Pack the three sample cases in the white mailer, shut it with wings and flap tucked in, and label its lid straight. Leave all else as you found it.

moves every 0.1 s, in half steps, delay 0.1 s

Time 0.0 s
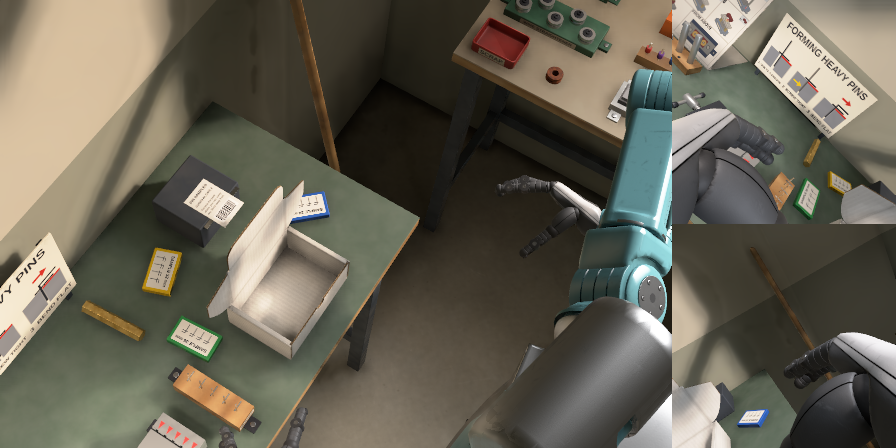C563 R588846430409533476474496596096t515488623i521606624m504606625e625769436 L489839340493531595592466518096t515512623i521394624m504394625e546846240

hold
B501496499
B505486495
B509472490
B512459485
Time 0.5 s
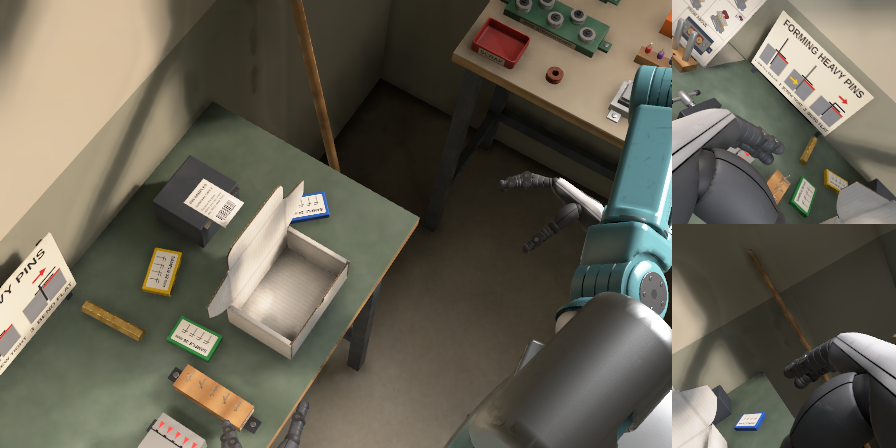C563 R590845433408533477475496597096t515488623i521606624m504606625e626769439 L490839345494531595592466517096t515512623i521394624m504394625e546846243

B515450482
B516446480
B516446480
B515449482
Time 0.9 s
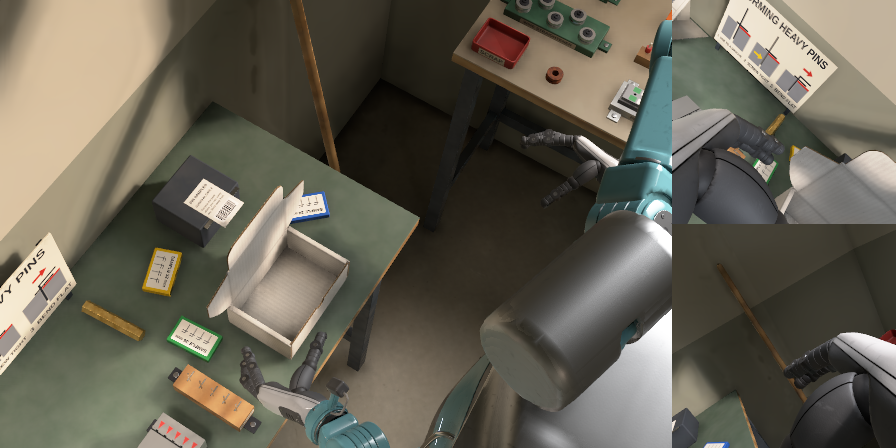C563 R602846457407533482480496598096t515488623i521606624m504606625e636769458 L496839374499531595593466512096t515512623i521394624m504394625e546846267

B514456484
B510466488
B506480492
B502493497
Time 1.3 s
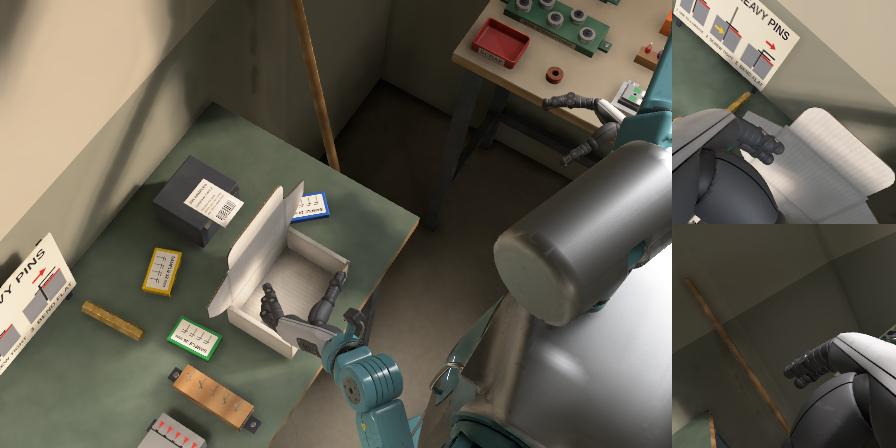C563 R612846475406533486484497599096t515488623i521606624m504606625e647769476 L503839397503532595594466508096t515512623i521394624m504394625e547846289

hold
hold
hold
hold
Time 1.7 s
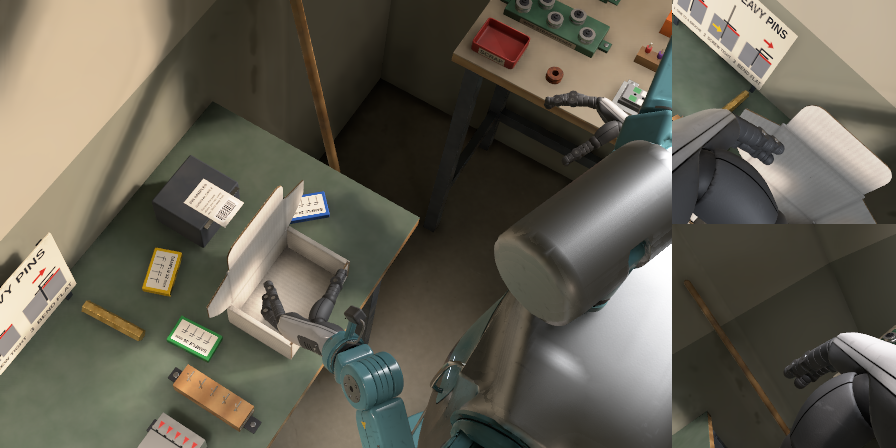C563 R612846475406533487485496599096t515488623i521606624m504606625e648769477 L503839397504531595594466508096t515512623i521394624m504394625e548846291

hold
hold
E503500
E521500
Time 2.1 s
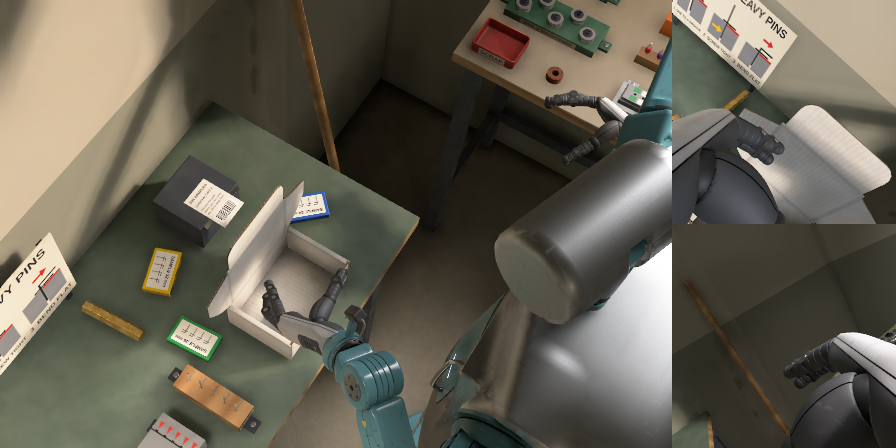C563 R612846475406533487485496599096t515488623i521606624m504606625e648769477 L503839397504531595594466508096t515512623i521394624m504394625e548846291

E550499
E578498
E592498
E583498
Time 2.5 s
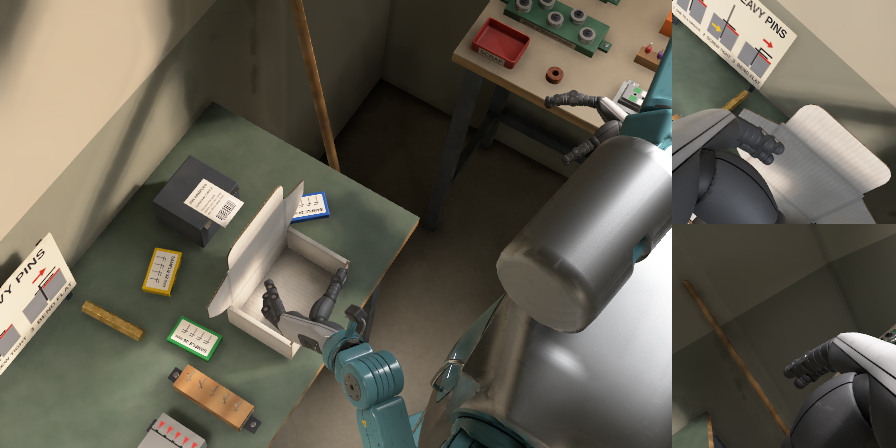C563 R612846475406533487485496599096t515488623i521606624m504606625e648769477 L503839397504531595594466508096t515512623i521394624m504394625e548846291

E556499
hold
hold
hold
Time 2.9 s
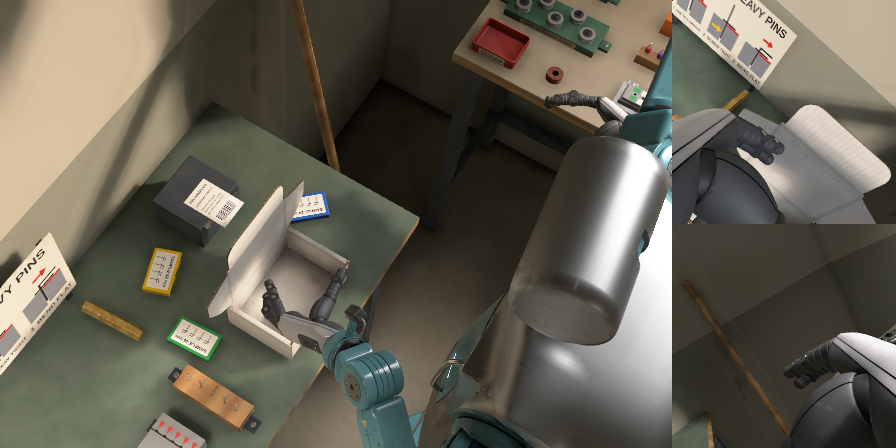C563 R612846475406533487485496599096t515488623i521606624m504606625e648769477 L503839397504531595594466508096t515512623i521394624m504394625e548846291

hold
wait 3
R500504500 L500498500
R500514500e498514501 Le496514506
R500524500e495524502 Le492528512
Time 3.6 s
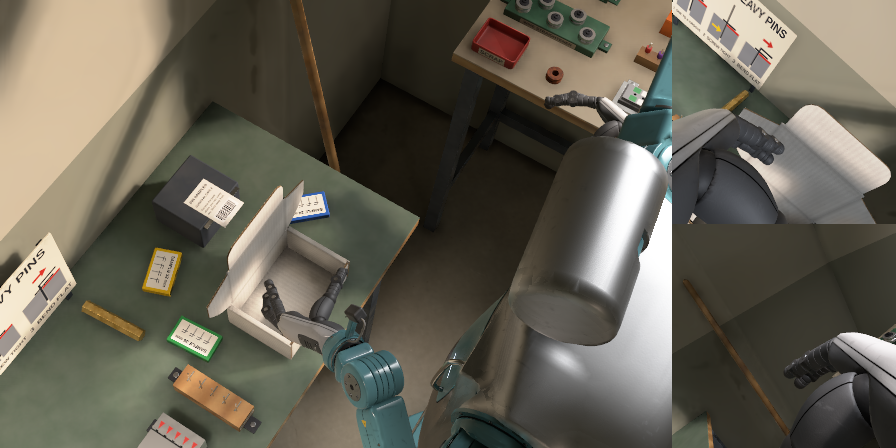C563 R612847475406533487485496599096t515488623i521606624m504606625e649770477 L503839397504531595594466508096t515512623i521394624m504394625e548846291

R500530500e493532503 Le488536517
R498532501e495534502 Le487538519
R500534500e495536502 Le487538519
R500532500e495534502 Le489534518
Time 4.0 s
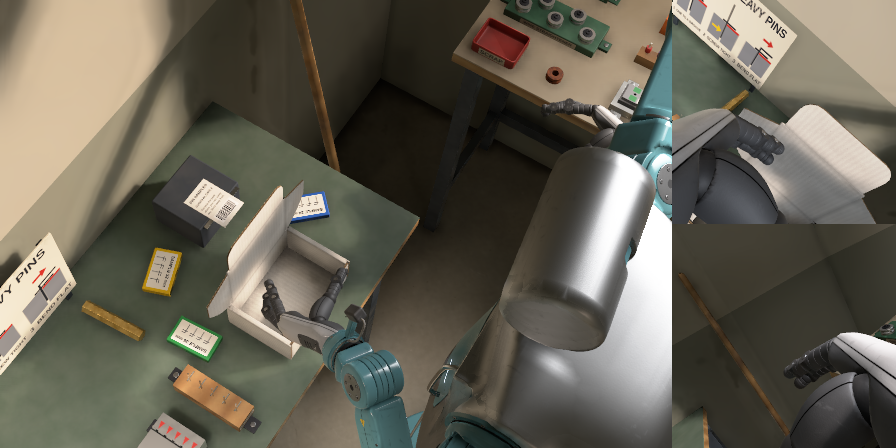C563 R612853475406533487485496599096t515488623i521606624m504606625e648776478 L503839397504531595594466508096t515512623i521394624m504394625e546853294

R500526500e496528502 L500500500e490528516
R500518500e498518501 L500502500e494520511
hold
L500500500
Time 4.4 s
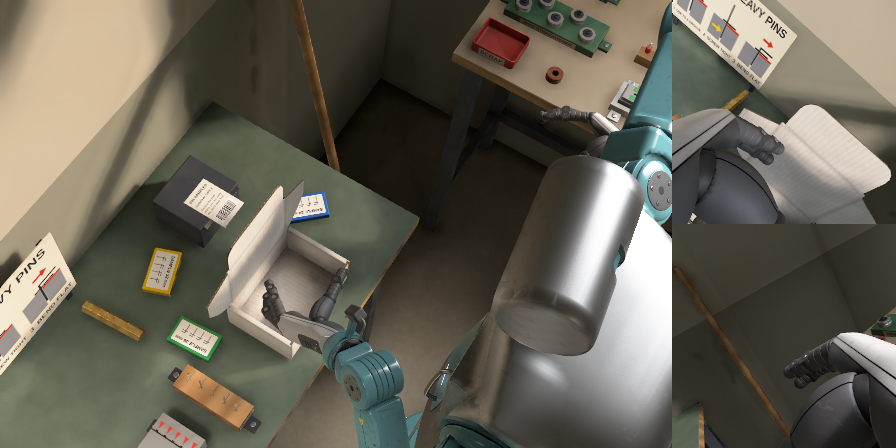C563 R612858475406533487485496599096t515488623i521606624m504606625e647782478 L503839397504532595594466508096t515512623i521394624m504394625e544859298

hold
hold
R500502500
R500510500e507506497 L500510500e500510500
R500524500e513518494 L500526500e500526500
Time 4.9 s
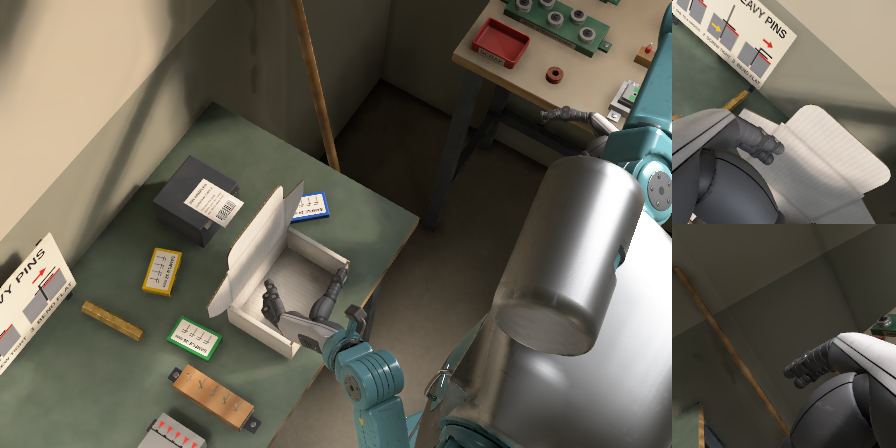C563 R612858475406533487485496599096t515488623i521606624m504606625e647782478 L503839397504531595594466508096t515512623i521394624m504394625e544859298

R500536500e509530496 L500538500e498538501
R500534500e505532498 L498536501e499536503
R500522500 L498522501e499524503
hold
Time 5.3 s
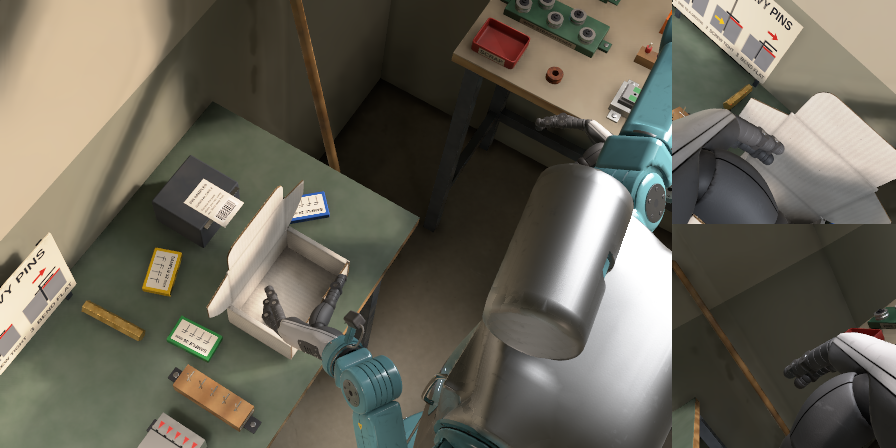C563 R612865475406533487485496599096t515488623i521606624m504606625e649788477 L503846397504532595594466508096t515512623i521394624m504394625e543866298

hold
hold
hold
hold
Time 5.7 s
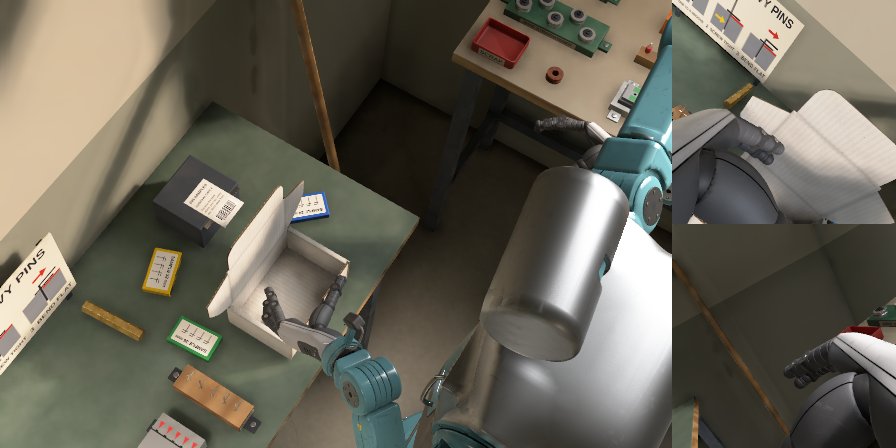C563 R612866475406533487485496599096t515488623i521606624m504606625e649789477 L503847397504531595594466508096t515512623i521394624m504394625e543867298

R497502499
R489508496497498499500
R477514493493496499500
R464520488489492500500
R452524482485490500500
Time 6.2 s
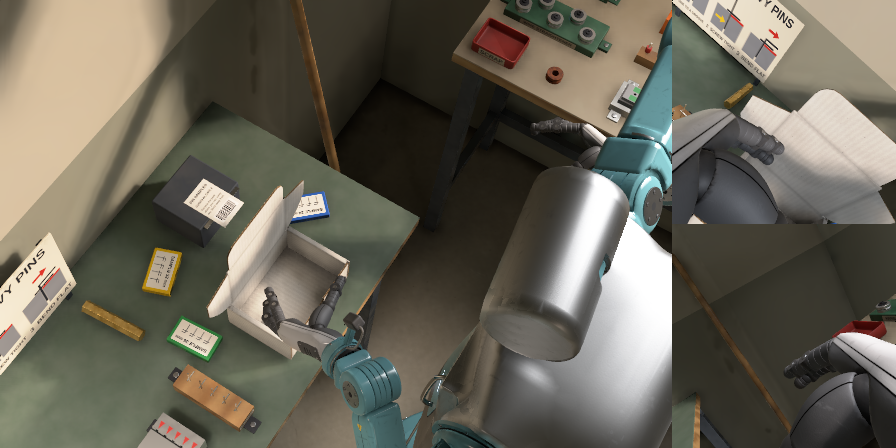C563 R609867474407533485483499599096t515488623i521606624m504606625e650789477 L503847397504531595594466508096t515512623i521394624m504394625e543867298

R441526476484486498500
R428526471481482497500
R417526467481480497500
R410522461480476496500
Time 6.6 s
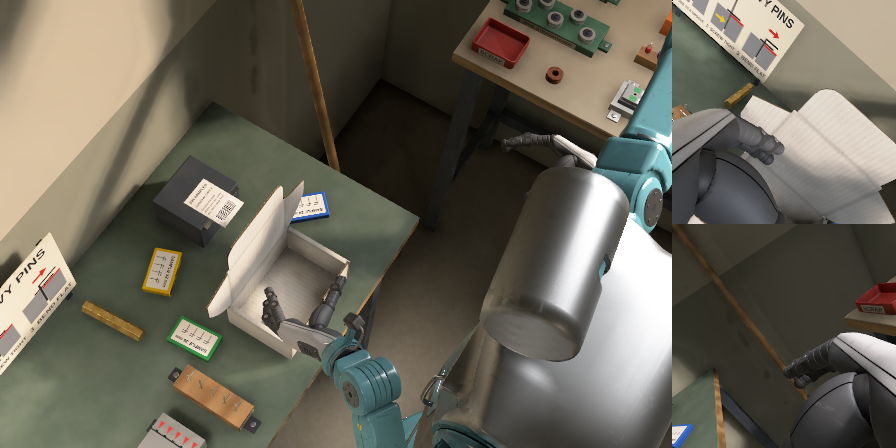C563 R597873469409530472473510596096t515488623i521606624m504606625e650791477 L503847397504531595594466508096t515512623i521394624m504394625e543867298

R408516456482472495500
R406508452483470492500
R408500452487468491500
R412492452493464490500
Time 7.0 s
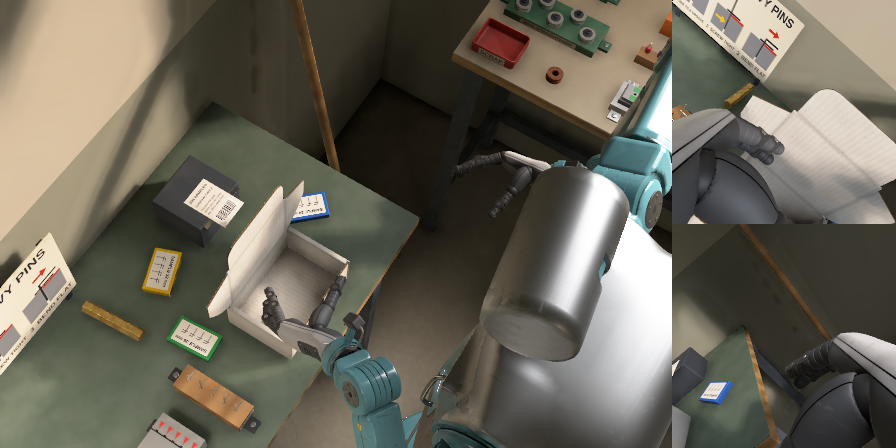C563 R577876459418528451456524587096t515488623i521606624m504606625e651795476 L503847397504531595594466508096t515512623i521394624m504394625e543867298

R418486454497464488500
R426482459501464487500
R435478463504466485500
R447474471510470484500
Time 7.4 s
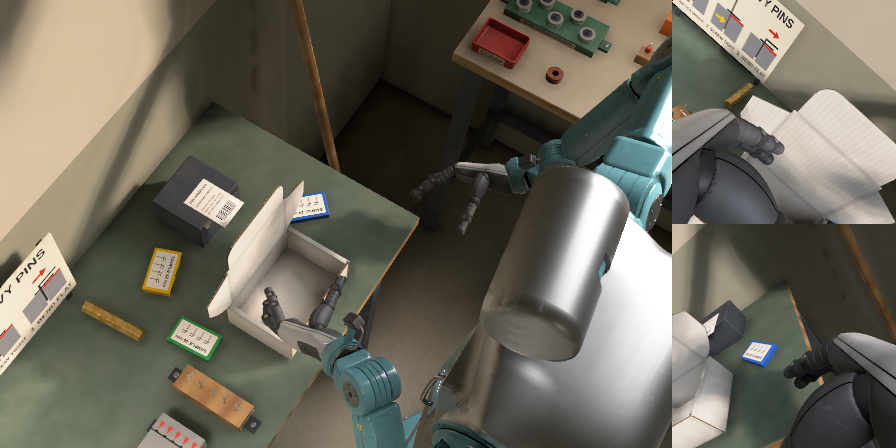C563 R560874448436532430438531572096t515488623i521606624m504606625e651799476 L503847397504531595594466508096t515512623i521394624m504394625e543867298

R458472479515472484500
R466474489517476484500
R475474498519480483500e499514498
R482476504521484484500
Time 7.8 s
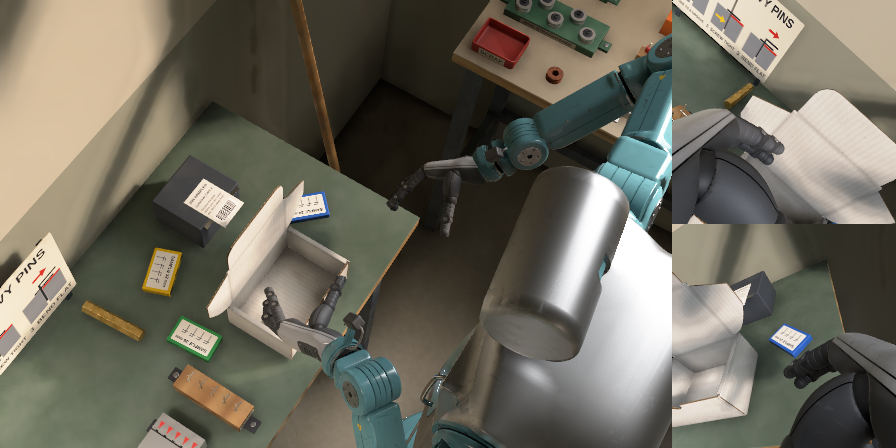C563 R551869443456545423428533561096t515488623i521606624m504606625e650801476 L503847397504531595594466508096t515512623i521394624m504394625e543867298

R489478509521488484500
R489476514520492486500e497512499
R493480514517494490500e499510498
R498484514514496492500e502506499
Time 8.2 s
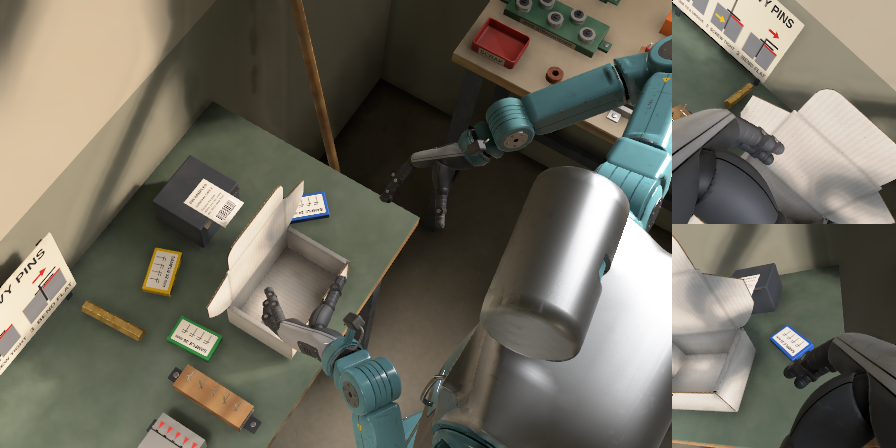C563 R549864445469561427426533559096t515488623i521606624m504606625e650803476 L503847397504531595594466508096t515512623i521394624m504394625e543867298

R499486513510498493500
R500492509506498495500
R498494505505498498500
hold
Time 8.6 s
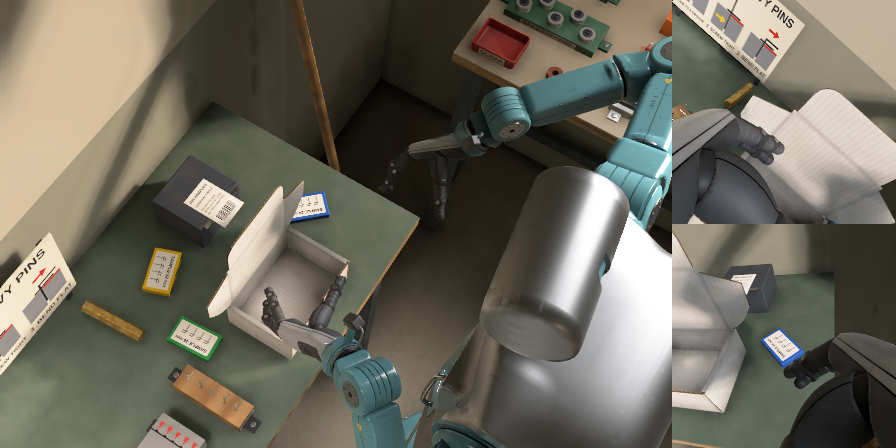C563 R548862448474568432426532560096t515488623i521606624m504606625e649804476 L503847397504531595594466508096t515512623i521394624m504394625e543867298

hold
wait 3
R501502497
hold
R499500498
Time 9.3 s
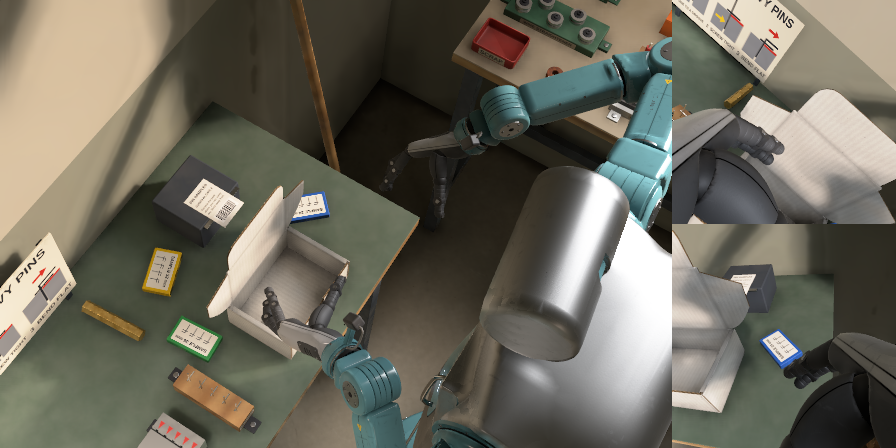C563 R548861448475569433426531560096t515488623i521606624m504606625e649804476 L503847397504531595594466508096t515512623i521394624m504394625e543867298

hold
hold
hold
Ri499500500m500490500
Ri497500500m500466493
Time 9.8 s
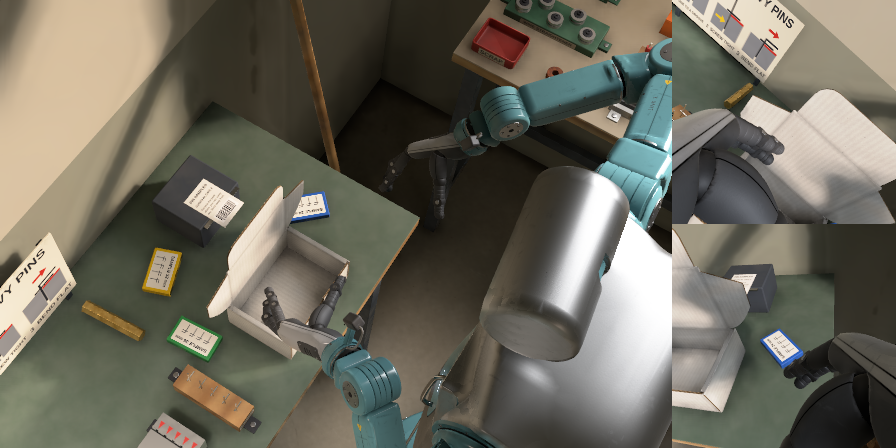C563 R548861447475569433426531560096t515488623i521606624m504606625e649805476 L503847397504531595594466508096t515512623i521394624m504394625e543867298

Ri495500500m501445471
Ri495500500m502452457
Rm502475462
hold
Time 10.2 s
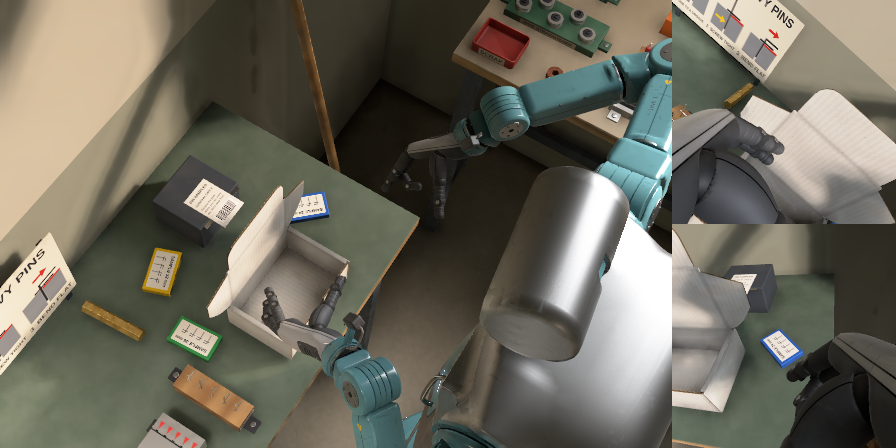C563 R548861448475569433426531560073t515488623i516605624m505547590e649805476 L503847397504531595594466508096t515512623i521394624m504394625e543867298

Rm500498493
Rm500499495
hold
hold
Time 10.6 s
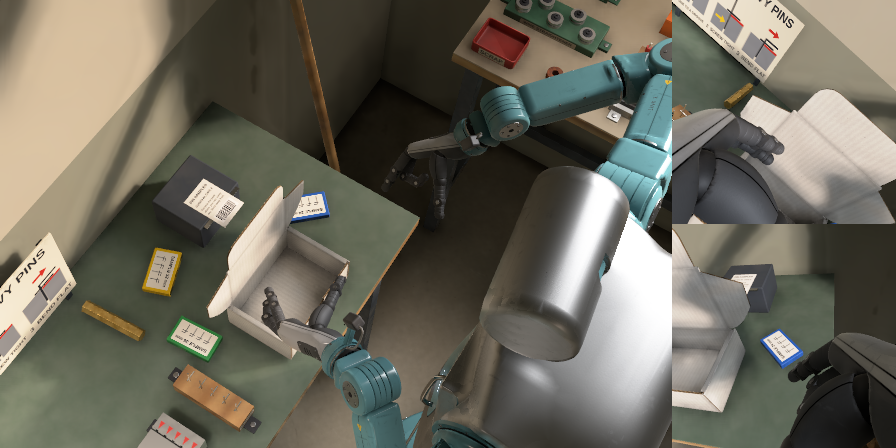C563 R548861448475569433426531560072t515488623i515605624m506543576e649805476 L503847397504531595594466508096t515512623i521394624m504394625e543867298

hold
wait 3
R490506502502504499500t500503501i500491502 L488504492495508504500
R476512506507510497500t500509502i500486502 L474508481490516507500
R455522512514518496500t500511501i500486501 L462508469485524511500
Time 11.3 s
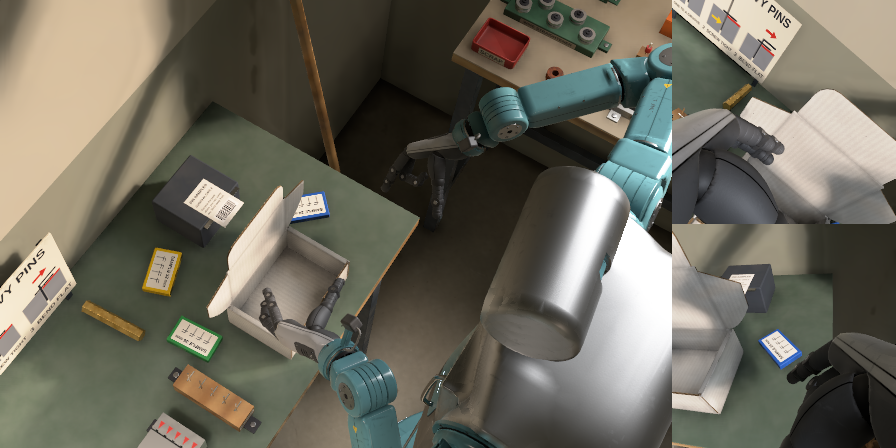C563 R547862448474570434427531561067t515489624i515600625m506543574e649807475 L501847396507534594595468505096t515512623i521394624m504394625e542867297

R437530515520524495500t500512500i500495500 L455508463482528513500
R426538516522528495500t500507500 L452508462481530515500
R422544517523528492500t500508501i500489500m500500499 L452510462481530517500e417440428
R421546516523530492500t500502500i500498500m500501500 L452508462481528517500
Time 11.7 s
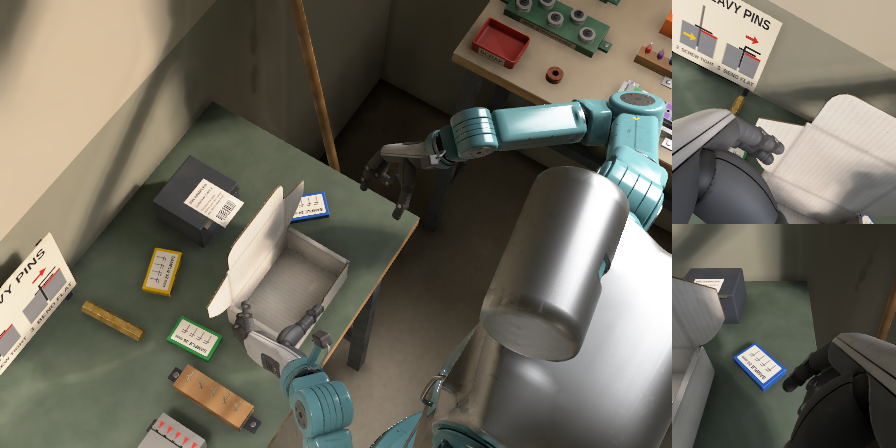C563 R533870452467579449441524577050t515502625i515591626m506543574e639832470 L492850388521547586597477489096t515512623i521394624m504394625e524860284

R421546516524530494500t500511500i500492500m500500499 L452508462481526517500
R424544517524530494500t500499499i500505499m500500501 L452510462481526517500
R429538517523528492500i500504500 L452510462480526520500
R442528513519524494500i500505500 L452510462480526520500
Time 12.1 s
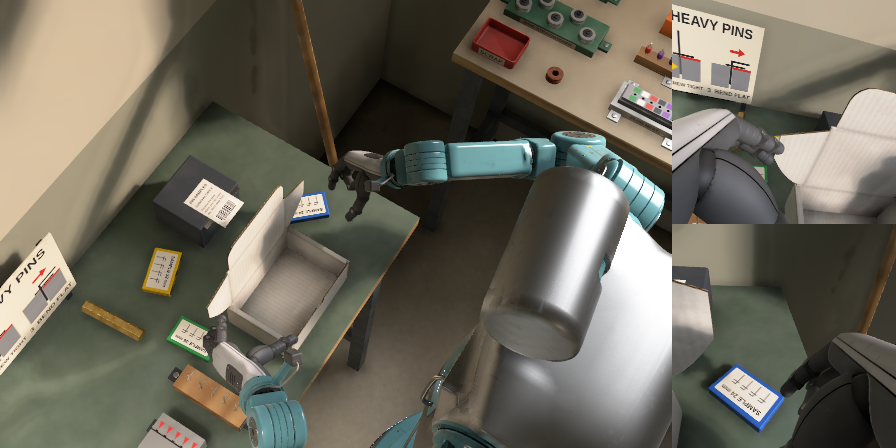C563 R516879456463588471460513591042t515508625i515586625m506543574e618848461 L482852380530562573595487472096t515512623i521394624m504394625e510846271

R458520508515518495500 L452510462480526520500
R480512505510510498500 L452508462481526522500
R495504502 L455508463483524521500
L463508471486520517500
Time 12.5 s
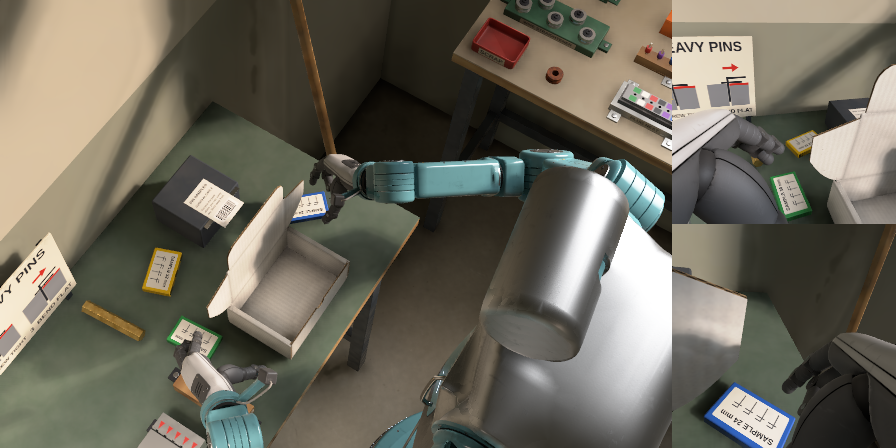C563 R509883458463591483470505595047t515504624i515589626m506543575e605853455 L472855371532576557589497455096t515512623i521394624m504394625e503832264

L472506477489514514500
L485504487493508508500
hold
hold
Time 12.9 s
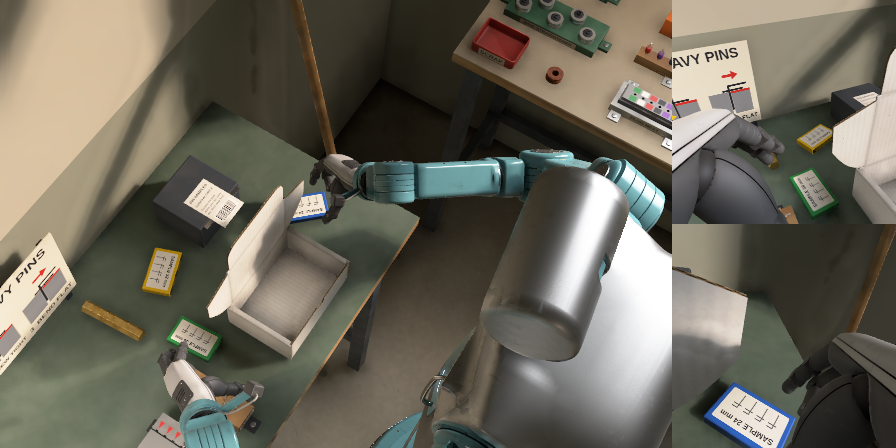C563 R509883458463591483470505595047t515504624i515589626m506543575e605853455 L467856366530582549585500447096t515512623i521394624m504394625e500826262

hold
R486512502504504498500
R474524505508510499500
R470534507508510499500
R476538506505508498500t500504500i500498500
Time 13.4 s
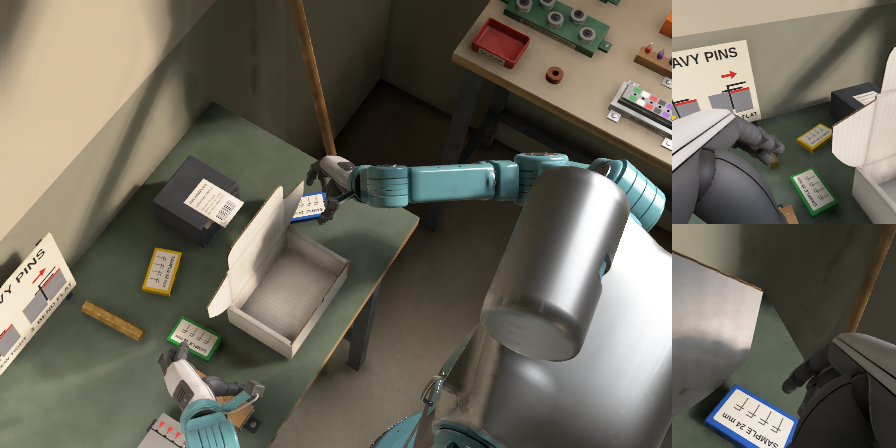C563 R506886459463592487474503596047t515504624i515589626m506543575e602854453 L467856366530582549585500447096t515512623i521394624m504394625e500826262

R486536504504506498500t500503500i500499500m500500499
R494530501t500508500i500493500m500500498
R498518501t500502500i500497500m500500499
Rt500506500i500495500
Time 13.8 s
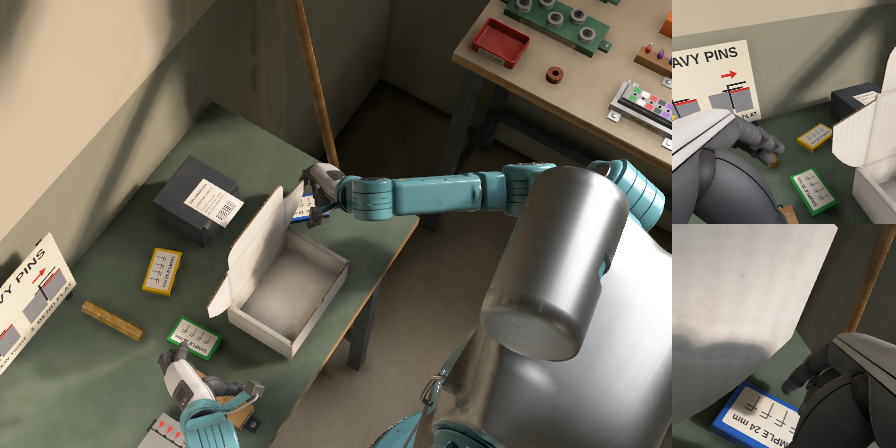C563 R503893460464593491478500598042t515508624i515587626m506544574e599855450 L467856366530582549585500447096t515512623i521394624m504394625e500827262

Rt500499500i500501500m500500501
Rt500502500i500498500
Rt500506500i500493500
Rt500501500i500496500
Rt500505500i500496500m500500499
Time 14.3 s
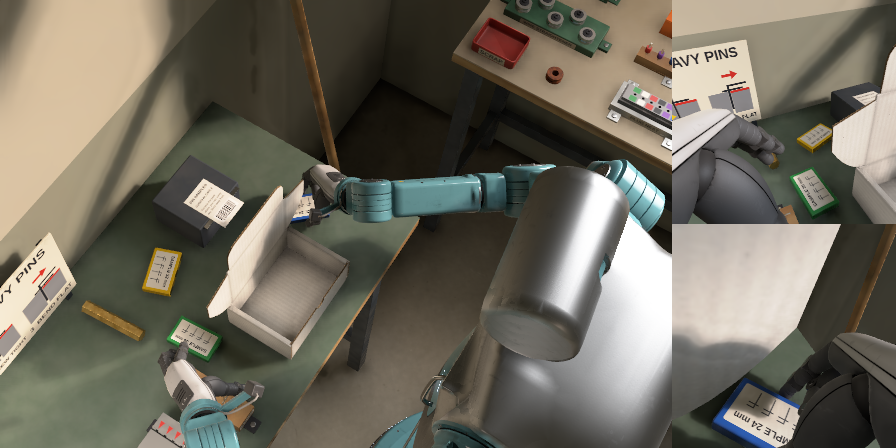C563 R503894460463593491478500598033t515514624i515580626m506543574e599855450 L467856366530582549585500447096t515512623i521394624m504394625e500827262

Rt501510499i501491499m500500497
Rt501516498i502485498
Rm500500497
Rt501516497i501483497m500500497
Rm500500497
Rm500500497
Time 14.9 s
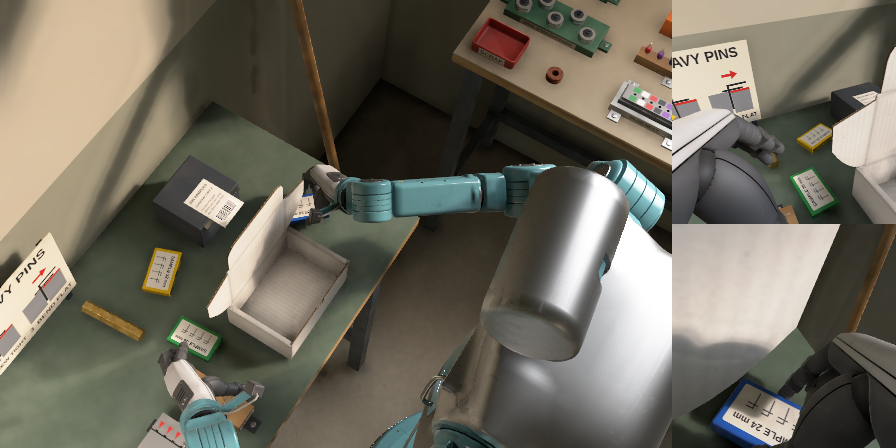C563 R503894460463593491478500598029t515517624i515578625m506544570e599855450 L467856366530582549585500447096t515512623i521394624m504394625e500827262

Rt501516498m500500497
R500496500e499496507
R503480501503502501500m500500497e499494512
R507458506504504500500
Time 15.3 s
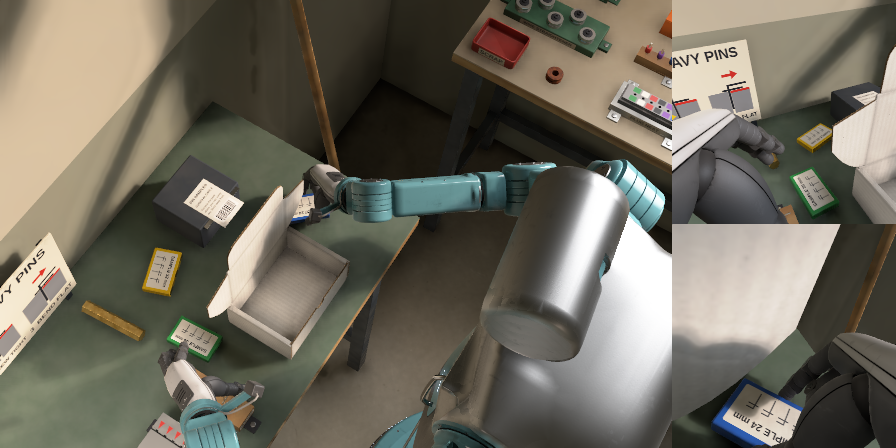C563 R503893460463593492478500598029t515516624i515578625m506544566e599855450 L467856366530582549585500447096t515512623i521394624m504394625e500827262

R517432508507508501500
R525412511510514502500m500501498
R532402512514518502500
R535400510517520503500e489486514
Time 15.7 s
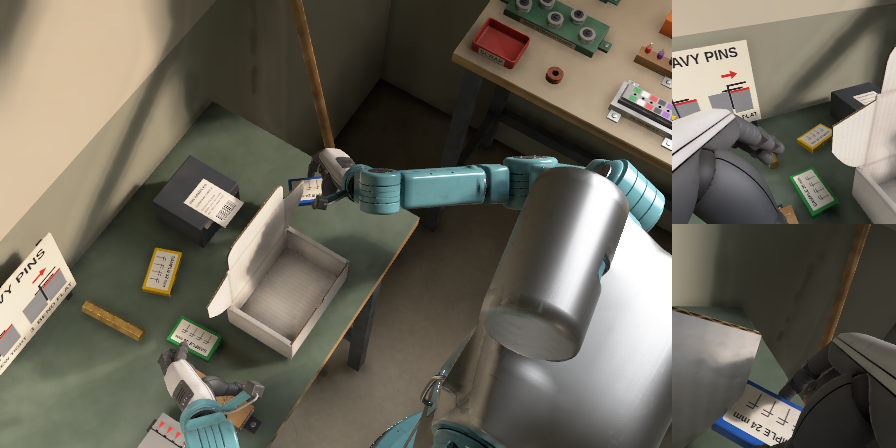C563 R507877462462592500486494599030t515516624i515578625m506544563e598854453 L467856366530582549585500447096t515512623i521394624m504394625e500827262

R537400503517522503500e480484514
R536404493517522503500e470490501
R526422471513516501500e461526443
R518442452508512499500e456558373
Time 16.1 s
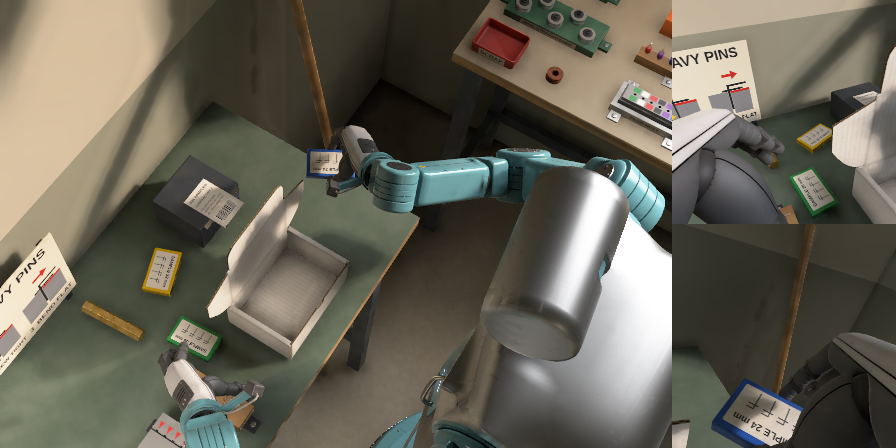C563 R514857463460590517501481598030t515516624i515578625m506545563e595851454 L467856367530582549585500447096t515512623i521394624m504394625e500827262

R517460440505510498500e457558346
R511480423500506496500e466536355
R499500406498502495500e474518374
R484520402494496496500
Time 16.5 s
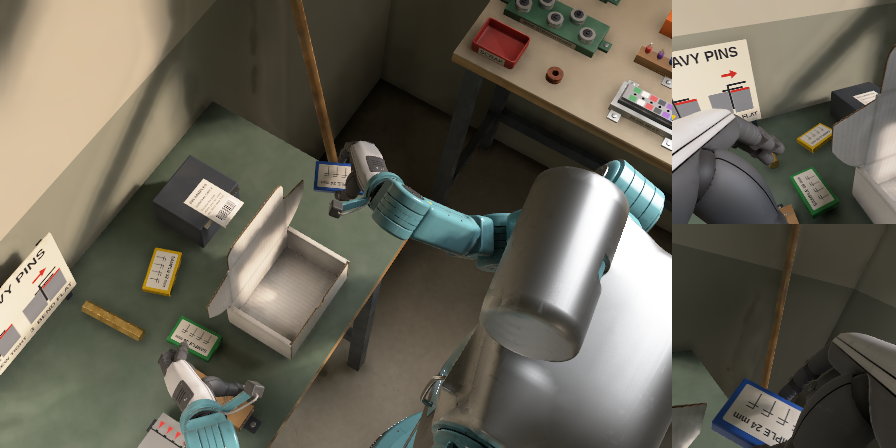C563 R517850448463591520505480598025t516519624i515574625m506545563e586861427 L467856366530582549585500447096t515512623i521394624m504394625e500827262

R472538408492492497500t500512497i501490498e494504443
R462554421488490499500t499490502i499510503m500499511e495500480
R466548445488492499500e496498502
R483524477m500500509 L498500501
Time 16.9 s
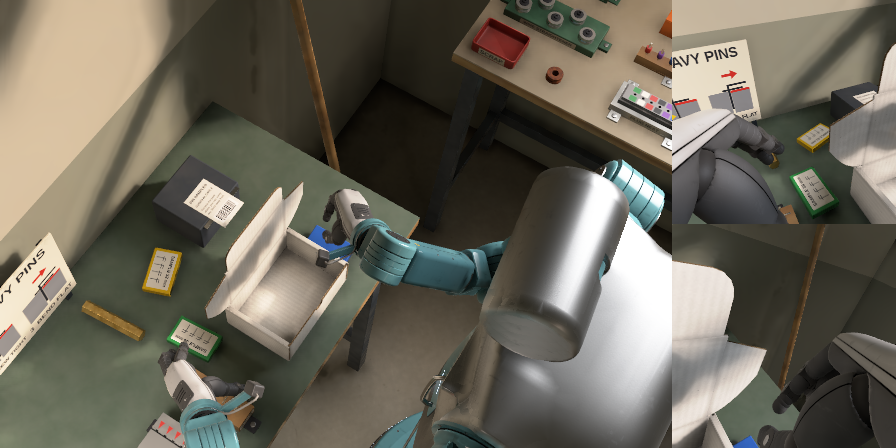C563 R511858429464592513500486599012t516528623i516566625m506543569e584862413 L467856366530582549585500447096t515512623i521394624m504394625e500827262

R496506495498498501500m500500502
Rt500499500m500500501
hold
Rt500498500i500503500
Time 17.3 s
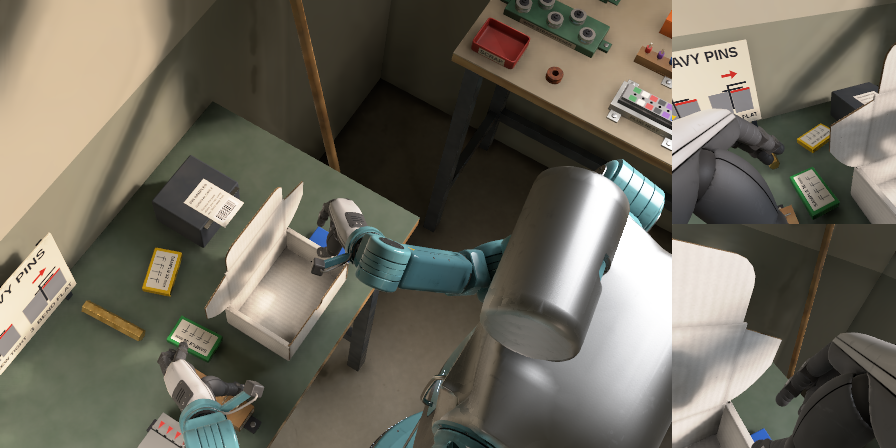C563 R509860428463592511498488599022t515521624i515573626m506543574e584862414 L467856367530582549585500447096t515512623i521394624m504394625e500827262

R501500502500498500500t500492500i500508500e500500511
R502502504500496500500t500487500i500513499e503500521
R503502507500494500500t500483500i500516500e505500526
R505504511499490498500t500482500i500517500e511502526
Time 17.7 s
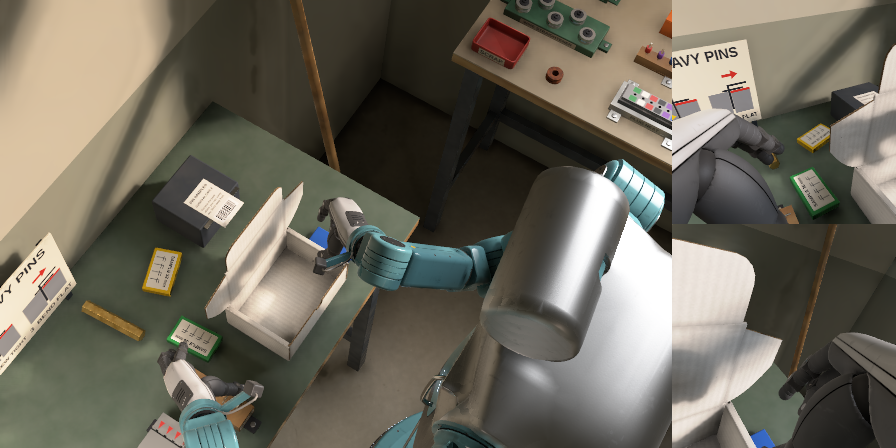C563 R510860428463592510496488599037t515511624i515583625m506543574e584862416 L467856367530582549585500447096t515512623i521394624m504394625e500827262

R508504512497486499500t500482499i500517499e517504523
R508506514497484499500t500486499i500513498e523506522
R510506517497482499500t500492499
R512508521497478499500
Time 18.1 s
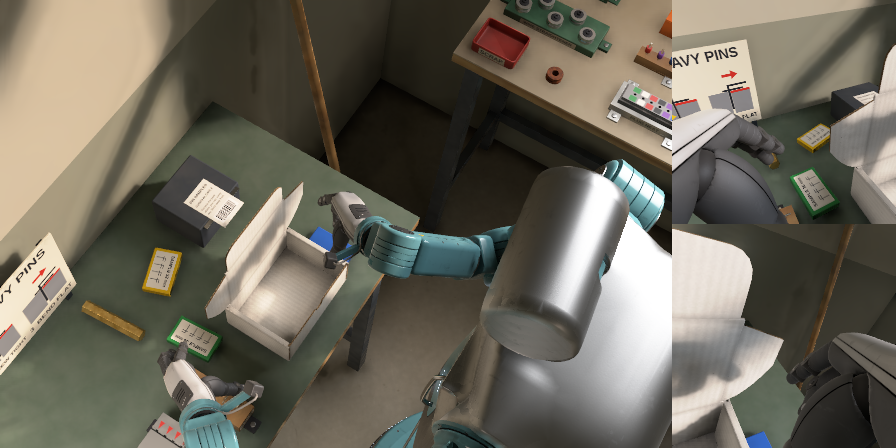C563 R511861431463593505486489598069t515490624i515604624m506543574e588863421 L467856367530582549585500447096t515512623i521394624m504394625e500827262

R512510521497476499500
R510510522497478499500
R510510522497478499500
R509512520497480499500
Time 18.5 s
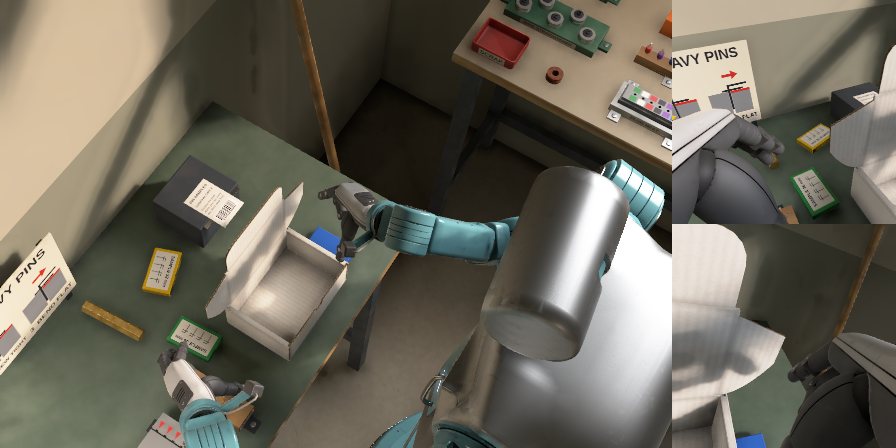C563 R514863435464593497470491595071t515489623i515605624m506543574e595864427 L467856367530582549585500447096t515512623i521394624m504394625e500827262

R510514517497480497500
R509516516497482497500
R509516516497484499500
R508518514497484499500
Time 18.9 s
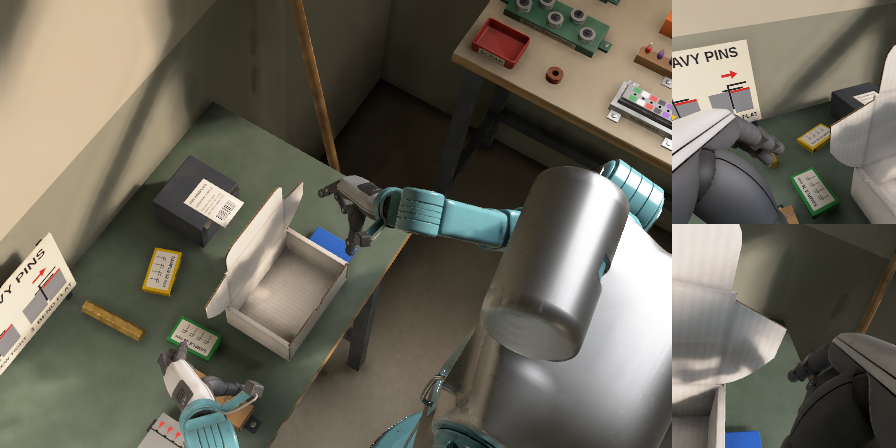C563 R516867438466594490456494590071t515489623i515605624m506543574e602864433 L467856367530582549585500447096t515512623i521394624m504394625e500827262

R508520512499482498500
R505522511497482499500e529492526
R502524505497482499500e529492526
R500524504498480501500
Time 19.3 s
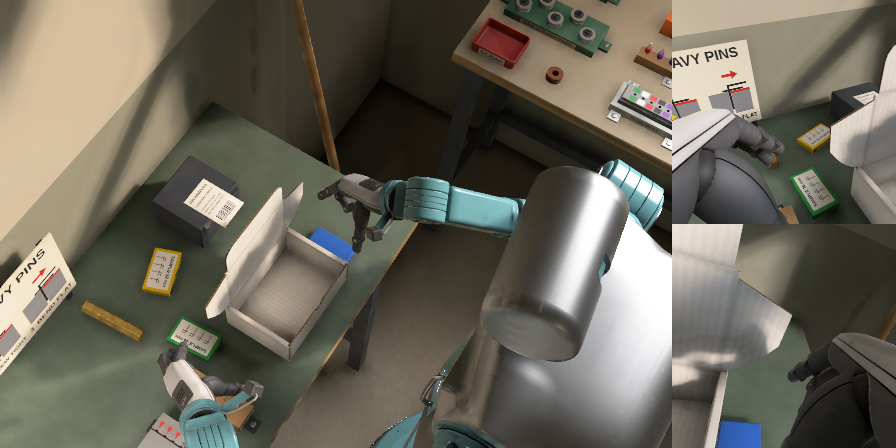C563 R517871441469594484445496583071t515489623i515605624m506543574e609863437 L467856367530582549585500447096t515512623i521394624m504394625e500827262

R496526502497478499500
R493528499497476499500
R492530497496474500500
R491532495496474500500
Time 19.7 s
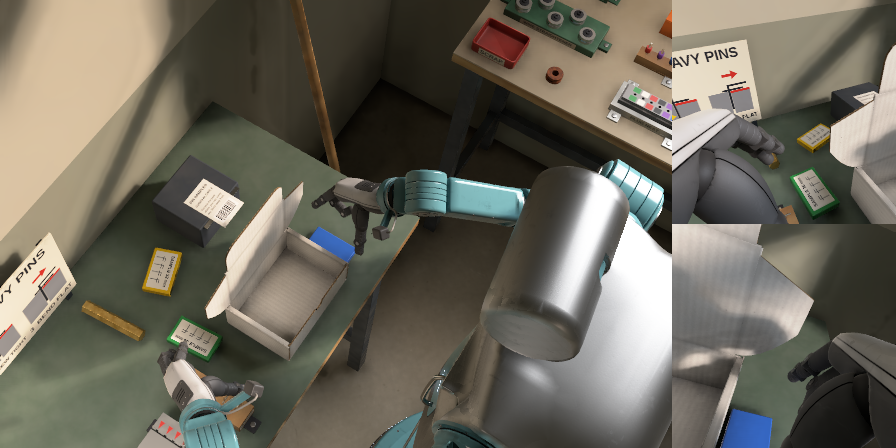C563 R516877440473593477431498573071t515489623i515605624m506543574e613861442 L467856367530582549585500447096t515512623i521394624m504394625e500827262

R491530495497478499500
R493524494498484501500
R497512497
R499504498500498500500
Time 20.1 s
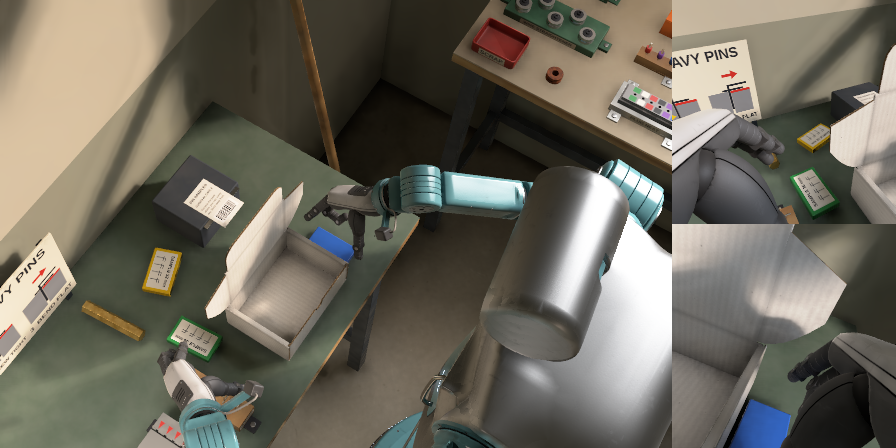C563 R515882439476593472422499562071t515489623i515605624m506543574e615860445 L467856367530582549585500447096t515512623i521394624m504394625e500827262

R500500500
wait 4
R501500502
hold
hold
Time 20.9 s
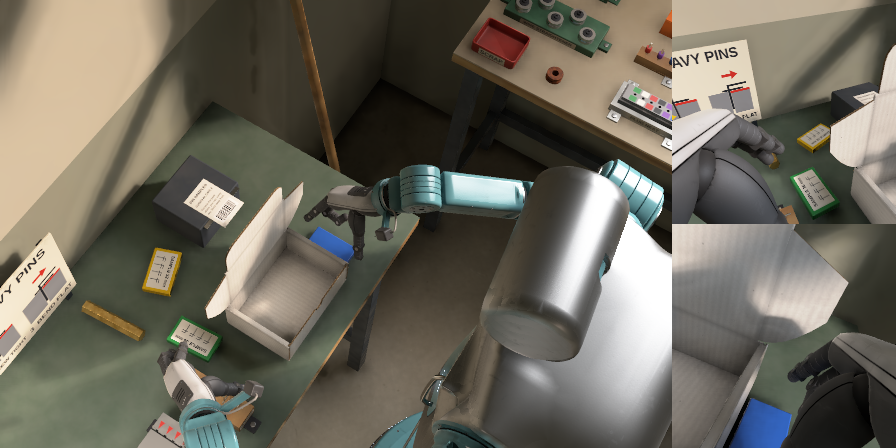C563 R515883439477593472422499562071t515489623i515605624m506543574e615860445 L467856367530582549585500447096t515512623i521394624m504394625e500827262

hold
R498514501500492500500
R497532499497486499500
R497540499497486499500
R498540501498488501500t500502501i500498501
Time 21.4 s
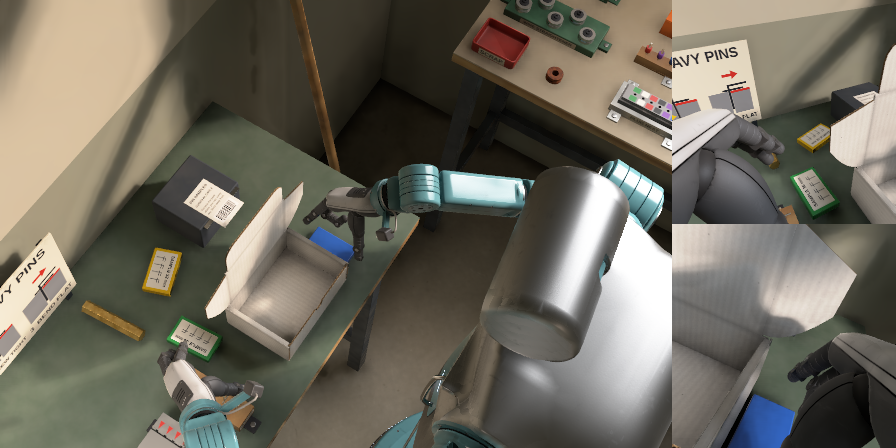C563 R515886439478593470418500558071t515489623i515605624m506543574e616859446 L467856366530582549585500447096t515512623i521394624m504394625e500827262

R500536500t500501501
R500528500500496500500t500507502i500493502m500500499
R499516498t500501500i500497501m500500501
Rt500501500i500499500
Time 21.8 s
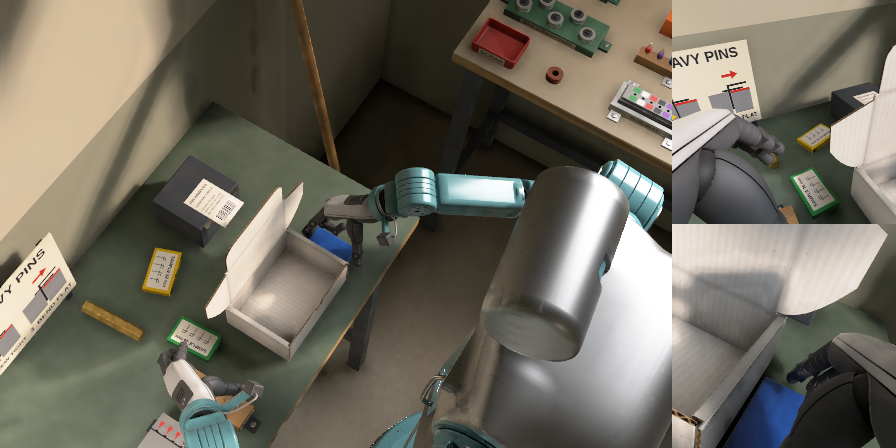C563 R514893439480593468415500553066t515491624i515602625m506543574e617859446 L467856367530582549585500447096t515512623i521394624m504394625e500827262

Rm500500501
Rt500503500i500498500
Rt500509500i500493500
Rt500511500i500494500
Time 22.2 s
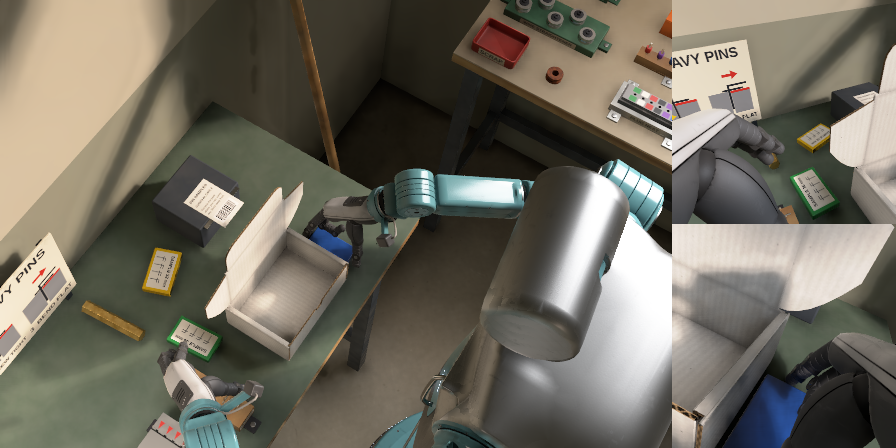C563 R514894439480593468415500553063t515493624i515600625m506543575e617859446 L467856367530582549585500447096t515512623i521394624m504394625e500827262

Rt500505500i500495500
Ri500496501m500500499
Rt500508502i500489502m500500497
Rt500515502i500484502
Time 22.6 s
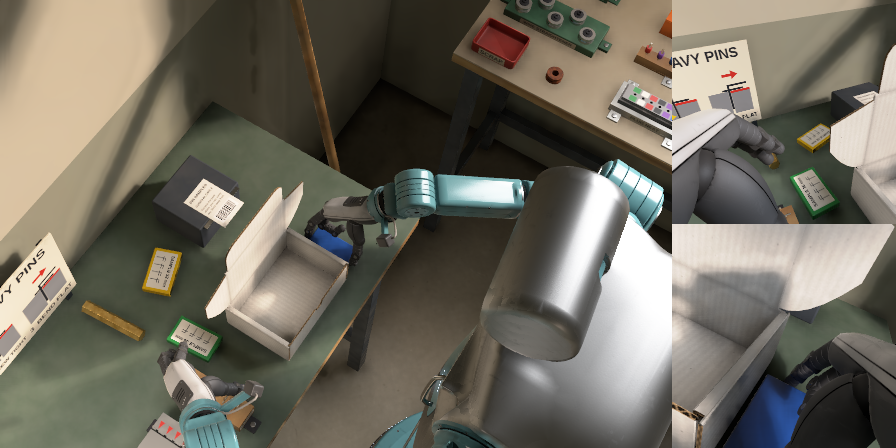C563 R514894439480593468415500553056t515499624i515596625m506543575e617859446 L467856367530582549585500447096t515512623i521394624m504394625e500827262

Rt501517501i501484501m500500497
Rm500500497
Rm500500497
Ri500484501m500500497
Rm500500497
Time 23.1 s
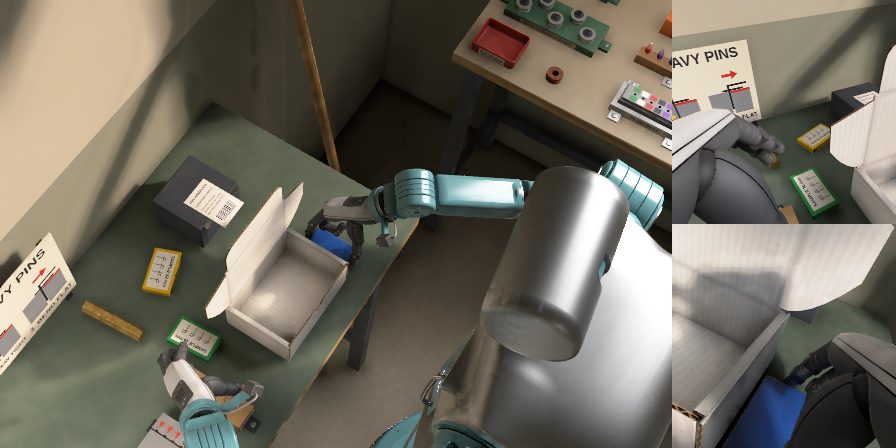C563 R514894439480593468415500553054t515500625i516594626m506543569e617859446 L467856367530582549585500447096t515512623i521394624m504394625e500827262

hold
R500496500t500516501m500500497
R503478503500504500500
R506454508499508498500m500500497
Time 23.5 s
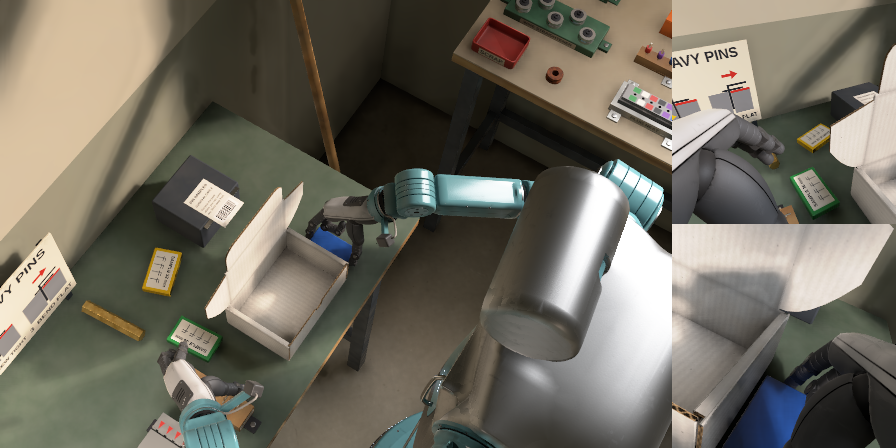C563 R514893439480593468415500553054t515500625i515594626m506544566e617859446 L467856367530582549585500447096t515512623i521394624m504394625e500827262

R511432515498518496500
R514420520496528495500
R509426511496534495500m500502499
R500442496498536495500
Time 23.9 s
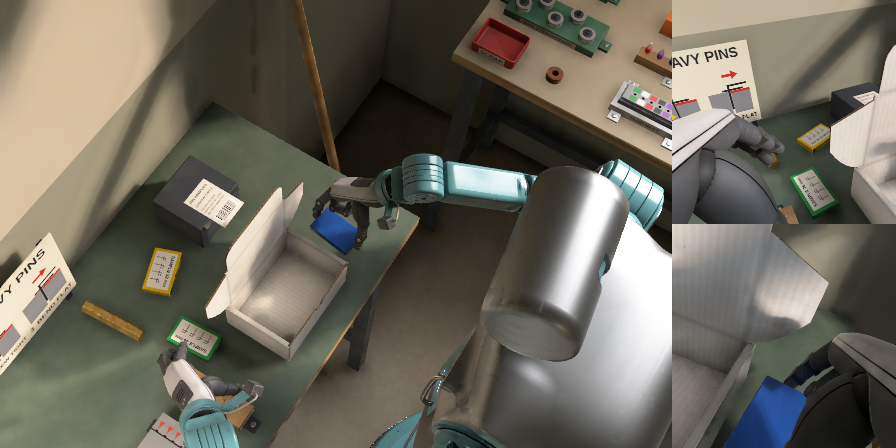C563 R517879442477593470425503566054t515499625i515594626m506544563e616858447 L467856367530582549585500447096t515512623i521394624m504394625e500827262

R487458471498538495500e438514469
R473470451498540495500e424514453
R461482432500538496500e414512440
R453492420503538497500e410502446
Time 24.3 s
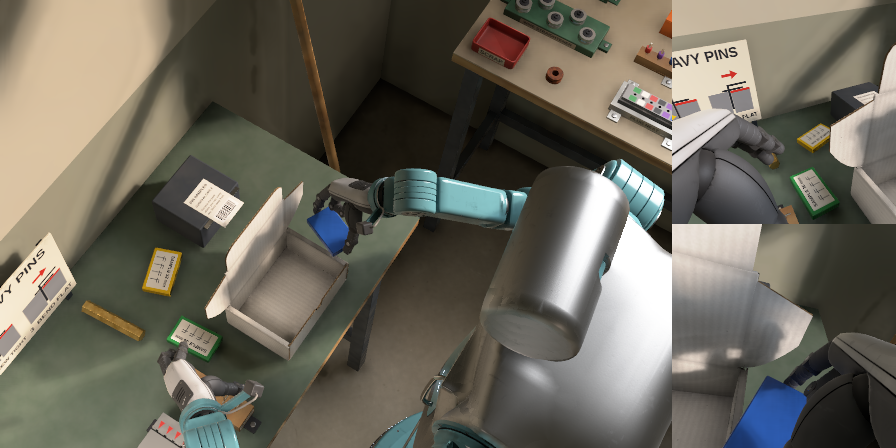C563 R513870435473593475446507584055t515499625i515594626m506545563e604861441 L467856367530582549585500447096t515512623i521394624m504394625e500827262

R448506418504538500500e418496445
R447514427505536502500e431494435
R456522447503528503500e453496440
R470524467503520503500e473498460
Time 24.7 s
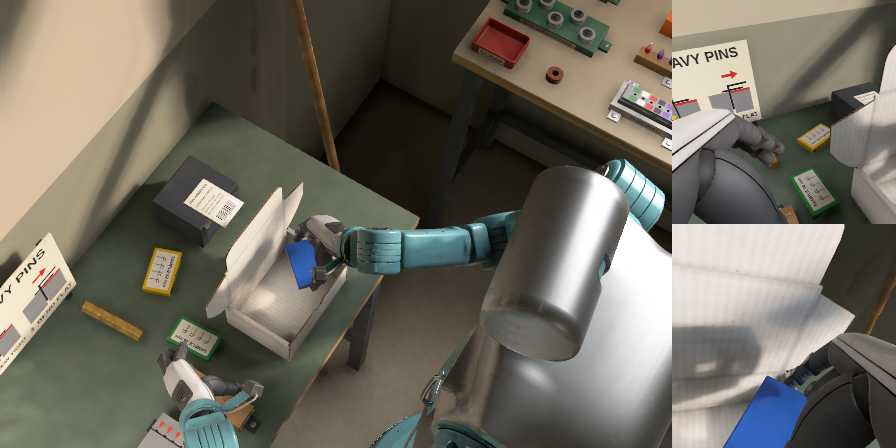C563 R502872420467594486471504596055t515499625i515594626m506545563e586861428 L467856367530582549585500447096t515512623i521394624m504394625e500827262

R484516485
hold
hold
hold
R492516497501506502500
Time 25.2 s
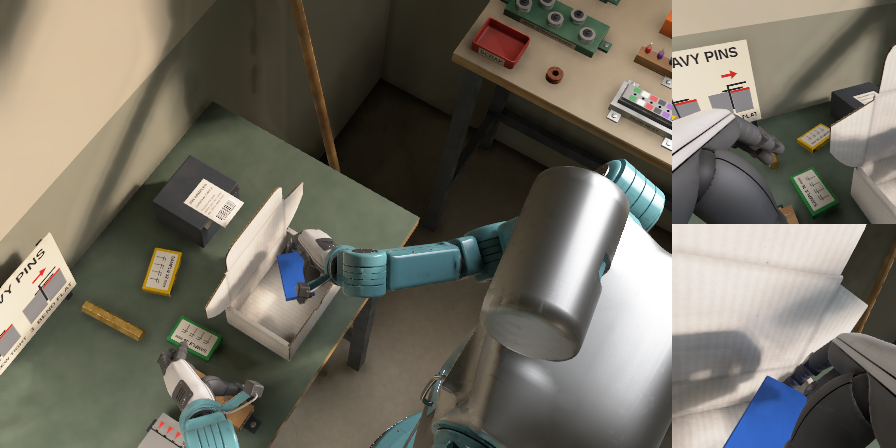C563 R499875417466593489477502597055t515499625i515594626m506545563e583861422 L467856367530582549585500447096t515512623i521394624m504394625e500827262

R484534490502510504500e493498494
R483548486503512503500e492496501
R486556489503510501500e493494508
R492554493501506502500e496496511
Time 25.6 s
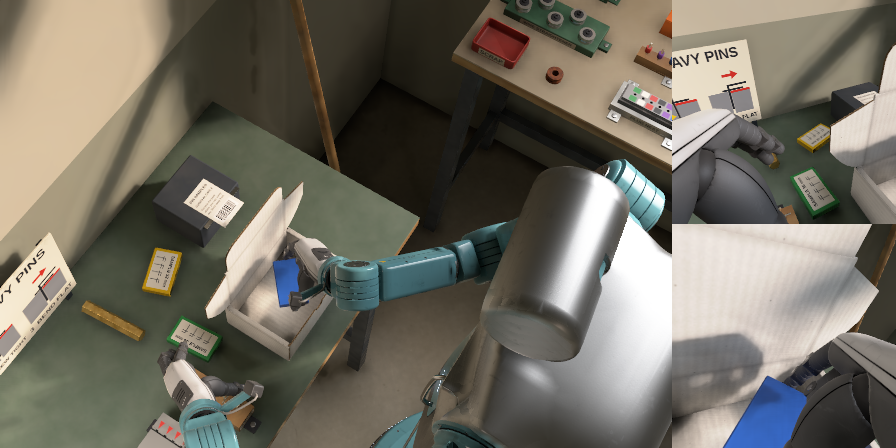C563 R496881415464593493483501599055t515499625i515594626m506545563e582860422 L467856366530582549585500447096t515512623i521394624m504394625e500827262

R497548497e501500508
R499538498500502500500
R501528497t500512501i501488501
R501514497t500504501i500496501
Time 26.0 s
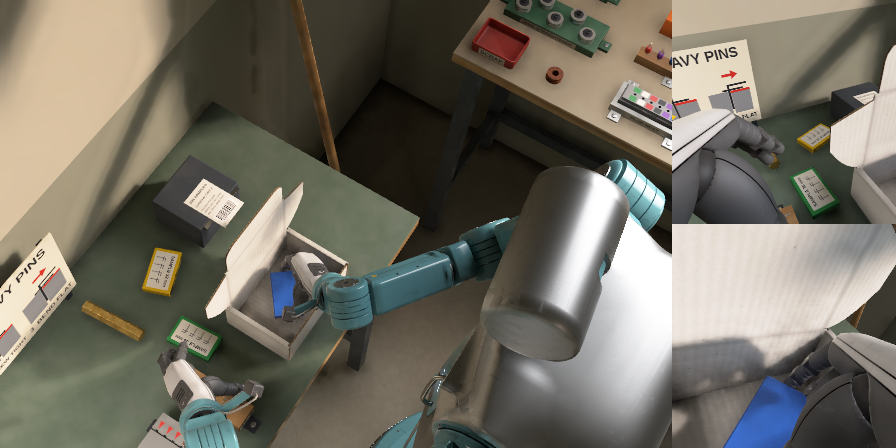C563 R495891414463593495486500599055t515499625i515594626m506545563e582860423 L467856367530582549585500447096t515512623i521394624m504394625e500827262

Rt500499500i500501500
Rt500499500i500501500
R500500500t500499500i500502500
Rt500498500i500502500
Rt500496500i500503500
Ri500503500m500499503
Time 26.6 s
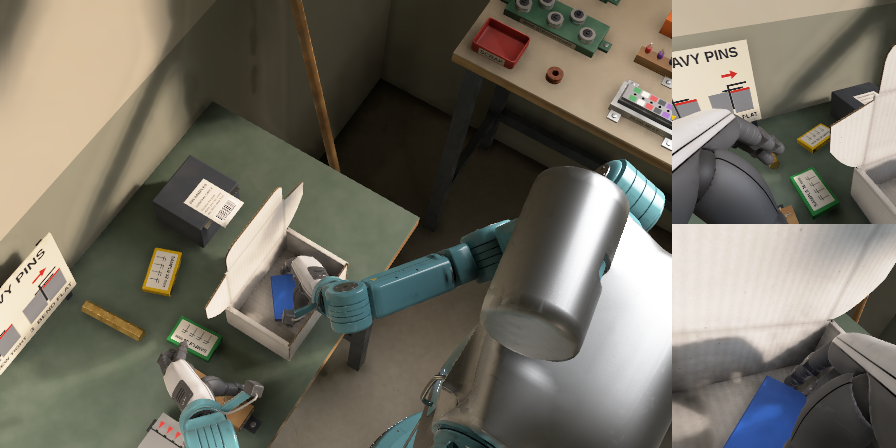C563 R495893414463593495486500599060t515497625i515597626m506545563e582860422 L467856367530582549585500447096t515512623i521394624m504394625e500827262

Rm500499506
Rt500499500i500501500
Rm500500506
Rm500500505
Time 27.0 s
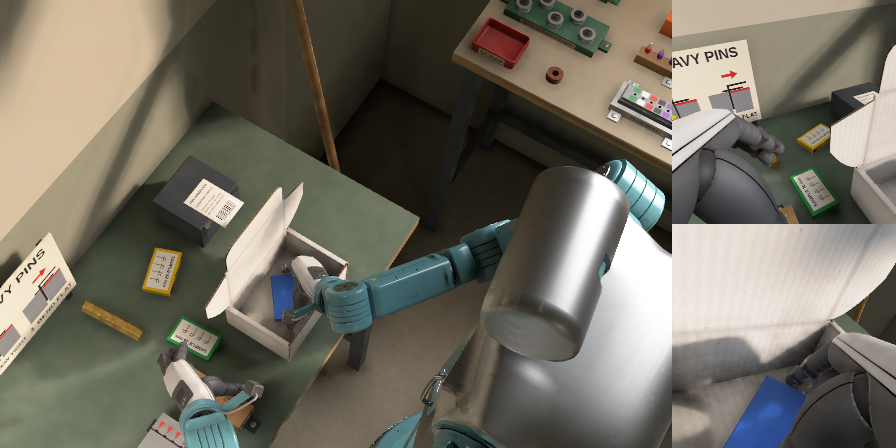C563 R495893414463593495486500599065t515493625i515600625m506544568e582860422 L467856367530582549585500447096t515512623i521394624m504394625e500827262

Rm500499505
hold
hold
Lm500501500
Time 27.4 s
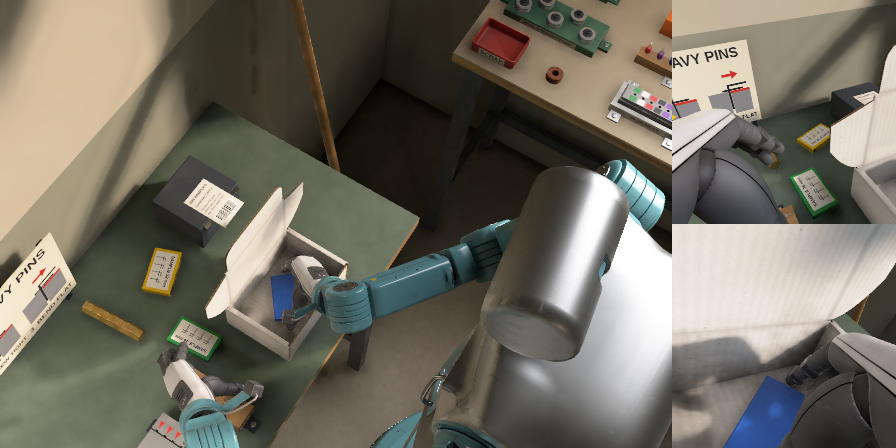C563 R495893414463593495486500599064t515493624i515601625m506543574e582860422 L467856367530582549585500447096t515512623i521394624m504394625e500827262

Li498500500m500515500
Li496500500m500547485
Li495500500m501554465
Lm502540454
Li498500500m502517465
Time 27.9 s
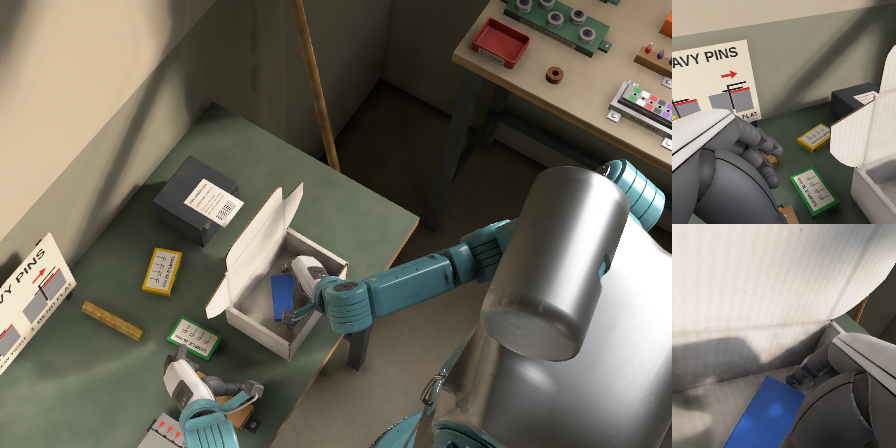C563 R495893414463593495486500599064t515493624i515601625m506543574e582860422 L467856367530582549585500447080t515512623i517394624m504440610e500827262

hold
hold
hold
R499480503 L496514511
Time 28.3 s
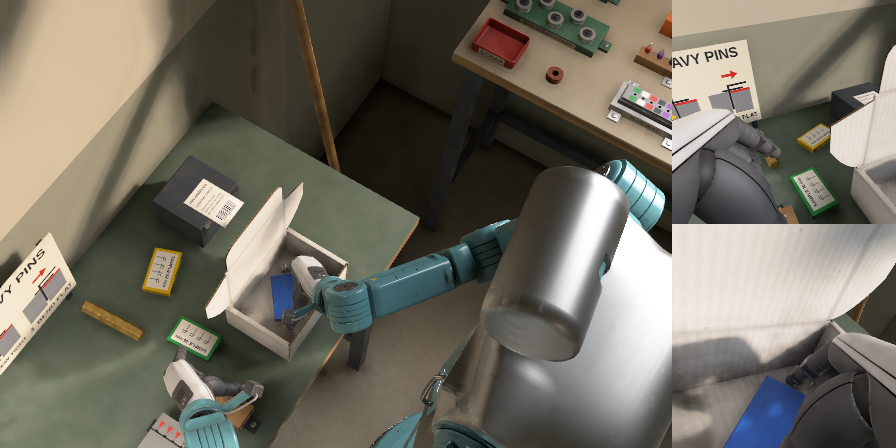C563 R495893414463593495486500599064t515493624i515601625m506543574e582860422 L467856367530582549585500447072t515512623i516395624m506457575e500827262

R500456504501498502500 L490530522500498500500
R509430509499496503500 L481548537500494500500
R522416514495492504500e505496531 L477560547498494501500
R544422524493484508500e532502551 L476566555498494501500
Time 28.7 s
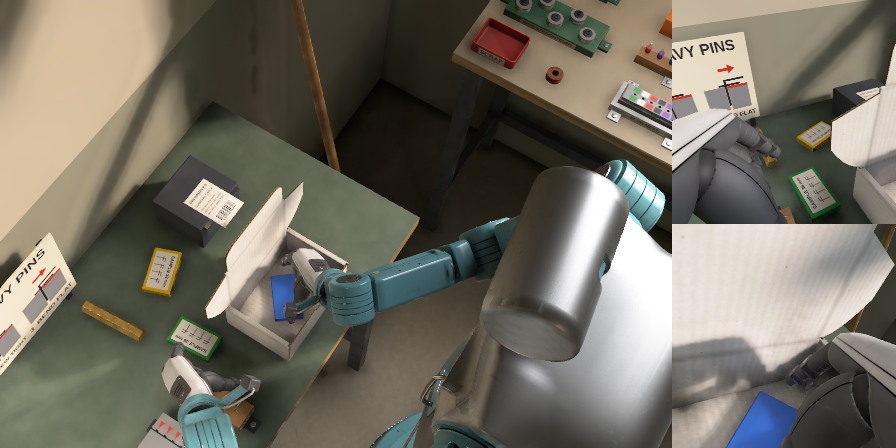C563 R496884415462592494485500599064t515493624i515601625m506543574e581860424 L465862371529582549586500449072t515512623i516394624m506457575e500832267

R561440538492478512500e563506568 L473568558499494503500
R564460555494472511500 L476564559499494503500
R554474566495466509500 L476556555498494501500
R542484573496464506500 L481544541
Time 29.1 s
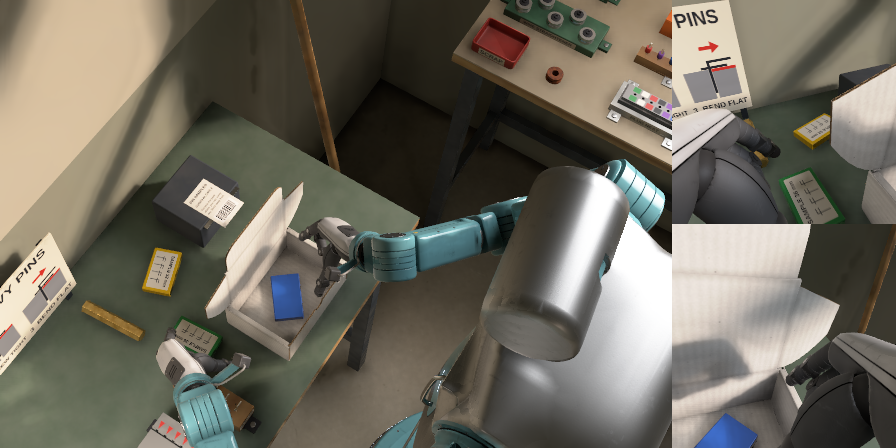C563 R507871422457589483470503595065t515492624i515601625m506543574e593860437 L460877383527583549588500452072t515512623i516394624m506457575e500843282

R535490577496464506500e590464589 L487530525501496502500
R532490576497464508500e590450587 L492514512
R530486576499464507500
R529484575498464505500 L500500500500500500500
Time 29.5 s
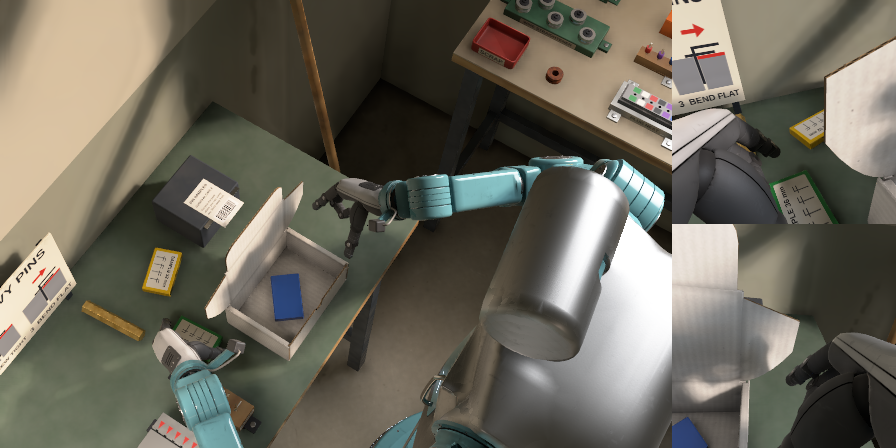C563 R515868438459586470445503583065t515492624i515601625m506543574e613853456 L456884389525583550589500454072t515512623i516394624m506457575e500847289

R528478571496464506500
R525468565496464506500
R525464561496466506500
R520466550496472506500
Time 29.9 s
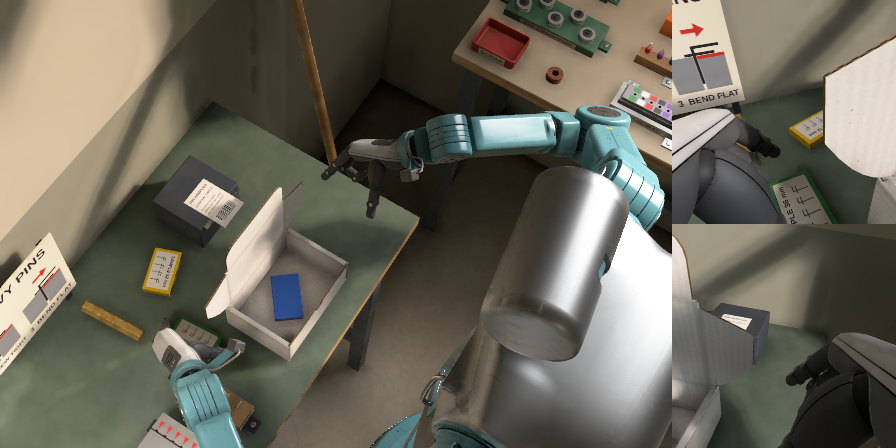C563 R521863453465584458425501566065t515492624i515601625m506543574e627837470 L457884389525583550589500454072t515512623i516394624m506457575e500847289

R514472535495480504500
R508486518497490503500
R502496505
hold
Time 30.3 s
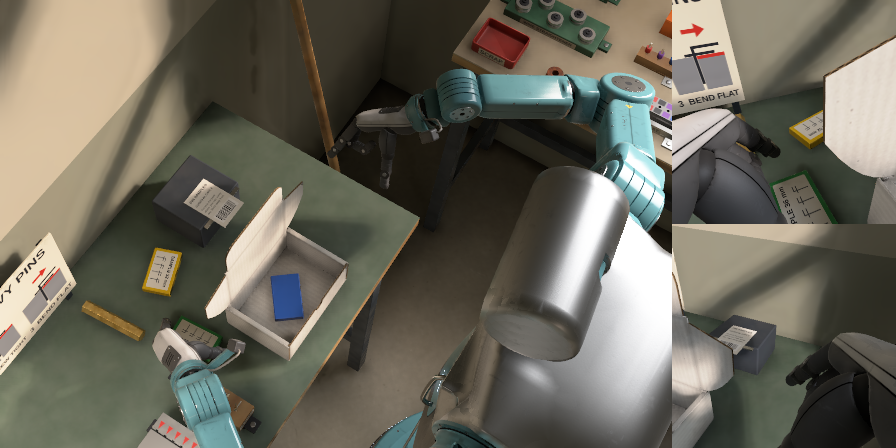C563 R525857461469582452416500554065t515492624i515601625m506543574e633827475 L456884389525583550589500454072t515512623i516394624m506457575e500847289

hold
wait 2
R501502497
hold
hold
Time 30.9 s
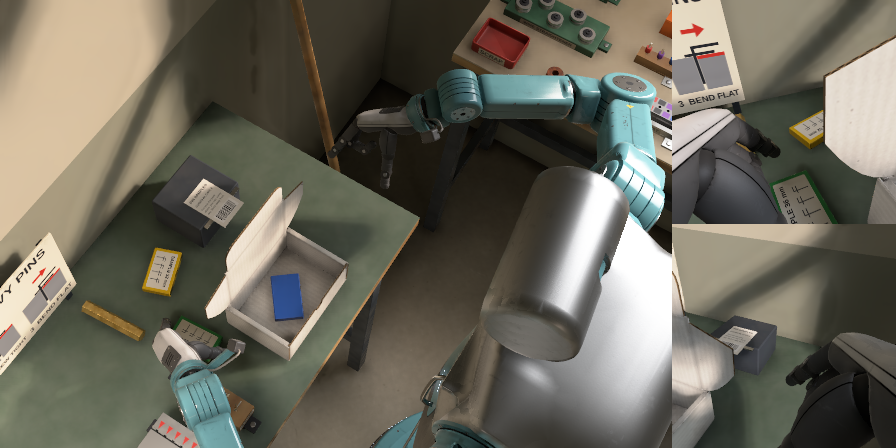C563 R525857460469582451416500553065t515492624i515601625m506543574e633827475 L456884389525583550589500454072t515512623i516394624m506457575e500847289

hold
L497514508
L494530516
L494538516500498500500
L494538511t500498501i500502501
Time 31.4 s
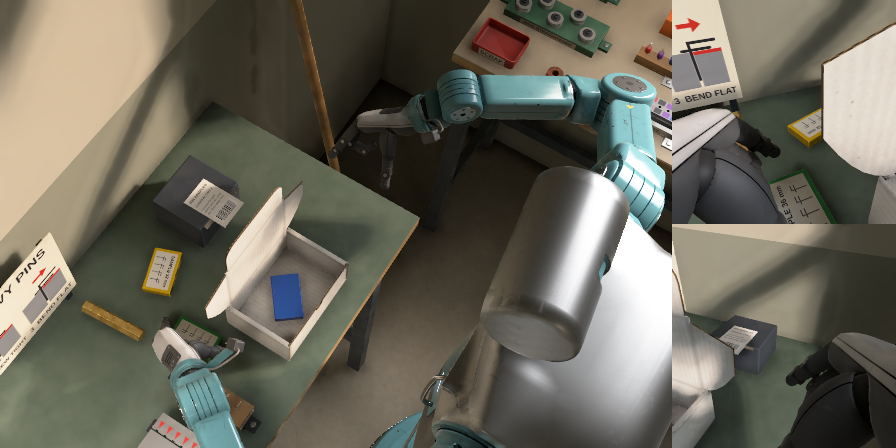C563 R525857460469582451416500553065t515492624i515601625m506543574e633827475 L456887391525583550589500454072t515512623i516394624m506457575e500848291

L496534506
L497526503t500493502i500507502m500500498
L498516501t500498500i500501500m500500499
Lt500493502i500506502m500500499
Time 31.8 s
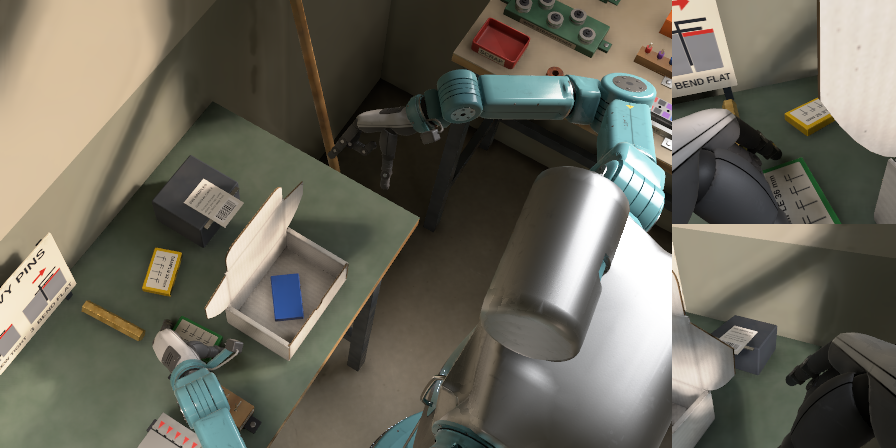C563 R525857460469582451416500553065t515492624i515601625m506543574e633827475 L455894393525583550589500455067t515509624i516399625m506457574e501850295

Lt500501500i500497499m500500501
Lt500498500i500498499
Lt500493499i500503499
Lt500490500i500509500
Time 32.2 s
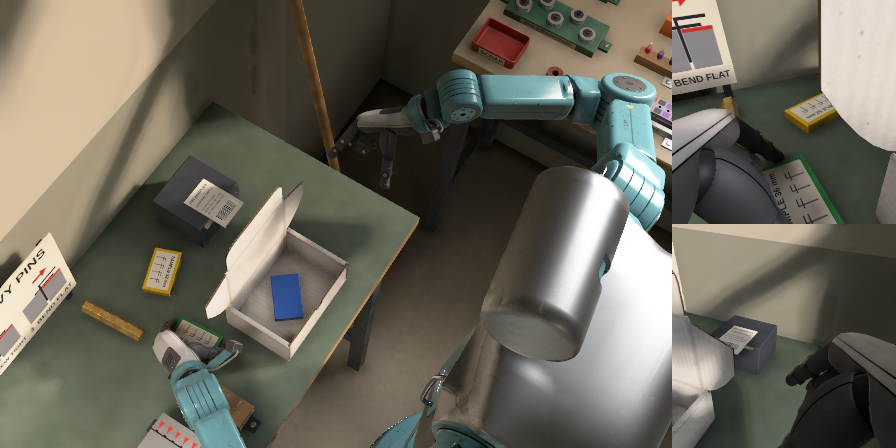C563 R525857460469582451416500553065t515492624i515601625m506543574e633827475 L455894393525583550589500455062t515506625i516401626m506457574e502850295

Lt500498500i500504500
Lt500494502i500508502m500500497
Lt500487502i500514502
Lt500485502i500514502m500500497
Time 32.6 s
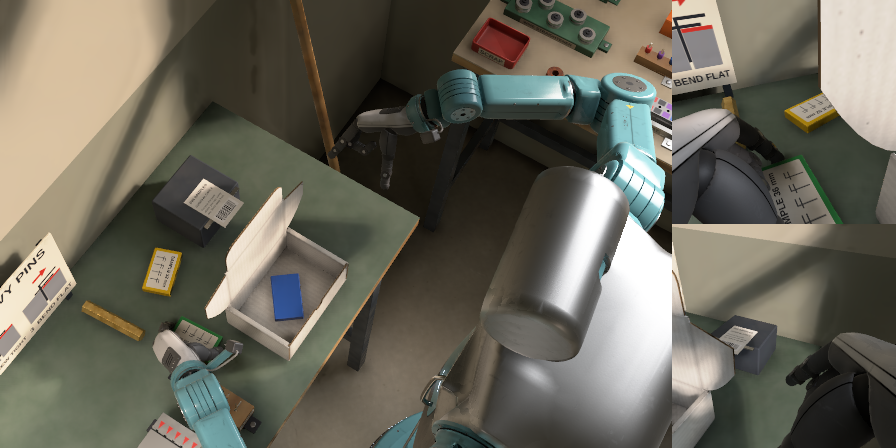C563 R525857460469582451416500553065t515492624i515601625m506543574e633827475 L455894393525583550589500455056t515502625i516405626m506457574e502850295

Lt500485501i500514501m500500497
Lm500500497
Lm500500497
Lm500500497
L502498499
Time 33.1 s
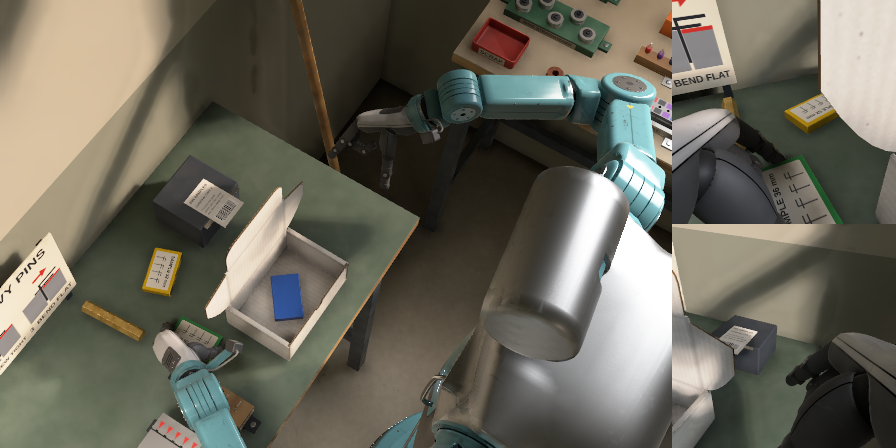C563 R525857460469582451416500553065t515492624i515601625m506543574e633827475 L455894393525583550589500455055t515501625i515406626m506456568e502850295

L505482498498498501500m500500497
L508460494498494501500
L520440480497484499500
L530428465496474500500m500499498
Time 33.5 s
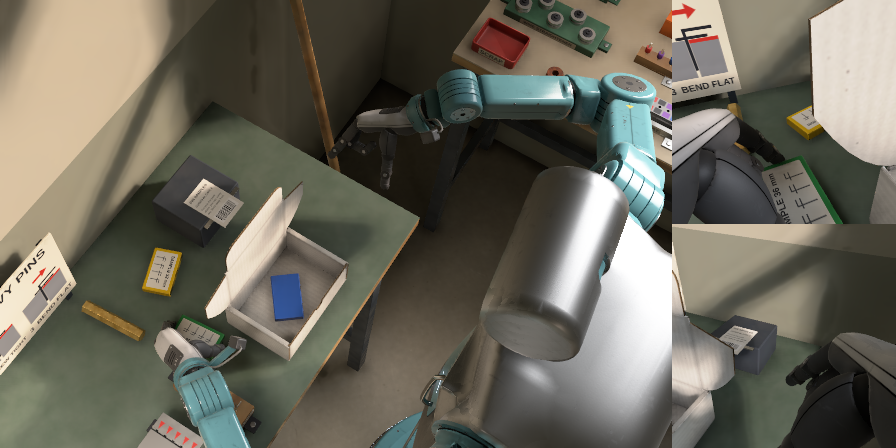C563 R525857460469582451416500553065t515492624i515601625m506543574e633827475 L456889392523583550591500458055t515501625i515406626m506456565e502850293

L539428456496468500500
L543434454496466500500
L548442461494466501500
L553448472493466499500e518514505
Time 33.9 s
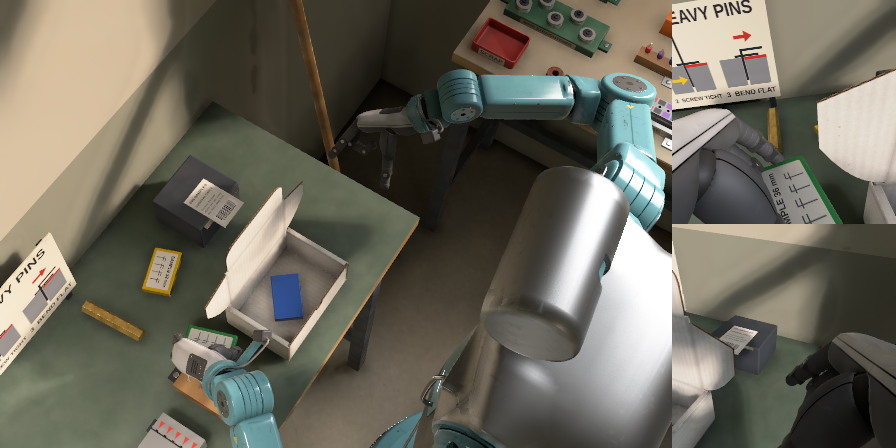C563 R525857460469582451415500553065t515492624i515601625m506543574e633827475 L464874382511585551598499481055t515501625i515406626m506455563e507852286

L559454489495466498500
L564462506495464498500
L571472532495464498500
L575484554497464499500
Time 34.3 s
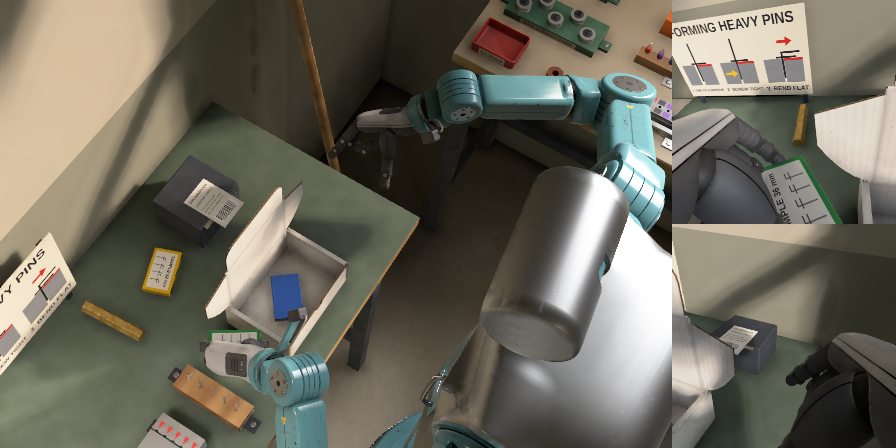C563 R525857460469582451416500553065t515492624i515601625m506543574e633827475 L476865381498587549600498507055t515501625i515406626m506455563e512856292

L570504572500466500500
L560522580503468501500e542516604
L547534580504474505500e540508583
L533540573505480506500e538504564
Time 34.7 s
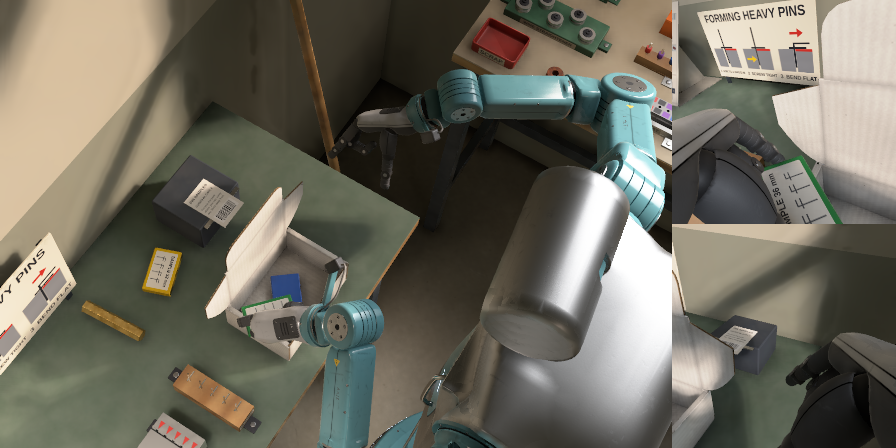C563 R525857460469582452416500554065t515492624i515601625m506543574e633827475 L490867396486586548595498531055t515501625i515406626m506455563e520862315

L520536555506486504500e531504545
L512526536505490502500e521502528
L506516517
hold
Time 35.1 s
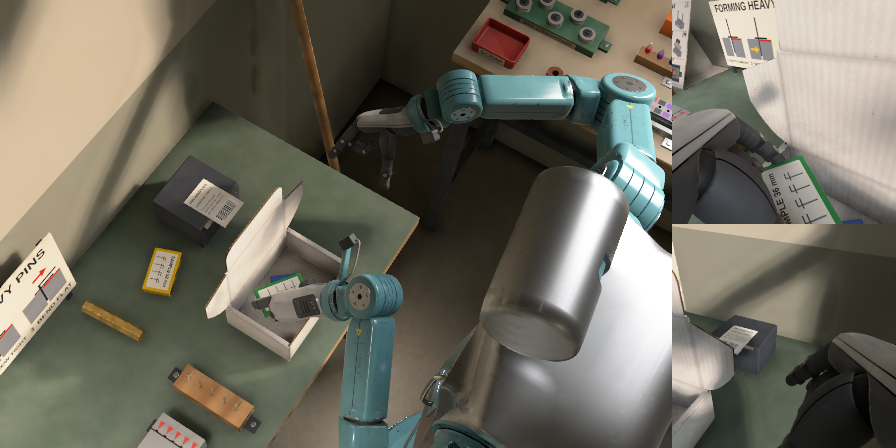C563 R525857460469582451416500553065t515492624i515601625m506543574e633827475 L493874406478584549591500541055t515501625i515406626m506455563e527863326

hold
hold
L502514510500498500500
L505528522501494502500
L506542528503492501500
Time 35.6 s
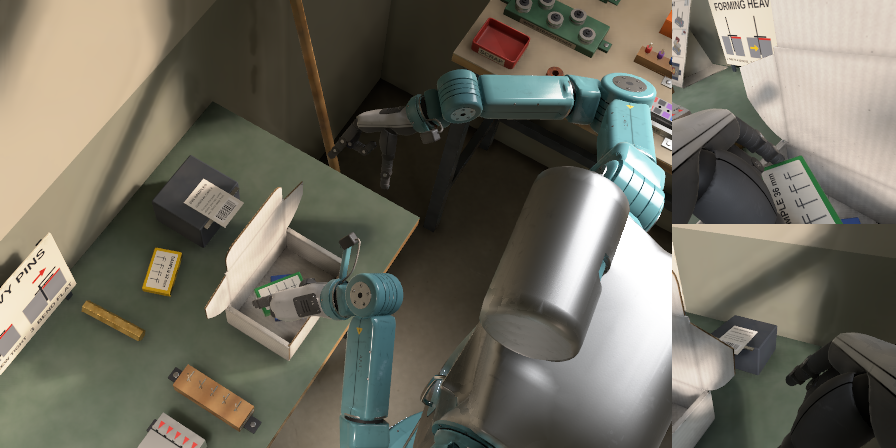C563 R525857460469582451416500553065t515492624i515601625m506543574e633827475 L494875407478584549591500541055t515501625i515406626m506455563e528863327

L503550527503492501500
L500548520e506500508
L499542512503498501500e492496501
L496534506e486496498
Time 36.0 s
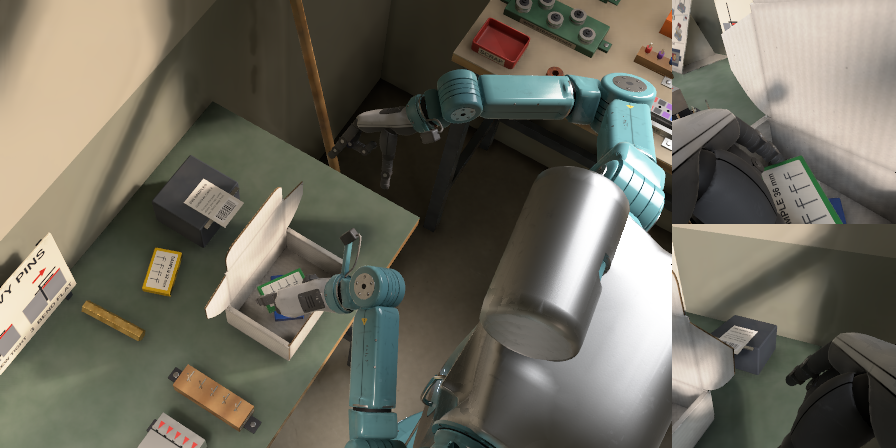C563 R525857460469582451416500553065t515492624i515601625m506543574e633827475 L494885413475583549589500546055t515501625i515406626m506455563e531863330

L497526503t501489501i501510501e487496499
L498514501t500496501i500503501e491498500
L500504500500500500500t500501500i500499500
Lt500501500
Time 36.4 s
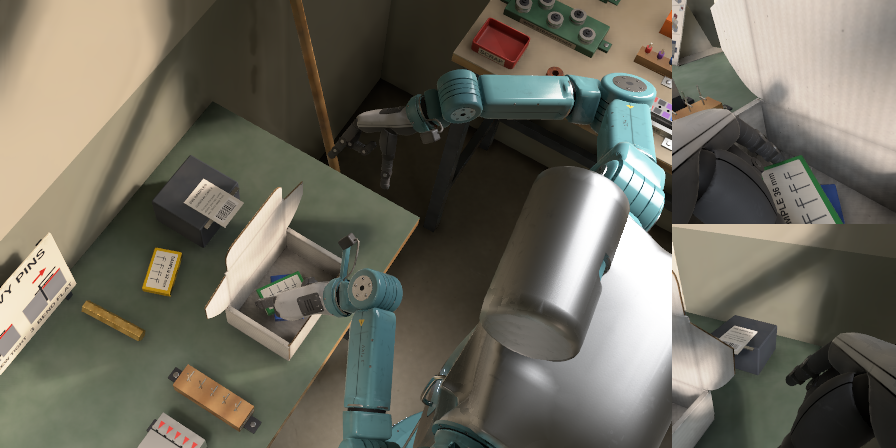C563 R525857460469582451416500553065t515492624i515601625m506543574e633827475 L494890414474583550589500546056t515501625i515405626m506455563e528862330

Lt500502500i500499500
Lt500502500i500499500
Li500499500
hold
Lt500501500i500498500m500501503
Lt500502500i500497500m500500506
Lm500500506
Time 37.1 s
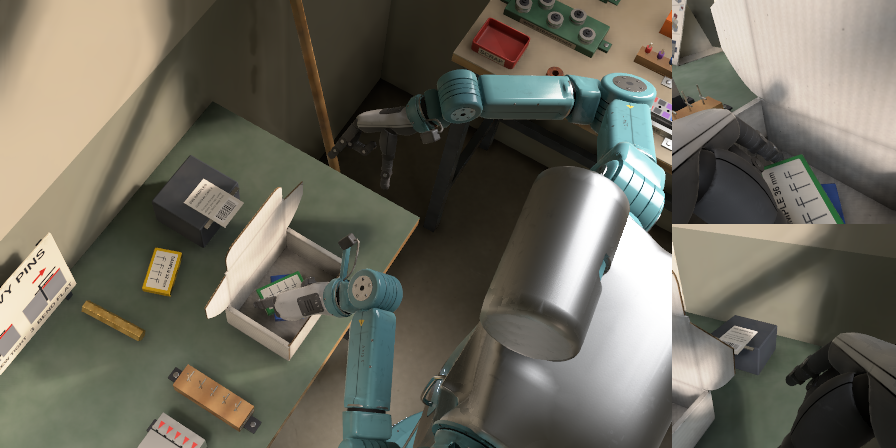C563 R525857460469582451416500553065t515492624i515601625m506543574e633827475 L494890414474583550589500546062t515505625i515401626m506456565e528862330

Lt500502500i500499500m500500506
Li500498499m500501505
L499496498m500500504
L498478496
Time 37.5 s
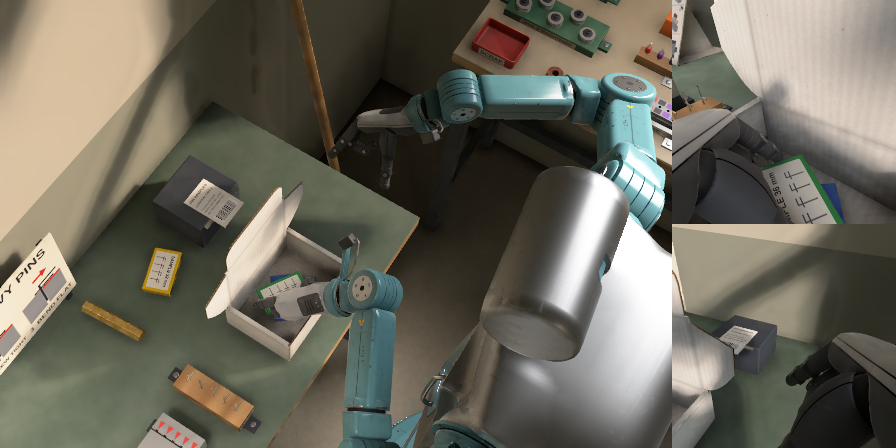C563 R525857460469582451416500553065t515492624i515601625m506543574e633827475 L494890414474583550589500546064t515508624i515400625m506457572e528862330

L497458493501500502500i500499500m500500501
L493434485502502505500
L489416474504502509500e475496487
L483408466506504513500e464494479
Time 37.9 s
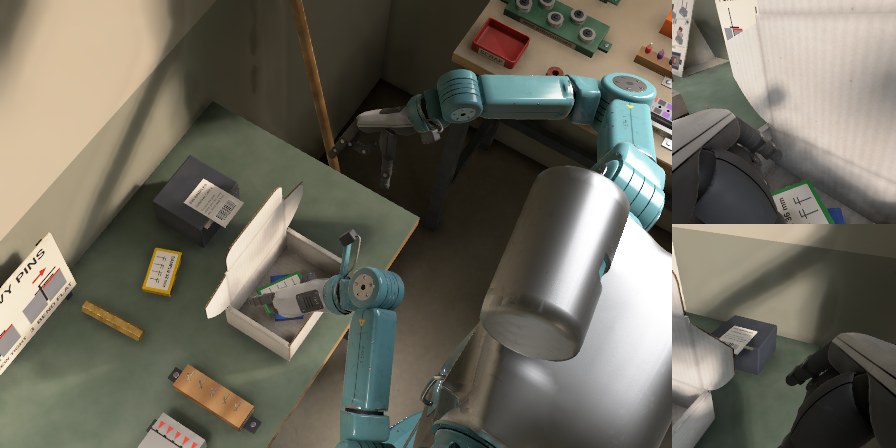C563 R525857460469582451415500553065t515492624i515601625m506543574e633827475 L493879411472581551589502546065t515507624i515399625m506456574e527862329

L475410459507506515500t500497500i500503500e462494469
L472412451508508518500t500491500i500508500e462494460
L468414449511508519500t500495501i500506501e459490453
L462418449512508521500t500494501i500505501m500500499e472494447
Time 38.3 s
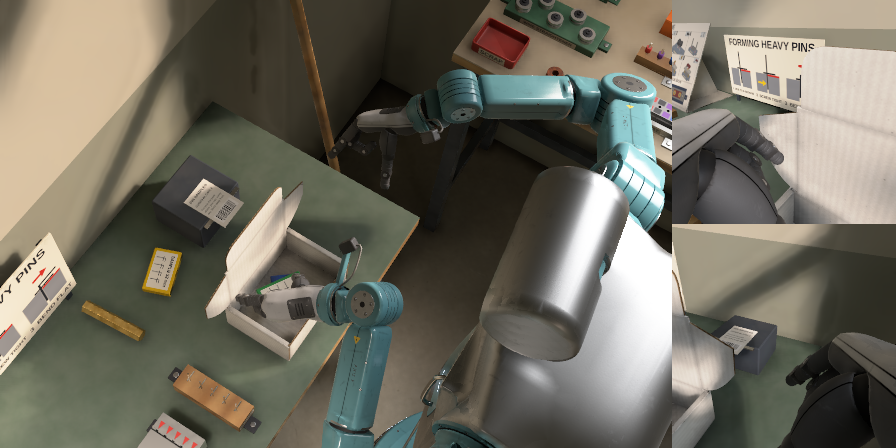C563 R525857460469582451415500553065t515492624i515601625m506543574e633827475 L487860402466575557591510541056t515501625i515405626m506457574e519861323

L454424451512512521500t500499500i500501500m500500501e480496441
L437436458511518519500t500499499i500501499
L420448473509522516500t500499499i500501499m500500501
L407472498506528508500t500497500i500503500
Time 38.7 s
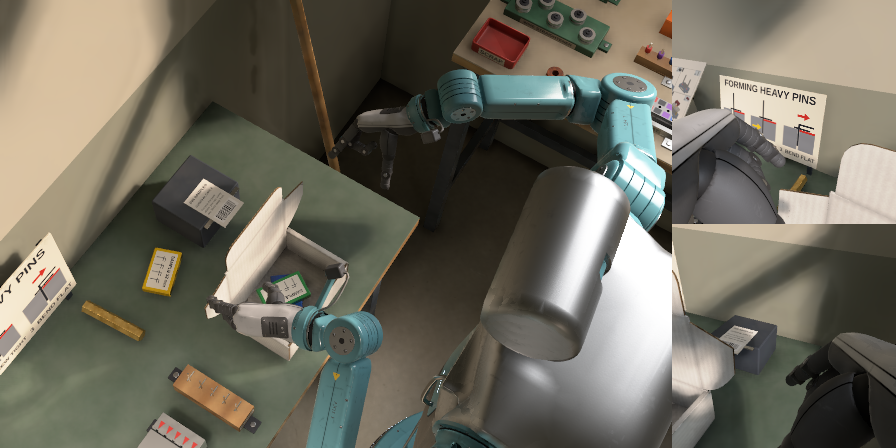C563 R525857460469582451415500553065t515492624i515601625m506543574e633827475 L475844393463564567593520532052t515499625i515408626m506457575e512859310

L402496520504532500500t500497500i500503500m500500499e444456448
L404520535502532495500t500490500i500510500m500500497e448456468
L406534545498530490500t500499500i500501500m500500499e454460490
L414544552495530489500m500500501e457462511
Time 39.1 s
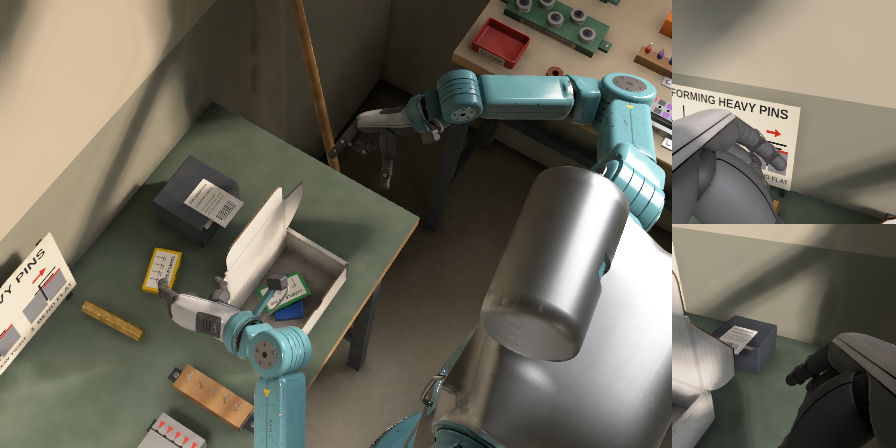C563 R525857460469582451416500554065t515492624i515601625m506543574e633827475 L456844398479563575598519511042t515493625i515415626m506456573e501850299

L420552556495530489500e459462525
L424562556494530487500
L432568555492530488500
L448578554491528489500
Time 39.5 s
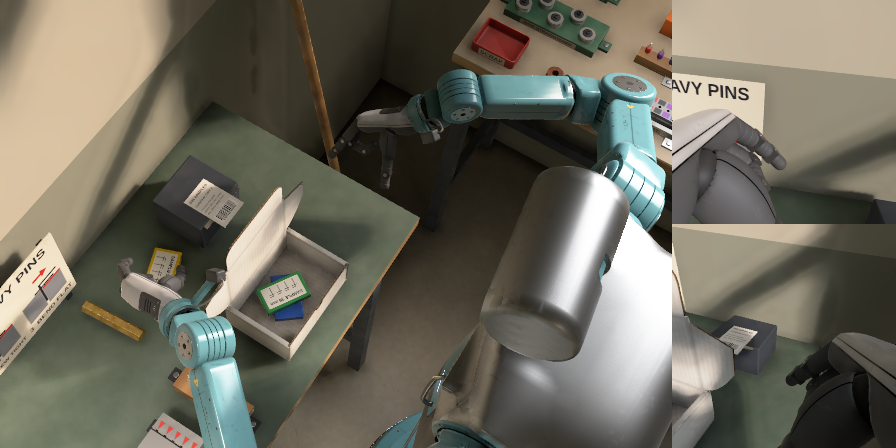C563 R525857460469582452416500554065t515492624i515601625m506543574e633827475 L440856410502567574599510489047t515496625i515411626m506457574e492842304

L464586551490526492500
L487590543490522493500
L504590533489518496500
L513574523491512500500
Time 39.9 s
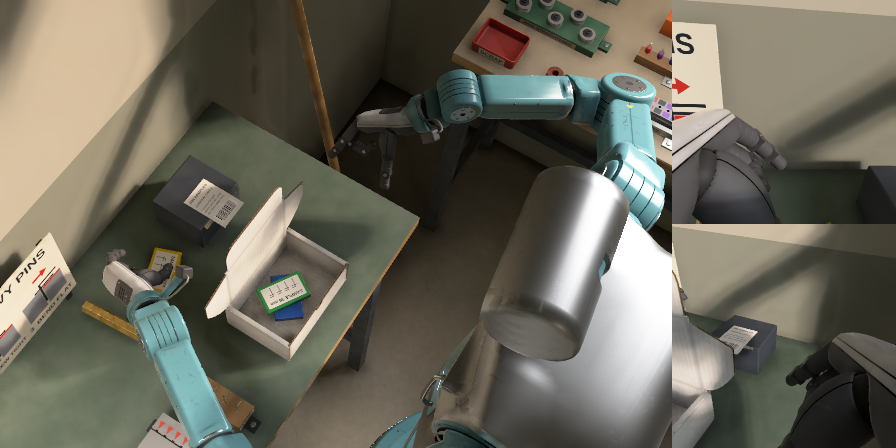C563 R525857460469582452416500554065t515492624i515601625m506543574e633827475 L434873419519571568596503471047t515496625i515411626m506457574e487835316

L509550516494508501500
L505526506
hold
L502502499
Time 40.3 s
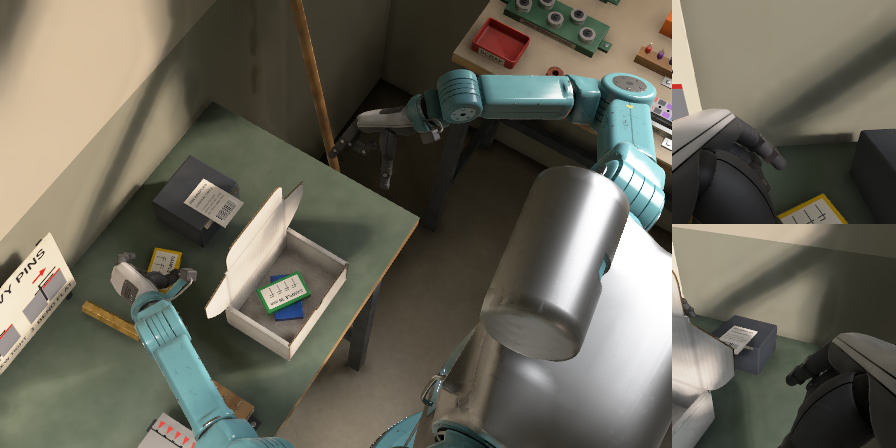C563 R525857460469582451416500553065t515492624i515601625m506543574e633827475 L436882422522573564594502465047t515496625i515411626m506457574e488835323

hold
L500502500
Rt500499500i501501500m500500505
Rt500498500i503503500m499505523
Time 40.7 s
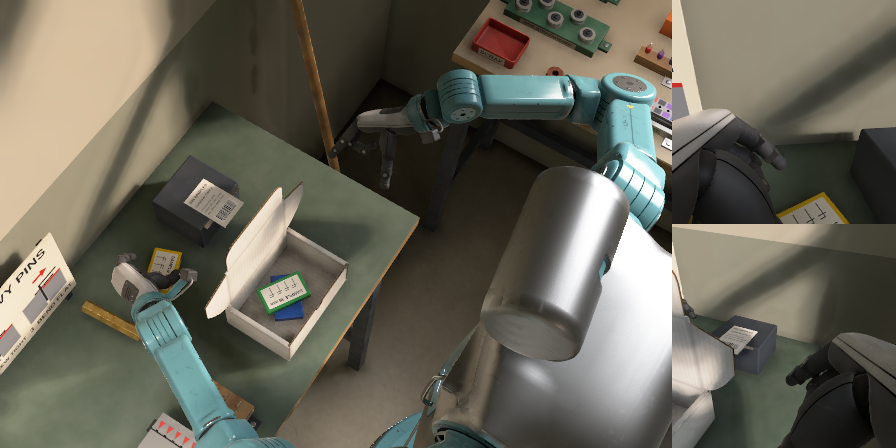C563 R525857460469582451416500553065t515492624i515601625m506543574e633827475 L436882422522573564594502466047t515496625i515411626m506457574e488835323

Rt501497499i505504499m498528543
Rt501496499i505504499m498552542
Rt500497499m499551525
Rm500535507
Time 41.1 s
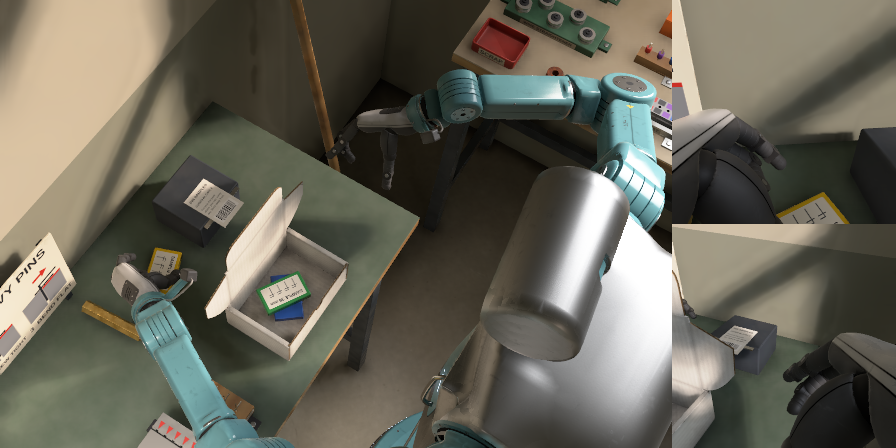C563 R525857460469582451416500553088t515489623i520603625m504580623e633827475 L436882422522573564594502466047t515496625i515411626m506457574e488835323

Rm500517501
Rm500508500
hold
L501506502
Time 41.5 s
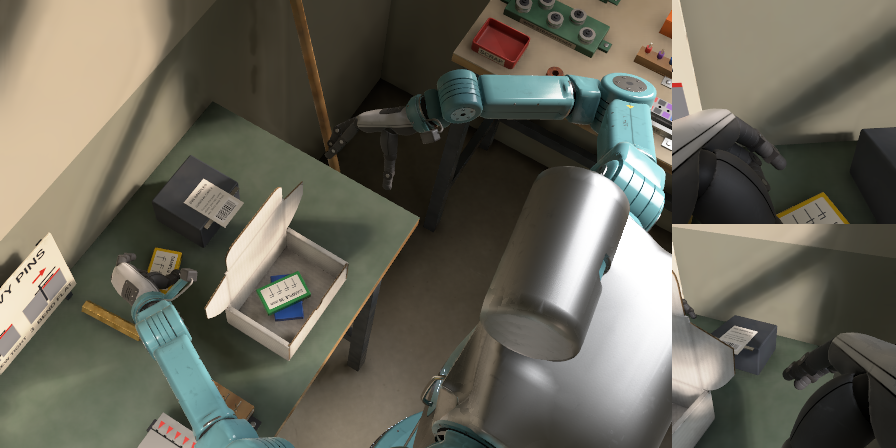C563 R525857460469582451416500553096t515488623i521603625m504606626e633827475 L436882422522573564594502466047t515496625i515411626m506457574e488835323

L503520507499504498500
L507536510497506499500
L507540510
L507540510497504499500t500498500i500503500
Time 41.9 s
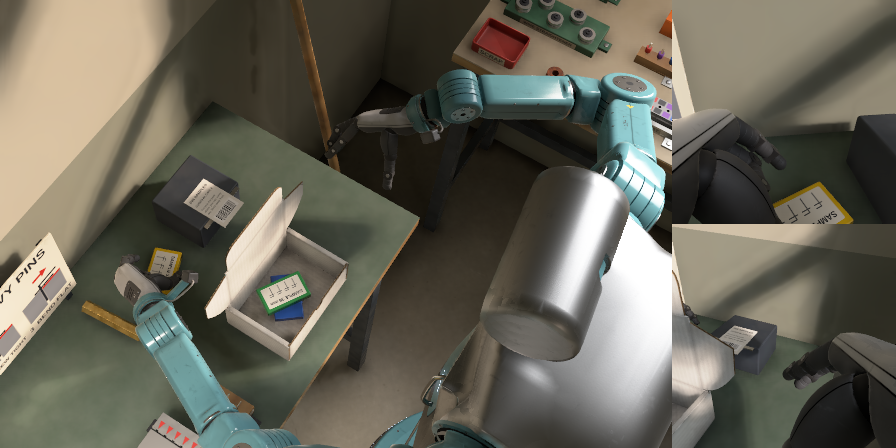C563 R525857460469582451416500554096t515488623i521603625m504606626e633827475 L437888423524574563593501463047t515496625i515411626m506457574e489835326

L505536506t500496500i500504500
L504526505
L503516501t500499500i500501500
Lt500495500i500506500m500500498
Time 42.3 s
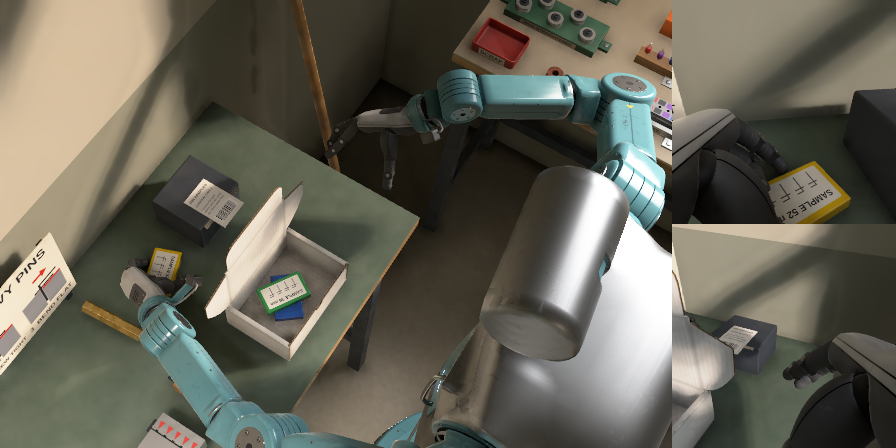C563 R525857460469582451416500553096t515488623i521604625m504606626e633827475 L438894424526574562592500462042t516492625i515415626m506457574e492836332

Lt500499500i500501500m499500500
Ri500502499 Lt500497500i500503500m500500499
Lt500501500i500500499m500500501
Lt500496500i500506500
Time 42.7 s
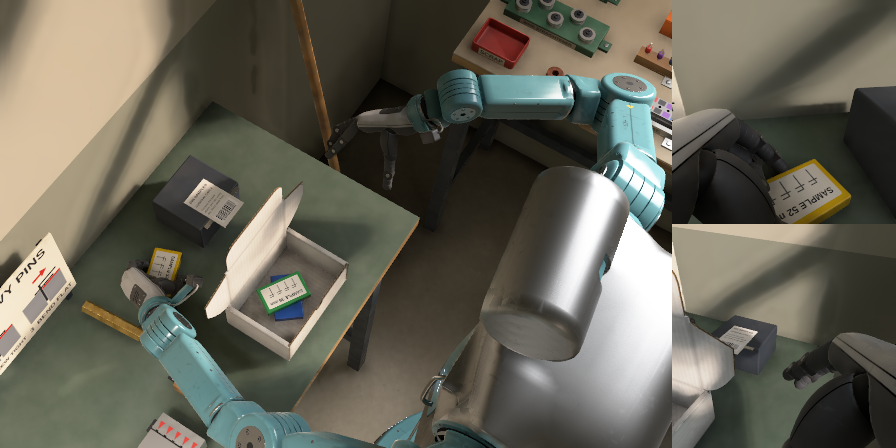C563 R525857460469582451416500553096t515488623i521603625m504606626e633827475 L438895424525574562592500462038t515490625i515418626m506456574e492836333

Lt500490500
Lt500490500i500505500
Lt500501500i500502500
Lt500497499i501509499m500500498
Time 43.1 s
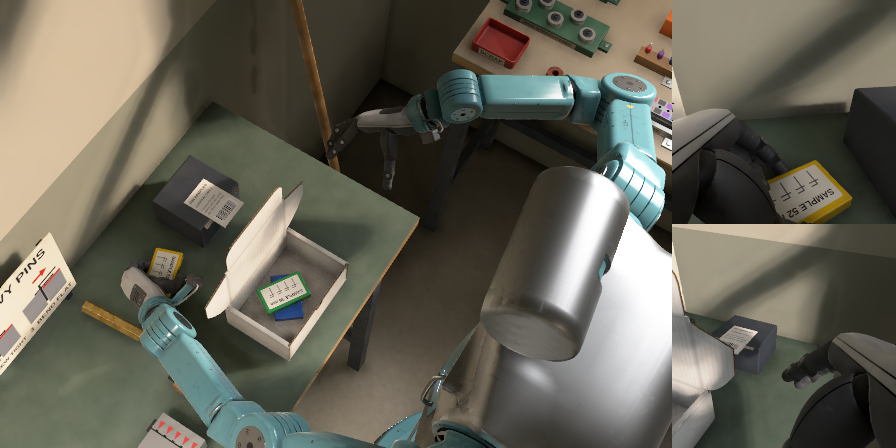C563 R525857460469582451416500553096t515488623i521601626m504606626e633827475 L438894424525575562592500462032t515485625i515420626m506457574e492836333

Lt500490499i501515498m500500497
Lt501485498i501516497m500500497
Lt501484498m500500497
Lt501482497i501516497m500500497
Li502516497m500500497
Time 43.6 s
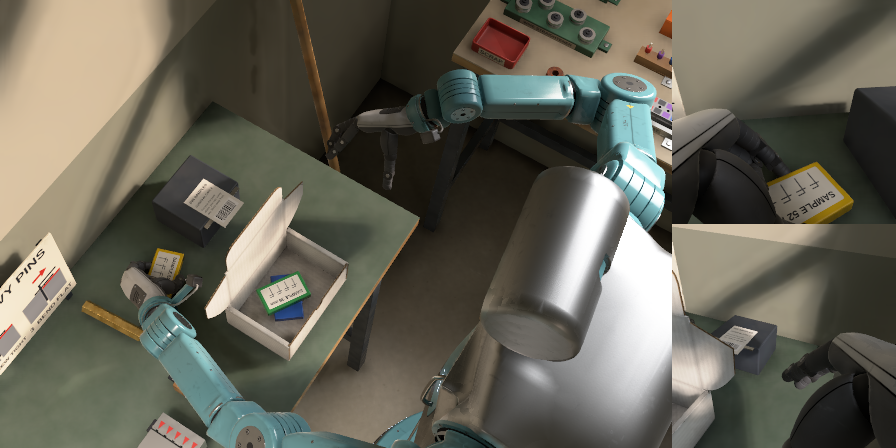C563 R525857460469582451416500553096t515488623i521601626m504606626e633827475 L438894424525575562592500462031t515486624i515424625m506456570e492836333

Lm500500497
hold
Lm500500497
hold
Lm500500497
hold
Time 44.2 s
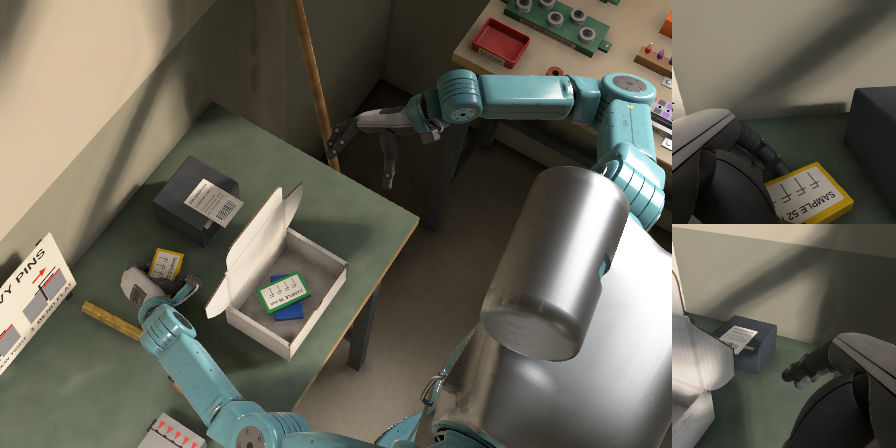C563 R525857460469582451416500553096t515488623i521601626m504606626e633827475 L438895424525575562592500462031t515486624i515424625m506456565e492836333

hold
Lm500499499
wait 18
Rt500502501i500502500 L500496500
Rt500511502i500496500m500494500 L499480494
Rt500516501i500490500m500488500 L498458486503498501500e478494451
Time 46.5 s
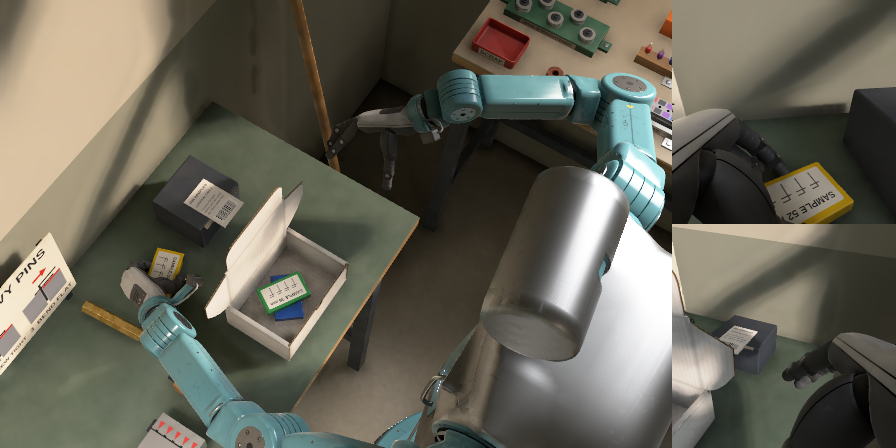C563 R525857460469582451416500553096t515489623i521602625m504606626e633827475 L438894424526574562592500462032t515486624i515424625m506455563e492836332

Ri500488500m500489500 L500434471505496502500
Rt500509500i500490500m500489500 L506416460507494501500
Rt500510500i500489500m500488500 L509408452509490500500
Rt500514500i500489500m500488500 L512404449512490501500
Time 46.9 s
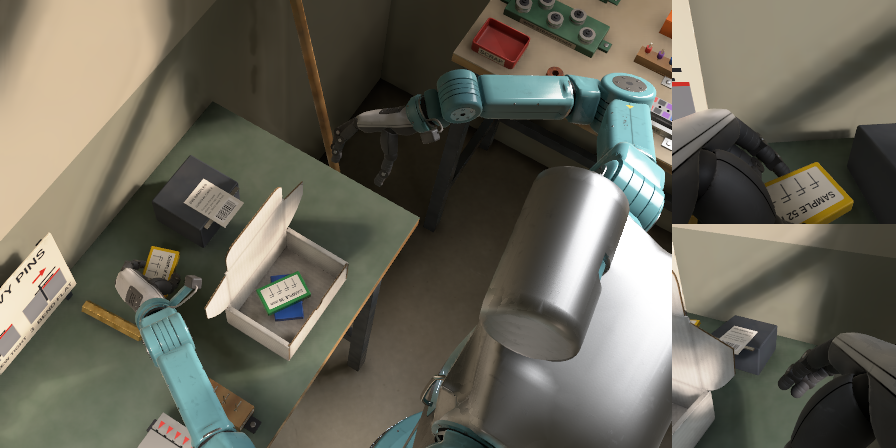C563 R525857460469582451415500553069t515506625i521588626m504591626e633827475 L438879418522573565594503465032t515486624i515424625m506455563e488836318

Ri500489500m500488500 L517406446513490501500
Rt500510500i500489500m500488500 L523410444513490501500
Rt500509500i500489500m500487500 L535418441512488503500
Rt500508500i500494500m500494500 L549426438512488503500t502483498
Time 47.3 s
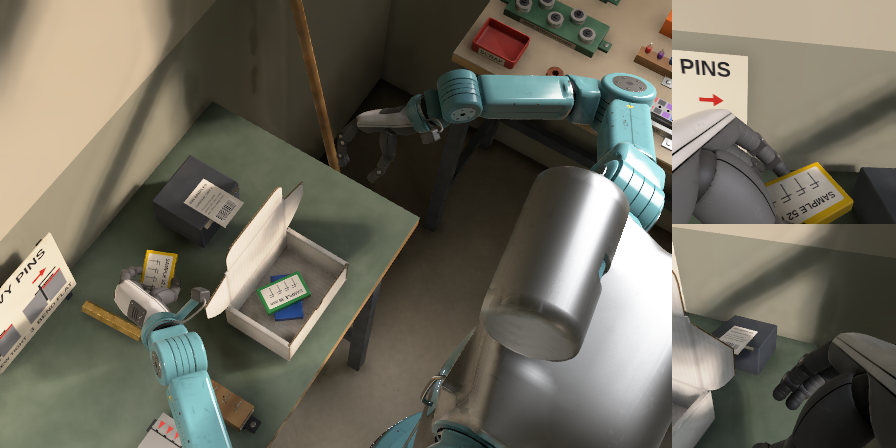C563 R525857460469582451415500553040t515520625i521573626m504575626e633827475 L442859406515567573596507474032t515486624i515424625m506455563e488836300

Rt500503500i500496500m500494500 L567440439513490505500
Rm500498500 L578458441513490505500e541514425
Rt501504499i500495499m500496499 L590476446511490506500e548520432
Rt500502500i500499500m500499500 L598492454509492505500
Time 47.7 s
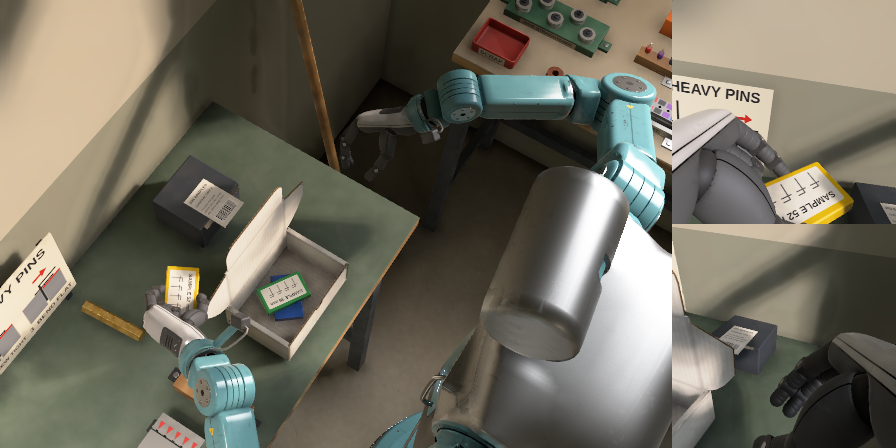C563 R525857460469582451415500553029t515525625i521568626m504568626e633827475 L456847393505560580598513484032t515486624i515424625m506455563e495839283

Rm500499500 L603510471505492502500
L604528493500492500500
L593544522494492496500
L579556543489492494500e548560562
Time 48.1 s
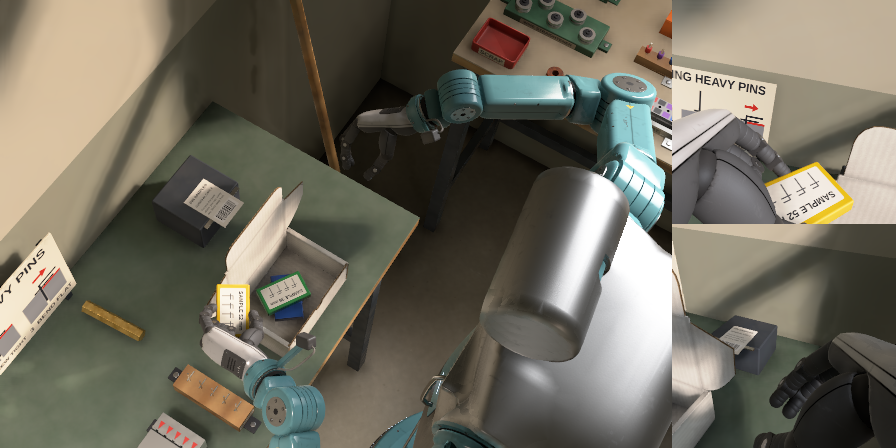C563 R525857460469582451415500553026t515526625i521567626m504567626e633827475 L477850388498559581598515491032t515486624i515424625m506455563e508847276

L563564562485494491500e536552580
L549568570484496490500e529544588
L538570569483498488500
L531566563484498490500
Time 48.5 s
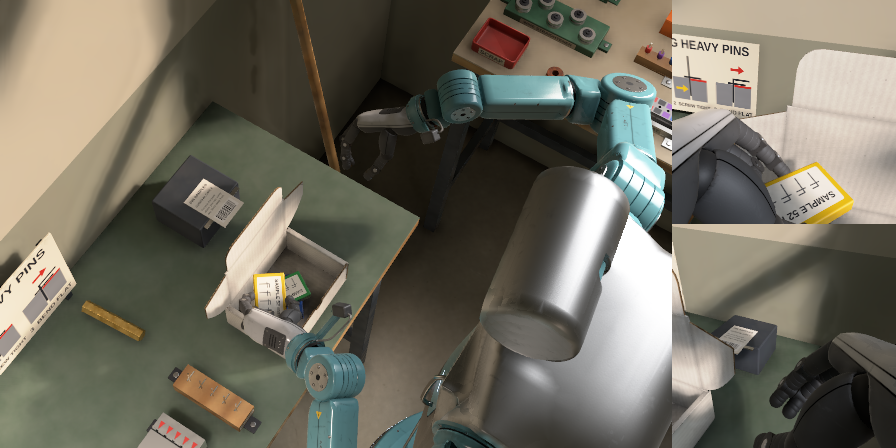C563 R525857460469582451416500553026t515526625i521567626m504567625e633827475 L489864401499567574600508494032t515486624i515424625m506455563e516859292

L521554547488498492500
L514538531494498496500
L507520515
hold
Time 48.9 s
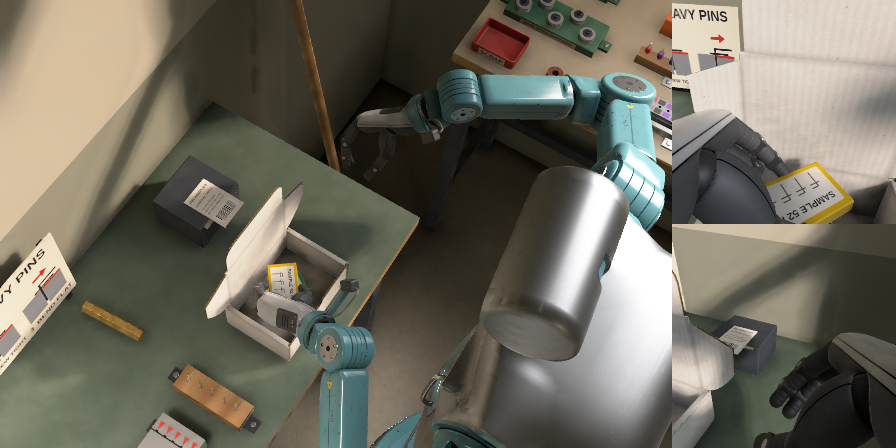C563 R525857460469582451416500553026t515526625i521567626m504567625e633827475 L493875410501572569600503496032t515486624i515424625m506455563e521863304

hold
L501512508497500499500
L505526515497500497500
L506532517497500497500
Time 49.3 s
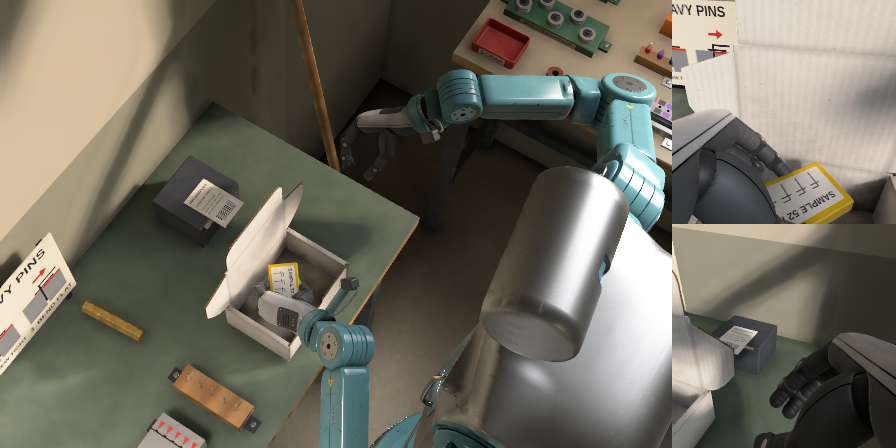C563 R525857460469582451416500553026t515526625i521567626m504567625e633827475 L494877411502573568600502496032t515486624i515424625m506455563e522863306

L502532514e501500513
L500530511497498499500
L500526509
L499524507499500498500
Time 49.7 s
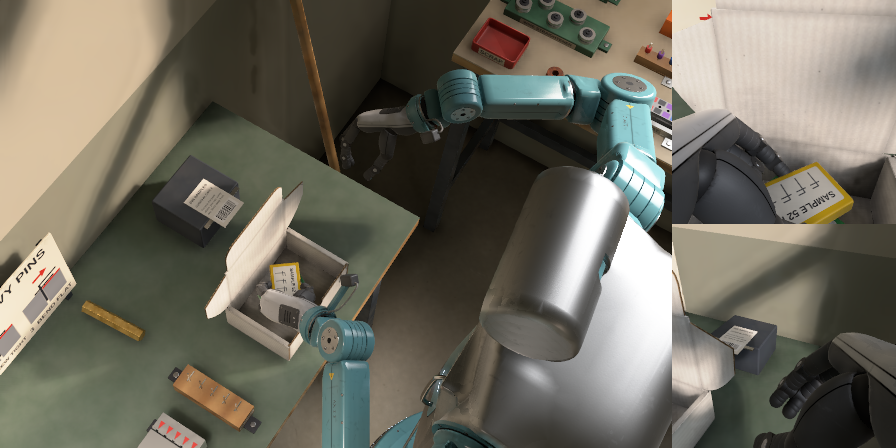C563 R525857460469582451416500553026t515526625i521567626m504567625e633827475 L494884414502574567600501496032t515486624i515424625m506455563e523863308

L498520505t501487498i501512498
L499512503t500496500i500504500
L500504500t500501500i500499500
Lt500501500i500499500
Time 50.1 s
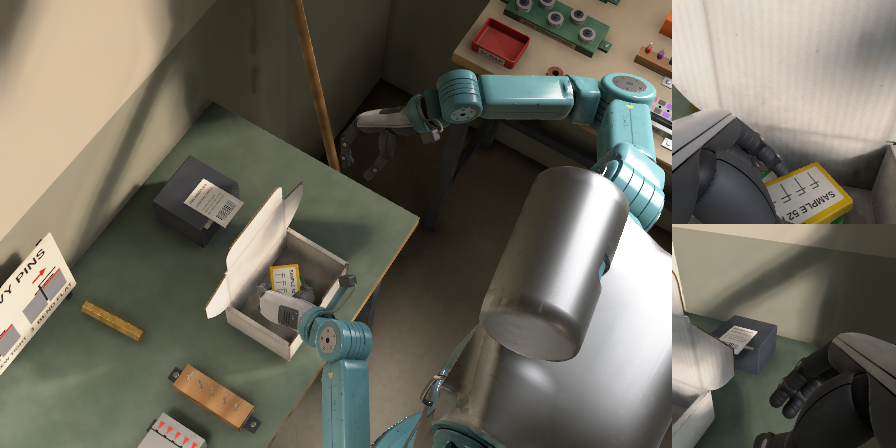C563 R525857460469582451416500553026t515526625i521567626m504567625e633827475 L494887415503574567600500496033t515487624i515423625m506455563e524864309

Lt500502500i500499500
Lt500502500i500498500
Lt500505500i500493500m500500502
Lt500504500m500501506
Lt500501500i500496500m500500506
Lm500500506
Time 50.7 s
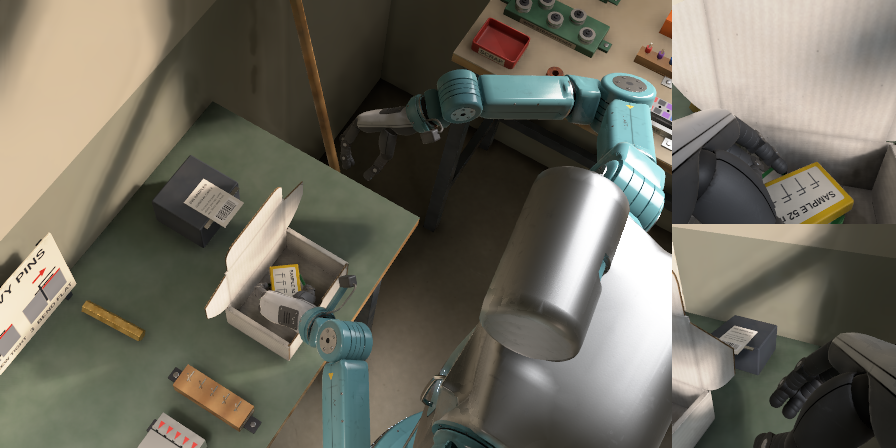C563 R525857460469582451416500553026t515526625i521567626m504567625e633827475 L494887415503574567600500496041t515492624i515416625m506456567e524864309

Lm500500505
Lm500501504
Lm500500503
hold
Lm500500501
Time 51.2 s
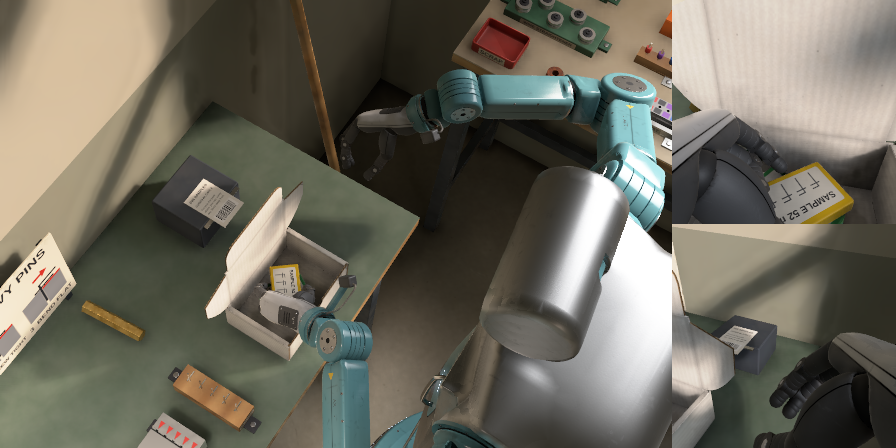C563 R525857460469582451416500553026t515526625i521567626m504567625e633827475 L494887415503574567600500496041t515491624i515415625m506456574e524864309

R497498499 L500498500
R488486492501498497500 L504482498
R475472483502498495500 L504462494500502500500
R459452472504500494500 L504446485501508502500e476490487
R449440464503500492500 L503442477501516502500
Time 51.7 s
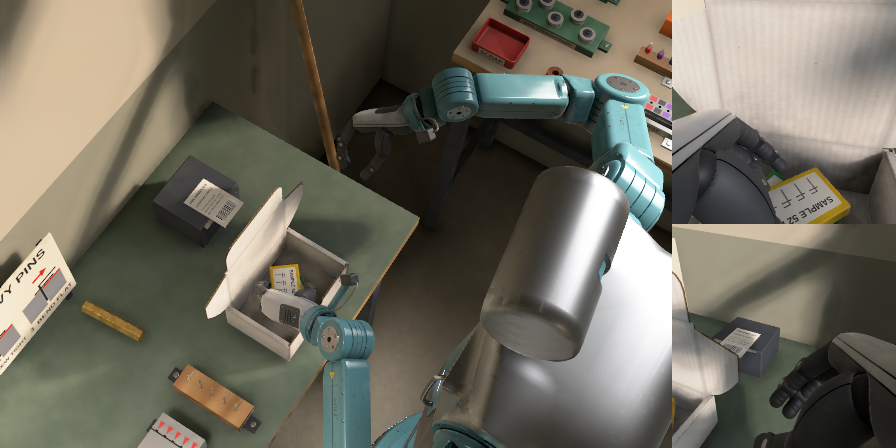C563 R522854459471583452415501553026t515526625i521567626m504567625e629828475 L495883414503574567600500496041t515491624i515415625m506456574e523864309

R440432459505500491500 L494464468503524501500
R436430456506500493500 L485490463503530503500
R436428454507500497500 L477498460504534505500
R437432454511500500500 L474490457504534505500
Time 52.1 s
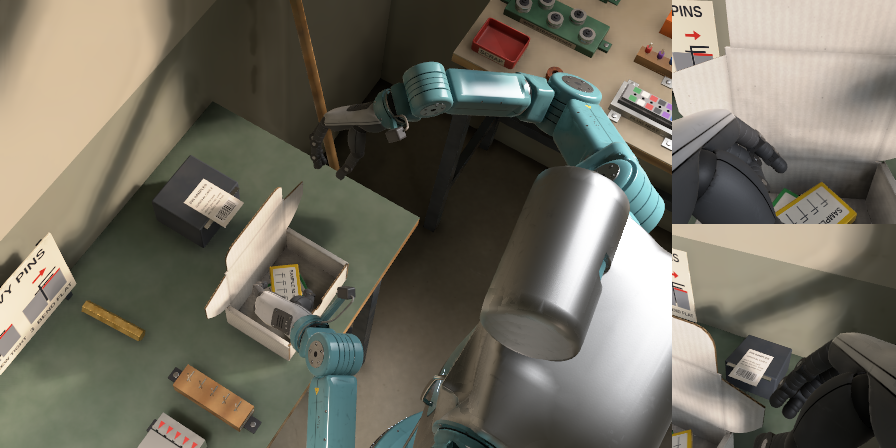C563 R510841450476586455415504553026t515526625i521567626m504567625e608830476 L494876408512573567598502480041t515491624i515415625m506456574e515859299

R437440447513500505500 L473480455504534505500
R436450441515500509500 L477474453506534504500
R435470433517500514500 L486474449505534502500
R437490423518500516500 L494476448503532503500
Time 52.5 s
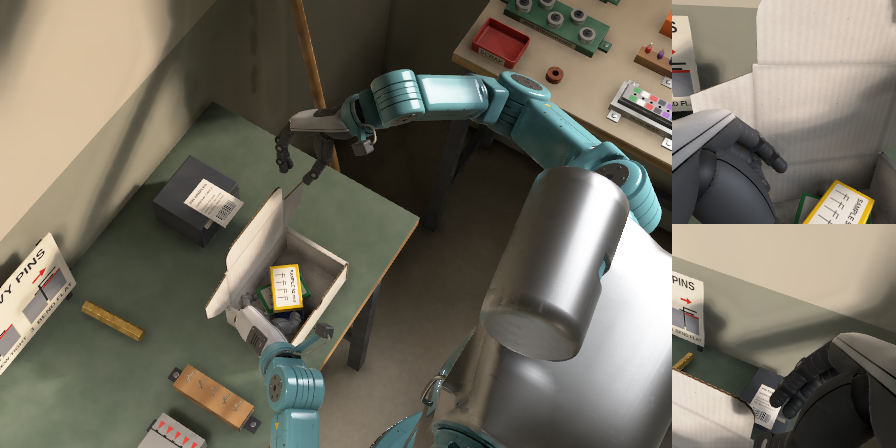C563 R497828439474589463415497553026t515527625i521567626m504567625e585826473 L489872398526572565589507456041t515491624i515415625m506456574e504848283

R441506423516502517500e440506459 L499482454503526503500
R450514428514502516500 L502488466503520503500
R465516446512500512500 L503494481
R478514462509500509500
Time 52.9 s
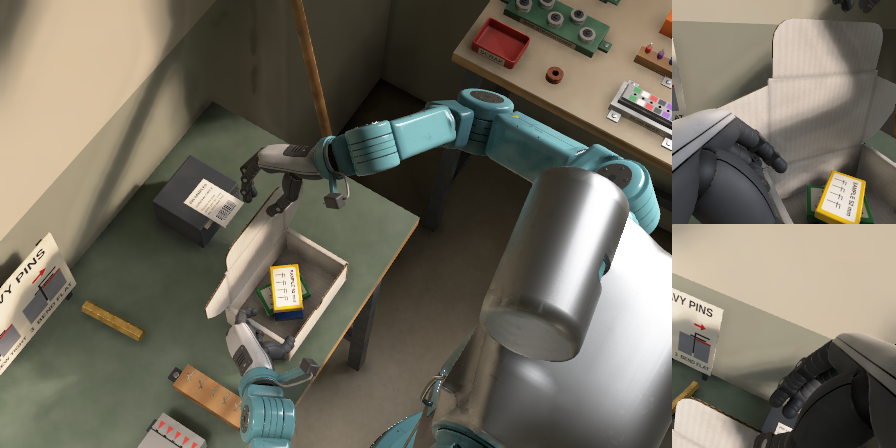C563 R484828424463589474417481552026t515527625i521567626m504567625e572827464 L489868388537571560579511440041t515491624i515415625m506456574e498834272

R490508483
R498504495
hold
hold
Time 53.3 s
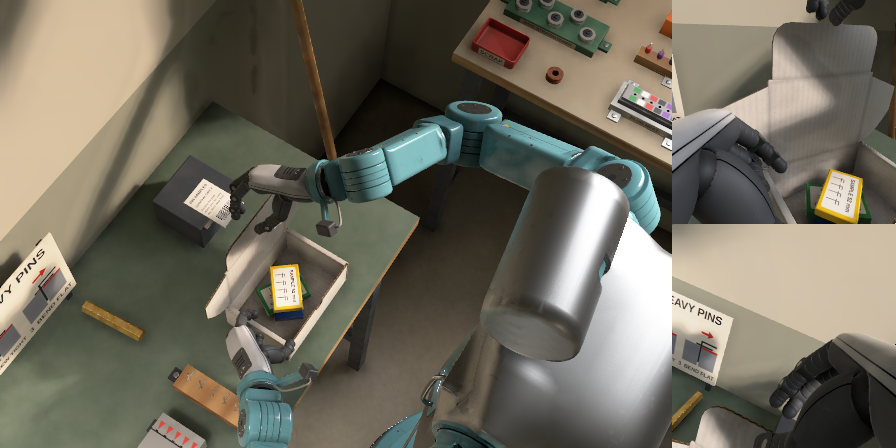C563 R480830419460589478418476552026t515527625i521567626m504567625e569828460 L489868388537571560578511439041t515491624i515415625m506456574e497833271

hold
hold
hold
R501500502
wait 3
Li500499500m500500501
Lt500505501i502494501m499499512
Lt500512501i504487501m499490532
Lt500517499i505485500m498462546
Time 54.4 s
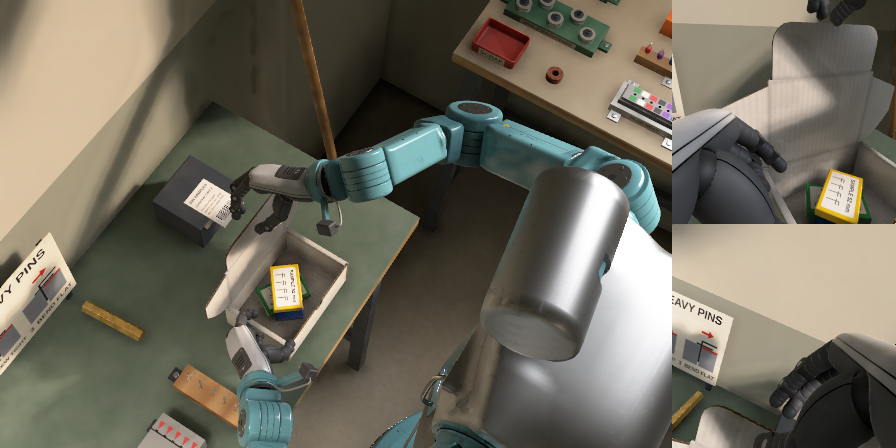C563 R481830419460589477418476552026t515527625i521567626m504567625e569828460 L489868388537571560578511439043t515493625i515413626m506457578e497833271

Lt500515498i503488498m499441536
Li503493498m499449516
Lm500475501
Lm500491499
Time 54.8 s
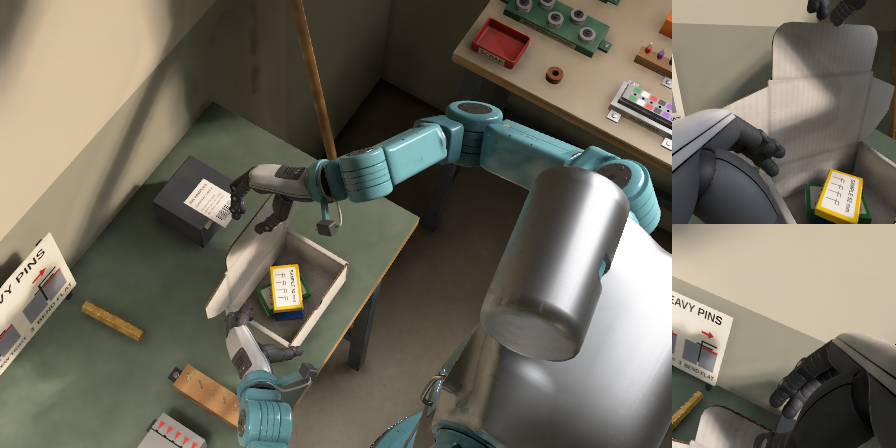C563 R481830419460589477418476552026t515527625i521567626m504567625e569828460 L489868388537571560578511439095t515510623i520398625m504403626e497833271

Li500497499
hold
Lm500499500
hold
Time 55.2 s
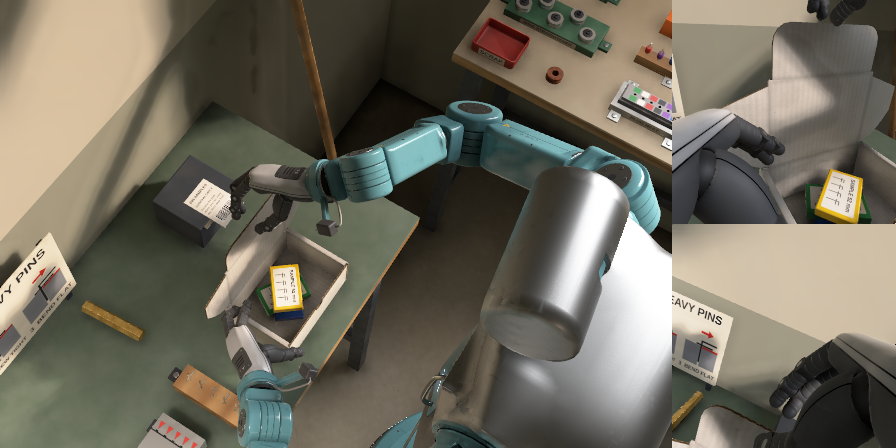C563 R481830419460589477418476552026t515527625i521567626m504567625e569828460 L489868388537571560578511439096t515512623i521395624m504394625e497833271

hold
L497504503t500492501i500503501m500504500
L496506506t500486501i500509501m500509500
L495508509t500485501i500511501m500512500
L495508509t500487500i500512500m500512500
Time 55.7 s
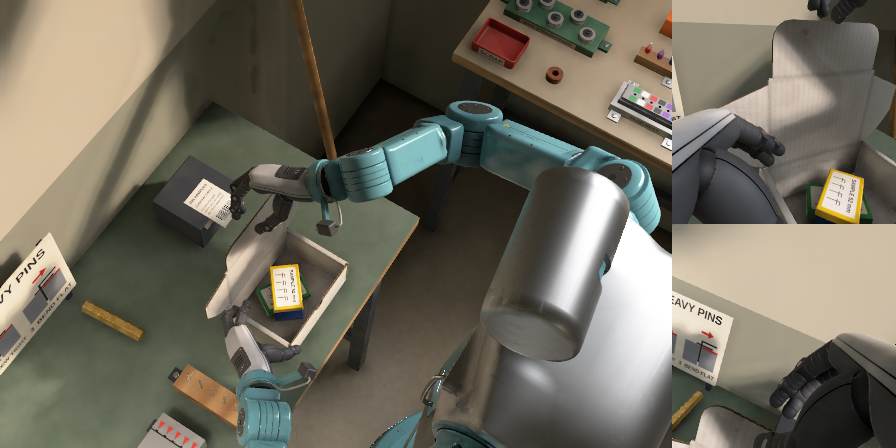C563 R481830419460589477418476552026t515527625i521567626m504567625e569828460 L489868388537571560578511439091t515504624i521399625m504398625e497833272

L494508507t500494500i500511500m500512500
L496508506t500497500i500501500m500501500
L495510509t500490500i500504500m500502500
R500502500 L495510509t500498500i500502500m500502500
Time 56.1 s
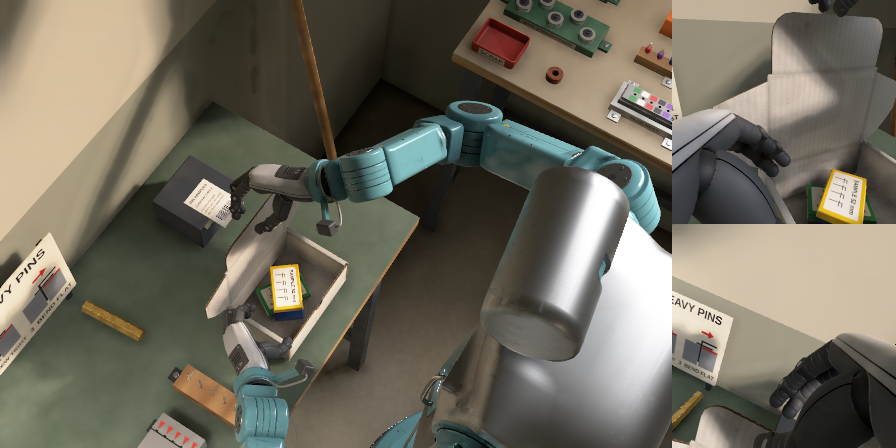C563 R481830419460589477418476552026t515527625i521567626m504567625e569828460 L488870390537571560578511439067t515493624i521411626m504411625e497834274

R500520500 L496508506i500504500m500505500
R500540500t500503500i500496500m500497500 L495506504t500498500m500501500
R500548500t500504499i500497499m500499499 L495506504t501488499i500507500m500503500
R500542500t501510498i500493498m500497499 L496508506t500499500i500501500m500501500e492496506
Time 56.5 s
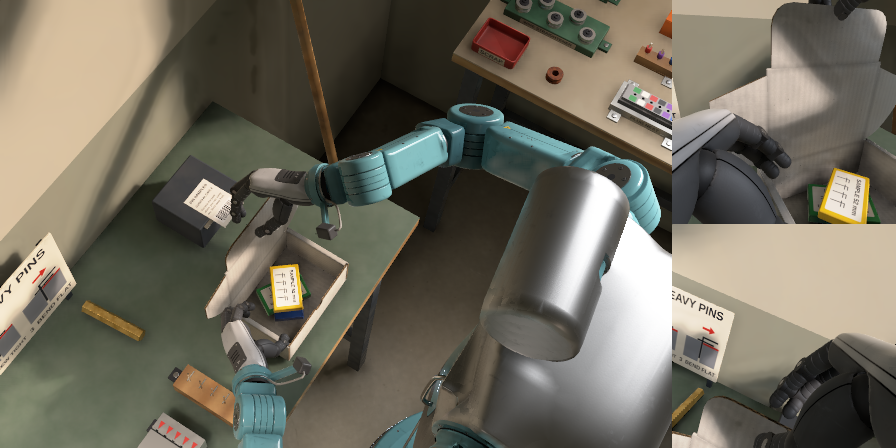C563 R481834419460589477418476552024t515527625i521566626m504566626e571831460 L487872391537571560578511439060t515489624i521414626m504414625e497836275

R500526500t500504500i500495500m500495500 L498512505t500505500m500502500e494498507
Rt500502501i500497501m500496501 L495516504i500498500e499504507
Rt499501501i500497501m500496501 L499522503e505510506
Rt500504500i500495500m500495500 L501524502e504510505
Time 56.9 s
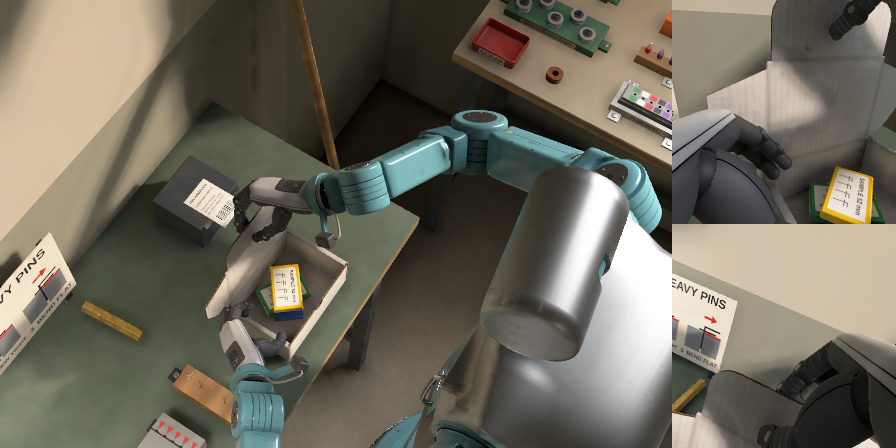C563 R481840419460589477418476552013t515533624i521560625m504562625e573834460 L486874393537571560578511439058t515489624i521416626m504415625e496836277

Rt500505500i500494500m500494500 L500516500e503506503
Rt500505500i500494500m500494500 Le503502501
Rt500505500i500494500m500494500 Lt497501500
Rt500502499i500497499m500497499 Lt496501500
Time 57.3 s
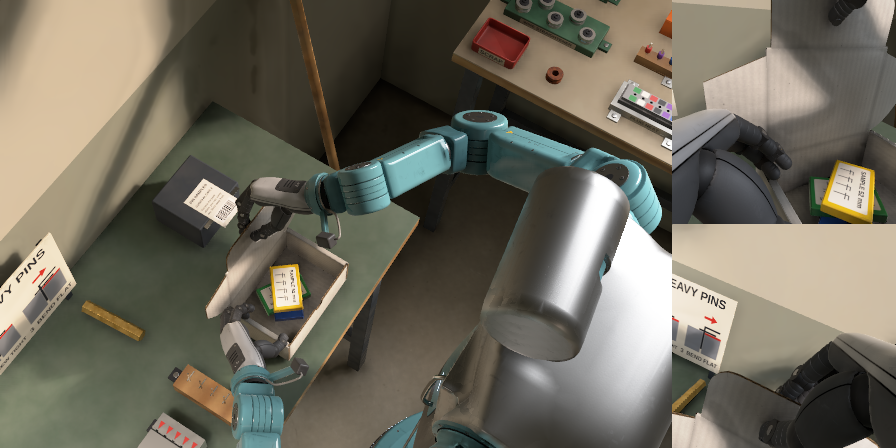C563 R481840419460589477418476552003t515537625i521555626m504555626e573833460 L486877393537570560578511439059t518490624i521416626m505416625e496837277

Rt501509497i500492497m500498498 Lm499500500
Rt502518493i499487494m500496497 Lt495501500
Rt502523490i499484493m501494497
R497500499 Lt494501500
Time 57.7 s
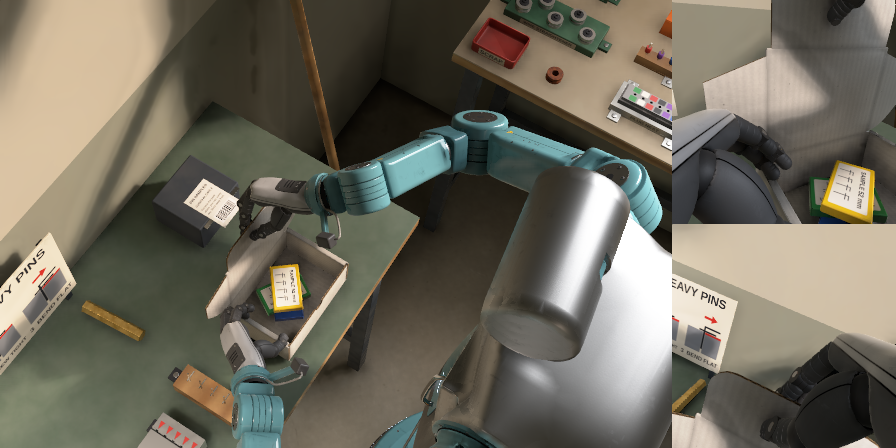C563 R481840419460589477418476552000t516539624i521553626m504552625e573833460 L486877393537570560578511439059t517490624i521416626m504416625e497837277

Rt502523490i497484492
Lt494501500
L499506498498502501500m500499501
Lt493502500
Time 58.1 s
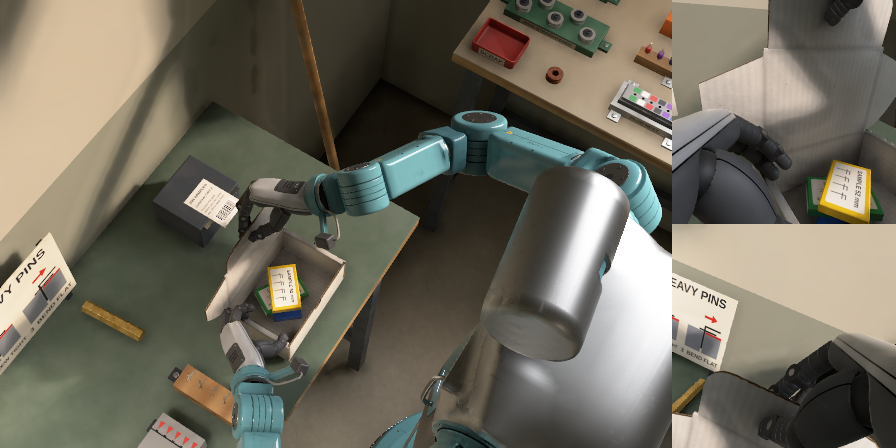C563 R480840419460589477418476552000t518539624i527551625m505552625e573834459 L486877393538570560578511439059t517490625i521416626m504416625e497837277

R503498501505500506500 Lt493502499
R504500498514500520500
R507502497518500529500 Lt492502499
R511502495519498533500i493483493
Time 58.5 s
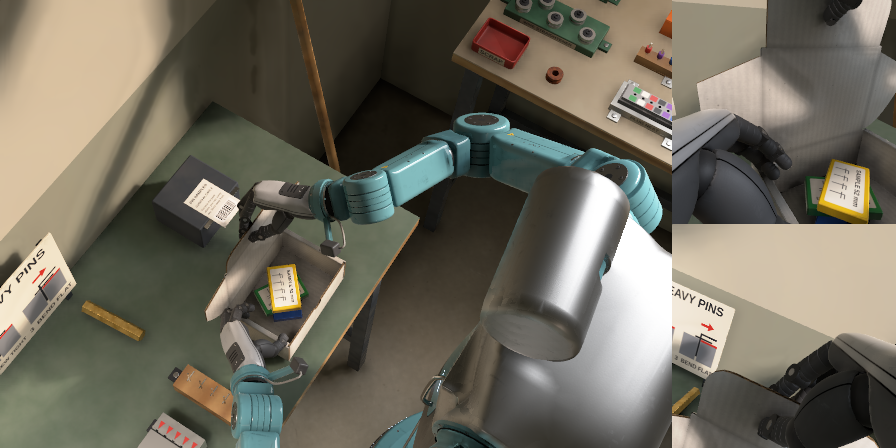C563 R481840419452586483421465550000t518539624i527552625m505552625e574835459 L486877393538571560578510438060t517490624i521416626m504415626e496836278

R513504494522498534500e536526501 Lt492502499
R512506492522500534500e537528499 Lt492502499m500501500
R513508494520500535500t502523490i500483492e537530494 Lm500501499
R513508494520500535500 Lt492503499
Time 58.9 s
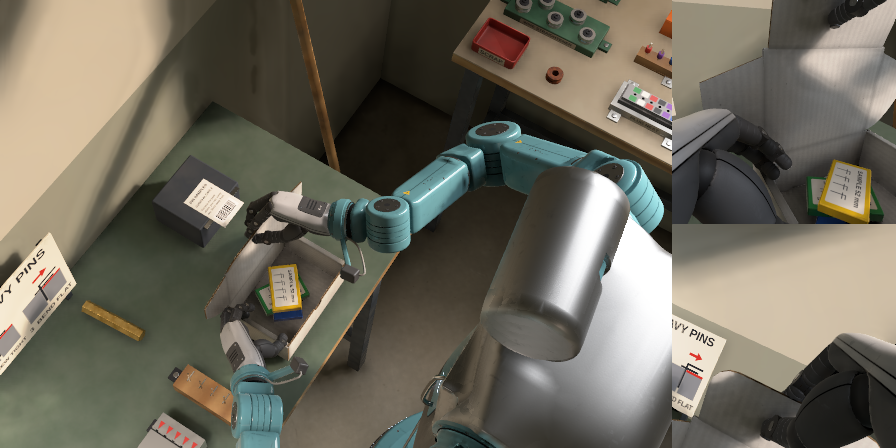C563 R482840418432573495432440542000t516540624i518552626m505552625e582841459 L486877393538570560578510438059t516490624i521416626m504415626e496837278

R514510492522500534500
R514510492522502534500i492482491m500496498 Lt491503500
R514514492522500534500
R513516494522500534500e533522485 Lt491504500
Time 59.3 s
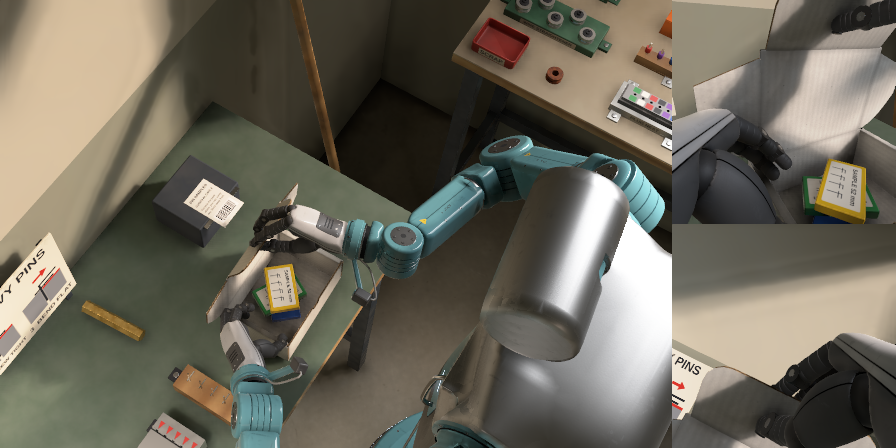C563 R485842416417555504449420532000t520539624i525552626m505551624e590848456 L486877393538570560578510438059t516489624i521416626m504416625e496837278

R514522496522500534500e527518486
R512530497522502534500e521518484
R510536498522502534500t498522490i497482491e511516486 Lt491505499
R506540499521500532500e501510487
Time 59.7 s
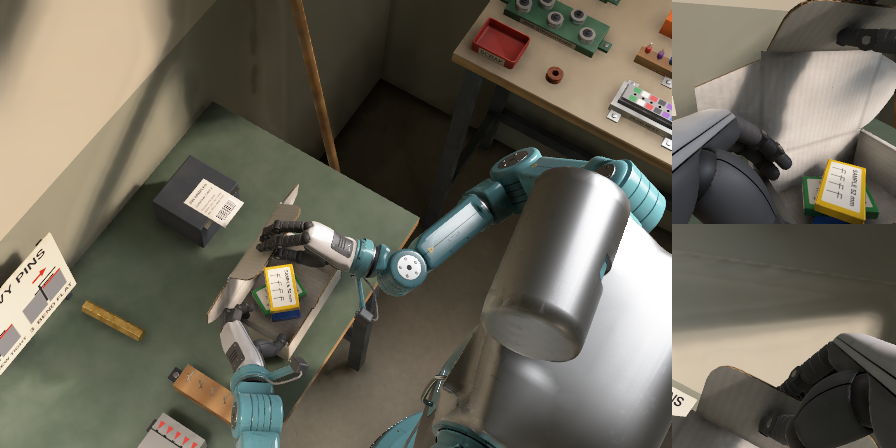C563 R488844414406531511471406518000t519541624i522553626m505553625e595853453 L486877393538570560578510438058t515489625i521416626m504416625e496836278

R502542504518500529500e492506486
R498540505515500524500t499519491i498480491m500492496 Lt492506498
R498536505508502514500t499510496i499490496m500495498 Lt492506498
R501536506500502500500t501501500i500501500m500499500 Lt492507498
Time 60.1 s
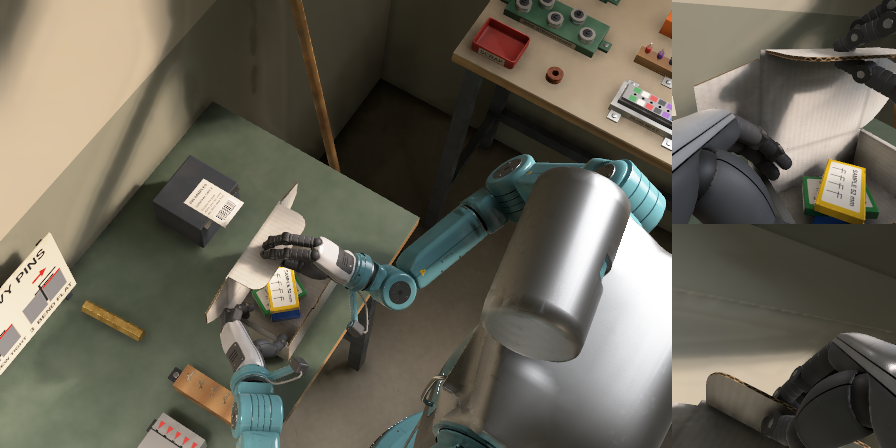C563 R488850413401509513492400505000t517541624i521553626m505555626e594854450 L486877393538570560578510438058t515489624i521416626m504416625e496837278

R501536506496502491500t501501500m501500500
R498534505493500485500t501500500i500501500m500499499
R495534504491500484500t501499499i500499499m500496497
R495536504491500484500t501498499i500499498m500493496 Lt492507500
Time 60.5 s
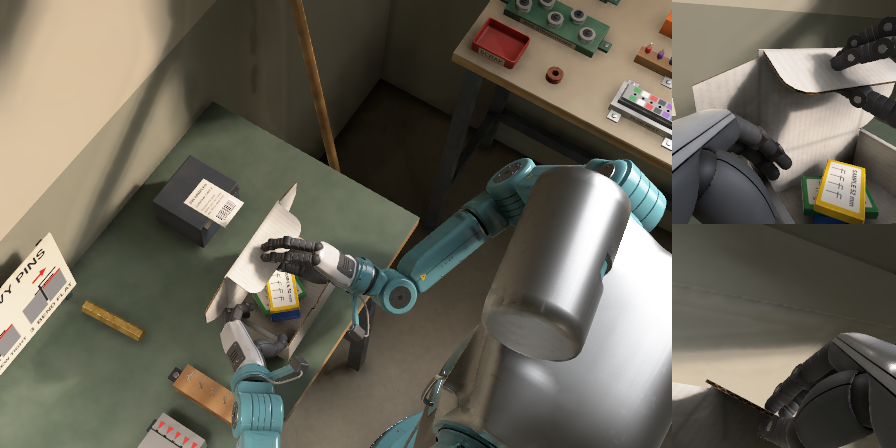C563 R489855414402513513488401508010t517539624i522560627m505567629e594855448 L486877393538570560578510438059t515490623i521416626m504416625e496837278

R498518501491502484500t500492499i500505498m500495495
R507486497493502485500t499487500i499509498m499493494
R519456489492500486500t498489500i499508499m499497495 Lt492507499
R531450482488500483500t499495501i500503500m499499497
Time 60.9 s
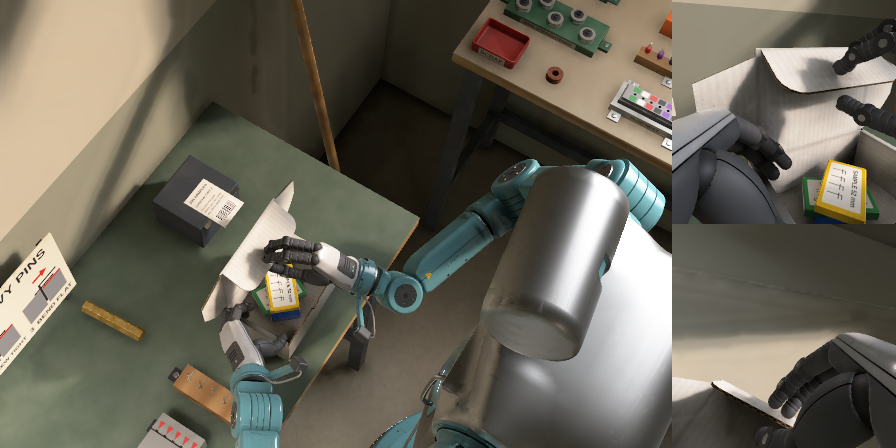C563 R490855413403522513479403513023t516528624i521567625m505567625e597856448 L486877393538570560578510438060t515491624i521416626m504416625e496837278

R536454477486500478500e527502507 L499496494t498497500i500505500m500505500
R536458477484502474500e520502504 L498476490t500489500i500510500m500511500
R546470495486500480500m500500501 L482458480504494498500i500512500m500512500
R559484524492500488500t499501500m500501502 L460454459507484492500t502489500i500512500m500512500
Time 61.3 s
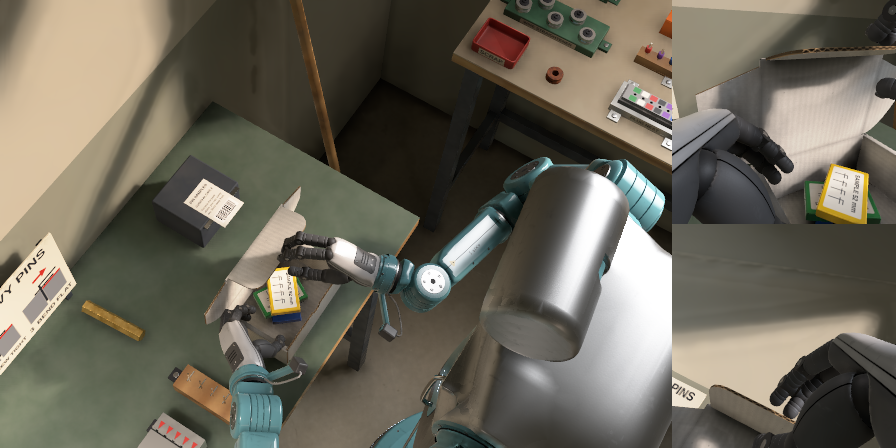C563 R498846408408539509464410523026t516526625i521568625m504566623e602856450 L485873392538571560578510439047t513486624i521423626m504424625e495835277

R560500550490500492500 L440458450511478486500t501490500i500506500m500505500
R546516558479498488500m500501501 L424458453512474483500t501497500i500504500m500504500
R530524557471496485500 L418456473513472481500t500497500
R519524551468496482500e533462540 L420456499513472481500i500503499m500501500
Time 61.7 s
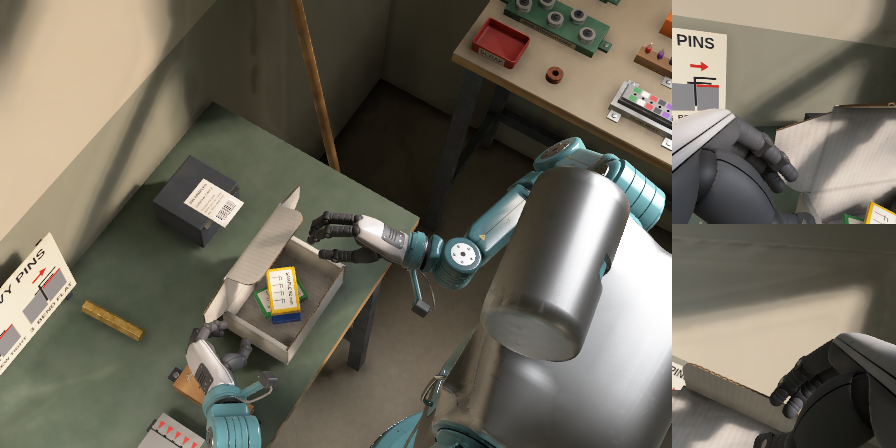C563 R509848418412548503455417533026t515526625i521568625m504567625e615852458 L471863383533562571588506454030t515477624i521432626m504432625e496828268

R509522549468498482500e522462538 L440462518512476483500t501490498i500507498m500503499
R501516552468498482500 L468472532508484490500t500498500i500501500m500501500
R495508557468498482500 L489484529506490493500i500498500m500500501
R489498564468498482500 L496494515i500496501m500499501
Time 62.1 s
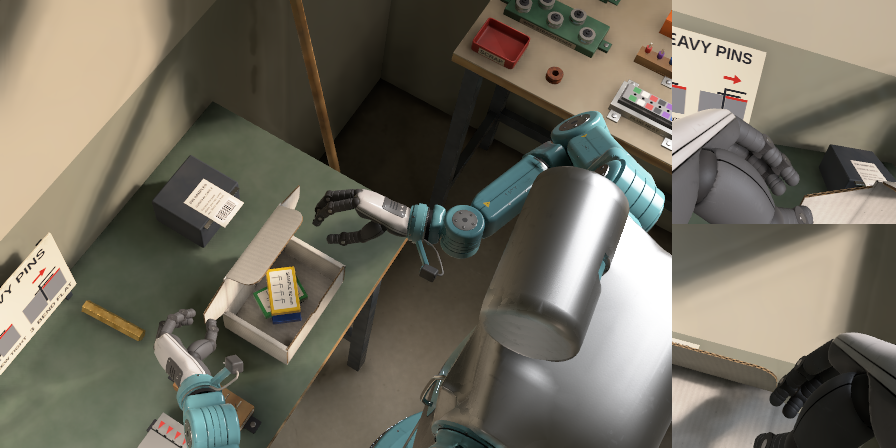C563 R511852429420559488444434550026t515526625i521568625m504567625e621843466 L461856387528553580595499467022t515472624i521435625m504434625e495830271

R484490571468496482500 Lm500499500
R478484573466496483500
R477484572464498483500
R479490564465500485500
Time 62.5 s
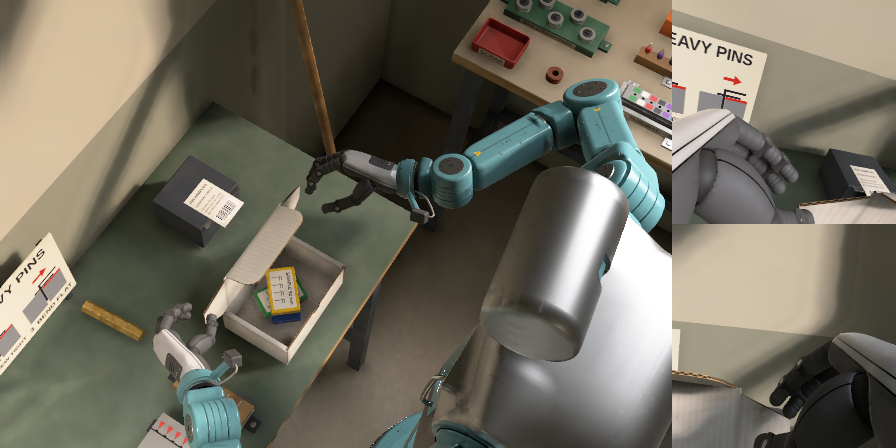C563 R508850443428563471435456562026t515526625i521568625m504567625e623831475 L460856388528552581595498469026t515474624i521432625m504433625e495831273

R481500555466500487500
R484510542464498488500
R488518532464498488500
R491524524464500488500e490476511
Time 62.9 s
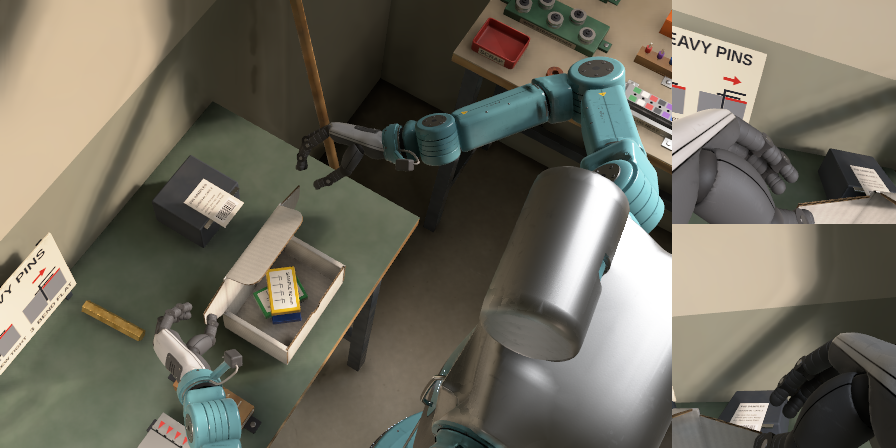C563 R504850453435560453431480570026t515526625i521568625m504567625e622823479 L460856388528552581595499469026t515474624i521432625m504433625e495831273

R494526516467500491500
R496522511474500492500
R498516505484500494500
hold
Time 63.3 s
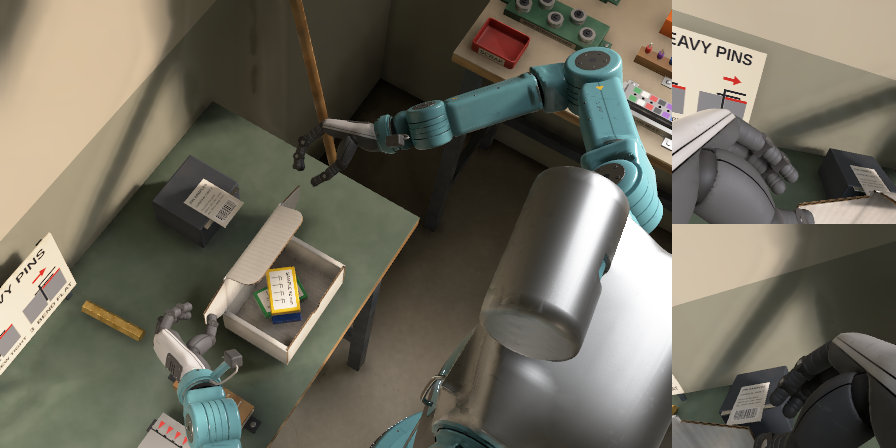C563 R503855456439552441431500572026t515526625i521568625m504567625e620819481 L460856388528552581595499469026t515474624i521432625m504433625e495831273

hold
R500500500500500500500
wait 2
R493504485502498504500 L512510508502498504500
R485510472504498505500 L523518516503496507500
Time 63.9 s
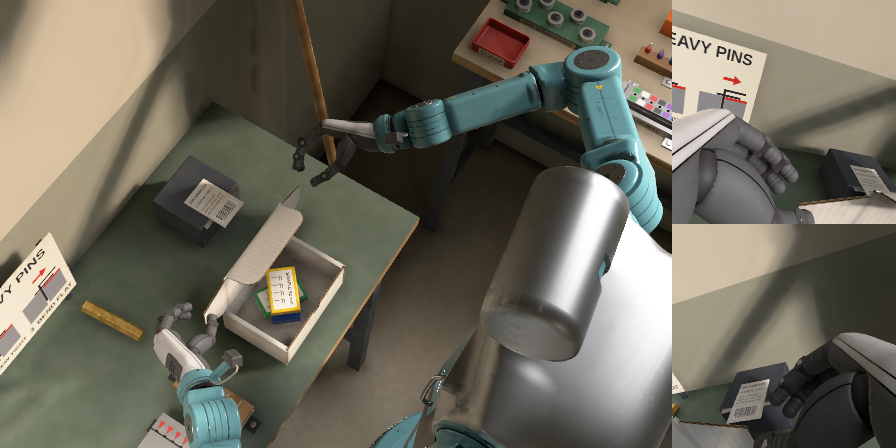C563 R503855456439552440431501572026t515526625i521568625m504567625e619819481 L460856388527552581595499469026t515474624i521432625m504433625e495831273

R479514463504498505500 L524522524
R476516462t500504500i500498500m500498500 L519516527t500496500i500503500m500503500
R479516468t500505500i500496500m500496500 L513510518t500495500i500505500m500505500
R484512474m500496500 L505504506t500498500i500501500m500501500
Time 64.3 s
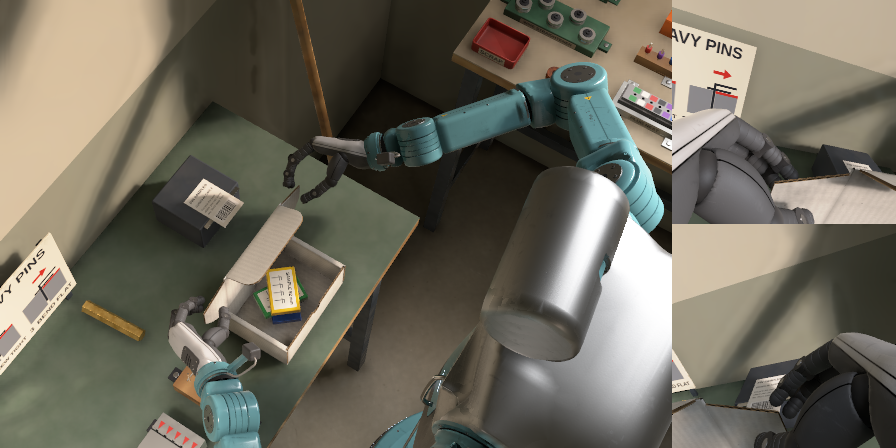C563 R498859448438551440430498571023t515528625i521567625m504566625e615826478 L465860393525551582595502470023t515472625i521434626m504434625e499839277

R492506486t500502499i500499500m500499500 Lt501493498i500504498m500502499
R498502495t501508498i499496499m500498500 Lt500499500i500502500m500502500
Rt500502500i500499500m500499500 Lt500494498i500505499m500503499
Rt500506498i500496499m500498499 Lt499501501i500499501m500501501
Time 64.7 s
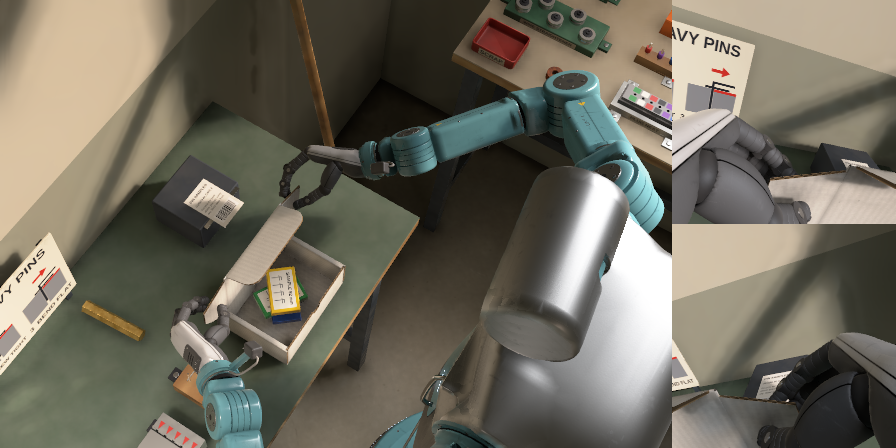C563 R497860445438551441430498571013t516535623i521562625m504563625e613829477 L466860394525551582595502470015t516467624i521438625m504437625e499840277

Rt499498501i500500501m500498500 Lt500498501i500503501m500504501
Rt500501501i500497501m500496501 Lt500499501i500503501
Ri500497501 Lt500496500i500506500m500506500
Rt500503500i500494500m500495500 Lt500495500i500507500m500506500
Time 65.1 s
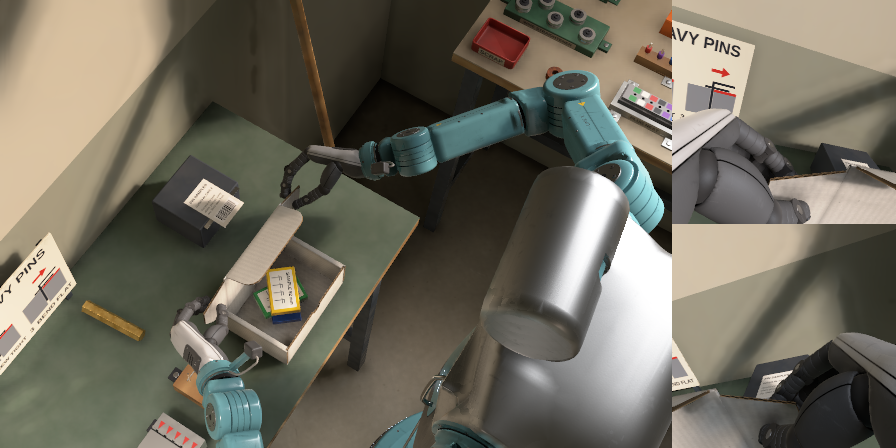C563 R497860445438551440430498571010t515535624i521561626m504560626e613829477 L465860394525551582595502470009t515465624i521441626m504441626e499840277

Rt500505500i500494500m500494500 Li500507500m500506500
Ri500494500m500494500 Lt500496500i500506499m500506499
Rt500504500i500494500m500497500 Lt500496498m500503498
Rt501505498i500496498m500497498 Lt501488495i499507496m500504497
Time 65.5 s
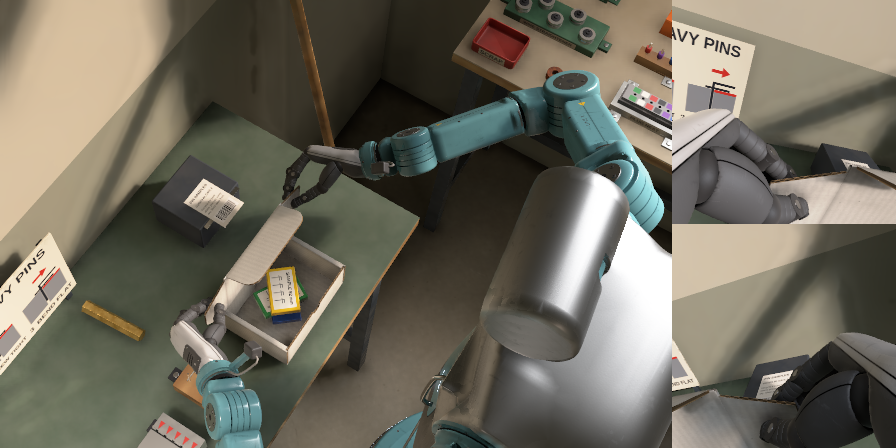C563 R497860446438551440430498571001t515538625i521554626m504555626e613829477 L465860394524552582595502470000t515463625i521448626m504446626e499840277

Rt501513495i499492496m500495497 Lt502481492i499512495m501506497
Rt502520491i499488494m500493496 Lt502479491i499513494m501507496
Lt502480492
Rt502520492i499488495m501492496
Rt502519492
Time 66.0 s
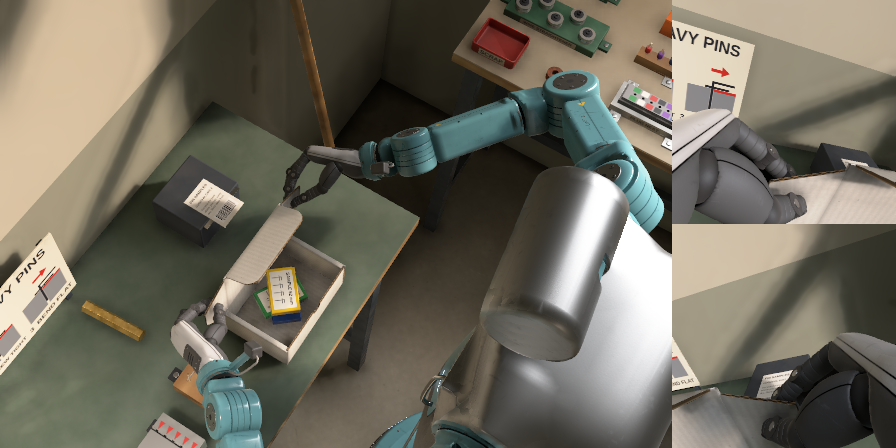C563 R497860445438551440430498571000t515540624i522552625m504554625e613829477 L466860394525551582595502470000t515461624i521449625m505447625e499840278

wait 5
R501498502
hold
hold
hold
R504500498500514500500 L504502500501486502500
R506500495498530501500 L508502499503470501500
R511500491498538501500e506554464 L513500494502462499500
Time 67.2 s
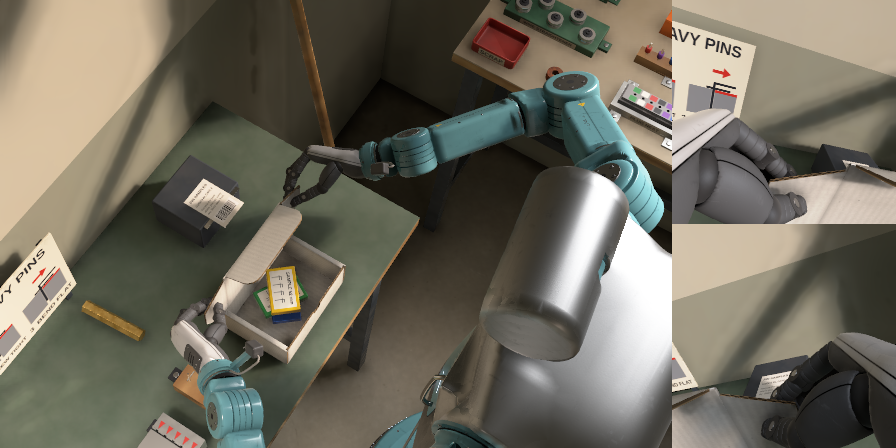C563 R497860446436552443432498574000t515540624i522552625m504554625e613831476 L466860394521551583596503474000t515460624i521449625m505446625e501842278

R510500489501540502500e498552461 L513500494500460500500
R508500490501540502500 L514500496500460500500
R510500489498540501500 L514500498502460499500t504481492e567552547
R509500487498540501500t504519492m500490495 L516502497502460499500e565546552
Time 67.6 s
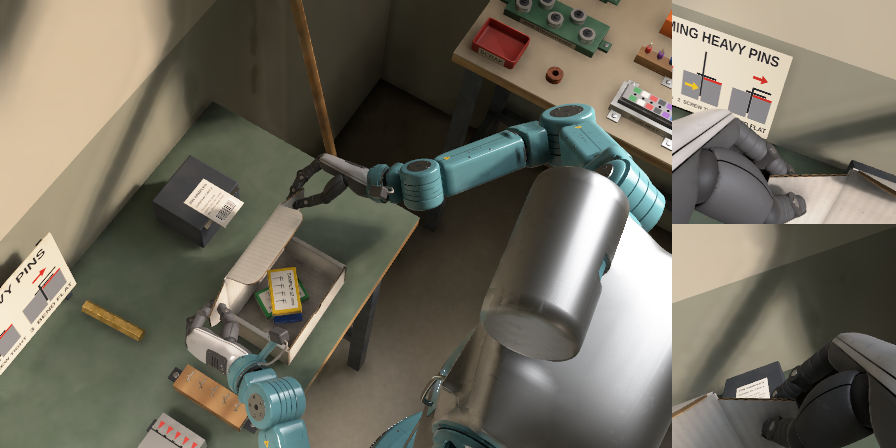C563 R498860444422551463456498590000t515540624i522552625m504555626e614842468 L467860393497551586600502502000t515460624i521449625m505445625e516856285

R509500485498540501500 L517502499500460500500e568540557
R509500481498540501500 L520500500500460500500e570534563
R508500479500538500500 L522500501502462499500e566526563
R507502477500530500500 L524502505502470499500e546518549
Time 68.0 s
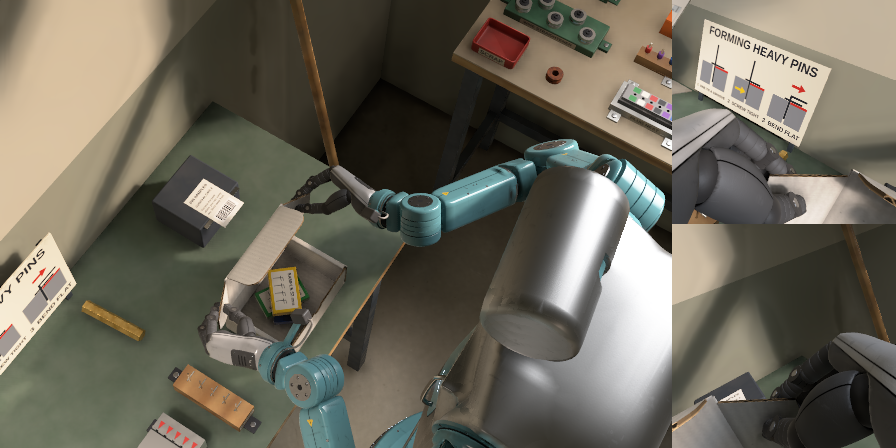C563 R500860442414550486484499599000t514540624i522552625m503556626e608852456 L470860392473550582595502531000t515460623i521449625m505445626e530865297

R505502476500522500500 L523500507500478500500e527508536
R502502475 L523500512e509502520
R497500475 L522500514501498502500e497500508
R494500476 L518500516e489500505
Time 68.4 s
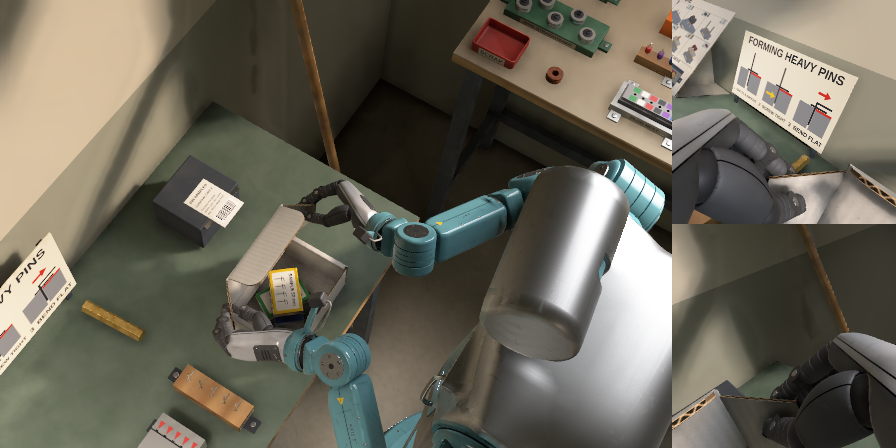C563 R502860438413550501501499600000t515541624i522552625m503554625e603858447 L474860393459550576588501547000t515459623i521448625m505445625e537867305

R494498476t503514495i498490496m501494497 L516500517t502486495i499511496m500506498e487498506
R496496477t500505499i499496499m500499500 L517498514500504500500t500495499i500504499m500501500e486496502
R500494476500494500500t499500500i500499500m500502501 L521496512500508500500t499500500i500501500m500498501e485496496
R497496475500490500500t499500500i500500499m500503501 L521496512500510500500t499501499i499500499m500497500e489498494
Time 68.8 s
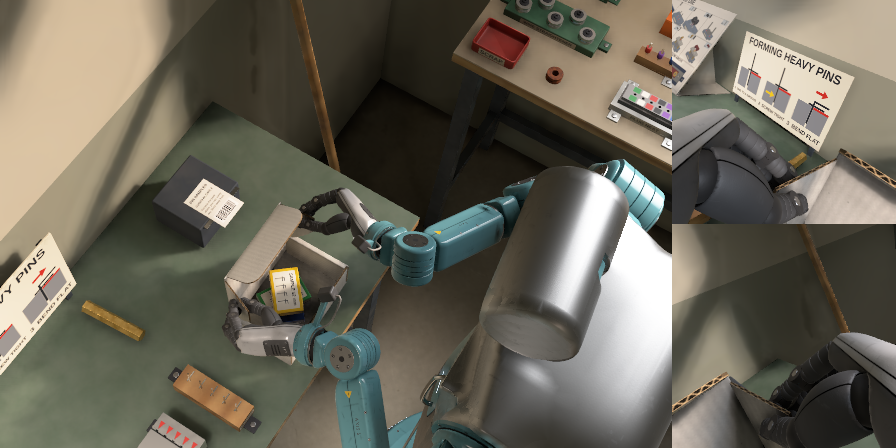C563 R501859435413550502501499600000t516539624i522554626m504552624e601859444 L477860395458550576588502547000t517461624i522446626m505448625e535867305

R495500474500488500500t499499499i500499499m500503500 L520498515500512500500t499501499i499500499m500496500
R494500476500484500500t499498499i500498498m500503499 L516500517500514500500t499501499i500501498m500497500
R495500480500482500500t499495499i500501498m500506500 L513500514500518500500t499505500i500498498m500494500
R500500489500476500500t499489500i499507498m500511501 L509500505498524501500t499512500i500492498m500489500
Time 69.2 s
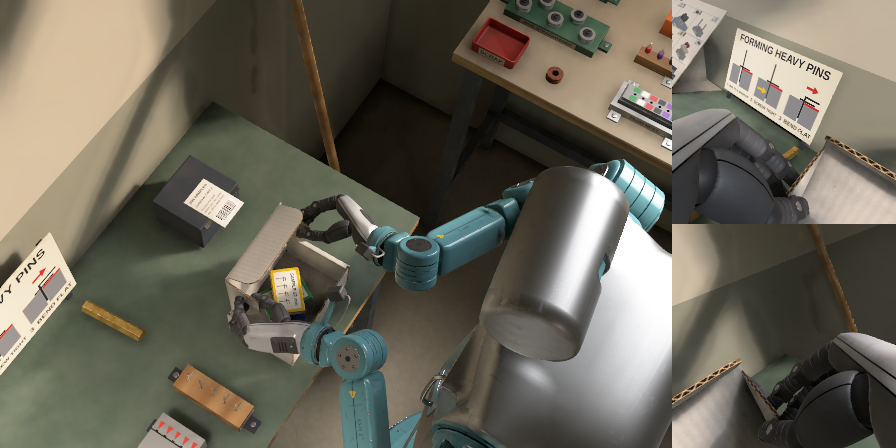C563 R501859430413550497495499600008t516536624i523562627m504556625e601859444 L481859397463550578591501542008t516464624i521438627m505443625e533866304

R502502499500470500500t499483500i499510497m500514501 L503500497498530501500t499518500i499490497m500486500
R507502516502464499500i498509497 L492500486498536501500t499513500i499491497
R511500526502464499500t500495500e547450575 L482498480500536500500t500505500
R510498517500476500500t500501500 L486498484500524500500t500499500e484484455
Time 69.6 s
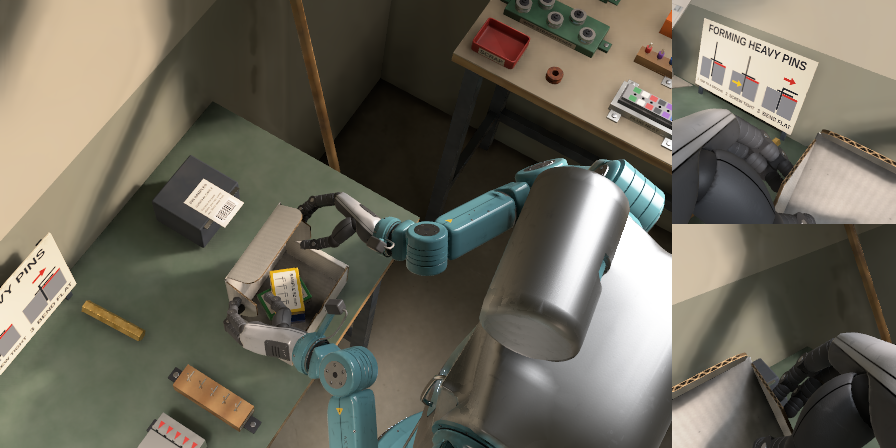C563 R502859430416550480476498597036t515521624i522574624m504570626e608855453 L482860396479551584597502524037t515479624i521426624m505429625e527864295

Ri499500500 Li500501500e539512498
Ri500497501m501500499 Lt500499501i501503502e568526524
R501500502i500496502 Li501504502m499501500e574526533
Le575522539
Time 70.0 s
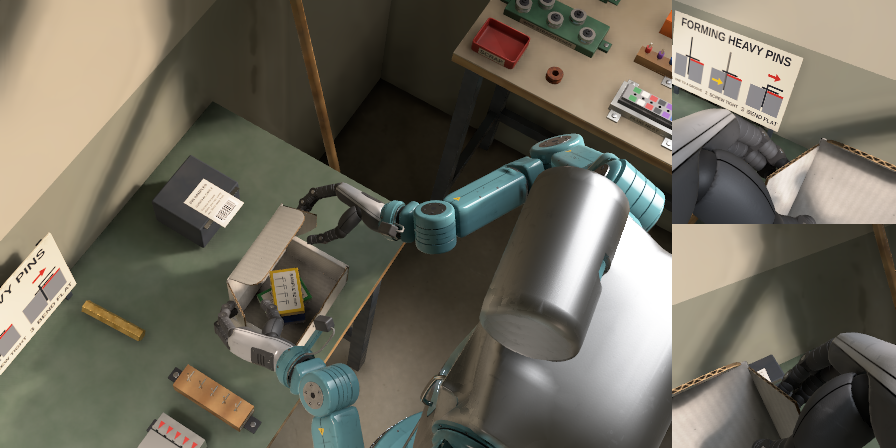C563 R504859432418550471466498594037t515521624i520575624m504572626e612850460 L481859394488550585599502513038t515479624i521425624m505427625e531864292

Ri501497501 Li500504501e574516541
R501500508502492499500t500493500i501505500m500507500 L493500494500508500500t500506499i500495500m500493500e535506515
R507500525502480499500i501507500 L480500480499520503500i500493500
R512498541504470498500 L469498470497530503500t500506500i500493500
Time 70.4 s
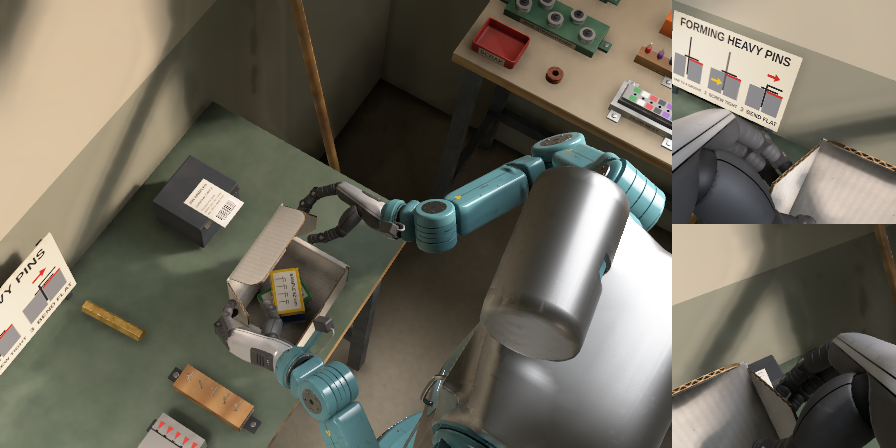C563 R504859433419550470464498593038t515520624i521574626m504574625e613849461 L480859394490550586599502511038t515480625i521427626m504427625e544867298

R513496544504466498500i500502500 L467496466496534502500i500498500
R511496543502464499500 L466496469498534501500
R507498541502464499500 L468496477498534501500
R500496535504466498500 L469496485498536501500
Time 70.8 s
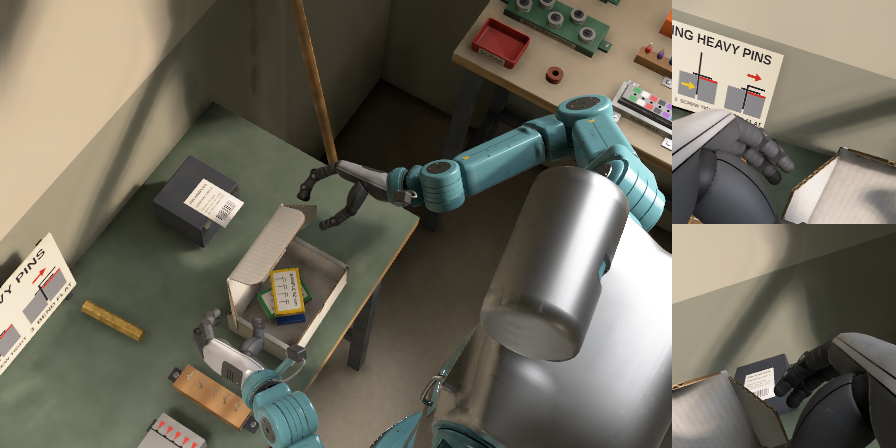C563 R507859441429552453443496582049t515515624i522579625m504579625e621835472 L474859387509552585599504487050t515486624i521421626m504421625e526859281

R493496527504466498500 L471498493496536502500
R484498523502466499500 L472498502496534502500
R478500519502464499500 L474498512498534501500
R473498512502466499500 L474500516498532501500
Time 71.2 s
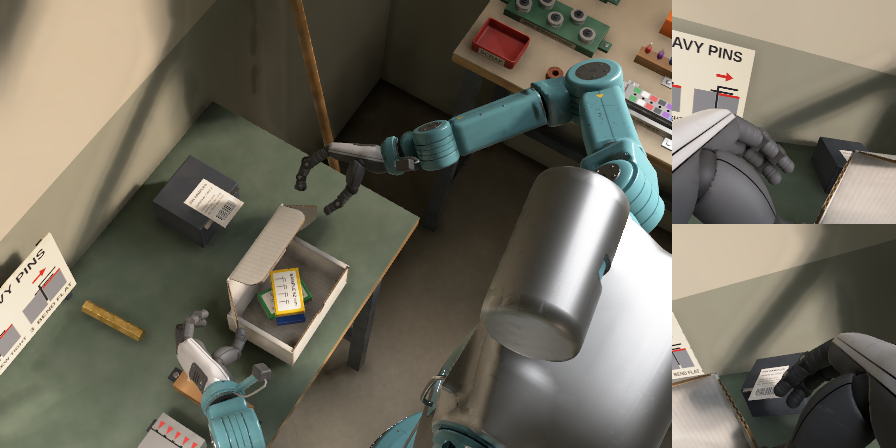C563 R506858446443554437424495565049t515515624i522579625m504579625e620822480 L469858385529554579592505462050t515486625i521421626m504421625e507843272

R471496509502472499500 L475500518498528501500
R470498507502474499500 L480500520498526501500e461478531
R469500509504472498500 L480498524498528501500e467492543
R466498513505470498500 L477498528499532503500e472504559
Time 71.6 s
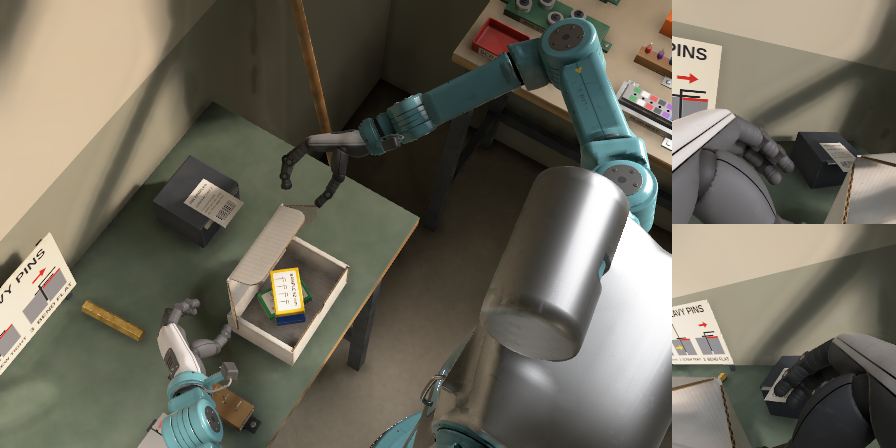C563 R500858448458554427412495546049t515515624i522579625m504579625e605804485 L464858389545556570582505443050t515486625i521421626m504421625e495834276

R472498510505474498500 L481498526499530503500
R478500505504478498500 L488498521499522503500
R489502500501486497500 L496498511498512501500
hold
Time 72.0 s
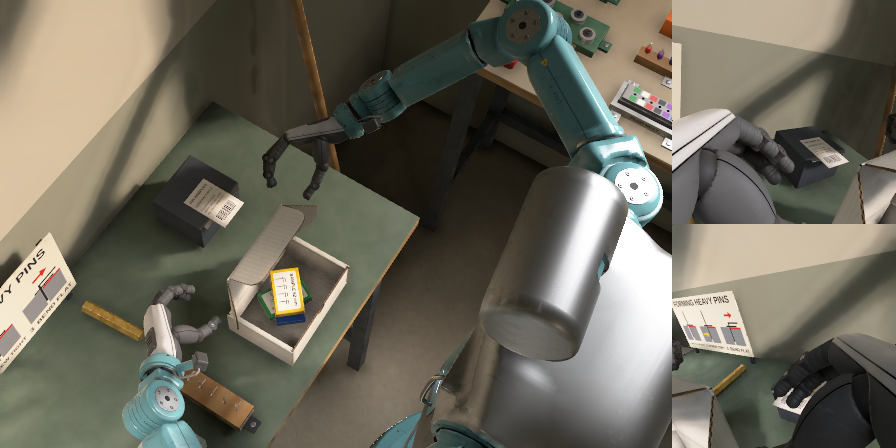C563 R495858450473557422404494528049t515515624i522579625m504579625e588791482 L460858393557557559569506428050t515486625i521421626m504421625e490835288

R500500500500500500500 L500500500
hold
R502500499
R508500488500498500500 L515500500
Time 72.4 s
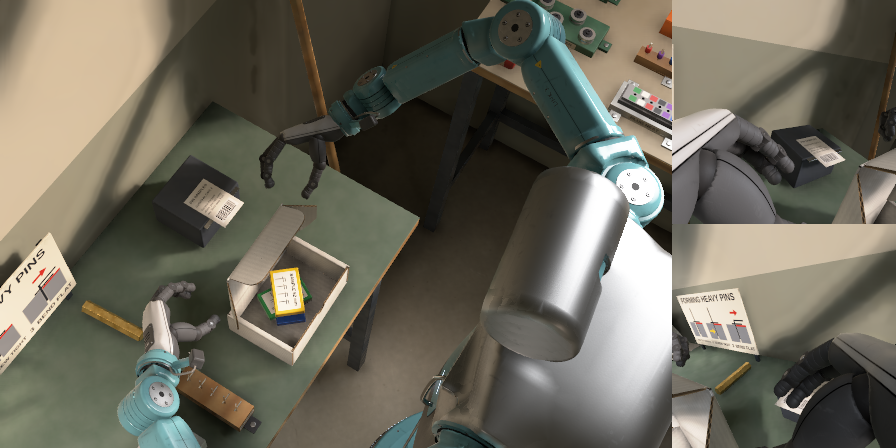C563 R494858450476557422404495526049t515515624i522579625m504579625e586790481 L460858394558557558568505427050t515486625i521421626m504421625e490835289

R515500476e521510508 L531500497500498500500
R516500468500498500500e524514509 L539500498
R515500469 L536500501
R508500470 L534502507
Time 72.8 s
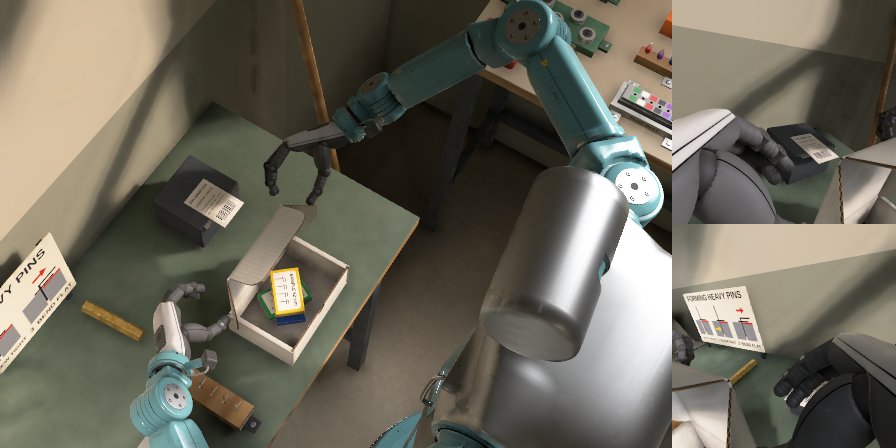C563 R497858446476557421403495525049t515515624i522579625m504579625e589792482 L466858394558557558568505427050t515486625i521421626m504421625e491835286

R503500468 L531500510
R500500467 L531500515
R499500468 L529500520t501499500
R493500470 L526502523
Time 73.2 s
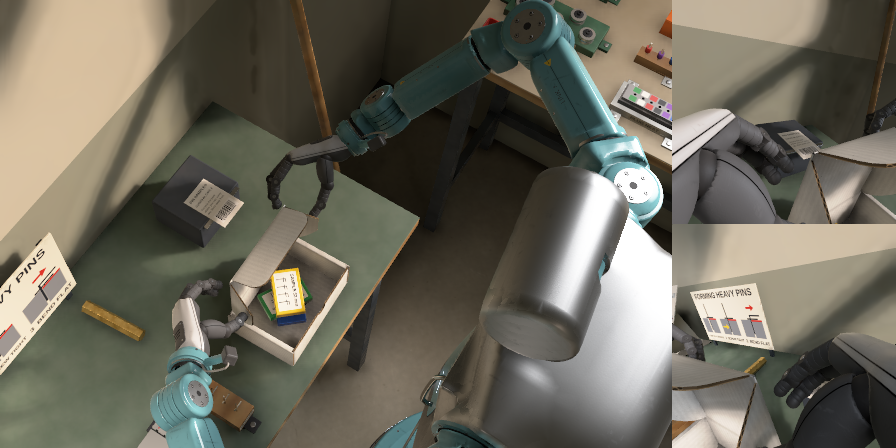C563 R498858439477557421403495525049t515515624i522579625m504579625e591793483 L472858396558557558568505427050t514486625i521421626m504421625e492836284

R490500472 L520500524
R491500480t502500501 L512500517t502500500
hold
hold
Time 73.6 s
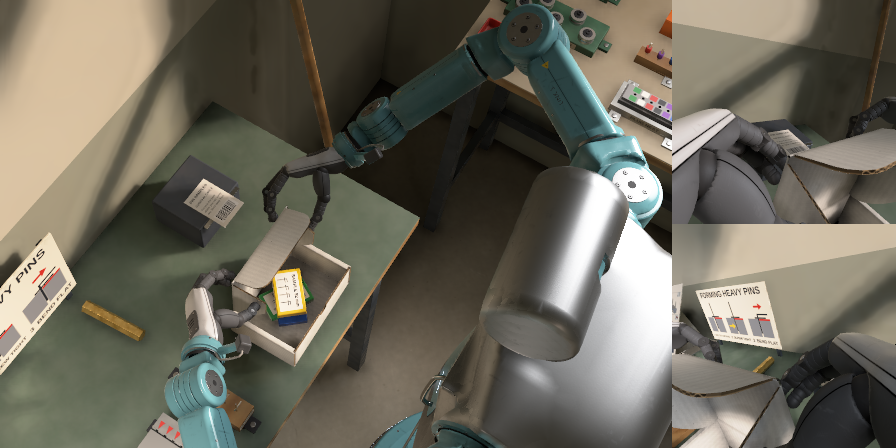C563 R496858434477557421403495525050t514514624i522579625m504579625e589795482 L476858400558557558568505427049t514485624i521421626m504421625e492837287

hold
R508504494504500509500 L509502496506498508500
R515506489511500519500 L516506491513498518500
R522510486514500527500t502500499 L523510487516500526500
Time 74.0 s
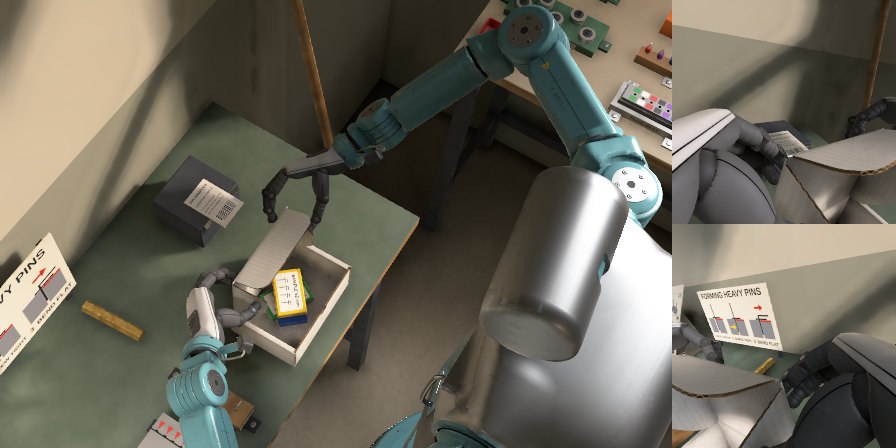C563 R497858433476557422403492524050t515514625i522579625m504579625e591797483 L477858400556558559568508427050t515486624i521421626m504421625e492837286

R524512485518500529500 L525512487518500529500
R525514487518500531500t501500499 L525514487518500531500
R525516487519500533500 L525516487519500533500
R523518487517500534500 L525518487519500533500t501499500
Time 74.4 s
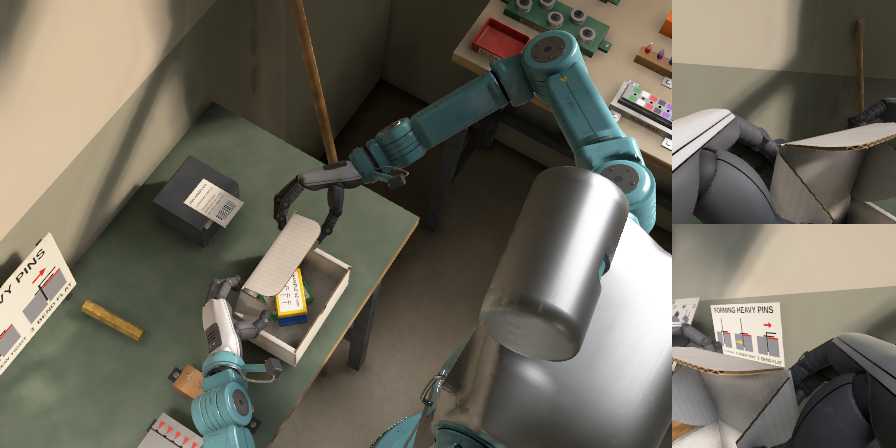C563 R501860430464560429407470522050t516515624i522580626m504579625e604814482 L481861397544560567564531430050t516486624i521421626m504421625e498840280

R521520488517502534500 L523520487518502531500
R519522489518500531500t499500501i499498500 L522522490517502532500
R519522489519498529500 L518522492514502531500
R514516492521490512500i499497500 L512516492500510524500t500499500
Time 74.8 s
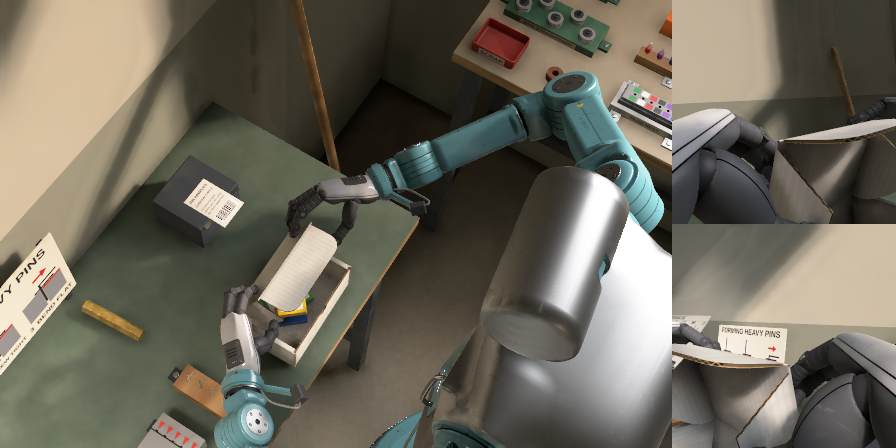C563 R505864428449559438418446516051t516514624i521580626m504579625e615831476 L486864395529560575553554435050t516485624i521420626m504421625e506845275

R509510496521482493500t499501500 L507510492482518515500t499500500i499502500e465470496
R506506499520478480500 L503506492474522510500e437444496
R509508500520478476500 L504508489470522507500
R513512501520478476500t501502500 L506512489469520505500i500503499
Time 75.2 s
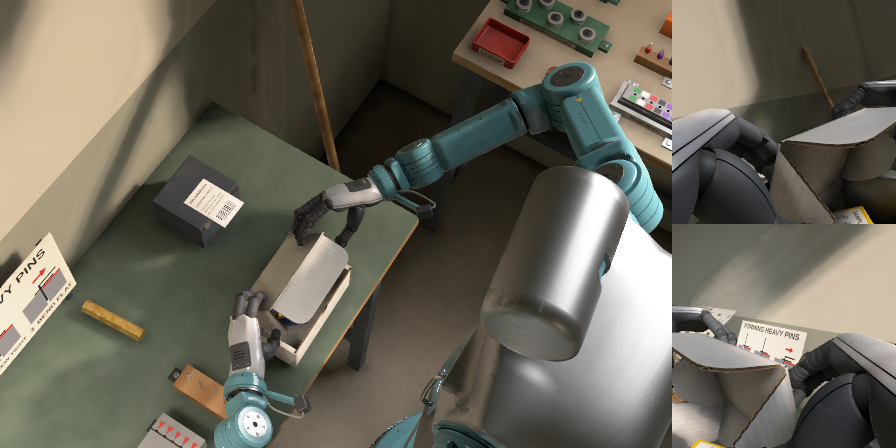C563 R508867428456568442417445498051t514514625i520580626m504579625e612824479 L488867393529569566538555426051t515486624i521419626m504421625e503842275

R515516500520480476500t501501500i501497499 L508516488469520503500
R514520498520480476500t501500500 L508520490469520505500i500504499
R513524499518482477500 L508522490472518506500i500504500
R513528499512488483500 L509526491481512502500
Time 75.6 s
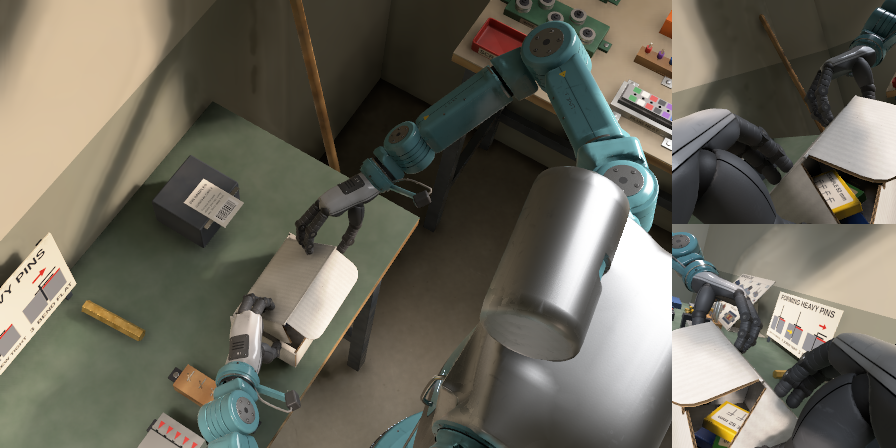C563 R512870427477582448411461478049t515515625i521579625m504579625e600805484 L489871390534583544524538411050t515486624i521421625m504421625e496836278

R514526496507494492500 L510526493489506500500
R505500498i500501501 L504500498i500499500
R494468505i500502501 L491468504i500498500m500503500
R474446520 L470446511
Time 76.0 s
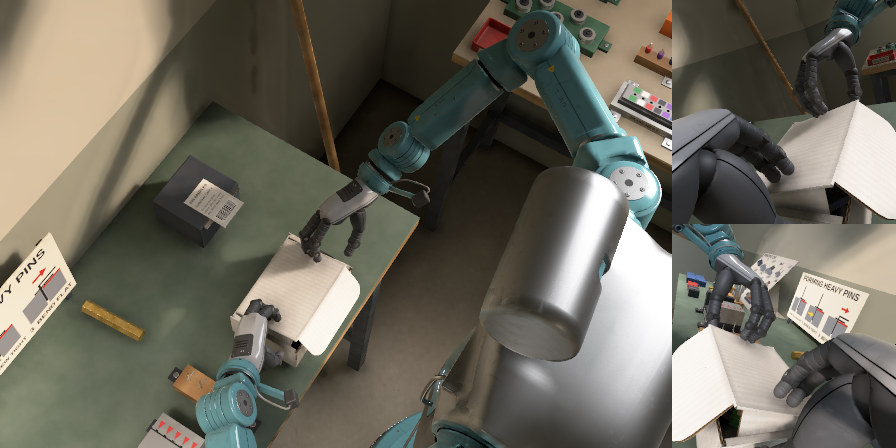C563 R514874427486587452409469471049t515515625i521577625m504580625e594800484 L491874388535587534518529406049t515486624i521423625m504419625e494835279

R463442534 L452444515m500502500
R464456538 L450454511m501500500
R475474533 L460472505m500499500
R489488518 L477486502
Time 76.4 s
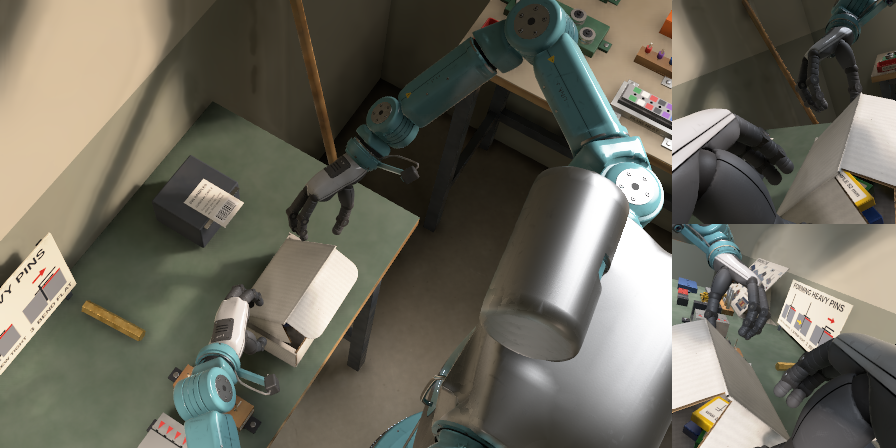C563 R508863433486587452409469471049t515515625i521579626m504579625e591789483 L483864390535587534518529406049t515485624i521422625m504422625e490832283

R496496506
hold
hold
hold
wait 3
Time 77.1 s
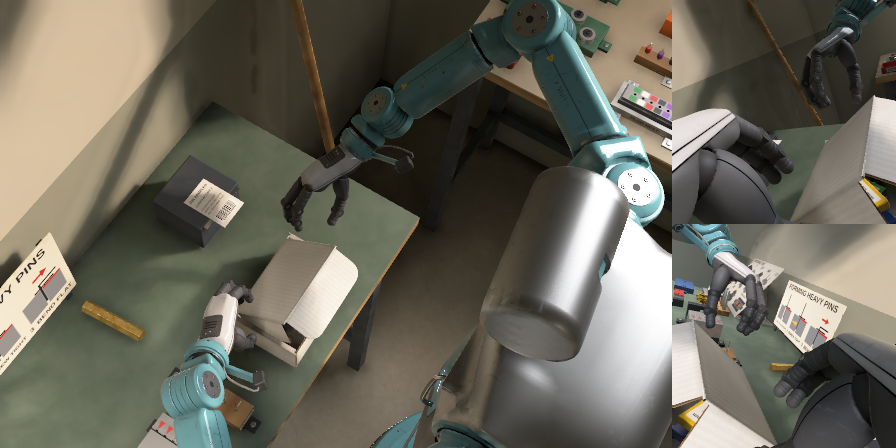C563 R506862436486587452409469471049t515515625i521579626m504579625e590788482 L480862390535587534518530406049t515485624i521422625m504421625e489831284

L494508516498496495500t500495500i500504500m500505500
L489516534494490487500
R500502500 L483524549492484482500t500495500i500504500m500505500
R501498497499500498500t500501500i500498500m500498500 L479530560492480477500t500496500i500504500m500505500
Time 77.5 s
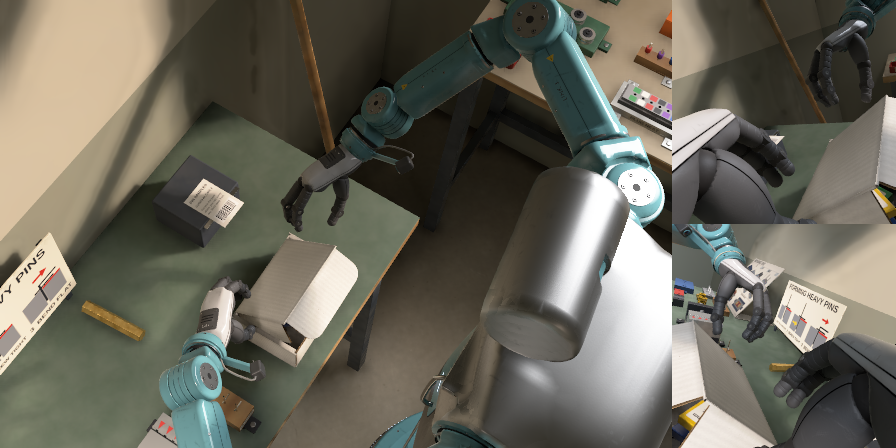C563 R506862436486587452409470471049t515515625i521579626m504579625e590788482 L478864395539586534525526406041t515482624i521425625m504425625e488833288

R503486488498510496500t500506499i500496499m500499500 L480534564491480475500t500496500i500504500m500505500
R506470480496520495500t500501500i500499500m500499500 L482536563489480476500t500496500i500504500m500505500
R508460470493528494500 L484538558489480476500t500496500i500504500m500505500
R507458462491534495500 L486536552490478478500t500496500i500503500m500505500
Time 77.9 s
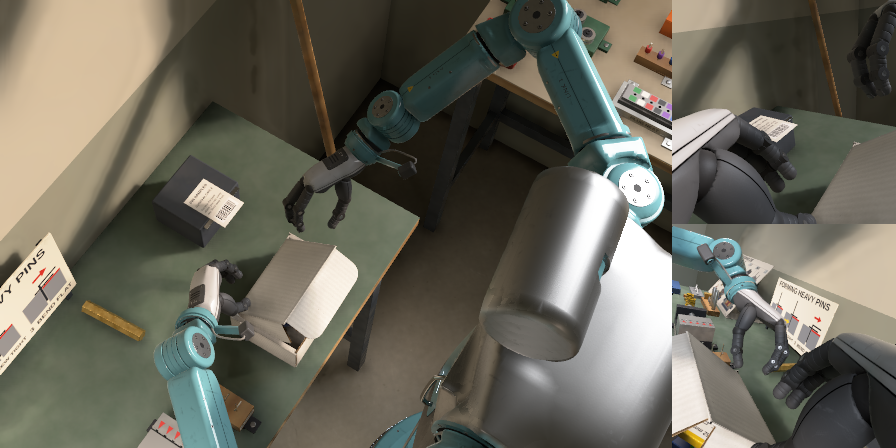C563 R507858433484586452406471480045t515517624i521577625m505578625e592786483 L475872408550580534541513410031t515477624i521430625m504431625e487836302

R508468455490536493500 L489544540491480480500t500496500i500504500m500505500
R507482448490536493500 L495552528493486484500t500495500m500505500
R505496443490536493500e498556501 L507544510496492491500t500495500i500504500m500505500
R502508440490538493500e478560495 L515526495t500495500i500504500m500505500
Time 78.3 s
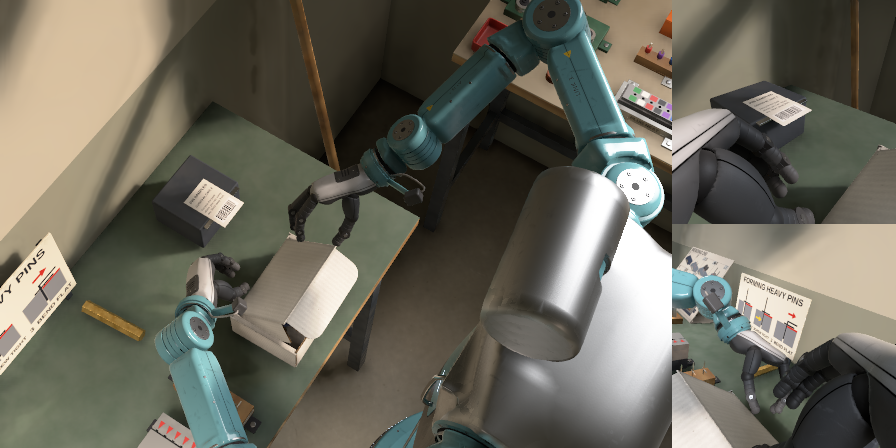C563 R508852422475584451403476508046t515516625i521578626m505578625e597789484 L474881416557574535553500415021t516472625i521434625m504437625e489839313

R496510438491538495500 L512512492t499495500i500504500m500505500
R493510440491536495500 L506506495t499496500i500504500m500504500
R492512442491536495500 Lt500496500i500504500
R491518447493536494500e428548462 Lt500496500i500504500
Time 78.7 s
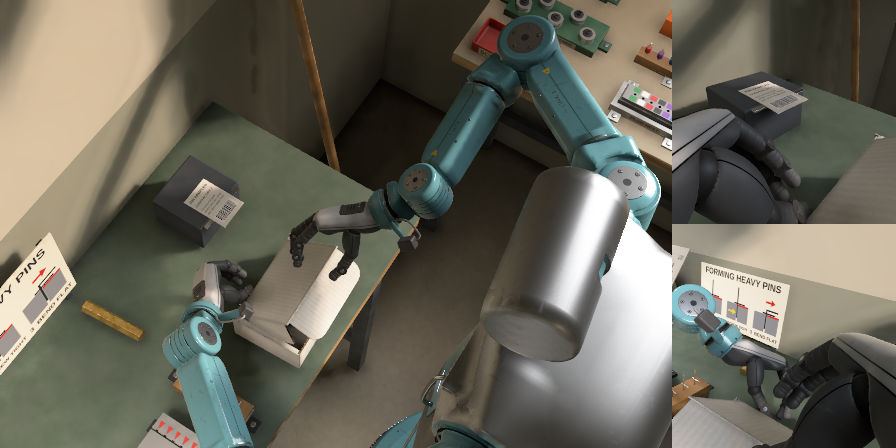C563 R507854409466582453408482535046t515516625i521578626m505578625e590802482 L476884415556575536554500416010t515466625i521439625m504443625e491840312

R495528460497526497500 Li500504500
R497538479501514502500 Lt500497499i500501500m500502500
R498536495505506511500 Lt501491497i500505498m500504498
R496528502511500519500 Lt500498500i500501500m500501500
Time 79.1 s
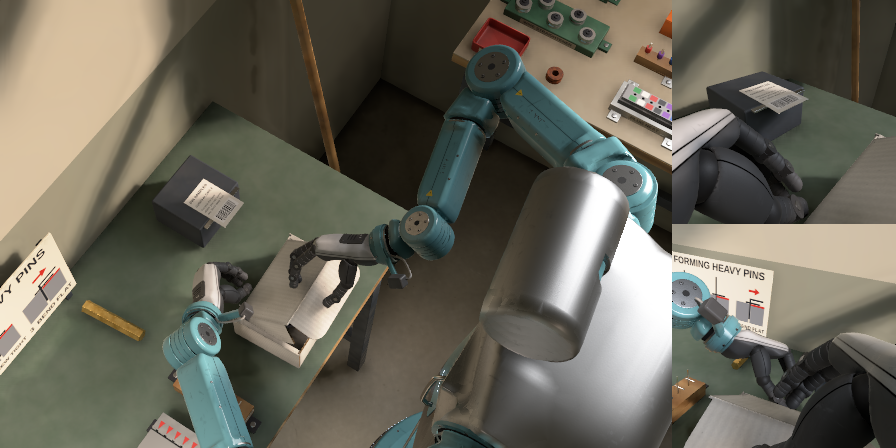C563 R506860402459581458415483550046t515516625i521578626m505578625e579812475 L476883415556575536554500416003t515462624i521443625m504445625e491840312

R492524506515500524500 Lt500502501m500499500
R486522508516500526500t499500500e507532490 Lm500498501
R482522513513500523500e503524492
R482524513509500516500
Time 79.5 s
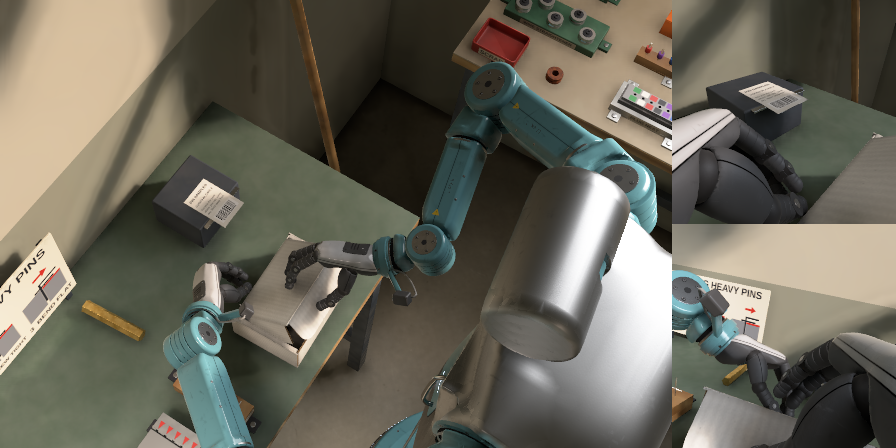C563 R503864404445576466420463547047t516515625i521578626m505578625e580820473 L476883415556575536554500416002t515461624i521444625m504445625e491840312

R488516508t498502500 Lt500501500
hold
R496502502501500502500
Rt497503499
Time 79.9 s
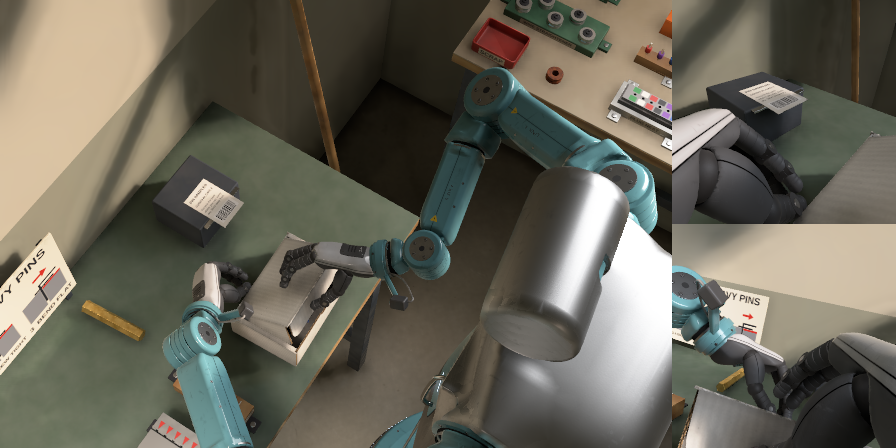C563 R501867405441574468422458546048t516515625i521578626m505578625e580823472 L476883415556575536554500416002t515461624i521444625m504445625e490841312

Rt497504499 Lt500503501
hold
R501508502504498505500
R505518502508496514500t497504500 Lt500503501
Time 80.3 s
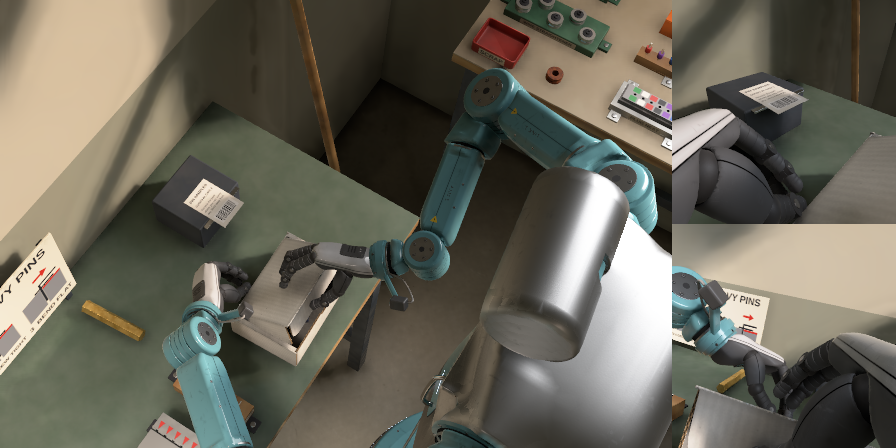C563 R501867405441574468422457545047t516515624i521578626m505578625e581823472 L475883415556575536553500416002t515461624i521444625m504445625e490841312

R511526500509498516500
R514530496508500512500
R512524492500500500500 Lt500503500
R508514494491500484500e497490503
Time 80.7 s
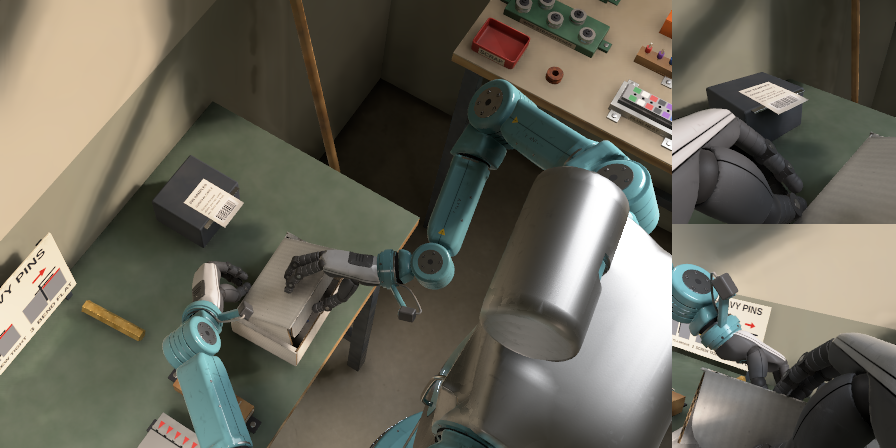C563 R503872404435570471425448542046t514517624i521578626m505579625e583828470 L475883415556575536553500415003t515462625i521444625m504445625e490841312

R507506497485500472500t499502500m499497501e492472510
R505504498483500466500t500502500m499495500e489466514
R504502498481500467500t501502500m499494500
R504502498481498467500m499494499
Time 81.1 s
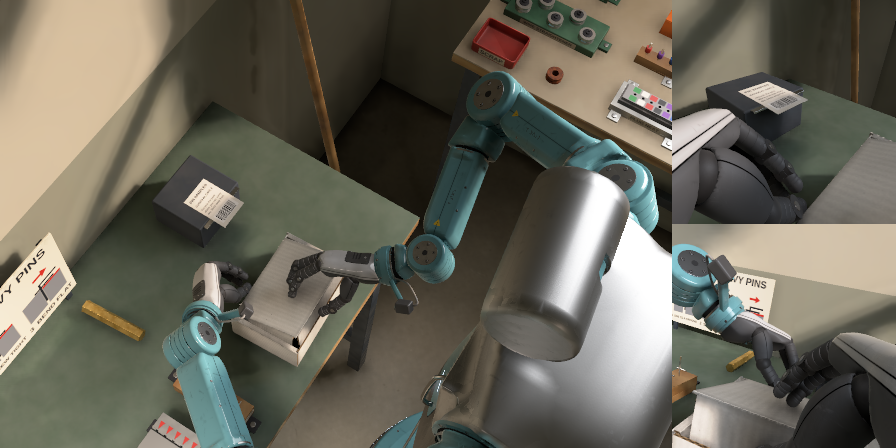C563 R505873403449578463418468546046t513518624i521578626m504581626e582825471 L476883415556575536553500415004t515463624i521444625m504445625e491840312

R504502498480498465500t502499500m499494499
R504504498482500464500m499494499e481458506 Lt500499500
R502508499483500466500 Lt500498500
R502510499483500468500
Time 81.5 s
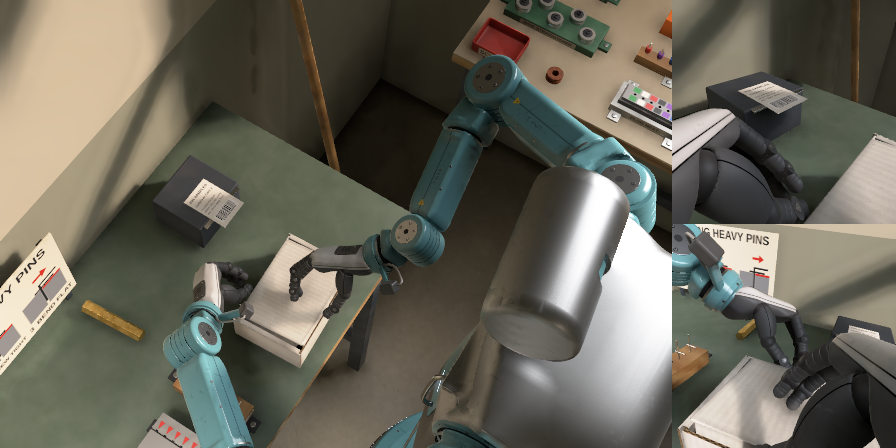C563 R506874403469582452413495548045t515517624i521578626m504577625e580817474 L476883415556575536553500416005t515464624i521444625m504445625e491840312

R502510499483500472500m500497500
R500508500487500477500
R500506500492500486500m500499500
Rm500501500
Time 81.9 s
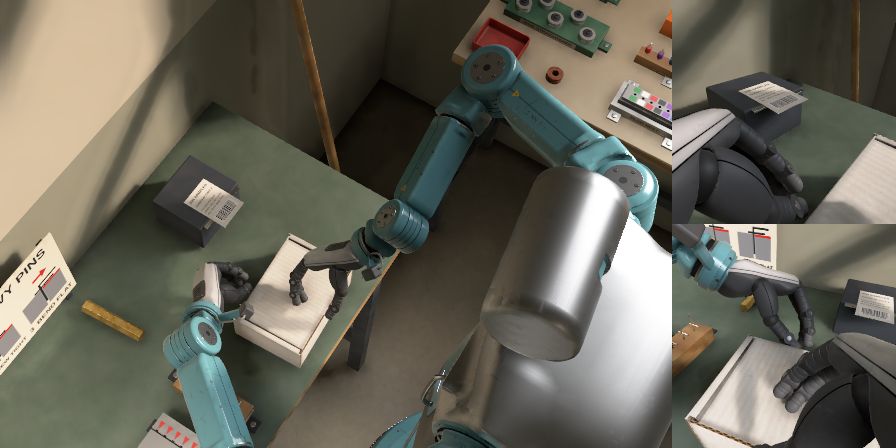C563 R507875403484581444414516548044t515517624i521578626m504574625e577811474 L476883415556575536554500416003t515462624i521444625m504445625e491840312

Rm500502501
Rm500503501
Rm500503501
Rm500504501
Rt500501500i500498500m500501501
R497490503504502500500t500505500i500495500m500496501e493488499 L496486500
R492472510510502502500i500495500e489474500 L492466497e484480490
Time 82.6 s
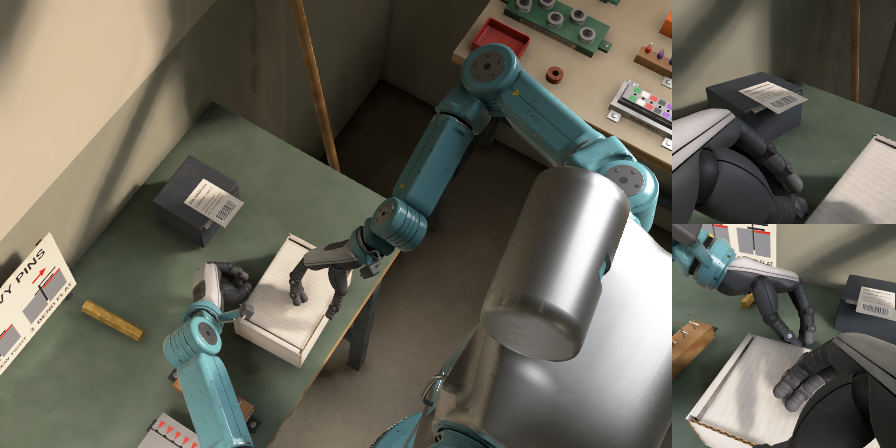C563 R507875402484580443414517548044t515517624i521577626m504574625e577810474 L476883415556575536554500416003t515462624i521444625m504445625e491840312

R483468521518504510500t500505500i500494500m500495500e488474499 L494450476497498503500
R475480531526506514500t500504500i500495500m500497500 L501444449494496507500
R471492537533506516500t500501500i500498500m500499500 L509442428493496510500
R468498541535508515500t500507499i499495499m500497499 L514448415493496510500
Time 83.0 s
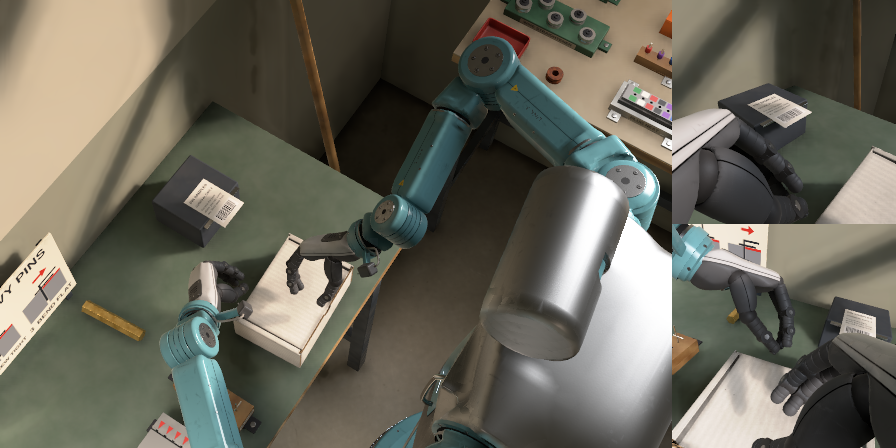C563 R504871407478586454415506552032t515523624i521570626m504569625e575806474 L475874410553577535555500416003t515462624i521444625m504444625e487835305

R468500541533508516500t500502500i500499500m500499500 L513454413493496510500
R467500543533508516500t500506499i500495499m500497499e481502487 L512458415493496508500
R467498543533508516500t500499500i500501500m500501500e478498486 L511466432494498507500
R466496546533508516500e480502485 L508476450495498504500
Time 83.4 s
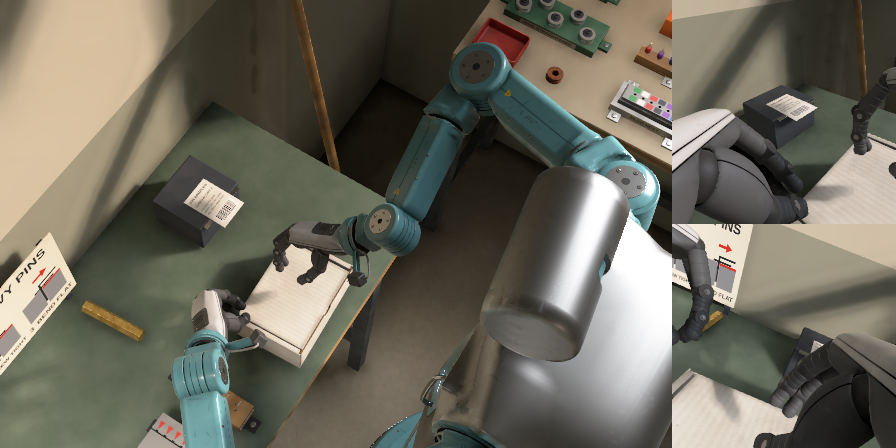C563 R496870417466591478418483555025t515527624i521567625m504567625e571806472 L477864392546582533558500418003t515462624i521444625m504444625e486828285

R465496544533508516500e480504485 L504488474
R465496544533508516500e479504483 L502496490
R463494545536508517500e478504481 L502500499500502500500
R465492544536508517500e480506480 L500500500
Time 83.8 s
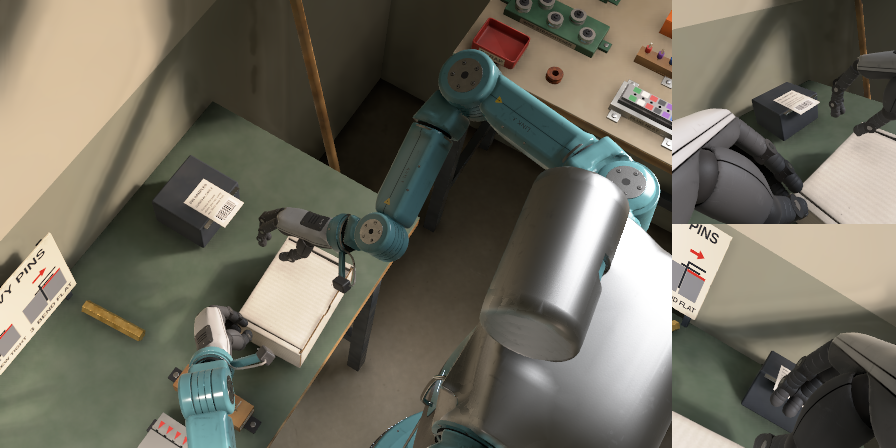C563 R488870428455589503425460553027t515526624i521568625m504568625e567807468 L478861385544584532559500419003t515462624i521444625m504444625e487825279

R467496543533508516500e483510481
R467498543533508516500e482512480
R474510536527506512500e484518479
R482520523519504509500e487522482
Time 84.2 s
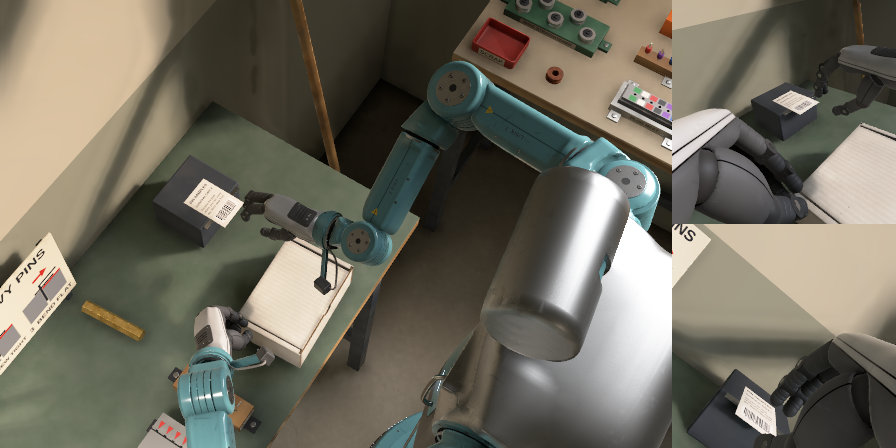C563 R481868438446579528433439544027t515526624i521568625m504568625e562809464 L478861385544584532558500419003t515462624i521444625m504444625e487824279

R491520513
hold
hold
hold
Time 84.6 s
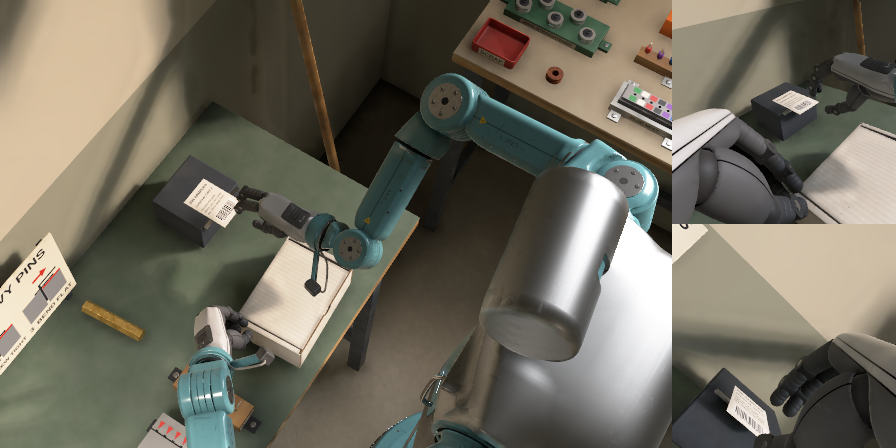C563 R478871442443575535437433539028t515526624i521568625m504568625e561812462 L478861385544584532558500419003t515462624i521444625m504444625e487825279

R489514505
R479528512
R472532517
R471526518
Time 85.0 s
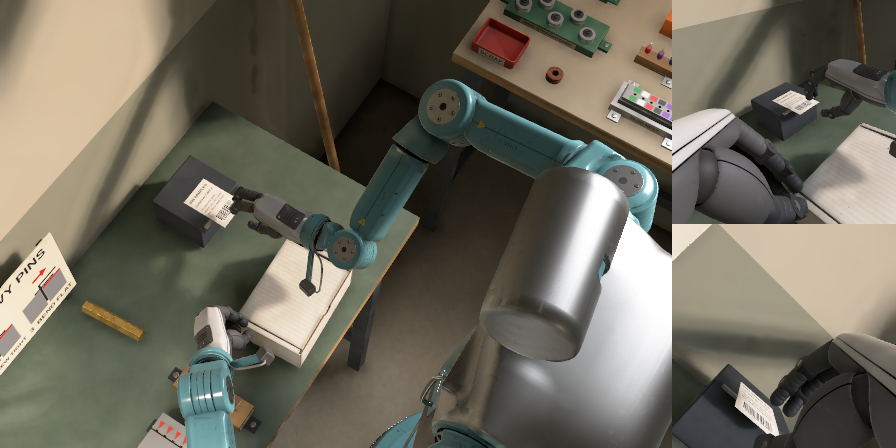C563 R475875444443575535437433539028t515526624i521568625m504568625e560814460 L478861385544584532558500419003t515462624i521444625m504444625e487824279

R471514518
R476506515
R484500509
hold
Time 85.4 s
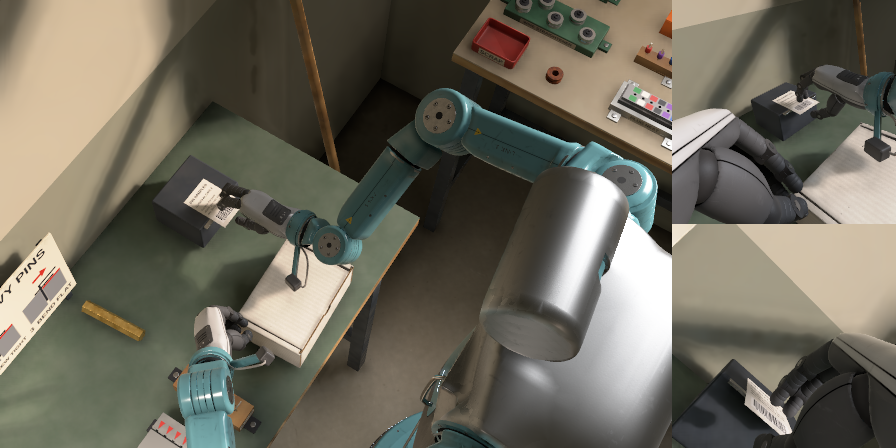C563 R469878447443575535437433539028t515526624i521568625m504568625e559817458 L478861385544584532558500419003t515462624i521444625m504444625e487824279

hold
Rt500502500i500498500m500498500
Rt500504500i500496500m500496500
Ri500496500m500496500
Rt500503500i500496500m500496500
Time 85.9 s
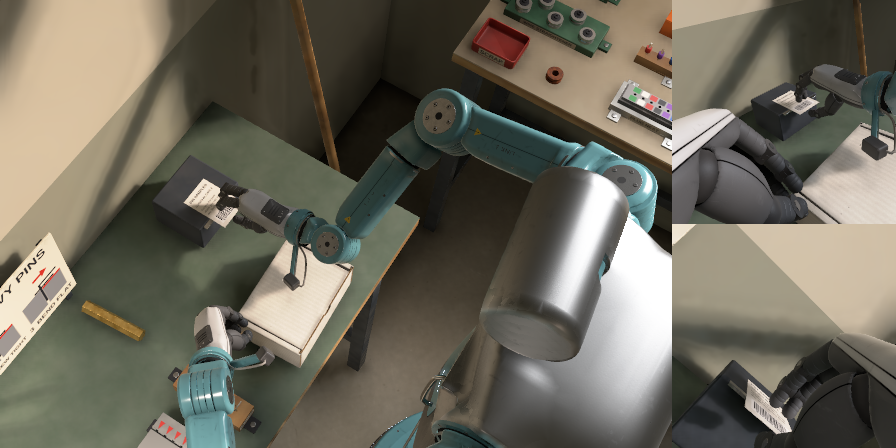C563 R469878447443575535437433539022t515528624i521565625m504566625e559817458 L478861385544584532558500419003t515462624i521444625m504444625e487824279

Rt500503500i500496500m500496500
Rt500503500i500496500m500496500
Rt500503500i500496500m500496500
Rt500503500i500496500m500496500
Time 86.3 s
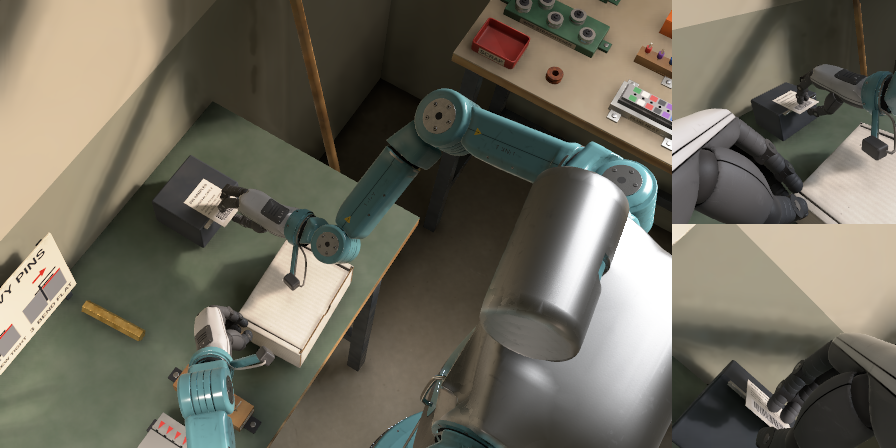C563 R469877447443575535437433539014t515532624i521560625m504561625e559816458 L478861385544584532558500419003t515462624i521444625m504444625e487824279

Rt500503500i500495500m500496500
Rt500503500i500495500m500496500
Rt500503500i500495500m500496500
Rt500504500i500499500m499500500
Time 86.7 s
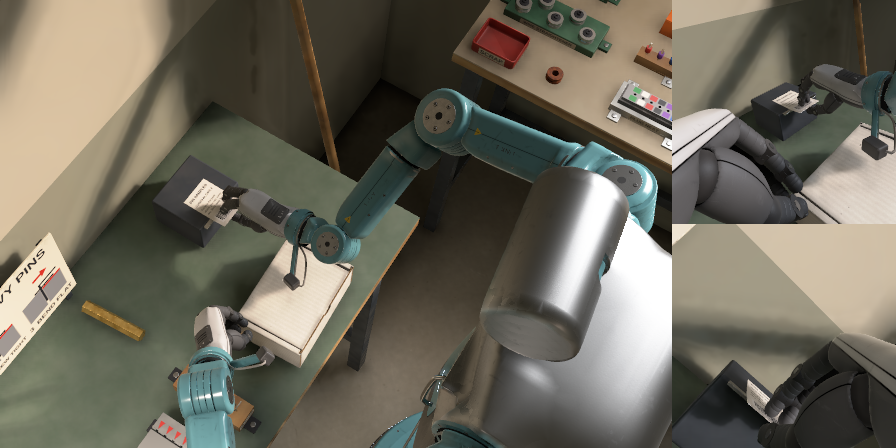C563 R469877447443575535437433539007t516534624i521556626m504557625e559816458 L478861385544584532558500419003t515462624i521444625m504444625e487824279

Rt500505500i500501500
Rt500503499i500496499m500498499
Rt501506498i500492498m501496499
Rt501506497i499492497
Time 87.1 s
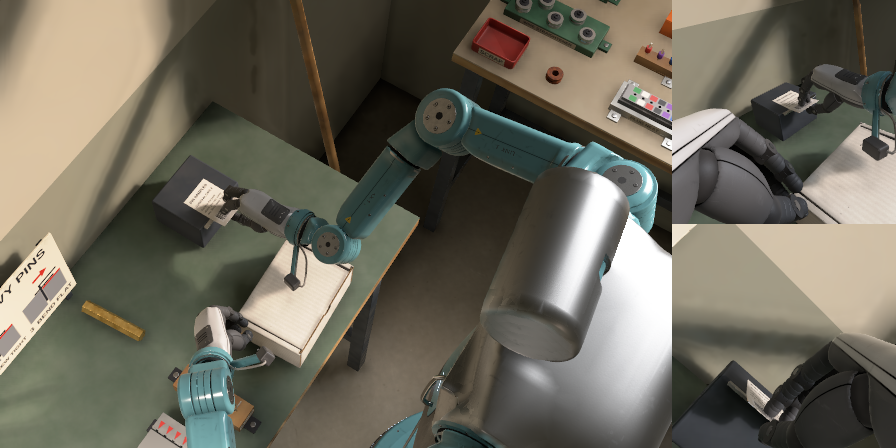C563 R469877447443575535437433539005t515536625i521555626m504556625e559816458 L478861385544584532558500419003t515462624i521444625m504444625e487824279

Rt500506498i499495498m500497499
R500504500500500500500
R500502500
Rt500506498i500495498
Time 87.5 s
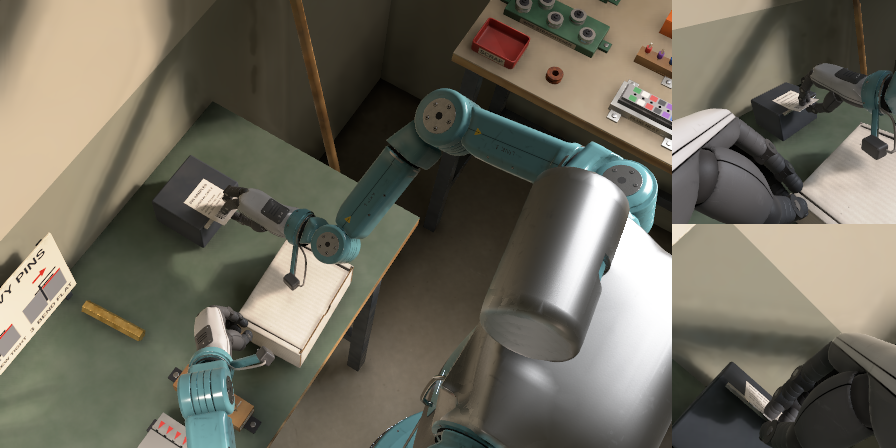C563 R469877447443574535437433539003t515537624i521554625m504555625e559816458 L478861385544584532558500419003t515462624i521444625m504444625e487824279

R499500503i500494498m500497499
Rt501507498i500493498
R498500501t501508498i499492497m500496498
R498500501t501508498i499491497
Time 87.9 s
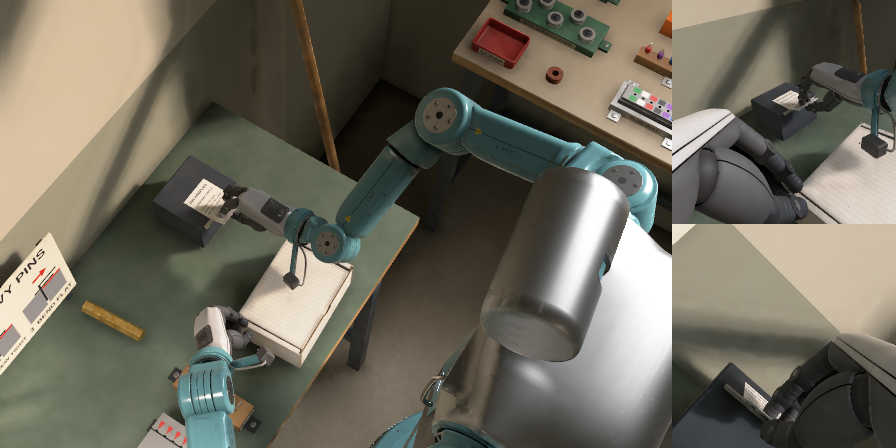C563 R469877447443574535437433539001t516538623i521553626m504554625e559816458 L478861385544584532558500419003t515462624i521444625m504444625e487824279

R498500501
hold
hold
hold
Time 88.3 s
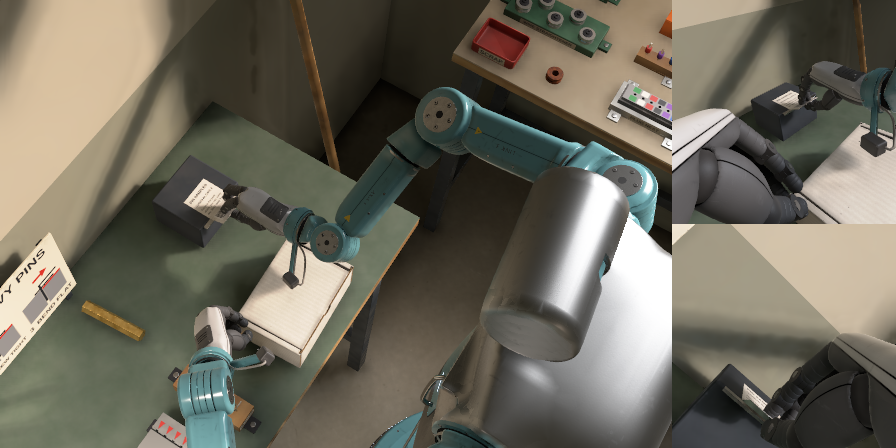C563 R469876447443574535437433539000t515539623i521552625m504553624e559816458 L478861385544584532558500419003t515462624i521444625m504444625e487824279

R499488503m501499500
R495472504
R495460502t500508498i499492497m500498500
R496452502 L500500500
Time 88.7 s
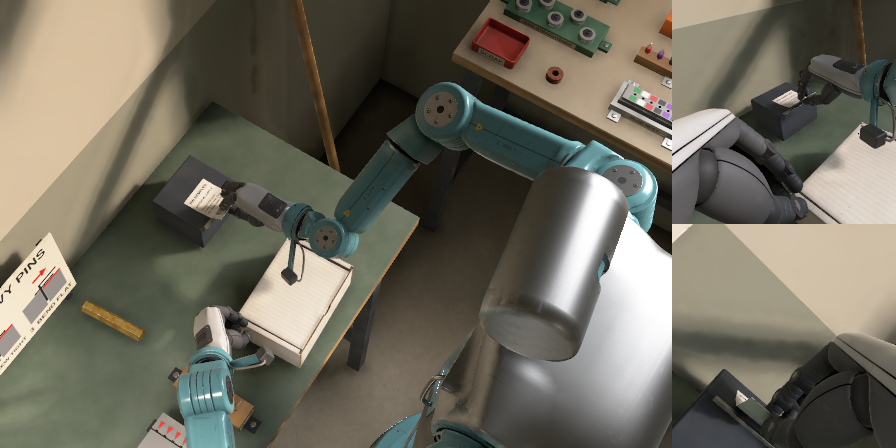C563 R468872448443574535437433539000t516540623i521551625m505553624e559814459 L478861385544584532558500419003t515462624i521444625m504444625e487825279

R500444500502500504500e501466513
R505440496505500506500m500497498e501464513
R522446477506500508500t501508497i500491497m501496498e502476510
R541460455507498510500e503490507
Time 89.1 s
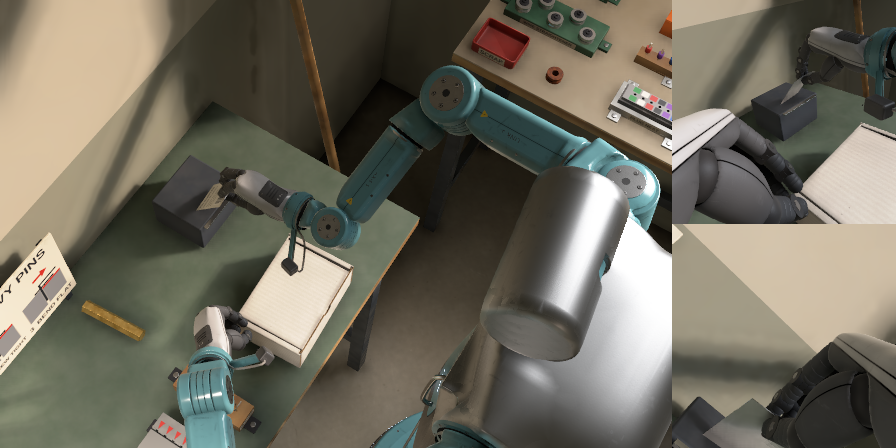C563 R469860447441572537439430538000t515540624i520551625m504553625e560808462 L478861385544584532558500419003t515462624i521444625m504444625e487824279

R555486438508496512500e500512496
R564512427508496512500e494532483
R568520421507498515500
R568516421507498515500e502564475 L501502502t500497500i500502500m500503500
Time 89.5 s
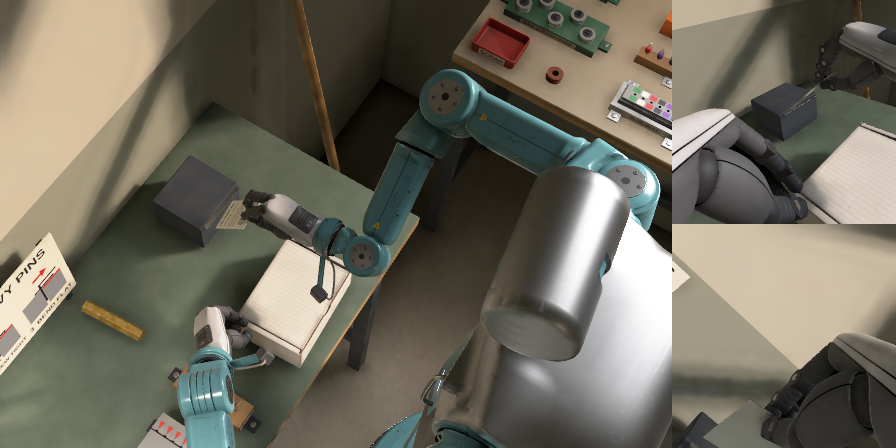C563 R481858433434564539445423533000t515539624i521550625m505552625e560809461 L478861385544584532558500419003t515462624i521444625m504444625e487824279

R568510423508496514500e513578476 L507502515t500495500i500504500m500505500
R567506424508496514500e523586474 L511504530500498500500t500495500i500504500
R564506427508496512500e530588469 L518508545t500499500i500502500m500501500
R558506434508496512500e534582467 L519510551500498500500t501493498i500504499m500502499
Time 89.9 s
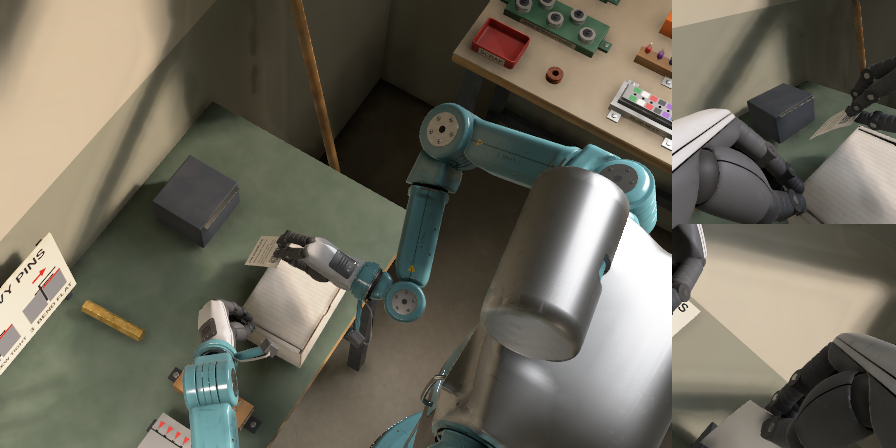C563 R495859417427555540452417527000t515539624i521550625m505552625e562825456 L480861389544584532559500419000t515459625i521447626m504449625e487826281

R542512452507498510500e532568473 L518508545t502486495i499508497m500504498
R526518471e528548479 L512506532500498500500t502479491i499513494m501507496
R511514486502500504500e517526488 L506502517t502487495i499509496m501504498
Lt501497499i500503499m500501500
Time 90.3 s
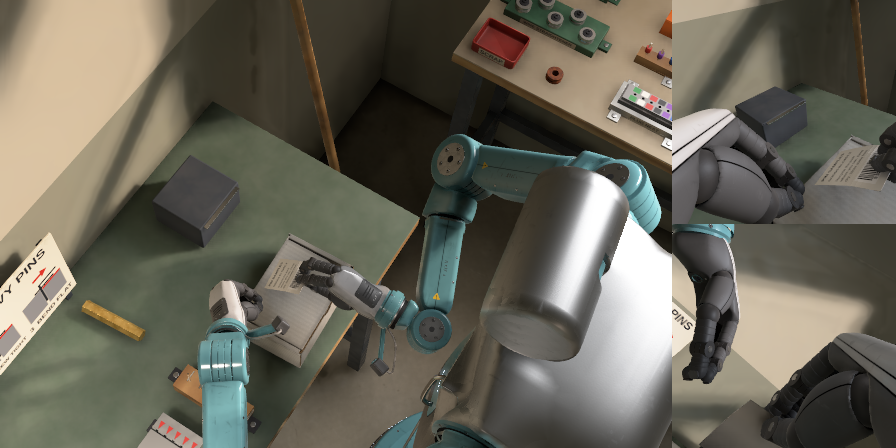C563 R503862408424550541456413524000t515539624i521550625m505552625e569839450 L483863398544584532560500420000t515455624i521448625m504451624e486830290

Lt500499499i500501499m499500500
Lt500499499i500501499
R498502501
R496502502 L496500502i500502500 B498500500
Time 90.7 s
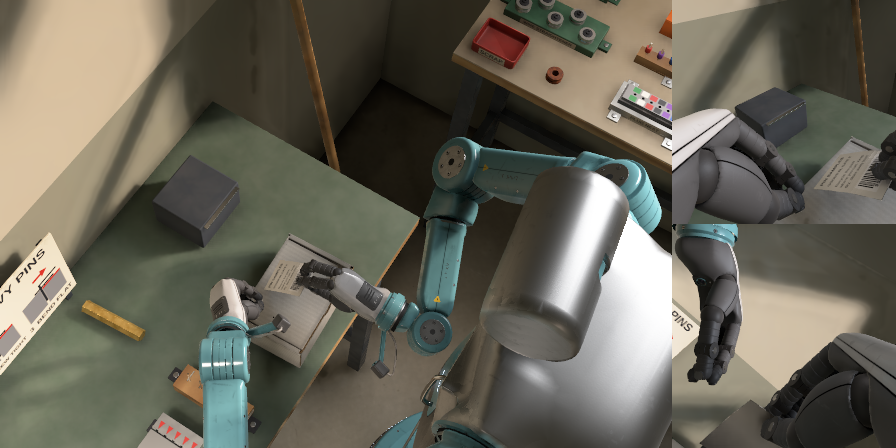C563 R503862408423549541457413523000t515539624i521550625m505552625e569840450 L483863398544584532560500420000t515457624i521447625m504450625e486830290

R492500506 L491502504 B495500500
R486500508 L488500508 B493500500
R483500512 L483498512 B490500500
R480500514t501510497m500498500 L478500514i500502499 B488500500
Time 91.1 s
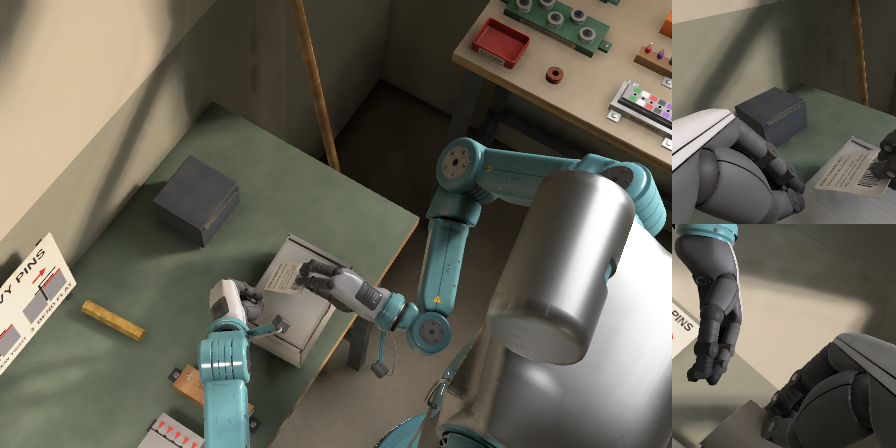C563 R503862408423549541457413523000t515539624i521550625m505552625e571840449 L483863398544584532560500420000t515457624i521447626m504450625e487830290

R478498514 L477500513 B487500500
R478498514 L478500514 B486500500
R476500515m500497498 L476500515 B487500500
R480500514e494488505 L480500514 B488500500
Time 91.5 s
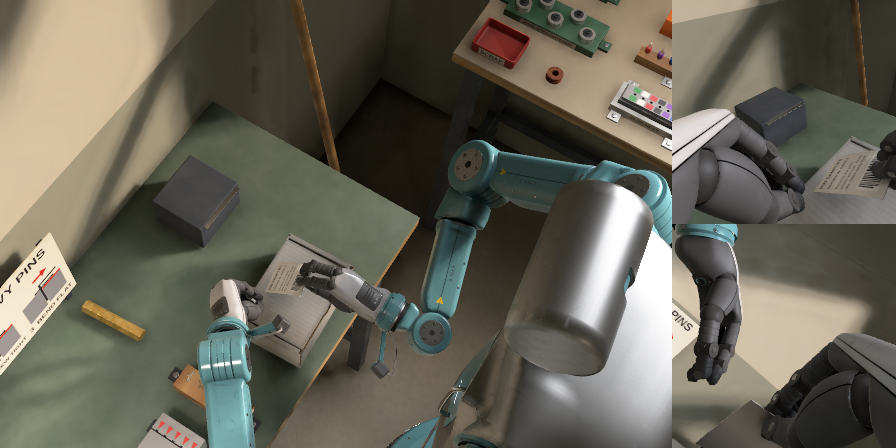C563 R503862408423549541457413523000t515540624i521550625m505553626e576838447 L483863398544584532560500420000t515457624i522447625m504450625e491830291

R483500512 L483500512 B490500500
R486500508 L486500508 B493500500
L491500504t501497499i499503499 B496500500
hold
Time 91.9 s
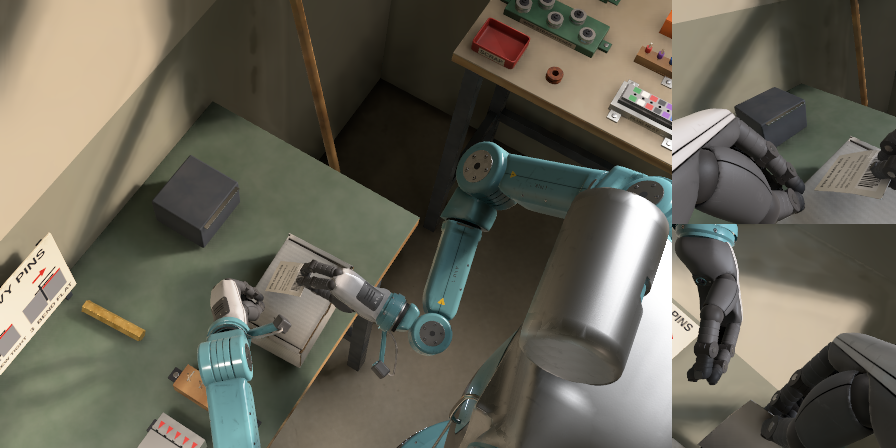C563 R503862408423549541457413523000t515540624i521550625m505553625e578837445 L483863398544584532560500420000t515457624i521447625m504450625e494830292

R498500501
hold
hold
Li500502499
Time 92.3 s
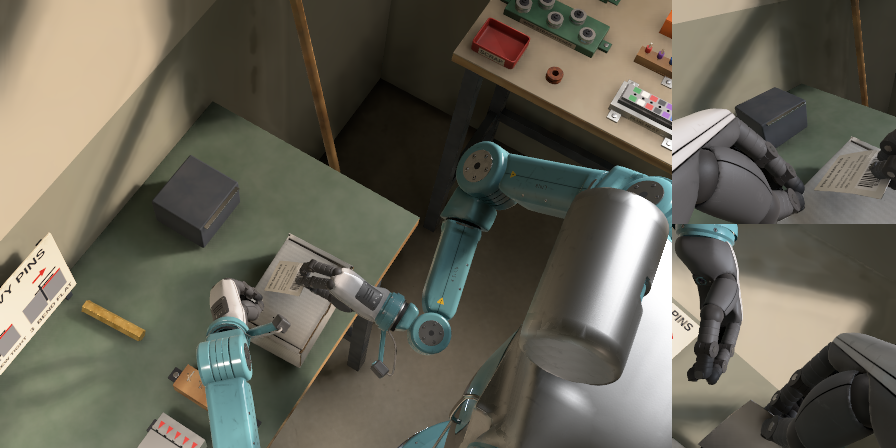C563 R503862408423549541457413523000t515540624i521550625m505553625e579837445 L483863398544584532560500420000t515457624i521447625m504450625e494830292

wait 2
R500510500499504507500 L509508516
R501520497495506513500e512532477 L520516535
R503530497493508514500e522544470 L529526550
R505532496491508509500e526544471 L534530557
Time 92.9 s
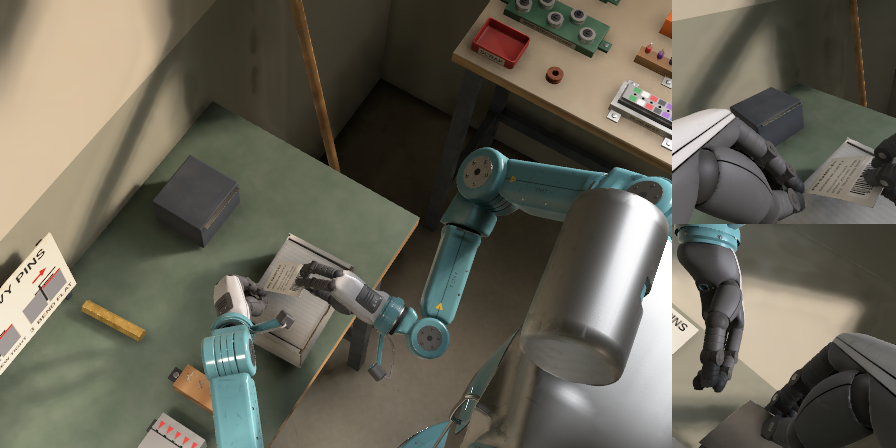C563 R503864408422546543462411526000t515540624i521550625m505553625e580840443 L485865401544584532560500420000t515457623i521447625m504450625e495831295

R505528496490504498500e527534481 L531528550
R505522496490502487500e528524494 L525526537
R505518498490500483500e524518500 L517528523
R505514498492500486500e518512501 L513528514
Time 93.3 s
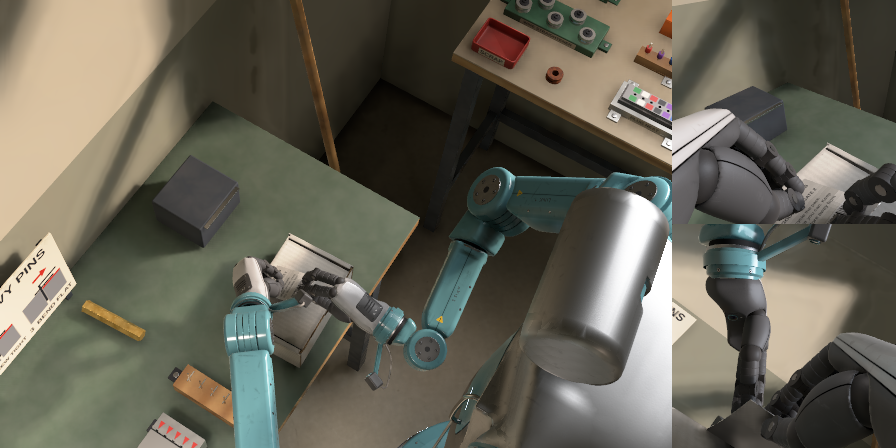C563 R504870407424549542463413533000t515540624i521550625m505553625e585847439 L491871411544584532560500420000t515457623i521447625m504450625e497835304

R502508499497500493500e511506500 L508526507
Rt501507497i499494497m500498499 L503522503
Rt500502499i500498499m500499500 L500518500
Rt500499500i500501500m500501500 L499518498m501500500
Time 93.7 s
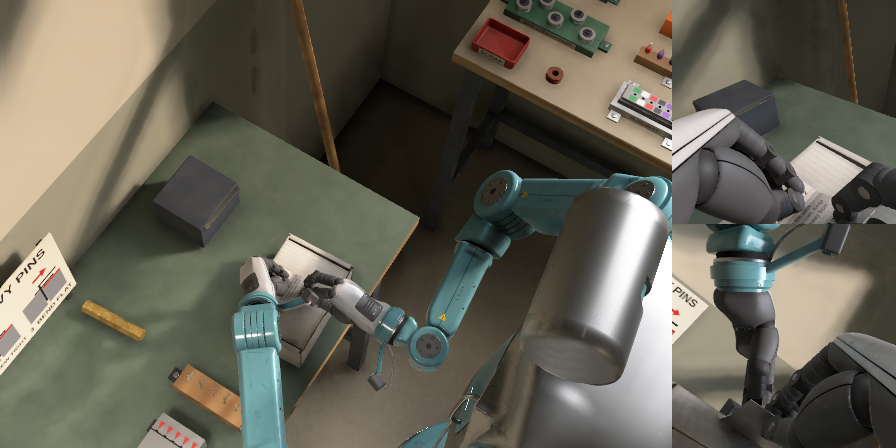C563 R504872407427556541457417536000t515540624i521550625m505553625e588849439 L493876414544584533560500420000t515457623i521447625m504450624e499837306

R502498499t500499500i500501500m500502500
R504498498t500498500i500502500m500502500
R505498496t500498500i500503500m500503500 L501514497t500497499
R506498495t500495500i500508500m500506500
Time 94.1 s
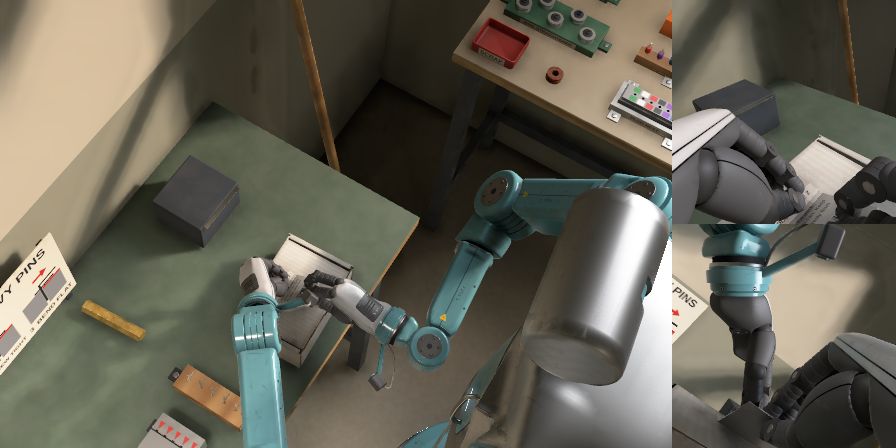C563 R505872406427556541457417536001t516537624i521551625m505554625e588849439 L493876414543584533560501420000t515457624i521447625m505453622e499838306

R506496495t500494500i500509500m500506500
R506496495t500494499 Lt500497499m499497503
R506498495
R506498495
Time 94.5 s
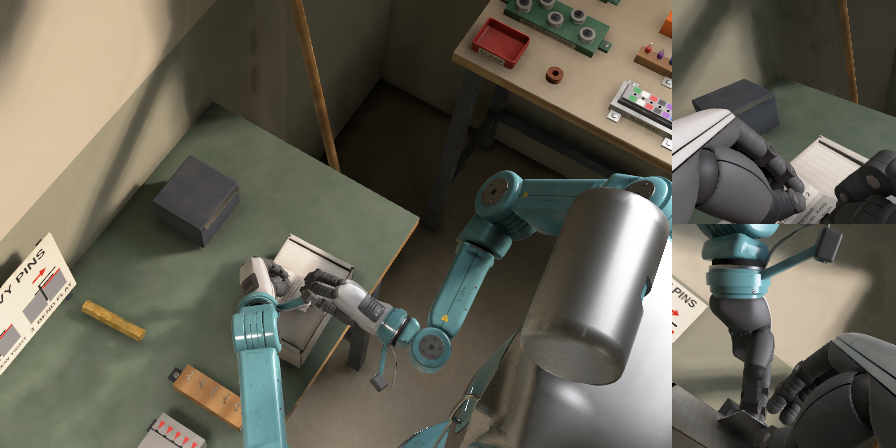C563 R506872406428555541457417536016t516529625i521560625m505560625e588849439 L493877414544584533560501420000t516458624i521447625m505454622e499838307

Rt499500500
R505498496t499501500
R505498496 Lt500497499
Rt499502500
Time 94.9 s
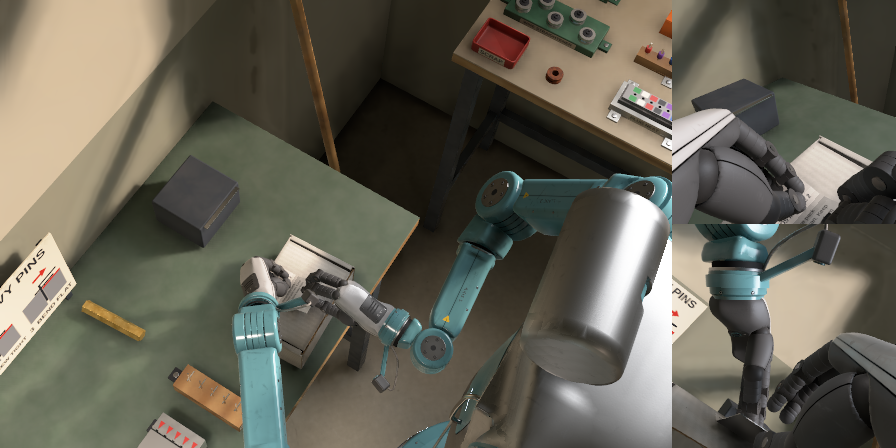C563 R506872406427555541457417536019t516527624i521561625m505561625e588849438 L493877414544584533560500420000t516458624i521447625m504455621e499838307

R505498496t499502500
Rt499502500 Lm499495504
Rt499503499
hold
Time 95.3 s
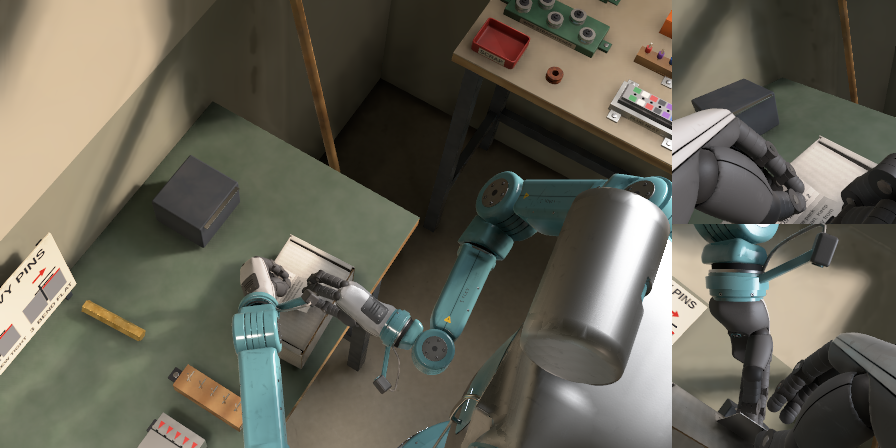C563 R507872405427555541457417536017t515529625i521561625m505561625e588850438 L493877414544584533560500420000t516458624i521447625m504455621e499838307

R500500500499500498500t500502500
hold
hold
hold
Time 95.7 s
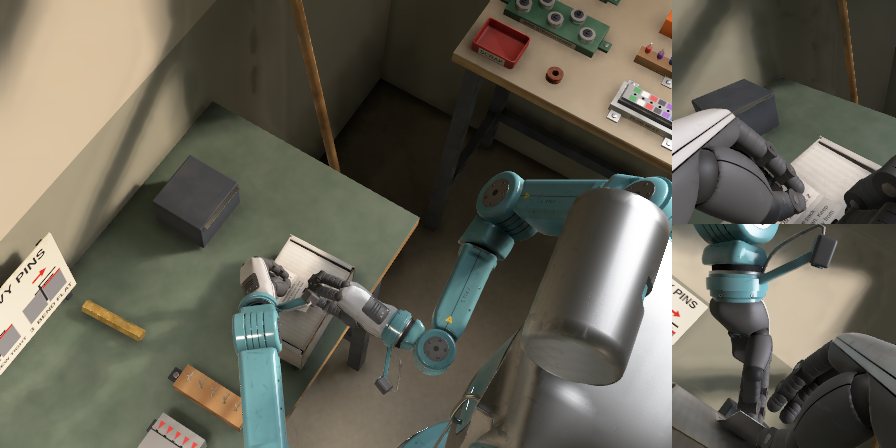C563 R507872405428556540456418536015t515531624i521561625m505561625e589850438 L493877414544584533560501420000t516458624i521447625m504455622e499838307

hold
hold
R496502502
hold
R498500501
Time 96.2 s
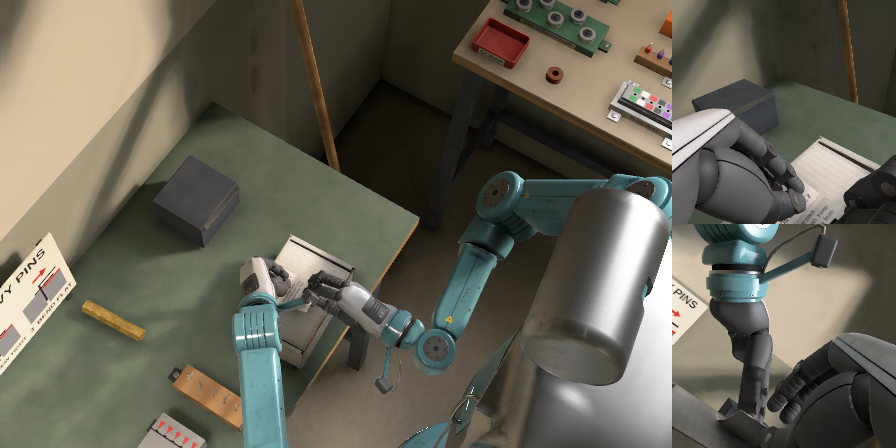C563 R507872405428556540456418536014t515532624i521561625m505561625e589850438 L493877414544584533560501420000t516458624i521447625m504455622e499838307

hold
hold
R511502495
R526500488 L500510496
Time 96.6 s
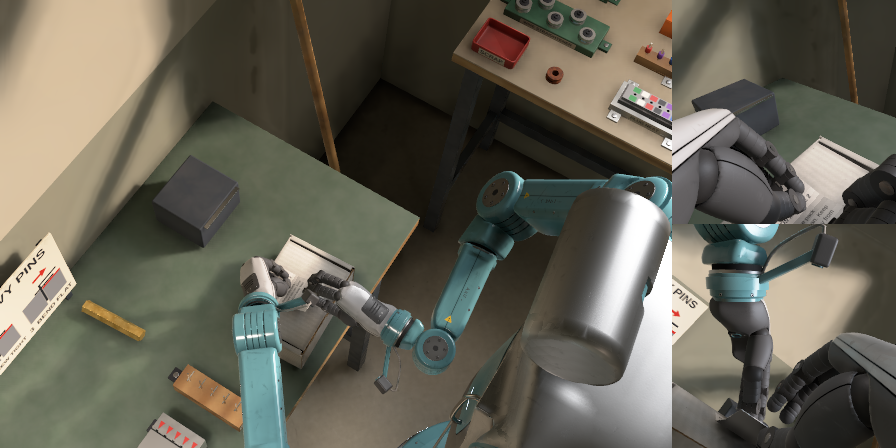C563 R507872405428556540456418536014t515532624i521561625m505561625e589850439 L493877414544584533560501420000t516458624i521447625m504455622e499838307

R535494491 L500498496
R538484501500498500500t501497500i500503500m499504500e534510513 L500486496t500498499m499494503
R538476522502488499500t501495500i500506500m499506500 L499486492503500503500t500503500i500498501m499491503
R539474544503476497500 L501490488507498506500t500512501i500490501m499489501
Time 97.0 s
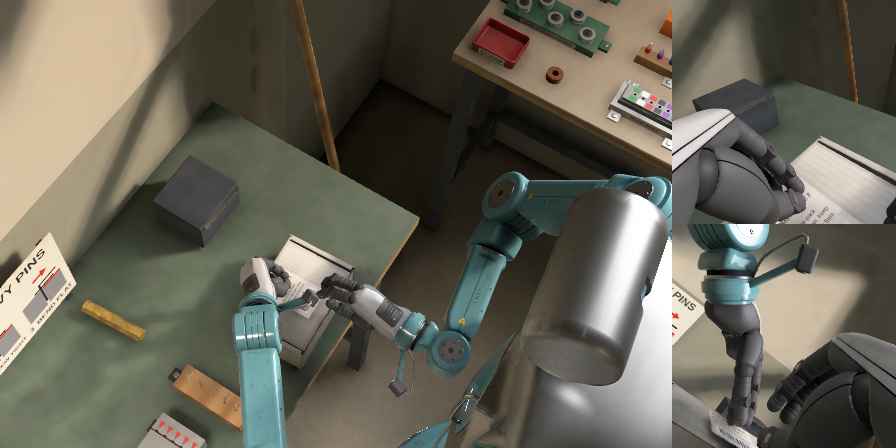C563 R514870404427556540456418536016t515531624i521562625m504562625e593851440 L493875413544584532560500420000t515458624i521447625m504451624e499837306

R534476555505468496500t500497500m500503500 L504498485506496508500t501518500i500485500m500485500
R525480557505466496500 L503500483506496508500t500515500m501486500
R523482556504466494500e556424586 L503500483506498508500
R520482555504466494500e559416578 L503500483507498506500t500503500
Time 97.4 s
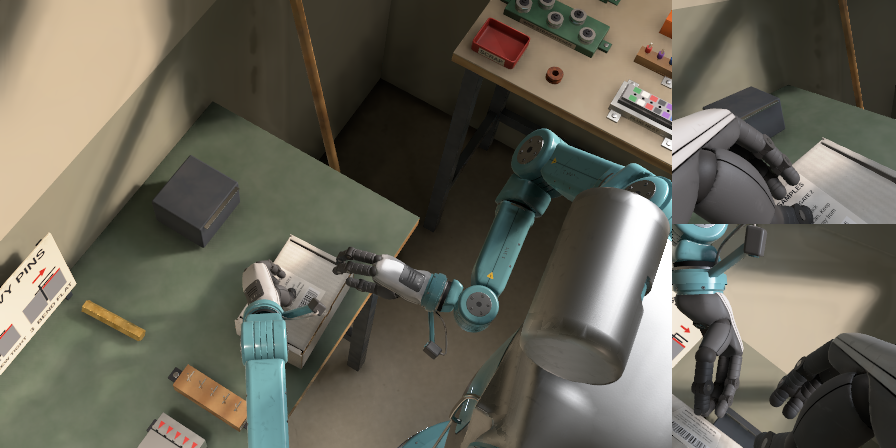C563 R521865414422557526447418523025t515527624i521567625m504567625e605841458 L494874411538585537561507421023t516473624i521434625m503435625e500838301

R521482556504466494500e566416564 L502500484507496506500
R520482555503468497500e571418551 L502504484506496508500t500499501
R518486545503472497500 L504514489
R512490532503480497500 L501522497
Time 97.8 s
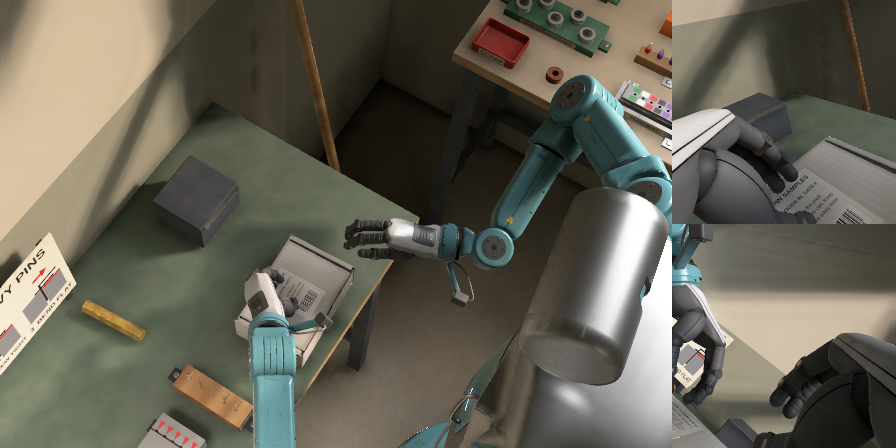C563 R525861425421560508440420507026t515527624i521567625m504567625e619824473 L494875407533585542563514423030t516476624i521432625m504431625e501841296

R506496517501488497500 L500518500
L500508500
L504498498499502498500t499500499
L510488498499506498500
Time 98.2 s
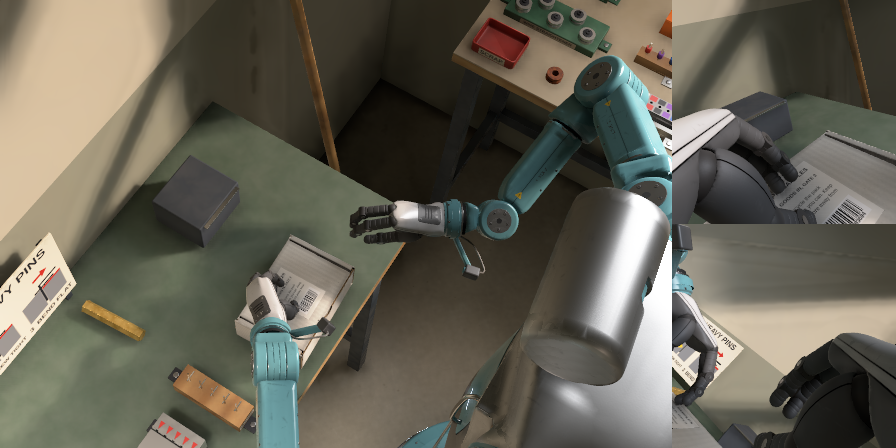C563 R527860429421562500438421500026t515527624i521567625m504567625e626817475 L494876407532585543562515423028t516475625i521432625m504432625e502841295

L529488496500516500500
R500500500 L543496494502524499500
L532510494502518499500
L514520498
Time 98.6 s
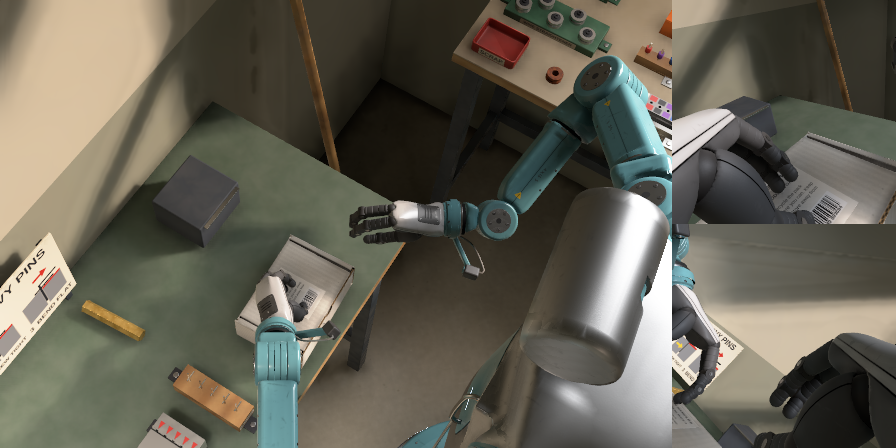C563 R527860429421561500439421500026t515527624i521567625m504567625e625817475 L500875406537584539554515417029t515475624i521432625m504431625e501840294

L504518498499502498500
L502508499
L503498501t500500501
L504488505
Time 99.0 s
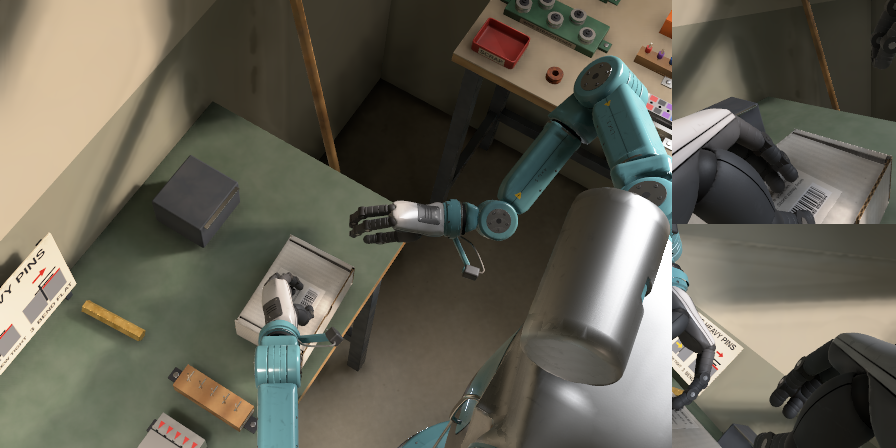C563 R527860429421561500439421500026t515527624i521567625m504567625e625817475 L501877405538584539551515416028t515475624i521432625m504431625e501840294

L510486517
L514494527
L510510522
L504520509
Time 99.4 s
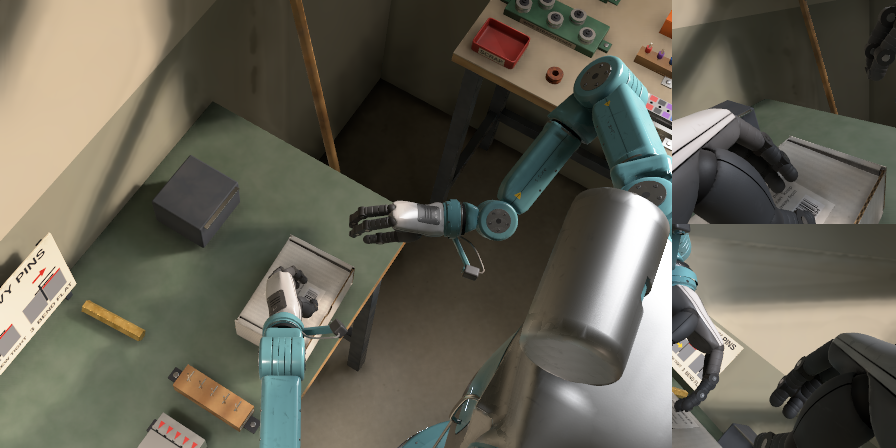C563 R527860429421561500439421500026t515527624i521567625m504567625e625817475 L504875409539584538551515415029t515475625i521432625m504431625e501840297

L503516501
L502508499
L500498500
L498488505498496501500t499501499
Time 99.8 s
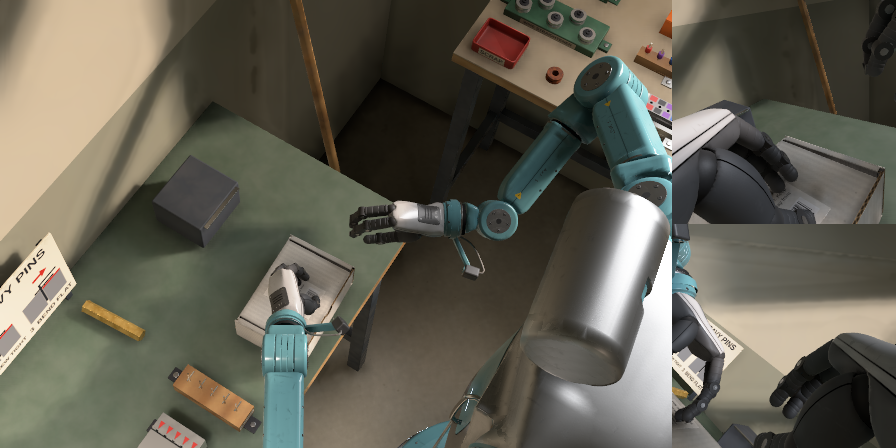C563 R527860429421561500439421500026t515527624i521567625m504567625e625817475 L504877410538584539551515416028t516474625i521432625m504431625e502841298

L494486516498484501500
L490494522498476501500t500501500
L493508519500482500500
L495520509501490502500
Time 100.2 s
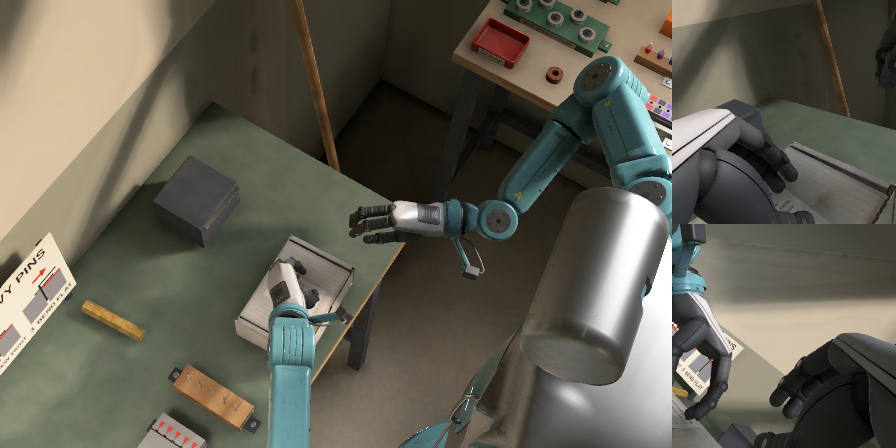C563 R527860429421561500439421500026t515527624i521567625m504567625e625817475 L503875413534585541559514421029t515475624i521432625m504431625e504843301

L496516502
L499510498
Lt499499500
hold
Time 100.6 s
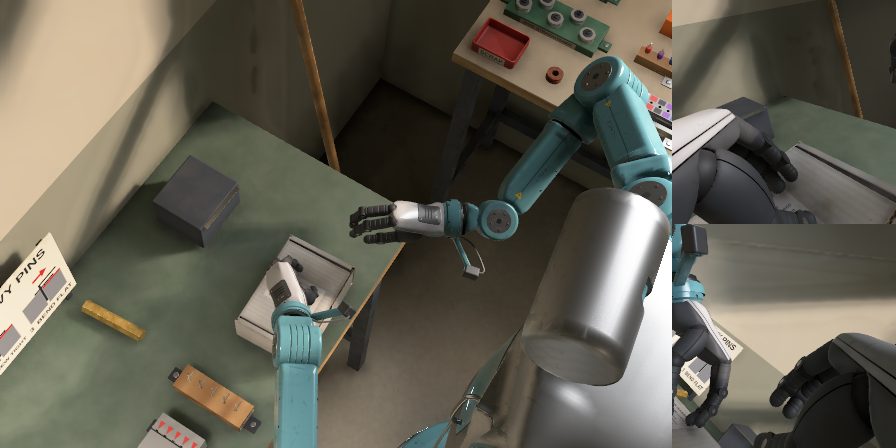C563 R527860429421561500439421500026t515527624i521567625m504567625e625817475 L502877414532584543563515424029t516476624i521432625m504432625e506845302

L499506498e493494499
L498488495t498499500m500499501e487488495
L493468485497500499500e484484490
L486456469498502496500
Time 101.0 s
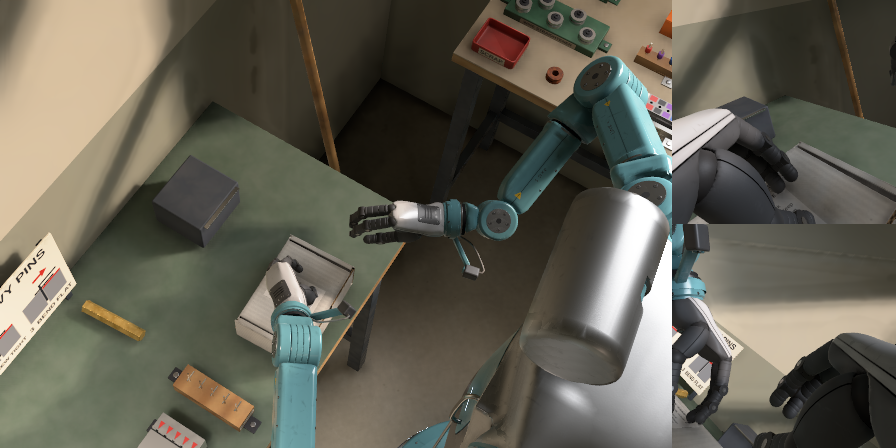C563 R527860429421562500438421500026t515527624i521567625m504567625e625817475 L502875413532585542563515424029t515475624i521432625m504431626e504844301

L479458448496504495500t500501500
L469462426494504492500t501501500
L465464413492504488500m500500499
L466468410491504489500
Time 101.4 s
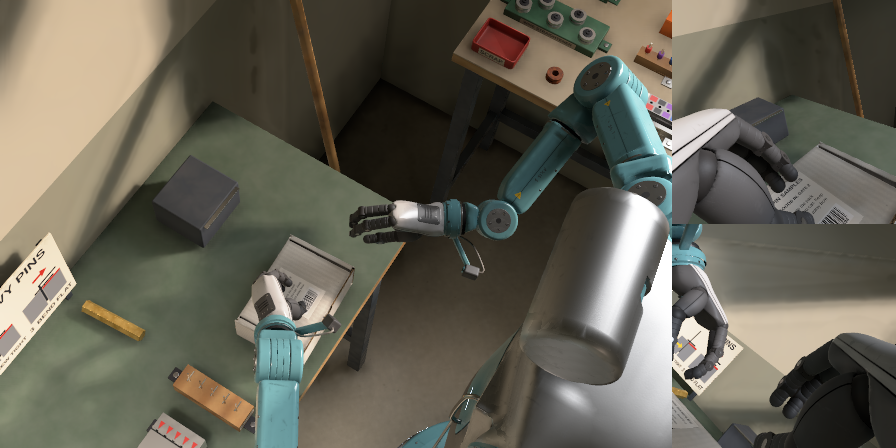C563 R527860429421561500439421500026t515527624i521567625m504567625e625817475 L497866401537585539562509422029t515475625i521432625m504431626e500838292

L468470418491504491500
L476478436494504492500
L482484455496504495500
L490492478497502497500
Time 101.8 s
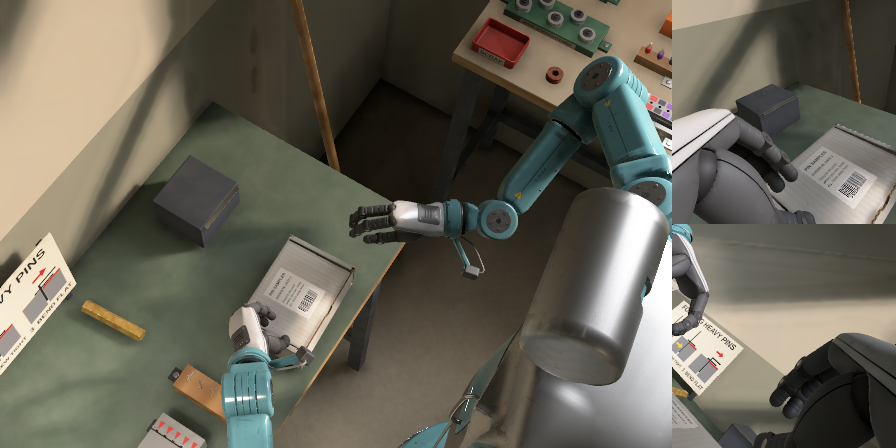C563 R527860429421561500439421500026t515527624i521567625m504567625e625817475 L491861385543584534560501420029t515476625i521432625m504431625e497828278

L497496493
hold
hold
hold
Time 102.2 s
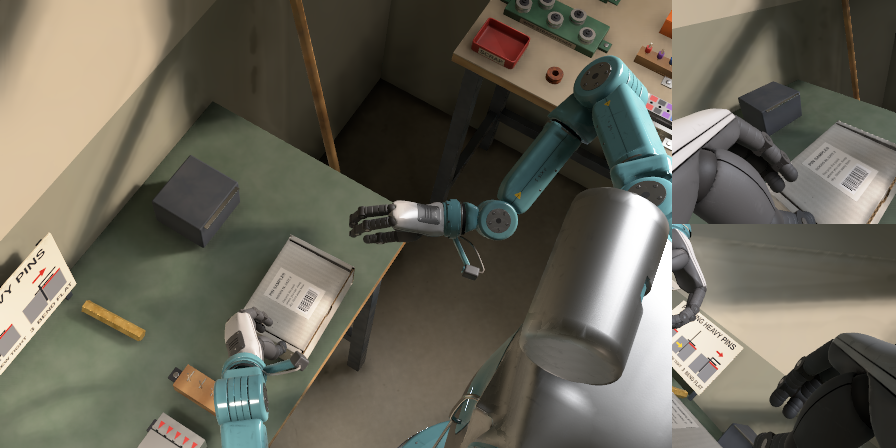C563 R527860429421561500439421500026t515527624i521567625m504567625e625817475 L490860383544584532560500420029t515476625i521432625m504431625e497826276

hold
hold
hold
hold
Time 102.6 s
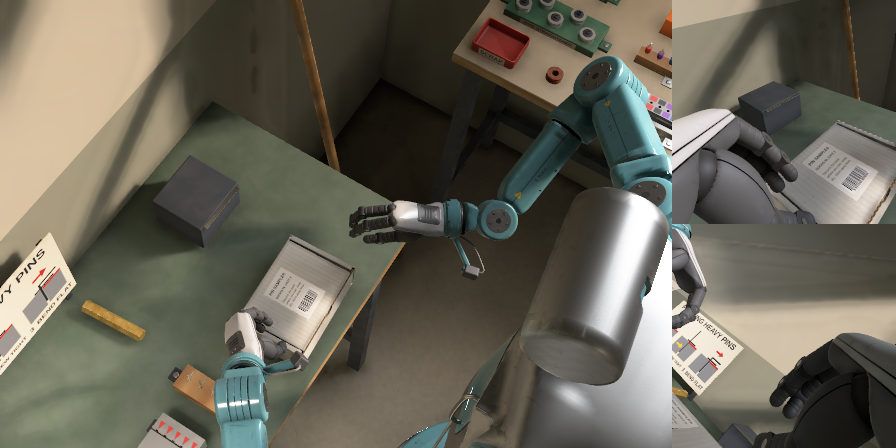C563 R527860429421561500439421500026t515527624i521567625m504567625e625817475 L490860383544584532560500420029t515476625i521432625m504431625e497826276

hold
hold
hold
hold
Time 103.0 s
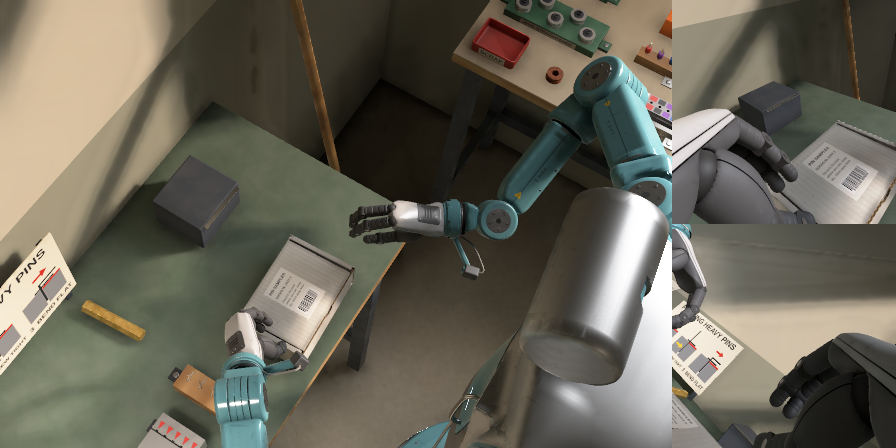C563 R527860429421561500439421500026t515527624i521567625m504567625e625817475 L490860383544584532560500420029t515476625i521432625m504431625e497826276

done
